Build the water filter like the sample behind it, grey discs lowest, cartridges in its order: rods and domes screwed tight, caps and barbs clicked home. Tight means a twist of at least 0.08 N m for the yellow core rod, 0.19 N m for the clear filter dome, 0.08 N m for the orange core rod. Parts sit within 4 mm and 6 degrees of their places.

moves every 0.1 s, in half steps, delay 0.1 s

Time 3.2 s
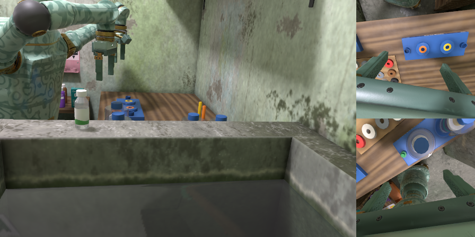C518 R437560534500600499487499401110e402511471 L433558628500600500514500599110e407517694

hold
B502497499
B506489497
R501500498 B511479494
B516471492
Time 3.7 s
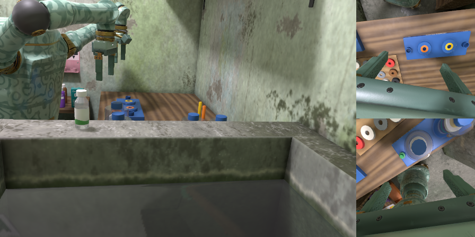C518 R438560531500600499486499401110e403511469 L435558624500600500514500599110e408517691

L500498494 B519466490
B519465490
B516469491
B513477493
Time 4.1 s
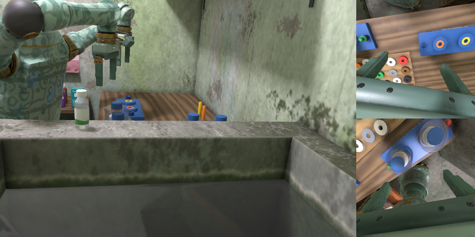C518 R443560511500600499483499401110e405511452 L442558604500600500517500599110e417517674

B508486496
hold
R497498503
B500499500
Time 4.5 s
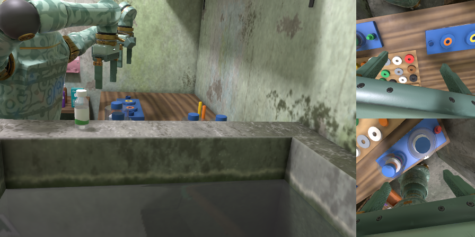C518 R445560505500600499482499402110e406511443 L445558598500600500518500598110e421517665

B501497499
B502497499
B503496499
B503495499
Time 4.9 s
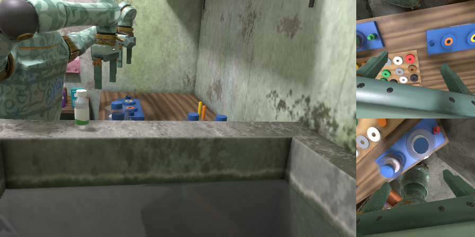C518 R445560503500600499482499402110e406511442 L445558597500600500518500598110e422517664

B503494498
B504494498
B504493498
B504492498
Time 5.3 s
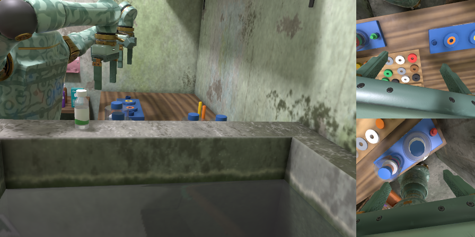C518 R445560500500600499481499402110e407511439 L446558593500600500519500598110e423517661

B504492498
B505492497
B505491497
B505491497
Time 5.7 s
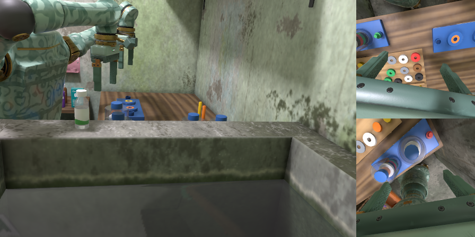C518 R446560495500600499481499402110e407511435 L448558589500600500520500598110e425517657

B505491498
B505491498
B505491497
B505491497
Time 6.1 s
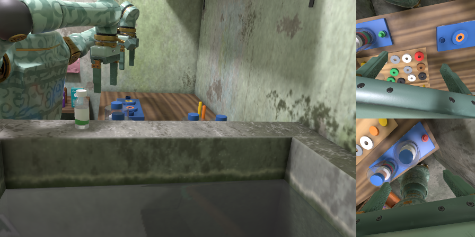C518 R447560490500600499480499402110e408511430 L449558583500600500520500598110e428517652

B505491497
B505491498
B504492498
B504492498
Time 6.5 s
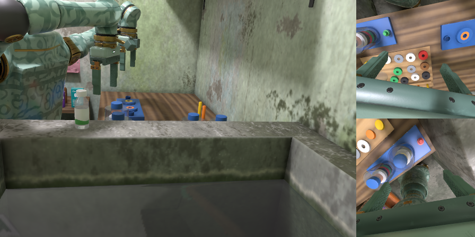C518 R448560485500600499479499402110e408511425 L451558578500600500521500598110e430517647

B504493498
B504494498
B503494498
B503494498
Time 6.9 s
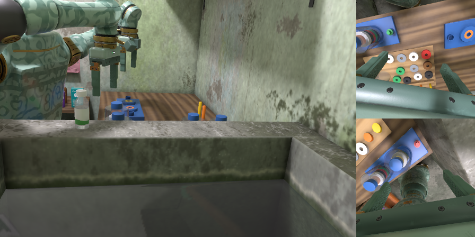C518 R449560481500600499478499402110e408511421 L453558574500600500522500598110e432517643

B503495499
B502497499
B501498499
B501498499
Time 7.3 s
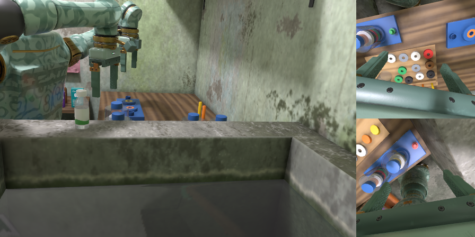C518 R449560479500600499478499402110e409511419 L453558572500600500522500597110e433517640

hold
hold
B500499500
B501498500
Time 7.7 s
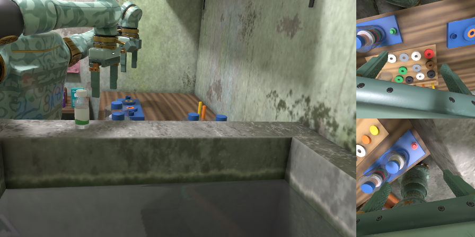C518 R449560478500600499478499402110e409511418 L453558571500600500522500597110e433517639

B502498500
B502497499
B502496499
B502496499
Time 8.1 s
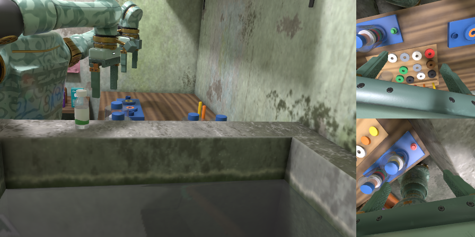C518 R450560477500600499478499403110e409511417 L454558570500600500523500597110e434517638

B502496499
B502496498
B502496499
B502496499
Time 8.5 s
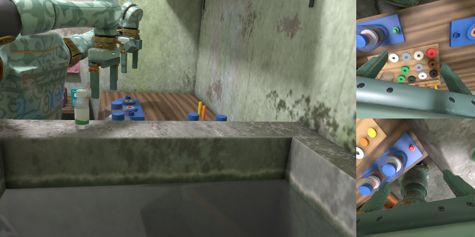C518 R450560474500600499477499403110e409511415 L455558567500600500523500597110e435517636

B502497499
B501498499
hold
B501499500
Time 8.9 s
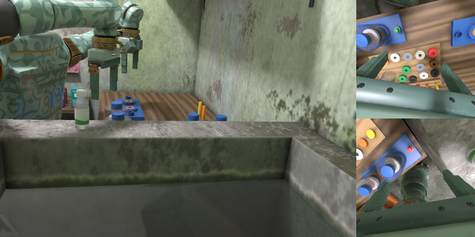C518 R450560473500600499477499403110e409511413 L455558566500600500523500597110e435517634

hold
hold
hold
hold
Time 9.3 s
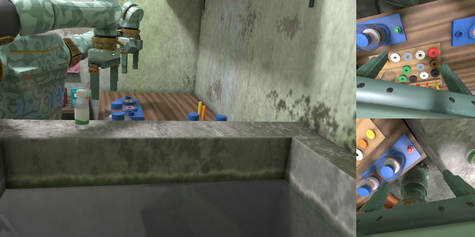C518 R451560472500600499477499403110e409511413 L455558565500600500523500597110e435517634

L524510511500490500500
L552520522500478500460
L572528532500470500460
L581532537500466500460
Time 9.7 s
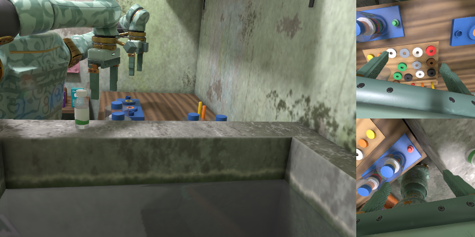C518 R450560472500600499477499403110e409511413 L463561569500600500512500599092e436519634

L584532540501466498460
L586532539501464498460
L586534539501464498488
L586534539501464498500
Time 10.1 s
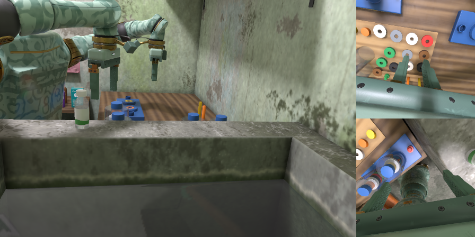C518 R450560472500600499477499403110e409511413 L482569577499600500486500599026e438524634

L586534539501464498500
L586534539501464498500
L586532539501464498500
L586532539501464496500
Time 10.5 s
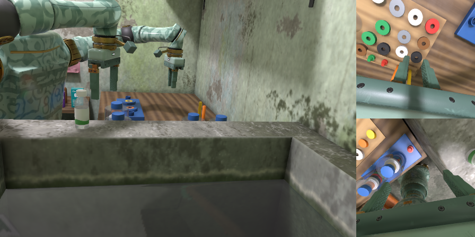C518 R450560472500600499477499403110e409511413 L501576585499600500459500591026e444528631

L586532539501464496500
L586532539501466498500
L587532537501464498500
L585532536501466496500
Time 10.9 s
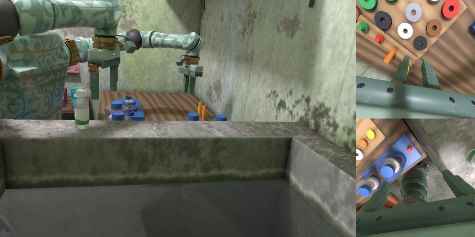C518 R450560472500600499477499403110e409511413 L520584594499600500436499577026e452531621

L568524529501472496500
L547516518501480496500
L524508509501490498500
hold
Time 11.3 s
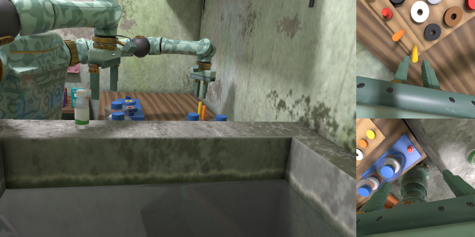C518 R451560472500600499477499403110e409511413 L533589599499600500423500564026e461537606

L501498498501500498500
L500496500
hold
hold
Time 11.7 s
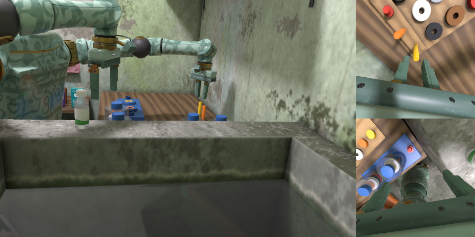C518 R450560473500600499477499403110e409511413 L534589600500600500423500564026e462538604

L499514502
L498530506501500498500
L498544506
L499552504
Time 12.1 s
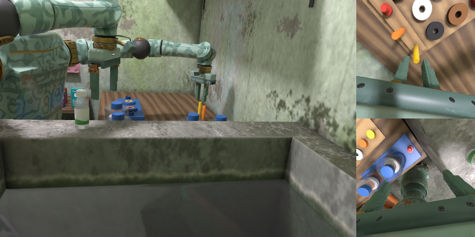C518 R450560472500600499477499403110e409511413 L534593600501600500423500564026e461539605

L500546500
L498534499
L498516499
L498504501500500500473
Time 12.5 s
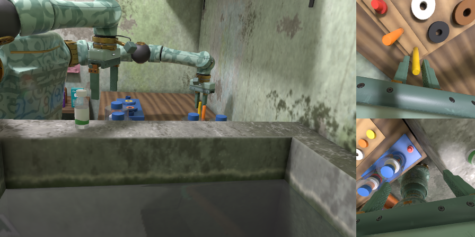C518 R450560472500600499477499403110e409511413 L534603600500600500423500564026e461544606

L500498500
L500496500
hold
hold
hold
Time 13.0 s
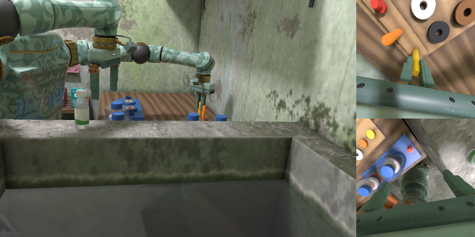C518 R450560472500600499477499403110e409511413 L534603600500600500423500564013e461544606

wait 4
L498496499
hold
hold
hold
L498470501
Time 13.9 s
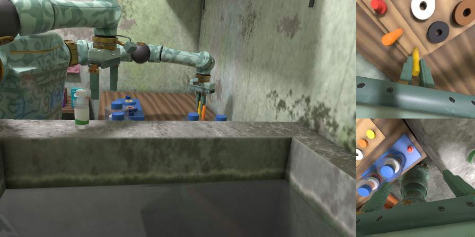C518 R450560472500600499477499403110e409511413 L534602600500600500423500564013e461544606

L493444504500498500500
L471444520500490500500e475460549
L444460541500482500500
L424476556500478500500
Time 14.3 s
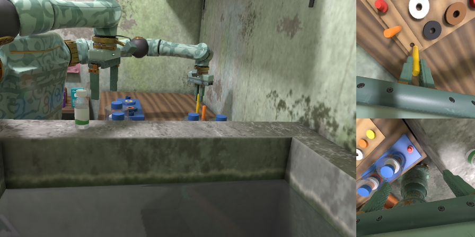C518 R451560472500600499477499403110e409511413 L530593603501600501420500560013e459539611

L417490560499476502500
L415498560499474502500
L417498560499472502500
L414498562499472502500
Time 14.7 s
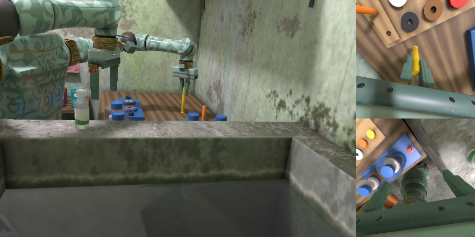C518 R451560472500600499477499403110e409511413 L512591616501600501410501544013e443535633

L414498562499474502500
L414498562499474502500
L416498562499474502500
L416498562499474502500
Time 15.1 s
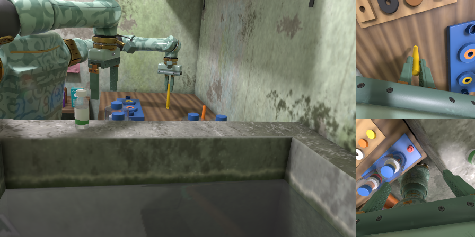C518 R450560472500600499477499403110e409511413 L494590630501600500403501525013e426540648

L415498560499472502500
L415498560501472502500
L414498562501474502500e424552517
L414498562499474502500e425550513
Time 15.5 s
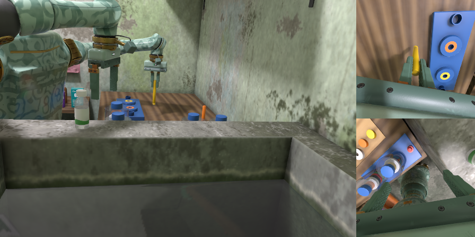C518 R450560472500600499477499403110e409511413 L475590643501600501400501505013e408549655

L416500562499474502500e422528510
L414498564501472502500e419508507
Re500500500 L414496562502472501500e416494502
L414496562502474501500e417482498
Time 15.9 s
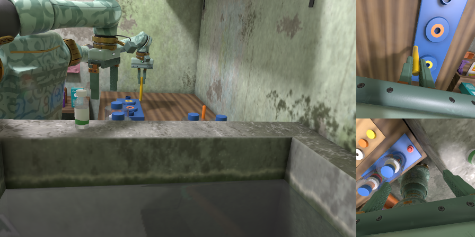C518 R450560472500600499477499403110e409511413 L457589657501600500401501484013e390556657

L419498559501476502500e420476495
L438506546499480502500e444482493
L460512530500488500500e460486494
L481510513502494501500
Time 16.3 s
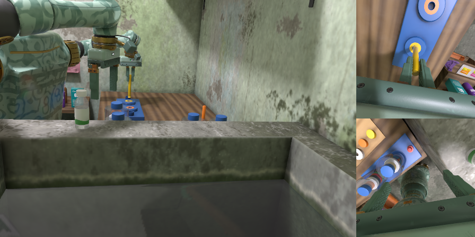C518 R450560473500600499477499403110e409511413 L442591668500600500405500468013e374553656

hold
L500500500500500500500
hold
hold
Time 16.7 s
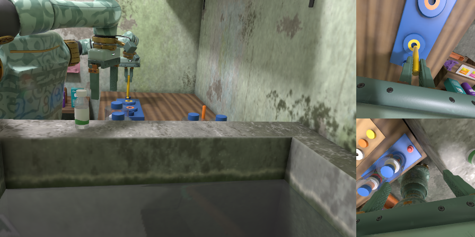C518 R450560472500600499477499403110e409511413 L441591669500600501406500467013e371551656

L504504501499500498500
L508512502497500497500
L506518502
L501520502
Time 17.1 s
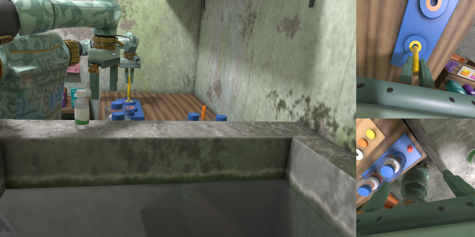C518 R450560473500600499477499403110e409511413 L442593669501600499406501467013e371552656

L500518500
L498516499
L498510499
hold
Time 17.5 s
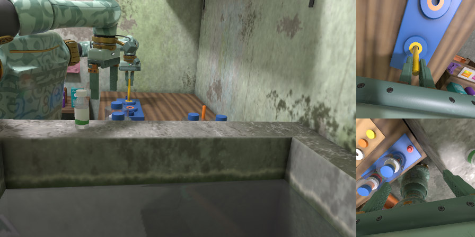C518 R450560472500600499477499403110e409511413 L442596669502600499406501467014e371554656

hold
L499508502500546500500e501522498
L498508501500592500500e503534497
L499508502500608500500e505538497
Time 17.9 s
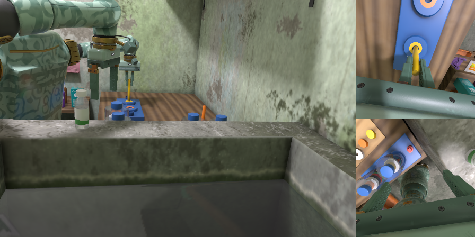C518 R450560472500600499477499403110e409511413 L442596669501600499400501490014e372555656

L499508502500606500500e506536495
L499508502501580498500e507530496
L499508502501552498500e503520497
L500508500500540500500e505518497
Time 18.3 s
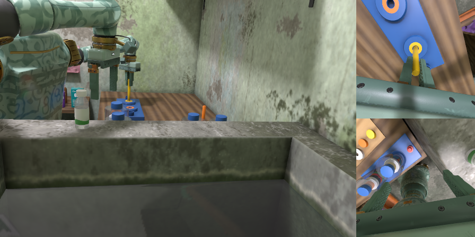C518 R450560472500600499477499403110e409511413 L442596669501600499416501554014e373561655

L500508500500536500500e505518497
L500506500498536499500e496504499
L500506500499542498500
L500506500500568500500
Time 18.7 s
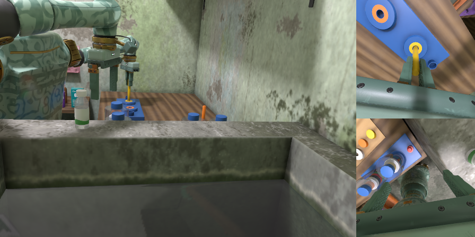C518 R450560472500600499477499403110e409511413 L442596669501600499435501576014e374563655

L500506500500596500500e496502499
L500506500498606499500
L500506500498610499500e500500500
L500506500500610500500
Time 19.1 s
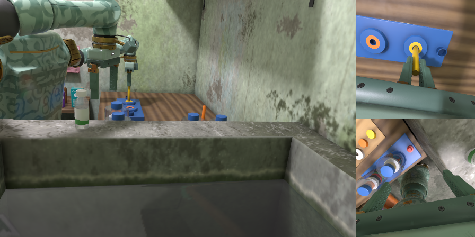C518 R450560472500600499477499403110e409511413 L442597669500600500500500600014e374563655

L500506500500610500500e498502499
L500504500500610500500e500500500
L501504498500606500500
L501504498500580500500e500500500
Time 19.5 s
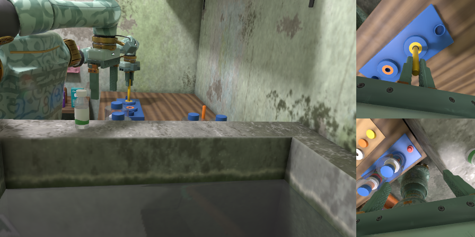C518 R450560472500600499477499403110e409511413 L442597669501600500574500568014e374563655

L501504498500552500500
L501504498500540500500
L501504498500538500500
L501504498500538500500e500500500
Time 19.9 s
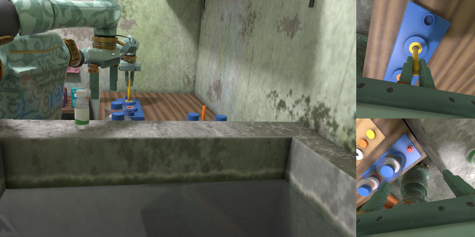C518 R450560473500600499477499403110e409511413 L442597669501600500594499533014e374563655

L499504498500542500500
L499504498500568500500e500500500
L501504498500590500500
L499504498500576500500e498502499
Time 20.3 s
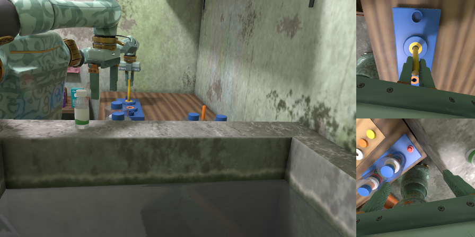C518 R450560472500600499477499403110e409511413 L442597669501600500600499490014e374563655

L499504498500552500500
L499502498500540500500
L499502498500538500500e498500499
L499502498500538500500
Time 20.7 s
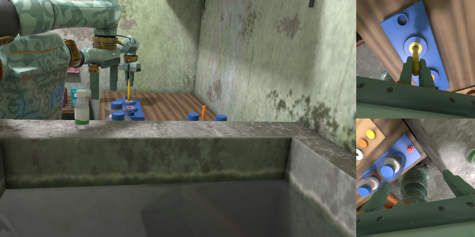C518 R450560473500600499477499403110e409511413 L442597669501600500588499452014e374564655

L499502498500542500500
L499502498500568500500e498502499
L499502498500594500500e498500499
L498502499500608500500e498502499
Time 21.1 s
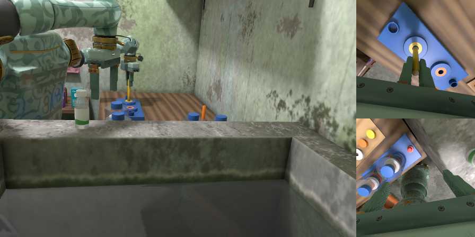C518 R450560472500600499477499403110e409511413 L442597669501600500559499419014e374564655

L498502499500604500500e498502499
L498502499500578500500
L498502499501552498500
L498502499501540498500
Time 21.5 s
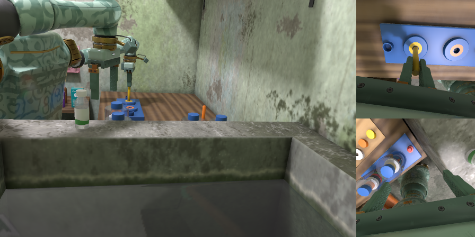C518 R450560472500600499477499403110e409511413 L442597669501600500496500400014e374564655

L498502499500538500500
L498502499500536500500
L498502499500534500512e501516496
L498502499500530500500
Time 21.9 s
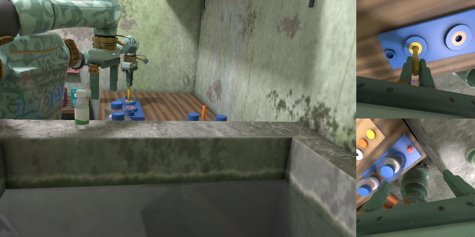C518 R450560472500600499477499403110e409511413 L442597669501600500469500405014e375566655

L498500499500514500500
L498498499500464500500
L499498502500416500500e491480503
L499498502500394500500
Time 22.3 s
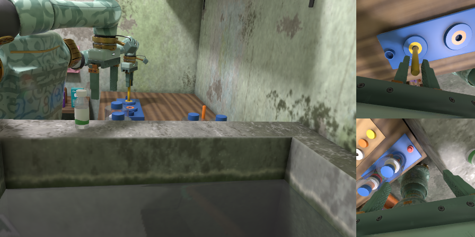C518 R450560472500600499477499403110e409511413 L442597669501600500480500402026e374566655

L500498500500390500500e488468505
L498498499500392500500
L498500499500392500500e493474502
L500500500500390500500
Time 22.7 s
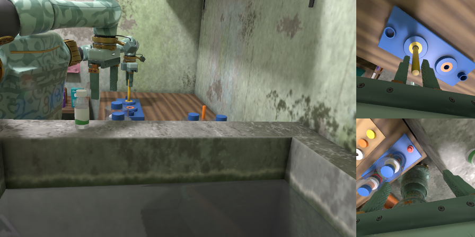C518 R450560472500600499477499403110e409511413 L442597669501600500559499419026e372559656

L500498500500392500500e493470502
L499496502500392500500
L498498501500390500500e498472501
L500500500500390500500
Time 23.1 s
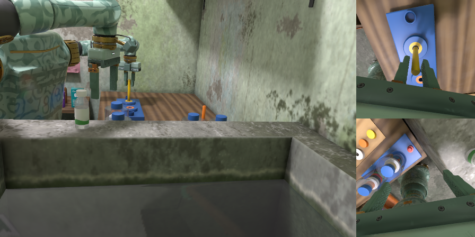C518 R450560473500600499477499403110e409511413 L442597669501600499599499490026e371552656

L501500498500392500500e496470499
L498498499500392500500
L498498499500392500500e498472499
L500498500500390500500
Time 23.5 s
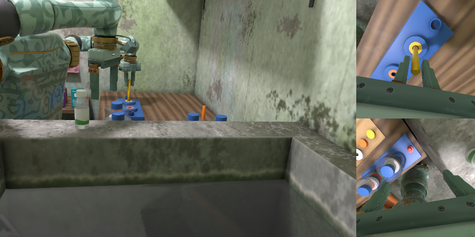C518 R450560472500600499477499403110e409511413 L442597669500600499574500567026e371545656

L500500500500390500500e501472498
L498500501500392500500
L500498500500392500500e503468497
L500498500500390500500
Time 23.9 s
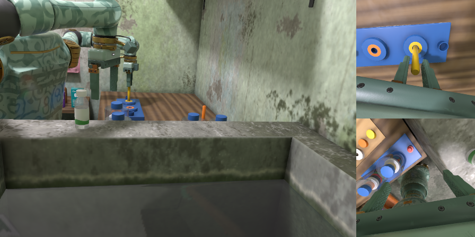C518 R450560472500600499477499403110e409511413 L442597669500600499500501600026e371539655

L500498500499392498500e501472496
L498498499499392498500
L498498499500390500500e504470495
L500498500500390500500
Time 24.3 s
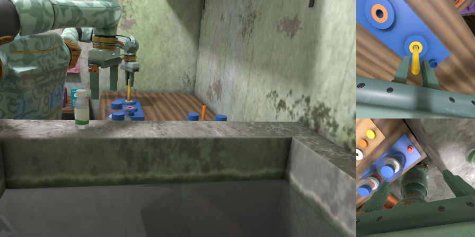C518 R450560473500600499477499403110e409511413 L442597669501600499426501567026e371531654

L500498500500392500500e509468492
L500500500500392500500
L500500500499398498474e509468492
L500498500499430498500
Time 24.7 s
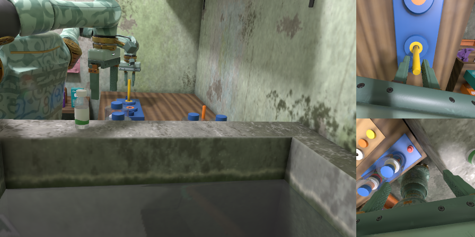C518 R450560472500600499477499403110e409511413 L442597669501600499400501490025e374524653

L500498500501466498500
L502498501500488500500
hold
L502498501501500498500
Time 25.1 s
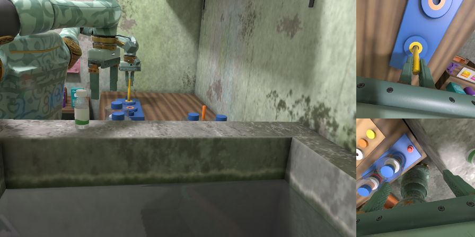C518 R450560472500600499477499403110e409511413 L442597669501600499406500465014e375520652

hold
hold
L500498500501548498500e490520505
L500498500501594498500
L500498500500610500500e487540509
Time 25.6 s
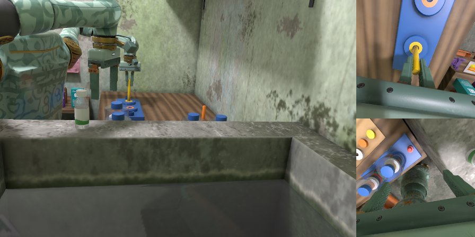C518 R450560472500600499477499403110e409511413 L442597669501600499401501488014e374522652

L500498500500612500500
L500498500501610498500
L500498500501610498500e491536508
L500500500500610500500
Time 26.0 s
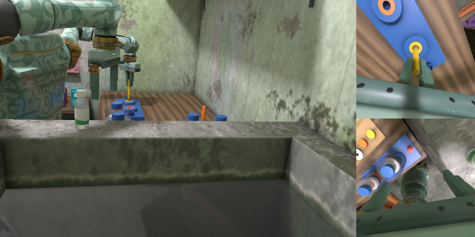C518 R450560473500600499477499403110e409511413 L442597669501600499425501566014e372529654

L500500500500610500500e498534506
L500500500500610500500
L500500500500604500500e499532504
L498500501500578500500
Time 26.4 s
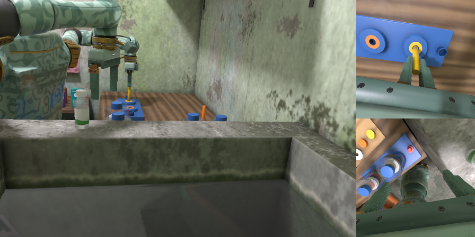C518 R450560472500600499477499403110e409511413 L442597669500600499499501600014e371537655

L498500501500550500500
L499500502500538500500
L500500500500536500500e499516502
L499500502500536500500
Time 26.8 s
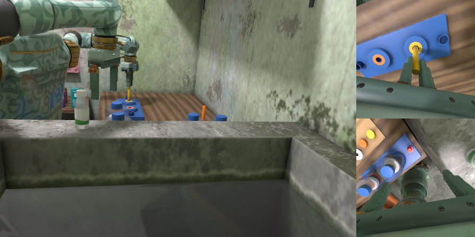C518 R450560472500600499477499403110e409511413 L442597669500600499539501592014e371540656

L499500502500540500500
L498500501500566500500e500520500
L498500501500594500500
L499500502500606500500e502532501
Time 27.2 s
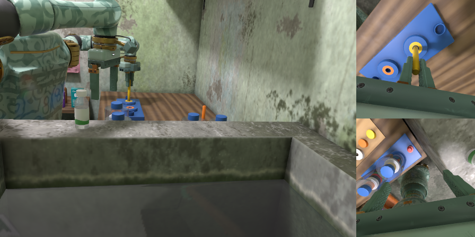C518 R450560472500600499477499403110e409511413 L442597669500600499575500567014e371544656

L499500502500608500500
L499500502500610500500e500530500
L499502502501610498500
L500502500501608498500e501532498
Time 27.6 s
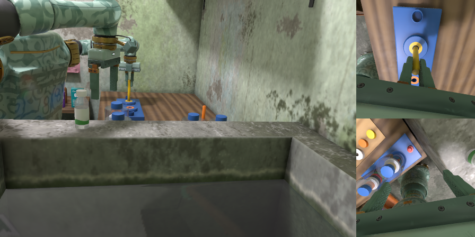C518 R450560472500600499477499403110e409511413 L442597669500600500599499490014e371551656

L500502500500608500500e505540497
L500502500500610500500
L500502500501604498500
L500502500501578498500e502524499
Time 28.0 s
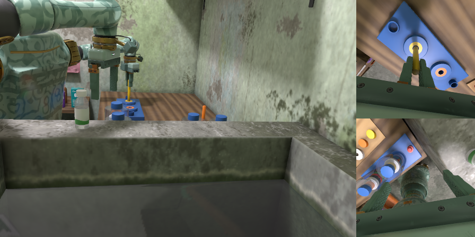C518 R450560472500600499477499403110e409511413 L442597669501600500559499420014e372558656

L500502500501550498500
L500502500501538498500
L500502500501536498500e503518497
L500502500500536500500
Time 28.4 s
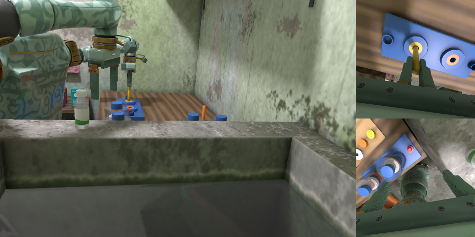C518 R450560472500600499477499403110e409511413 L442597669501600500523500403014e373561655

L500502500501534498512
L500502500501528498500
hold
L498500499498464499500e498492501
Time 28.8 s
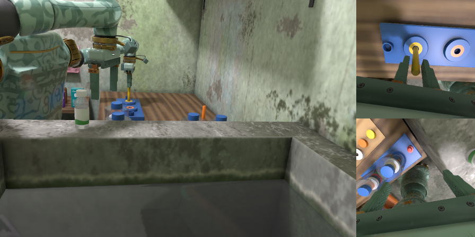C518 R450560472500600499477499403110e409511413 L442598669501600500500500400026e373564655

L498498499498416499500
L500498500500394500500e491468503
L500498500502390501500e497474503
L498498499500390500500
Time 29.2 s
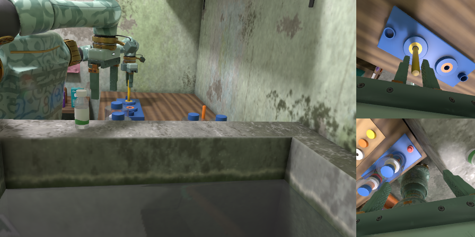C518 R450560472500600499477499403110e409511413 L442598669501600500559499419026e372559655

L498498499500392500500e493468502
L500498500500390500500
L500498500500392500500e498470501
L499498502500392500500
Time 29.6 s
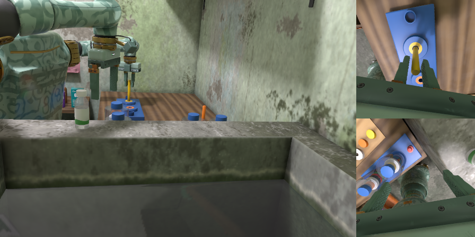C518 R450560472500600499477499403110e409511413 L442598669501600500599499490026e371552656

L500498500500390500500e500472500
L498500499500390500500
L500500500500390500500e498472499
L500498500500392500500
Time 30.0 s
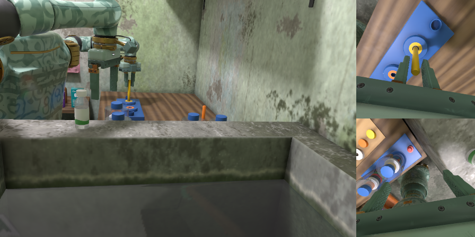C518 R450560472500600499477499403110e409511413 L442598669500600500574500567026e371546656

L498498499501398498500e499472498
L498498499501422498500
L500498500498450499500
L500498500498462499500
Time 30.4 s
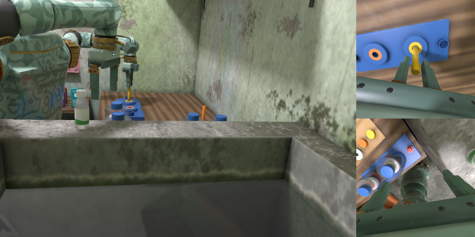C518 R450560472500600499477499403110e409511413 L442598669501600500516500599026e370540656

L498500499500464500500e500494500
L498500501500464500500
L499500502500460500500
L500498500500434500500e505480497
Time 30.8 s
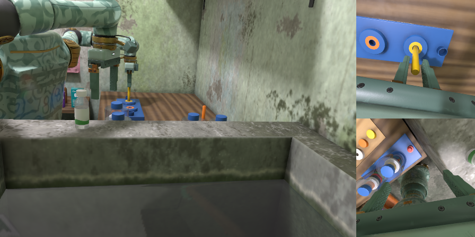C518 R450560473500600499477499403110e409511413 L442598669501600499487501599026e371537655

L500498500500406500500
L498498499500394500500e506470495
L500498500501392498500
L500500500499390498500e504470495
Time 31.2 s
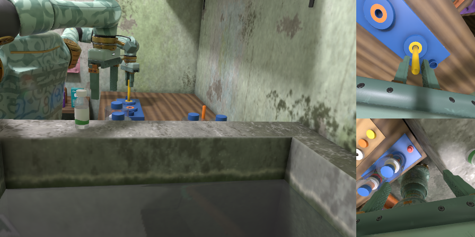C518 R450560472500600499477499403110e409511413 L442598669500600499426501567026e372532655

L500498500498392499500
L500498500500392500500e509468492
L500498500501392498500
L501498498501392498500e510466488
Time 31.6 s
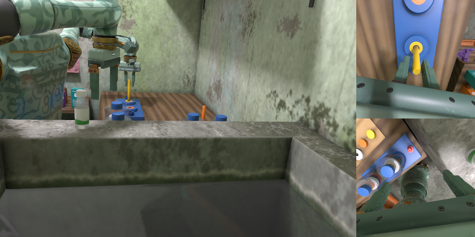C518 R450560472500600499477499403110e409511413 L442598669501600499401501490026e374524653

L498498499498396499474
L498500499498430499500
L502498501501466498500
L501498502501488498500
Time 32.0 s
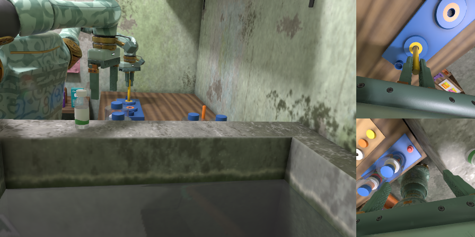C518 R450560472500600499477499403110e409511413 L442598669501600499426500433014e376517651

hold
hold
L502500501501546498500e489522509
L502500501500592500500
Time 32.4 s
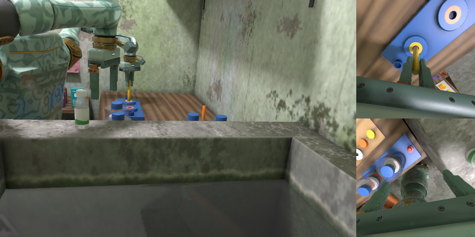C518 R450560472500600499477499403110e409511413 L442598669501600499425500433014e377517650

L499500502500610500500e484540512
L499500502501612498500
L500500500501610498500e487538509
L500500500501610498500
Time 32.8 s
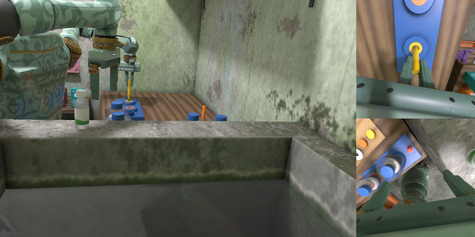C518 R450560472500600499477499403110e409511413 L442598669501600499400501508014e373524653

L500500500501612498500e491538508
L500500500501610498500
L500500500501608498500e494536506
L500502500500604500500
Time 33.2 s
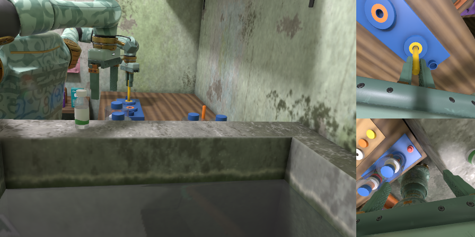C518 R450560472500600499477499403110e409511413 L442598669500600499440501580014e372532654

L500502500500578500500
L500502500501550498500e495522503
L499502502500538500500
L499502502500536500500
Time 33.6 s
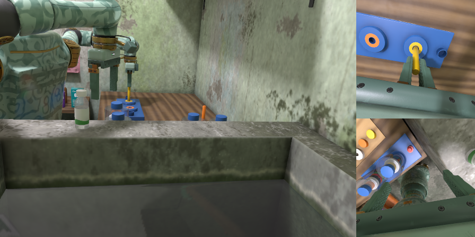C518 R450560472500600499477499403110e409511413 L442598669500600499489501599014e371537655

L500502500501534498500
L500502500500540500500
L499502502500566500500e498522501
L500502500501594498500
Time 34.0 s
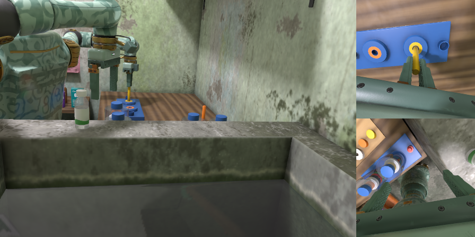C518 R450560472500600499477499403110e409511413 L442598669500600499521501598014e371539656

L500502500500606500500e498532501
L500502500500608500500
L500502500501608498500e500534500
L500502500500602500500
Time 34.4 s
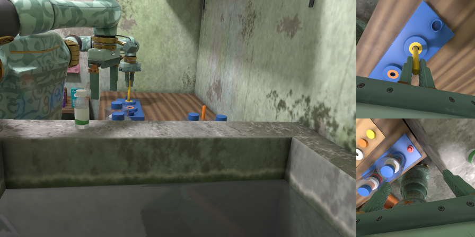C518 R450560472500600499477499403110e409511413 L442598669500600500585500553014e371545656

L500502500500578500500
L500502500501550498500e500520500
L500502500500538500500
L500502500500536500500
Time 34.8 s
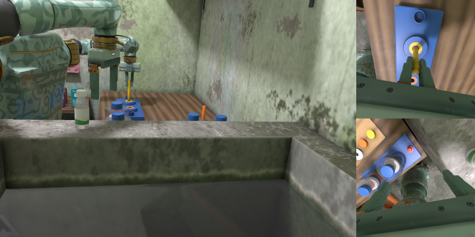C518 R450560472500600499477499403110e409511413 L442598669500600500600500502014e371550656

L500502500500534500500
L500502500500540500500
L498504499500566500500e501526498
L498504499500588500500
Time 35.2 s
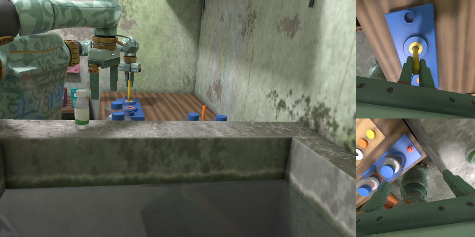C518 R450560472500600499477499403110e409511413 L442598669501600500595499470014e371552656

L500504500500576500500
L500504500500552500500
L500504500500538500500e501520498
L500504500500534500500
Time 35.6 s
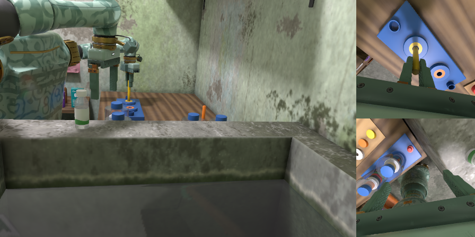C518 R450560472500600499477499403110e409511413 L442598669501600500569500427014e372556656

L498504499500536500500
L498504499500540500500
Re500500500 L500504500500566500500e503524497
L498504499500588500512
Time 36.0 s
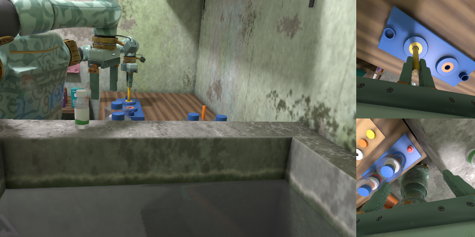C518 R450560472500600499477499403110e409511413 L442598669501600500542500409014e372559655

L498504499500566500500
hold
L500498500499466498500e500500500
L500498500501416498500
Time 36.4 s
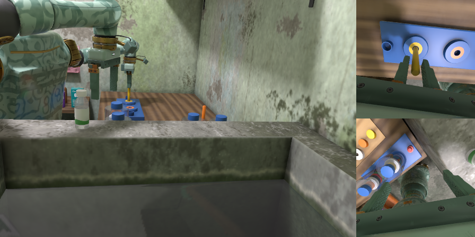C518 R450560472500600499477499403110e409511413 L442598669501600500509500400026e373563655

L500500500500394500500e489466503
L498498499500390500500e491466503
L498498501500390500500
L500498500500392500500e495470503
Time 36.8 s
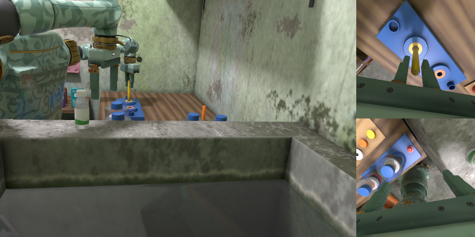C518 R450560472500600499477499403110e409511413 L442598669501600500578499437026e371557656

L500500500500392500500
L500498500500392500500e496472501
L500498500500392500500
L500498500500392500500e498472499
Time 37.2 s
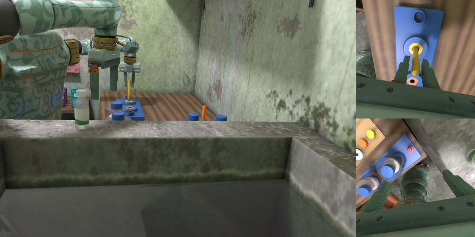C518 R450560472500600499477499403110e409511413 L442598669500600500599500515026e371550656

L498498499500390500500
L498498499499390498500e496474499
L500498500499392498500
L500500500500392500500e501474498
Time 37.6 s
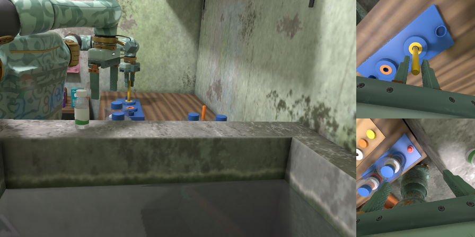C518 R450560472500600499477499403110e409511413 L442598669501600499555500584026e370544656

L500500500499392502500
L500498500498392499500
L498498499501390498500e501470496
L498498501500390500500
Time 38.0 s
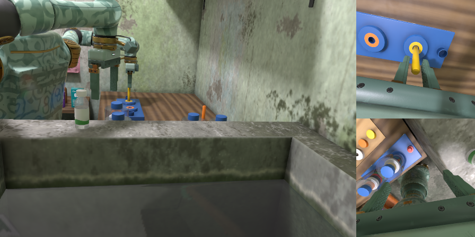C518 R450560472500600499477499403110e409511413 L442598669501600499474501597026e371536655

L500498500498392499500e506472495
L500500500500392500500
L500498500500392500500e506470494
L500498500501398498474
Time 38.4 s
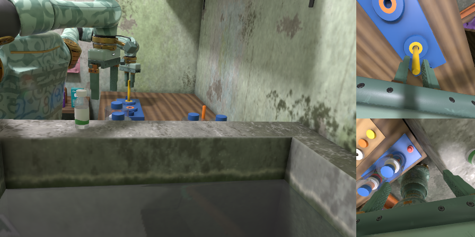C518 R450560472500600499477499403110e409511413 L442599669500600499411501546026e372530654

L500500500501430498500
L498498499500466500500
L500498500498488499500
hold
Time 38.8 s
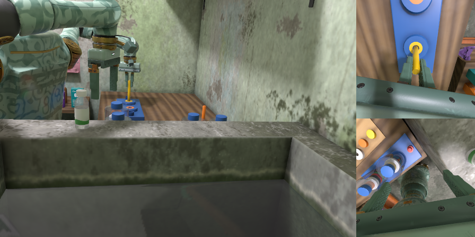C518 R450560473500600499477499403110e409511413 L442599669501600499400501503014e373525653

hold
hold
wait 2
L501498498500542500500e496518505
L501500498500584500500
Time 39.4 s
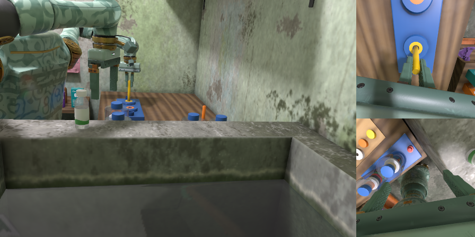C518 R450560472500600499477499403110e409511413 L442599669501600499400501507014e373525653

L500500500498598499500e491534508
L498500499500600500500
L498500499500600500500e496530505
L498500499500600500500
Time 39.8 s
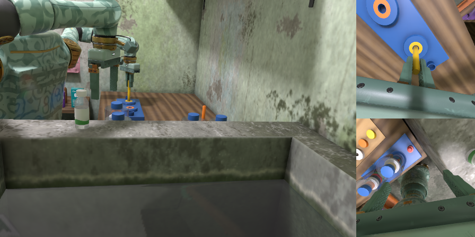C518 R450560472500600499477499403110e409511413 L442599669501600499432501573014e372531654

L498500499500600500500e494534505
L498500499500598500500
L498500499500598500500
L498500499500600500500e501528502
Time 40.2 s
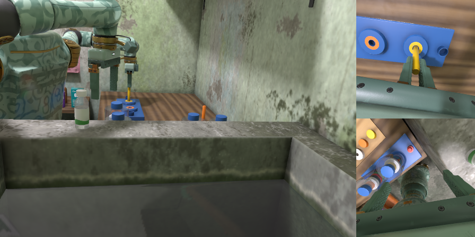C518 R450560472500600499477499403110e409511413 L442599669501600499501501600014e371538655

L498502501502600501500
L498502501502596501500e499530502
L498502501502578501500
L498502501502558501500
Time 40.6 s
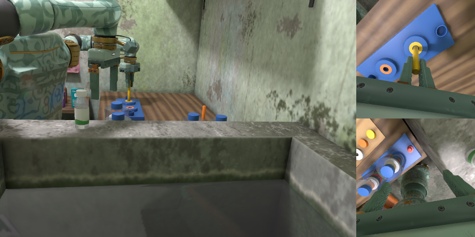C518 R450560472500600499477499403110e409511413 L442599669501600499568500573014e370544656

L498500501502538501500
L499500502502524501500
L499500502500518500500e500512500
L498500501502518501500
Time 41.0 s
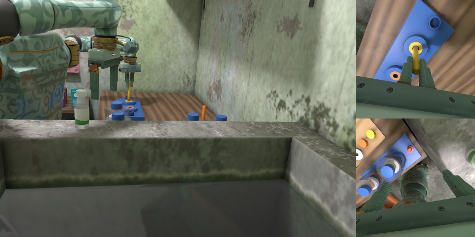C518 R450560472500600499477499403110e409511413 L442599669501600499585500552014e370546656

L498500501502516501500
L499500504500518500500
L499500502502532501500
L499500502502546501500
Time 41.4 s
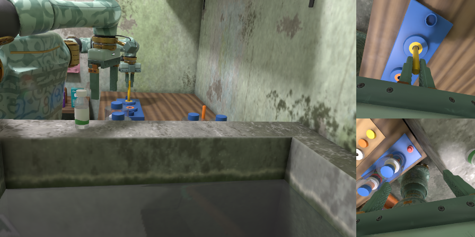C518 R450560472500600499477499403110e409511413 L442599669501600499592500538014e371548656

L499500502500550500500e500518500
L499500502502552499500
L499500502502552501500
L499500502502550501500
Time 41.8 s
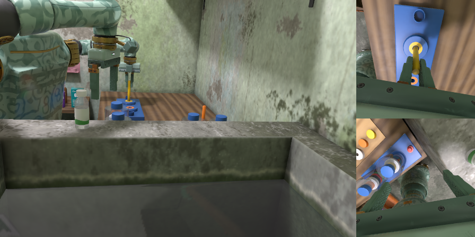C518 R450560472500600499477499403110e409511413 L442599669501600499600499500014e371551656

L499500502502538499500e498514499
L499500502501524498500
L499500502500518500500
L499500502502516501500
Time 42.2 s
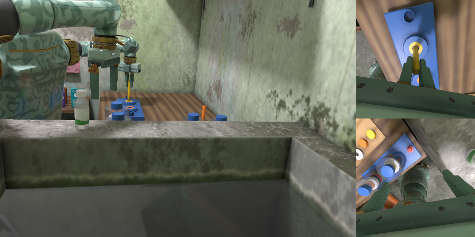C518 R450560472500600499477499403110e409511413 L442599669501600499597499474014e371553656

L500500500500494500500
hold
L500500500500494500500
hold
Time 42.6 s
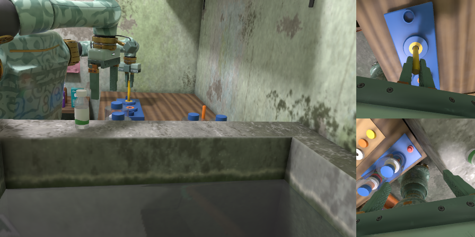C518 R450560472500600499477499403110e409511413 L442599669501600499597499475014e371552656

hold
L500500500500520500500
L500500500500538500500
L500500500500528500500e502516499
hold
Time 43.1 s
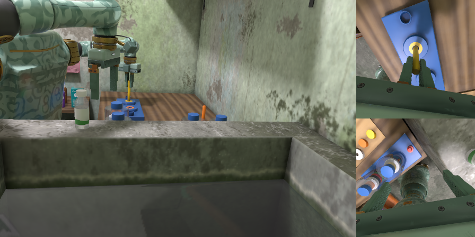C518 R450560472500600499477499403110e409511413 L442599669501600499592499462014e371553656

R500498500
hold
L500500500500502500500
L500500500500512500500
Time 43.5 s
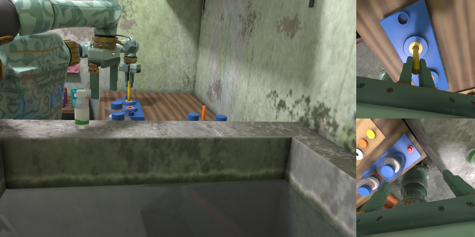C518 R450560473500600499477499403110e409511413 L442599669500600499591499458014e371554656

L500500500500520500500
L500500500500514500500
hold
hold
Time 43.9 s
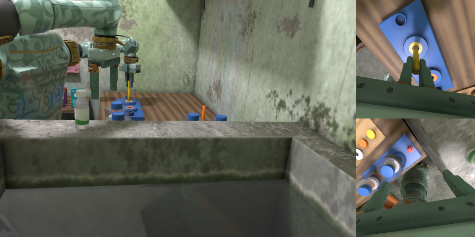C518 R450560473500600499477499403110e409511413 L442599669500600499587499450014e371555656

L500500500500502500513
L500502500
hold
hold
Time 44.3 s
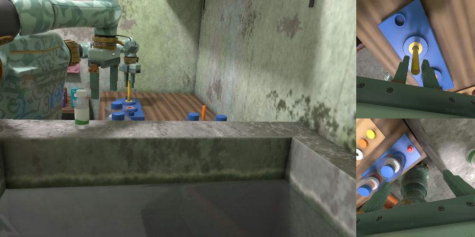C518 R450560473500600499477499403110e409511413 L442599669500600499586499449027e371555656

hold
L498494499
L500468500
L500438500
L506416494
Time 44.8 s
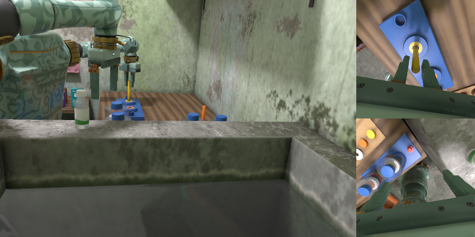C518 R450560473500600499477499403110e409511413 L442596669500600499586499449027e372553656

L517412484501498498500e521462506
L543446463505498497500e538478507
L568486441509496497500e556486507
L582506431512496495500e570496504
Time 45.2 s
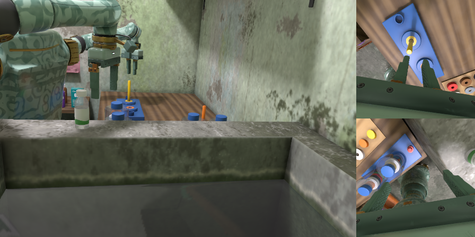C518 R450559473500600499477499403110e409510413 L447580665502600501586499450027e377546657

L584508429511496493500
L580508430511496493500
L580508430510496495500
L582508429510496495500
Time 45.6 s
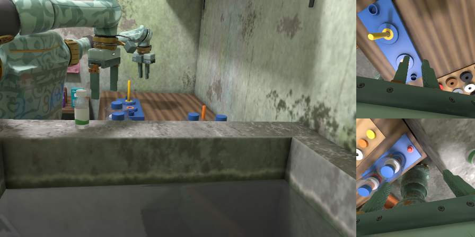C518 R450560473500600499477499403110e409511413 L465582650505599510588500453027e393545658

L582508431510496495500
L579508432511496493500
L577506431511496493500
L578506430510496495500
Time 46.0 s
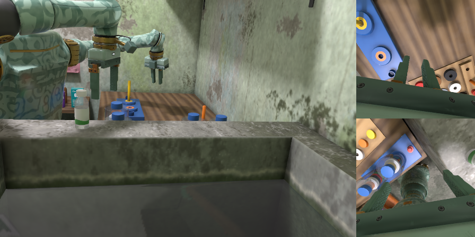C518 R451560473500600499477499403110e409511413 L483584634508598518590500456027e414545653

L580508430512498495500e593500449
L580508430512498493500
L580506430511496493500
L579508432511496493500
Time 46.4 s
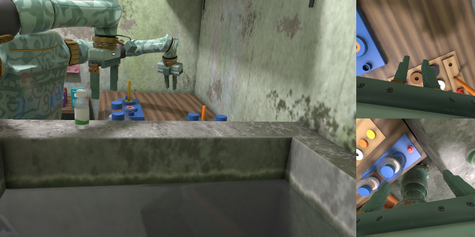C518 R451560473500600499477499403110e409510413 L501585618511596527591501458027e434546642

L579506432512496493500
L579506432512496493500
L579506432511498493500
L579506432511498493500
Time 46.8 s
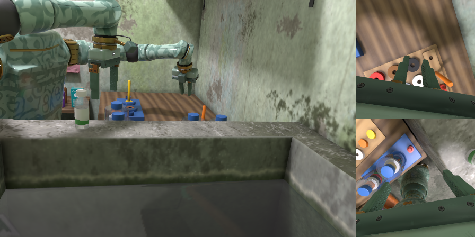C518 R451560473500600499477499403110e409510413 L519587603514593535592501462027e452547624

L577506433510496495500
L562506448508498494500
L542504465506500495500
L521502486503500497500
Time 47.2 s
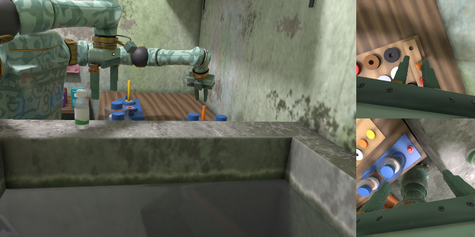C518 R451560472500600499477499403110e409510413 L535589589516589542593500464027e463548601

hold
hold
hold
hold
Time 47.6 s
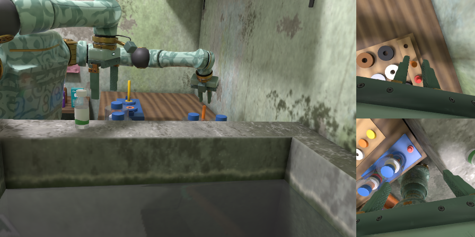C518 R450560473500600499477499403110e409510413 L538589586517589543593500464027e464548595

hold
L499512502502500499500
L499530502
L500546500
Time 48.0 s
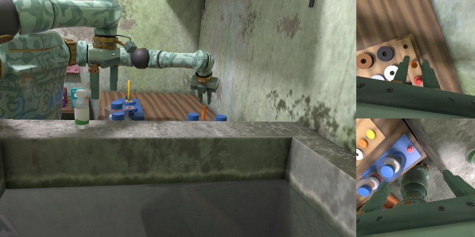C518 R450560472500600499477499403110e409510413 L538591587518588544593499464027e464549596

L500552500
L499546502
L499532502
L498516499
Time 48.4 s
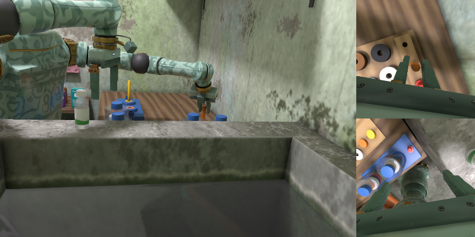C518 R451560472500600499477499403110e409510413 L538602587517588544593500464027e464554595

L498502499500500500473
hold
L498496499
hold
hold
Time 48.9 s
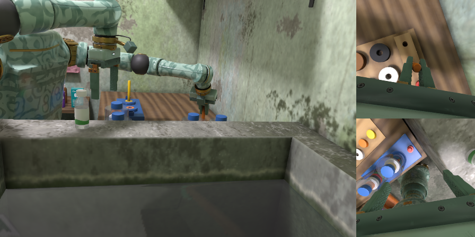C518 R451560472500600499477499403110e409510413 L538603587517588544593500464014e463555595

hold
L500468500
L493442504500498500500
L462444522500490500500e491472550
L431464540500482500500e476478585
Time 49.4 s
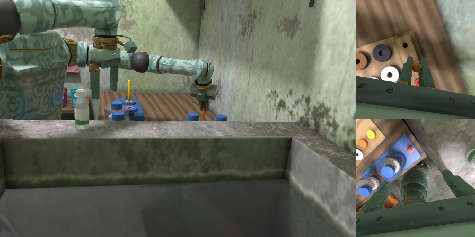C518 R451560472500600499477499403110e409510413 L537597587517588544594499465014e463552596

L415482554500478500500e467482595
L408492556499476502500
L404498554499474502500
L404498554499474502500
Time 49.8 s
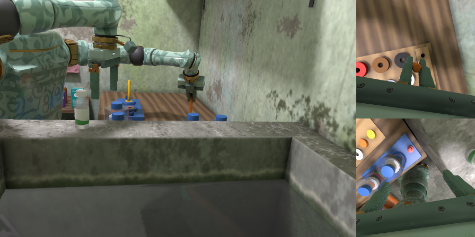C518 R450560473500600499477499403110e409510413 L520592597512588546598498479014e457548616

L403500556499474504500
L403500556499474504500
L402498554499474502500
L402498554501474502500
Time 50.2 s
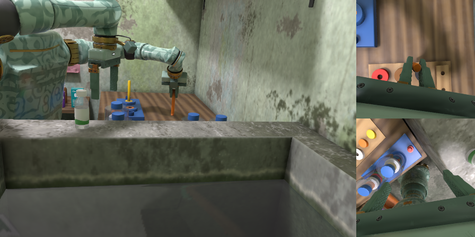C518 R451560473500600499477499403110e409511413 L500592609502588547600499497014e445544633

L403498556501474502500
L404500554499474502500
L404500554499476502500
L404500554499476502500
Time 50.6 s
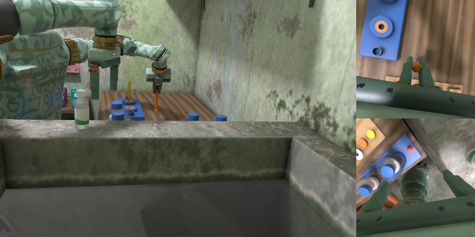C518 R450560473500600499477499403110e409511413 L479591621494588547599499516014e429542646

L410500550499478502500
L422500543501480502500
L445500531499484502500
L467500519499490502500
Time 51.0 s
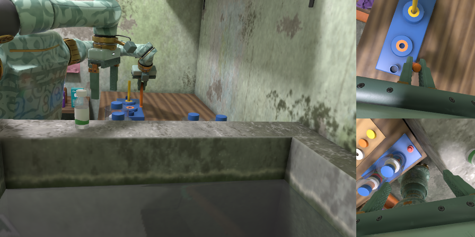C518 R450560473500600499477499403110e409511413 L460591632486588545595499532014e412546654

L475498513502492501500
L477500514502492501500
L477500514500494500500
Re500502500 L474502515500494500500e473490506
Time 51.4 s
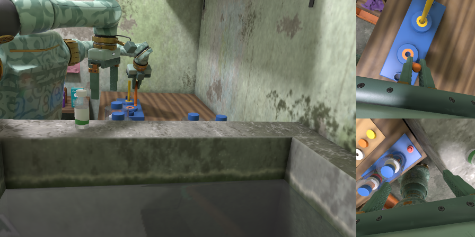C518 R450560472500600499477499403110e409511413 L453591636483588544592499538014e405547656

L468506517500492500500e467486505
L470508516500492500500e469494505
L483504507500496500500e482500503
Le498498499
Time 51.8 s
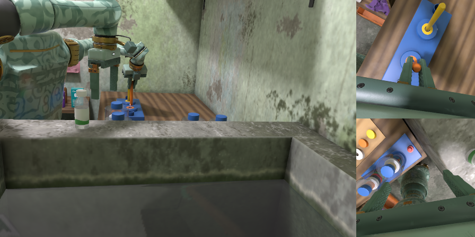C518 R450560473500600499477499403110e409511413 L447593639480588543590499543014e398545657

L500500500
hold
hold
L499508502501500502500
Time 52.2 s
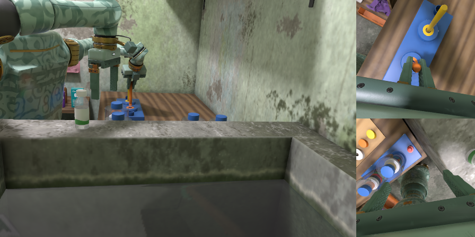C518 R450560472500600499477499403110e409511413 L447593639480588543590500543014e398545657

L501516504
L501518504
L498518501
L498510499
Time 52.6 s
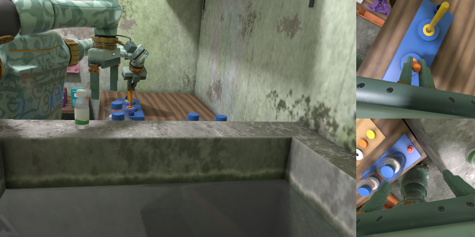C518 R451560473500600499477499403110e409511413 L447596640479588543590500543014e399546657

hold
hold
L500500500500500500523e498490499
L498498499
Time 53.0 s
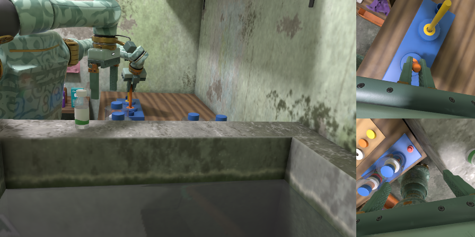C518 R450560472500600499477499403110e409511413 L447597640479588543590500543014e398546657

L498496499
L498496499499494498500
L496498499492460493500
L497498497487424488500
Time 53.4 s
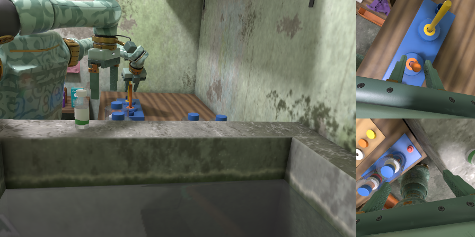C518 R450560472500600499477499403110e409511413 L447597640479588542589500545037e398544657

L498498493486410483500
L498498493487408479500
L500498494491406476500
L502500494495408475500
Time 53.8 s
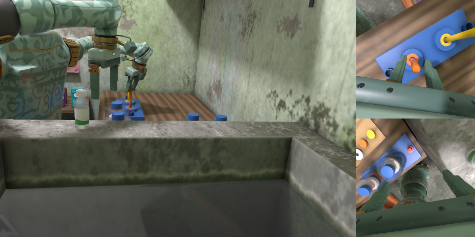C518 R451560473500600499477499403110e409511413 L446596639471594516544499590037e395542657

L503500497499408475500
L502498499504408474500
L502498499508408475500e452494498
L502498501511408476500
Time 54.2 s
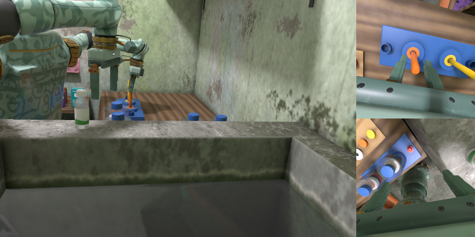C518 R450560473500600499477499403110e409511413 L447597638485599498474498597037e385539658

L502498501512410483500
L502498501509408490500e487482496
L502498501506408495500
L500500500503414497500e499484498
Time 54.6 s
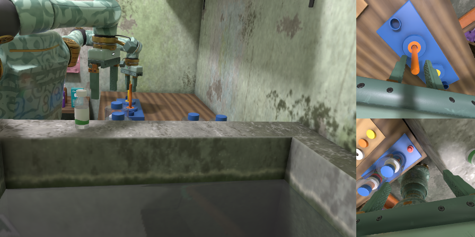C518 R450560472500600499477499403110e409511413 L448596638498600501417498556037e379536657

L498500499501446498500
L498498499
hold
hold
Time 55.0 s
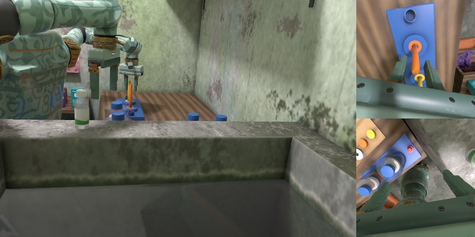C518 R450560473500600499477499403110e409511413 L448596638499600501402499518037e379533656

L499504498496500499500
L499506496494500498463
hold
hold
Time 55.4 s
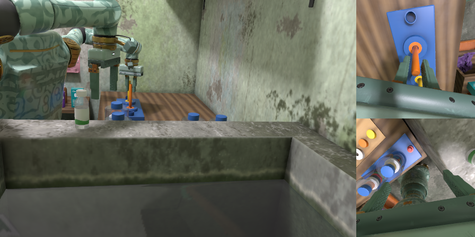C518 R450560473500600499477499403110e409511413 L448597638500600499402500518014e378534656

hold
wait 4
L500498500500546500500
L500500500498592499500e497522503
L498500499498608499500
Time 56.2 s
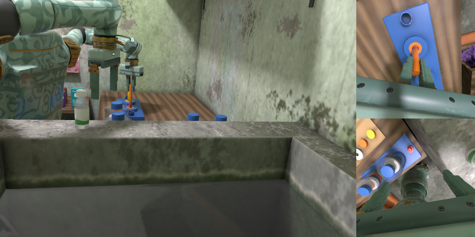C518 R450560473500600499477499403110e409511413 L448597638500600499409500541014e378534656

L498500499498610499500e497524503
L501500498498608499500
L501500498498608499500e501526502
L501500498498610499500
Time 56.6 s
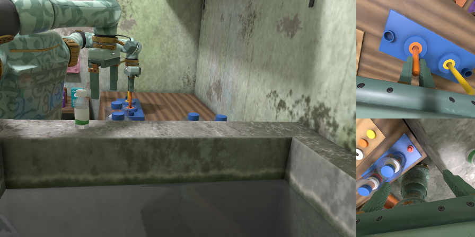C518 R450560473500600499477499403110e409511413 L448597638500600499469501595014e378539657

L501500498498610499500e499526502
L499500498498608499500
L499500498498604499500e498522501
L499500498498580499500
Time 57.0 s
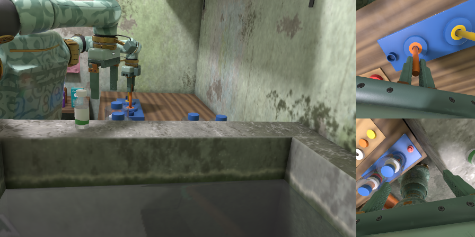C518 R450560473500600499477499403110e409511413 L448597638500600500550500587014e378544657

L499500498498550499500
L499500498498538499500
L499500498498536499500
L499500498498536499500e498514499
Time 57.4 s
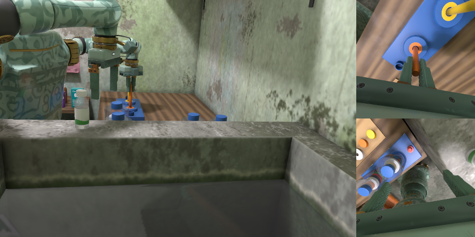C518 R450560473500600499477499403110e409511413 L448597638500600500580500560014e378547657

L499500498498536499500
L499500496498536499500
L499500496496536499500
L499500498496536499500
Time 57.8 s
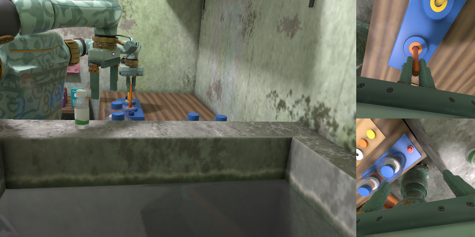C518 R450560473500600499477499403110e409511413 L448597638500600500593500536014e378549657

L499500496498534499500e500510500
L499500496498534499500
L499500498496540499500
L499500498498568499500e501522498
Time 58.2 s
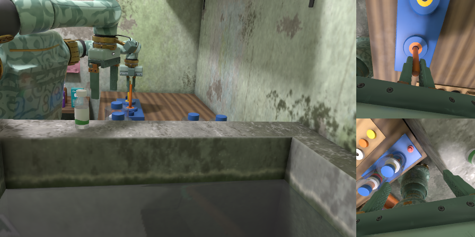C518 R450560473500600499477499403110e409510413 L448597638501600500600499508014e378550657

L499500496498594499500
L499500496496606499500e502526499
L497500495496610499500
Re500500500 L497502497498610499500e503526497
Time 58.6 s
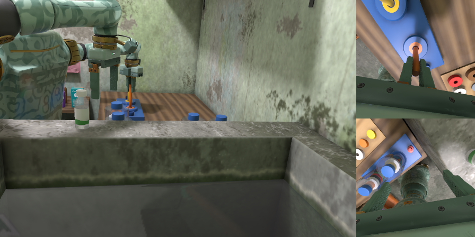C518 R450559473500600499477499403110e409511413 L448597638501600500581499441014e379555657

L499502496498608501500
L497502497498610501500e506530495
L497502497496610499500
L499502498496608499500
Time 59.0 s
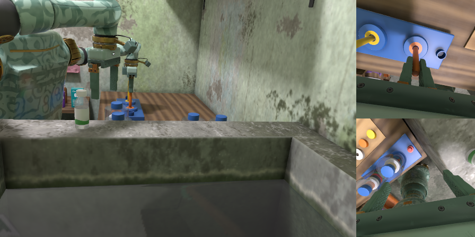C518 R450560473500600499477499403110e409511413 L448597638500600500510500400014e380560656

L497502495498602499512
L497502497498572499500
L498500499
L500498500498466499500
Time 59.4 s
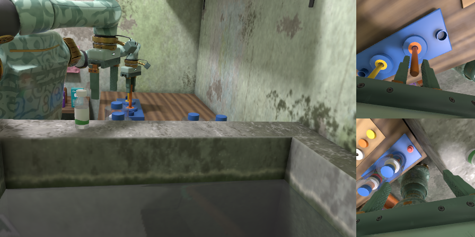C518 R450560472500600499477499403110e409511413 L448598637500600499449500414026e380564656

L500498500498414501500e494478505
L500500500499394502500
L500500500502390501500e494472505
L498498499502390501500
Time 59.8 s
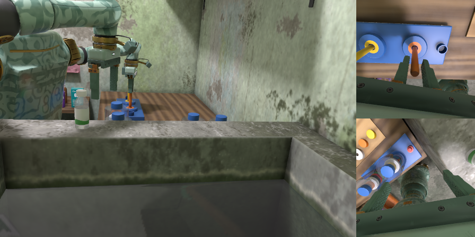C518 R450560473500600499477499403110e409511413 L448598637500600498510498400026e380560656

L498498499500392500500e495482503
L500500500500392500500
L499500502500392500500e498476501
L498498501499390502500
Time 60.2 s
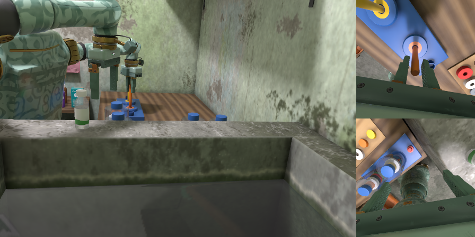C518 R450560473500600499477499403110e409510413 L448598637500600499580499440026e378554657

L498498499500390500500e496476501
L500500500502390501500e500484500
L500498500499392502500
L500498500499392502500e502476501
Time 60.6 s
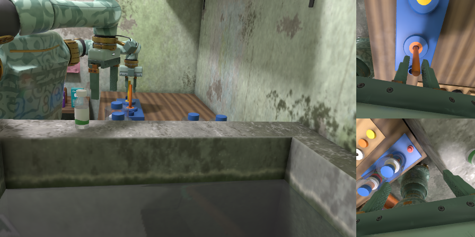C518 R450560472500600499477499403110e409511413 L448598637500600499598500520026e378549657

L498498499500392500500
L500498500500390500500e498478499
L500500500499390502500e500484500
L500500500499390502500
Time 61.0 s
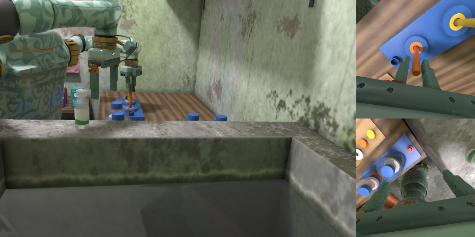C518 R450560472500600499477499403110e409511413 L448598637500600499550501586026e378544657

L498498501502392501500e501478498
L498498501502392501500
L500498500500392500500e501480498
L500500500500390500500
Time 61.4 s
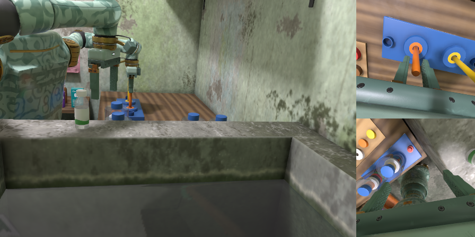C518 R450560472500600499477499403110e409511413 L448598637500600499470501595026e378539657

L498500499500390500500e501480498
L498498499500392500500
L500498500500392500500e501478496
L500498500500390500500
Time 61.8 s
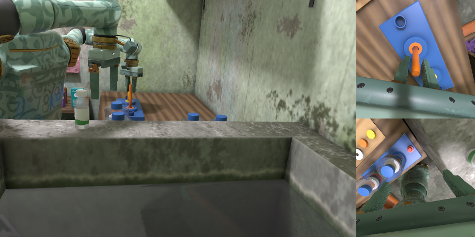C518 R450560473500600499477499403110e409510413 L448598637500600499409500542026e378534656

L500498500500396500474e501480496
L498500499500430500500
L500500500500466500500
L500500500500488500500
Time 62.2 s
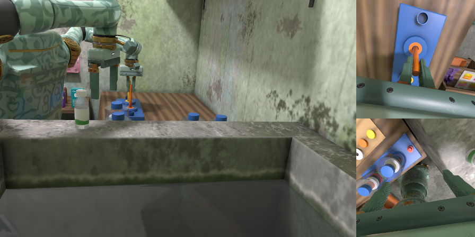C518 R450560473500600499477499403110e409511413 L448598637500600499402500479014e378530656

hold
L500500500500500500500
hold
L500500500500508500500
L500500500500546500500
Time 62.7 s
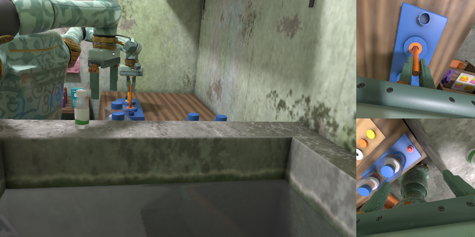C518 R450560473500600499477499403110e409511413 L448598637500600499403500477014e379529656

L498500499500588500500e496524505
L500500500500606500500
L500500500498608499500e499526504
L500500500498608499500
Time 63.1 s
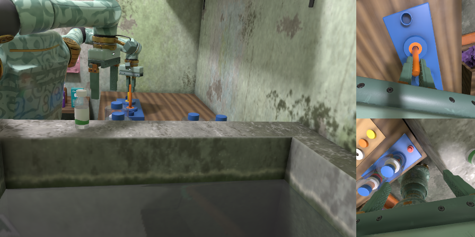C518 R450560473500600499477499403110e409510413 L448598637500600499409500541014e378533656

L500500500500610500500e499524504
L500500500498610499500
L500500500498610499500e499522502
L501502498498608499500
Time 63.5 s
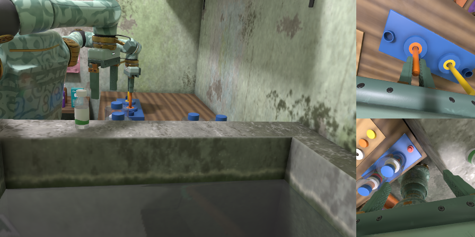C518 R450560473500600499477499403110e409510413 L448598638500600499470501595014e378538657

L501502498498608499500e499526502
L501502498498610499500
L501502498498610499500e499524502
L501502498498610499500
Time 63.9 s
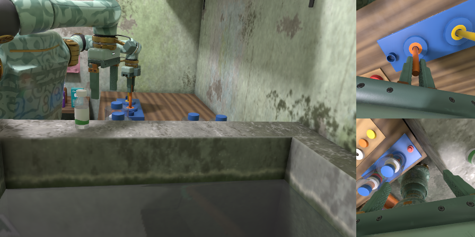C518 R450560473500600499477499403110e409511413 L448598638500600500550500586014e378543657

L501502498498604499500e500524500
L499502496498578499500
L499502496498550499500
L499502496496538499500
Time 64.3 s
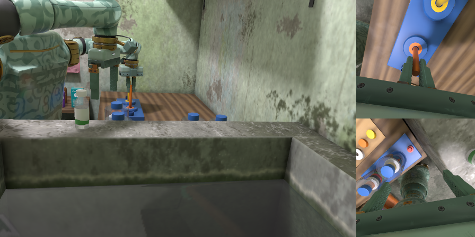C518 R450560473500600499477499403110e409511413 L448598638500600500593500536014e378547657

L499502496496536499500
L499502496498536499500e500512500
L499502496498540499500
L499502496498566499500
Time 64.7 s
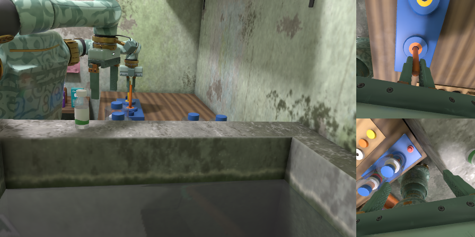C518 R450560473500600499477499403110e409510413 L448598638500600500600500508014e378549657

L499502496498590501500e500520500
L499502496496576501500
L499502496496550499500
L497502495498538499500
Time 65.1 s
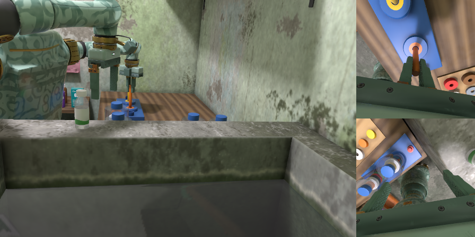C518 R450560473500600499477499403110e409510413 L448598638500600500589499455014e378552657

L499502496498536501500e500512500
L497502495498536501500
L497502497498540499500
L497502497498566501500e500518500
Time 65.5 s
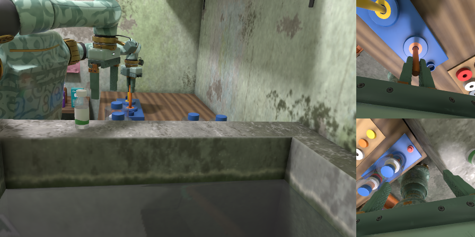C518 R450560473500600499477499403110e409511413 L448598638501600500573499431014e379554657

L497502495498594501500
L497502495496606499500e504528495
L497502497496610499500
L497502497498610499500e504530495
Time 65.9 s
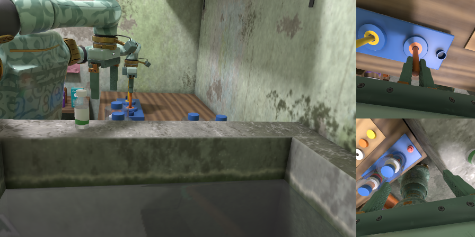C518 R450560473500600499477499403110e409510413 L448598638501600499510499401014e379558657

L497502497498602499512
L497502497496570501500
L499500498498526499500
L500500500500466500500e500500500
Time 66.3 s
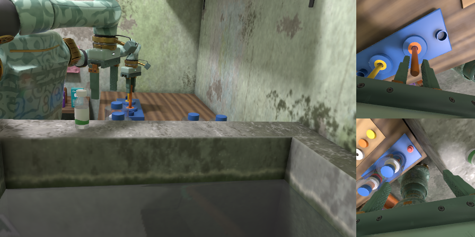C518 R450560472500600499477499403110e409511413 L448598637500600498450499413026e380563656

L500500500500416500500
L500500500500394500500
L498498499500390500500e493472504
L498498499499392502500e497480503
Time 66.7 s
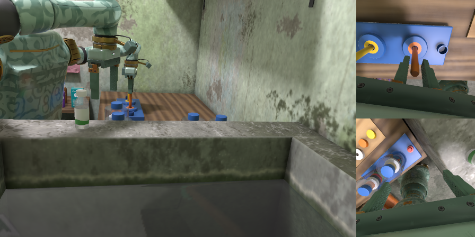C518 R450560473500600499477499403110e409511413 L448598637500600498510498401026e379559656

L499498502499392502500
L499500502502390501500e495474503
L498500499502390501500e498478501
L500498500500392500500
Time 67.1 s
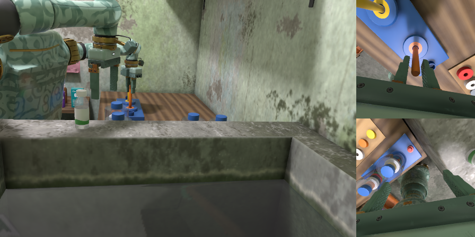C518 R450560473500600499477499403110e409510413 L448598637500600499581499441026e378554657

L500498500500390500500e498480501
L500498500499390502500
L500498500499392502500e498480501
L498500499502392501500
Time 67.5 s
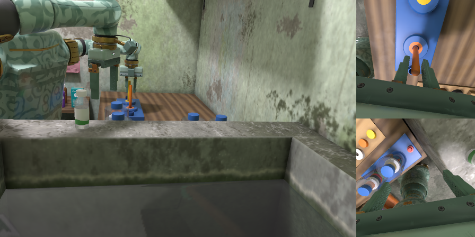C518 R450560473500600499477499403110e409510413 L448598638500600499598500520026e378549657

L498500499502392501500e498480499
L498498499500390500500
L500498500500390500500e500480500
L500500500499390502500
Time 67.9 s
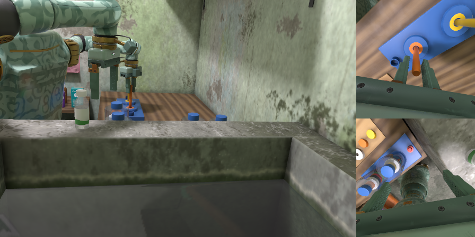C518 R450560473500600499477499403110e409511413 L448598637500600499550500586026e378544657

L500500500500392500500e502482499
L498498499500392500500
L498498499500392500500e501480498
L499498502500390500500
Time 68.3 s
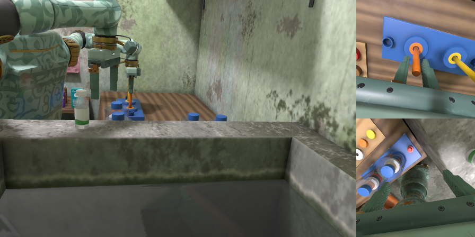C518 R450560473500600499477499403110e409511413 L448598637500600499470501595026e378539657

L500500500500390500500e501480498
L500500500500390500500
L500498500500392500500e501478496
L498498499500392500500
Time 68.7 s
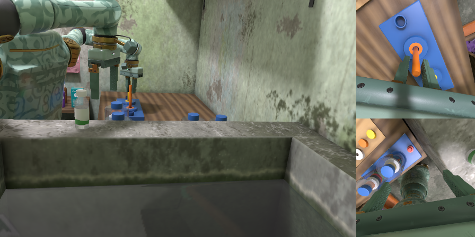C518 R450560473500600499477499403110e409510413 L448598637500600499409500541026e378534657

L498498499500398500474e501480496
L500498500500430500500
L500500500500464500500
hold
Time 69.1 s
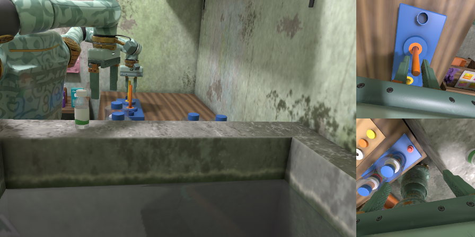C518 R450560473500600499477499403110e409510413 L448598637500600498402500479026e379530656

hold
L500498500500500500500
hold
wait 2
L500498500500546500500
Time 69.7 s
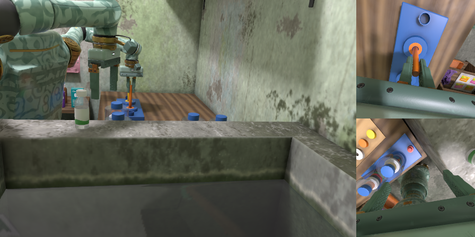C518 R450560473500600499477499403110e409511413 L448598637500600499403500476014e379530656

L500500500500594500500e496524505
L500500500498608499500
L500500500498610499500e499526504
L500500500500610500500
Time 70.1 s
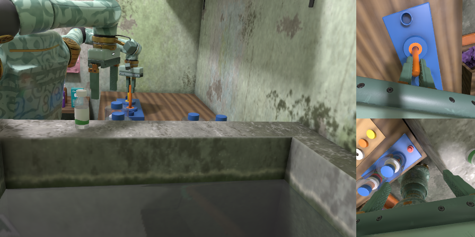C518 R450560473500600499477499403110e409511413 L448598637500600499408500540014e378533656

L500500500498610499500e497526503
L500500500498610499500
L500500500498610499500e499524502
L501500498498610499500
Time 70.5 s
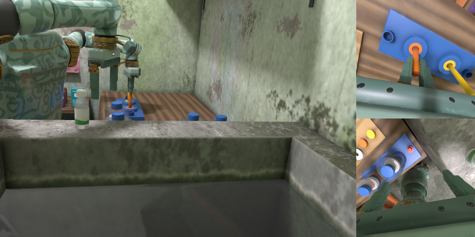C518 R450560473500600499477499403110e409511413 L448598638500600499469501595014e378538657

L501500498498606499500e499524502
L501500498498580499500
L501500498498552499500
L501500498498540499500
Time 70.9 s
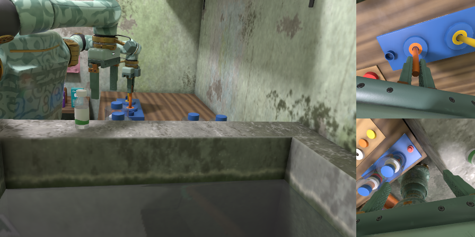C518 R450560473500600499477499403110e409511413 L448599638500600499535501594014e378543657

L501500498498538499500
L501500498498536499500e502512501
L501500496498540499500
L501500496498568499500
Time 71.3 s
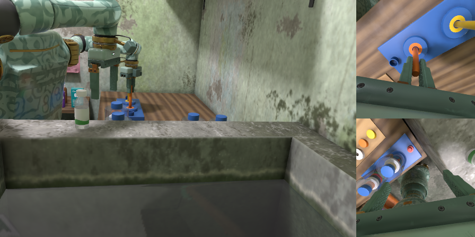C518 R450560473500600499477499403110e409511413 L448599638500600500560500580014e378544657

L501500496498596499500e500522500
L499500496498606499500
L499500496496610499500e498526499
L499500496496610499500
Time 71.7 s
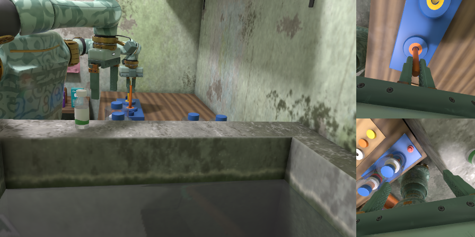C518 R450560473500600499477499403110e409511413 L448599638500600500598500521014e378548657

L499500496498610499500e502526499
L499500496498610499500
L499500496496610499500e501528498
L497502495496610499500
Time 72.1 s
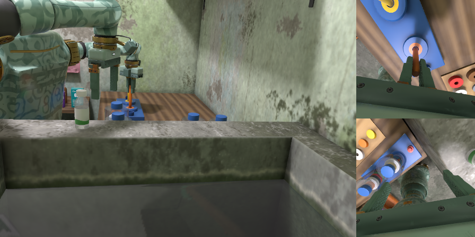C518 R451560473500600499477499403110e409511413 L448599638500600500581499441014e378553657

L497502495498610499500e504524499
L497502495498610501500
L497502497498610501500e506528495
L497502497496610499500
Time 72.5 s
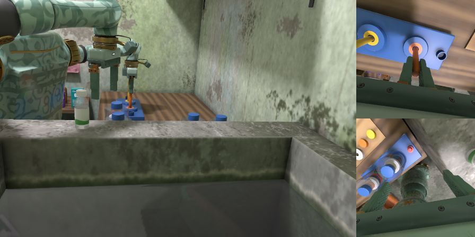C518 R451560473500600499477499403110e409511413 L448599638500600500510500401014e379558657

L497502497496604499512e502530494
L497502497498570501500
hold
L500498500498466499500
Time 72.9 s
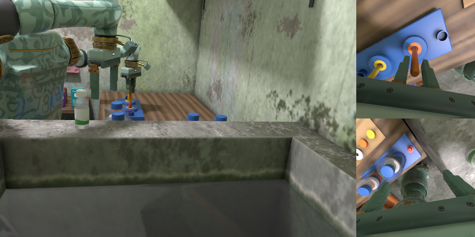C518 R450560472500600499477499403110e409511413 L448599637500600499450499413026e380563656

L500498500500416500500e495486503
L498500499500394500500
L500498500500390500500
L500498500501392502500e498474506
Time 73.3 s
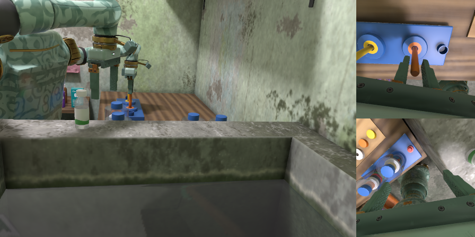C518 R450560473500600499477499403110e409510413 L448599637501600498510498401026e379560656

L500498500501390502500
L500498500500390500500e493480502
L498500499500392500500
L498500501502392501500e498480501
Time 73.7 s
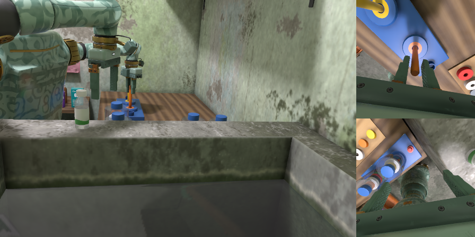C518 R450560473500600499477499403110e409511413 L448599637500600498581499441026e378554657

L500498500502392501500
L500498500500390500500e500478500
L498500499500390500500
L500498500500392500500e500482500
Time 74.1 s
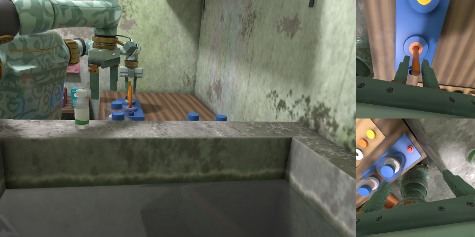C518 R450560473500600499477499403110e409511413 L448599637500600499598500521026e378549657

L500498500499392502500
L498500501499390502500e500480500
L498500499500392500500
L500498500500392500500e498482499
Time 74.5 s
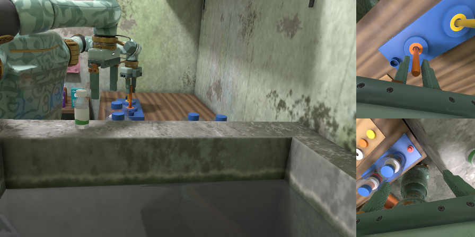C518 R450560473500600499477499403110e409511413 L448599637500600499550501586026e378544657

L500498500500390500500
L500500500500390500500e502480499
L498500499499392502500
L500498500500392500500e501480498
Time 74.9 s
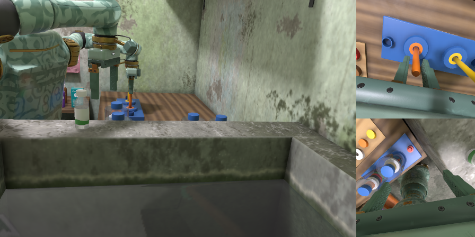C518 R450560473500600499477499403110e409510413 L448599637500600499470501595026e378540657

L500498500500396500474
L498498499500430500500
L499500498500466500500
L498500499500486500500
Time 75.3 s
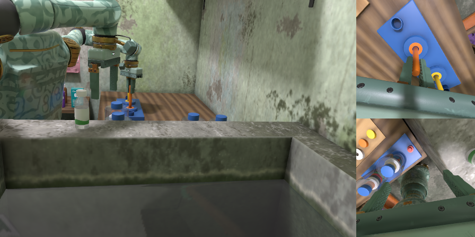C518 R450560473500600499477499403110e409510413 L448599638500600499419501559014e378535657

hold
hold
L499500498500544500500e499516502
L499500498500584500500
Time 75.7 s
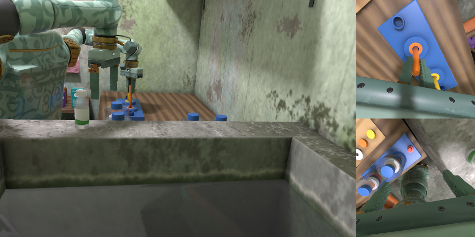C518 R450560473500600499477499403110e409510413 L448599638500600499420501560014e378534656

L499500498500596500500e501524502
L499500498500594500500
L498500499498570499500
L498500499498546499500
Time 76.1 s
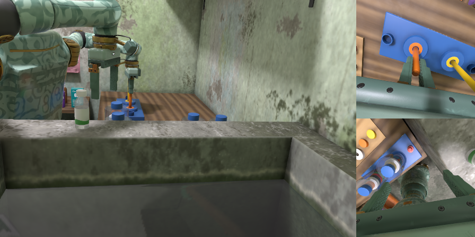C518 R450560473500600499477499403110e409511413 L448599638500600499476501597014e378539657

L499500498500536500500
L499500498500534500500e502510501
L498500499498532499500
L498500499498536499500
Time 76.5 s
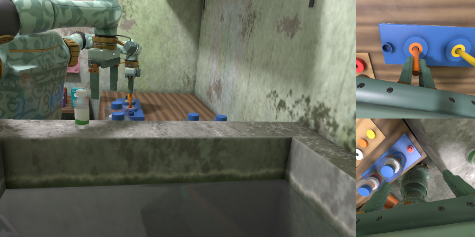C518 R450560473500600499477499403110e409511413 L448599638500600499503501600014e378540657

L499500498500560500500e502514501
L499500498498584499500
L498500499500492500500e500498500
hold
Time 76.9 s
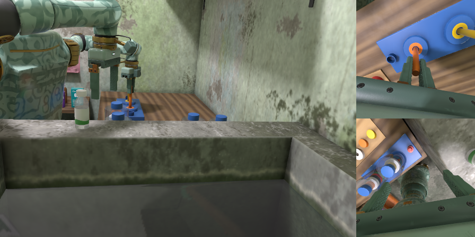C518 R450560473500600499477499403110e409511413 L448599638500600499542501591014e378543657

hold
hold
hold
L498500499500528500500
L498500499500550500500
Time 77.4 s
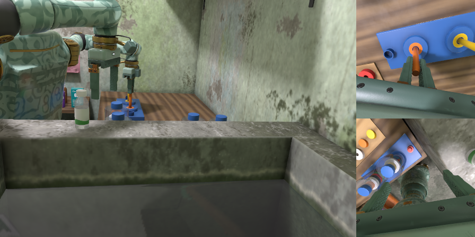C518 R450560473500600499477499403110e409511413 L448599638500600499524501597014e378542657

L498500499500536500500
hold
hold
L498500499500542500500e500514500
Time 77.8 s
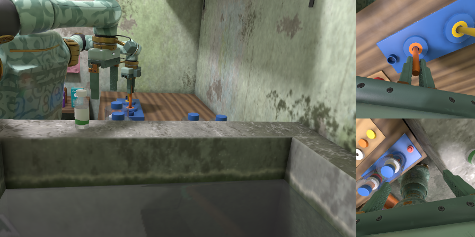C518 R450560473500600499477499403110e409511413 L448599638500600499547500588014e378543657

L498500499500582500500
L498500499500596500500e500520500
L498500499500594500500
L498500499500578500500
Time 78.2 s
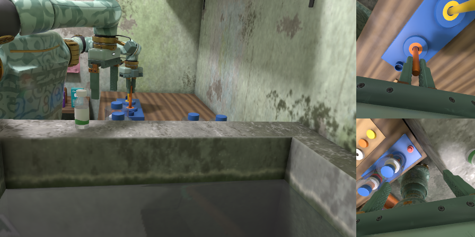C518 R450560473500600499477499403110e409511413 L448599638500600500583500556014e378546657

L498500499500560500500e504516499
L498500499499552502500
L498500499498552501500
L498500499500552500500
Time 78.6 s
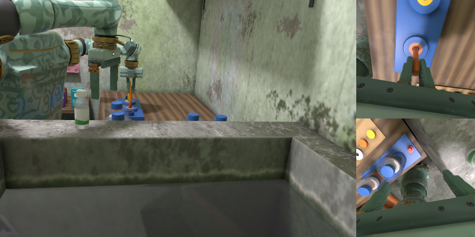C518 R450560473500600499477499403110e409511413 L448599638500600500600500507014e378549657

L498500499499552502500e502512501
L498500499498552501500
L498500499500552500500
L498500499499552502500e504512499
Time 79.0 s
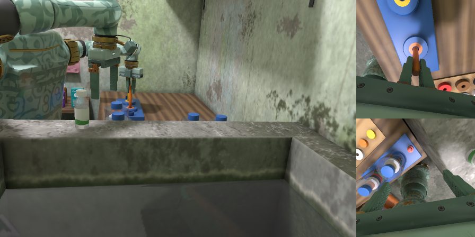C518 R450560473500600499477499403110e409510413 L448599638501600500595499467014e378551657

L498500499498550501500
L498500499498550499500
L498500499499552502500
L498498499499552502500e506516500
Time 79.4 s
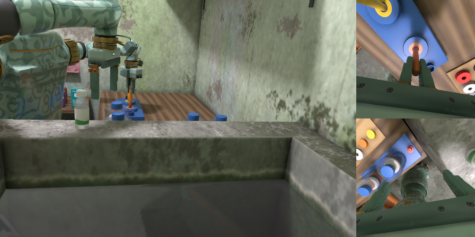C518 R450560473500600499477499403110e409511413 L448599638501600500575499433014e378553657

L498498499498548501500
L498498499500496500500
hold
hold
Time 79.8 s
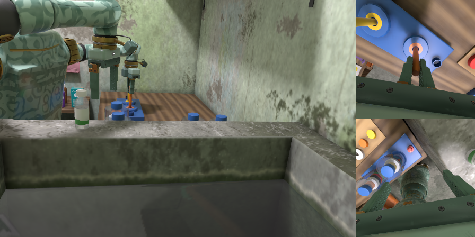C518 R450560473500600499477499403110e409510413 L448599638501600500557499418014e378555657

hold
hold
L500498500500516500500
L500498500500530500500
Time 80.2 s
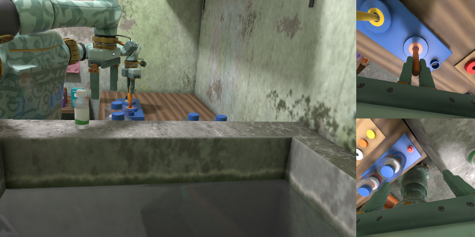C518 R450560473500600499477499403110e409510413 L448599638501600500559499420014e378555657

L498498499500522500500
hold
L498498499500502500500
hold
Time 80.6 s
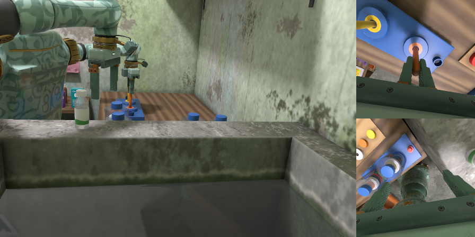C518 R451560473500600499477499403110e409510413 L448599638501600500549499413014e378555657

L498500499500502500513
hold
L500500500
hold
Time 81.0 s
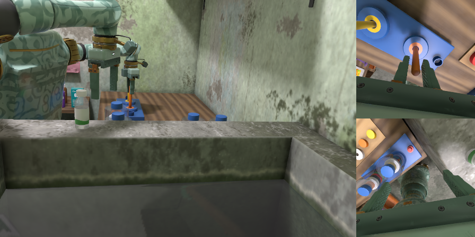C518 R450560473500600499477499403110e409510413 L448599638501600500548499412027e378555657

hold
L498500499
L498494499
L500468500
L502438499e514482502
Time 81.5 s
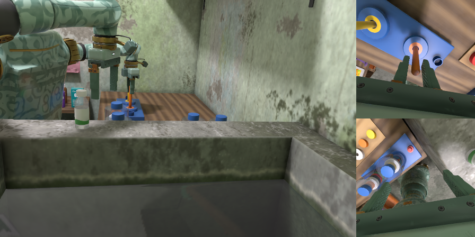C518 R450560473500600499477499403110e409510413 L448598638501600500548499412027e378555657

L508416494e522476504
L519414487501500498503e534462504
L546454464504500495500
L573500445505502491500
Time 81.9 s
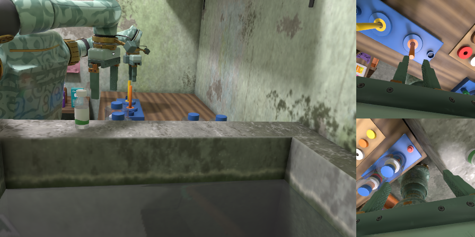C518 R450560473500600499477499403110e409510413 L451582635502600500548499412030e383549658

L588520437506502487500
L589524435506502487500
L587524434506502487500
L586524436506502487500
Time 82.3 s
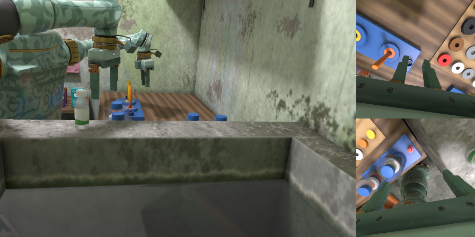C518 R450560473500600499477499403110e409510413 L470586622510599505547500412030e401546657

L589524435506502487500
L589524435507502485500
L586524436507502485500
L586524436507502485500e579496455
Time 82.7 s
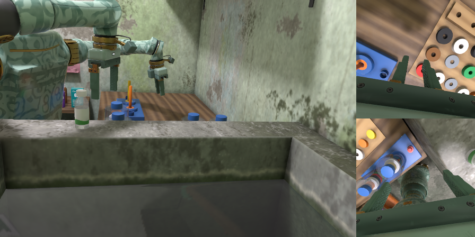C518 R451560473500600499477499403110e409510413 L489591607519598510545500411030e421545650

L589524435506502487500
L589522435506502487500
L586524436505502485500
L586522436505502485500
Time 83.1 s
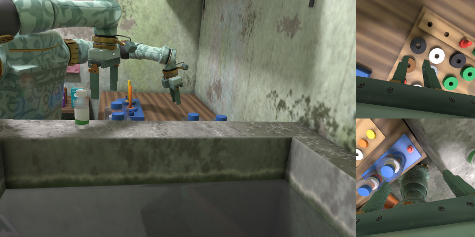C518 R451560472500600499477499403110e409510413 L508597593527595513544500410030e439545638

L588522437507502485500
L588522437507502485500
L586522436506502487500
L584520438506502487500
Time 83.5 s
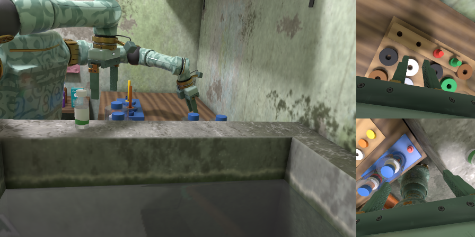C518 R451560472500600499477499403110e409510413 L528602579536592517543500410030e453549622

L567516451505502489500
L546512466503502490500
L524506482502502492500
hold
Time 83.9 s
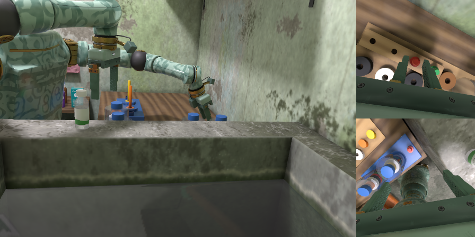C518 R451560472500600499477499403110e409510413 L540605569542589519542500409030e461552605

hold
hold
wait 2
L501498502
hold
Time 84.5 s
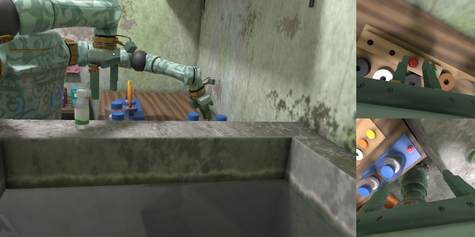C518 R450560472500600499477499403110e409510413 L541605569543588520542500409030e461553604

hold
hold
L498508499e500496500
L498520499
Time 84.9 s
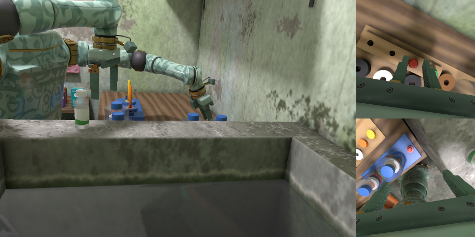C518 R450560472500600499477499403110e409510413 L541605569543588520542500409030e461553604

L498534499501500498500
L498542499
L498534499
L498524499
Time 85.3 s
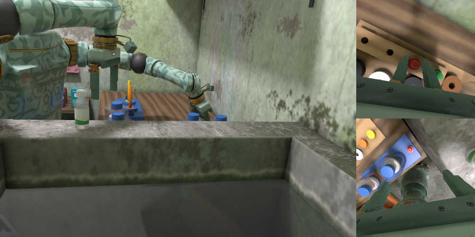C518 R451560472500600499477499403110e409510413 L541613569543588520542500409030e461555604

L498510499
L498502499500500500470
L499498502
hold
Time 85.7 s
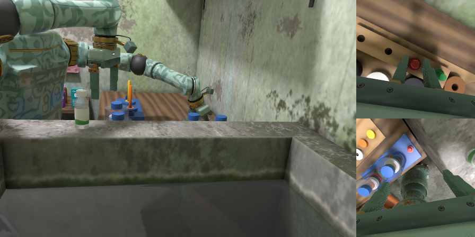C518 R450560472500600499477499403110e409510413 L541616569543588520542500409017e461557603

hold
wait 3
L498464499
L494436505
L472438531
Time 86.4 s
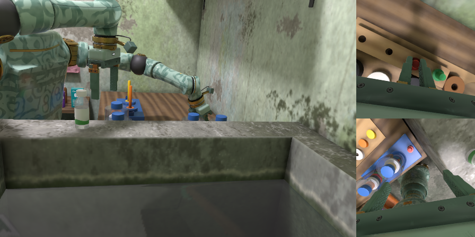C518 R451560472500600499477499403110e409510413 L541613569543588520542500409015e461556604

L448456562500498500500
L434470580498496501500
L428482587499496502500
L426486584
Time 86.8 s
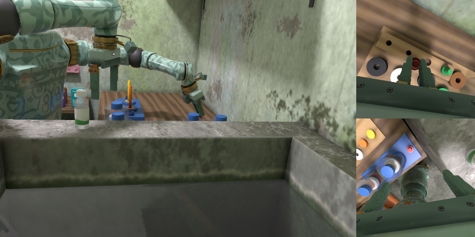C518 R451560473500600499477499403110e409510413 L532602581544588520543499410015e455551619

L428488585499496502500
L428488587499496502500
L425488588502496501500
L426488586502496501500
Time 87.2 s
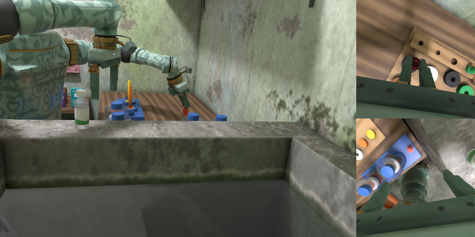C518 R451560472500600499477499403110e409510413 L516600599543588521545499411015e439549638

L426488586499496502500
L426486586499496502500
L426486586
L426488586499496502500
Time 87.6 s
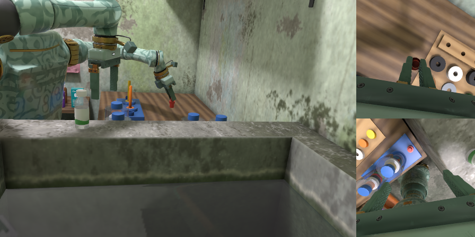C518 R450560473500600499477499403110e409510413 L500597618542588522547499412015e419547651

L428488587e399498530
L428488587501496502500e396500521
L426488584e396502512
L426486586500496500500e396504504
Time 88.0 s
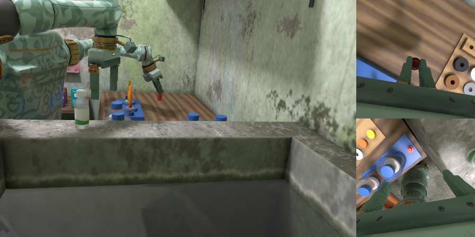C518 R450560473500600499477499403110e409511413 L484594637541588523549499413015e396546657

L426486584500496500500e401506497
L426488584e407508490
L428486585502496501500e419510486
L428486585e422512482
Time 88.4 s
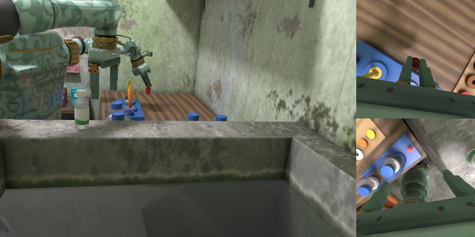C518 R450560473500600499477499403110e409511413 L468592656541588524551499414015e374548657

L428488585499496502500e435514480
L426496584
L429508581500496500500
L436536573e458532479
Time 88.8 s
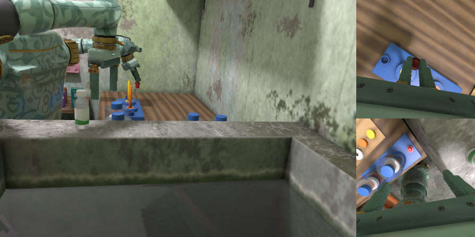C518 R450560473500600499477499403110e409511413 L452590675540588524553499415015e359551652

L445562563502498501500e468540482
L461562545e479534485
L473546527e488522490
L486524512e494514494
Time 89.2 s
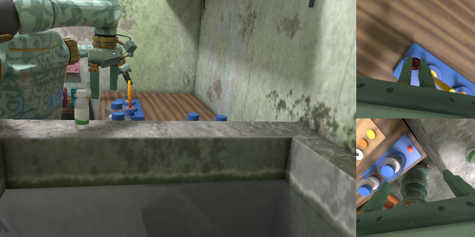C518 R450560473500600499477499403110e409510413 L441601689540588525555500416015e351558648

L497506503500498500500e502502501
Le502502501
hold
hold
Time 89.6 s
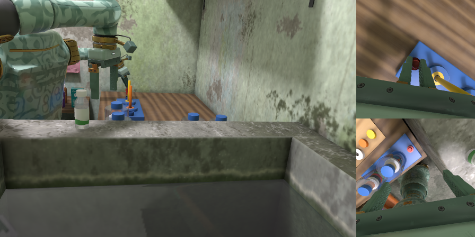C518 R450560473500600499477499403110e409510413 L439604690539588526555500417015e351560648

hold
hold
L502506501
L504516501501500498500
L502520501
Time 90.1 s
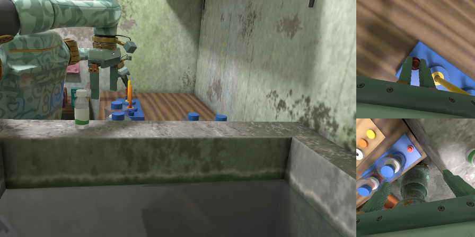C518 R450560473500600499477499403110e409511413 L439604690539588526555500417015e351560648

L500520500
L498520499
L498518499
L498512499
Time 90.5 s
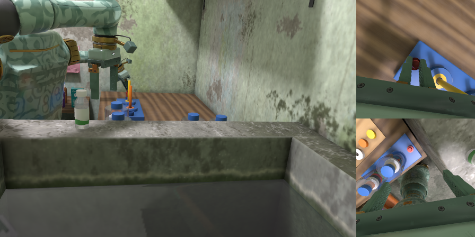C518 R450560473500600499477499403110e409511413 L440609690540588526555499417015e351562647

hold
hold
hold
L500500500
L500506500
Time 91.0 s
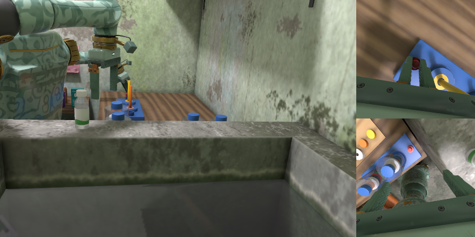C518 R450560473500600499477499403110e409511413 L440611690540588526555499417015e351562647

L500510500e501510498
L498512499e499516496
L498518499e502510499
L498522499
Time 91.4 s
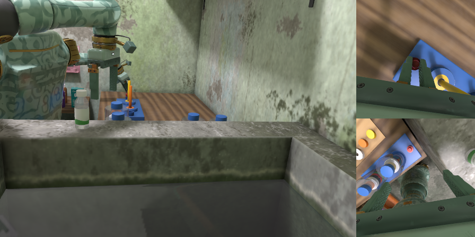C518 R450560472500600499477499403110e409511413 L440611690541587527555500417015e351564647

L498528501
L499532502
L498534499
L498536499
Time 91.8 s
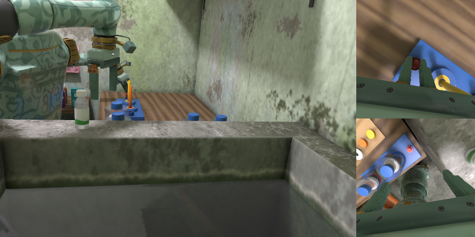C518 R450560472500600499477499403110e409511413 L440612690542587528556500417015e350565646

L499504502497500503500
hold
L502502501
hold
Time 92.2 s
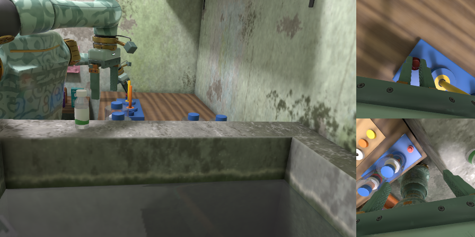C518 R450560473500600499477499403110e409511413 L440612690541587527556500417015e350563647

hold
hold
L500500500
L500498500498500501500
hold
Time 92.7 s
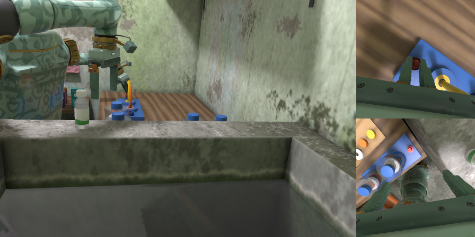C518 R450560473500600499477499403110e409511413 L440612690540588527556499417015e351563647

L500496500
hold
hold
L500498500501500498512
hold
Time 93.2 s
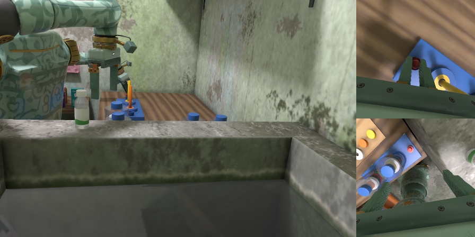C518 R450560473500600499477499403110e409511413 L440612690540588526556499417016e351563647

hold
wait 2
L499496498
L501470498e501492502
L503442497e501480504
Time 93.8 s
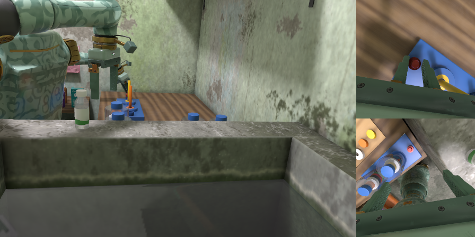C518 R450560473500600499477499403110e409511413 L440611690540588526556499417027e351563647

L513422483500502500500e505462510
L526412468e512454514
L537420455500502500500e522456517
L547440441500504500503e528464517
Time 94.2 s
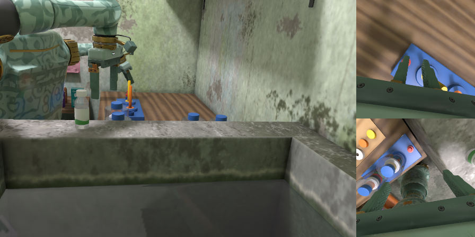C518 R450560473500600499477499403110e409510413 L444594685541588526555499416027e352556649

L557470430500504500500e540474519
R500500500 L564498421500504500500e544484520
L565510417500506500500e552488520
L563512417e563488519
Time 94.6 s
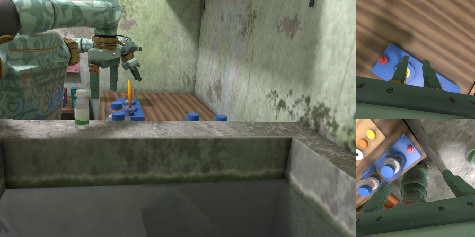C518 R451560473500600499477499403110e409510413 L456589669541588525552500415030e360549653

L563512417500504500500e566490518
L565510417500506500500e577490515
L565510417500506500500e582492512
L565510417e585496509
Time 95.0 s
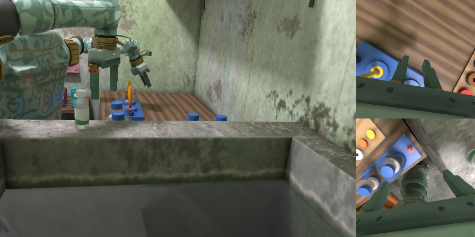C518 R450560473500600499477499403110e409511413 L470591651541588523549500413030e375547657

L565510417499504498500
L563510417500506500500
L563512417500506500500
L565512417500506500500
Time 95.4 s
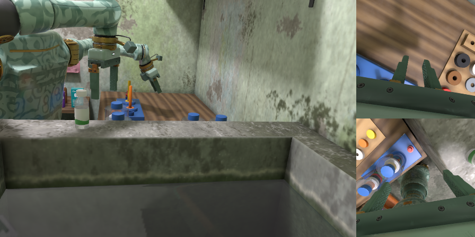C518 R450560473500600499477499403110e409511413 L485594632542588522546500411030e396546657

L563510417
L564510415499504498500
L564510415499506498500
L563510417500506500500e590502452
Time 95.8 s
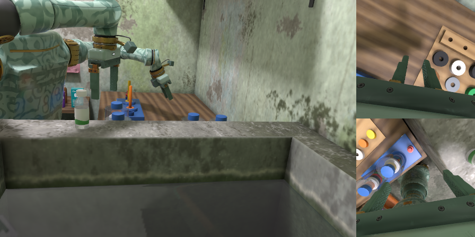C518 R450560473500600499477499403110e409511413 L499597613543588520543500410030e418547652

L565510417500506500500
L565508417
L562510419501504498500
L562510419501506498500
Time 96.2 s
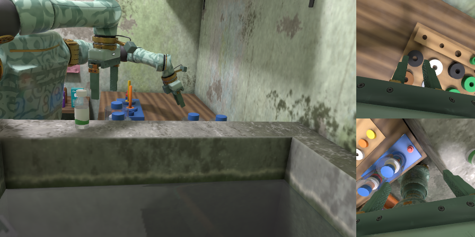C518 R451560473500600499477499403110e409511413 L513599595543588519540500408030e438548639

L563510417500506500500
L563510417500506500500
L562510419
L562510419499504498500
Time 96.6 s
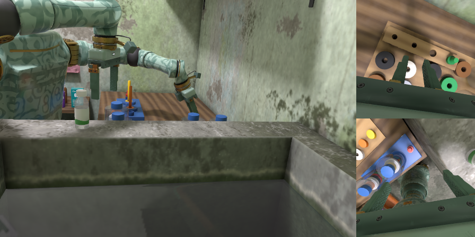C518 R451560473500600499477499403110e409511413 L528602576543588518536501407030e453551622

L562510419499506498500
L561510422501506498500
L548508437501504498500e522500419
L534504458
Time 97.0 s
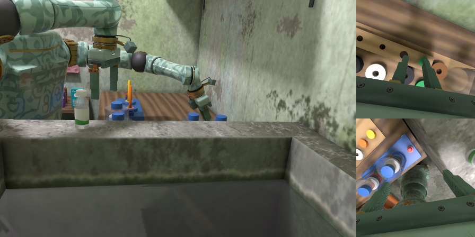C518 R451560472500600499477499403110e409511413 L541604558544588516533501406030e462553601

L518498482499502498500
L505498497
hold
L499500502500500500500
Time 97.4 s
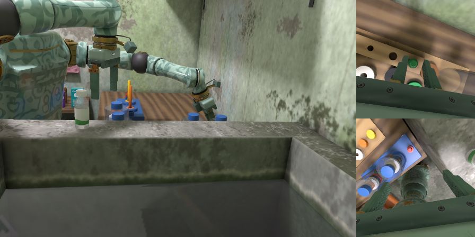C518 R450560473500600499477499403110e409511413 L544605554545588515532500405030e464553593

hold
hold
L498508499
L498522499
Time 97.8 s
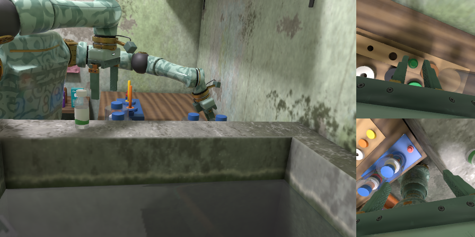C518 R451560472500600499477499403110e409511413 L544605554545588515532500405030e464553593

L498536499
L498540499
L498534499
L498524501
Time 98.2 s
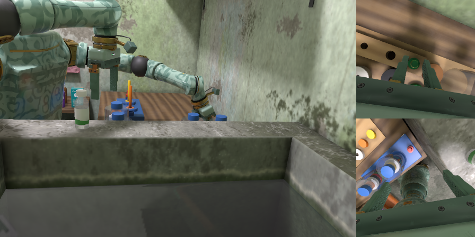C518 R451560473500600499477499403110e409511413 L544613554545588515532500405030e464557592

L498512499
L498502499501500498470
hold
L499496502
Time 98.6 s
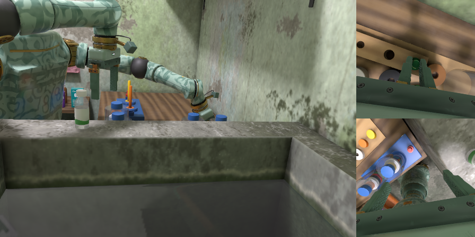C518 R451560472500600499477499403110e409511413 L544616554545588516532500405015e464558592

hold
hold
hold
L498466499
L493438504500496500500
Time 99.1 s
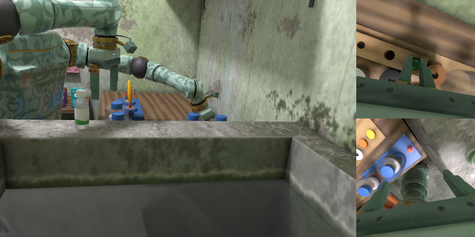C518 R451560473500600499477499403110e409511413 L544615554546588516532500405015e464558592

L463442526499474502500
L432462551500450500500
L415480566500438500500e488470555
L408492570499432502500
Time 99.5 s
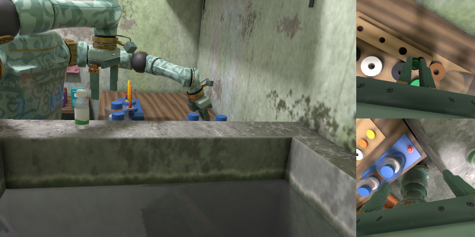C518 R450560472500600499477499403110e409511413 L536604560542587524550499413015e463552599

L403496571499428502500
L401498570501428502500
L401498570501428502500
L402498568501430502500
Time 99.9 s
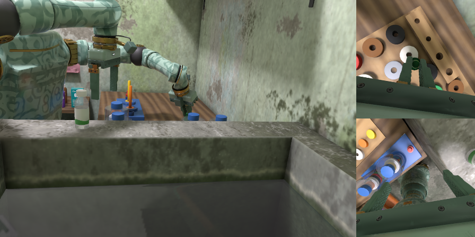C518 R451560472500600499477499403110e409511413 L516603575525588541586499449015e459546611

L401496566499430504500
L399496565499428504500
L399498565501428502500
L399498563501428502500
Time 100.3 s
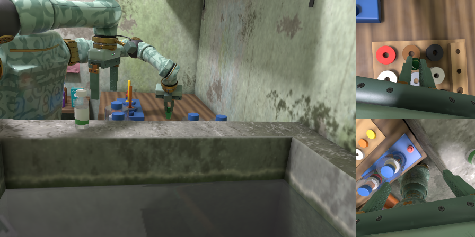C518 R451560473500600499477499403110e409511413 L495603590501588547600499500015e453540622

L400496562499428502500
L402496562499430502500
L404498561501436502500
L408498556501442502500
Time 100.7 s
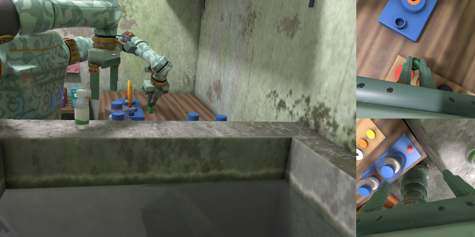C518 R451560473500600499477499403110e409511413 L473602604477588540586499550015e441536636

L421498545499446502500
L438500533499450502500
L450504527501458502500
L460506523501468502500
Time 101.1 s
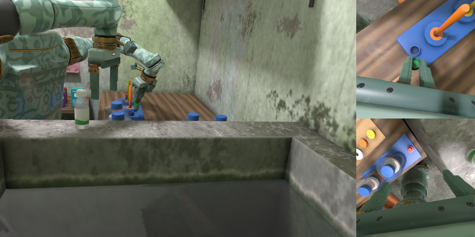C518 R450560473500600499477499403110e409511413 L456602614462589527559500581015e425539648

L477504514500482500500
L492502506500494500500
hold
hold
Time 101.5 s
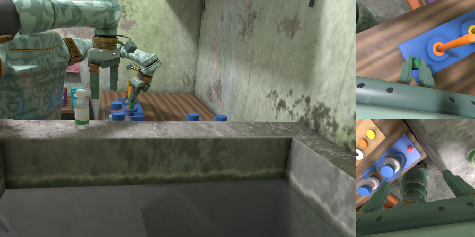C518 R450560473500600499477499403110e409511413 L451603617458588521546500589015e419543651

L497504503
L494508506502500501500
L494514505
L498518501
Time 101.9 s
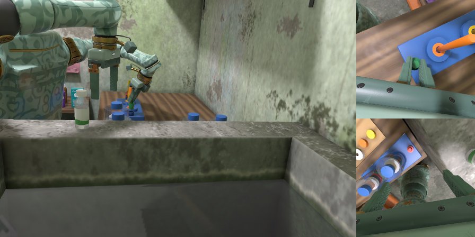C518 R450560473500600499477499403110e409510413 L451604618458588522546500589015e419543651

L499518502
L499518502e501512498
L500518500
L500518500
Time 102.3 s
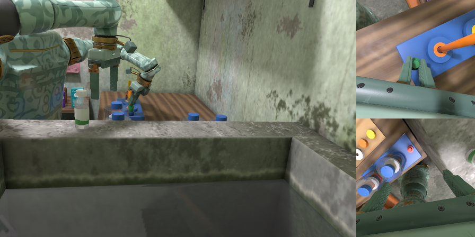C518 R450560473500600499477499403110e409511413 L450608618457588522546500589015e419544651

L500510500
hold
hold
L498500499
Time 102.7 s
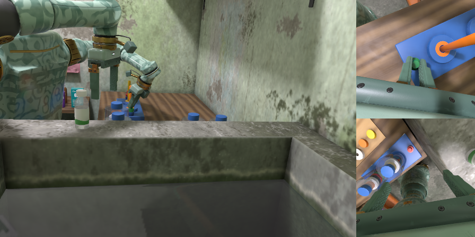C518 R450560473500600499477499403110e409511413 L450611618458588522546500589015e420545651

L498504499
L500508500
L499512502
L498518501
L498522501
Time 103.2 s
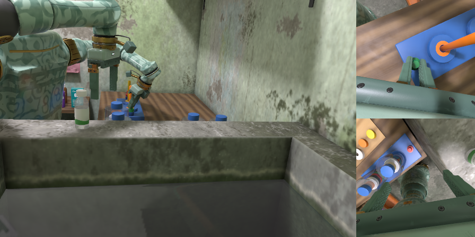C518 R450560472500600499477499403110e409511413 L451611618457588523546500589015e420545651

L497526503
L497528503
L499500502500500500500
hold
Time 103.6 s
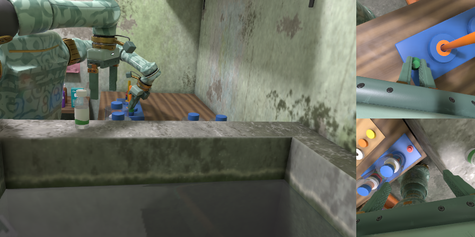C518 R450560472500600499477499403110e409511413 L451612618457587523547499589015e421545650

hold
hold
hold
hold
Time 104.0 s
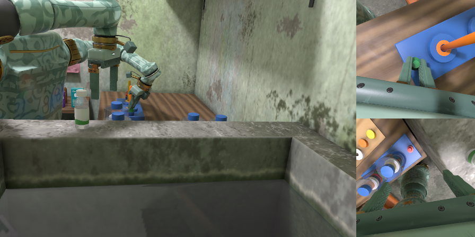C518 R450560472500600499477499403110e409511413 L451612618457588523546500589015e421545650

L496496501498498499500
hold
L498494501
hold
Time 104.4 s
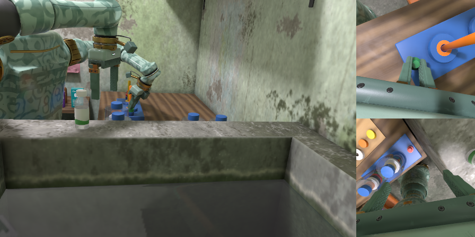C518 R451560473500600499477499403110e409511413 L451612618458588522546500589015e420545651

R498500499
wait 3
L498498501502500501512
hold
hold
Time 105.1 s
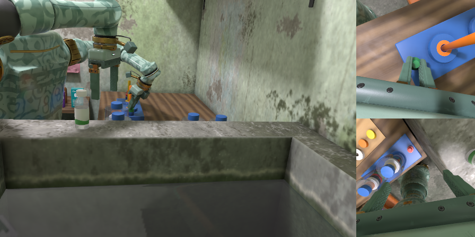C518 R451560472500600499477499403110e409511413 L450612618458588522546500589024e420545651

L500500500
hold
L500494500
L500472500
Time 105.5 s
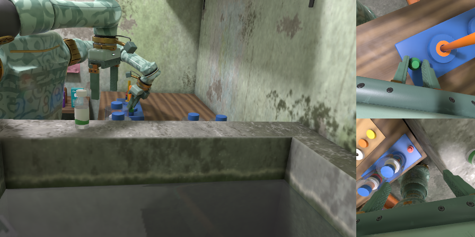C518 R451560473500600499477499403110e409511413 L450612618457588522546500589027e420545651

L501452498500504500500
L511458491500522500500
L527478481500542500540e535488481
Re502502501 L549496463500558500540e563486465
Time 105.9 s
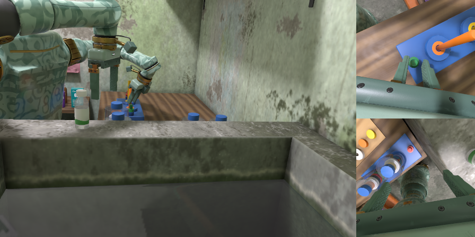C518 R450560473500600499477499403110e409511413 L452604617459588525552500585027e420544651

L569508446500568500525e580488451
L580514436500578500500
L583518433500588500500
L585518432498592499500
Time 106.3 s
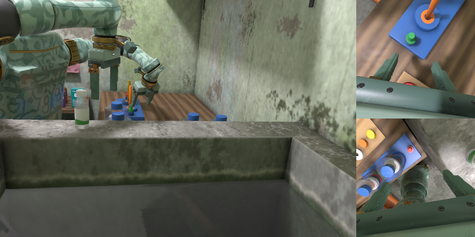C518 R450560473500600499477499403110e409511413 L465605607476588542587500549070e436542641

L586516430498594499500
L587516428498594499500
L585516426499594498500
L583516425499592498500
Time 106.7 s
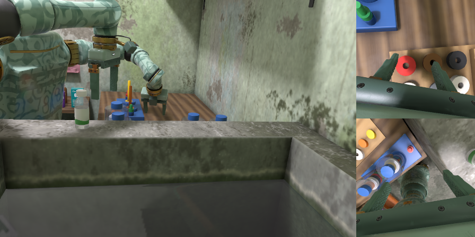C518 R450560472500600499477499403110e409511413 L484609591508588547598501480070e448547629

L580516428499590498500
L564512442499572498500
L546508460499550498500
L523504480499528498500
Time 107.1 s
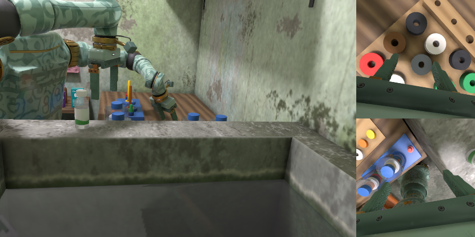C518 R451560472500600499477499403110e409511413 L501613576535588532567501426070e452556624

L507500496
hold
L500498500
L500500500
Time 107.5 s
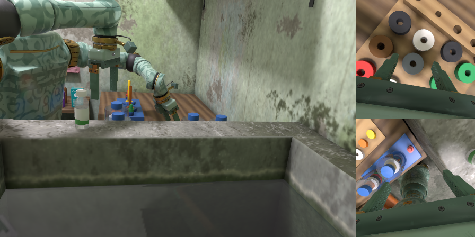C518 R450560473500600499477499403110e409511413 L504613573539588527557500418070e452558623

L499510502
L499522502498500499500
L499534502
L499542502
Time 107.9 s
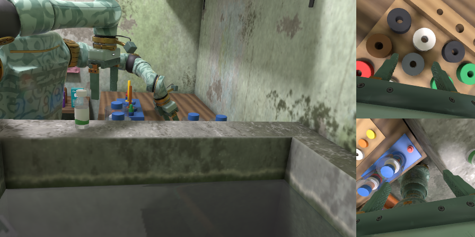C518 R450560472500600499477499403110e409511413 L504617573539588527557499418070e451559623

L499536502
L498524501
L498510499
L498502499500500500482
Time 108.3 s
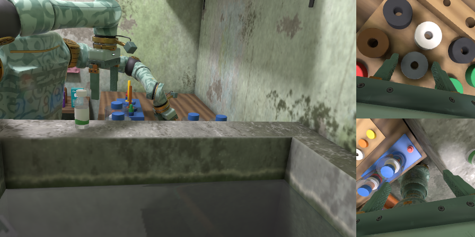C518 R451560472500600499477499403110e409511413 L504624573539588526557499418070e451563623

hold
hold
L500496500
hold
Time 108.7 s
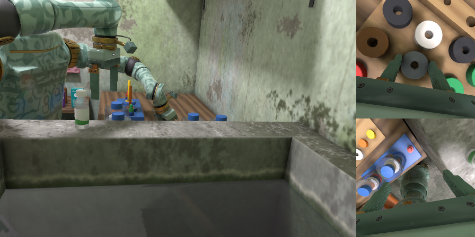C518 R451560472500600499477499403110e409511413 L504624573539588526557499418056e451563623

L500498500500500500494
hold
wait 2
L497470503
L493442510
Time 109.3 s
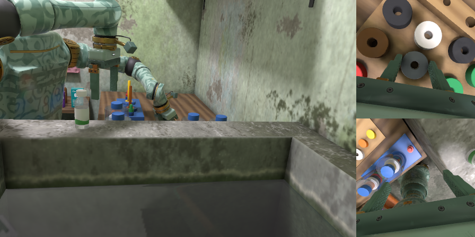C518 R451560472500600499477499403110e409511413 L504623573539588527557499418056e451563623

L476438537
L458446563500498500500
L450452577499496502500
L448458582
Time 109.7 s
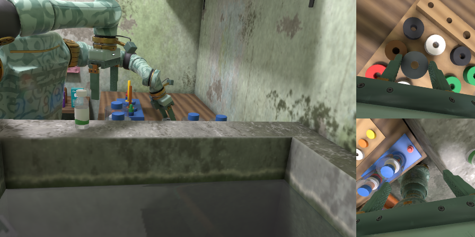C518 R451560473500600499477499403110e409511413 L498610583540588526558498418056e445556631

L448460582502498501500
L447460584502496501500
L447460584
L447460584499496502500
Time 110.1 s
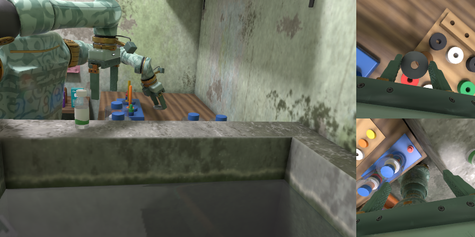C518 R451560472500600499477499403110e409511413 L487602601539588527560499420056e429551646

L445460584
L445458584
L447460584502496501500
L447460584
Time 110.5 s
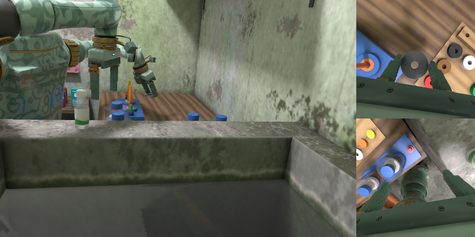C518 R450560473500600499477499403110e409511413 L475593619538588528561499421056e406546656

L447462584e393496509
L445464584499498502500e397508502
L445472586499496502500e401512495
L444482588502496501500e410512487
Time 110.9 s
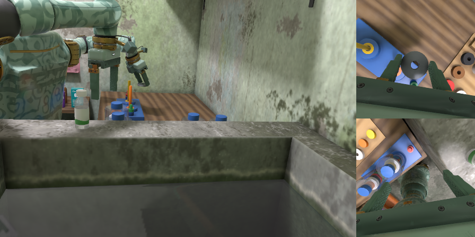C518 R450560473500600499477499403110e409511413 L463585638537588528562499422056e383545658

L444490588502496501500e411518483
L442496587500496500500e417524479
L442500589e432526475
L445500586502498501500e442526476
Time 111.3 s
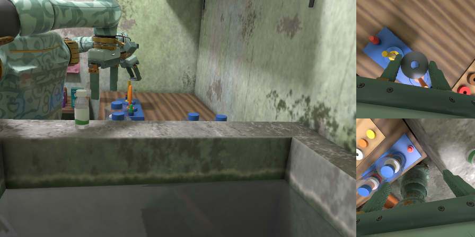C518 R450560473500600499477499403110e409511413 L451583657537588529564499423056e363549654

L457502566502498501500e460522481
L470506543e479516487
L485504523500498500500
hold
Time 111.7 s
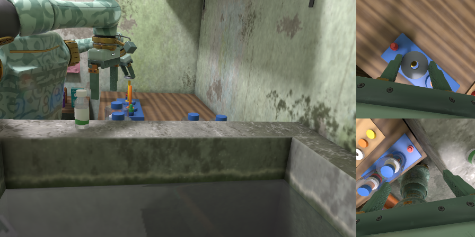C518 R450560473500600499477499403110e409511413 L443584670536588530565499424056e353555650

hold
hold
L503510497
L506518495502500499500
L505522497
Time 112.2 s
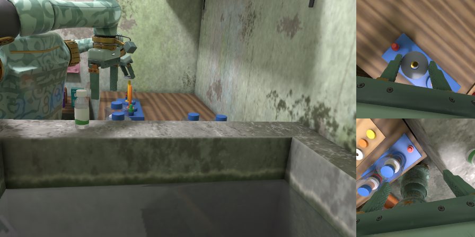C518 R450560473500600499477499403110e409511413 L443585670536588530565499424056e353555649

L500524500
L498532499e499520496
L498544499e494524494
L498562499e492528491
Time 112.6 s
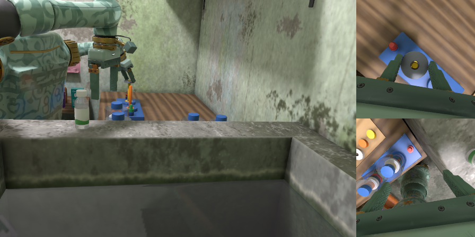C518 R450560473500600499477499403110e409511413 L444591670537588531565500424056e353558649

L498574501e493534489
L498578501e497540489
Re500500500 L498576499e497534489
L498558499e497510497
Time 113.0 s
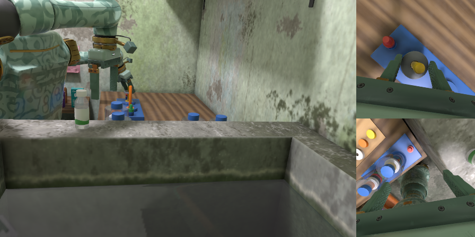C518 R450560473500600499477499403110e409511413 L444607670537588531565500424056e351566647

L498536499e501492502
L498518499e499492502
hold
hold
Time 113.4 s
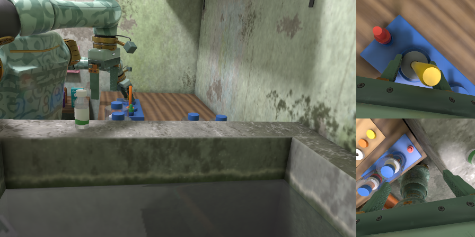C518 R450560472500600499477499403110e409511413 L444616670537588531565499424056e351566646

L500500500499500502500
hold
hold
L498502499500500500512
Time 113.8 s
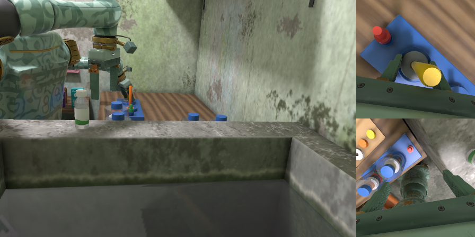C518 R450560472500600499477499403110e409511413 L444616670537588531565499424056e351566646

hold
L500500500
L500494500
L500470500
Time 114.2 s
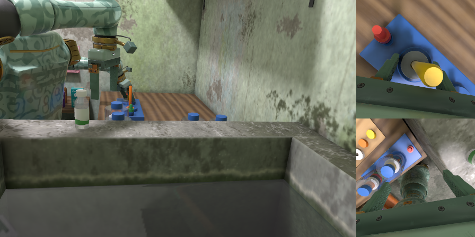C518 R450560473500600499477499403110e409511413 L444617670537588531565499424068e351566646

L500440500e502474507
L501414496e503466509
L504400493e505458512
L507396490e512452514
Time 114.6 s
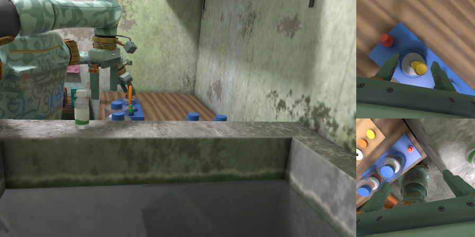C518 R450560473500600499477499403110e409511413 L444605670537588531565499424068e351561648

L512404481e523452515
L527436454500498500500e534456519
L541472427500496500500e549462523
L547492414500494500500e563466526
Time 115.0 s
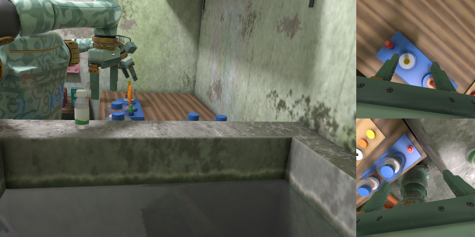C518 R450560473500600499477499403110e409511413 L447586664536588531566499425068e356551651

L547498408e577468523
L546500405500496500500e585472522
L546502405498496499500e597480517
L545508407498496499500e605488511
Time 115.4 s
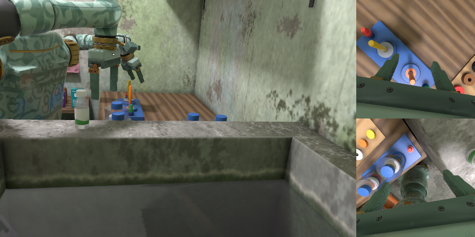C518 R450560473500600499477499403110e409511413 L457585644535588533569500427068e372543656

L541516408500496500500e614500503
L537528407500496500500
L534540408498496499500
L531544411498496499500
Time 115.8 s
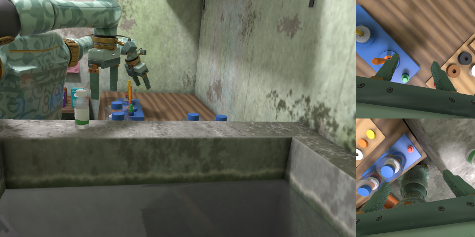C518 R450560473500600499477499403110e409511413 L466588624533588534571500429068e397543657

L531542411500496500500
L529542411500496500500
L528544408498496499500
L526544408498496499500
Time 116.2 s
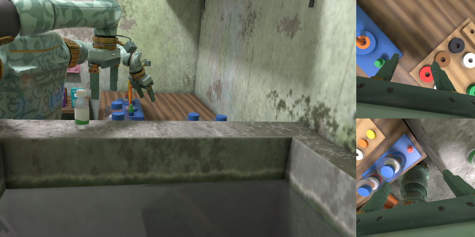C518 R451560473500600499477499403110e409511413 L473598604532588535573500432068e423551650

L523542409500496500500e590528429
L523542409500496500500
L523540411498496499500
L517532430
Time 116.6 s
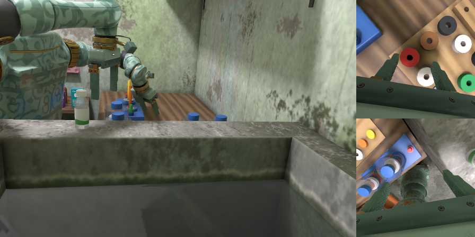C518 R451560473500600499477499403110e409511413 L479608584531588536575501434068e443558634

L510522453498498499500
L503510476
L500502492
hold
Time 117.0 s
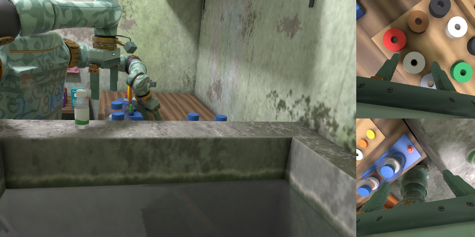C518 R451560472500600499477499403110e409511413 L481613572530588536577500436068e451561624

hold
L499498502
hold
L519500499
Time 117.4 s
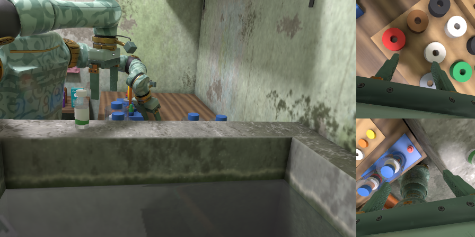C518 R451560472500600499477499403110e409511413 L482613572530589535576500435068e451561624

L547500497
L557500497
L552500499
L532500499501500498500
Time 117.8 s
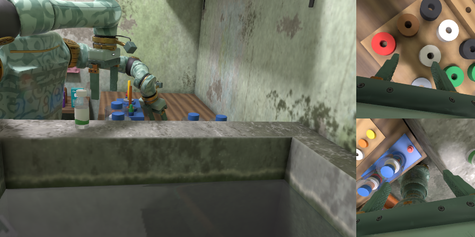C518 R451560472500600499477499403110e409511413 L490614572530589536576500436068e452563621

L513498500
hold
hold
L511500499
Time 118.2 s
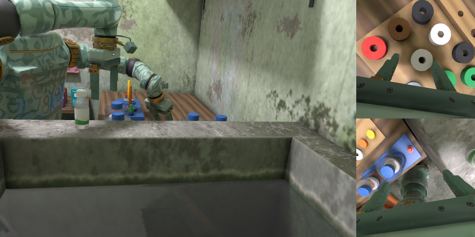C518 R450560472500600499477499403110e409511413 L494614571530588536577500436068e453563620

L524498497
L526498497
L520498498
L509498498
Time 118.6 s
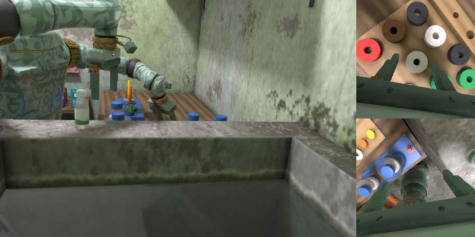C518 R451560472500600499477499403110e409511413 L499614571530588536577500436068e454564618

hold
L500498500
hold
L500502500
L498510499
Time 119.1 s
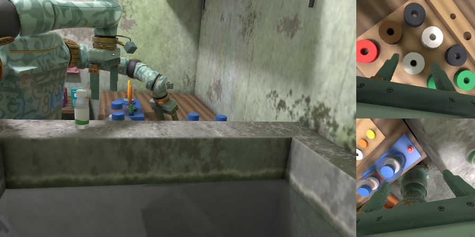C518 R451560472500600499477499403110e409511413 L500613571530588536577500436068e454564618

L498520499501502498500
L499532502
L498542501
L498536499
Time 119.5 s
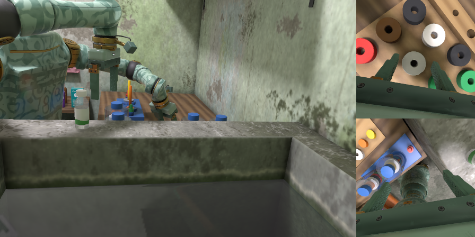C518 R450560472500600499477499403110e409511413 L500618571531588536576499435068e453567617

L500524500
hold
L498502501500500500482
L498498499
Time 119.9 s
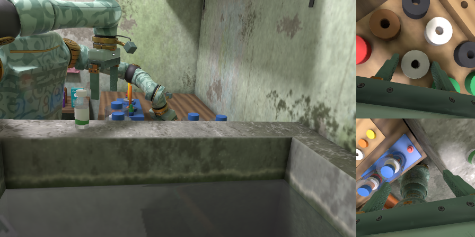C518 R451560472500600499477499403110e409511413 L500624571531588536576499435068e452570617

hold
hold
L499498502500500500494
hold
hold
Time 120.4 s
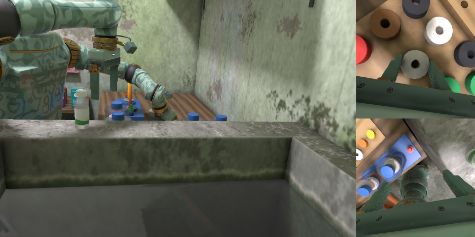C518 R451560472500600499477499403110e409511413 L500624571531588536576500435054e452570617

L493474508
L487450523
L471446548
L458452569
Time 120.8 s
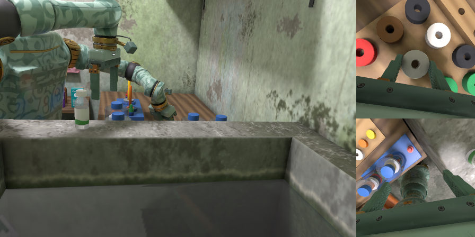C518 R451560472500600499477499403110e409511413 L499619573531588535576499435054e452567620

L453456580
L454456582
L452456584
L452456584
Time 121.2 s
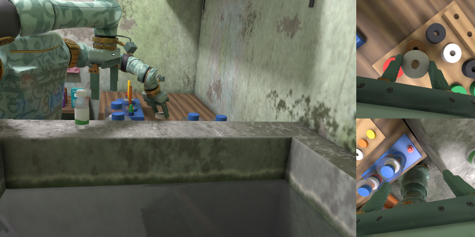C518 R451560473500600499477499403110e409511413 L489608590532588535576499435054e441559636

L452456584
L452456582
L452456582500502500500
L452456584
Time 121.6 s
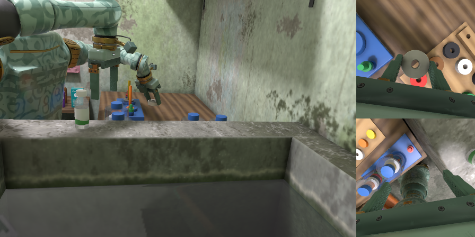C518 R451560473500600499477499403110e409511413 L479599608532588535576499435054e423551649

L452456584
L452456582501500502500
L452458582
L452460584
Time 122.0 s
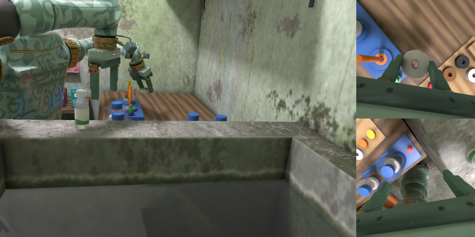C518 R450560473500600499477499403110e409511413 L468590626532588535575499434054e399542657

L451470585
L448482589500500500500e394500491
L448490589e404514485
L448496589
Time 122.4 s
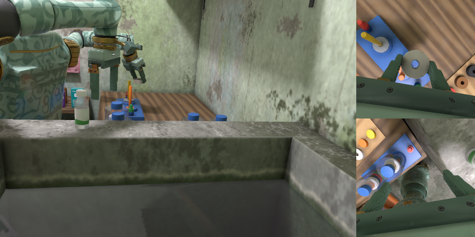C518 R450560472500600499477499403110e409511413 L458583645531588535575500434054e375539656

L446500588
L449500585502502501500e434524478
L459502567e457524483
L472506544e476518489
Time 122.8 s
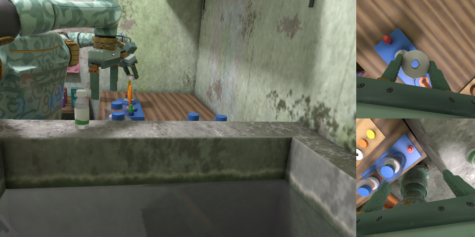C518 R450560472500600499477499403110e409511413 L446583664532588535574499433054e357544652

L487504521
L496500505
hold
hold
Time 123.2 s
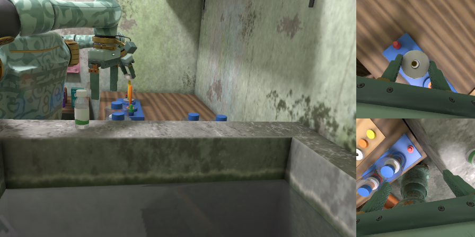C518 R450560472500600499477499403110e409511413 L443584670532588535574500433054e353546650

L498508499
L498518499
L498522499
L500524500
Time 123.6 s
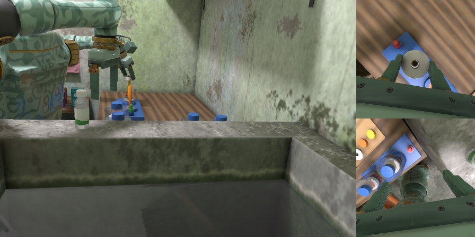C518 R450560473500600499477499403110e409511413 L443587670532588535574500433054e353547650

L500530500e496518499
L498540499e499524498
L498556499e497528497
L498568499
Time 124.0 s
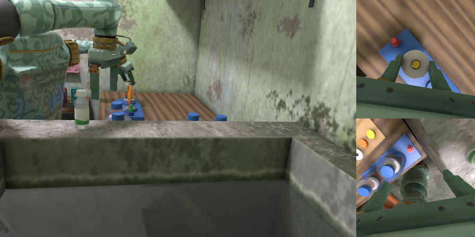C518 R450560473500600499477499403110e409511413 L443595670532588535574500433054e353550650

L498572501
L498570499e499526498
L498554499e499524498
L498534501e501516498
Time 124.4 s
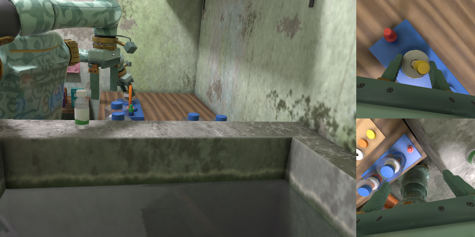C518 R451560472500600499477499403110e409511413 L443611670532588535574499433054e353556649

L498516501
L498504501500500500500
hold
hold
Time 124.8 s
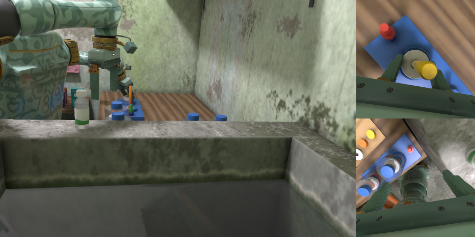C518 R450560472500600499477499403110e409511413 L443614670533588535574499433054e353558649

hold
L498500501500500500512
L498502501
hold
L500494500
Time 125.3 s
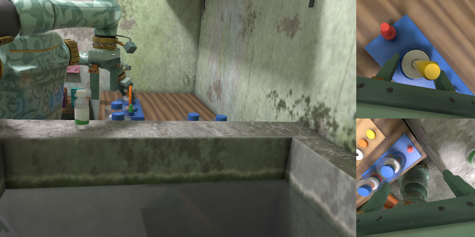C518 R450560473500600499477499403110e409511413 L443615670533588535574499433066e352559649

L501470498
L501442498e501480502
L501418496e499470504
L504404495e505462506
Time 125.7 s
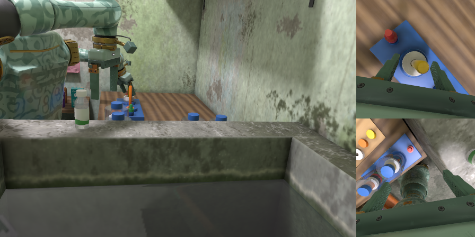C518 R450560473500600499477499403110e409511413 L443606670533588535574499433066e352556649

L509398490e514460508
L517406480e524458511
L532440455500504500500e539464516
L549476434500508500503e552476522
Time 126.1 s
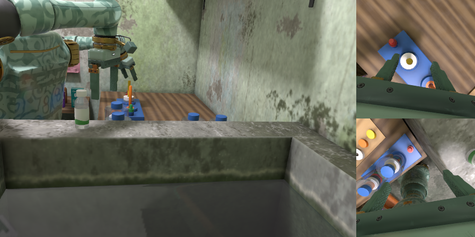C518 R450560473500600499477499403110e409511413 L445585666533588535574499432066e355547651

L557502421500508500500e568482523
L560514418500506500500e577488523
L559522417500506500500
L559526417498508499500
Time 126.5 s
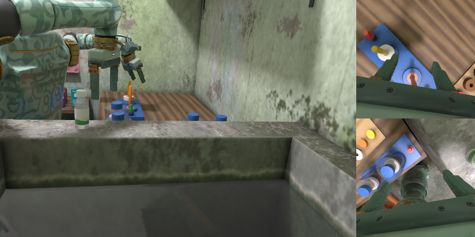C518 R451560472500600499477499403110e409511413 L458586649534588533570500428069e369543656

L558528419498508499500
L555532421500508500500
L555536423500508500500
L555540423500506500500
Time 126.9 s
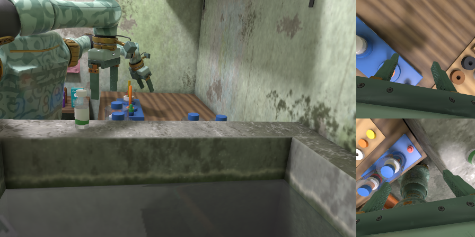C518 R450560473500600499477499403110e409511413 L471593631536588531566500425069e390542658

L555542423500506500500
L552542424500508500500
L552542424498508499500
L552540424498508499500
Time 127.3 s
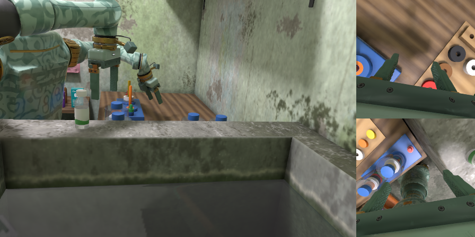C518 R451560473500600499477499403110e409511413 L483602614537588529562500421069e413548654

L553540422500506500500e584528457
L552540426501506498500e577524452
L541530441501506498500
L527520460
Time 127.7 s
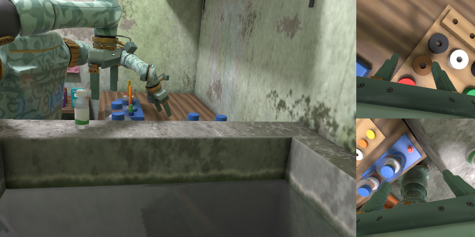C518 R451560472500600499477499403110e409511413 L494612598538588527558500419069e432554644

L512510481
L503502497498502499500
hold
L498498501
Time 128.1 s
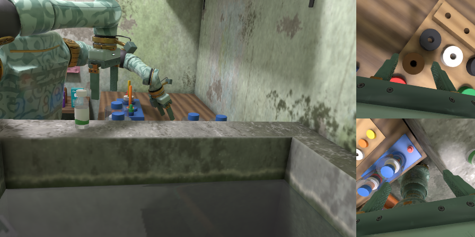C518 R451560472500600499477499403110e409511413 L497614594538588526557500418069e437556640

hold
hold
L498510499
L496522499501500498500
L498534499
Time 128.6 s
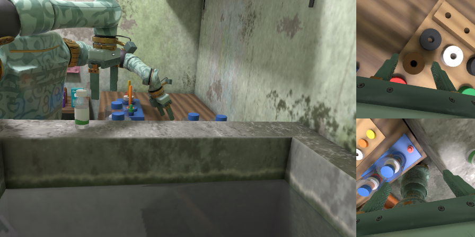C518 R450560472500600499477499403110e409511413 L497614594538588526557500418069e436557640

L498540499501500498500
L498534499
L498524499
L500512500
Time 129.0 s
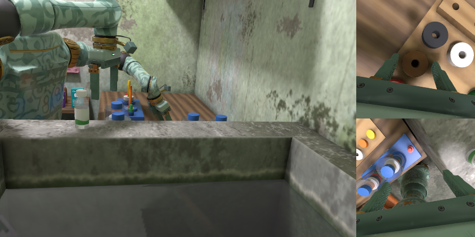C518 R451560472500600499477499403110e409511413 L497622594540588527557499418069e437560639

L500504500500500500481
L498498499
hold
hold
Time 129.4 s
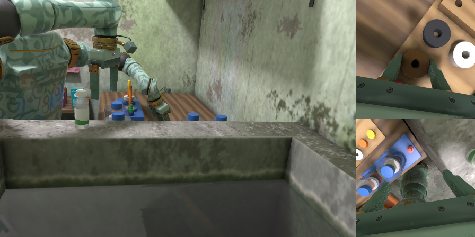C518 R451560472500600499477499403110e409511413 L497624594539588527557499418055e437560639

L500498500500500500493
L500498500500500500504
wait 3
L494470506
L487444515
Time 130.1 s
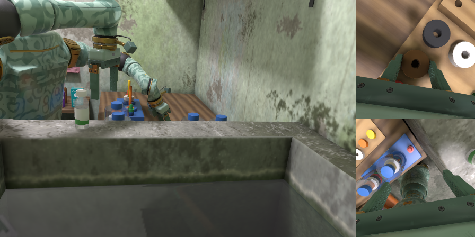C518 R451560472500600499477499403110e409511413 L496623594539588527557499418054e437560639

L471440541500498500500
L455446566
L445454577500496500500
L443458579
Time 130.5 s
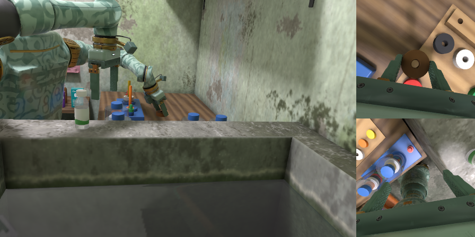C518 R451560473500600499477499403110e409511413 L489611604540588527558499418054e427554646

L442458581501496502500
L442458581501496502500
L442460581499496502500
L444458581500496500500e390476517
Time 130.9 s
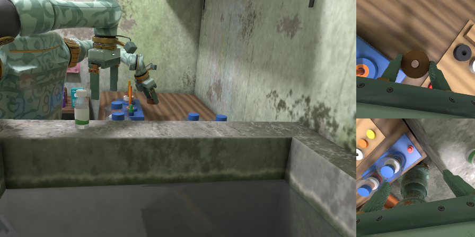C518 R451560472500600499477499403110e409511413 L476602622538588528560500420054e406546656

L442458581e389482508
L443460579499496502500e396486500
L442460581e398486492
L442460581502496501500e404492485
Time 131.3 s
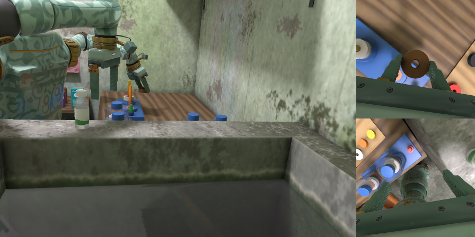C518 R450560473500600499477499403110e409511413 L464593640537588528562499421054e382541658

L442458581e412496480
L442460581500496500500e419504478
L442472581e428512476
L442484581501496502500e440512478
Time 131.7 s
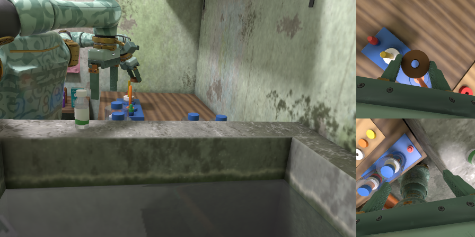C518 R450560472500600499477499403110e409511413 L451585657537588529564499423054e362541653

L454496563
L468504543
L485504521
L496500505
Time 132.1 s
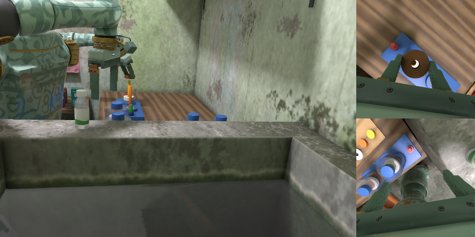C518 R450560473500600499477499403110e409511413 L443584670536588530565500424054e351543649

hold
hold
hold
L500510500499500498500
L501520498499500496500
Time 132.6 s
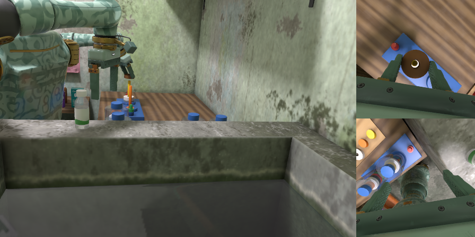C518 R450560473500600499477499403110e409511413 L443585670536588530565500424054e351543649

L500524500
L498526499
L498540499e501522498
L498554499e499530498
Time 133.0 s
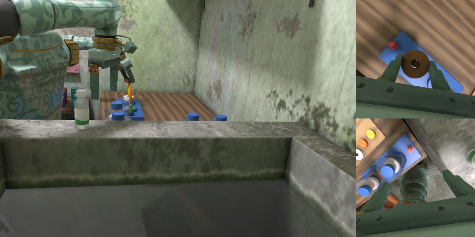C518 R450560473500600499477499403110e409511413 L443591670537588530565499424054e350546649

L499566502e501534498
L498574499e502532499
L498562499
L498540499
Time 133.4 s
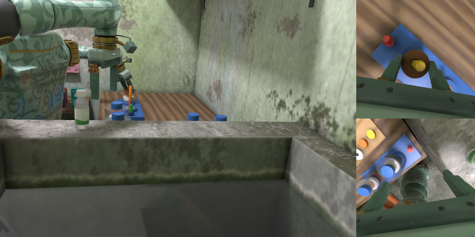C518 R450560473500600499477499403110e409511413 L443606670537588530565499424054e350553648

L498520499
hold
hold
hold
L500500500500500500511
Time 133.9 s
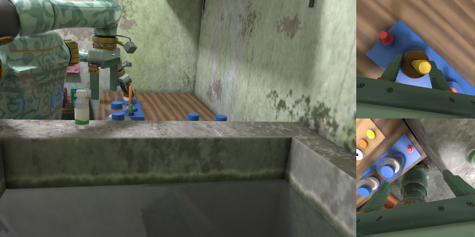C518 R450560472500600499477499403110e409511413 L443610670537588530565499424054e350555648

L500502500
hold
L498494499
L498468499e498492499
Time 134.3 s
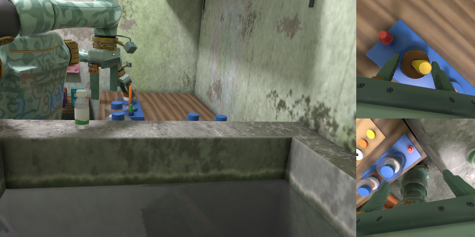C518 R450560473500600499477499403110e409511413 L443610670537588530565499424065e350555648

L501438498e498478501
L504416493e501466504
L508406488500502500500e506462506
L511418485500506500500e511466505
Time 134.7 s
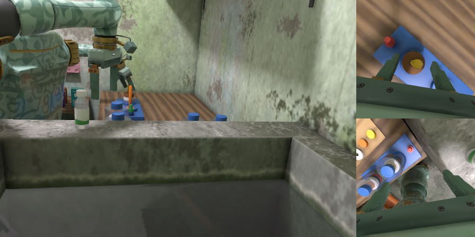C518 R450560473500600499477499403110e409511413 L443598669537588530565499424065e350550648

L515440479500508500500e515476507
L526468464500512500500e520490510
L536490450500518500495
L537500448500522500500
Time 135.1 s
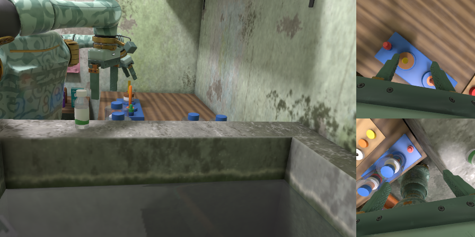C518 R450560473500600499477499403110e409511413 L447585664539588528560499420065e353545650

L535500448500522500500
L542500437500522500500
L554500420500524500500e561498521
L558500411500526500500e575504521
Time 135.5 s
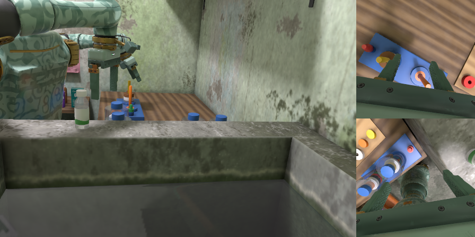C518 R450560473500600499477499403110e409511413 L455585651543588521545500411060e361544653

L561500408498528499500
L559500409498530499500
L559500409500532500500
L560500407500532500500
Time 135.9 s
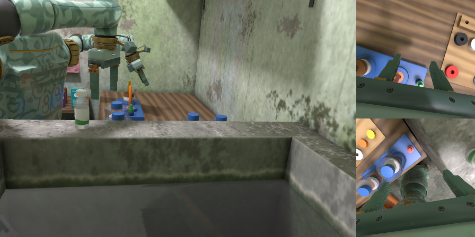C518 R450560473500600499477499403110e409511413 L468585631546588512525500403060e379544657

L560500407498530499500
L559500409498530499500
L559498409500532500500
L560498407500530500500
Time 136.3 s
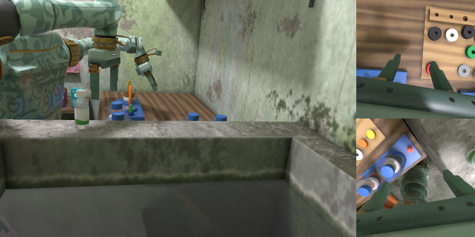C518 R450560473500600499477499403110e409511413 L482585611547588500502499400060e400544657

L558500407499530498500
L557500409499532498500
L556500411500530500500e586504457
L557500409500530500500
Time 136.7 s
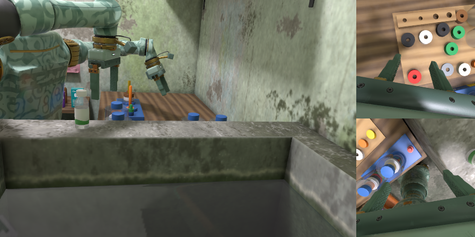C518 R451560472500600499477499403110e409511413 L495585590546588489478500402060e422547650

L557498409501530498500
L556498411498530499500
L556498411498530499500
L556500411501530498500
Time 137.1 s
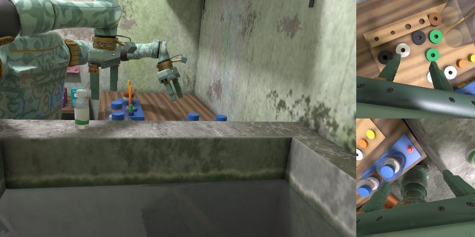C518 R451560472500600499477499403110e409511413 L508585570542588479456500410060e440548638

L556500411501532498500
L556500411498532499500
L552510418498528499500
L535544446501518498500
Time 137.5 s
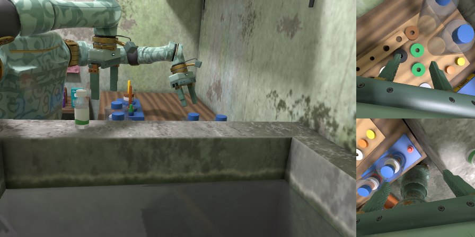C518 R451560472500600499477499403110e409511413 L520585549535589470436499423060e454550620

L518578474501508498500
L507598496499502498500
L501600502499500498500e491542503
L498582506
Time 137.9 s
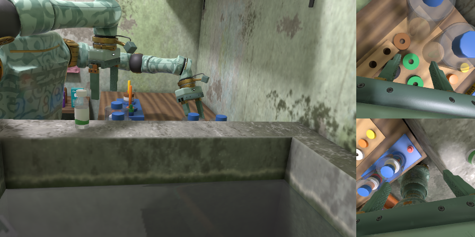C518 R451560472500600499477499403110e409511413 L525600541532589467429499430060e458558612

L499556504
L499528502
L499508502
hold
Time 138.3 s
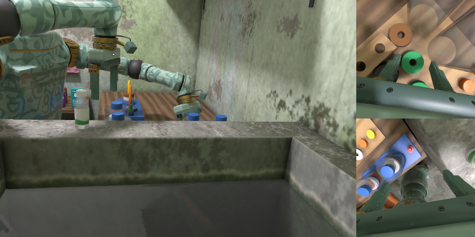C518 R451560472500600499477499403110e409511413 L525614541533588466429500429060e457564612

hold
L501506502500510500503
L501516502499518498500
L500530500499514498500
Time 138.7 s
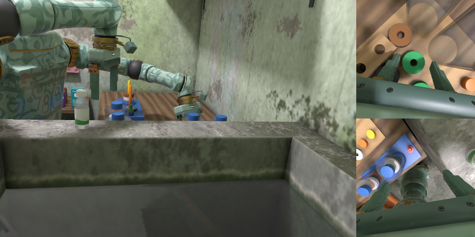C518 R450560472500600499477499403110e409511413 L526615541532588465426500433063e456564612

L499538502
L500536500
L500526500
L498514499
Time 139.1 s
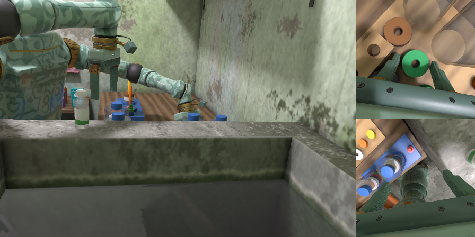C518 R451560472500600499477499403110e409511413 L526623542531588463423500436063e456568611

L498502501500500500486
hold
L500496500
hold
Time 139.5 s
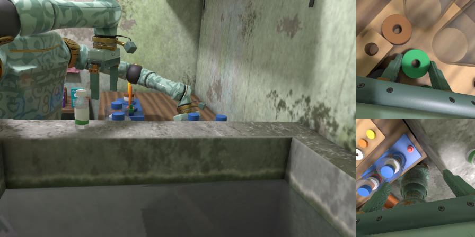C518 R451560472500600499477499403110e409511413 L526624542531588463423500436055e455569611

L500496500500500500493
hold
hold
L498468499
L498432499
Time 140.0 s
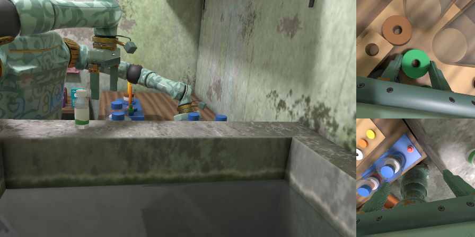C518 R451560472500600499477499403110e409511413 L526623542530588463423500436055e456569611

L498406499
L500396500
L500390500
L498392501500498500500e507444504
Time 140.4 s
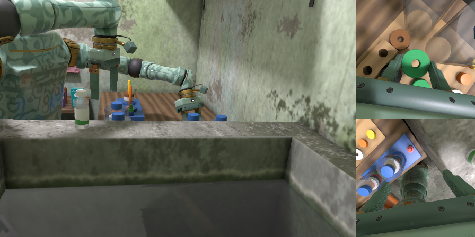C518 R450560472500600499477499403110e409511413 L526605542531588463423500436055e457561613

L488406517500492500500
L476426537499486502500
L460458563498478501500
L447486584500470500500
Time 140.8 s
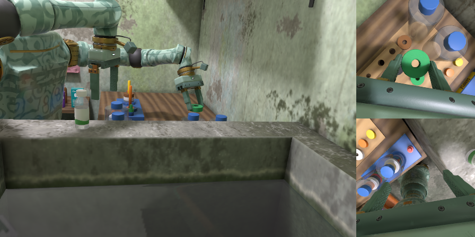C518 R451560472500600499477499403110e409511413 L523585546533588465427500432055e456551617

L440500595500468500500
L439500597499468502500
L439502597501466502500
L440502595501466502500
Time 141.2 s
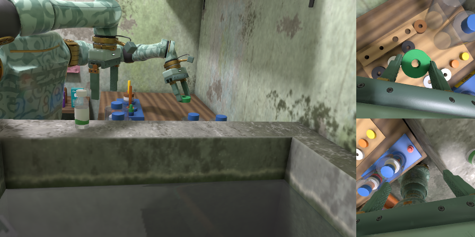C518 R451560473500600499477499403110e409511413 L511583565540587473445500417055e443549635

L437500596501466502500
L437500596502466501500
L437500596500466500500
L437500596499466502500
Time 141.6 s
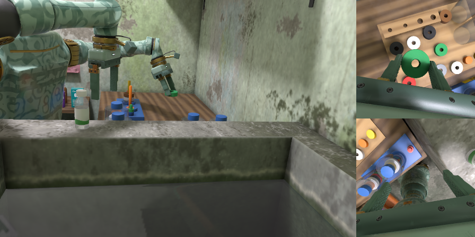C518 R451560473500600499477499403110e409511413 L498583586546588485468500405055e425547648

L437500598501466502500
L437500598501466502500
L437500596500466500500e402498520
L437500596502466501500e400496513
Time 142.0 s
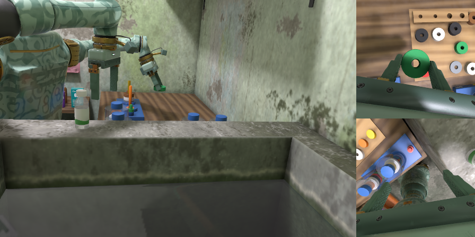C518 R451560473500600499477499403110e409511413 L484583607548588496493499400055e404545656

L437500598501466502500e400494507
L435500597501466502500e402496499
L436500595500468500500e409498491
L439500592500472500500e412502488
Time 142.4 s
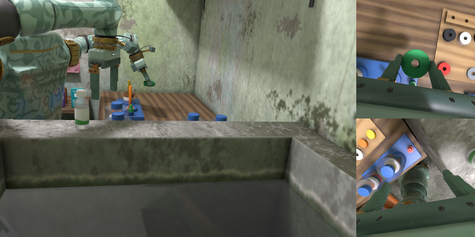C518 R451560472500600499477499403110e409511413 L471583628547588509519500402055e381544658

L450498575502474501500
L460498557502472501500
L459500561501472502500
L450498575499474502500e446502484
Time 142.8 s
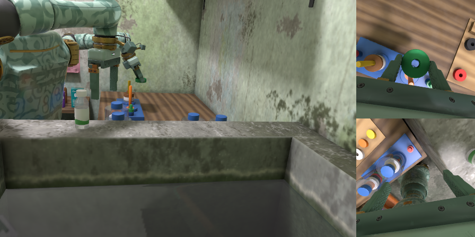C518 R450560473500600499477499403110e409511413 L459583645544588518540500408055e366544655

L440498586500472500500e444506479
L438500588500470500500e448504478
L449502572502476501500e463502483
L464506550502482501500e476504489
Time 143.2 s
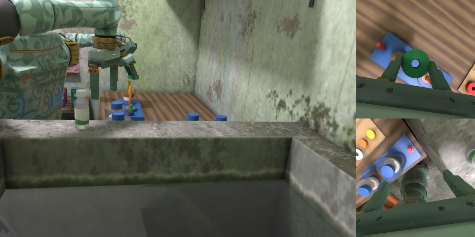C518 R450560473500600499477499403110e409511413 L447583663538588527558499419055e354544651

L482504526
hold
hold
hold
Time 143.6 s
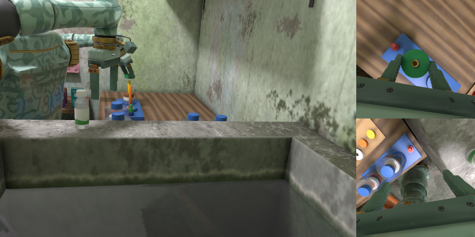C518 R450560473500600499477499403110e409511413 L443584670536588530565500424055e351545649

hold
L499510498501500498500
L499518498
L499522498
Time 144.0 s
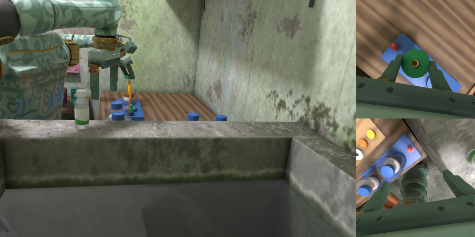C518 R450560473500600499477499403110e409511413 L443586670536588531565500424055e351545649

L498524499
L498530499
L500538500e498522499
L500552500e496530499
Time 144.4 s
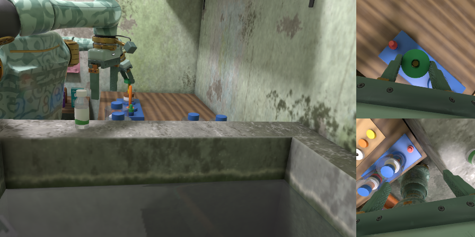C518 R450560473500600499477499403110e409511413 L443592669537588531565500424055e350547649

L498564499e497528497
L498554499e499524498
L498536499
L498516501
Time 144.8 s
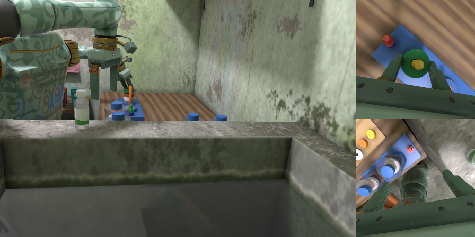C518 R451560473500600499477499403110e409511413 L443604669537588531565500424055e350554648

L498504499
hold
hold
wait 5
L498502499500500500511
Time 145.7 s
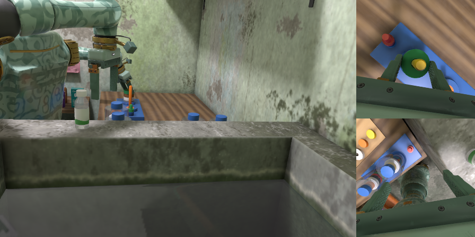C518 R450560473500600499477499403110e409511413 L443606669537588530565499424055e350554648

hold
hold
L500494500
L500468500
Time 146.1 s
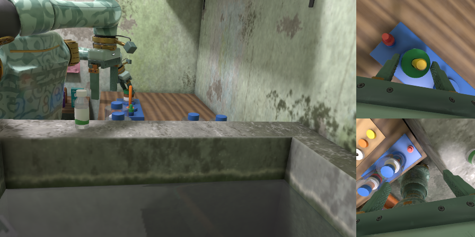C518 R450560473500600499477499403110e409511413 L443606669537588530565499424066e350554648

L502440499498498499500e503478503
L507418492497494497500e505468506
L511410485495490496500e512458508
L517432478489482495500e520462510
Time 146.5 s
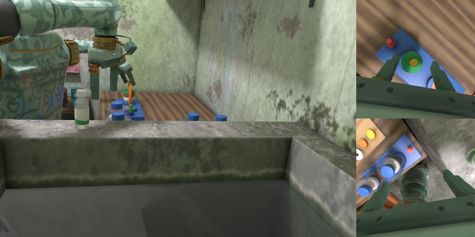C518 R450560473500600499477499403110e409511413 L444592668537588530567497426066e350549649

L523460472483474493500e526470512
L527480466478464491500e531474514
L531490459474456488500
L545494442472452487500
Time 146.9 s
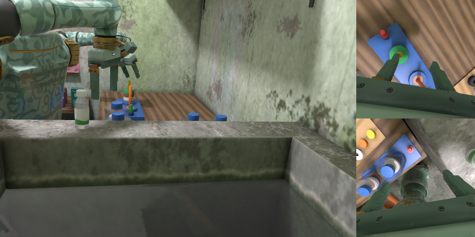C518 R450560473500600499477499403110e409511413 L449583662535590526582484445066e356542651

L558494428470450489500
L558494426468446488500e574480518
L551494434468444488503e567492514
L545498441467440490500e564494511
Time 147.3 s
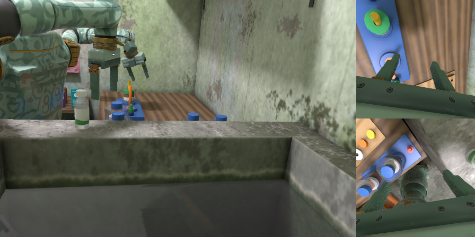C518 R451560472500600499477499403110e409511413 L460582646534592519594468486066e370536655

L543502442465438491500e563496507
L552502432464436493500e575504506
L562504421464432493500e593514503
L566506413463426497500e605530498
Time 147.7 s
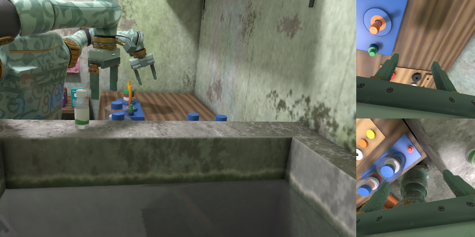C518 R450560473500600499477499403110e409511413 L471583632532594510586467539069e385535657

L566506413462422501500
L566506413463420504500
L564506413463420505500
L564504413463420505500
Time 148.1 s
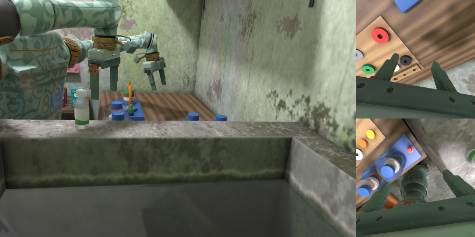C518 R451560473500600499477499403110e409511413 L486584613526596500548487587069e410545654

L564504413465420506500
L564504413465420506500e580524451
L566504413465420506500
L566502413464420508500
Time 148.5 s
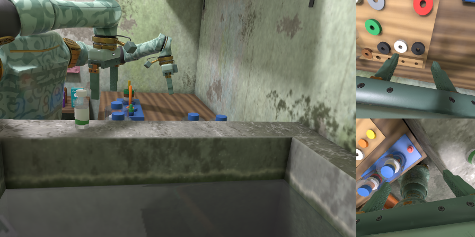C518 R451560473500600499477499403110e409511413 L501585594524597489489514598069e431554644

L568504414464420510500
L565504415466420515500
L565504415468420522500
L566504413469422526500
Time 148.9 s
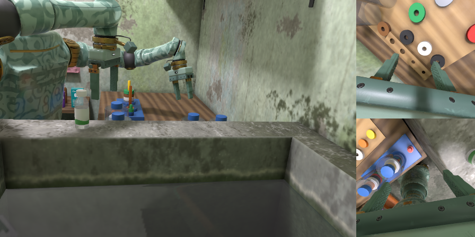C518 R451560473500600499477499403110e409511413 L515586574522595478433531568069e446556630

L566504413469422526500
L565502415469422526500
L565502415469422526500
L567502416469420526500
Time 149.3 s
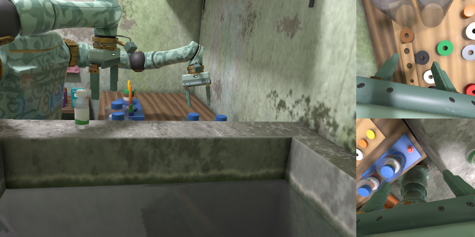C518 R451560473500600499477499403110e409511413 L530587555516593467403521511069e459555611

L566508420470424524500
L550534440478442516500
L531564466487464509500
L516590488493482502500
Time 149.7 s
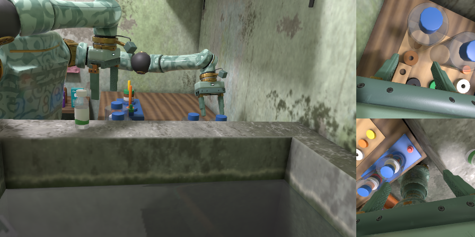C518 R451560472500600499477499403110e409511413 L542592539518589458407501462069e465553590

L508598500498492499500
L503582505501498498500
L501556504
L499528504
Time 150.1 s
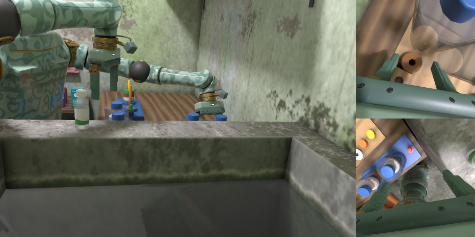C518 R451560472500600499477499403110e409511413 L543611538519588458410499457069e464562585

hold
hold
hold
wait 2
L502508501
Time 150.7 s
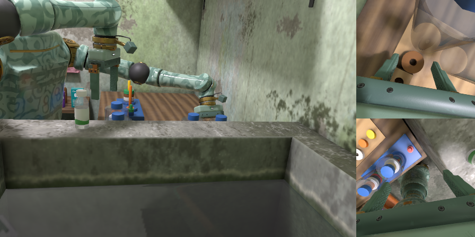C518 R451560472500600499477499403110e409511413 L543614538520588458410500457069e464564585

L502520499498500499500
L501534498
L499540502
L500534500
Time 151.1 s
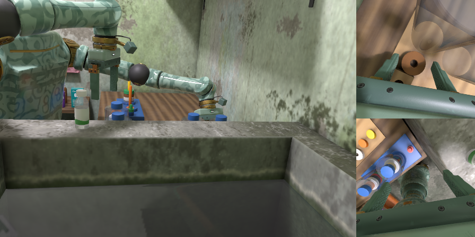C518 R451560472500600499477499403110e409511413 L544618538520588457410500457069e463565583

L500522500
L500510500
L498502501501500498481
L499498502
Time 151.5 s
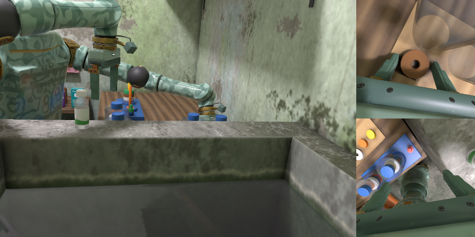C518 R451560472500600499477499403110e409511413 L544624538520588457410500457069e463567580

hold
hold
L498496499
L498496499500500500495
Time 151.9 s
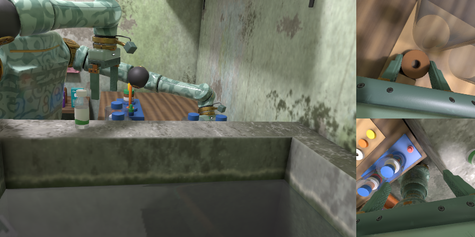C518 R451560472500600499477499403110e409511413 L544624538521588457410501457053e463567581

hold
hold
hold
L500468500500502500500
L500436500501504498500
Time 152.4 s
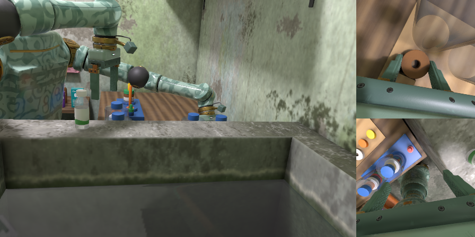C518 R451560472500600499477499403110e409511413 L544623538521588457410500457053e463567581

L499412502503504497500
L499398502503506497500
L500392500502506499500
L498396499501506498500
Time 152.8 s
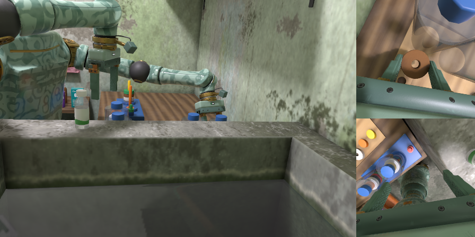C518 R451560473500600499477499403110e409511413 L544606538521588458408503460053e464561586

L494404505501506498500e505450512
L487418515503508497500
L467450540511528491500
L447482565522552484500
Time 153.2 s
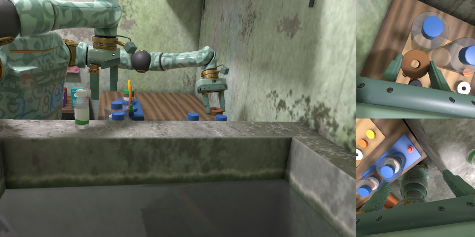C518 R451560472500600499477499403110e409511413 L543585540521589459406506465053e465550589

L436500581527564479500
L432502586528570477500
L432500588530574478500
L433500588532574476500
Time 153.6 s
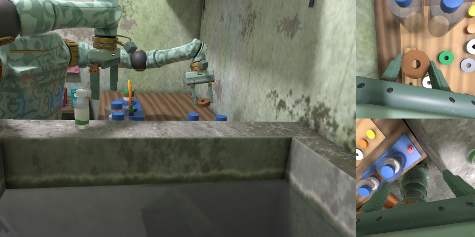C518 R451560473500600499477499403110e409511413 L530583556519592467404524511053e459554610

L434500587532576476500
L434500587532576478500
L432500586531576480500
L432500586532576485500
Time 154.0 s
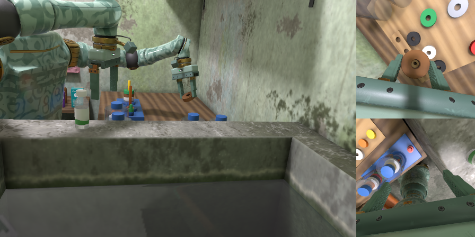C518 R451560472500600499477499403110e409511413 L516583575522595479432531567053e448555628

L432500588533578489500
L432500588535578496500
L432500588536578498500
L432498588535578496500
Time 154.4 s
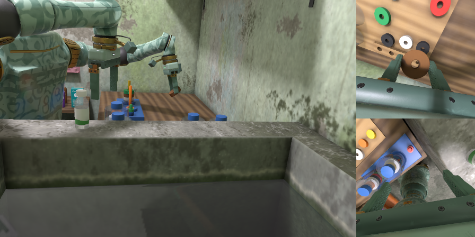C518 R450560473500600499477499403110e409511413 L501583594523597490484514598053e434554642

L432498588535578496500
L432498588534578498500
L434498587534578498500
L434496587534578498500
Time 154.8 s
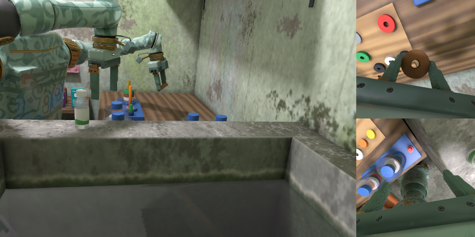C518 R450560473500600499477499403110e409511413 L486583613524597502542488590053e415547653

L434496587535576502500
L432498586537576509500
L432498586538574514500e410476502
L432496586537574515500e413490497
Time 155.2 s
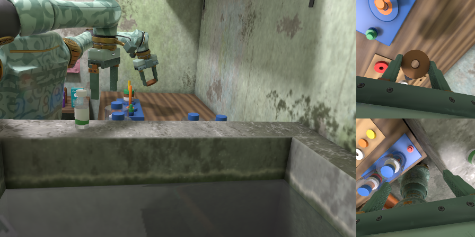C518 R450560473500600499477499403110e409511413 L471583632527595513584470546053e391535657

L432496588537574515500e409496491
L433498584537572515500e410506487
L436496579533564514500e415516485
L442498574529558513500e426524482
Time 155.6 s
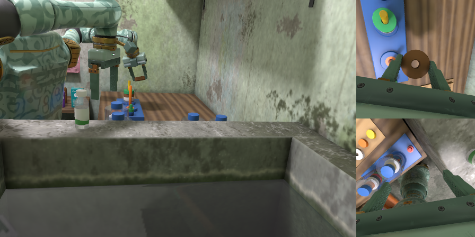C518 R450560473500600499477499403110e409511413 L457583651528593524596475485053e371535655

L452500561528552513500e443526483
L465502548526546512500e458524485
L469506539523540513500e466522488
L473510534517530512500
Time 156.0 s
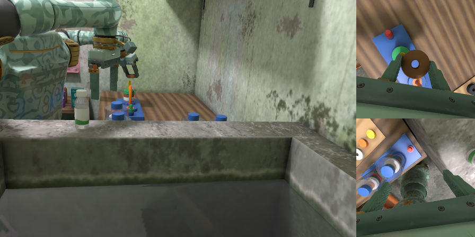C518 R450560473500600499477499403110e409511413 L446583665531590532583491445053e357540651

L483506520510516507500
hold
hold
hold
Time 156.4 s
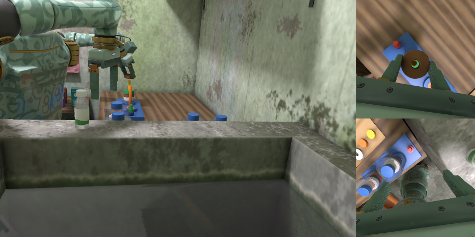C518 R450560473500600499477499403110e409511413 L443585670531588535574500433053e353543650

L498510499501500498500
L498520501499500496500
L499524502
L500526500
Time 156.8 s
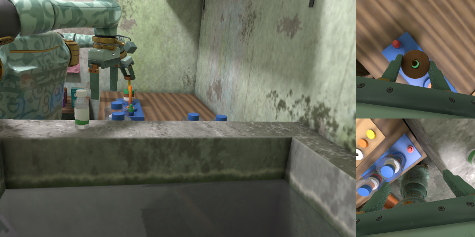C518 R450560473500600499477499403110e409511413 L443587670532588535575499433053e353544650

L500540500e502520501
L498552499e500526500
L498548499e498520499
L498538499e498512499
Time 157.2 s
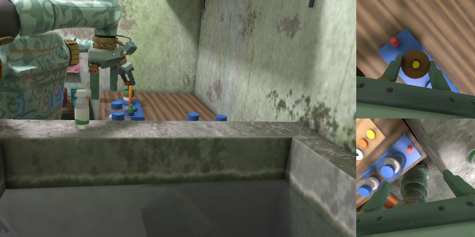C518 R450560473500600499477499403110e409511413 L443596670533588535575499433053e352548650

L498520499e498506499
Le502506499
hold
hold
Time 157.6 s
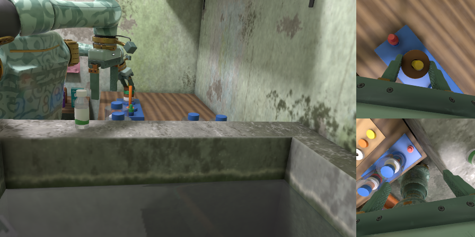C518 R450560472500600499477499403110e409511413 L443601670533588535575499433053e352550649

hold
L500500500
L500500500500500500512
L500502500
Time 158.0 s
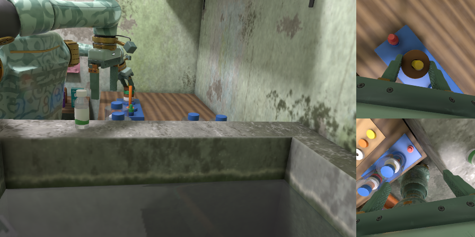C518 R450560473500600499477499403110e409511413 L443601670533588535575499433053e352550649

hold
hold
L500482500
L501452498
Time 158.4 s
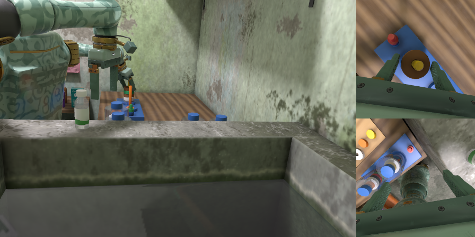C518 R450560473500600499477499403110e409511413 L443601670533588535575499433065e352550649

L508430488e511470505
L524424470e528468513
L542444450500500500503e552466520
L561480431e573472526
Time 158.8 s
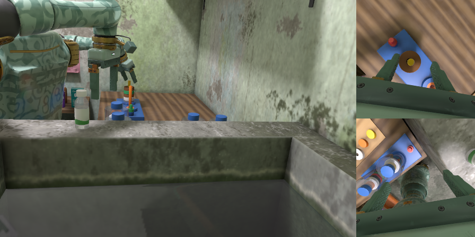C518 R450560473500600499477499403110e409511413 L445588667533588535575499433065e355544651

L570508421e590484527
L571522419e602492523
L569526417500500500500e605496517
L567528418e612508509
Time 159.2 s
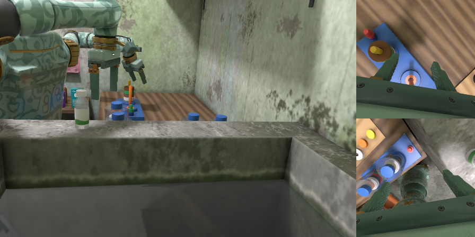C518 R450560473500600499477499403110e409511413 L460588650532588535575499434068e374540656

L569528418500498500500
L568528420
L566530420
L567528418
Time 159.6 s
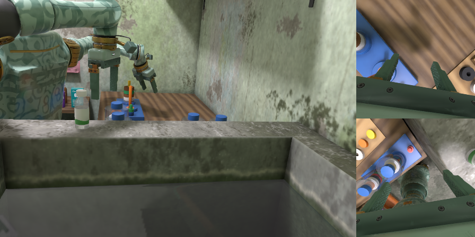C518 R451560473500600499477499403110e409511413 L475594632531588536575500434068e400543657

L567528418
L567528418
L567528418e596530446
L566528420500500500500
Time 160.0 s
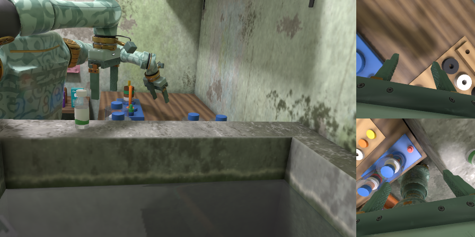C518 R451560473500600499477499403110e409511413 L490601614531588536576500435068e424552649

L568526420
L566528420
L566528420501498498500
L568528420
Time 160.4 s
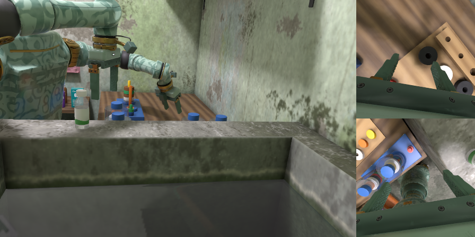C518 R451560472500600499477499403110e409511413 L505607596530588536576501435068e443558634

L559524430
L543518448
L526510468
L512502489
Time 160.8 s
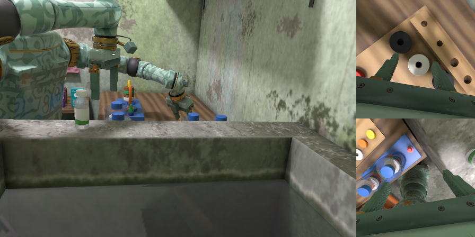C518 R451560472500600499477499403110e409511413 L517613581530588537577501436068e454563617

hold
hold
hold
hold
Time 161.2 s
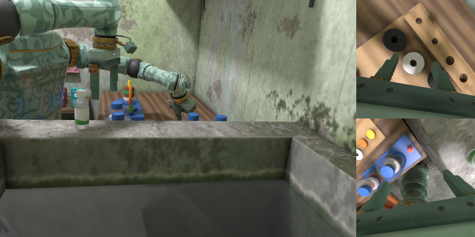C518 R450560473500600499477499403110e409511413 L519613579530588536577500436068e455563615

hold
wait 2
L499508502
L499520502498500499500
L498534501
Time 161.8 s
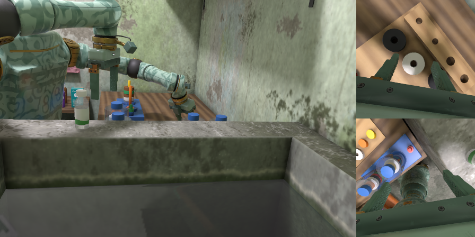C518 R450560472500600499477499403110e409511413 L519615580531588536576500436068e455563615

L498542501
L498536499
L498524499
L500510500
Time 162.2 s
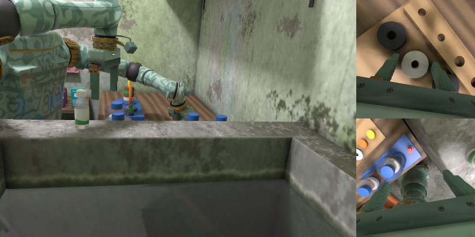C518 R451560472500600499477499403110e409511413 L519623580531588536576499436068e454567615

L498504499500500500482
L498498499
hold
L500496500500500500494
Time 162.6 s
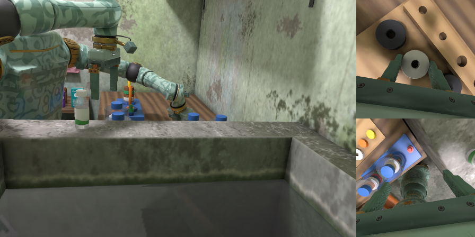C518 R451560472500600499477499403110e409511413 L519624580531588536576500436054e454568614

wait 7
L498498499
hold
hold
L497470503
L491442510
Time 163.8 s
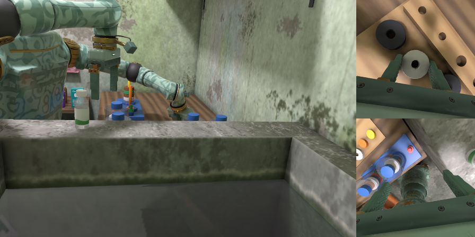C518 R451560472500600499477499403110e409511413 L519623579531588536576500436054e454568614

L471440535
L448452560500500500500
L437462575
L434466578
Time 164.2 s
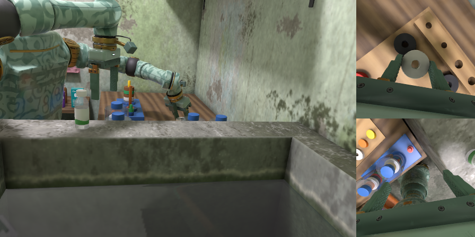C518 R451560472500600499477499403110e409511413 L513612587531588535576499435054e450562624

L432468580
L432468580499502502500
L432470580
L434470580
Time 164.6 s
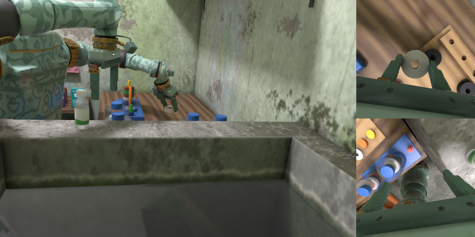C518 R451560472500600499477499403110e409511413 L498605604532588535576499434054e435556641

L434468578
L432468578502500501500
L432468580
L432470580
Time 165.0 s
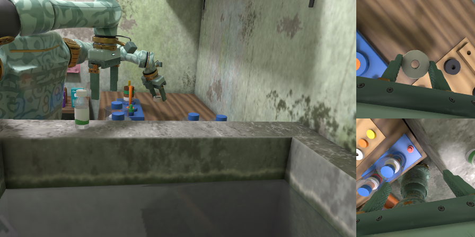C518 R451560472500600499477499403110e409511413 L484598621532588535575499434054e415548653

L432468578499502502500e387468520
L434468578e390482511
L434470578
L432468580
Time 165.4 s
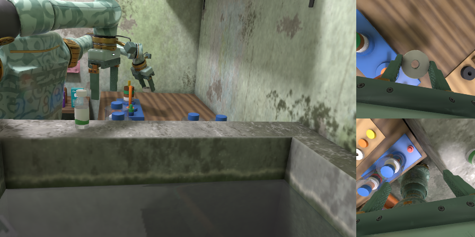C518 R451560472500600499477499403110e409511413 L469592638532588535574499433054e390541658

L432468578
L433470576e406502480
L432478578502500501500e413510476
L435486576e424516475
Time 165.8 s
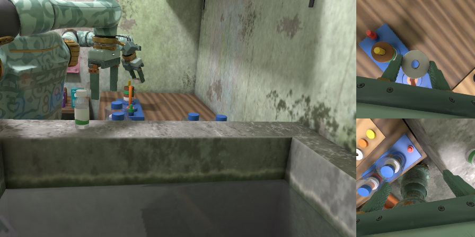C518 R450560472500600499477499403110e409511413 L455585656532588534575499433054e367539655

L448496562e446516479
L463504541499502502500e465514485
L482504519
hold
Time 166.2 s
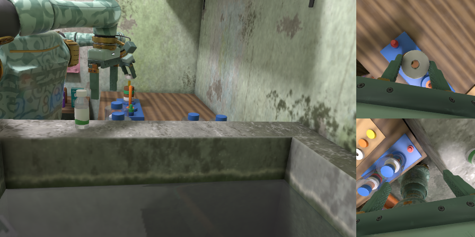C518 R450560473500600499477499403110e409511413 L443584669532588534574499433054e354543650

hold
L500498500
L499500502
L499508502501500498500
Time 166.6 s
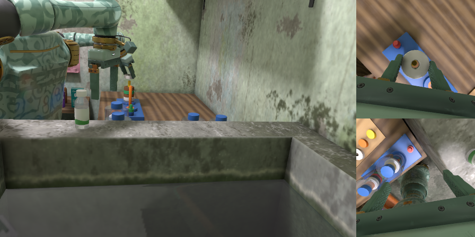C518 R450560473500600499477499403110e409511413 L443584670532589534574500432054e353543650

L502516501
L500518500501500498500
L500522500
L498526499
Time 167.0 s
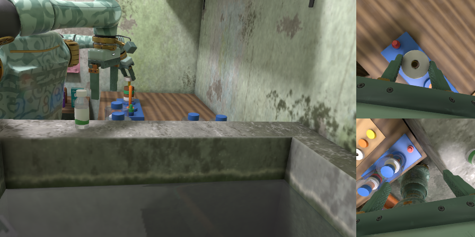C518 R450560473500600499477499403110e409511413 L443588670533588535574499433054e353544650

L498530499e500516500
L500532500e500518500
L500528500e500512500
L498514499e498506499
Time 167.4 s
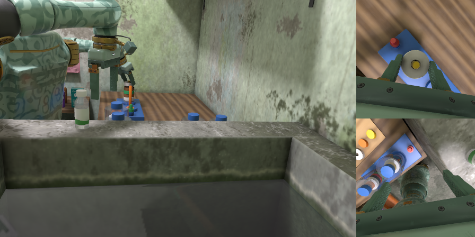C518 R450560473500600499477499403110e409511413 L443595670533588535574499433054e352547650

L498502499
hold
hold
L500500500500500500512
L500502500
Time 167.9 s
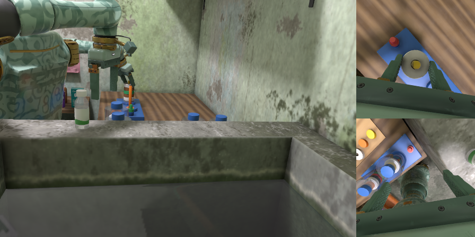C518 R450560473500600499477499403110e409511413 L443596670533588535574499433054e352548650

hold
L500494500
L501468498
L502444492e506480502
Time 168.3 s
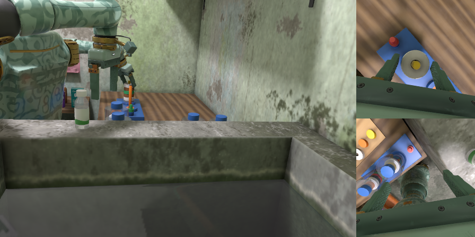C518 R450560473500600499477499403110e409511413 L443596670533588535574499433066e352548650

L514446473500510500500
L529462452500520500504
L540482437500526500500
L543498427500530500500e535504515
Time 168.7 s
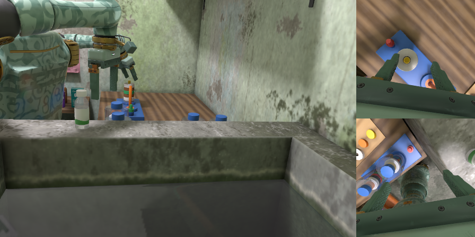C518 R450560472500600499477499403110e409511413 L446586664535588532569499427070e355544651

L541510427500530500500e535510515
L540516431500530500500e533510514
L542522423500530500500e548508515
L546526411500530500500e560506516
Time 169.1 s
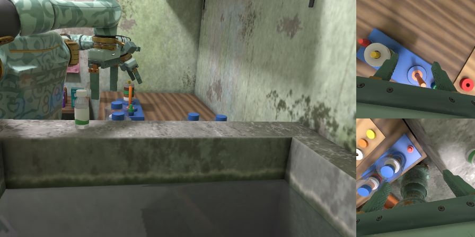C518 R450560473500600499477499403110e409511413 L455587649541588524550500414070e363545654

L546528405498534499500e565504513
L544528403498536499500e572504511
L542528402500536500500e579504509
L540526401500536500500e582504506
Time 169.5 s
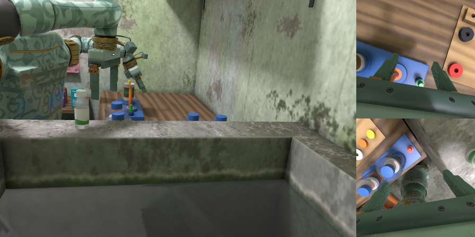C518 R450560473500600499477499403110e409511413 L466593628546588513527500404070e377546657

L538526401498536499500e584504498
L535526398498536499500e587506495
L531528399500536500500
L529526398500536500500
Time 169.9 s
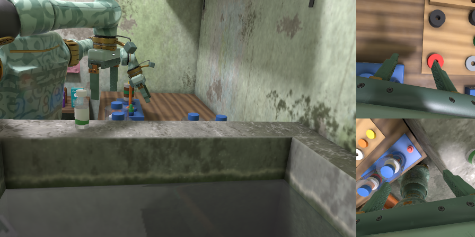C518 R451560472500600499477499403110e409511413 L474599606547588500500500400070e397547657

L525528397498536499500
L525528397498536499500
L523528396500538500500
L521526398500536500500
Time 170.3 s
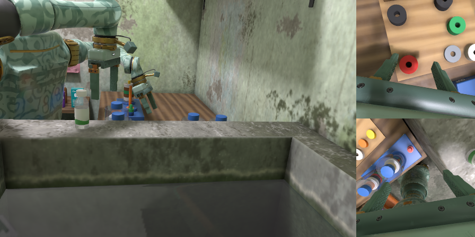C518 R450560473500600499477499403110e409511413 L480606583545588487472500404070e418549652

L517526396498534499500
L516526400498534499500
L514520421500528500500e558508455
L509512444500520500500
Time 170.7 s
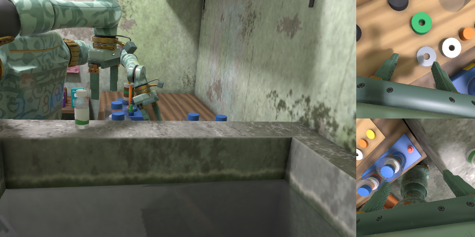C518 R451560472500600499477499403110e409511413 L484612560540588475448500415070e436553641

L504504472
L500502494498502499500
hold
L499498502
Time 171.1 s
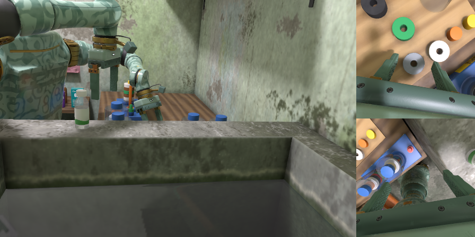C518 R451560472500600499477499403110e409511413 L485614553538588472440500420070e441553636

hold
hold
L498508499500510500500
L499518498498518499500
L499532498498512499500
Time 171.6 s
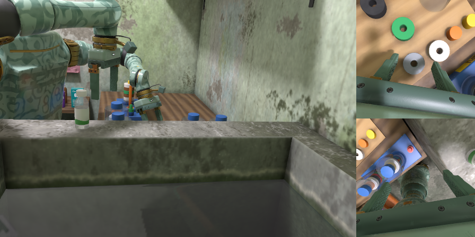C518 R450560472500600499477499403110e409511413 L485614553537588471438500422070e441554636

L498542499
L498538499500502500500
L498528501
L498516501
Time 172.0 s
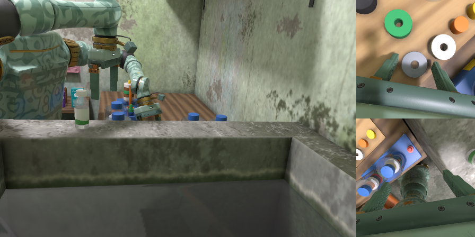C518 R451560472500600499477499403110e409511413 L485622552535588468433499426070e441557636

L498504499500500500482
L498498499
L500496500
hold
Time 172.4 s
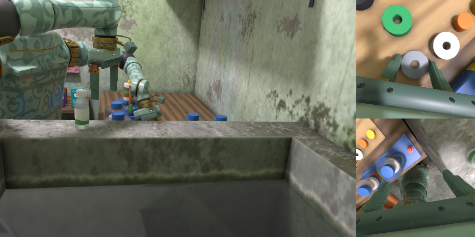C518 R451560472500600499477499403110e409511413 L485624552535588468433499426056e441558636

L499498502501500498493
L498498499501500498504
hold
hold
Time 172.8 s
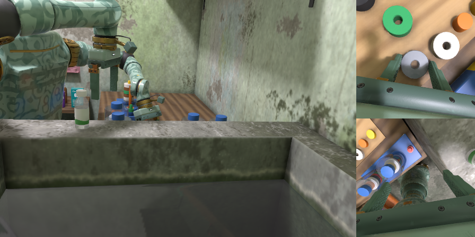C518 R451560472500600499477499403110e409511413 L485624552536588468433500426056e441558636

hold
hold
L499470504
L496440513500498500500
L485436543499492502500
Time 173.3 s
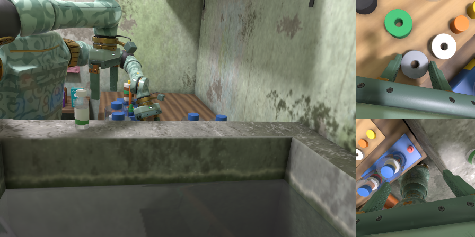C518 R451560472500600499477499403110e409511413 L485620553536588468433500426056e440557636

L475446574499488502500
L470454591500484500500
L468458597500482500500
L467460596502484501500
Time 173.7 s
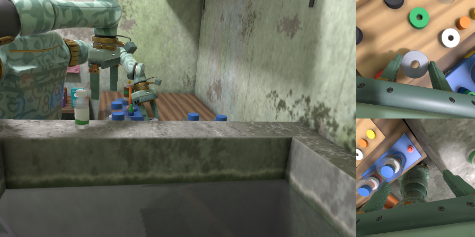C518 R451560473500600499477499403110e409511413 L480608569539588471441500419056e427551647

L467460596502484501500
L465460596501482502500
L463458593499482502500e391494523
L461458593500484500500e390500512
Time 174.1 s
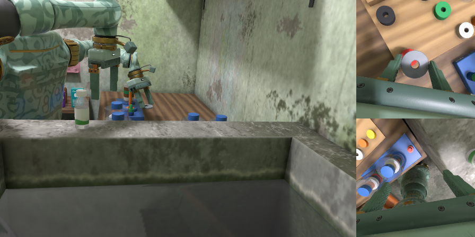C518 R450560473500600499477499403110e409511413 L472599590541588477452500412056e404547656

L459460594502484501500e392500505
L457460594502484501500e394498497
L455460593500484500500e401502489
L454460590501484502500
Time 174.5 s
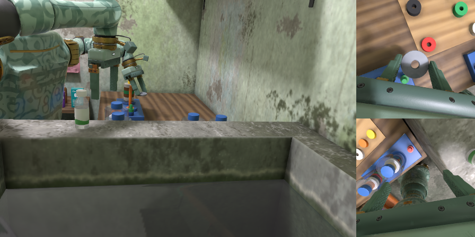C518 R450560473500600499477499403110e409511413 L463590610544588482462500407056e379547658

L455462587501484502500
L456476583502484501500
L457488579500484500500e439508475
L466498565500486500500
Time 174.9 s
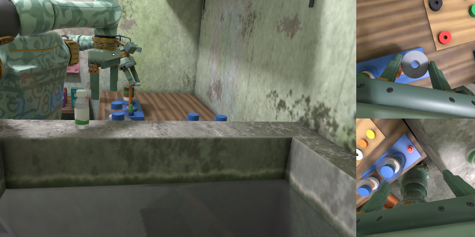C518 R450560472500600499477499403110e409511413 L454584629546588488474500403056e361546653

L475506547502492501500
L486504525502496501500
hold
hold
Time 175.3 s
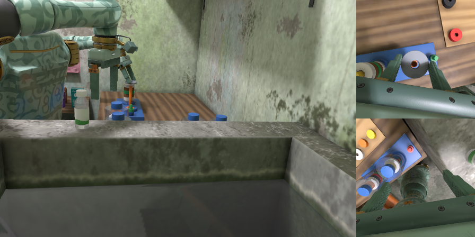C518 R450560473500600499477499403110e409511413 L449585637546588490479500402056e353548650

L500500500
L498502499
L498510499498500499500
L500516500
L500520500
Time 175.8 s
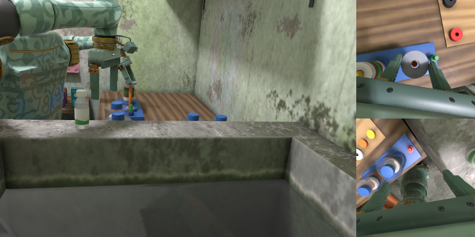C518 R450560472500600499477499403110e409511413 L449586637546588490479500402056e352549650

L498526499
L498536499
L500548500e497530497
L500562500
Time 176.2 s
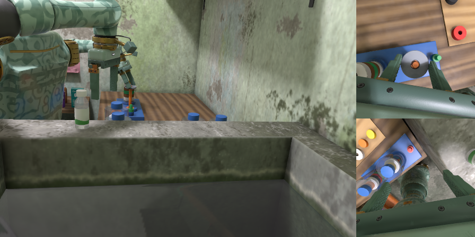C518 R450560472500600499477499403110e409511413 L449592637546588490479500402056e352551649

L498572501
L498574501
L498570499e495532494
L498554499e497528495
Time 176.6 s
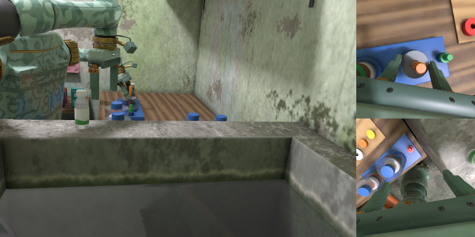C518 R450560473500600499477499403110e409511413 L450607637547588490479499402056e351558648

L498536501e499520496
L498518501500500500500e499508498
L498504499
hold
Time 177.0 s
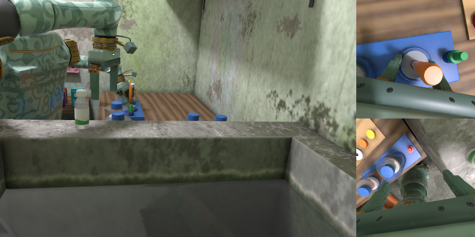C518 R451560472500600499477499403110e409511413 L449616637547588490479499402056e351562647

hold
L500500500500500500512
hold
L500500500
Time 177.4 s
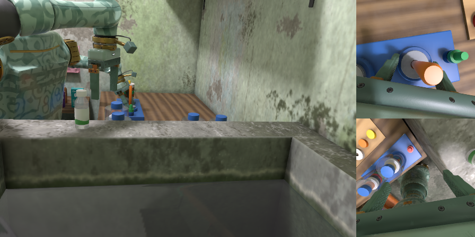C518 R450560472500600499477499403110e409511413 L449616637547588490479500402068e351562647

L500494500
L500468500
L503440497e500476506
L516418488e521470515
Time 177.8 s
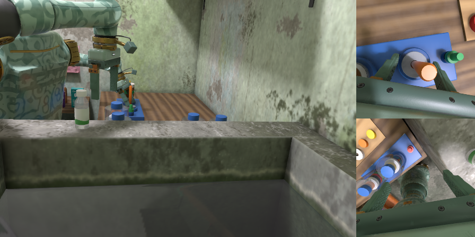C518 R450560473500600499477499403110e409511413 L449612637547588490479500402068e351561648

L536412479500498500500e541464525
L556436467500494500500e570466532
L572468455500492500500e592472534
L582498450500494500500e603480531
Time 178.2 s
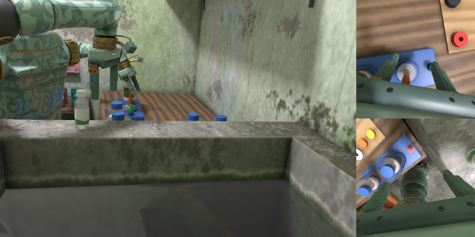C518 R450560472500600499477499403110e409511413 L459596632547588491482500402068e360553653

L587520449500494500500e614486522
L588530445501494498500e617490513
L588530445501494498500e618494503
L588528445501494498500
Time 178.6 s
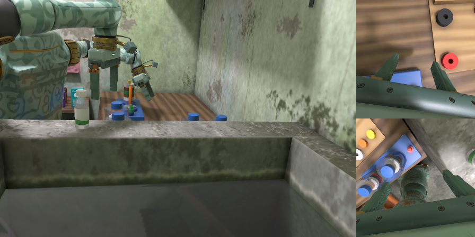C518 R451560473500600499477499403110e409511413 L478601620547588493487500401068e385550658

L587530447500494500500
L587530447500494500500
L585530446501494498500
L585530446501492498500
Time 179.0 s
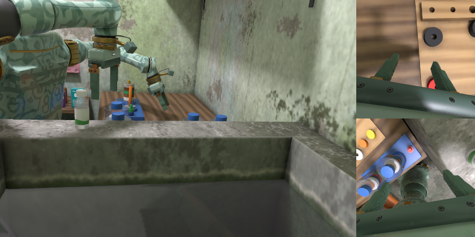C518 R451560473500600499477499403110e409511413 L497607608546589496491500400068e411548654

L583528448
L567522458501496498500
L548516473501496498500e550498467
L524508489
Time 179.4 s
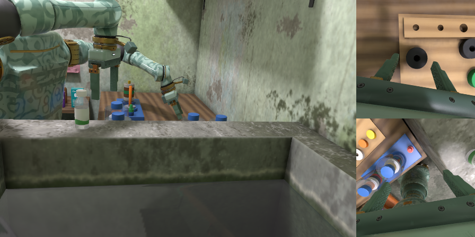C518 R451560472500600499477499403110e409511413 L513613597547589498496500400068e431549644

hold
hold
hold
hold
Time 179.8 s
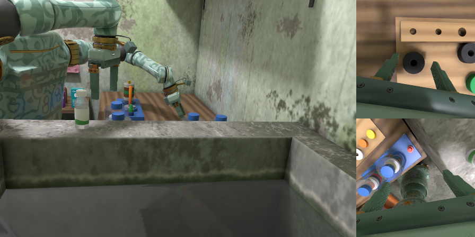C518 R450560473500600499477499403110e409511413 L515614597547588498496500400068e435548642

hold
L500508500
L499520502498500499500
L499534502
L499542502
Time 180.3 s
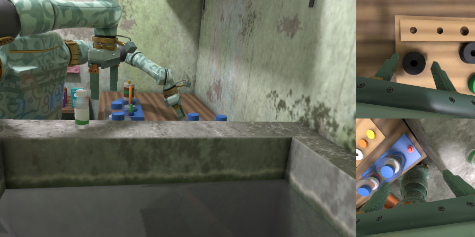C518 R451560472500600499477499403110e409511413 L516617597547588498496499400068e435549642

L500534500
L499522498
L498510499
L498502499501500498482
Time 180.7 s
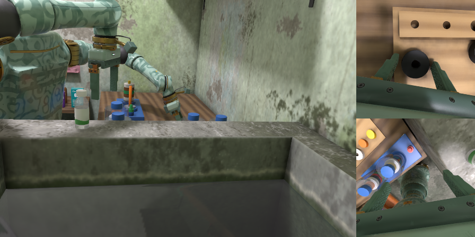C518 R451560472500600499477499403110e409511413 L516624597547588497496499400068e436552641

L500498500
L500496500
L500496500500500500495
L500498500500500500495
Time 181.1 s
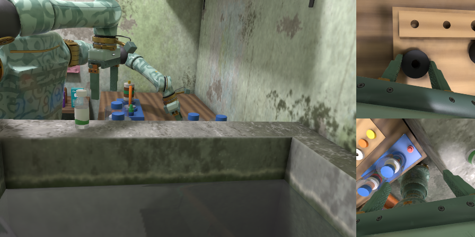C518 R451560472500600499477499403110e409511413 L516624597548588498496499400054e436552641

L499498502
hold
L498498499
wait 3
L490474505
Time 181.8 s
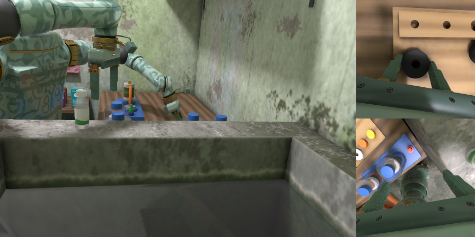C518 R451560472500600499477499403110e409511413 L516624597548588498496500400053e436552641

L477448514
L452442527500502500500
L431448540499506502500
L423450548499506502500
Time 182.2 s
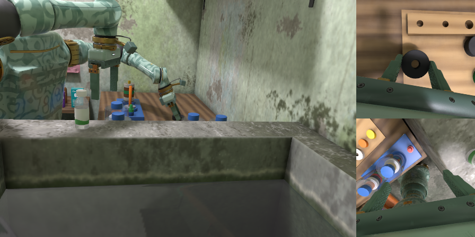C518 R451560472500600499477499403110e409511413 L508614601548588497495500400053e429549646

L423450548499506502500
L423450548499506502500
L421450547501506502500
L421452547502506501500
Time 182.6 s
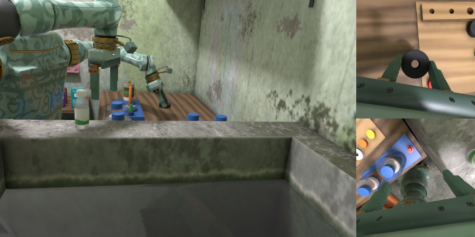C518 R451560472500600499477499403110e409511413 L491603612547588495490499400053e408548655

L421450547500506500500e400514512
L421450547499506502500
L421452547499506502500
L421452547499506502500
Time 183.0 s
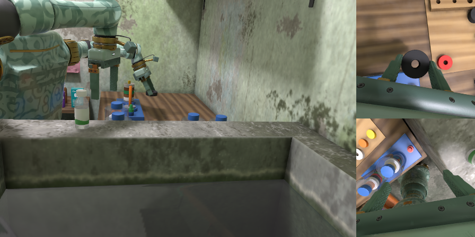C518 R450560473500600499477499403110e409511413 L474592622547588493486500401053e386550658

L421454547e408512485
L418466550499506502500e413518478
L418480548501508502500e416520473
L436494539
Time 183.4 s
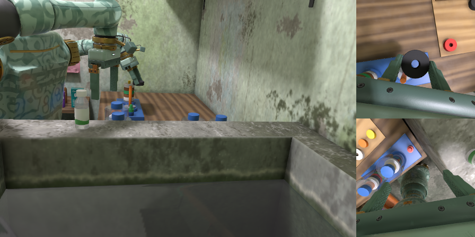C518 R451560472500600499477499403110e409511413 L457583633547588491481500402053e365553654

L456504526499502502500
L479504513499502502500
L493502504
hold
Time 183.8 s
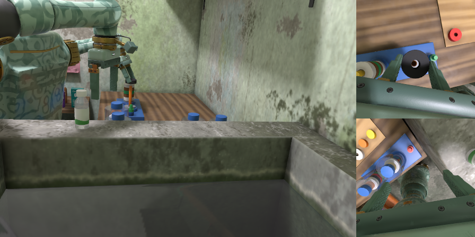C518 R450560473500600499477499403110e409511413 L449584637546588490479500402053e355556650

hold
L499510502499500498500
L499518502
L498520501499500498500
L498524499
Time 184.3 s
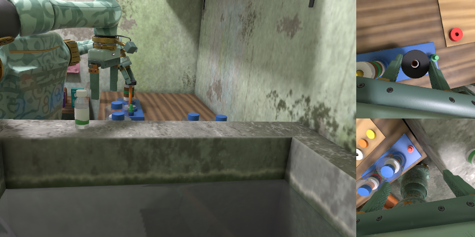C518 R450560473500600499477499403110e409511413 L449586638547588490479500402053e354557650

L498532499
L498540501e496524493
L498556501e493532489
L498570501e493536488
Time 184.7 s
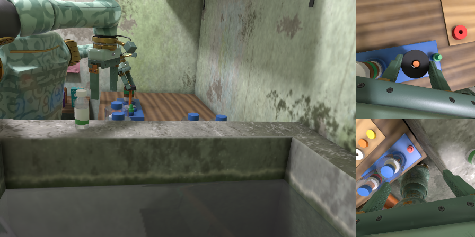C518 R450560472500600499477499403110e409511413 L449593637547588489479499402053e352561648

Re500500500 L498574499e494538486
L498570501e492534485
L498554501e495526488
L498534501e498520491
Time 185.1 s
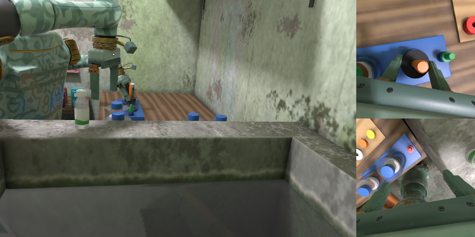C518 R451560473500600499477499403110e409511413 L449609637547587489479499402053e351569645

L498516501
hold
L498500501
hold
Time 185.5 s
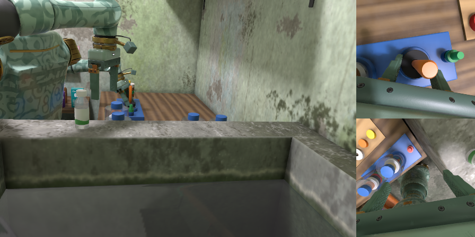C518 R450560472500600499477499403110e409511413 L449614637547587489479499402053e350572644

L498500501500500500512
L498502501
hold
L500500500
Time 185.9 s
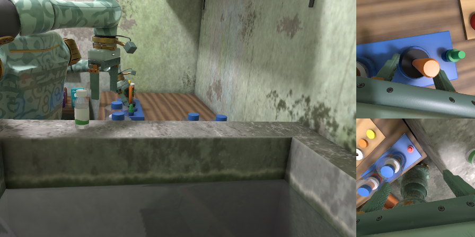C518 R450560473500600499477499403110e409511413 L449614638547587489479500402065e350572644

L500494500
L501468498
L501436496e506464516
L507412492e518458524
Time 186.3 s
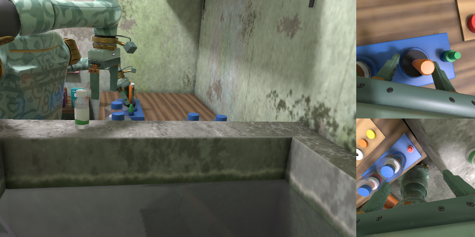C518 R450560473500600499477499403110e409511413 L449610638547587489479499402065e350571644

Re498498499 L515400484500498500500e527452527
L522402475e537448530
L530416463500498500503e551450530
L547462443500496500500e566464530
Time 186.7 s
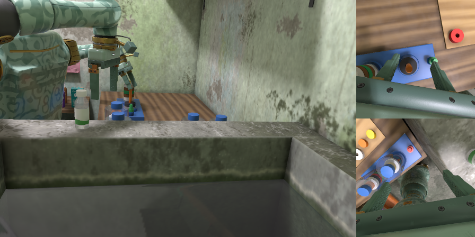C518 R450560473500600499477499403110e409511413 L452589633547588490480500402068e356560650

L561508424500496500500e589476529
L565528417500496500500e599480526
L563528417500496500500e607478520
L561530416500496500500
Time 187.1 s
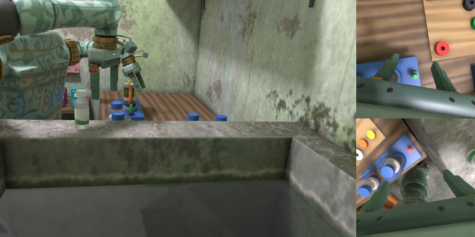C518 R451560473500600499477499403110e409511413 L465590617547588492484500401068e374553656

L564530415501496498500
L562530414501496498500
L560530414498494499500
L558530411498494499500
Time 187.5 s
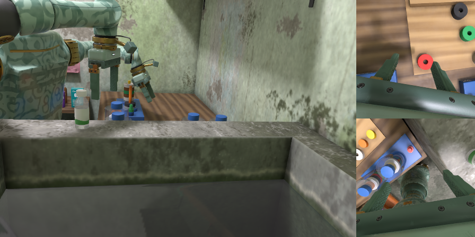C518 R451560473500600499477499403110e409511413 L479597598547588494487500401068e401548657

L558530411501496498500
L556530411501496498500
L555530410500496500500
L553530409500496500500e600496424
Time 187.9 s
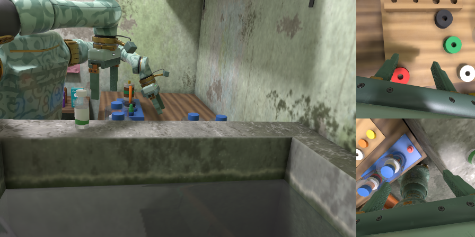C518 R451560473500600499477499403110e409511413 L491604579547588496491500400068e428547647

L552530411501494498500
L552528411501494498500
L548528412
L538522430499498498500
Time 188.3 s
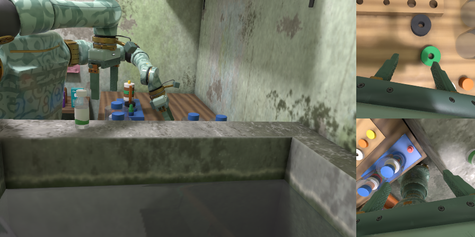C518 R451560472500600499477499403110e409511413 L503611559546589498495500400068e449547628

L527514452499498498500
L516508476500498500500
hold
hold
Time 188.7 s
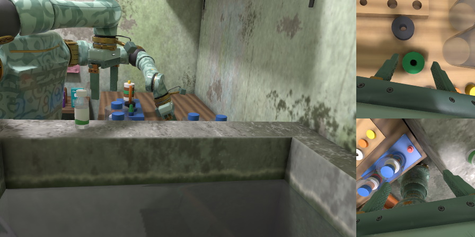C518 R451560472500600499477499403110e409511413 L508614550546589499496500400068e456549617

hold
hold
L499508502499500498500
L499520502
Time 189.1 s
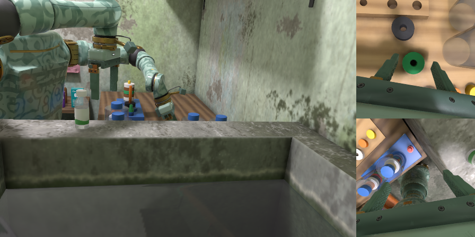C518 R451560472500600499477499403110e409511413 L508614550547588498496500400068e456549617

L498534501
L498542501
L500534500
L500522500
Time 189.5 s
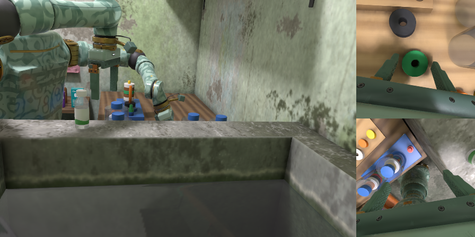C518 R451560472500600499477499403110e409511413 L508622550547588498496500400068e456553617

L498512501
L498502501501500498481
hold
L500496500500500500500
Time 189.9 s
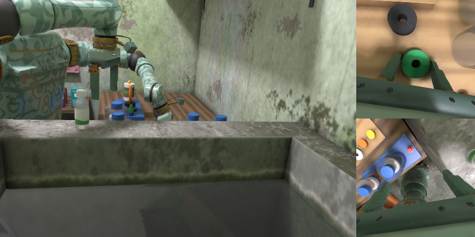C518 R451560472500600499477499403110e409511413 L508624550548588498496500400054e456555616

hold
hold
L500498500500500500494
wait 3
L492474512
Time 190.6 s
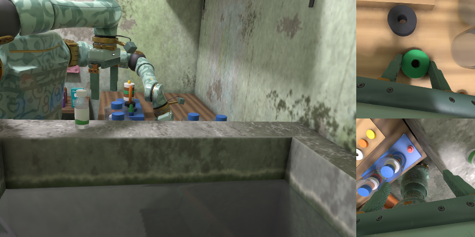C518 R451560472500600499477499403110e409511413 L508624550548588498496500400054e456555616

L483452528500502500500
L470450551
L457458573500504500500
L452462584500504500500
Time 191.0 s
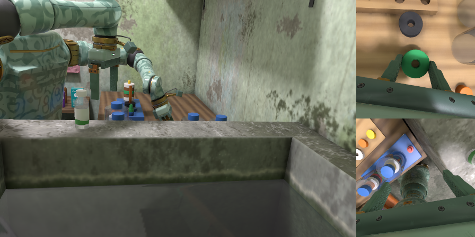C518 R451560472500600499477499403110e409511413 L504616556548588498495500400054e452551624

L449462585499504502500
L449462585501504502500
L449462585502504501500
L447464584502506501500
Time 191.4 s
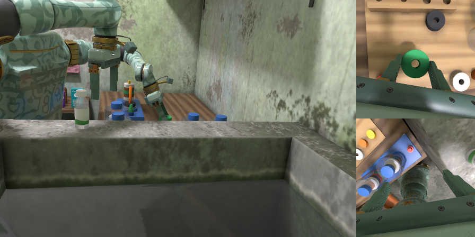C518 R451560472500600499477499403110e409511413 L494608575548588496492499400054e435548642

L447462584
L445462584499504502500
L443462583499504502500
L443462583501504502500
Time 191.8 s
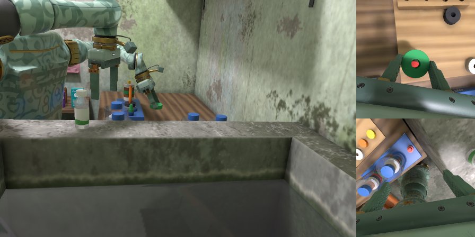C518 R451560472500600499477499403110e409511413 L482599593547588494488500401054e412547654

L442462581501504502500e387518516
L440464580500506500500e386528503
L440464580500506500500
L438462579
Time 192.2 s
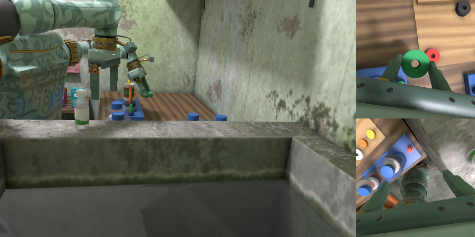C518 R451560472500600499477499403110e409511413 L470591611547588492484500401054e386551658

L439464578501504502500
L438474579e411522477
L439486578499504502500e418526473
L450496560499504502500e438520477
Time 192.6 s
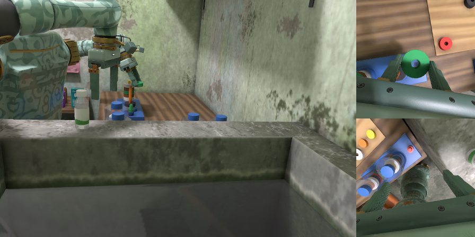C518 R450560472500600499477499403110e409511413 L456584628547588491481500402054e364556654

L464504541e463516483
L483506522e480508492
hold
hold
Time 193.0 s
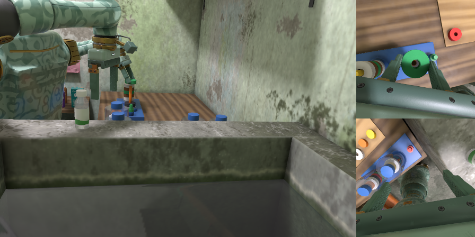C518 R450560473500600499477499403110e409511413 L449584637546588490479500402054e355559650

hold
L500508500501500498500
L500520500
L498524499499500498500
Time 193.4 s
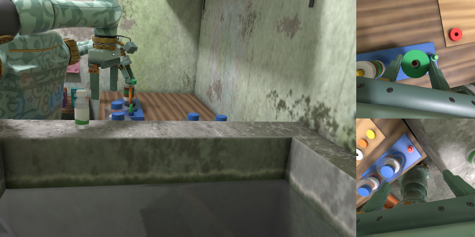C518 R451560472500600499477499403110e409511413 L449585638546588490479500402054e355559650

L498526499
L498540499
L498556499e491534489
Re500502500 L498568501e493544483
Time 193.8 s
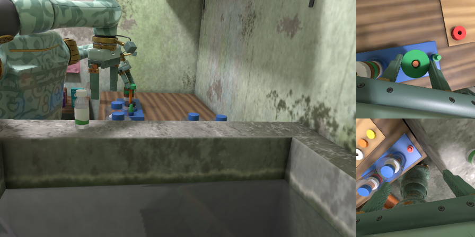C518 R450560472500600499477499403110e409511413 L449592637547588490479500402054e353563648

L498572501e491544481
L498558499
L498538499
L498520499
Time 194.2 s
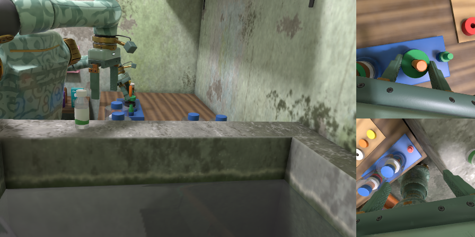C518 R450560473500600499477499403110e409510413 L449607637547587490479499402054e351572644

hold
hold
hold
L500500500500500500512
L499502502
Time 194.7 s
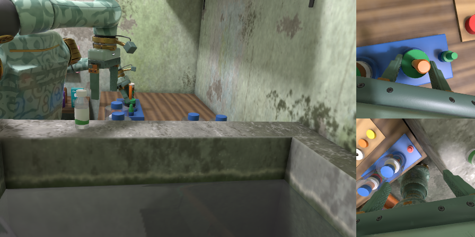C518 R450560472500600499477499403110e409510413 L449609637548587490480500402054e351573644

hold
L498496499
L499470498
L501442496e510470516
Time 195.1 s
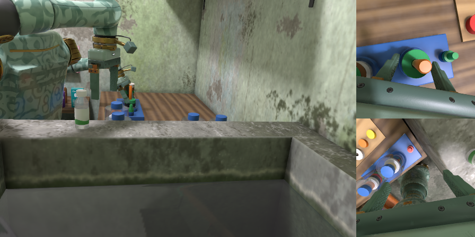C518 R450560473500600499477499403110e409510413 L449609638548587490480500402066e351573644

L508422488500504500500e522462523
Re500500500 L514412481500506500500e529454528
Re500500500 L516416476500506500500e534456527
L517434472500508500500e539464522
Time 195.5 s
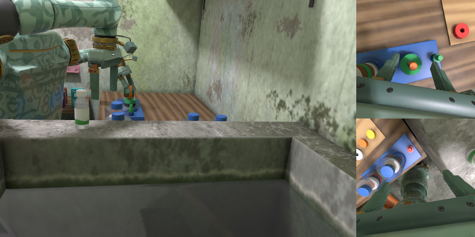C518 R450560473500600499477499403110e409511413 L450594635547588489477500403066e354565648

L524474461500512500500
L532514449500516500500
L539538439500516500500
L544546430500516500500
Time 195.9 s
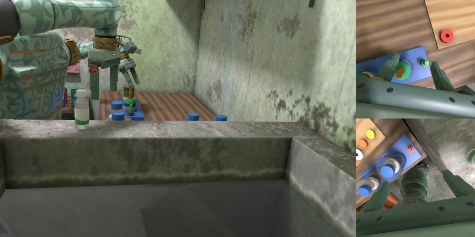C518 R450560472500600499477499403110e409511413 L455588627545588485469500405066e363559653

Re500500500 L546550424500518500500e571498515
Re500500500 L544552424500520500500e576498513
L544552425500520500500
L545552426498520499500
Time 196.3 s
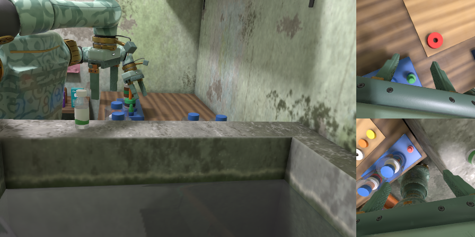C518 R451560472500600499477499403110e409511413 L465599611542588480456500410066e379558657

L545552426499520498500
L542548429501518498500
L532538443500516500500
L522526463500510500500
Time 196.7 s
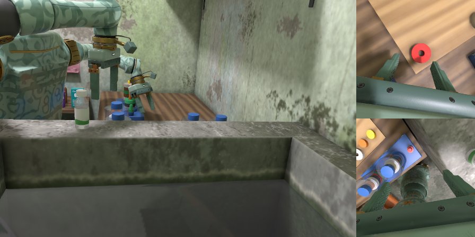C518 R450560473500600499477499403110e409511413 L475610594539588474444500417066e400553657

L512512483
L504502495499502498500
L498500499
L498500499500500500500
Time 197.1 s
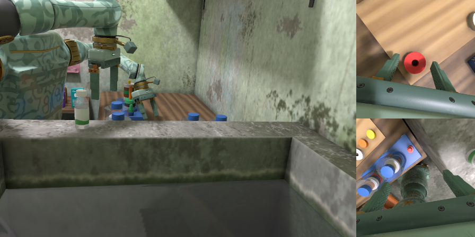C518 R451560473500600499477499403110e409511413 L478613589538588472440500420066e407551655

hold
hold
L499508498
L499520498
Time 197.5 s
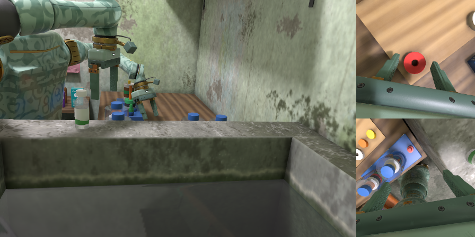C518 R451560472500600499477499403110e409511413 L478614589538588472440500420066e407551655

L499534498
L499542498
L498536499
L498524499
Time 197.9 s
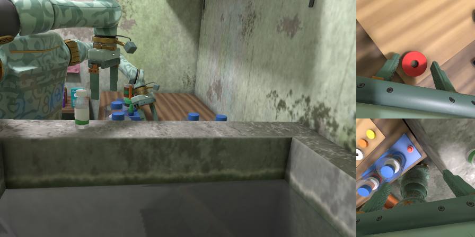C518 R451560472500600499477499403110e409511413 L478621589537588472440500420066e410550655

L498512499
L498502499501500498484
hold
L499496502
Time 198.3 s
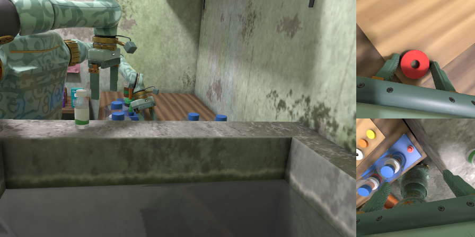C518 R451560472500600499477499403110e409511413 L478624588538588472440500420061e411550654

hold
L500498500
L500498500500500500494
hold
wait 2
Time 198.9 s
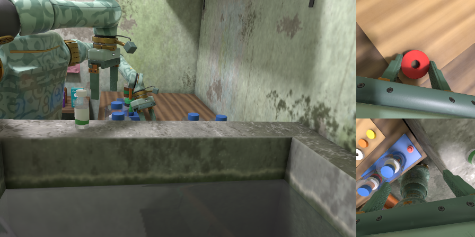C518 R450560472500600499477499403110e409511413 L478624589538588472440501420054e411550654

L494474506500498500500
L488448517500496500500
L476436539500490500500
L463436560500484500500
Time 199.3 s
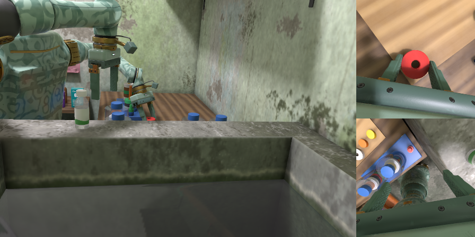C518 R451560472500600499477499403110e409511413 L476616592539588473442501419054e406551656

L458436569499482502500
L458438569499482502500
L458438569500482500500
L458438569500482500500
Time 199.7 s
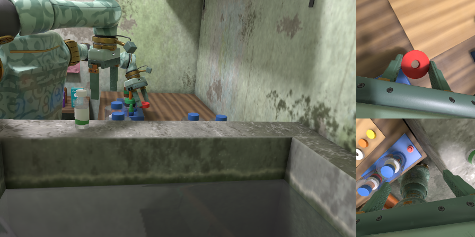C518 R450560473500600499477499403110e409511413 L467602606542588478453500412054e385554658

L458438571499482502500
L458438569501484502500e439504488
L459440567502484501500
L461448566500486500500
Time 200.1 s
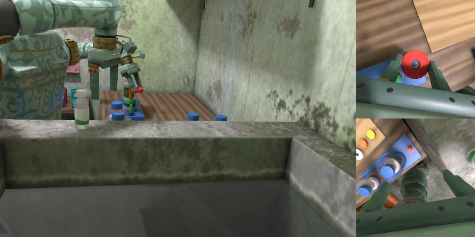C518 R450560473500600499477499403110e409511413 L458589621545588483465500406054e369556655

L466468559499486502500
L469486553499484502500
L473500546502486501500
L477506535502490501500e472514487
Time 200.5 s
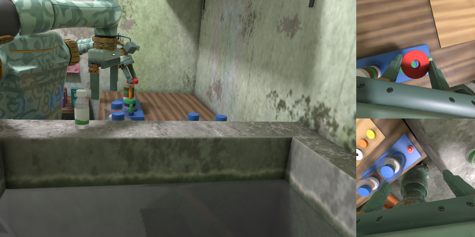C518 R451560473500600499477499403110e409511413 L451583634546588488475500403054e358555652

L488504519500494500500
L496500507
hold
hold
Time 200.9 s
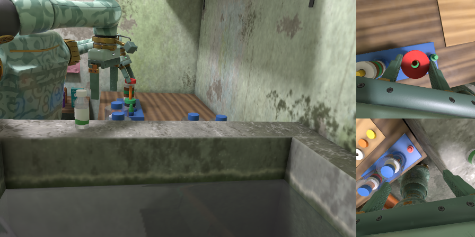C518 R451560473500600499477499403110e409511413 L449584638546588490479500402054e354557650

L500508500
L502518499499500498500
L502522499
L500524500
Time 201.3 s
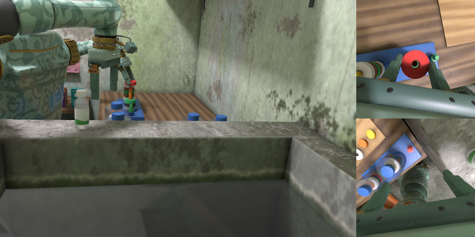C518 R450560473500600499477499403110e409511413 L449587637547588490479500402054e354558650

L498530499
L498538499
L498552501e493530489
L498562501e495536488
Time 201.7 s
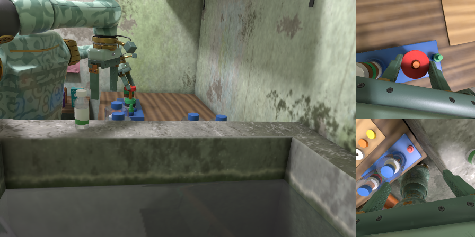C518 R450560472500600499477499403110e409511413 L449595637547588490479500402054e353561648

L498554499e496526493
L498534501e497514495
L498516499e501508498
Le502504501
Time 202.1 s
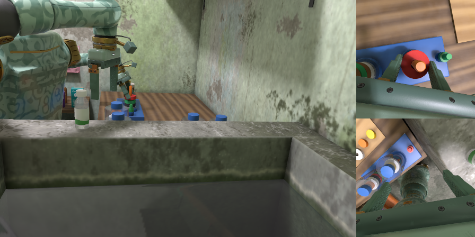C518 R450560472500600499477499403110e409511413 L449605637547588489479500402054e351567646

hold
hold
L500502500499500502512
hold
hold
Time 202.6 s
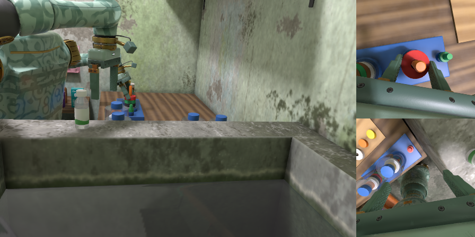C518 R450560472500600499477499403110e409511413 L449605637547588490479500402059e352567646

L500494500
L500470500
L503442497e509478511
L515420484e525464522
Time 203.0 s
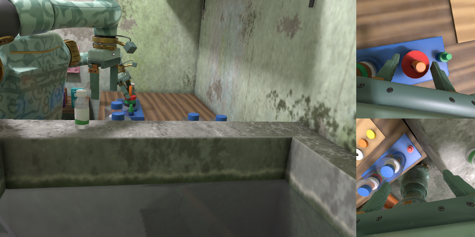C518 R450560473500600499477499403110e409511413 L449603637546588489479499402066e352565647

L530416471500498500503e545454530
L548452452500496500500
L565494436500496500500
L573516430501496498500
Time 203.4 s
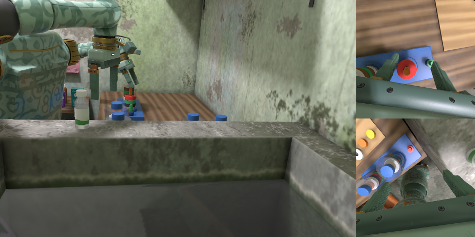C518 R450560472500600499477499403110e409511413 L455588631546588490480500402069e361557653

L572524430501496498500e600482522
L572526428500496500500e610484515
L572526428500496500500e613484507
L572526428501496498500
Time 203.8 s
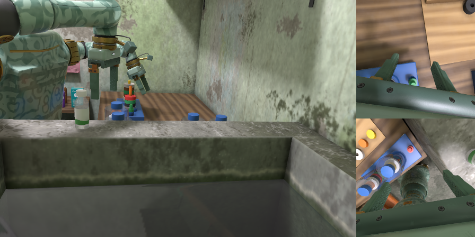C518 R450560473500600499477499403110e409511413 L471592616546588492483500401069e384552658

L572526428501494498500
L572528430
L572526428499496498500
L572526428499494498500
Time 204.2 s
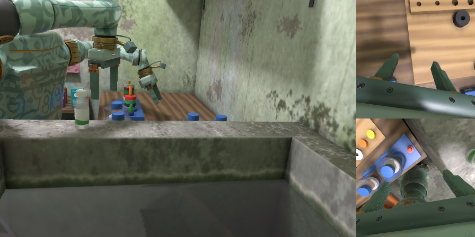C518 R450560473500600499477499403110e409511413 L487598600546588494487500401069e410548655

L572526430500494500500
L572526430500496500500
L572526430501496498500e589494435
L572526430501496498500
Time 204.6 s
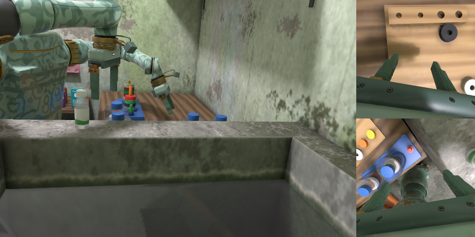C518 R451560472500600499477499403110e409511413 L503604584546588495491500400069e433546643

L573526430501496498500
L572526430500496500500
L568524433501496498500
L554520447501496498500
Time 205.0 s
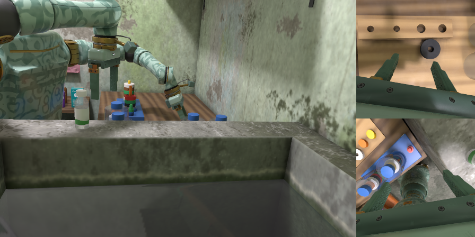C518 R451560472500600499477499403110e409511413 L519610568546589497494500400069e450547626

L538512465
L520506483
hold
hold
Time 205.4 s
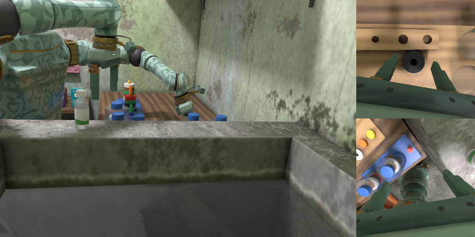C518 R451560472500600499477499403110e409511413 L528614560546589498496500400069e457549615

hold
hold
L501508502
L501520502
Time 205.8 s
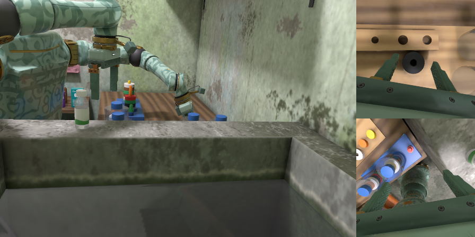C518 R451560472500600499477499403110e409511413 L528614560547588498496500400069e457549615

L499534502
L499542502
L500536500499498498500
L498524499
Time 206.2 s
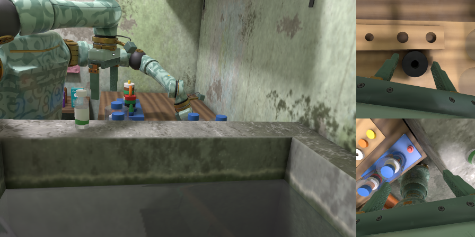C518 R451560472500600499477499403110e409511413 L528622560547588498496500400069e457553614

L498510501500500500500
L498502501500500500481
L500498500500500500500
hold
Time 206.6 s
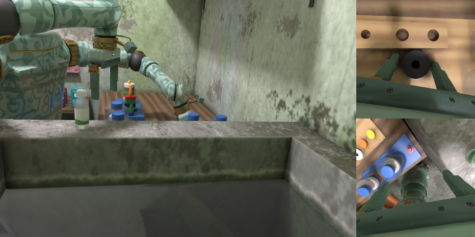C518 R451560472500600499477499403110e409511413 L528624560547588498497500400055e457555614

L500496500
hold
L498498499500500500494
hold
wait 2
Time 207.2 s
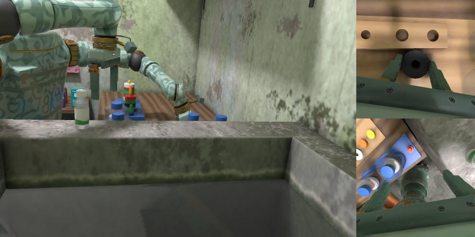C518 R451560472500600499477499403110e409511413 L528624560547588498497500400054e457555614

L496466505
L488438511e491464522
L465438533500502500500e475462549
L440450559500504500500e451472579
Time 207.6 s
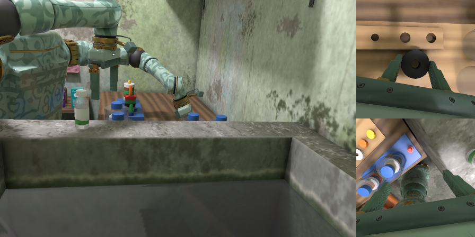C518 R451560472500600499477499403110e409511413 L526616562548588498496500400054e456551616

L428460572500506500500
L424464573
L424466573499504502500
L424464573499506502500
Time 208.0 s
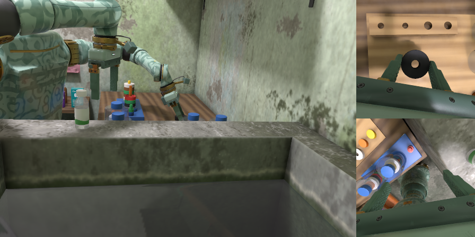C518 R451560473500600499477499403110e409511413 L511607577548588496493500400054e443546634

L423464575
L424466573501504502500
L425466574501506502500
L425464575
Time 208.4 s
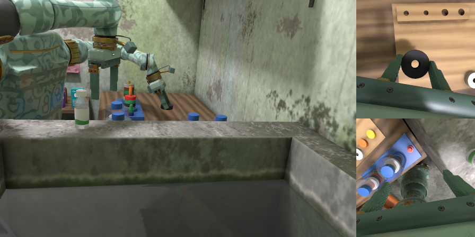C518 R450560473500600499477499403110e409511413 L494599593547588495489500401054e423546649

L423466575500504500500
L423466575500506500500e382522525
L423464575501506502500e383530515
L423466575501504502500
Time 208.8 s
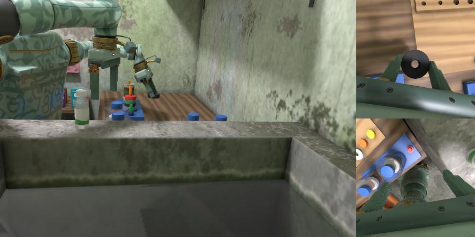C518 R450560473500600499477499403110e409511413 L477592610547588493485500401054e397549657

L423466575499504502500
L423468575499504502500
L423474575502504501500e398528477
L424482573502506501500e411530471
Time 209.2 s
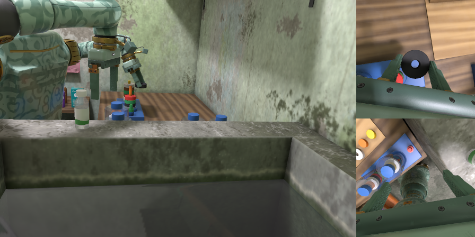C518 R450560473500600499477499403110e409511413 L461585626547588491482500402054e373555656

L438494561e431524473
L456504543499502502500e452516479
L478504523
L493502508
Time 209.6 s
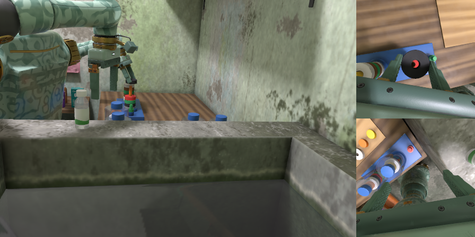C518 R450560473500600499477499403110e409511413 L449584637546588490479500402054e357561650

hold
hold
L500508500
L500520500499500498500
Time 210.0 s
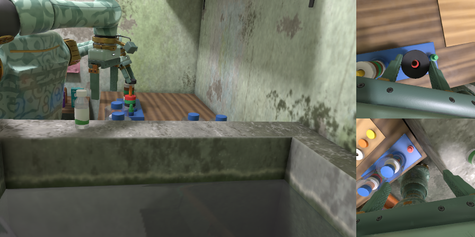C518 R450560472500600499477499403110e409511413 L449584637546588490479500402054e356561650

L499526502
L498528501
L498538499e494524492
Re501504498 L500550500e493532488
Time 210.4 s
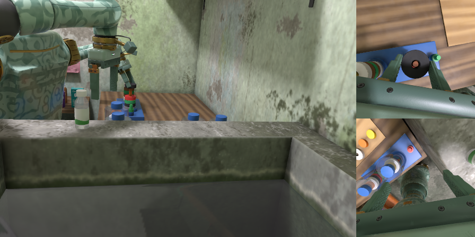C518 R450560472500600499477499403110e409511413 L449591638547588490479500402054e354564649

L499548502e493528488
L498538501e495520490
L498522501e500512494
hold
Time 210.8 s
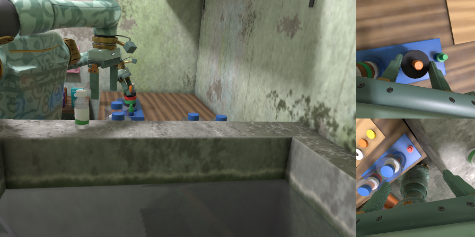C518 R450560473500600499477499403110e409511413 L449600638547588489479499402054e353570646

hold
hold
L500500500500500500512
L500502500
hold
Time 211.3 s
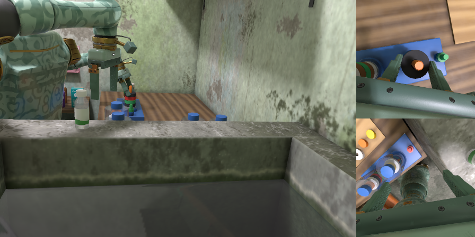C518 R450560472500600499477499403110e409511413 L449601638547588490479500402063e353571646

L498494499
L501468498
L504440493e513464519
L519428472500504500500e535460529
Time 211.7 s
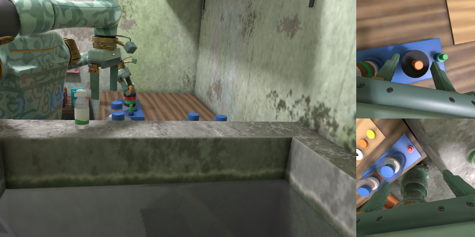C518 R450560473500600499477499403110e409511413 L449598638547588490479500402066e353569647

Re498498499 L535432448500506500503e557456534
L548464425500508500500e571462534
L556498412500510500500e583472529
L557512409500510500500e591476525
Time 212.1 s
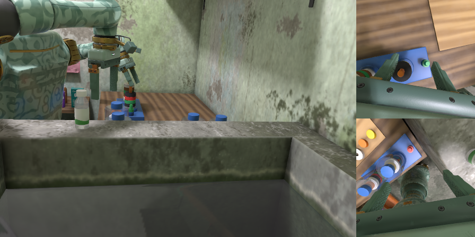C518 R450560472500600499477499403110e409511413 L456586627546588488475500403069e364560653

L554516404500510500500e599472519
L551516401501510498500e605470513
L549516402499510498500e608470503
L545514401498510499500e611468492
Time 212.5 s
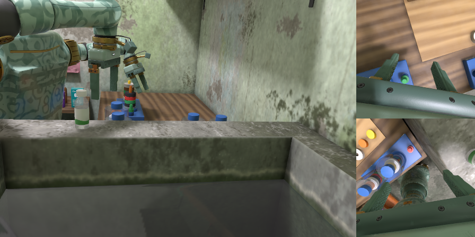C518 R450560473500600499477499403110e409511413 L468589606545588485468500405069e387553658

L540516397500510500500
L536516394500512500500
L533514393499512498500
L528514394499510498500e609474450
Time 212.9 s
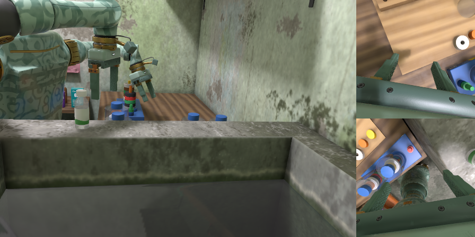C518 R451560473500600499477499403110e409511413 L477592584543588482461500408069e413547654

L524516392498510499500e607476438
L520514393500510500500e601482428
L517514390500510500500e595486420
L515514390499510498500e584486417
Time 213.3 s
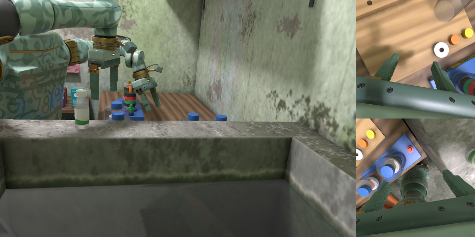C518 R450560472500600499477499403110e409511413 L482596560541589479454500411069e436542640

L511520395499510498500
L508542419500508500500
L507566444500506500500
L504566472
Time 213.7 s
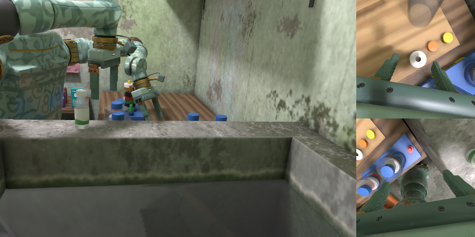C518 R450560472500600499477499403110e409511413 L485602538540589476448500415069e453541622

L500554494
L499530502
L499510502
hold
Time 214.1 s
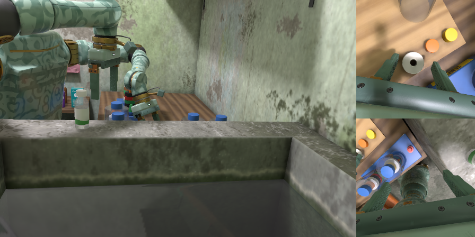C518 R450560473500600499477499403110e409511413 L485613534540589476447500415069e456548618

hold
hold
hold
L499510502
L499522502
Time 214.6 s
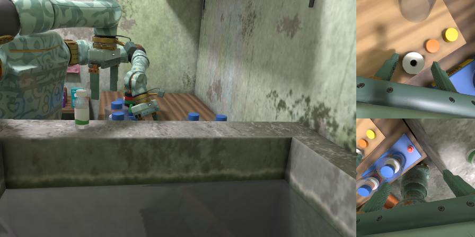C518 R451560472500600499477499403110e409511413 L485614535540588475447500415069e455548618

L499534502
L498540501
L498536499
L498524499
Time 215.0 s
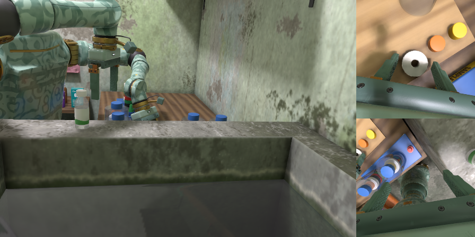C518 R451560472500600499477499403110e409511413 L485622535540588475447500415069e456552618

L498512499
L500502500499500498481
hold
L498496501500500500500
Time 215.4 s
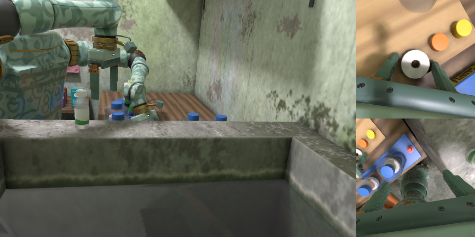C518 R451560472500600499477499403110e409511413 L485624535540588475447500415056e456554617

hold
L500498500
L500500500500500500494
hold
L498498499
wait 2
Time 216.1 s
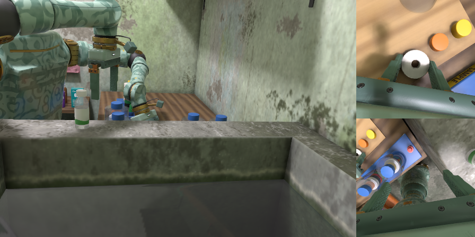C518 R451560472500600499477499403110e409511413 L485624535540588475447500415054e455554617

hold
L500468500
L500432500
L500408500
L498400506
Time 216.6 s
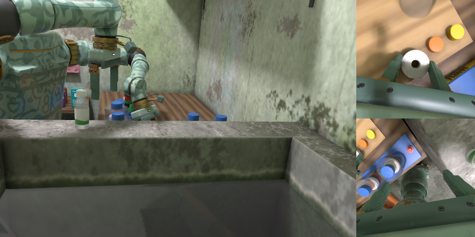C518 R451560472500600499477499403110e409511413 L485617535540588475447500415054e455550618

L495416536500498500500
L491440570500494500500
L489462593499492502500
L487476605499490502500
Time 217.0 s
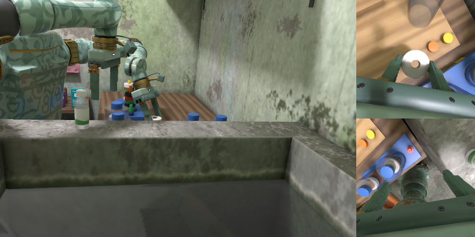C518 R451560472500600499477499403110e409511413 L484599543541588476449500414054e449541627

L485482610502490501500
L481482609502490501500
L478482608502488501500
L473484609502488501500
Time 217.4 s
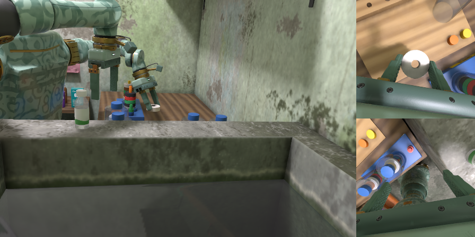C518 R451560472500600499477499403110e409511413 L481594566542588478455500411054e431543645

L469484608502490501500
L466482607500490500500
L462482605500490500500e384534530
L458482604502490501500e388538518
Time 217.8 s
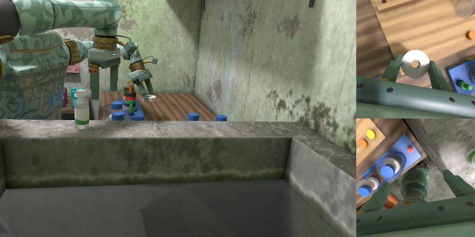C518 R451560473500600499477499403110e409511413 L475590589544588482462500408054e406547656

L455482601501488502500e392540505
L449482599501488502500
L445484598502490501500
L445484598502490501500e403530481
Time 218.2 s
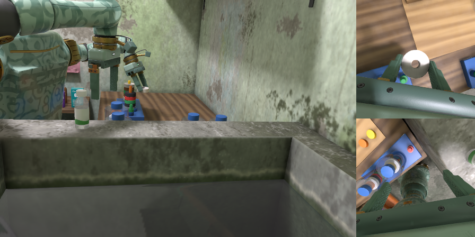C518 R450560473500600499477499403110e409511413 L465586611545588485469500405054e382556657

L441486597499490502500e413530478
Re499496502 L441492591499490502500e422522474
L453500571502492501500e442518476
L468506549502494501500
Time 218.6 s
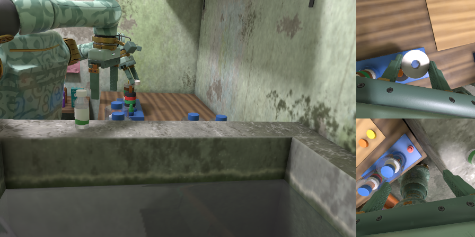C518 R450560473500600499477499403110e409510413 L453583631546588488476499403054e362562652

L484504526
hold
hold
hold
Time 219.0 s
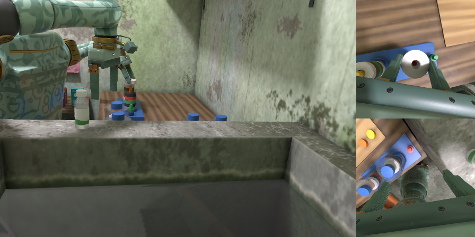C518 R450560473500600499477499403110e409511413 L449584638546588490478500402054e357564650

hold
hold
L498510499499500498500
L498522499
L496524499499500498500
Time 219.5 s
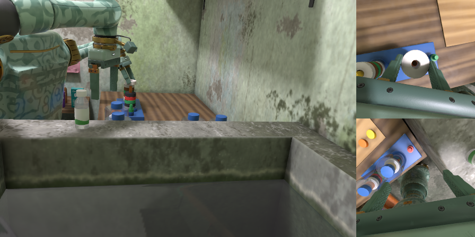C518 R450560472500600499477499403110e409511413 L449586638547588489478500402054e356565649

L499524498499500498500
L498528499
L498532499e493526489
L498534499e495530488
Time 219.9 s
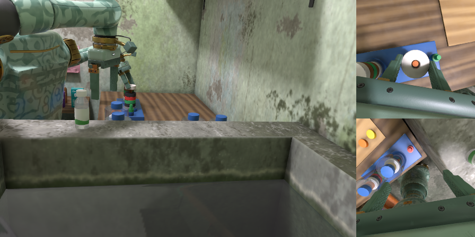C518 R450560473500600499477499403110e409511413 L449592637548587489478499402054e354569647

L498534499
L498520499
hold
hold
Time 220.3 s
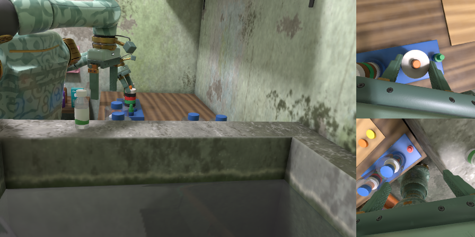C518 R450560472500600499477499403110e409510413 L449596637549586489478500402054e354573645

hold
L498498499
L498484499
L500466500
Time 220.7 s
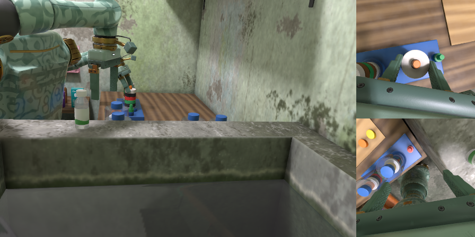C518 R451560473500600499477499403110e409511413 L449596637548587489479499402054e354573645

L500456500
L500460500e507480511
L500468500e510490507
L500480500e503492505
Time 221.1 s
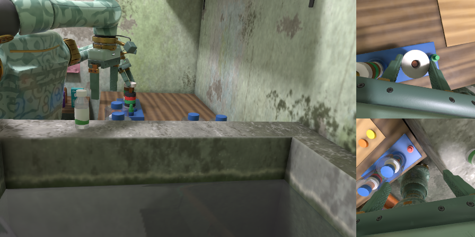C518 R450560473500600499477499403110e409510413 L449587637548587489478499402054e355567648

hold
hold
hold
L498508499499500498500
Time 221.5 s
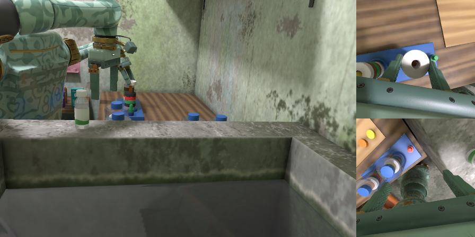C518 R451560473500600499477499403110e409510413 L449586637548587489478499402054e356566649

L496518499
L498522499
L498522501
L498526499
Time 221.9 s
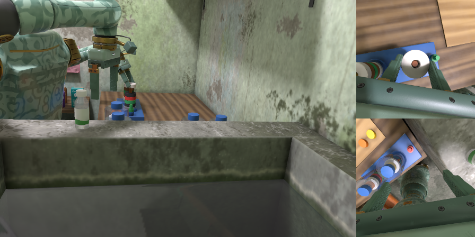C518 R450560473500600499477499403110e409510413 L449590637549586488478499402054e354569647

L498532499e497528489
L498532499e497526489
L498528499
hold
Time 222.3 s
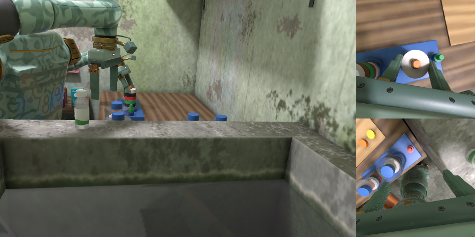C518 R450560473500600499477499403110e409510413 L449596637549586488478499402054e354573645

L498512499
L498512499
hold
L498510499
L498498499
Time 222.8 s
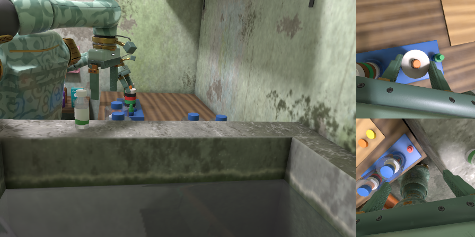C518 R450560472500600499477499403110e409510413 L449596637550586489478500402054e353574645

L498484499
L498466499
L500456500e507480512
L500460500
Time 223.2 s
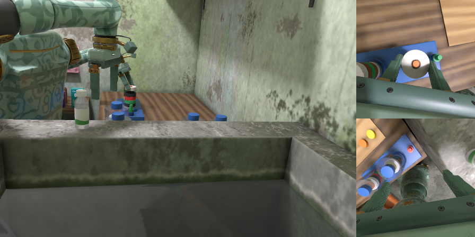C518 R451560473500600499477499403110e409510413 L449592637549586488478499402054e354571646

L500468500
L500480500
hold
hold
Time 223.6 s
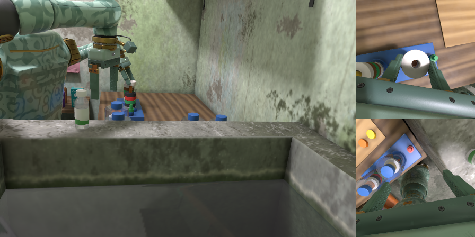C518 R450560472500600499477499403110e409510413 L449586637549587488478499402054e355567648

hold
L498508499501500498500
L498516499
L498520499501500498500
L498522499
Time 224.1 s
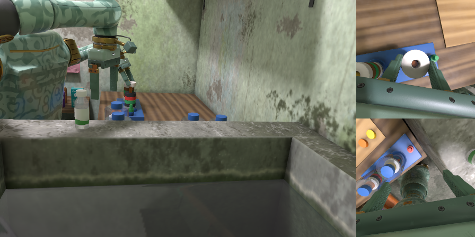C518 R450560472500600499477499403110e409510413 L449588637550586488478499402054e354568647

L498528499e493524489
L498532499e497526489
L498530499
L498524499
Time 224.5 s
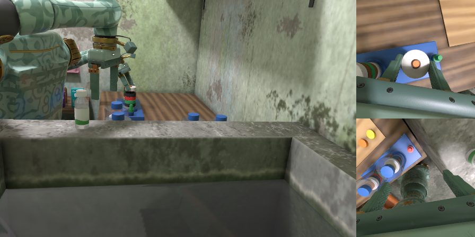C518 R451560473500600499477499403110e409510413 L449594637550586488478500402054e353573645

L498514499
hold
hold
hold
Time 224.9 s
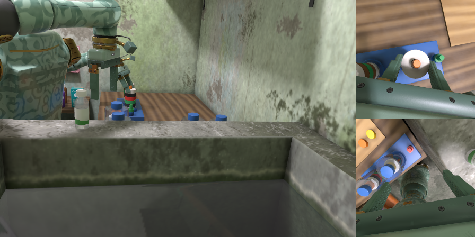C518 R450560472500600499477499403110e409510413 L449596637551585489478500402054e353575644

L498496499
L498482499
L498464499e505480512
L498456499e507478512
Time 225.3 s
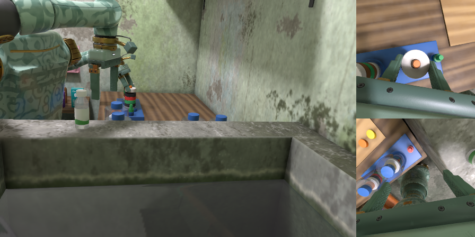C518 R451560473500600499477499403110e409510413 L449594637550586489478500402054e353573645

L500460500e511480512
L500468500
L500480500
hold
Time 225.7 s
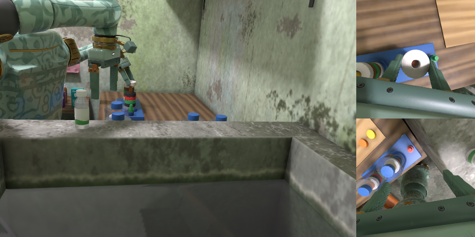C518 R450560473500600499477499403110e409510413 L449586637550586489478500402053e355568647

L500498500
hold
L498502499
L500510500
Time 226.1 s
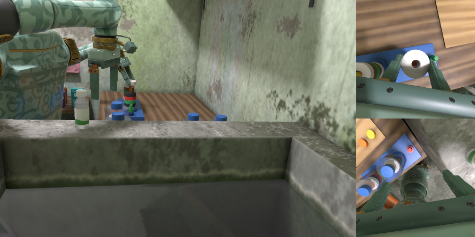C518 R450560473500600499477499403110e409510413 L449586637550586489478500402053e355568648

L500518500
L499526502
L498532499
L498534499
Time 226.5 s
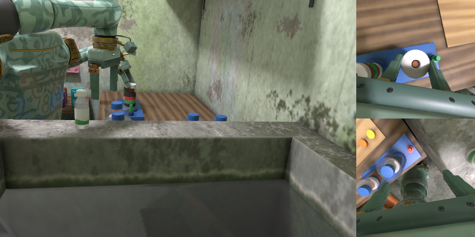C518 R450560473500600499477499403110e409510413 L449591637550586488478499402053e354570647

L498530499e497518491
L500518500e502514494
Le501506498
hold
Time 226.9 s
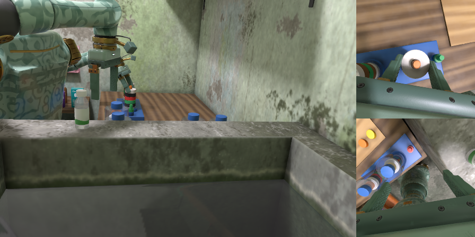C518 R451560472500600499477499403110e409511413 L449596637550586488478499402053e353574645

hold
L498500499502500501512
L498502501
hold
L500496500
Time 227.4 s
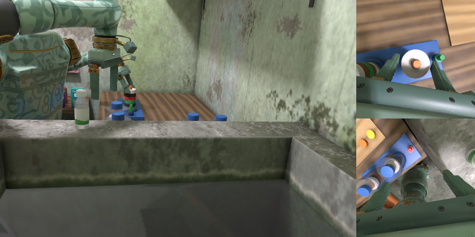C518 R450560472500600499477499403110e409511413 L449596637550586489478500402065e353574645

L501468498
L503442497e515466519
L516444482499496502500e525464527
L529460465499490502482e541464529
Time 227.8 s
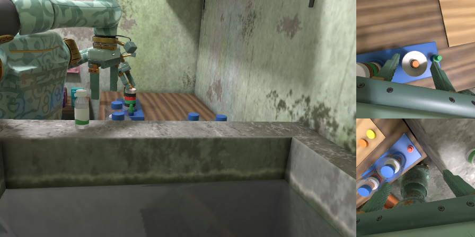C518 R450560473500600499477499403110e409510413 L449590637550586489478500402065e354570647

L545482447499488502500
L555502435499486502500
L560514426501484502500
L562518421501482502500e609458527
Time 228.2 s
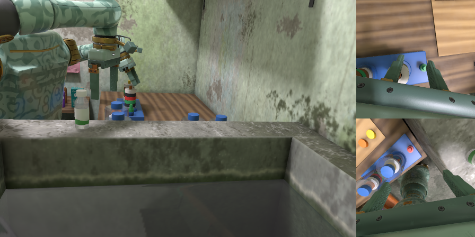C518 R450560472500600499477499403110e409510413 L458586626549587493487500401047e367561654

L562518414499482502500e627460516
L560518414499482502500e633460503
L556518412499482502500
L554518412499482502500
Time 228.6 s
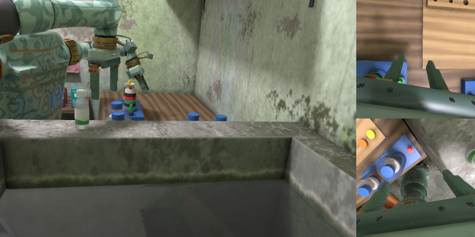C518 R450560473500600499477499403110e409510413 L472590608547588501501500400047e394551658

L551516409499480502500
L545516407499480504500
L542518404499482504500e623474431
L538518403499482502500e612472421
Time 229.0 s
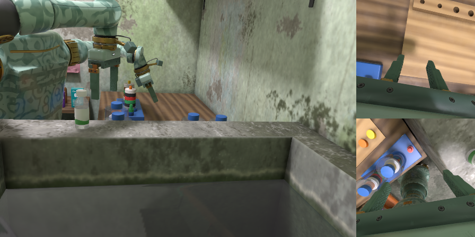C518 R451560473500600499477499403110e409511413 L483594588543590507516500401047e425545648

L532516401498480501500
L526518401497480503500
L522518400499482504500
L519518397498482501500
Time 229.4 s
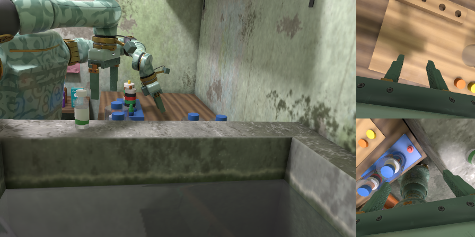C518 R450560472500600499477499403110e409510413 L490598567539591513531500405047e448540629

L513516395498482501500
L508516398497482503500
L506518397497482503500
L502518396497482503500
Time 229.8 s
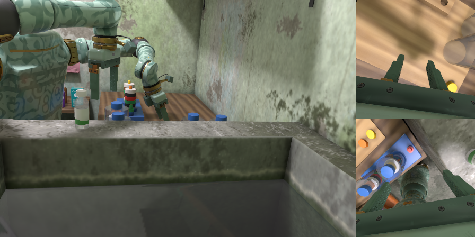C518 R451560472500600499477499403110e409510413 L494602544535592517544500410047e461538604

L500516396497482503500
L498516397498484501500
L497518399498484501500
L496520403495484503500
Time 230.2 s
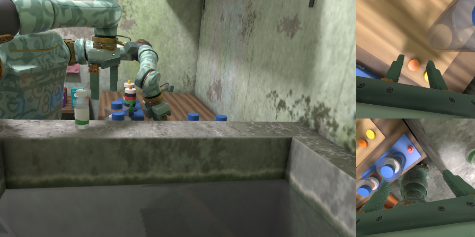C518 R451560472500600499477499403110e409510413 L494607521530593521556501417047e465540579

L498530432496488501500
L497536468
L500524492
L501506498
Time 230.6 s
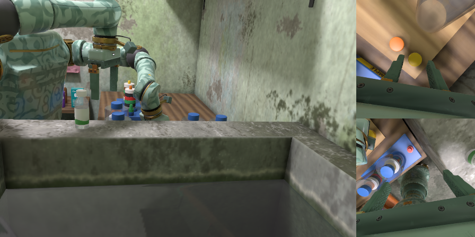C518 R451560472500600499477499403110e409510413 L493613506527594522563500423047e464545563

L500498500500500500500
hold
hold
hold
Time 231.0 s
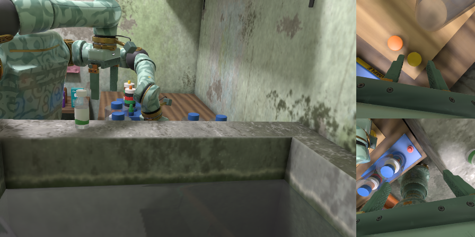C518 R451560472500600499477499403110e409510413 L494614505527594522563500423047e464546562

hold
L501508502500490500500
L503520505500482500500
L501532504500488500500
L499540504
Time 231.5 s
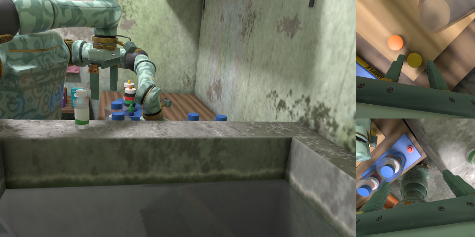C518 R450560472500600499477499403110e409510413 L494616506525594524569500427047e463547561

L499536502
L500526500
L498514499
L498504501498500499460
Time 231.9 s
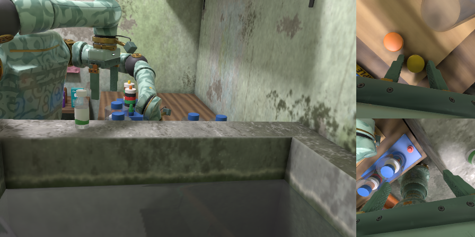C518 R451560472500600499477499403110e409510413 L494624506525594524570500428047e463552560

L499498502498500499460
L500496500500500500465
hold
hold
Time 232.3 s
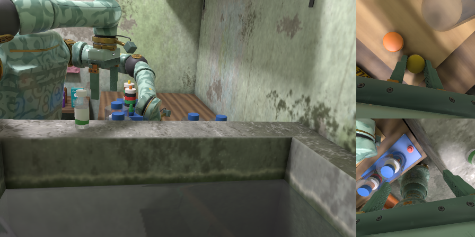C518 R451560472500600499477499403110e409510413 L494624506525594524570500428035e463552561

hold
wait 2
L498468506
L494442519e509454526
L486444552e512448558
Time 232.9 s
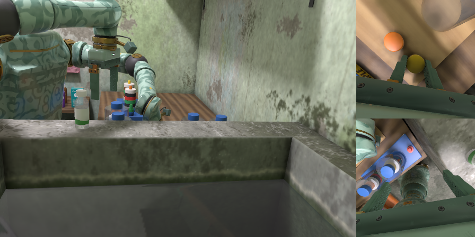C518 R451560472500600499477499403110e409510413 L494622506525594524570500428035e463550561

L478460585e511456587
L474468601
L471472604502500501500
L471474604502502501500
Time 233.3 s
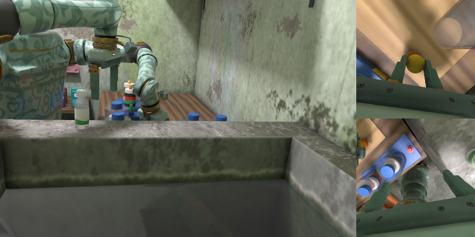C518 R451560473500600499477499403110e409510413 L490612522526594523569499428035e465540579

L472474605
L472474605501500502500
L470474606
L471474604
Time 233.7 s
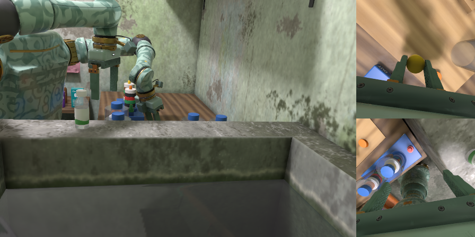C518 R451560472500600499477499403110e409510413 L484606545526594523568499427035e462535602

L469474603502500501500
L468474605502502501500
L468474605
L468474605
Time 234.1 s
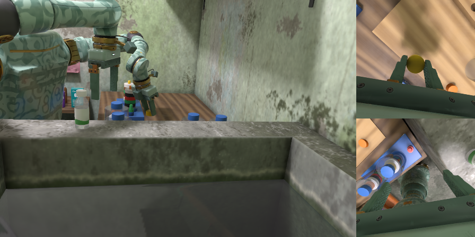C518 R451560472500600499477499403110e409510413 L478601567526594522568499426035e450534625

L469474603
L467474603
L464474604
L464474604502502501500
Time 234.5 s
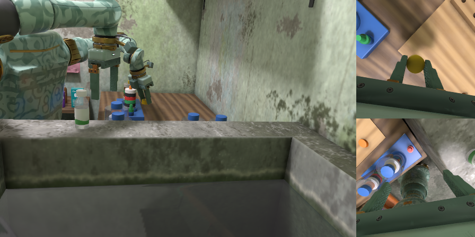C518 R451560472500600499477499403110e409510413 L471595590526594522567499426035e430538645

L465474602
L464474604
L464474604501500502500e396558521
L462474604e403560510
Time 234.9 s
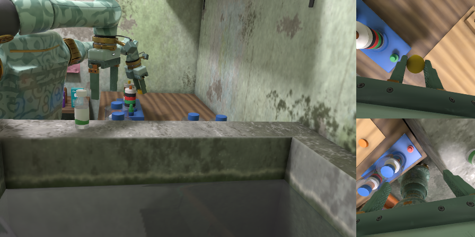C518 R450560473500600499477499403110e409510413 L464589612527594522566498425035e404550656

L462478604e415556499
L462484604504500501500
L460488605
L458494604502502501500
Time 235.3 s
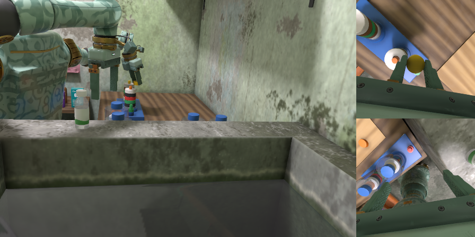C518 R451560472500600499477499403110e409511413 L456584634526594522566499425035e385562656

L460498605e434528484
L460500605e448520484
L459502600501500502500e460518486
L467504580e472514489
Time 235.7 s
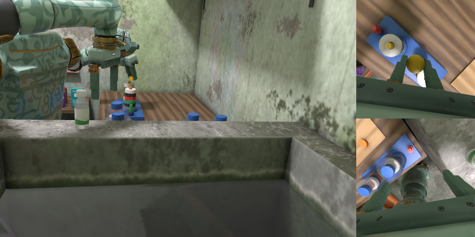C518 R450560473500600499477499403110e409510413 L448583657527594522565499424035e371569653

L477506556
L487504529
L495502511
hold
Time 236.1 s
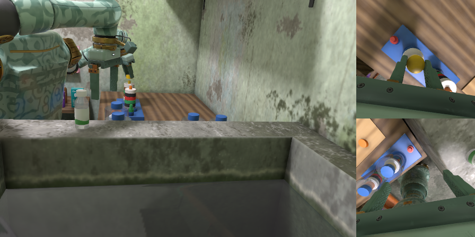C518 R450560473500600499477499403110e409511413 L443585669526594522565500424035e367572651

hold
L499506502501500498500
L500514506
L501520504499500498500
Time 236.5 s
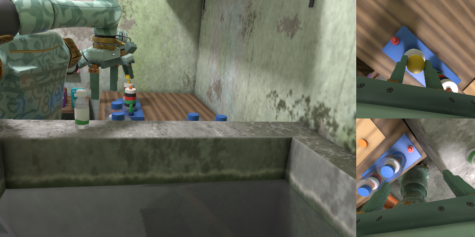C518 R450560472500600499477499403110e409511413 L443585670526594522565500424035e367573651

L500522500
L498520499
L498518499
L499512502e502514494
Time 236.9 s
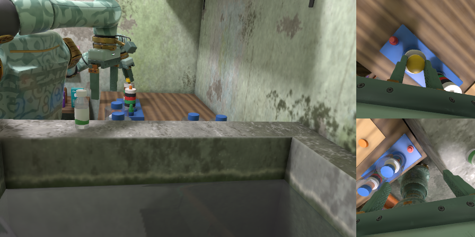C518 R450560472500600499477499403110e409511413 L443590670527594522565499424035e367577649

Le505508497
hold
hold
L499504502
L499508502
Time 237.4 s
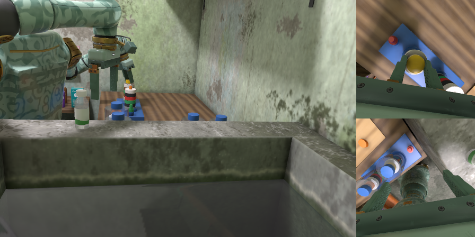C518 R450560472500600499477499403110e409511413 L443591670527594522565499424035e367578648

L499512502
L499518502
L499522502
L499526504
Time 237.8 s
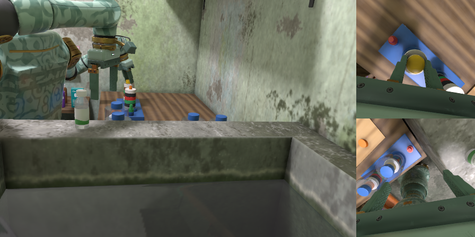C518 R450560472500600499477499403110e409510413 L443591670528593523565499424035e367579648

L499530504e492508493
L499534504e489504495
L499536504e492510493
L501504504500500500500e498500499
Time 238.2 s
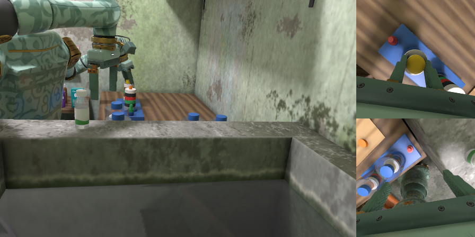C518 R450560472500600499477499403110e409510413 L443592670529593523565499424035e366579648

L501504504498500501500e499494502
Le502498501
hold
hold
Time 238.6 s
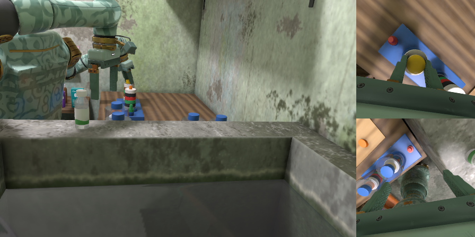C518 R450560472500600499477499403110e409510413 L443592670528593523565499424035e365578648

hold
L499502504497500503500
hold
hold
L499502504500500500500
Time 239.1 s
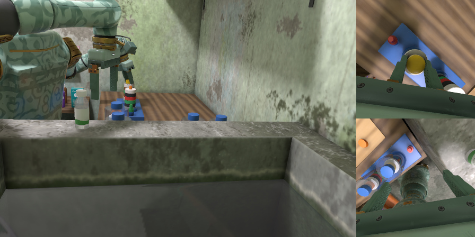C518 R450560472500600499477499403110e409510413 L443592670527594522565499424035e365577648

hold
hold
L499500504
L499498504
L499496504
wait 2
L499498504500500500511
L499500504
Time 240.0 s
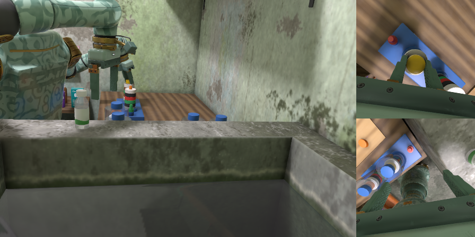C518 R451560472500600499477499403110e409510413 L443592670527594522565499424036e365577648

hold
hold
hold
L500494500
L501468498
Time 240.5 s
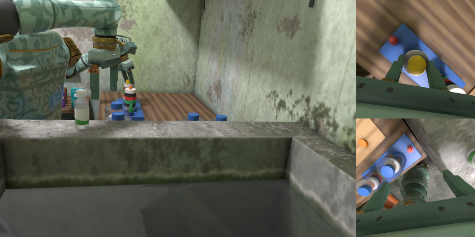C518 R450560473500600499477499403110e409510413 L443592670527594522565499424046e365577648

L503446489e507458519
L518458455500506500500e516464517
L535482421500512500503e523472515
L542496404500516500500e529472515
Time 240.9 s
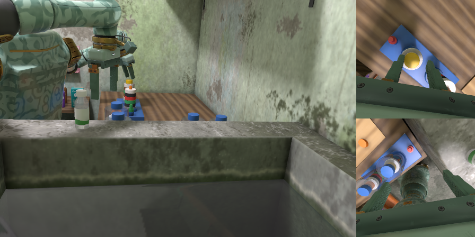C518 R450560473500600499477499403110e409510413 L444585666528594521563499423046e367570651

L541502400500516500500e535474515
L539504399500514500500e543474515
L540504397498514499500e552470516
L540506397498516499500e560468514
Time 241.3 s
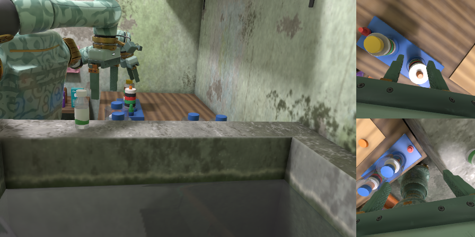C518 R450560473500600499477499403110e409510413 L453585644530594519555500416049e375564655

L540510397500516500500e572466511
L539516399500516500500e577464507
L537520400498516499500e582462500
L537522400498514499500
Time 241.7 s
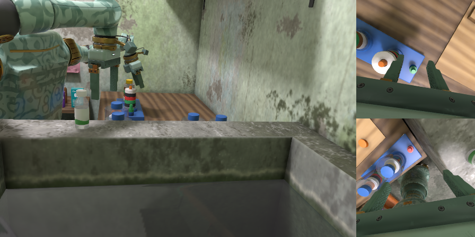C518 R451560472500600499477499403110e409510413 L462587622531594516544500410049e391556657

L537524398498514499500
L535524398498514499500
L533524397498516499500
L533522399499516498500
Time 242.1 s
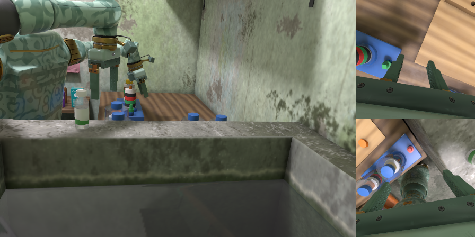C518 R451560473500600499477499403110e409510413 L469592600532594512535500406049e412546654

L531522399499514498500e602460441
L531522397498514499500
L531522397498516499500
L529524396498516499500
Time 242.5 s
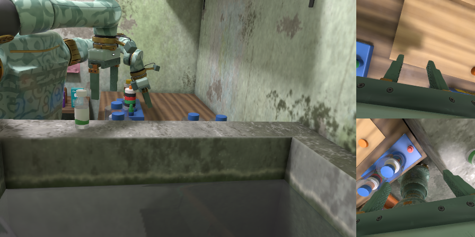C518 R451560472500600499477499403110e409511413 L476598578533594509525500403049e435538641

L529522398498514499500
L529522398499514498500
L529522396499516498500
L528522395498516499500
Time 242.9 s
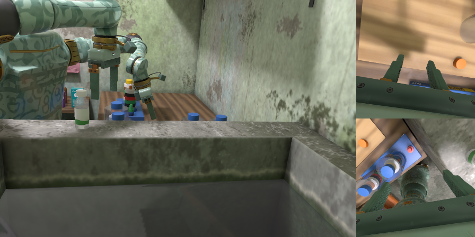C518 R451560472500600499477499403110e409510413 L483603555534594505514501401049e452536622

L527522397498516499500
L526526399498514499500
L525532405501514498500
L519530424499512498500
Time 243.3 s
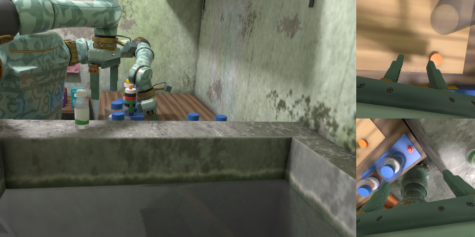C518 R451560472500600499477499403110e409510413 L488609533533594501503500400049e462539602

L514524448499508498500
L508512473
hold
hold
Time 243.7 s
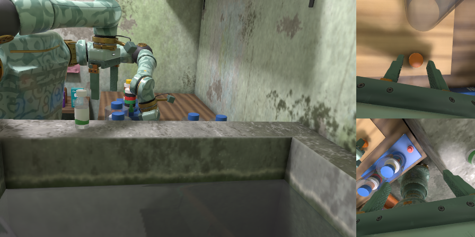C518 R451560472500600499477499403110e409511413 L491614521534594500497501400049e465544591

hold
hold
hold
L502500501
hold
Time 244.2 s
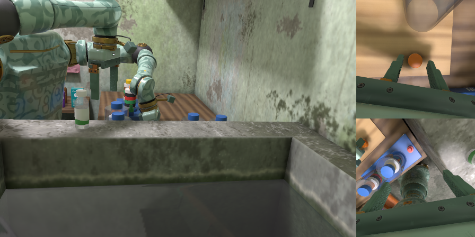C518 R451560472500600499477499403110e409511413 L491614521534594499497500400049e465544591

hold
hold
L498508499
L498520499498502499500
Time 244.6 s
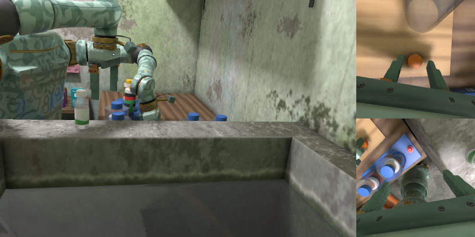C518 R450560472500600499477499403110e409511413 L492615521534594499497500400049e465544591

L498532499
L501538498
L501534498
L498522499
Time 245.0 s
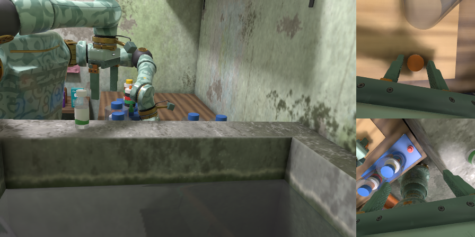C518 R451560472500600499477499403110e409511413 L492622520534594498496500400049e465549590

L498512501
L499502502500500500460
L500498500500500500460
L498496499500500500460
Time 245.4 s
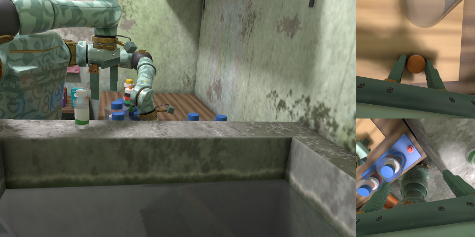C518 R451560472500600499477499403110e409511413 L492624520534594498496500400034e465551590

hold
hold
L500498500
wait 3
L498472506
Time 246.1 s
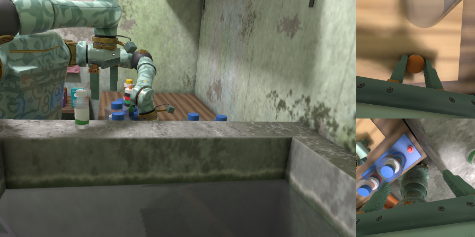C518 R451560472500600499477499403110e409511413 L492624520534594498496500400034e465551590

L495442517
L488430540e490448547
L483432564500502500500
L477446583500504500500
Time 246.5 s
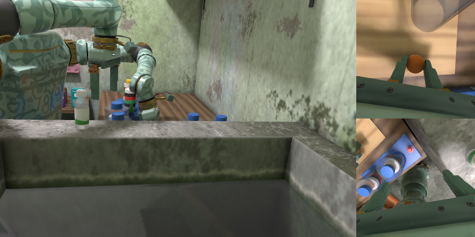C518 R451560472500600499477499403110e409510413 L490612527535594498495499400034e464544596

L474464592501504502500
L473474596501504502500
L472476598502504501500
L470476600502504501500
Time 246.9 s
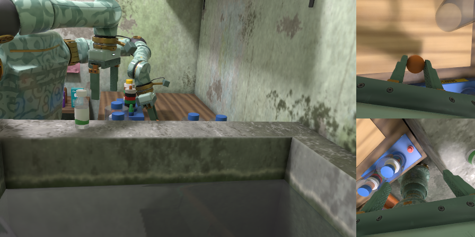C518 R451560472500600499477499403110e409510413 L485604547534594496492499400034e456539616

L470476600
L468476597502502501500
L467476596502504501500
L466478598501504502500
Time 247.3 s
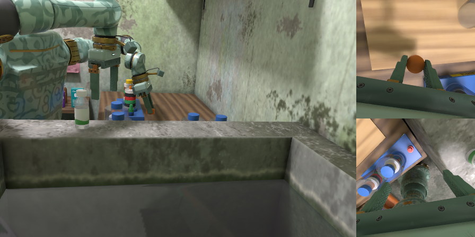C518 R451560472500600499477499403110e409510413 L478599568535594496489499401034e440539637

L464478598499504502500
L462476597500504500500
L460476597502504501500
L461476595
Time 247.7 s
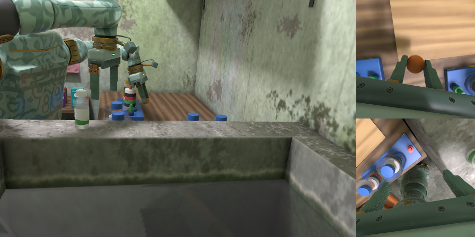C518 R451560473500600499477499403110e409510413 L470594589535594494486499401034e416545652

L459476594501504502500e390542519
L458478596e392548511
L456478595502504501500
L454476595502504501500
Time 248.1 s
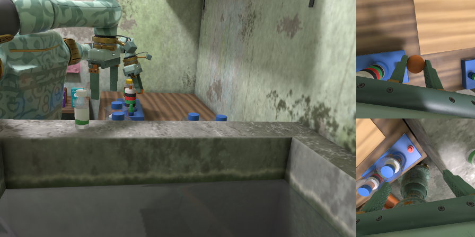C518 R451560473500600499477499403110e409510413 L462588609534594493483499401034e392554657

L455478593501504502500
L455482593501504502500e429532485
L456486591
L464496571500502500500
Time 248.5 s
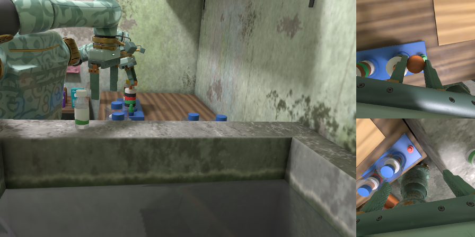C518 R451560472500600499477499403110e409510413 L452584629534594492480499402034e373562655

L475506549
L488506526
L495502509
hold
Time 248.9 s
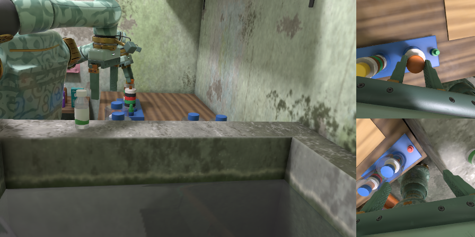C518 R450560473500600499477499403110e409510413 L448585638534594492479499402034e365565652

hold
L502506499
L506514495501502498500
L503518497
L500520500
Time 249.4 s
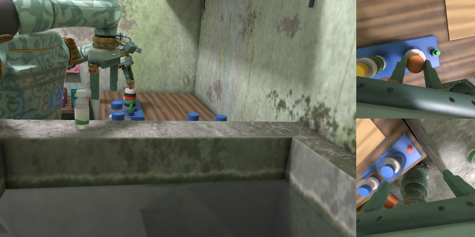C518 R450560473500600499477499403110e409510413 L449586638534594492479500402034e365566652

L498520499e500518494
L498518499
hold
hold
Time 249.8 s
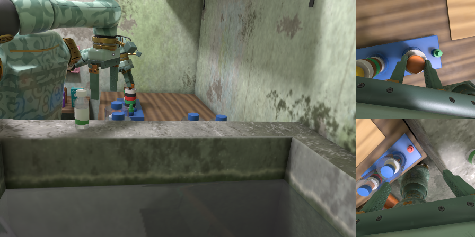C518 R451560473500600499477499403110e409510413 L449591638534594492478500402034e364570651

hold
hold
L500500500
L498504499
L498510499
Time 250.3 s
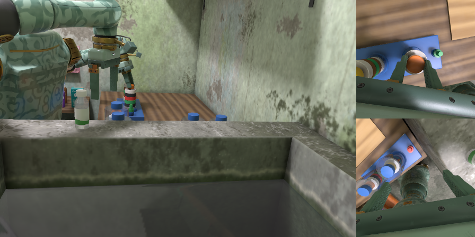C518 R450560472500600499477499403110e409510413 L449591638534594492478500402034e364570651

L499514502
L499518502
L498522501
L498526501
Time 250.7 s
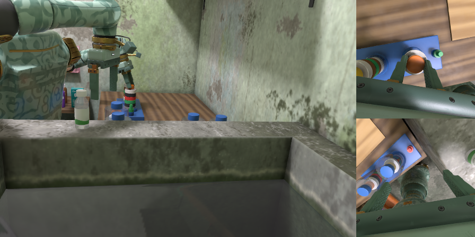C518 R450560472500600499477499403110e409510413 L449591637535593492478500402034e364570651

L501502502500500500500
L499502502499500504500
hold
hold
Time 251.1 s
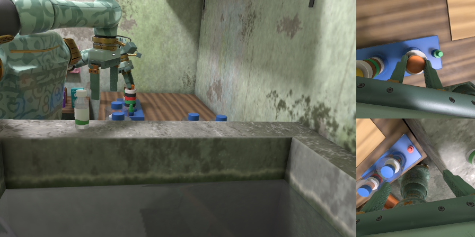C518 R451560472500600499477499403110e409510413 L449591638535593492478500402034e364569651

hold
hold
hold
L498500501
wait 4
L498498501
hold
hold
hold
R498494499 L498494501e490472505
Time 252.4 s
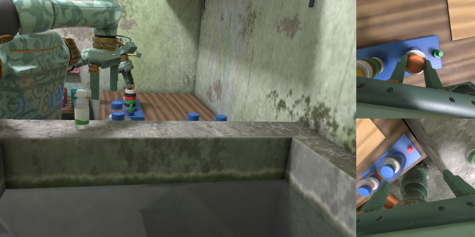C518 R451560472500600499477499403110e409510413 L449591638535593492478500402034e364569651

R496482501e495484503 L498480501e475412513
R496466501e493470504 L495460503500498500500e470366516
R494452498501500498500e489458507 L496442501e477350514
R495444496e487452509 L499430498503500497500e486352510
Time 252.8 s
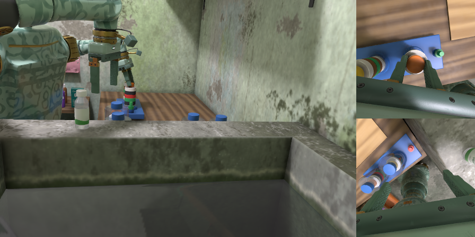C518 R450554473500600499477499403110e408507413 L448588638534594491479498402035e359553653

R497452495e489454509 L499424498e490372505
R499458498e491456510 L498432499e495394503
R499460498e491458510 L498440499e496404501
R499462498e491460508 L498446499505500497500e498410499
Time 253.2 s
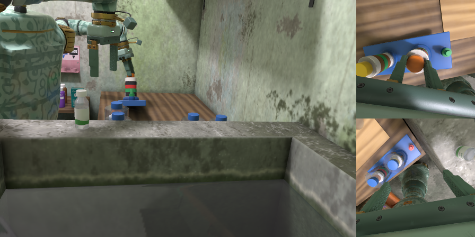C518 R450543473500600499477499403110e405496415 L448575638534594491479498402036e358526655

R499464496500500500500e493462508 L496454501e501412498
R500500500e500498500 L500502500500500500500e499500502
Re503518497 Le499542502
hold
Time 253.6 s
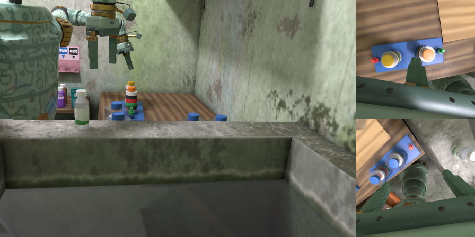C518 R449541473500600499477499403110e404490416 L448571638535593492479500402000e358513655

hold
hold
L514514481501476498500
L537528461499450496514
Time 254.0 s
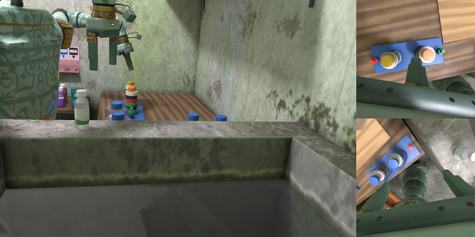C518 R450540473501600499477499403110e404492416 L449570637536593494482500402000e358516655

L542532452499436496500
L535532452502428494500
R498498501 L530534450502422494500
L525536447502420494500
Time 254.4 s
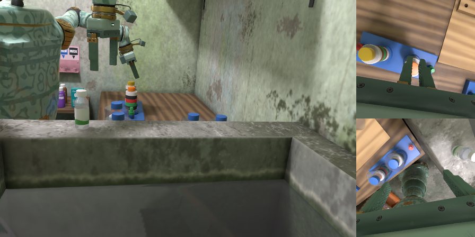C518 R450540473500600499477499403110e404492416 L457578627537592513531501405014e373513657

L519542443502418494500
L510552440502418494500
L498562437504420495500
L489568434506422495500
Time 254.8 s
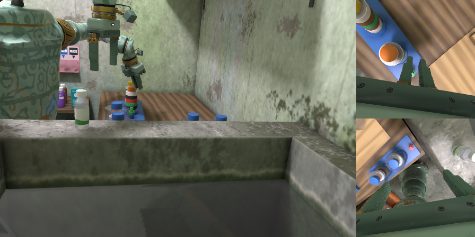C518 R450540473500600499477499403110e404492416 L460589614525591533580500440014e402527656

L485568433507424496500
L481568438507424498500
L478574443505430497500
L479586458503448497500
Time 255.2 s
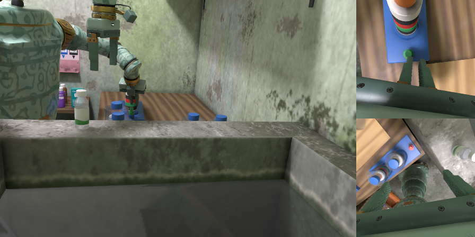C518 R450540473500600499477499403110e404492416 L457604600502589546600501494014e425548643

L485592473502470499500
L491580487500486500500
L495556494
L498528499
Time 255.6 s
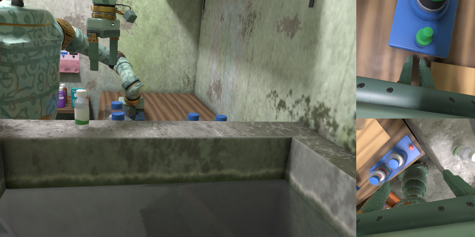C518 R450540473500600499477499403110e404492416 L454623595493588547599500514014e430559634

hold
hold
hold
L498498512
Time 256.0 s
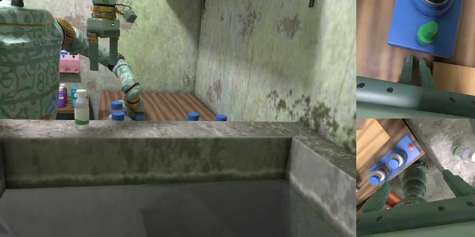C518 R450540473500600499477499403110e404492416 L454625595493588547599500514014e429561634

L497498524
L495498532
L495498532
L496500541
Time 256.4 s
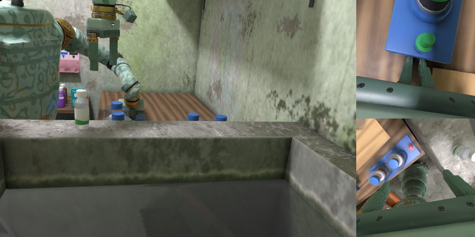C518 R450540472500600499477499403110e404492416 L454625599494589546599500514014e427560637

L495500543
L495500543
L495500536
L497496518
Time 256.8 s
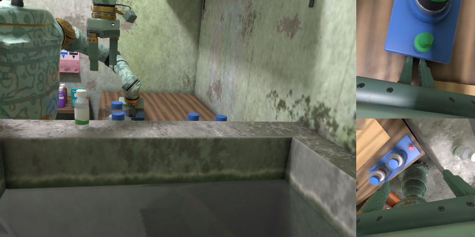C518 R450540472500600499477499403110e404492416 L453625606494589545599500514014e423557641

L499492502
L501494498
L501496498
hold
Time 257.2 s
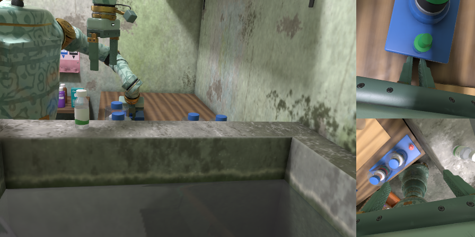C518 R450540473500600499477499403110e404492416 L453624607494588546599500514014e422556642

hold
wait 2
L498500499
L499500498
hold
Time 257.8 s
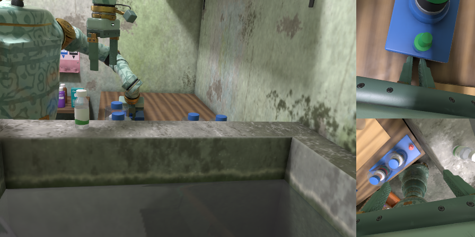C518 R450540473500600499477499403110e404492416 L453624606493588546599500514014e422556642

hold
hold
L500476500
L500450500
L500432500
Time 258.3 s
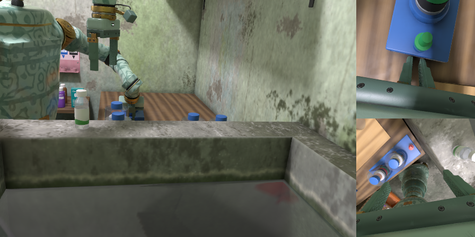C518 R450540473500600499477499403110e404492416 L453622606493588546599500514014e423555642

L498424499
L498436499
L500456500
L500478500
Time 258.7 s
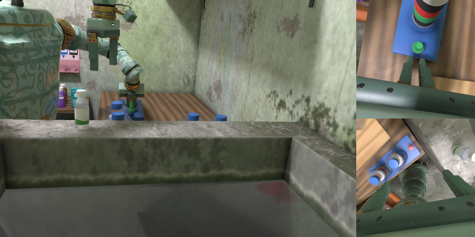C518 R450540473500600499477499403110e404492416 L453607606494588546599500514014e423547644

hold
hold
B500499499
B500492489
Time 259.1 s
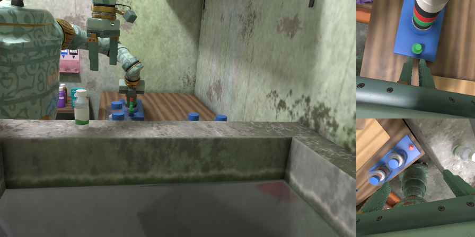C518 R450540473500600499477499403110e404492416 L453604606494588546599500514014e424546645

B500481472
B500472458
B500468454
B500473462
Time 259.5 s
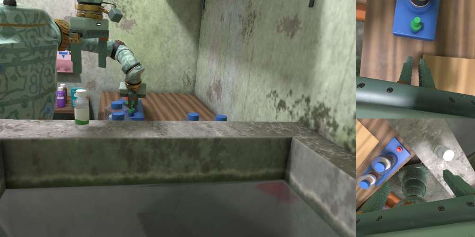C518 R442540454500600499468499405110e394492405 L458604587498588547600500505014e431546632

B500485478
hold
hold
hold
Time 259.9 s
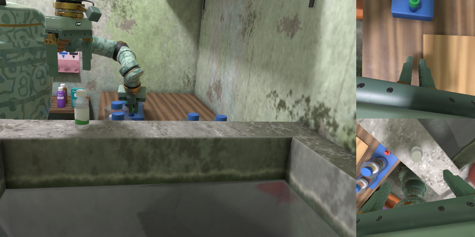C518 R437540444500600499463499407110e383492395 L460604575501588547600500499014e437546617

hold
hold
hold
hold
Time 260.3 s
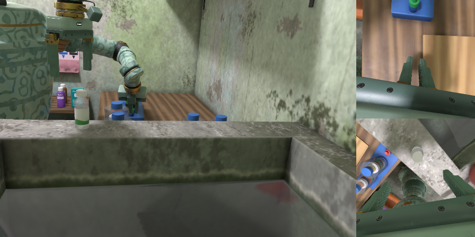C518 R437540444500600499463499407110e383492395 L460604575501588547600500499014e437546618

hold
hold
L518488481495480496500
L541476460492460493500
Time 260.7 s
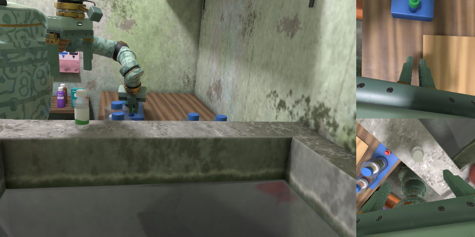C518 R437540444500600499463499407110e383492395 L460604575500588547600500501014e437546618

L559468443488446490500
L568464435487438488500
L571460432486434485500
L572458430486432485500
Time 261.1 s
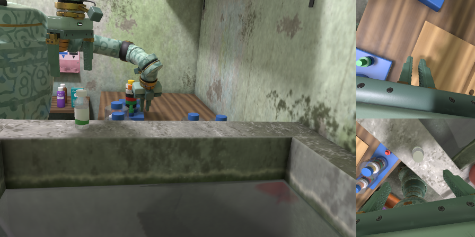C518 R437540444500600499463499407110e383492395 L474597562489593536590494543014e446544609

L572460430485434487500
L573460430486434485500
L576460429486434485500e530490442
L576462429486434485500
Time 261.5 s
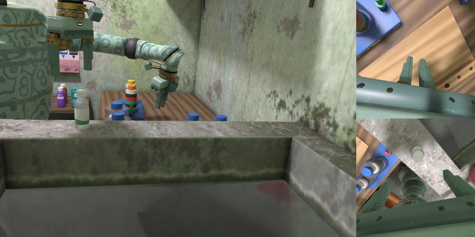C518 R437540444500600499463499407110e383492395 L490588547484597519556493583014e455539596

L576466429486432485500
L580468430486432483538
L584476431493430481500
L581486433499430481500
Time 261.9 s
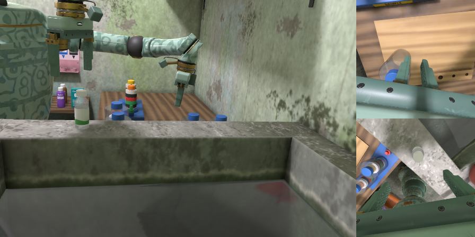C518 R437540444500600499463499407110e383492395 L508580531489599502507499600038e461536581

L567492445501444482500
L546496464500462485500
L524500484500480492500
L507500496501494496500
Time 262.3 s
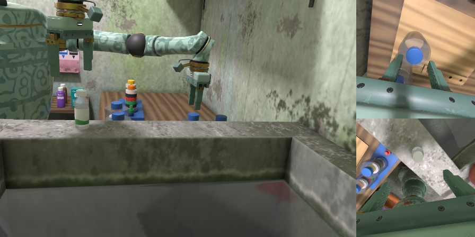C518 R437540444500600499463499407110e383492395 L520578520498600500469500595052e463532564

hold
hold
hold
hold
hold
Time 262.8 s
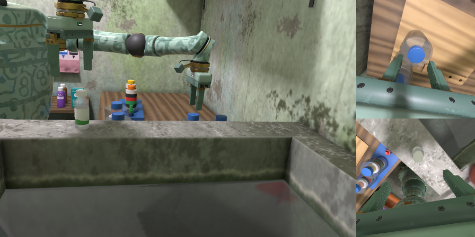C518 R437540444500600499463499407110e383492395 L521578520500600500468500595052e463532563

L499500502
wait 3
L496508501498500499500
L494520500
L496534501498498501500
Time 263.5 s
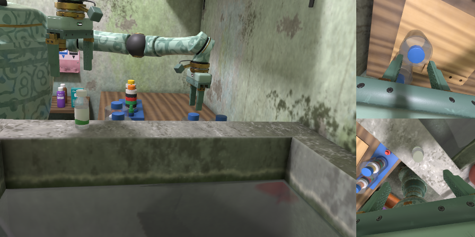C518 R437540444500600499463499407110e383492395 L521579520500600500469500595052e463533564

L498542501
L498536499
L498524501
L498510499
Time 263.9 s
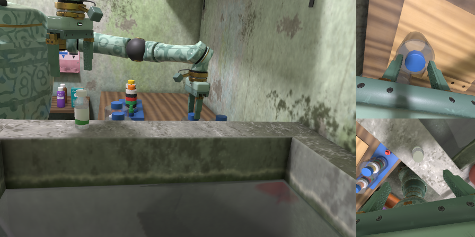C518 R437540444500600499463499407110e383492395 L520587520499600499468501595052e463537565

L500502500500502500460
L500498500500502500460
L498498501500500500460
hold
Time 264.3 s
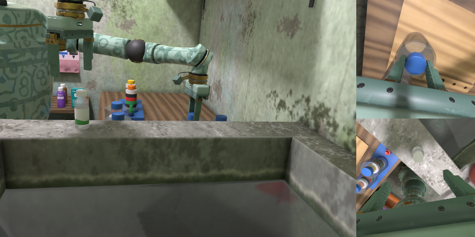C518 R437540444500600499463499407110e383492395 L520589520499600499469501595040e463538565

hold
L500496500
hold
hold
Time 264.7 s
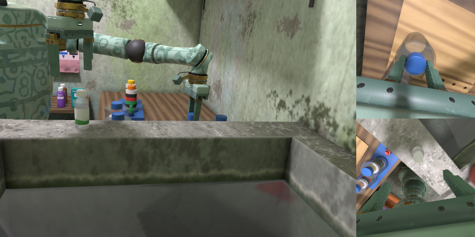C518 R437540444500600499463499407110e383492395 L520589521499600499468501595040e463538565

hold
hold
hold
L498496499
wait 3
L498472499
L498446499
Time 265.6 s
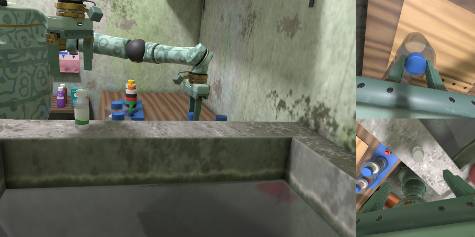C518 R437540444500600499463499407110e383492395 L520588520499600499468501595040e463538565

L498424499
L498412499
L500406500
L500406500
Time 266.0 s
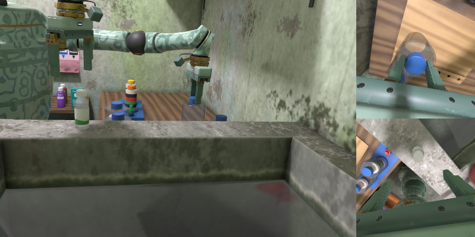C518 R437540444500600499463499407110e383492395 L520571520499600499468501595040e463530564

L500406500
L498412499
L498430499
L498452499
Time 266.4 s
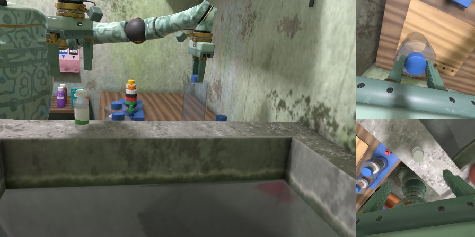C518 R437540444500600499463499407110e383492395 L520551520499600499468501595040e463518560

L499478502
L500492500
hold
hold
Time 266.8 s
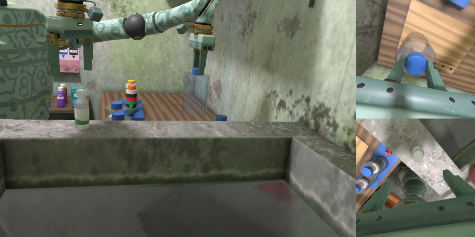C518 R437540444500600499463499407110e383492395 L520547520499600499468501595040e462515557

L498498501
hold
B498503496
B492510486
B485519474
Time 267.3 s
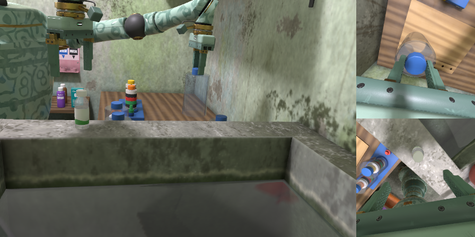C518 R437540444500600499462499407110e382492395 L520547520499600499469501595040e462515557

B480526464
B478530460
B479528462
B484521471
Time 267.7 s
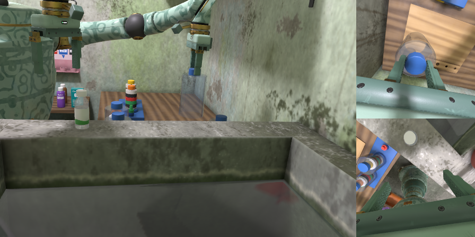C518 R426540448500600499453499412110e367492405 L517547516499600499478501598040e463515558

B492511485
hold
hold
hold
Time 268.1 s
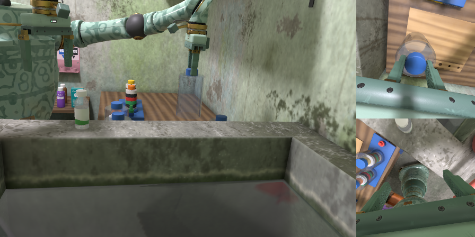C518 R420540451500600499449499414110e359492411 L515547513499600499484501599040e463515559

hold
hold
hold
hold
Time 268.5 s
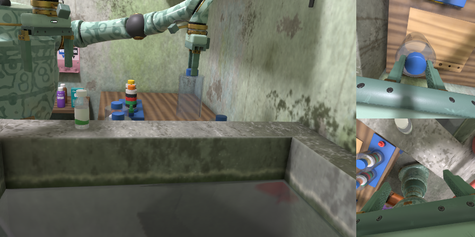C518 R420540451500600499449499414110e360492411 L515547513499600499484501599040e463515559

hold
hold
L481490509
L461484517
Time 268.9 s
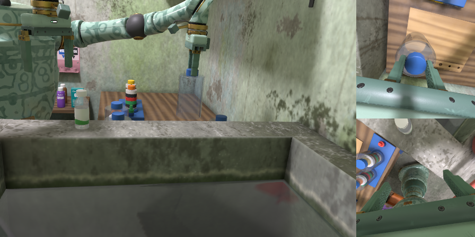C518 R421540451500600499449499414110e360492411 L514547513499600499484501599040e463515559

L445478529
L436476533
L444480527
L461486517501500502500
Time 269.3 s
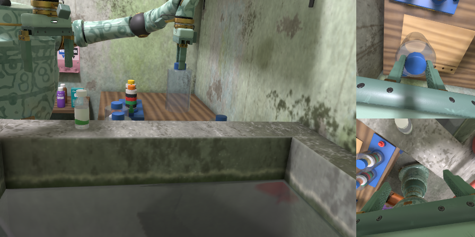C518 R420540451500600499449499414110e360492411 L503543519499600499484501599040e465513574

L481492509
hold
hold
hold
R498494501 L498498499
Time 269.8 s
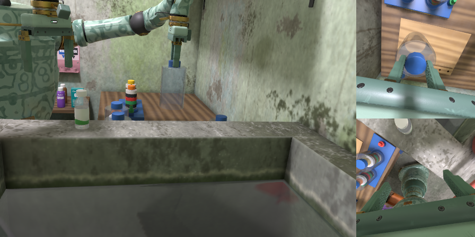C518 R421540451500600499449499414110e360492411 L499543521498600500484500599040e464512579

R498486501e497488503 Le500500500
R498478501e496478505 L498500501e498496501
R498472501e496472505 Le497492503
R498468501e496468507 Le495490503
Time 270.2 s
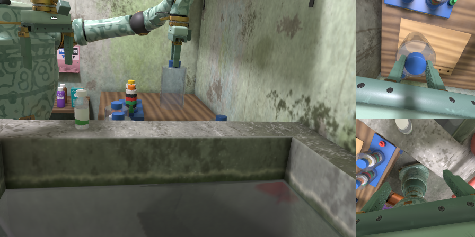C518 R420537451500600499449499414110e359489412 L499543521498600500484500599040e464511579

R498466501e494464506 Le496488501
R498462499e494462506 Le494486500
R498462499e495460509 Le493484502
R498464501e495462509 Le493486502
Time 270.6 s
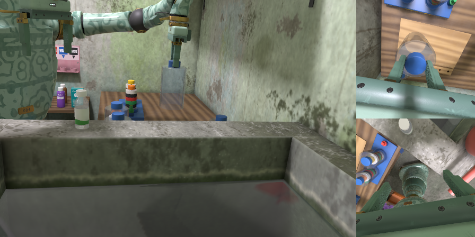C518 R420530451500600499449499414110e358481413 L499543521498600500484500599040e463509580

R500464500e496464507 L499498502e494486500
R500468500e496468505 Le494486500
R500474500e496472505 Le496488501
R500480500e499480504 L498496501e498490501
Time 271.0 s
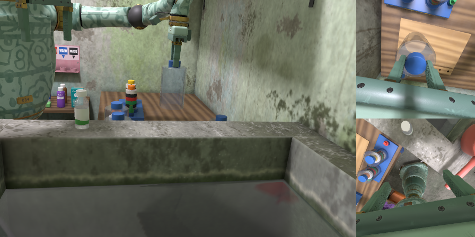C518 R420522451500600499449499414110e357473415 L499543521498600500484500599040e462506580

R500486500e498488501
hold
hold
hold
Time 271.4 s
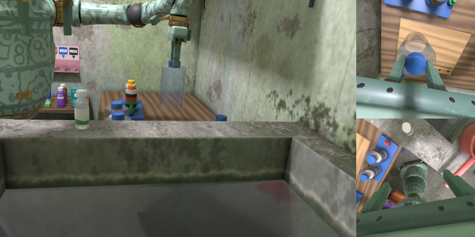C518 R421519451500600499449499414110e357470415 L499543521498600500484500599040e461504580

hold
L487496529501490498500
L475496561501480498500
L468498586500472500500
L462498597499468502500
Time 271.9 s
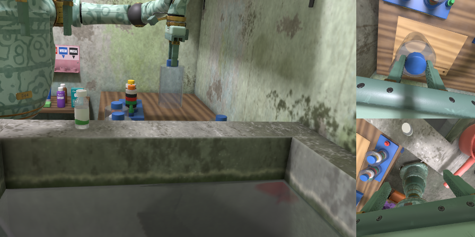C518 R421519451500600499449499414110e357470415 L497543527500600500476500597040e460504588

R498498499 L461498601499466502500
L458498602502464501500
L460498605502464501500
L460498605500466500500
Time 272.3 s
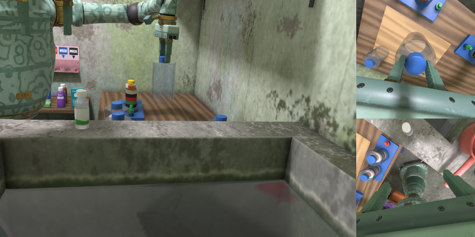C518 R421519451500600499449499414110e357470415 L489543549500600500453500588040e454503611

L460500605500466500500
L458500602501464502500
L458498602501464502500
L460498605502464501500
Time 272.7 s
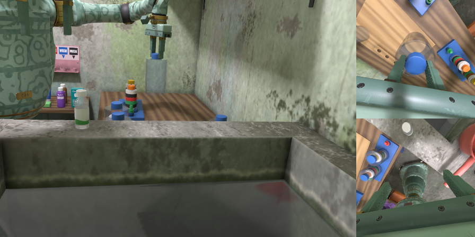C518 R421519451500600499449499414110e357470415 L480543571500600499431500573040e441504630

L460500605502464501500
L458500604500466500500
L460498603500466500500
L460500603502464501500
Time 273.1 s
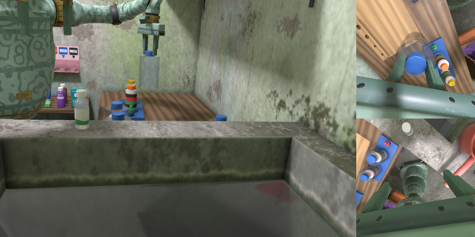C518 R421519451500600499449499414110e357470415 L472544594500600499415500552040e423507645

L458500602502464501500e409494537
L458498604502466501500e405474532
L460498605502466501500e407466524
L460498603502466501500e414470516
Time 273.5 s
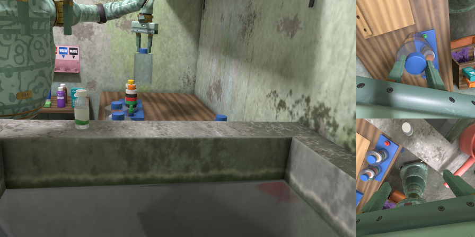C518 R421519451500600499449499414110e357470415 L463544616500600500404500528040e403505654

L460498603501466498500e420484509
L460498603501466498500e427496505
L458500602502466501500e439500502
L459500600502466501500e450500499
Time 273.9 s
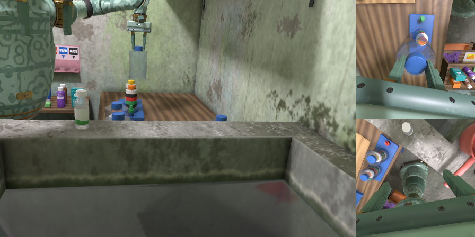C518 R420519451500600499449499414110e357470415 L455544639500600499400500502040e385502656

L461500601502466501500e454506499
L463502595502466501500e465506498
L470512570502476501500
L483518543502486501500
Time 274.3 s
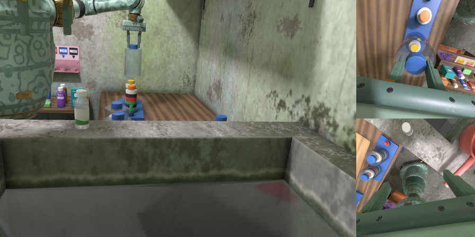C518 R420519451500600499449499414110e357470415 L446545661500600500403500476040e375503656

L492512519500492500500
L498504506
hold
hold
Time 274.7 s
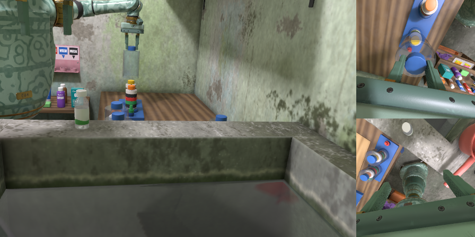C518 R420519451500600499449499414110e357470415 L444548667500600500405500469040e373504656

hold
hold
L501498498
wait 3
L501512496499500498500
L502530494495500496500e494530500
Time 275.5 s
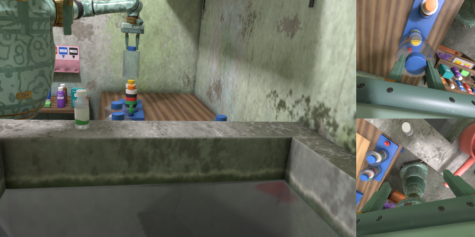C518 R420519451500600499449499414110e357470415 L444548667500600500405500469040e373504656

L501554496e498546499
L498574499
L498586499
L498588499e497552495
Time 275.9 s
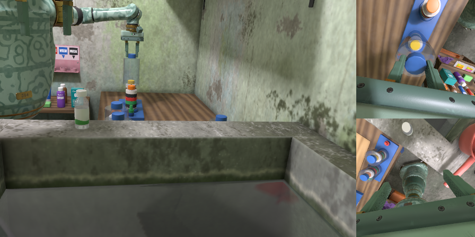C518 R420519451500600499449499414110e357470415 L445560666501600498405501469040e373513656

Re501502498 L498580501e498552493
L498564501e498538493
L498542499e500528494
L499526498e497520495
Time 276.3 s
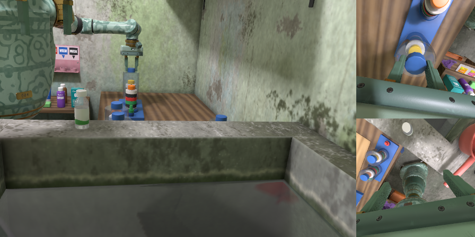C518 R420519451500600499449499414110e357470415 L445578666502600498405501469040e372523654

L498518499e501510498
L498514501
L500506500
hold
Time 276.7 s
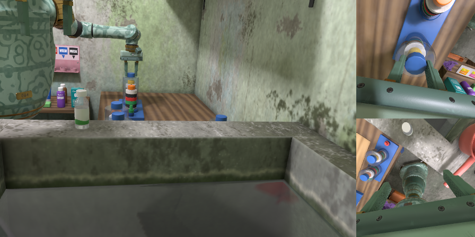C518 R420519451500600499449499414110e357470415 L445583666502600498405501469040e372526653

hold
L498500499
L498502499
L498502499
hold
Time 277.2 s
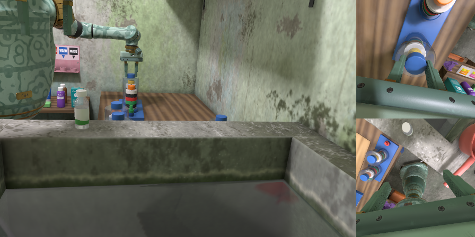C518 R420519451500600499449499414110e357470415 L445584666502600498405501469040e372526653

L500498500
hold
L500494500
L500468500
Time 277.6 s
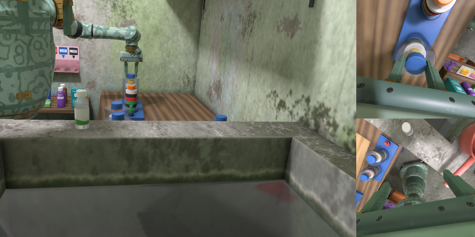C518 R420519451500600499449499414110e357470415 L445584666502600498405501469040e372527653

L500438500e496466507
L498414499e497456510
Re500498500 L501400498e502446509
L502394501e502440507
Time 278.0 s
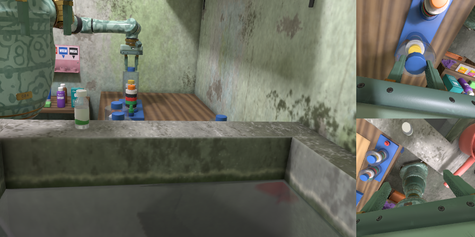C518 R420519451500600499449499414110e357471415 L444572666502600498405501469040e372520655

L501394498e503436505
L501398496e508440502
L503408490500502500500e506446500
L506444466500514500500
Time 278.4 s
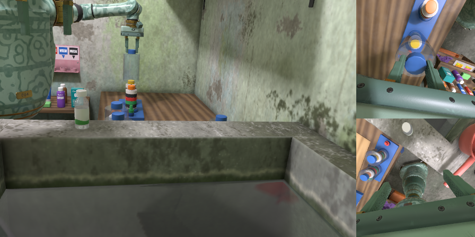C518 R420519451500600499449499414110e357470415 L444549666501600498405501469040e373506656

L508480440502526501500
L511504424502532501500
L512512418502536501500e514512502
L511514416502536501500e522516503
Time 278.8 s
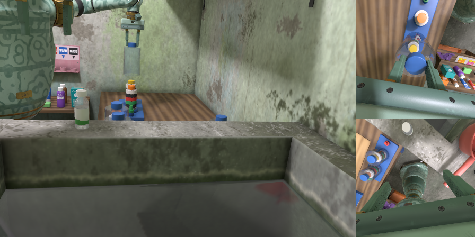C518 R420519451500600499449499414110e357470415 L446543654501600499401501485040e374501656

L512514418500534500500e527508502
L509518436499526502500e522510503
L505522456499518502500
L502512480500510500500
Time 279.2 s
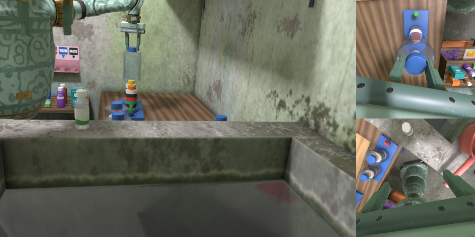C518 R420519451500600499449499414110e357470415 L449547637500600501401500510040e379504656

L500502494
hold
hold
hold
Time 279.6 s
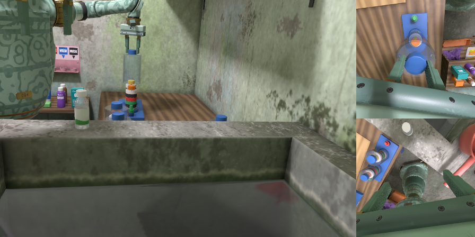C518 R420519451500600499449499414110e357470415 L449549635500600501401500515040e381505656

hold
L499498502
hold
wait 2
L498514501498500499500
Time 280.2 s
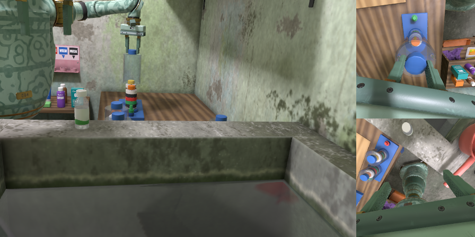C518 R420519451500600499449499414110e357470415 L449549635500600500401500514040e381505656

L498532501
L498556501e494534500
L498574501e494542498
L498584499e497542497
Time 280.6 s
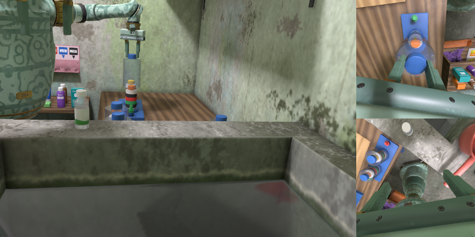C518 R420519451500600499449499414110e357470415 L449556635500600500401500514040e380509656

L498586499e497542497
Re500498500 L498576501e497538495
L498562501e497532495
L498540499
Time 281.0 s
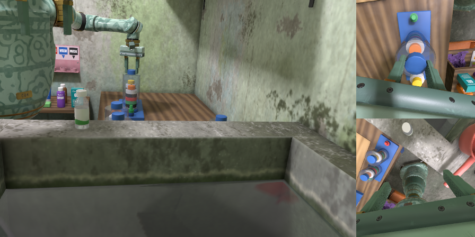C518 R420519451500600499449499414110e357470415 L449575635500600500401500514040e379519655

L498524499
L498516499
L499514502
L499508502
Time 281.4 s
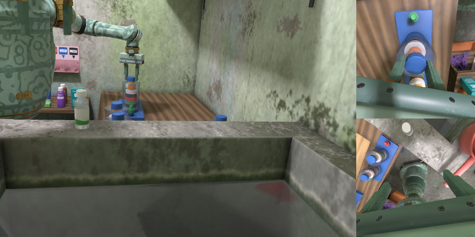C518 R420519451500600499449499414110e357470415 L449582635501600499401501514040e379522655

hold
hold
L495508503500546500500e493520496
L495508503500594500500e492530493
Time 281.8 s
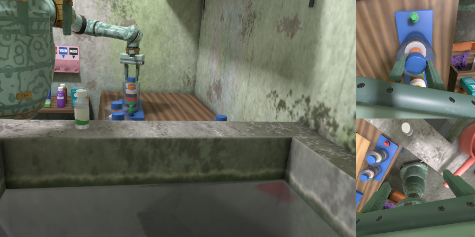C518 R420519451500600499449499414110e357471415 L449583635500600499401500514040e379521655

L495506503500610500500e490532493
L495506503500608500500
L496506501500610500500e492532491
L496506501500610500500
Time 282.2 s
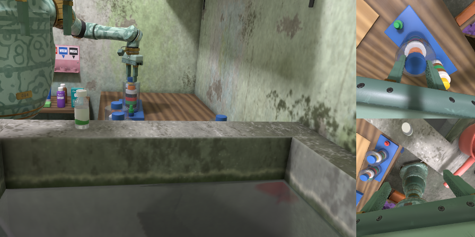C518 R421519451500600499449499414110e357470415 L449583635501600499438501579040e379526654

L496506501498610499500e495530490
L496506501499610502500e495536488
L496506501499612502500e498538487
L496506501499610502500e500534487
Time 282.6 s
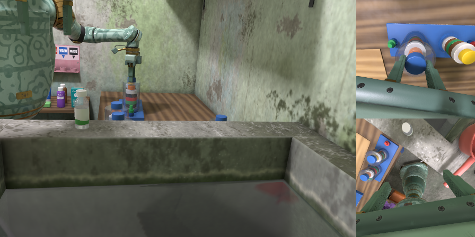C518 R421519451500600499449499414110e357470415 L449583635501600499517500598040e378533652

L494506500499610502500e498532487
L494506500499612502500
L494504500499612502500
L494504500499610502500
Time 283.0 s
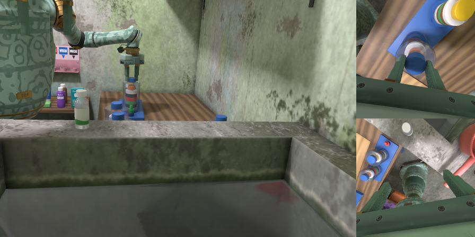C518 R421519451500600499449499414110e357470415 L449583635501600499585499553040e378539649

L494504500499610502500e498502499
L494504500499610502500
L494504500499610502500e500500500
L494504500499610502500
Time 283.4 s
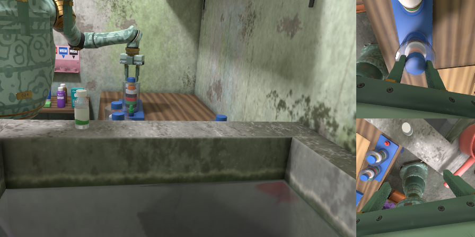C518 R421519451500600499449499414110e357470415 L449583635501600499596499473040e378540649

L494504500499610502500e498502499
L494502500499610502500e497494503
L494502500499612502500
L494502500499612502500e498498501
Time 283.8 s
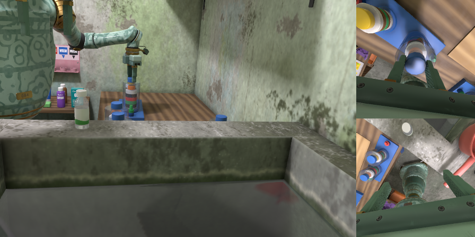C518 R421519451500600499449499414110e357471415 L450583635501600499544499410040e378540649

L494502500499610502500
L494502500499604502511e499522489
L494502500499572502500
hold
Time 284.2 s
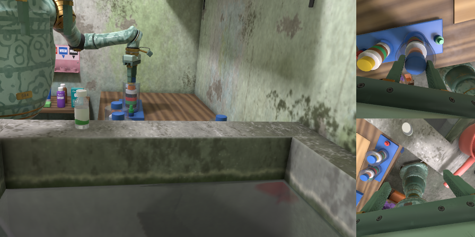C518 R421519451500600499449499414110e357470415 L449583635500600499464499407051e378542648

L498500501502466501500
L500500500502416501500e496474513
L500498500500394500500e498474512
L500498500500392500500
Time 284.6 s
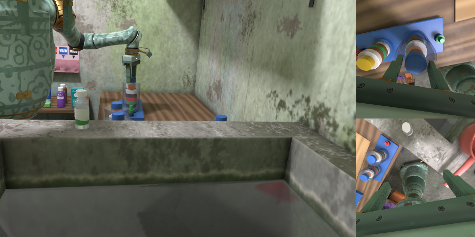C518 R420519451500600499449499414110e357470415 L449583635500600500482500402051e378540649

L500498500500392500500e500468513
L500498500502392501500e499474510
L500500500500390500500e497474510
L500500500500390500500e497474510
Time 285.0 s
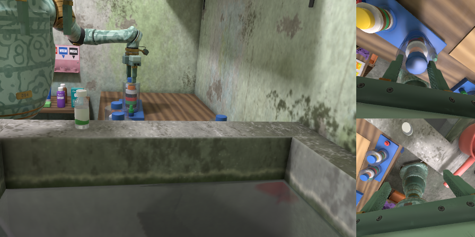C518 R420519451500600499449499414110e357470415 L449583635500600499561499420051e378534652

L499498502502390501500
L500498500502390501500e500474508
L500500500500392500500
L500500500501392498500e500474506
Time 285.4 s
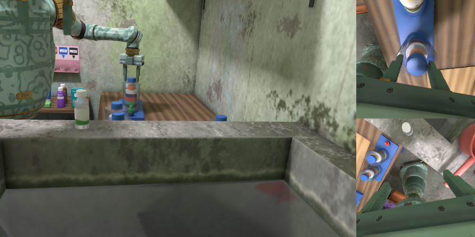C518 R420519451500600499449499414110e357470415 L449583635500600499600500493051e378527654

L498498499500390500500e501480504
L498498499500390500500
L500500500500392500500e503476505
L500500500500392500500
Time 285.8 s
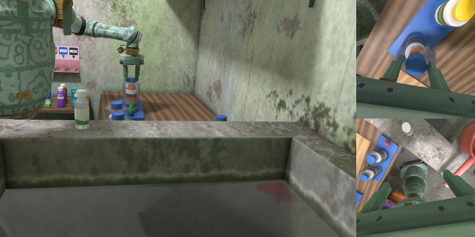C518 R420519451500600499449499414110e357470415 L449583635500600499572500569051e379522655

L499498502500390500500e503480503
L499498502500390500500
L500500500500390500500e503478503
L500500500500392500500e501482502
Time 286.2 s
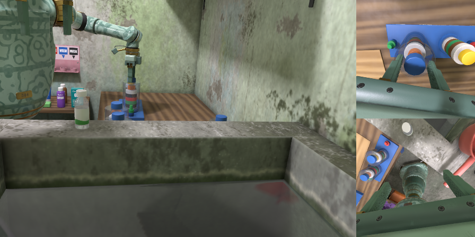C518 R420519451500600499449499414110e357470415 L449583635500600499497501600051e380516656

L500498500501392498500
L500498500500392500500e506478502
L500498500500392500500
L500498500500398500474e504482501
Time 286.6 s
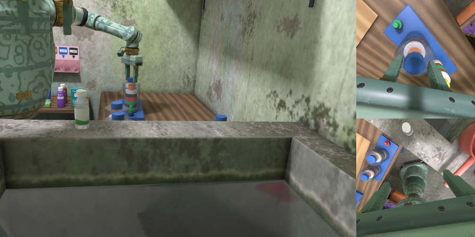C518 R420519451500600499449499414110e357470415 L449583635500600499424501565051e381511656

L498500499500428500500
L498500501500464500500
hold
hold
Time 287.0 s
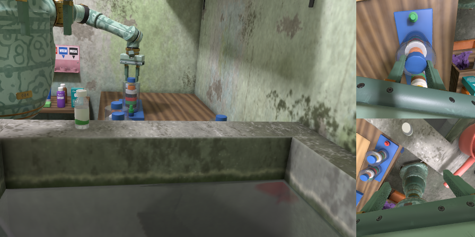C518 R421519451500600499449499414110e357470415 L449583635500600499401500515040e382508656

hold
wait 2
L496500501500546500500e492516500
L496500501500594500500
L496500501500610500500e490524499
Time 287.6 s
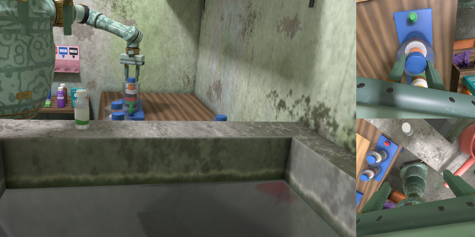C518 R421519451500600499449499414110e357470415 L449583635500600499404500528040e382509656

L496502501500610500500
L496502501500612500500e490522499
L496502501500612500500e488526498
L496502501500612500500e492530498
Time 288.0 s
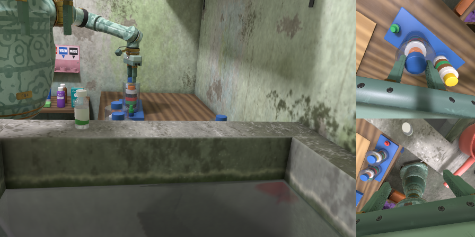C518 R421519451500600499449499414110e357470415 L449583635501600499455501590040e381514656

L495502503499612502500
L493502502499612502500e493526496
L493502502499612502500
L493502502499612502500e495528494
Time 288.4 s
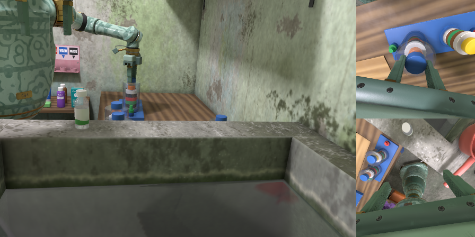C518 R421519451500600499449499414110e357470415 L449583635501600499537500593040e379519655

L495502503499612502500
L495502503499610502500e495528494
L495502503499610502500
L495502503499612502500e496530493
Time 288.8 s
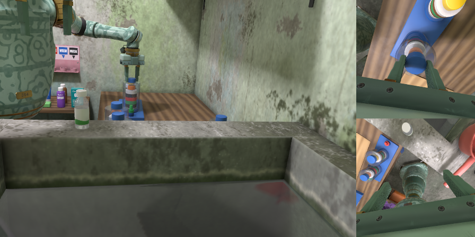C518 R420519451500600499449499414110e357470415 L449583635501600499594499535040e379525654

L495502503499614502500
L495502503499612502500e500528492
L495502503502612501500
L495502503502612501500e497528491
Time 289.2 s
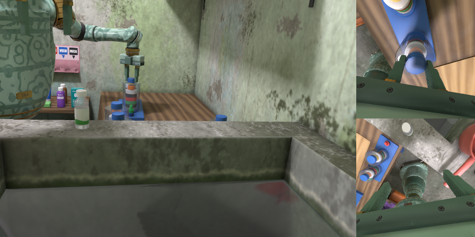C518 R421519451500600499449499414110e357470415 L449583635501600499589499454040e378530653

L495502503500612500500e500534487
L495502503500612500500e500532487
L496504501500612500500e500530487
L496504501500612500500e500534485
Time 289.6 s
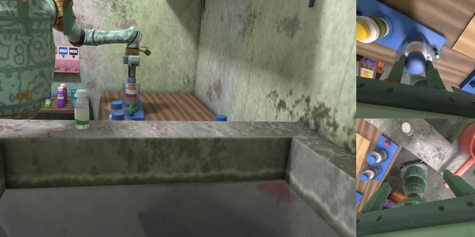C518 R421519451500600499449499414110e357470415 L449583635501600499525499403040e378536651

L496504501500606500511e501536484
L496504501500574500500
hold
L500498500500468500500e501492504
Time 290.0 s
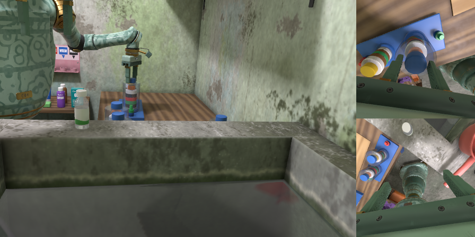C518 R420519451500600499449499414110e357470415 L449584635500600499455500411051e378543648

L500498500500416500500e499478510
L500498500502394501500e498470514
L500498500502392501500e502468513
L500500500500392500500e498470512
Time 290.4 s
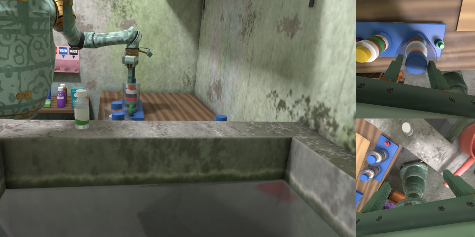C518 R420519451500600499449499414110e357470415 L449584635500600500503500400051e378539650

L500500500500390500500e499474510
L498498499500390500500
L500498500500390500500e497474510
L500498500500390500500
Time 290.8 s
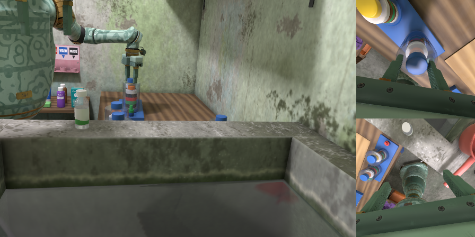C518 R420519451500600499449499414110e357470415 L449584635500600499576499435051e378532652

L500500500500392500500e504472507
L500500500502392501500e500478506
L500498500502392501500
L500498500500390500500e500476506
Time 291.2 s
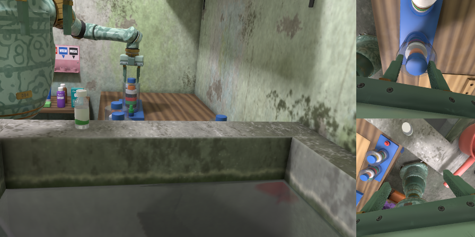C518 R420519451500600499449499414110e357470415 L449584635500600499599500513051e378526654

L499500502500390500500
L499498502500392500500e501478504
L498498499500392500500e501484502
L498500499501392498500
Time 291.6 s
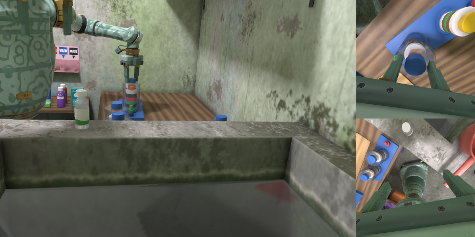C518 R420519451500600499449499414110e357470415 L449584635500600499556501583051e379520655

L500500500501390498500e503476503
L500498500500390500500e506482502
L500498500500390500500
L500500500500392500500e508476502
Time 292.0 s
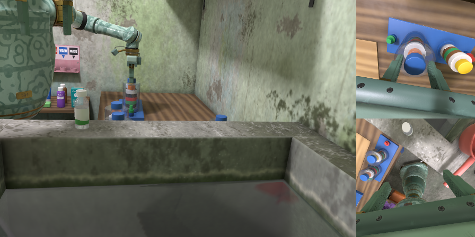C518 R420519451500600499449499414110e357470415 L449584635501600499476501597051e380516656

L500498500500392500500e506482502
L500498500498392499500e504482501
L498500499500396500474e504482501
L498500499500428500500
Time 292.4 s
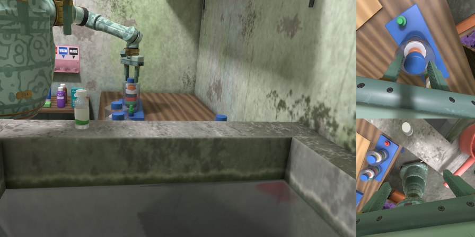C518 R420519451500600499449499414110e357470415 L449584635500600499412501548051e381511656

L497500503500466500500
L498500501501488498500
hold
hold
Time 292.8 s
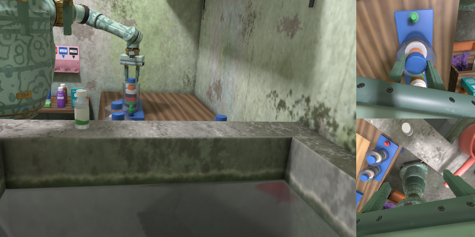C518 R421519451500600499449499414110e357470415 L449584635500600500401500515040e382508656

hold
L497500503500546500500e492514500
L497500503500594500500
L495500503500610500500e490520499
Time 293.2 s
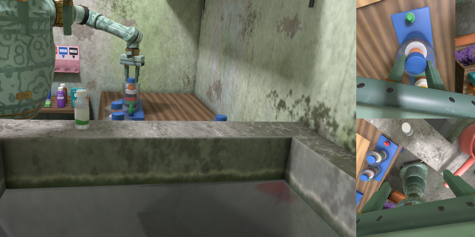C518 R421519451500600499449499414110e357470415 L449584635500600500407501537040e382510656

L496500501500610500500e490524499
L496500501500612500500e492526498
L495500503500612500500e490528497
L495500503499612502500
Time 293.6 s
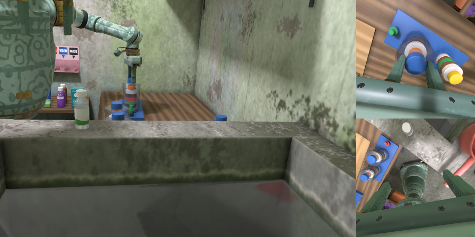C518 R421519451500600499449499414110e357470415 L449584635501600499465501594040e381514656

L495500503499612502500e493524496
L495500503499612502500
L495500503499612502500e493528496
L495500503499612502500
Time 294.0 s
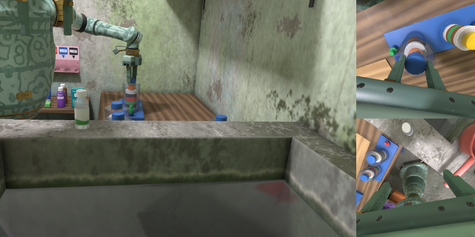C518 R421519451500600499449499414110e357470415 L449584635501600499547500589040e379519655

L495500503499612502500e497524495
L495502503499610502500e495526494
L495502503499612502500e498528493
L495502503499612502500
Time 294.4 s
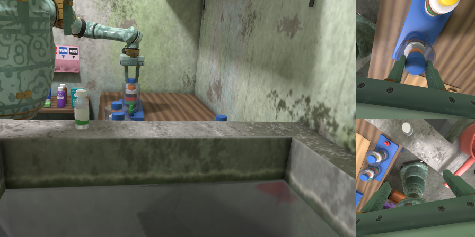C518 R421519451500600499449499414110e357470415 L449584635501600499597499525040e379525654

L495502503499612502500e498526493
L495502503499612502500e498530491
L495502503502612501500e498528491
L496502501502612501500e498528491
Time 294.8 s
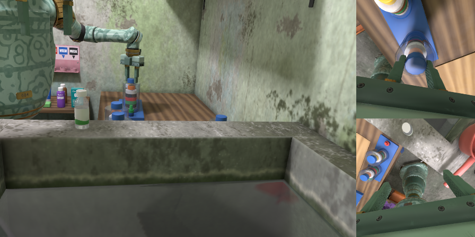C518 R421519451500600499449499414110e357470415 L449584635501600499583499444040e378530653

L496502501500610500500e499530489
L496502501499612502500e499528489
L496502501499612502500e500530487
L496502501500612500500e500532485
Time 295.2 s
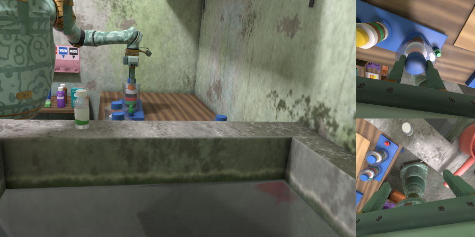C518 R421519451500600499449499414110e357470415 L449584635501600499515499401040e378536651

L494502500500606500511e500528487
L494502500500572500500
L498500499500530500500
L500500500500468500500e501494502
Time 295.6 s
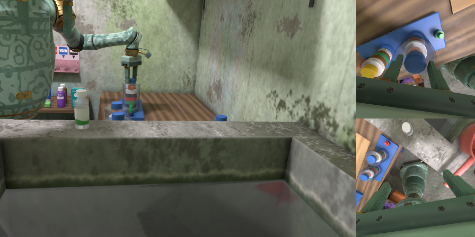C518 R420519451500600499449499414110e357470415 L449584635501600499454500411051e378542648

L500500500500416500500e500480508
L499498502502394501500e500472513
L499498502502392501500
L500500500500392500500e501474511
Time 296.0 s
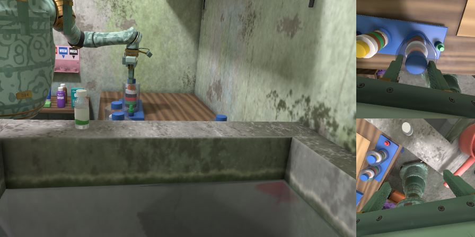C518 R420519451500600499449499414110e357470415 L449585635500600500513500401051e378538650

L500498500500390500500
L500498500500390500500e499472510
L500498500500390500500e502478507
L500500500500390500500
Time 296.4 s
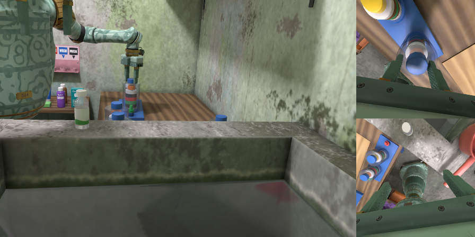C518 R420519451500600499449499414110e357470415 L449584635500600499583499444051e378532652

L500500500502392501500e500474508
L500498500502392501500e503482505
L500498500501390498500
L500500500500390500500e502472507
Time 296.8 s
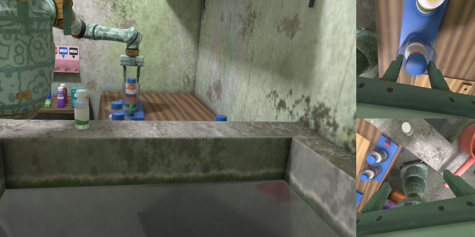C518 R420519451500600499449499414110e357470415 L449584635500600499597500524051e379526654

L500498500500392500500e503478505
L500498500500392500500e501480504
L498500499500392500500
L498500499500390500500e503478503
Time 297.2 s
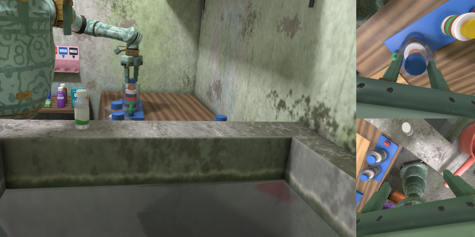C518 R420519451500600499449499414110e357470415 L449585635500600499548501588051e379521655

L499498502500390500500
L499498502500390500500e503478503
L500500500500392500500e506482502
L501500498501392498500e504484501
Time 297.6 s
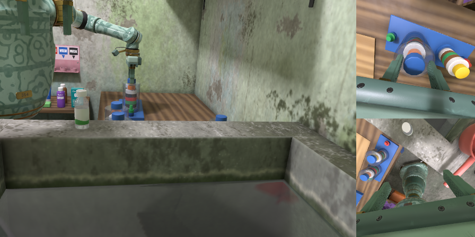C518 R420519451500600499449499414110e357470415 L449585635500600499466501594051e380515656

L500498500500390500500
L500498500500390500500e506480502
L500500500500398500474
L500500500501430498500
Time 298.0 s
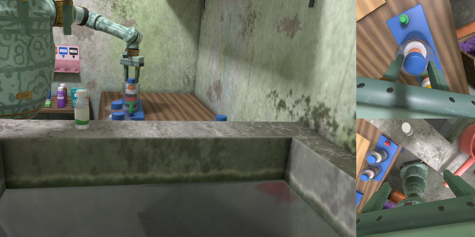C518 R420519451500600499449499414110e357470415 L449585635500600499408500538051e382511656

L498498501500466500500e500496500
L498498501500488500500
hold
hold
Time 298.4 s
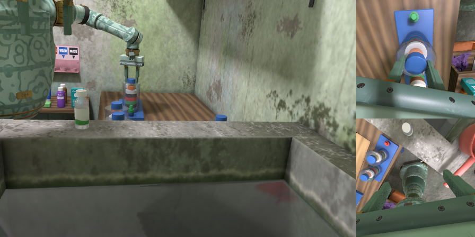C518 R421519451500600499449499414110e357470415 L449585635500600499401500514041e382509656

hold
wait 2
L498498501500544500500e494508500
L498500501500586500500e487518500
L496500501500600500500
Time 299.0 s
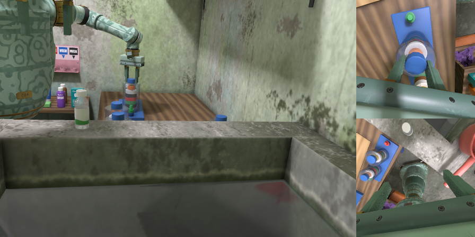C518 R421519451500600499449499414110e357470415 L449585635500600499407501535041e382510656

L496500501500602500500e490520499
L496500501500602500500e488524498
L496500501500602500500e492524498
L496500501500602500500
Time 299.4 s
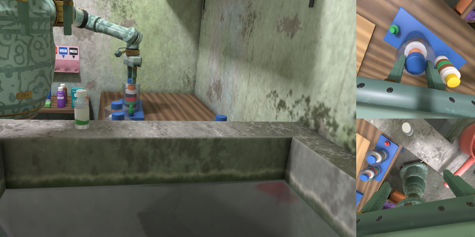C518 R421519451500600499449499414110e357470415 L449585635501600499457501590041e381514656

L495500503500604500500e492520500
L495500503499602502500e495524496
L495500503499602502500e493528496
L495500503499602502500
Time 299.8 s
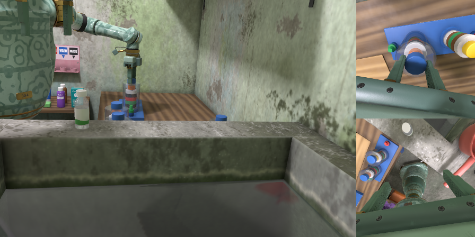C518 R421519451500600499449499414110e357471415 L449585635501600499532501595041e380518656

L495500503499602502500e497518497
L495500503499602502500e497524495
L495500503499602502500e495526494
L495500503499602502500
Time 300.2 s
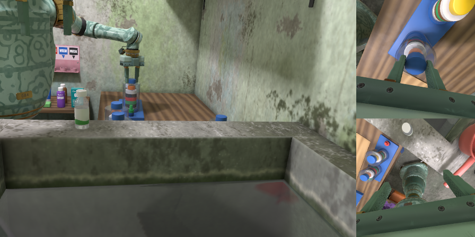C518 R421519451500600499449499414110e357470415 L449585635501600499589500546041e379523655

L495500503499598502500e497520495
L495500503499582502500
L495500503501566502500e499518496
L495500503502558501500
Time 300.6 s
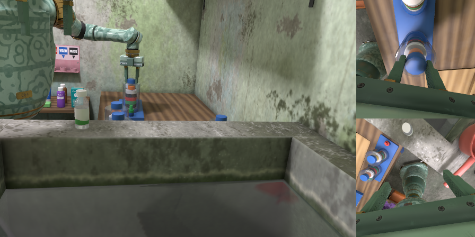C518 R421519451500600499449499414110e357470415 L449585635501600499598499482041e378528654

L495500503502556501500
L495500503502556501500e499512496
L495500503499554502500
L495500503499542502500
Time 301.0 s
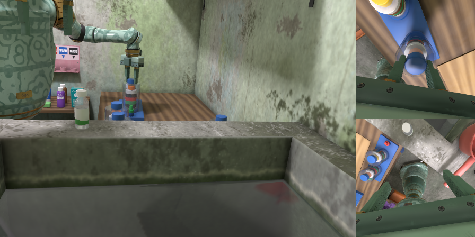C518 R421519451500600499449499414110e357470415 L449585635501600499582499443041e378531653

L495500503502528501500
L495500503502520501500e499508498
L495500503502520501500
L496500501502520501500
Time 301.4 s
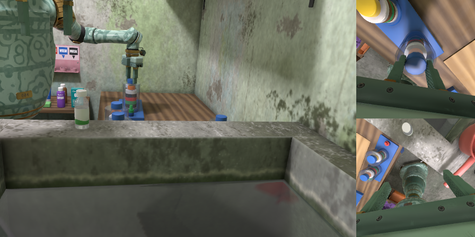C518 R421519451500600499449499414110e357470415 L449585635501600499569499428041e378532652

L496500501500520500500
L495500503499520502500
L496500501499520502500e499508498
L496500501500518500500
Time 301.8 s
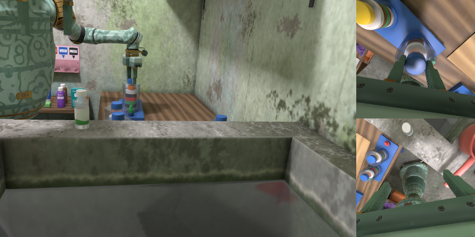C518 R421519451500600499449499414110e357470415 L449585635501600499558499419041e378533652

L496500501500518500500
L496500501500520500500
L496500501500524500500
L496500501500536500500e500516494
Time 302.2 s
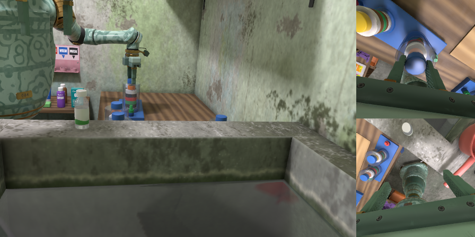C518 R421519451500600499449499414110e357470415 L449585635501600499547499412041e378534652

L496502501500548500500
L496502501500554500500
L496502501500556500500e498516493
L496502501500556500500
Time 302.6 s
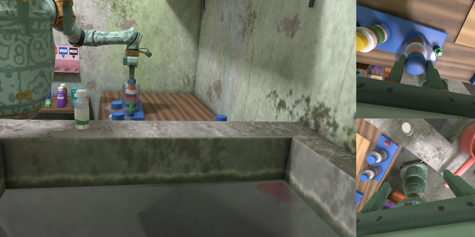C518 R421519451500600499449499414110e357470415 L449585635501600499513499401041e378536651

L496502501500554500500e500518492
L498498499500480500500
L498498499500458500500
hold
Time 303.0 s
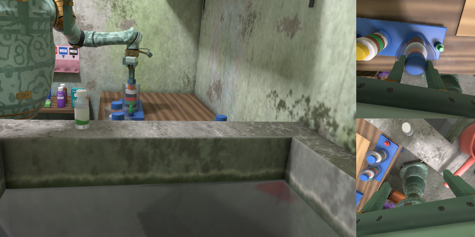C518 R421519451500600499449499414110e357470415 L449585635501600499506499400041e378537650

hold
hold
L498500501500526500500e500514494
L498500499500550500500
L498500499500538500500
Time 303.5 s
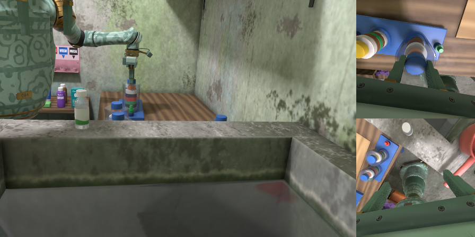C518 R421519451500600499449499414110e357470415 L449585635501600499500499400041e378538650

hold
hold
L498500499500502500511
L498502499
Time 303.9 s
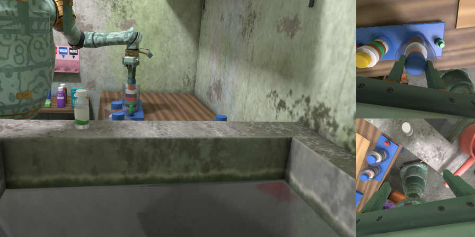C518 R421519451500600499449499414110e357470415 L449585635501600499484499401041e378539650

hold
hold
hold
L500494500
L500468500e505488506
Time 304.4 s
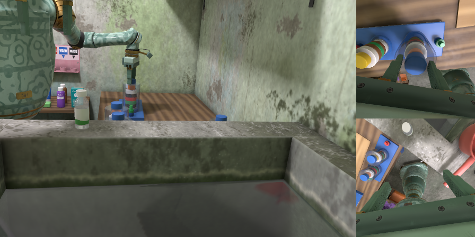C518 R420519451500600499449499414110e357470415 L449585635501600499483499401052e378539650

L506446494
L528456469500500494500
L551480442497502489500e547490504
L558494432498502487500e556506496
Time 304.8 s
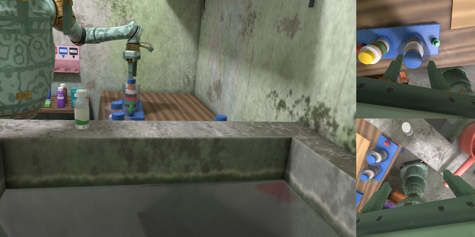C518 R420519451500600499449499414110e357470415 L452577632503600499483500401052e381534652

L558500432498502485500e552510493
L564500426496502484500e561504491
L571500417496502486500e576492490
L574502414496502484500e580470493
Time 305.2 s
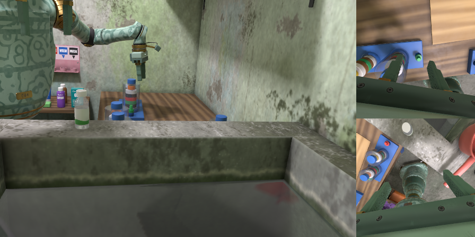C518 R420519451500600499449499414110e357470415 L465576616513599497482500402052e394535651

L576502414495502482500e583438494
L574500414495504482500e590418487
L574498414495504482500e593412476
L574500414495502482500e593418461
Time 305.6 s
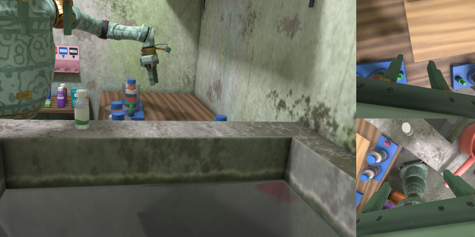C518 R420519451500600499449499414110e357470415 L481577598524597495480499402052e414522649

L575500412495502482500e589434448
Re502500501 L574500414495504482500e581454439
L574500414495504482500e574476435
Re501504498 L573500411494504484500e569490431
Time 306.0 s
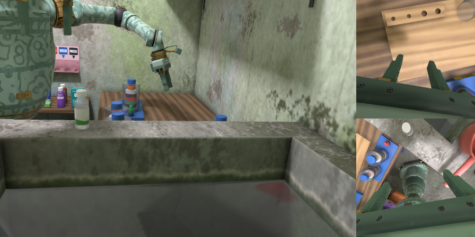C518 R421519451500600499449499414110e357470415 L498577579536593491478500402052e434507638

L575498412495502482500
L572500413495502482500
L574500414495504482500
L574500414495502482500
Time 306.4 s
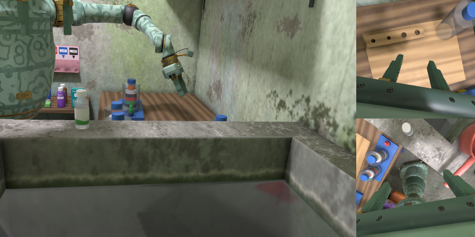C518 R421519451500600499449499414110e357471415 L514577559546588488476499403052e448505621

L574498416497502482500
L574498416497502482500
L574498416495502482500e528514406
L572498415495504482500e524518401
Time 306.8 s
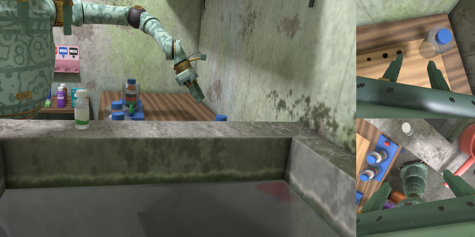C518 R421519451500600499449499414110e357471415 L530578540556581485474499403052e457507602

L569496418497504482500
L558498434498502485500
L541498454497500489500
L521498479
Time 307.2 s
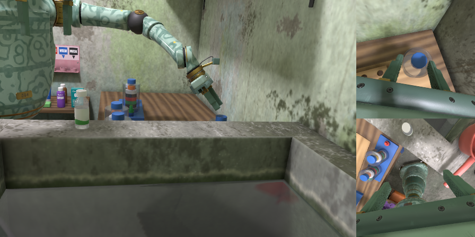C518 R421519451500600499449499414110e357471415 L544578522564574481472500404052e461512581

L507496496
hold
hold
L499510502
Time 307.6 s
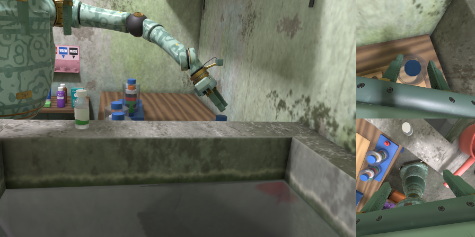C518 R420519451500600499449499414110e357471415 L547577519566572481472500404052e461513577

L499522502
L499532502499500498500
L499538502
L498534501
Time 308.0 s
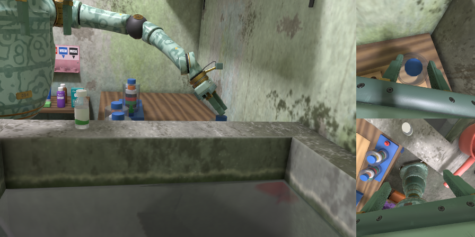C518 R420519451500600499449499414110e357471415 L547582520567572480472499404052e461516576

L499522502
L500510500
L500502500500502500460
L498498501500500500460
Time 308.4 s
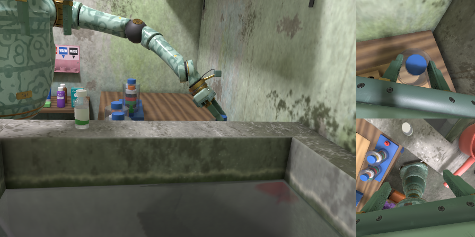C518 R421519451500600499449499414110e357471415 L547588520567571480472499404052e460520574

L498498501500500500490
L499498502500500500490
L499498502500500500490
hold
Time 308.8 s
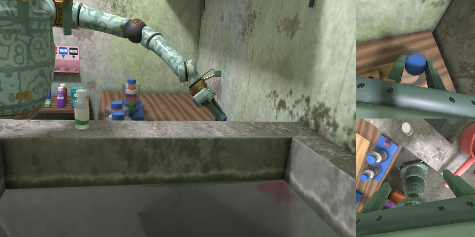C518 R421519451500600499449499414110e357471415 L547588520567571480472499404040e460519574

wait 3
L492472514500494500500
L481450530500488500500
L464446556500480500500
L448456580500472500500e495454586
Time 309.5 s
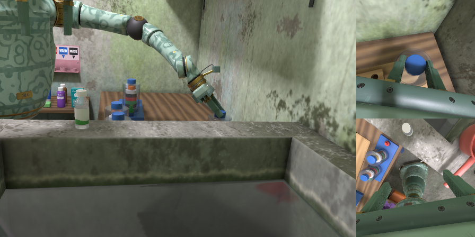C518 R421519451500600499449499414110e357471415 L545583523568572483476499403040e461515580

L441460591498470499500e490460587
L441462591500468500500
L441464591500468500500
L441464591500468500500
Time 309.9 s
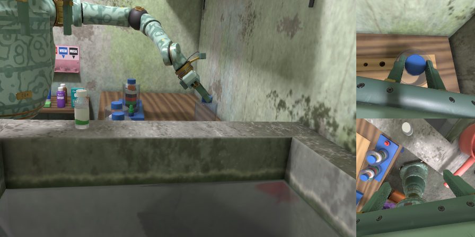C518 R421519451500600499449499414110e357471415 L533574542570572498498499400040e458507599

L439464592500466500500
L439464590500466500500
L439464590500468500500
L439462592500466500500e462488564
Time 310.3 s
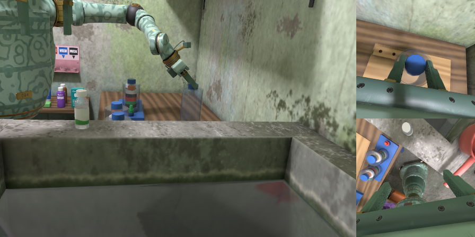C518 R421519451500600499449499414110e357471415 L520567561568572515522499403040e452504615

L439462592500466500500
L439462590502466501500
L437464590502468501500
L437464590500468500500
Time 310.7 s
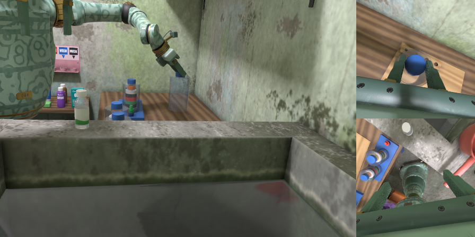C518 R420519451500600499449499414110e357471415 L507559582562572531545499411040e443503628

L437464592500466500500
L437464592500466500500
L435464589500466500500
L435464589502466501500
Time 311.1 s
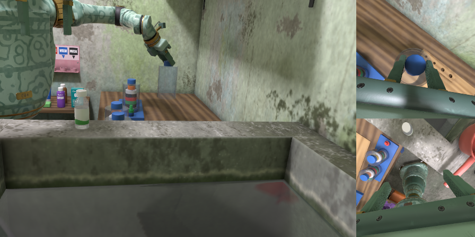C518 R421519451500600499449499414110e357471415 L493552601553572545565499424040e430508640

L435464589502466501500
L437464590500468500500
L437464590502470501500
L436464587502472501500e432494530
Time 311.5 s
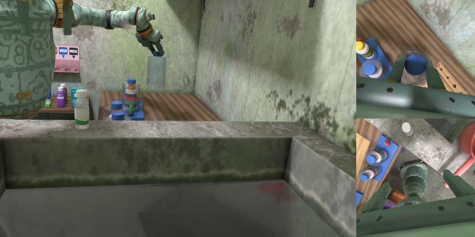C518 R421519451500600499449499414110e357471415 L480544621540573556582500443040e416513649

Re502500501 L446470574502472499500e441474522
L455478559502472499500e456464514
L454488561502472501500e452462513
L449496570500472500500e437466514
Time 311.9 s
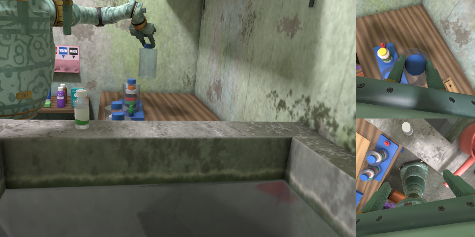C518 R420519451500600499449499414110e357471415 L468538637527572564592500461040e403509654

L440502580500470500500e428462511
L432508586500470500500e423464506
L434520587502470499500
L438532579502472501500
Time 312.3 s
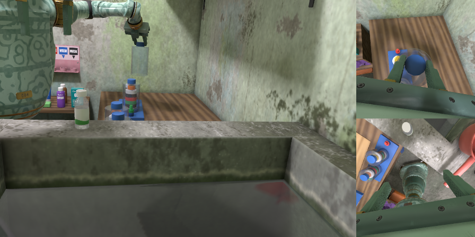C518 R420519451500600499449499414110e357471415 L455539654512572568598500482040e388502656

L453534559500478500500e454518501
L470530537500484500500e475520501
L485518516
L495504503
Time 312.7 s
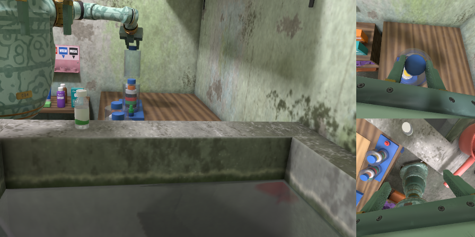C518 R420519451500600499449499414110e357471415 L445547668500572569600500500040e377505656

hold
L500498500
hold
L500500500
L498512499
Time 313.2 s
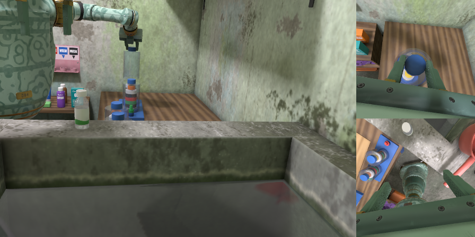C518 R420519451500600499449499414110e357471415 L445548668500572569600500500040e377505656

L498530501
L497552503e496526501
L498572501e504532499
L498586499e506530500
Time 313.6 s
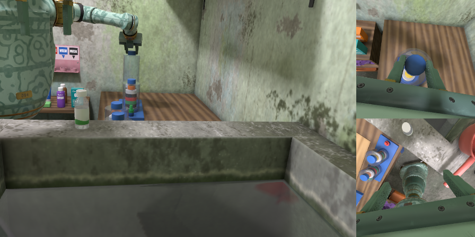C518 R420519451500600499449499414110e357471415 L444555669500572570600500500040e377508656

L500588500e508526500
L501576498e513522500
L499562498
L499542498
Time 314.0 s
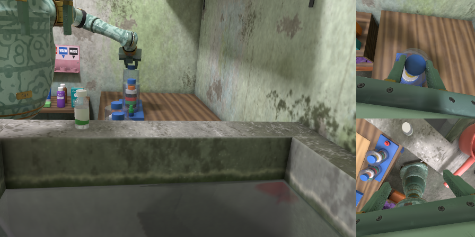C518 R420519451500600499449499414110e357471415 L445573669500572570600500500040e379514656

L499526498
L498518499
L498514499
hold
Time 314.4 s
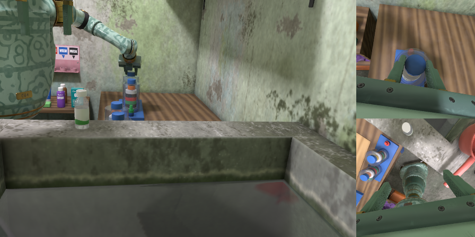C518 R420519451500600499449499414110e357471415 L444581669500572569600500500040e382515656

hold
hold
L498500501498500499522
L500498500
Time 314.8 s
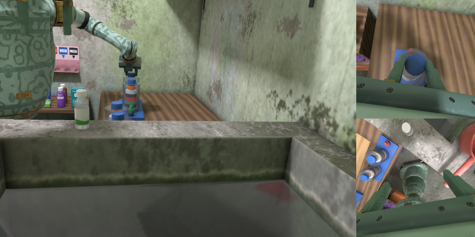C518 R420519451500600499449499414110e357471415 L445581669500572570600500500041e382515656

hold
L500498500498492499500
L496498499489458497500e530504499
L494500498479422494500
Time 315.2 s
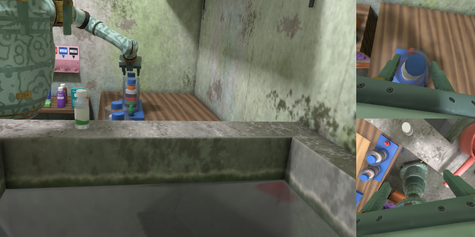C518 R420519451500600499449499414110e357471415 L444581669496573568600499507062e383515656

L495502496474406490500e559492499
L495502494475402486500
L496500493479402481500e526490495
L498502493482402476500
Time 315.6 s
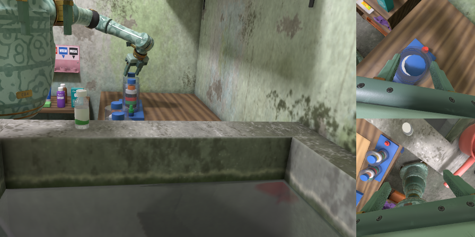C518 R421519451500600499449499414110e357471415 L444582668464586537571499571062e394513655

L500502494488404471500e487498502
L499500496492404470500
L499502496497402470500e459506504
L502502499503404470500
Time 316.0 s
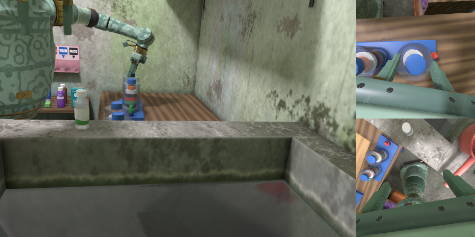C518 R420519451500600499449499414110e357471415 L444582667469595502503499600062e392512656

L504500499509404469500e445504502
Re501496502 L502498501514404473500
L502498501518404476500e448496499
L499498502518404481500
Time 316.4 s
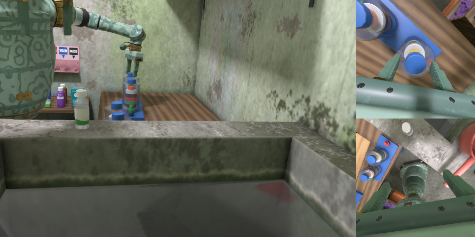C518 R421519451500600499449499414110e357471415 L445582667493600495434499575062e380512656

L499500502514402490500e477480499
L502498501506402495500
L502500499501404498500e508476500
L498500499501410498500
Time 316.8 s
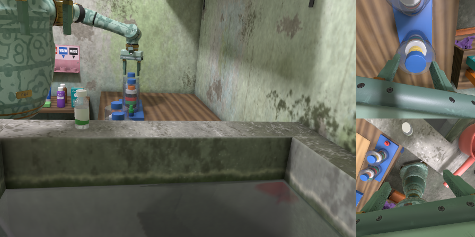C518 R420519451500600499449499414110e357470415 L445582667500600501400500509062e375508656

L498498499501444498500
hold
L500500500500498500500
hold
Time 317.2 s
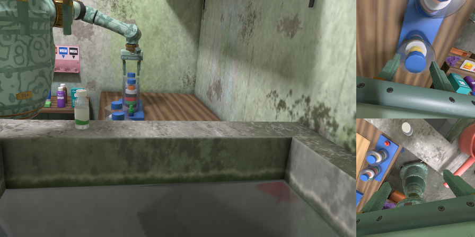C518 R420519451500600499449499414110e357471415 L445582667500600501403501475062e376504656

hold
L501502498498500499500
L501504496498500499460
L501502498498500499460
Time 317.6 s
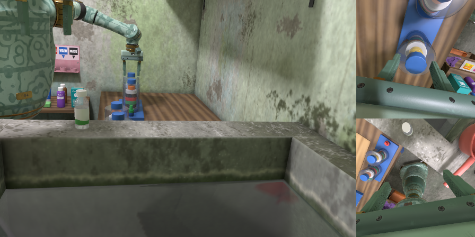C518 R420519451500600499449499414110e357471415 L445583666500600500403500475062e377504656

L500498500500500500460
L500498500500500500490e502504501
L500498500500500500490e496506501
L500498500500500500490
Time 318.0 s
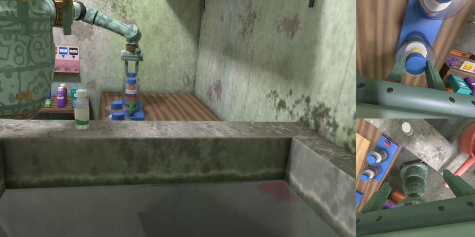C518 R420519451500600499449499414110e357471415 L445583666500600500403500475040e377505656

hold
hold
hold
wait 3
L500498500499546502500
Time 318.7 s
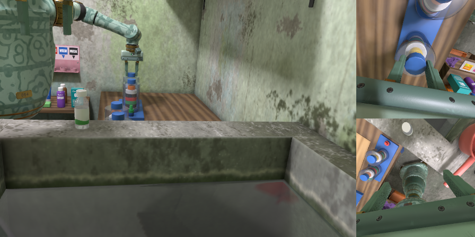C518 R420519451500600499449499414110e357470415 L445583666500600500403500475040e376505656

L500498500499594502500e496526499
L500498500499608502500
L500498500499610502500e496532499
L500498500499610504500
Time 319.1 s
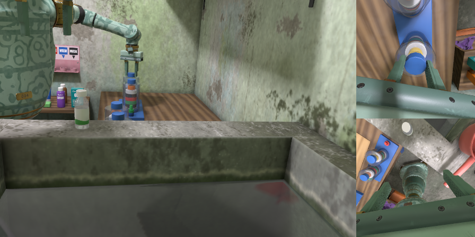C518 R420519451500600499449499414110e357471415 L445583666501600500404501529040e375509656

L500500500499610504500e501530498
L502500499501610502500
L502500499501612502500e499530498
L501500498499612502500
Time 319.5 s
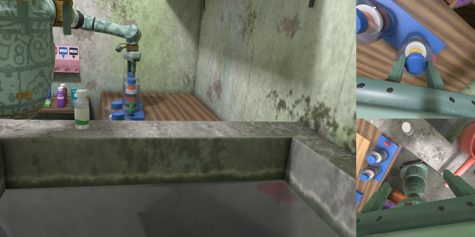C518 R420519451500600499449499414110e357471415 L445583666500600499458501591040e374516655

L501500498500610500500e495530494
L501500496500610500500e500536494
L501500496500610500500
L501500496498610501500e500528494
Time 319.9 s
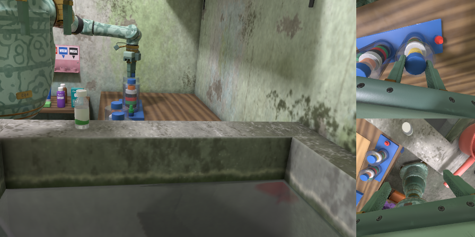C518 R420519451500600499449499414110e357471415 L445583667500600500540500592040e373523654

L501500496498610501500e502532492
L502500494498610501500e502530492
L500500494498610501500e507532492
L500502494497612503500
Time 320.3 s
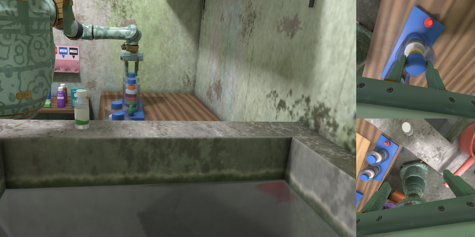C518 R420519451500600499449499414110e357471415 L445583667501600501595499533040e373529653

L500502494497612503500e509526492
L498502493499610504500e507530490
L498502493498610506500e511526491
L498502493498610506500
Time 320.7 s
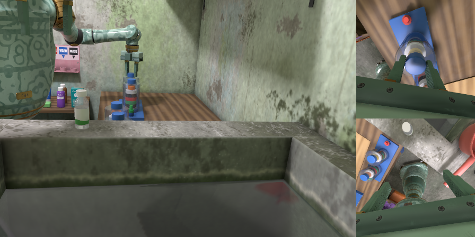C518 R420519451500600499449499414110e357471415 L445583667502600501587499451040e374536650

L498502493499612504500e510528488
L497502495499612504500
L497502495499604502511e510526488
L497502495499570502500
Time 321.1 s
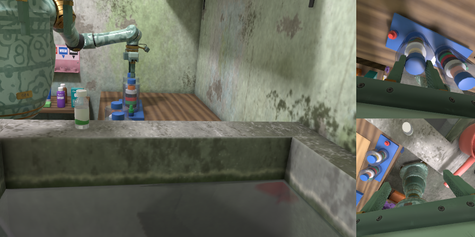C518 R421519451500600499449499414110e357471415 L445583667501600500522500402040e376542648

hold
L498500499502468501500e499492504
L499500502502416501500e493482508
L500498500500394500500
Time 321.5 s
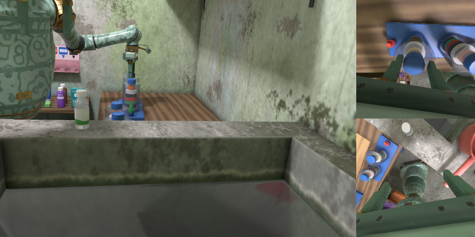C518 R420519451500600499449499414110e357471415 L445583666500600500502500400051e376544647

L500498500501390498500e492472512
L500498500502390499500
L500500500502390499500e495472511
L498500499500392500500e495476509
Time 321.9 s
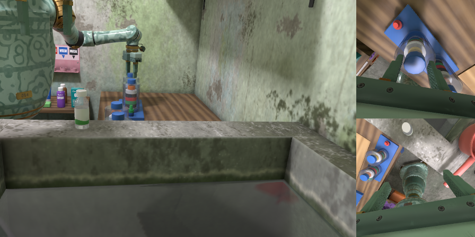C518 R420519451500600499449499414110e357471415 L445583666500600500575500434051e375537650

L498498499500392500500
L500498500501390498500e497470510
L500498500502390499500e498474508
L499498502500390500500e500478506
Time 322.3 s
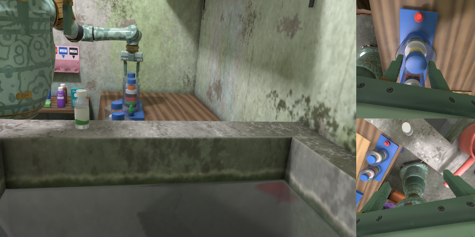C518 R420519451500600499449499414110e357471415 L445583666500600500599500511051e374530652

L500498500501392498500
L500500500502392499500e498468508
L500500500500390500500e498472506
L500498500501392498500
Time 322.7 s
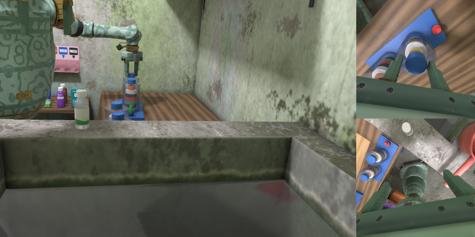C518 R420519451500600499449499414110e357471415 L445583666500600500558500581051e373524654

L500498500501392498500e503474505
L498498499500390500500
L500498500500390500500e505474504
L499500502501392498500
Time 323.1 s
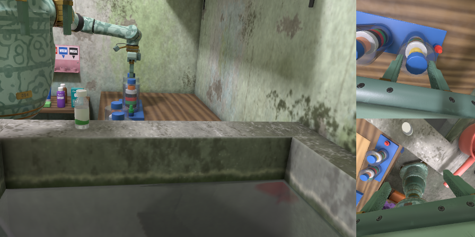C518 R420519451500600499449499414110e357471415 L445583666500600500478500598051e374517655

L500498500501392498500e501476502
L500498500501390498500
L498500501501390498500e508470502
L500500500501392498500e504474501
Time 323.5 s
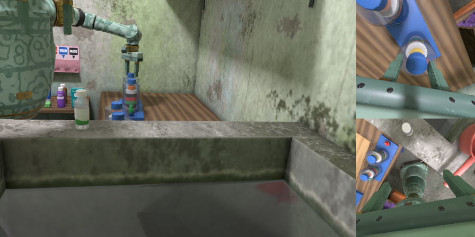C518 R420519451500600499449499414110e357471415 L445583666500600500413500549051e375511656

L502498499501392498500e510472501
L500498500500392500500e508472500
L498498501500398500474
L498498501501430498500
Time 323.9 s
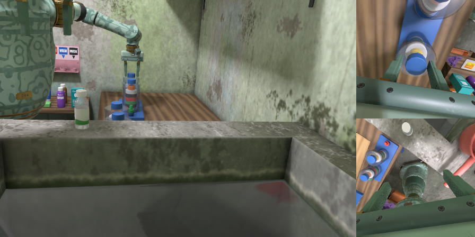C518 R420519451500600499449499414110e357471415 L445583666500600500405500469051e377505656

L500500500501466498500e500494500
L500500500500488500500
hold
hold
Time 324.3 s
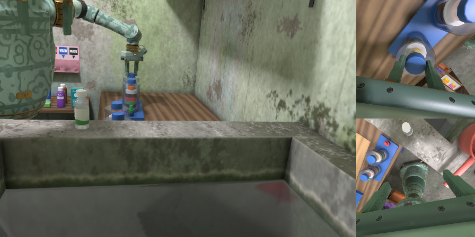C518 R420519451500600499449499414110e357471415 L445583666500600499421499438040e378502656

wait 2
L500500500500546500500e494514500
L500500500500592500500
L500500500500608500500e492530500
L500500500499608502500e492532500
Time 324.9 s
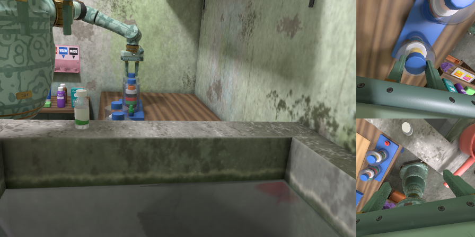C518 R420519451500600499449499414110e357471415 L445583666500600500405500469040e377505656

L500500500499608502500e490530499
L500500500499608502500e496530499
L500502500499610502500
L500502500499610502500e499530498
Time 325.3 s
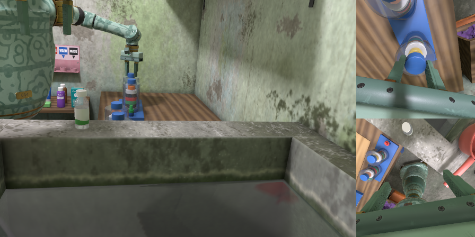C518 R420519451500600499449499414110e357471415 L445583666501600500413501549040e374512656

L501502498499610504500
L501502498499608502500e502528499
L501502498501608502500e497532495
L501502498499610502500e502536494
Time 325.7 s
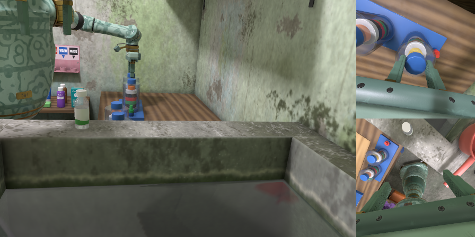C518 R420519451500600499449499414110e357471415 L445583666500600499478501598040e374518655

L501502498499610502500
L501502496500608500500e500530494
L501502496500608500500
L501502496498610501500e500532492
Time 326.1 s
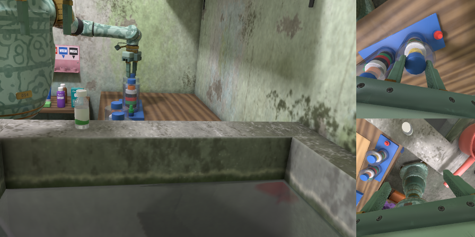C518 R420519451500600499449499414110e357471415 L445583667500600500558500581040e373525654

L501502496498610501500
L500504494498608501500e504526493
L500504494497610503500e505530491
L500504494497610503500e507532490
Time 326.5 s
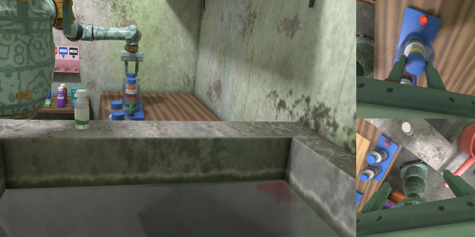C518 R420519451500600499449499414110e357471415 L445583667501600501599499511040e373531652

L498504493497608503500
L498504493499608504500e507528490
L497504495498610506500
L497504495498610506500e510528488
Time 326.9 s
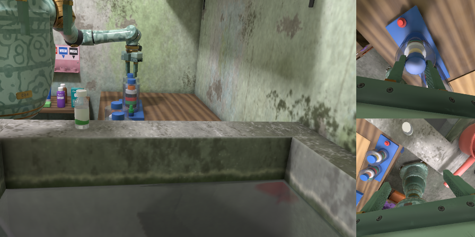C518 R420519451500600499449499414110e357471415 L445583667502600501575499434040e374538650

L497504495499610504500
L497504495499604504511e510526488
L497504495499570502500
hold
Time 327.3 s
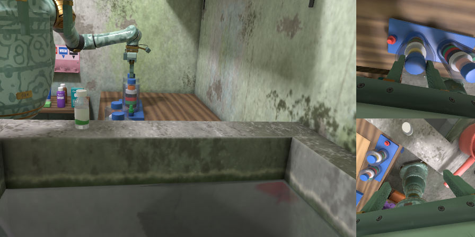C518 R420519451500600499449499414110e357471415 L445584666501600500502500400051e376544647

L498500499502466501500
L498500501502414501500e495476511
L499498502500394500500e495476511
L500498500500392500500
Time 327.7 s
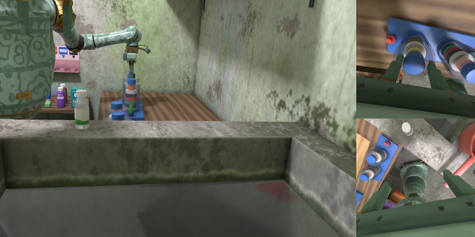C518 R420519451500600499449499414110e357471415 L445584666500600500521500402051e376542648

L500498500502390501500e494470513
L500498500502390499500
L500500500501390498500e493476508
L500500500501390498500
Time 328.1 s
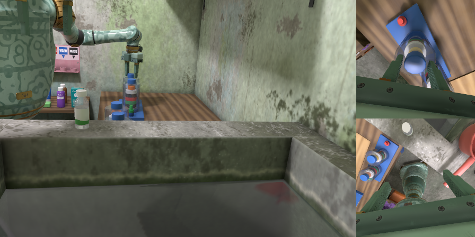C518 R420519451500600499449499414110e357471415 L445584666500600500587500450051e374535651

L500498500501392498500e495472509
L500498500500392500500e498474508
L500498500500392500500e500472508
L500498500502392501500e502476507
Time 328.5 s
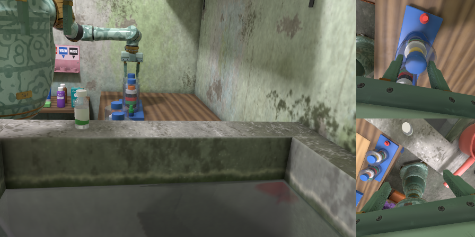C518 R420519451500600499449499414110e357471415 L445584666500600500595500532051e374529653

L500498500502392499500
L500500500501390498500e500472506
L498500501501390498500
L498498501501390498500e500470506
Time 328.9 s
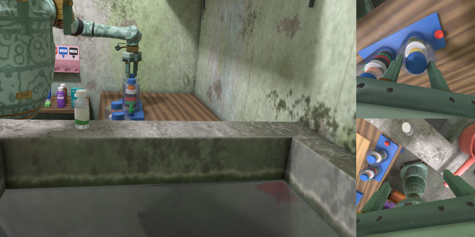C518 R420519451500600499449499414110e357471415 L445584666500600500540500592051e374523654

L500498500500392500500e503476505
L501498498500392500500
L500498500501390498500e505474504
L499500502501390498500
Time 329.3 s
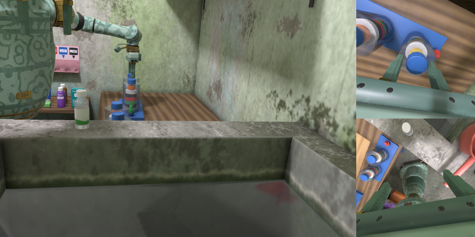C518 R420519451500600499449499414110e357471415 L445584666500600500459500591051e374516655

L500498500501392498500e501472502
L500498500501392498500e508476502
L500500500501392498500
L500500500501392498500e510474501
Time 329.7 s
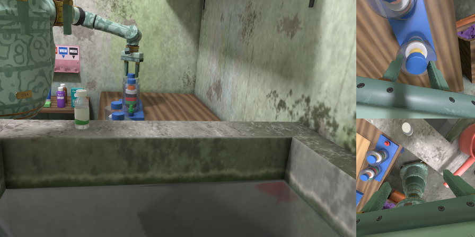C518 R420519451500600499449499414110e357471415 L445584666500600500405500530051e375510656

L500498500501390498500e508474500
L498498501501398498474e508476500
L498498499500430500500
L500498500500466500500
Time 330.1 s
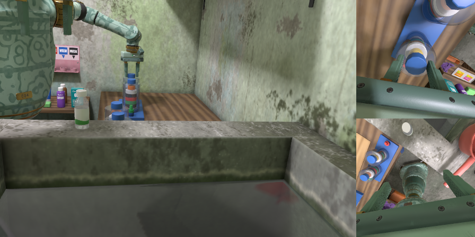C518 R420519451500600499449499414110e357471415 L445584666500600500413500451041e377504656

L500498500500488500500
hold
hold
L500500500500546500500e496514501
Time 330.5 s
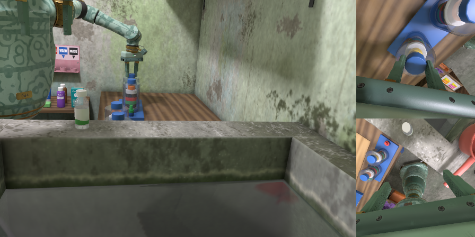C518 R420519451500600499449499414110e357471415 L445584666500600500422500438040e378503656

L500500500500592500500e489530501
L500500500499608502500
L500500500499610502500e490530499
L500500500499610502500
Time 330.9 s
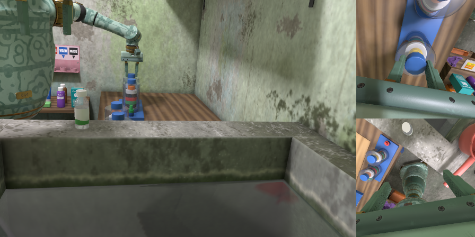C518 R420519451500600499449499414110e357471415 L445584666501600500401501489040e376507656

L500500500499610504500e494528498
L500500500499610504500e499532498
L501500498499608504500
L501500498501608502500e499530498
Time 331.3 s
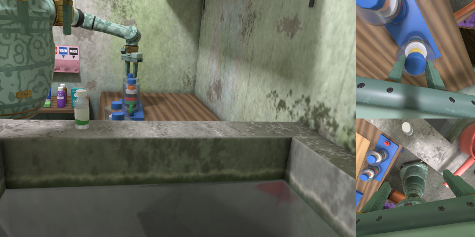C518 R420519451500600499449499414110e357471415 L445584666501600499425501566040e374514656

L501500498501610502500
L501502498501610502500e501526496
L501502498501610502500e502534494
L501502498499608502500
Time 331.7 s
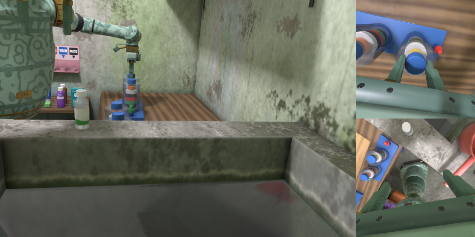C518 R420519451500600499449499414110e357471415 L445584666500600499499501600040e374520655

L501502496500608500500e500530494
L501502496498610499500
L501502496498610499500e500532492
L499502496498610501500
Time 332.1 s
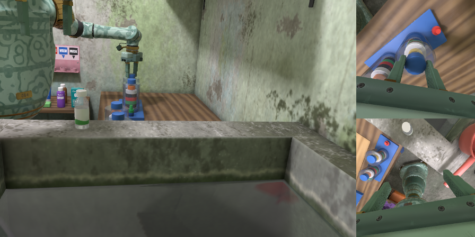C518 R420519451500600499449499414110e357471415 L445584667500600500574500568040e374526654

L499502496498610501500e505532491
L499502496497610503500
L499502496497610503500e507528492
L499502496497610503500
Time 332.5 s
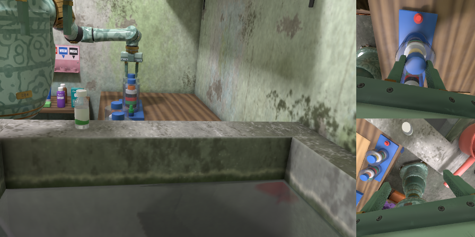C518 R420519451500600499449499414110e357471415 L445584667501600501600499491040e373533652

L497504495499610504500e509526490
L497504495499610504500e510530488
L497504495499610504500e510528488
L497504495499610504500e510526488
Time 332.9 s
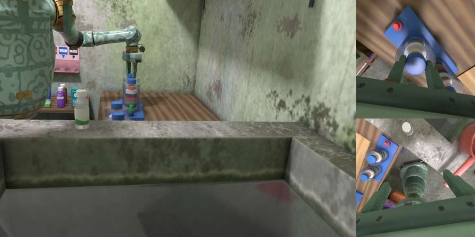C518 R420519451500600499449499414110e357471415 L445584667501600500560499420040e375539649

L497504495499604504511
L497504495499572502500e507518492
hold
L498500499502466501500
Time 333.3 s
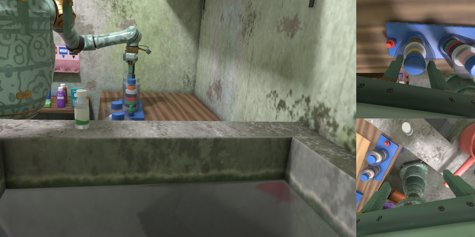C518 R420519451500600499449499414110e357471415 L445585666500600500492500400051e376544647

L499498502502414501500e495478511
L499498502500394500500
L500498500500390500500e494472513
L500498500502392501500
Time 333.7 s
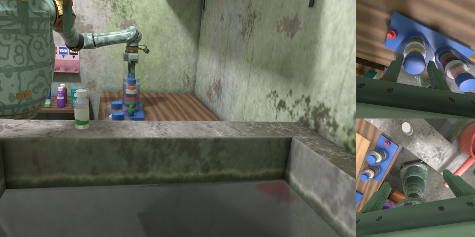C518 R420519451500600499449499414110e357471415 L445585666500600500541500409051e375540649

L500500500502390499500e495472511
L498500499502390499500e491476508
L498498499501392498500e498478508
L500498500501392498500
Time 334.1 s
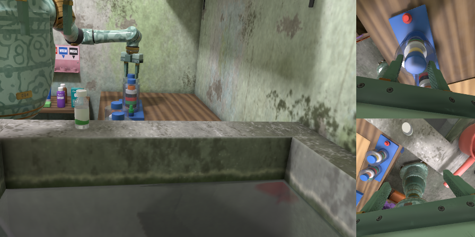C518 R420519451500600499449499414110e357471415 L445585666500600500595500470051e374534651

L502498501501390498500e500474508
L500498500500390500500
L499498502500390500500e500470508
L499500502502392499500e500476506
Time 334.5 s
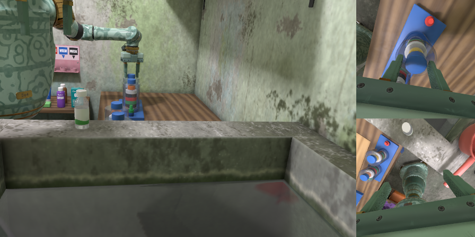C518 R420519451500600499449499414110e357471415 L445585666500600500586500551051e374528653

L500498500502392499500e498474506
L498498499501390498500e498472506
L498498499501390498500e503476505
L500500500500392500500
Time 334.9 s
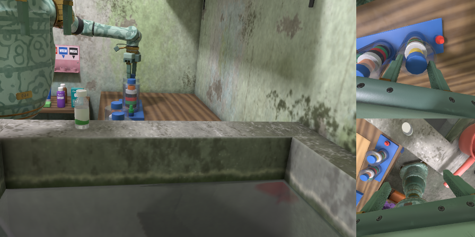C518 R420519451500600499449499414110e357471415 L445585666500600500520500598051e374522655

L500500500500392500500e505474506
L500498500501390498500
L499498502501390498500e505470504
L500500500501392498500e506476502
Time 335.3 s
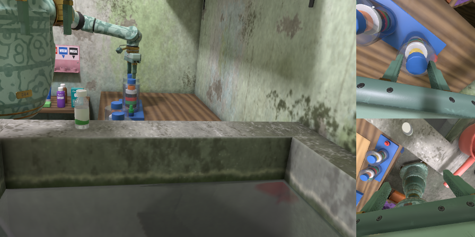C518 R421519451500600499449499414110e357470415 L445585666500600500440500580051e375515656

L500498500501398498474
L500498500501430498500e504482501
L498498499500466500500
L501500498500488500500
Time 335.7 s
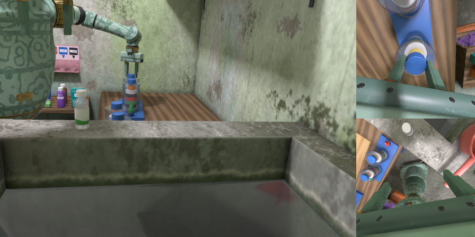C518 R421519451500600499449499414110e357471415 L445585666500600500403500522040e376510656

hold
hold
hold
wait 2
L501500498498542499500e498516499
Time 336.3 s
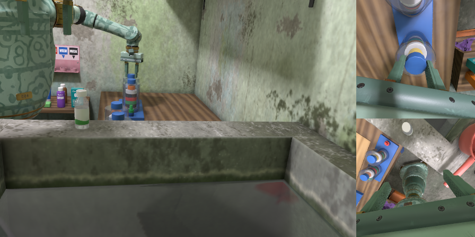C518 R420519451500600499449499414110e357471415 L445585666500600500401500517040e376510656

L501500498498582499500
L501500498498596499500e496528499
L501500498498600501500e492530498
L501500498498600501500
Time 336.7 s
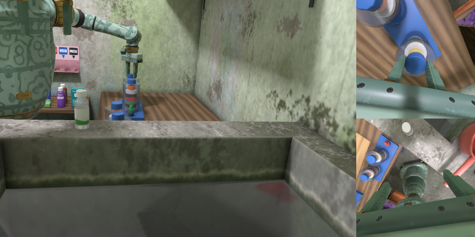C518 R420519451500600499449499414110e357471415 L445585666500600500427500568040e375514656

L501500498499598502500e497528497
L501500498499598502500
L501500498499598502500e497528495
L501500498499598502500
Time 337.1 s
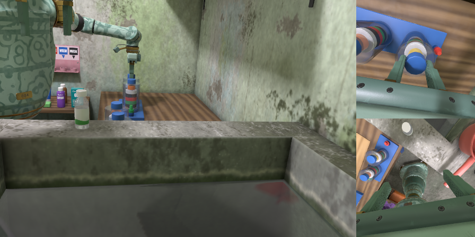C518 R421519451500600499449499414110e357471415 L445585666500600500492500600040e374519655

L501502498498598501500e497524495
L499502498498598501500e500530494
L499502496498596501500
L499502496498582501500e502524494
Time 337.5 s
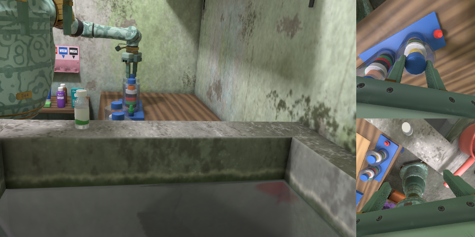C518 R421519451500600499449499414110e357471415 L445585667500600501561499579040e373525654

L499502496498564501500
L499502496498556501500
L499502496497554503500e503512497
L499502496497554503500
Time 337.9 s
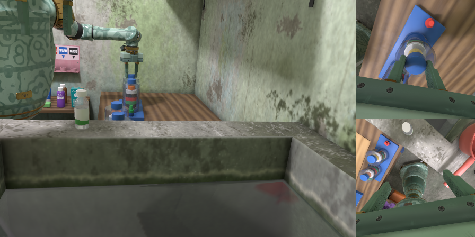C518 R420519451500600499449499414110e357471415 L445585667501600501591499541040e373529653

L499502496497554503500e507516496
L499502496497554503500
L499502496497552503500
L499502496497540503500
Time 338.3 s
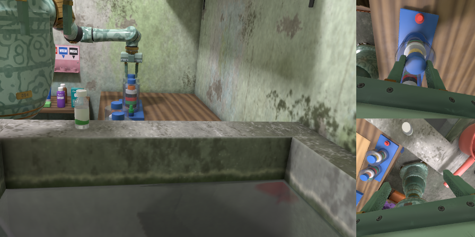C518 R420519451500600499449499414110e357471415 L445585667502600501600498502040e373532652

L499502496497526503500e509508498
L499502496499520504500
L499502496499518504500
L499502496499518504500
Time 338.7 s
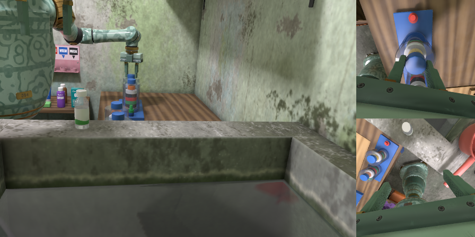C518 R420519451500600499449499414110e357471415 L445585667502600501598498482040e373534651

L499502496499522504500
L499502496498534506500e507506498
L499502496498544506500
L499502496499538504500
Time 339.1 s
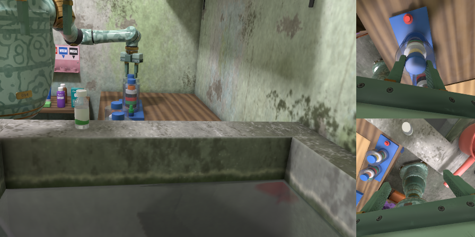C518 R420519451500600499449499414110e357471415 L445585667502600500592498462040e373535651

L499502496499526504500
L501498498500498500500
hold
hold
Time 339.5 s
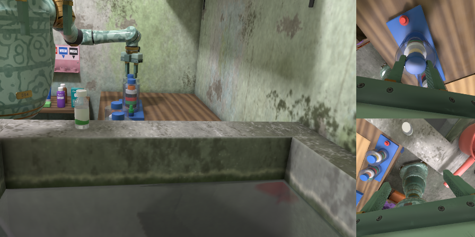C518 R420519451500600499449499414110e357471415 L445585667502600500588498453040e374536650

hold
hold
L501500498500524500500e503510497
L501500498500546500500
L501500498500534500500
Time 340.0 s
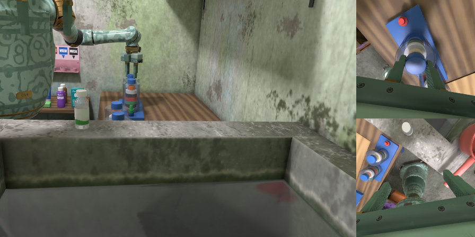C518 R420519451500600499449499414110e357471415 L445585667502600500582498443040e374536650

L501498498500514500500
hold
hold
L501500498500502500512
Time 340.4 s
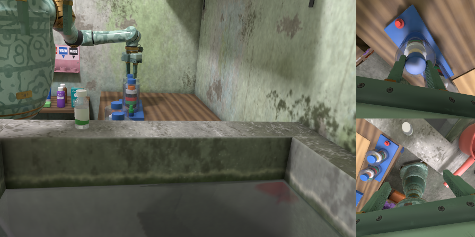C518 R420519451500600499449499414110e357471415 L445585667502600500576498435040e374537650

L501502498
hold
hold
hold
L498494501
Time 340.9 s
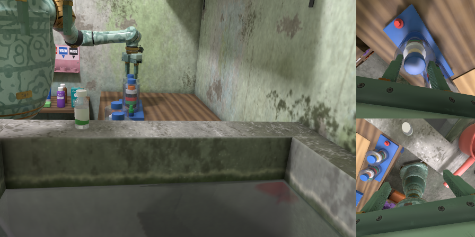C518 R420519451500600499449499414110e357471415 L445585666502600500576498435052e374537650

L498474499e503488505
L497454495e497474510
L483448474e479470508
L465454450499498502540e461468505
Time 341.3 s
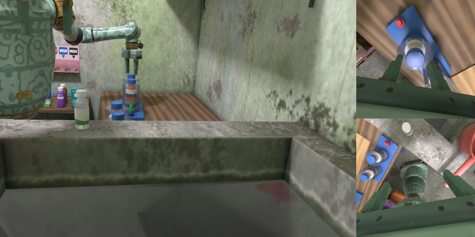C518 R421519451500600499449499414110e357471415 L445578665502600500576498435052e373534651

L453466435501498502540e449466501
L450476430499498502540e449472497
L461486444498498501521e464482495
L474492463e476484497
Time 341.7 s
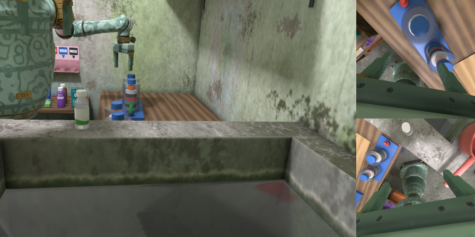C518 R420519451500600499449499414110e357471415 L435571652501600501577500436109e363528651

L487496481499500502500e490492499
hold
hold
hold
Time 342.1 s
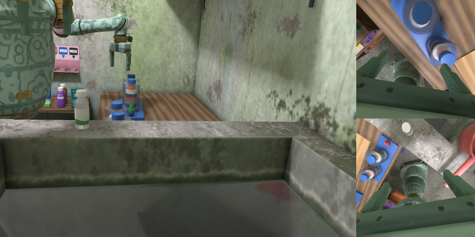C518 R420519451500600499449499414110e357471415 L432571648500600501577500436110e360526651

hold
hold
hold
hold
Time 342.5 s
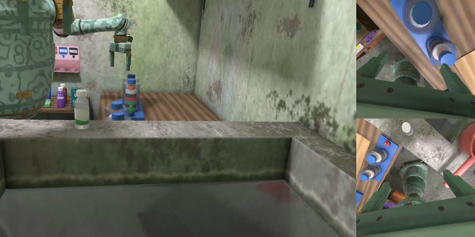C518 R420519451500600499449499414110e357471415 L432571648500600500577500436110e360526651

hold
hold
hold
hold
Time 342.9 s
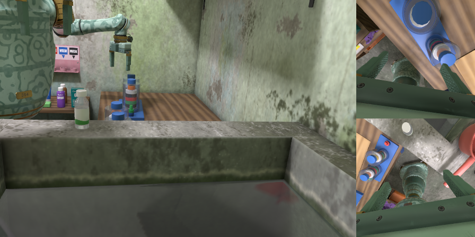C518 R420519451500600499449499414110e357471415 L432571648500600500577500436110e360526651

done
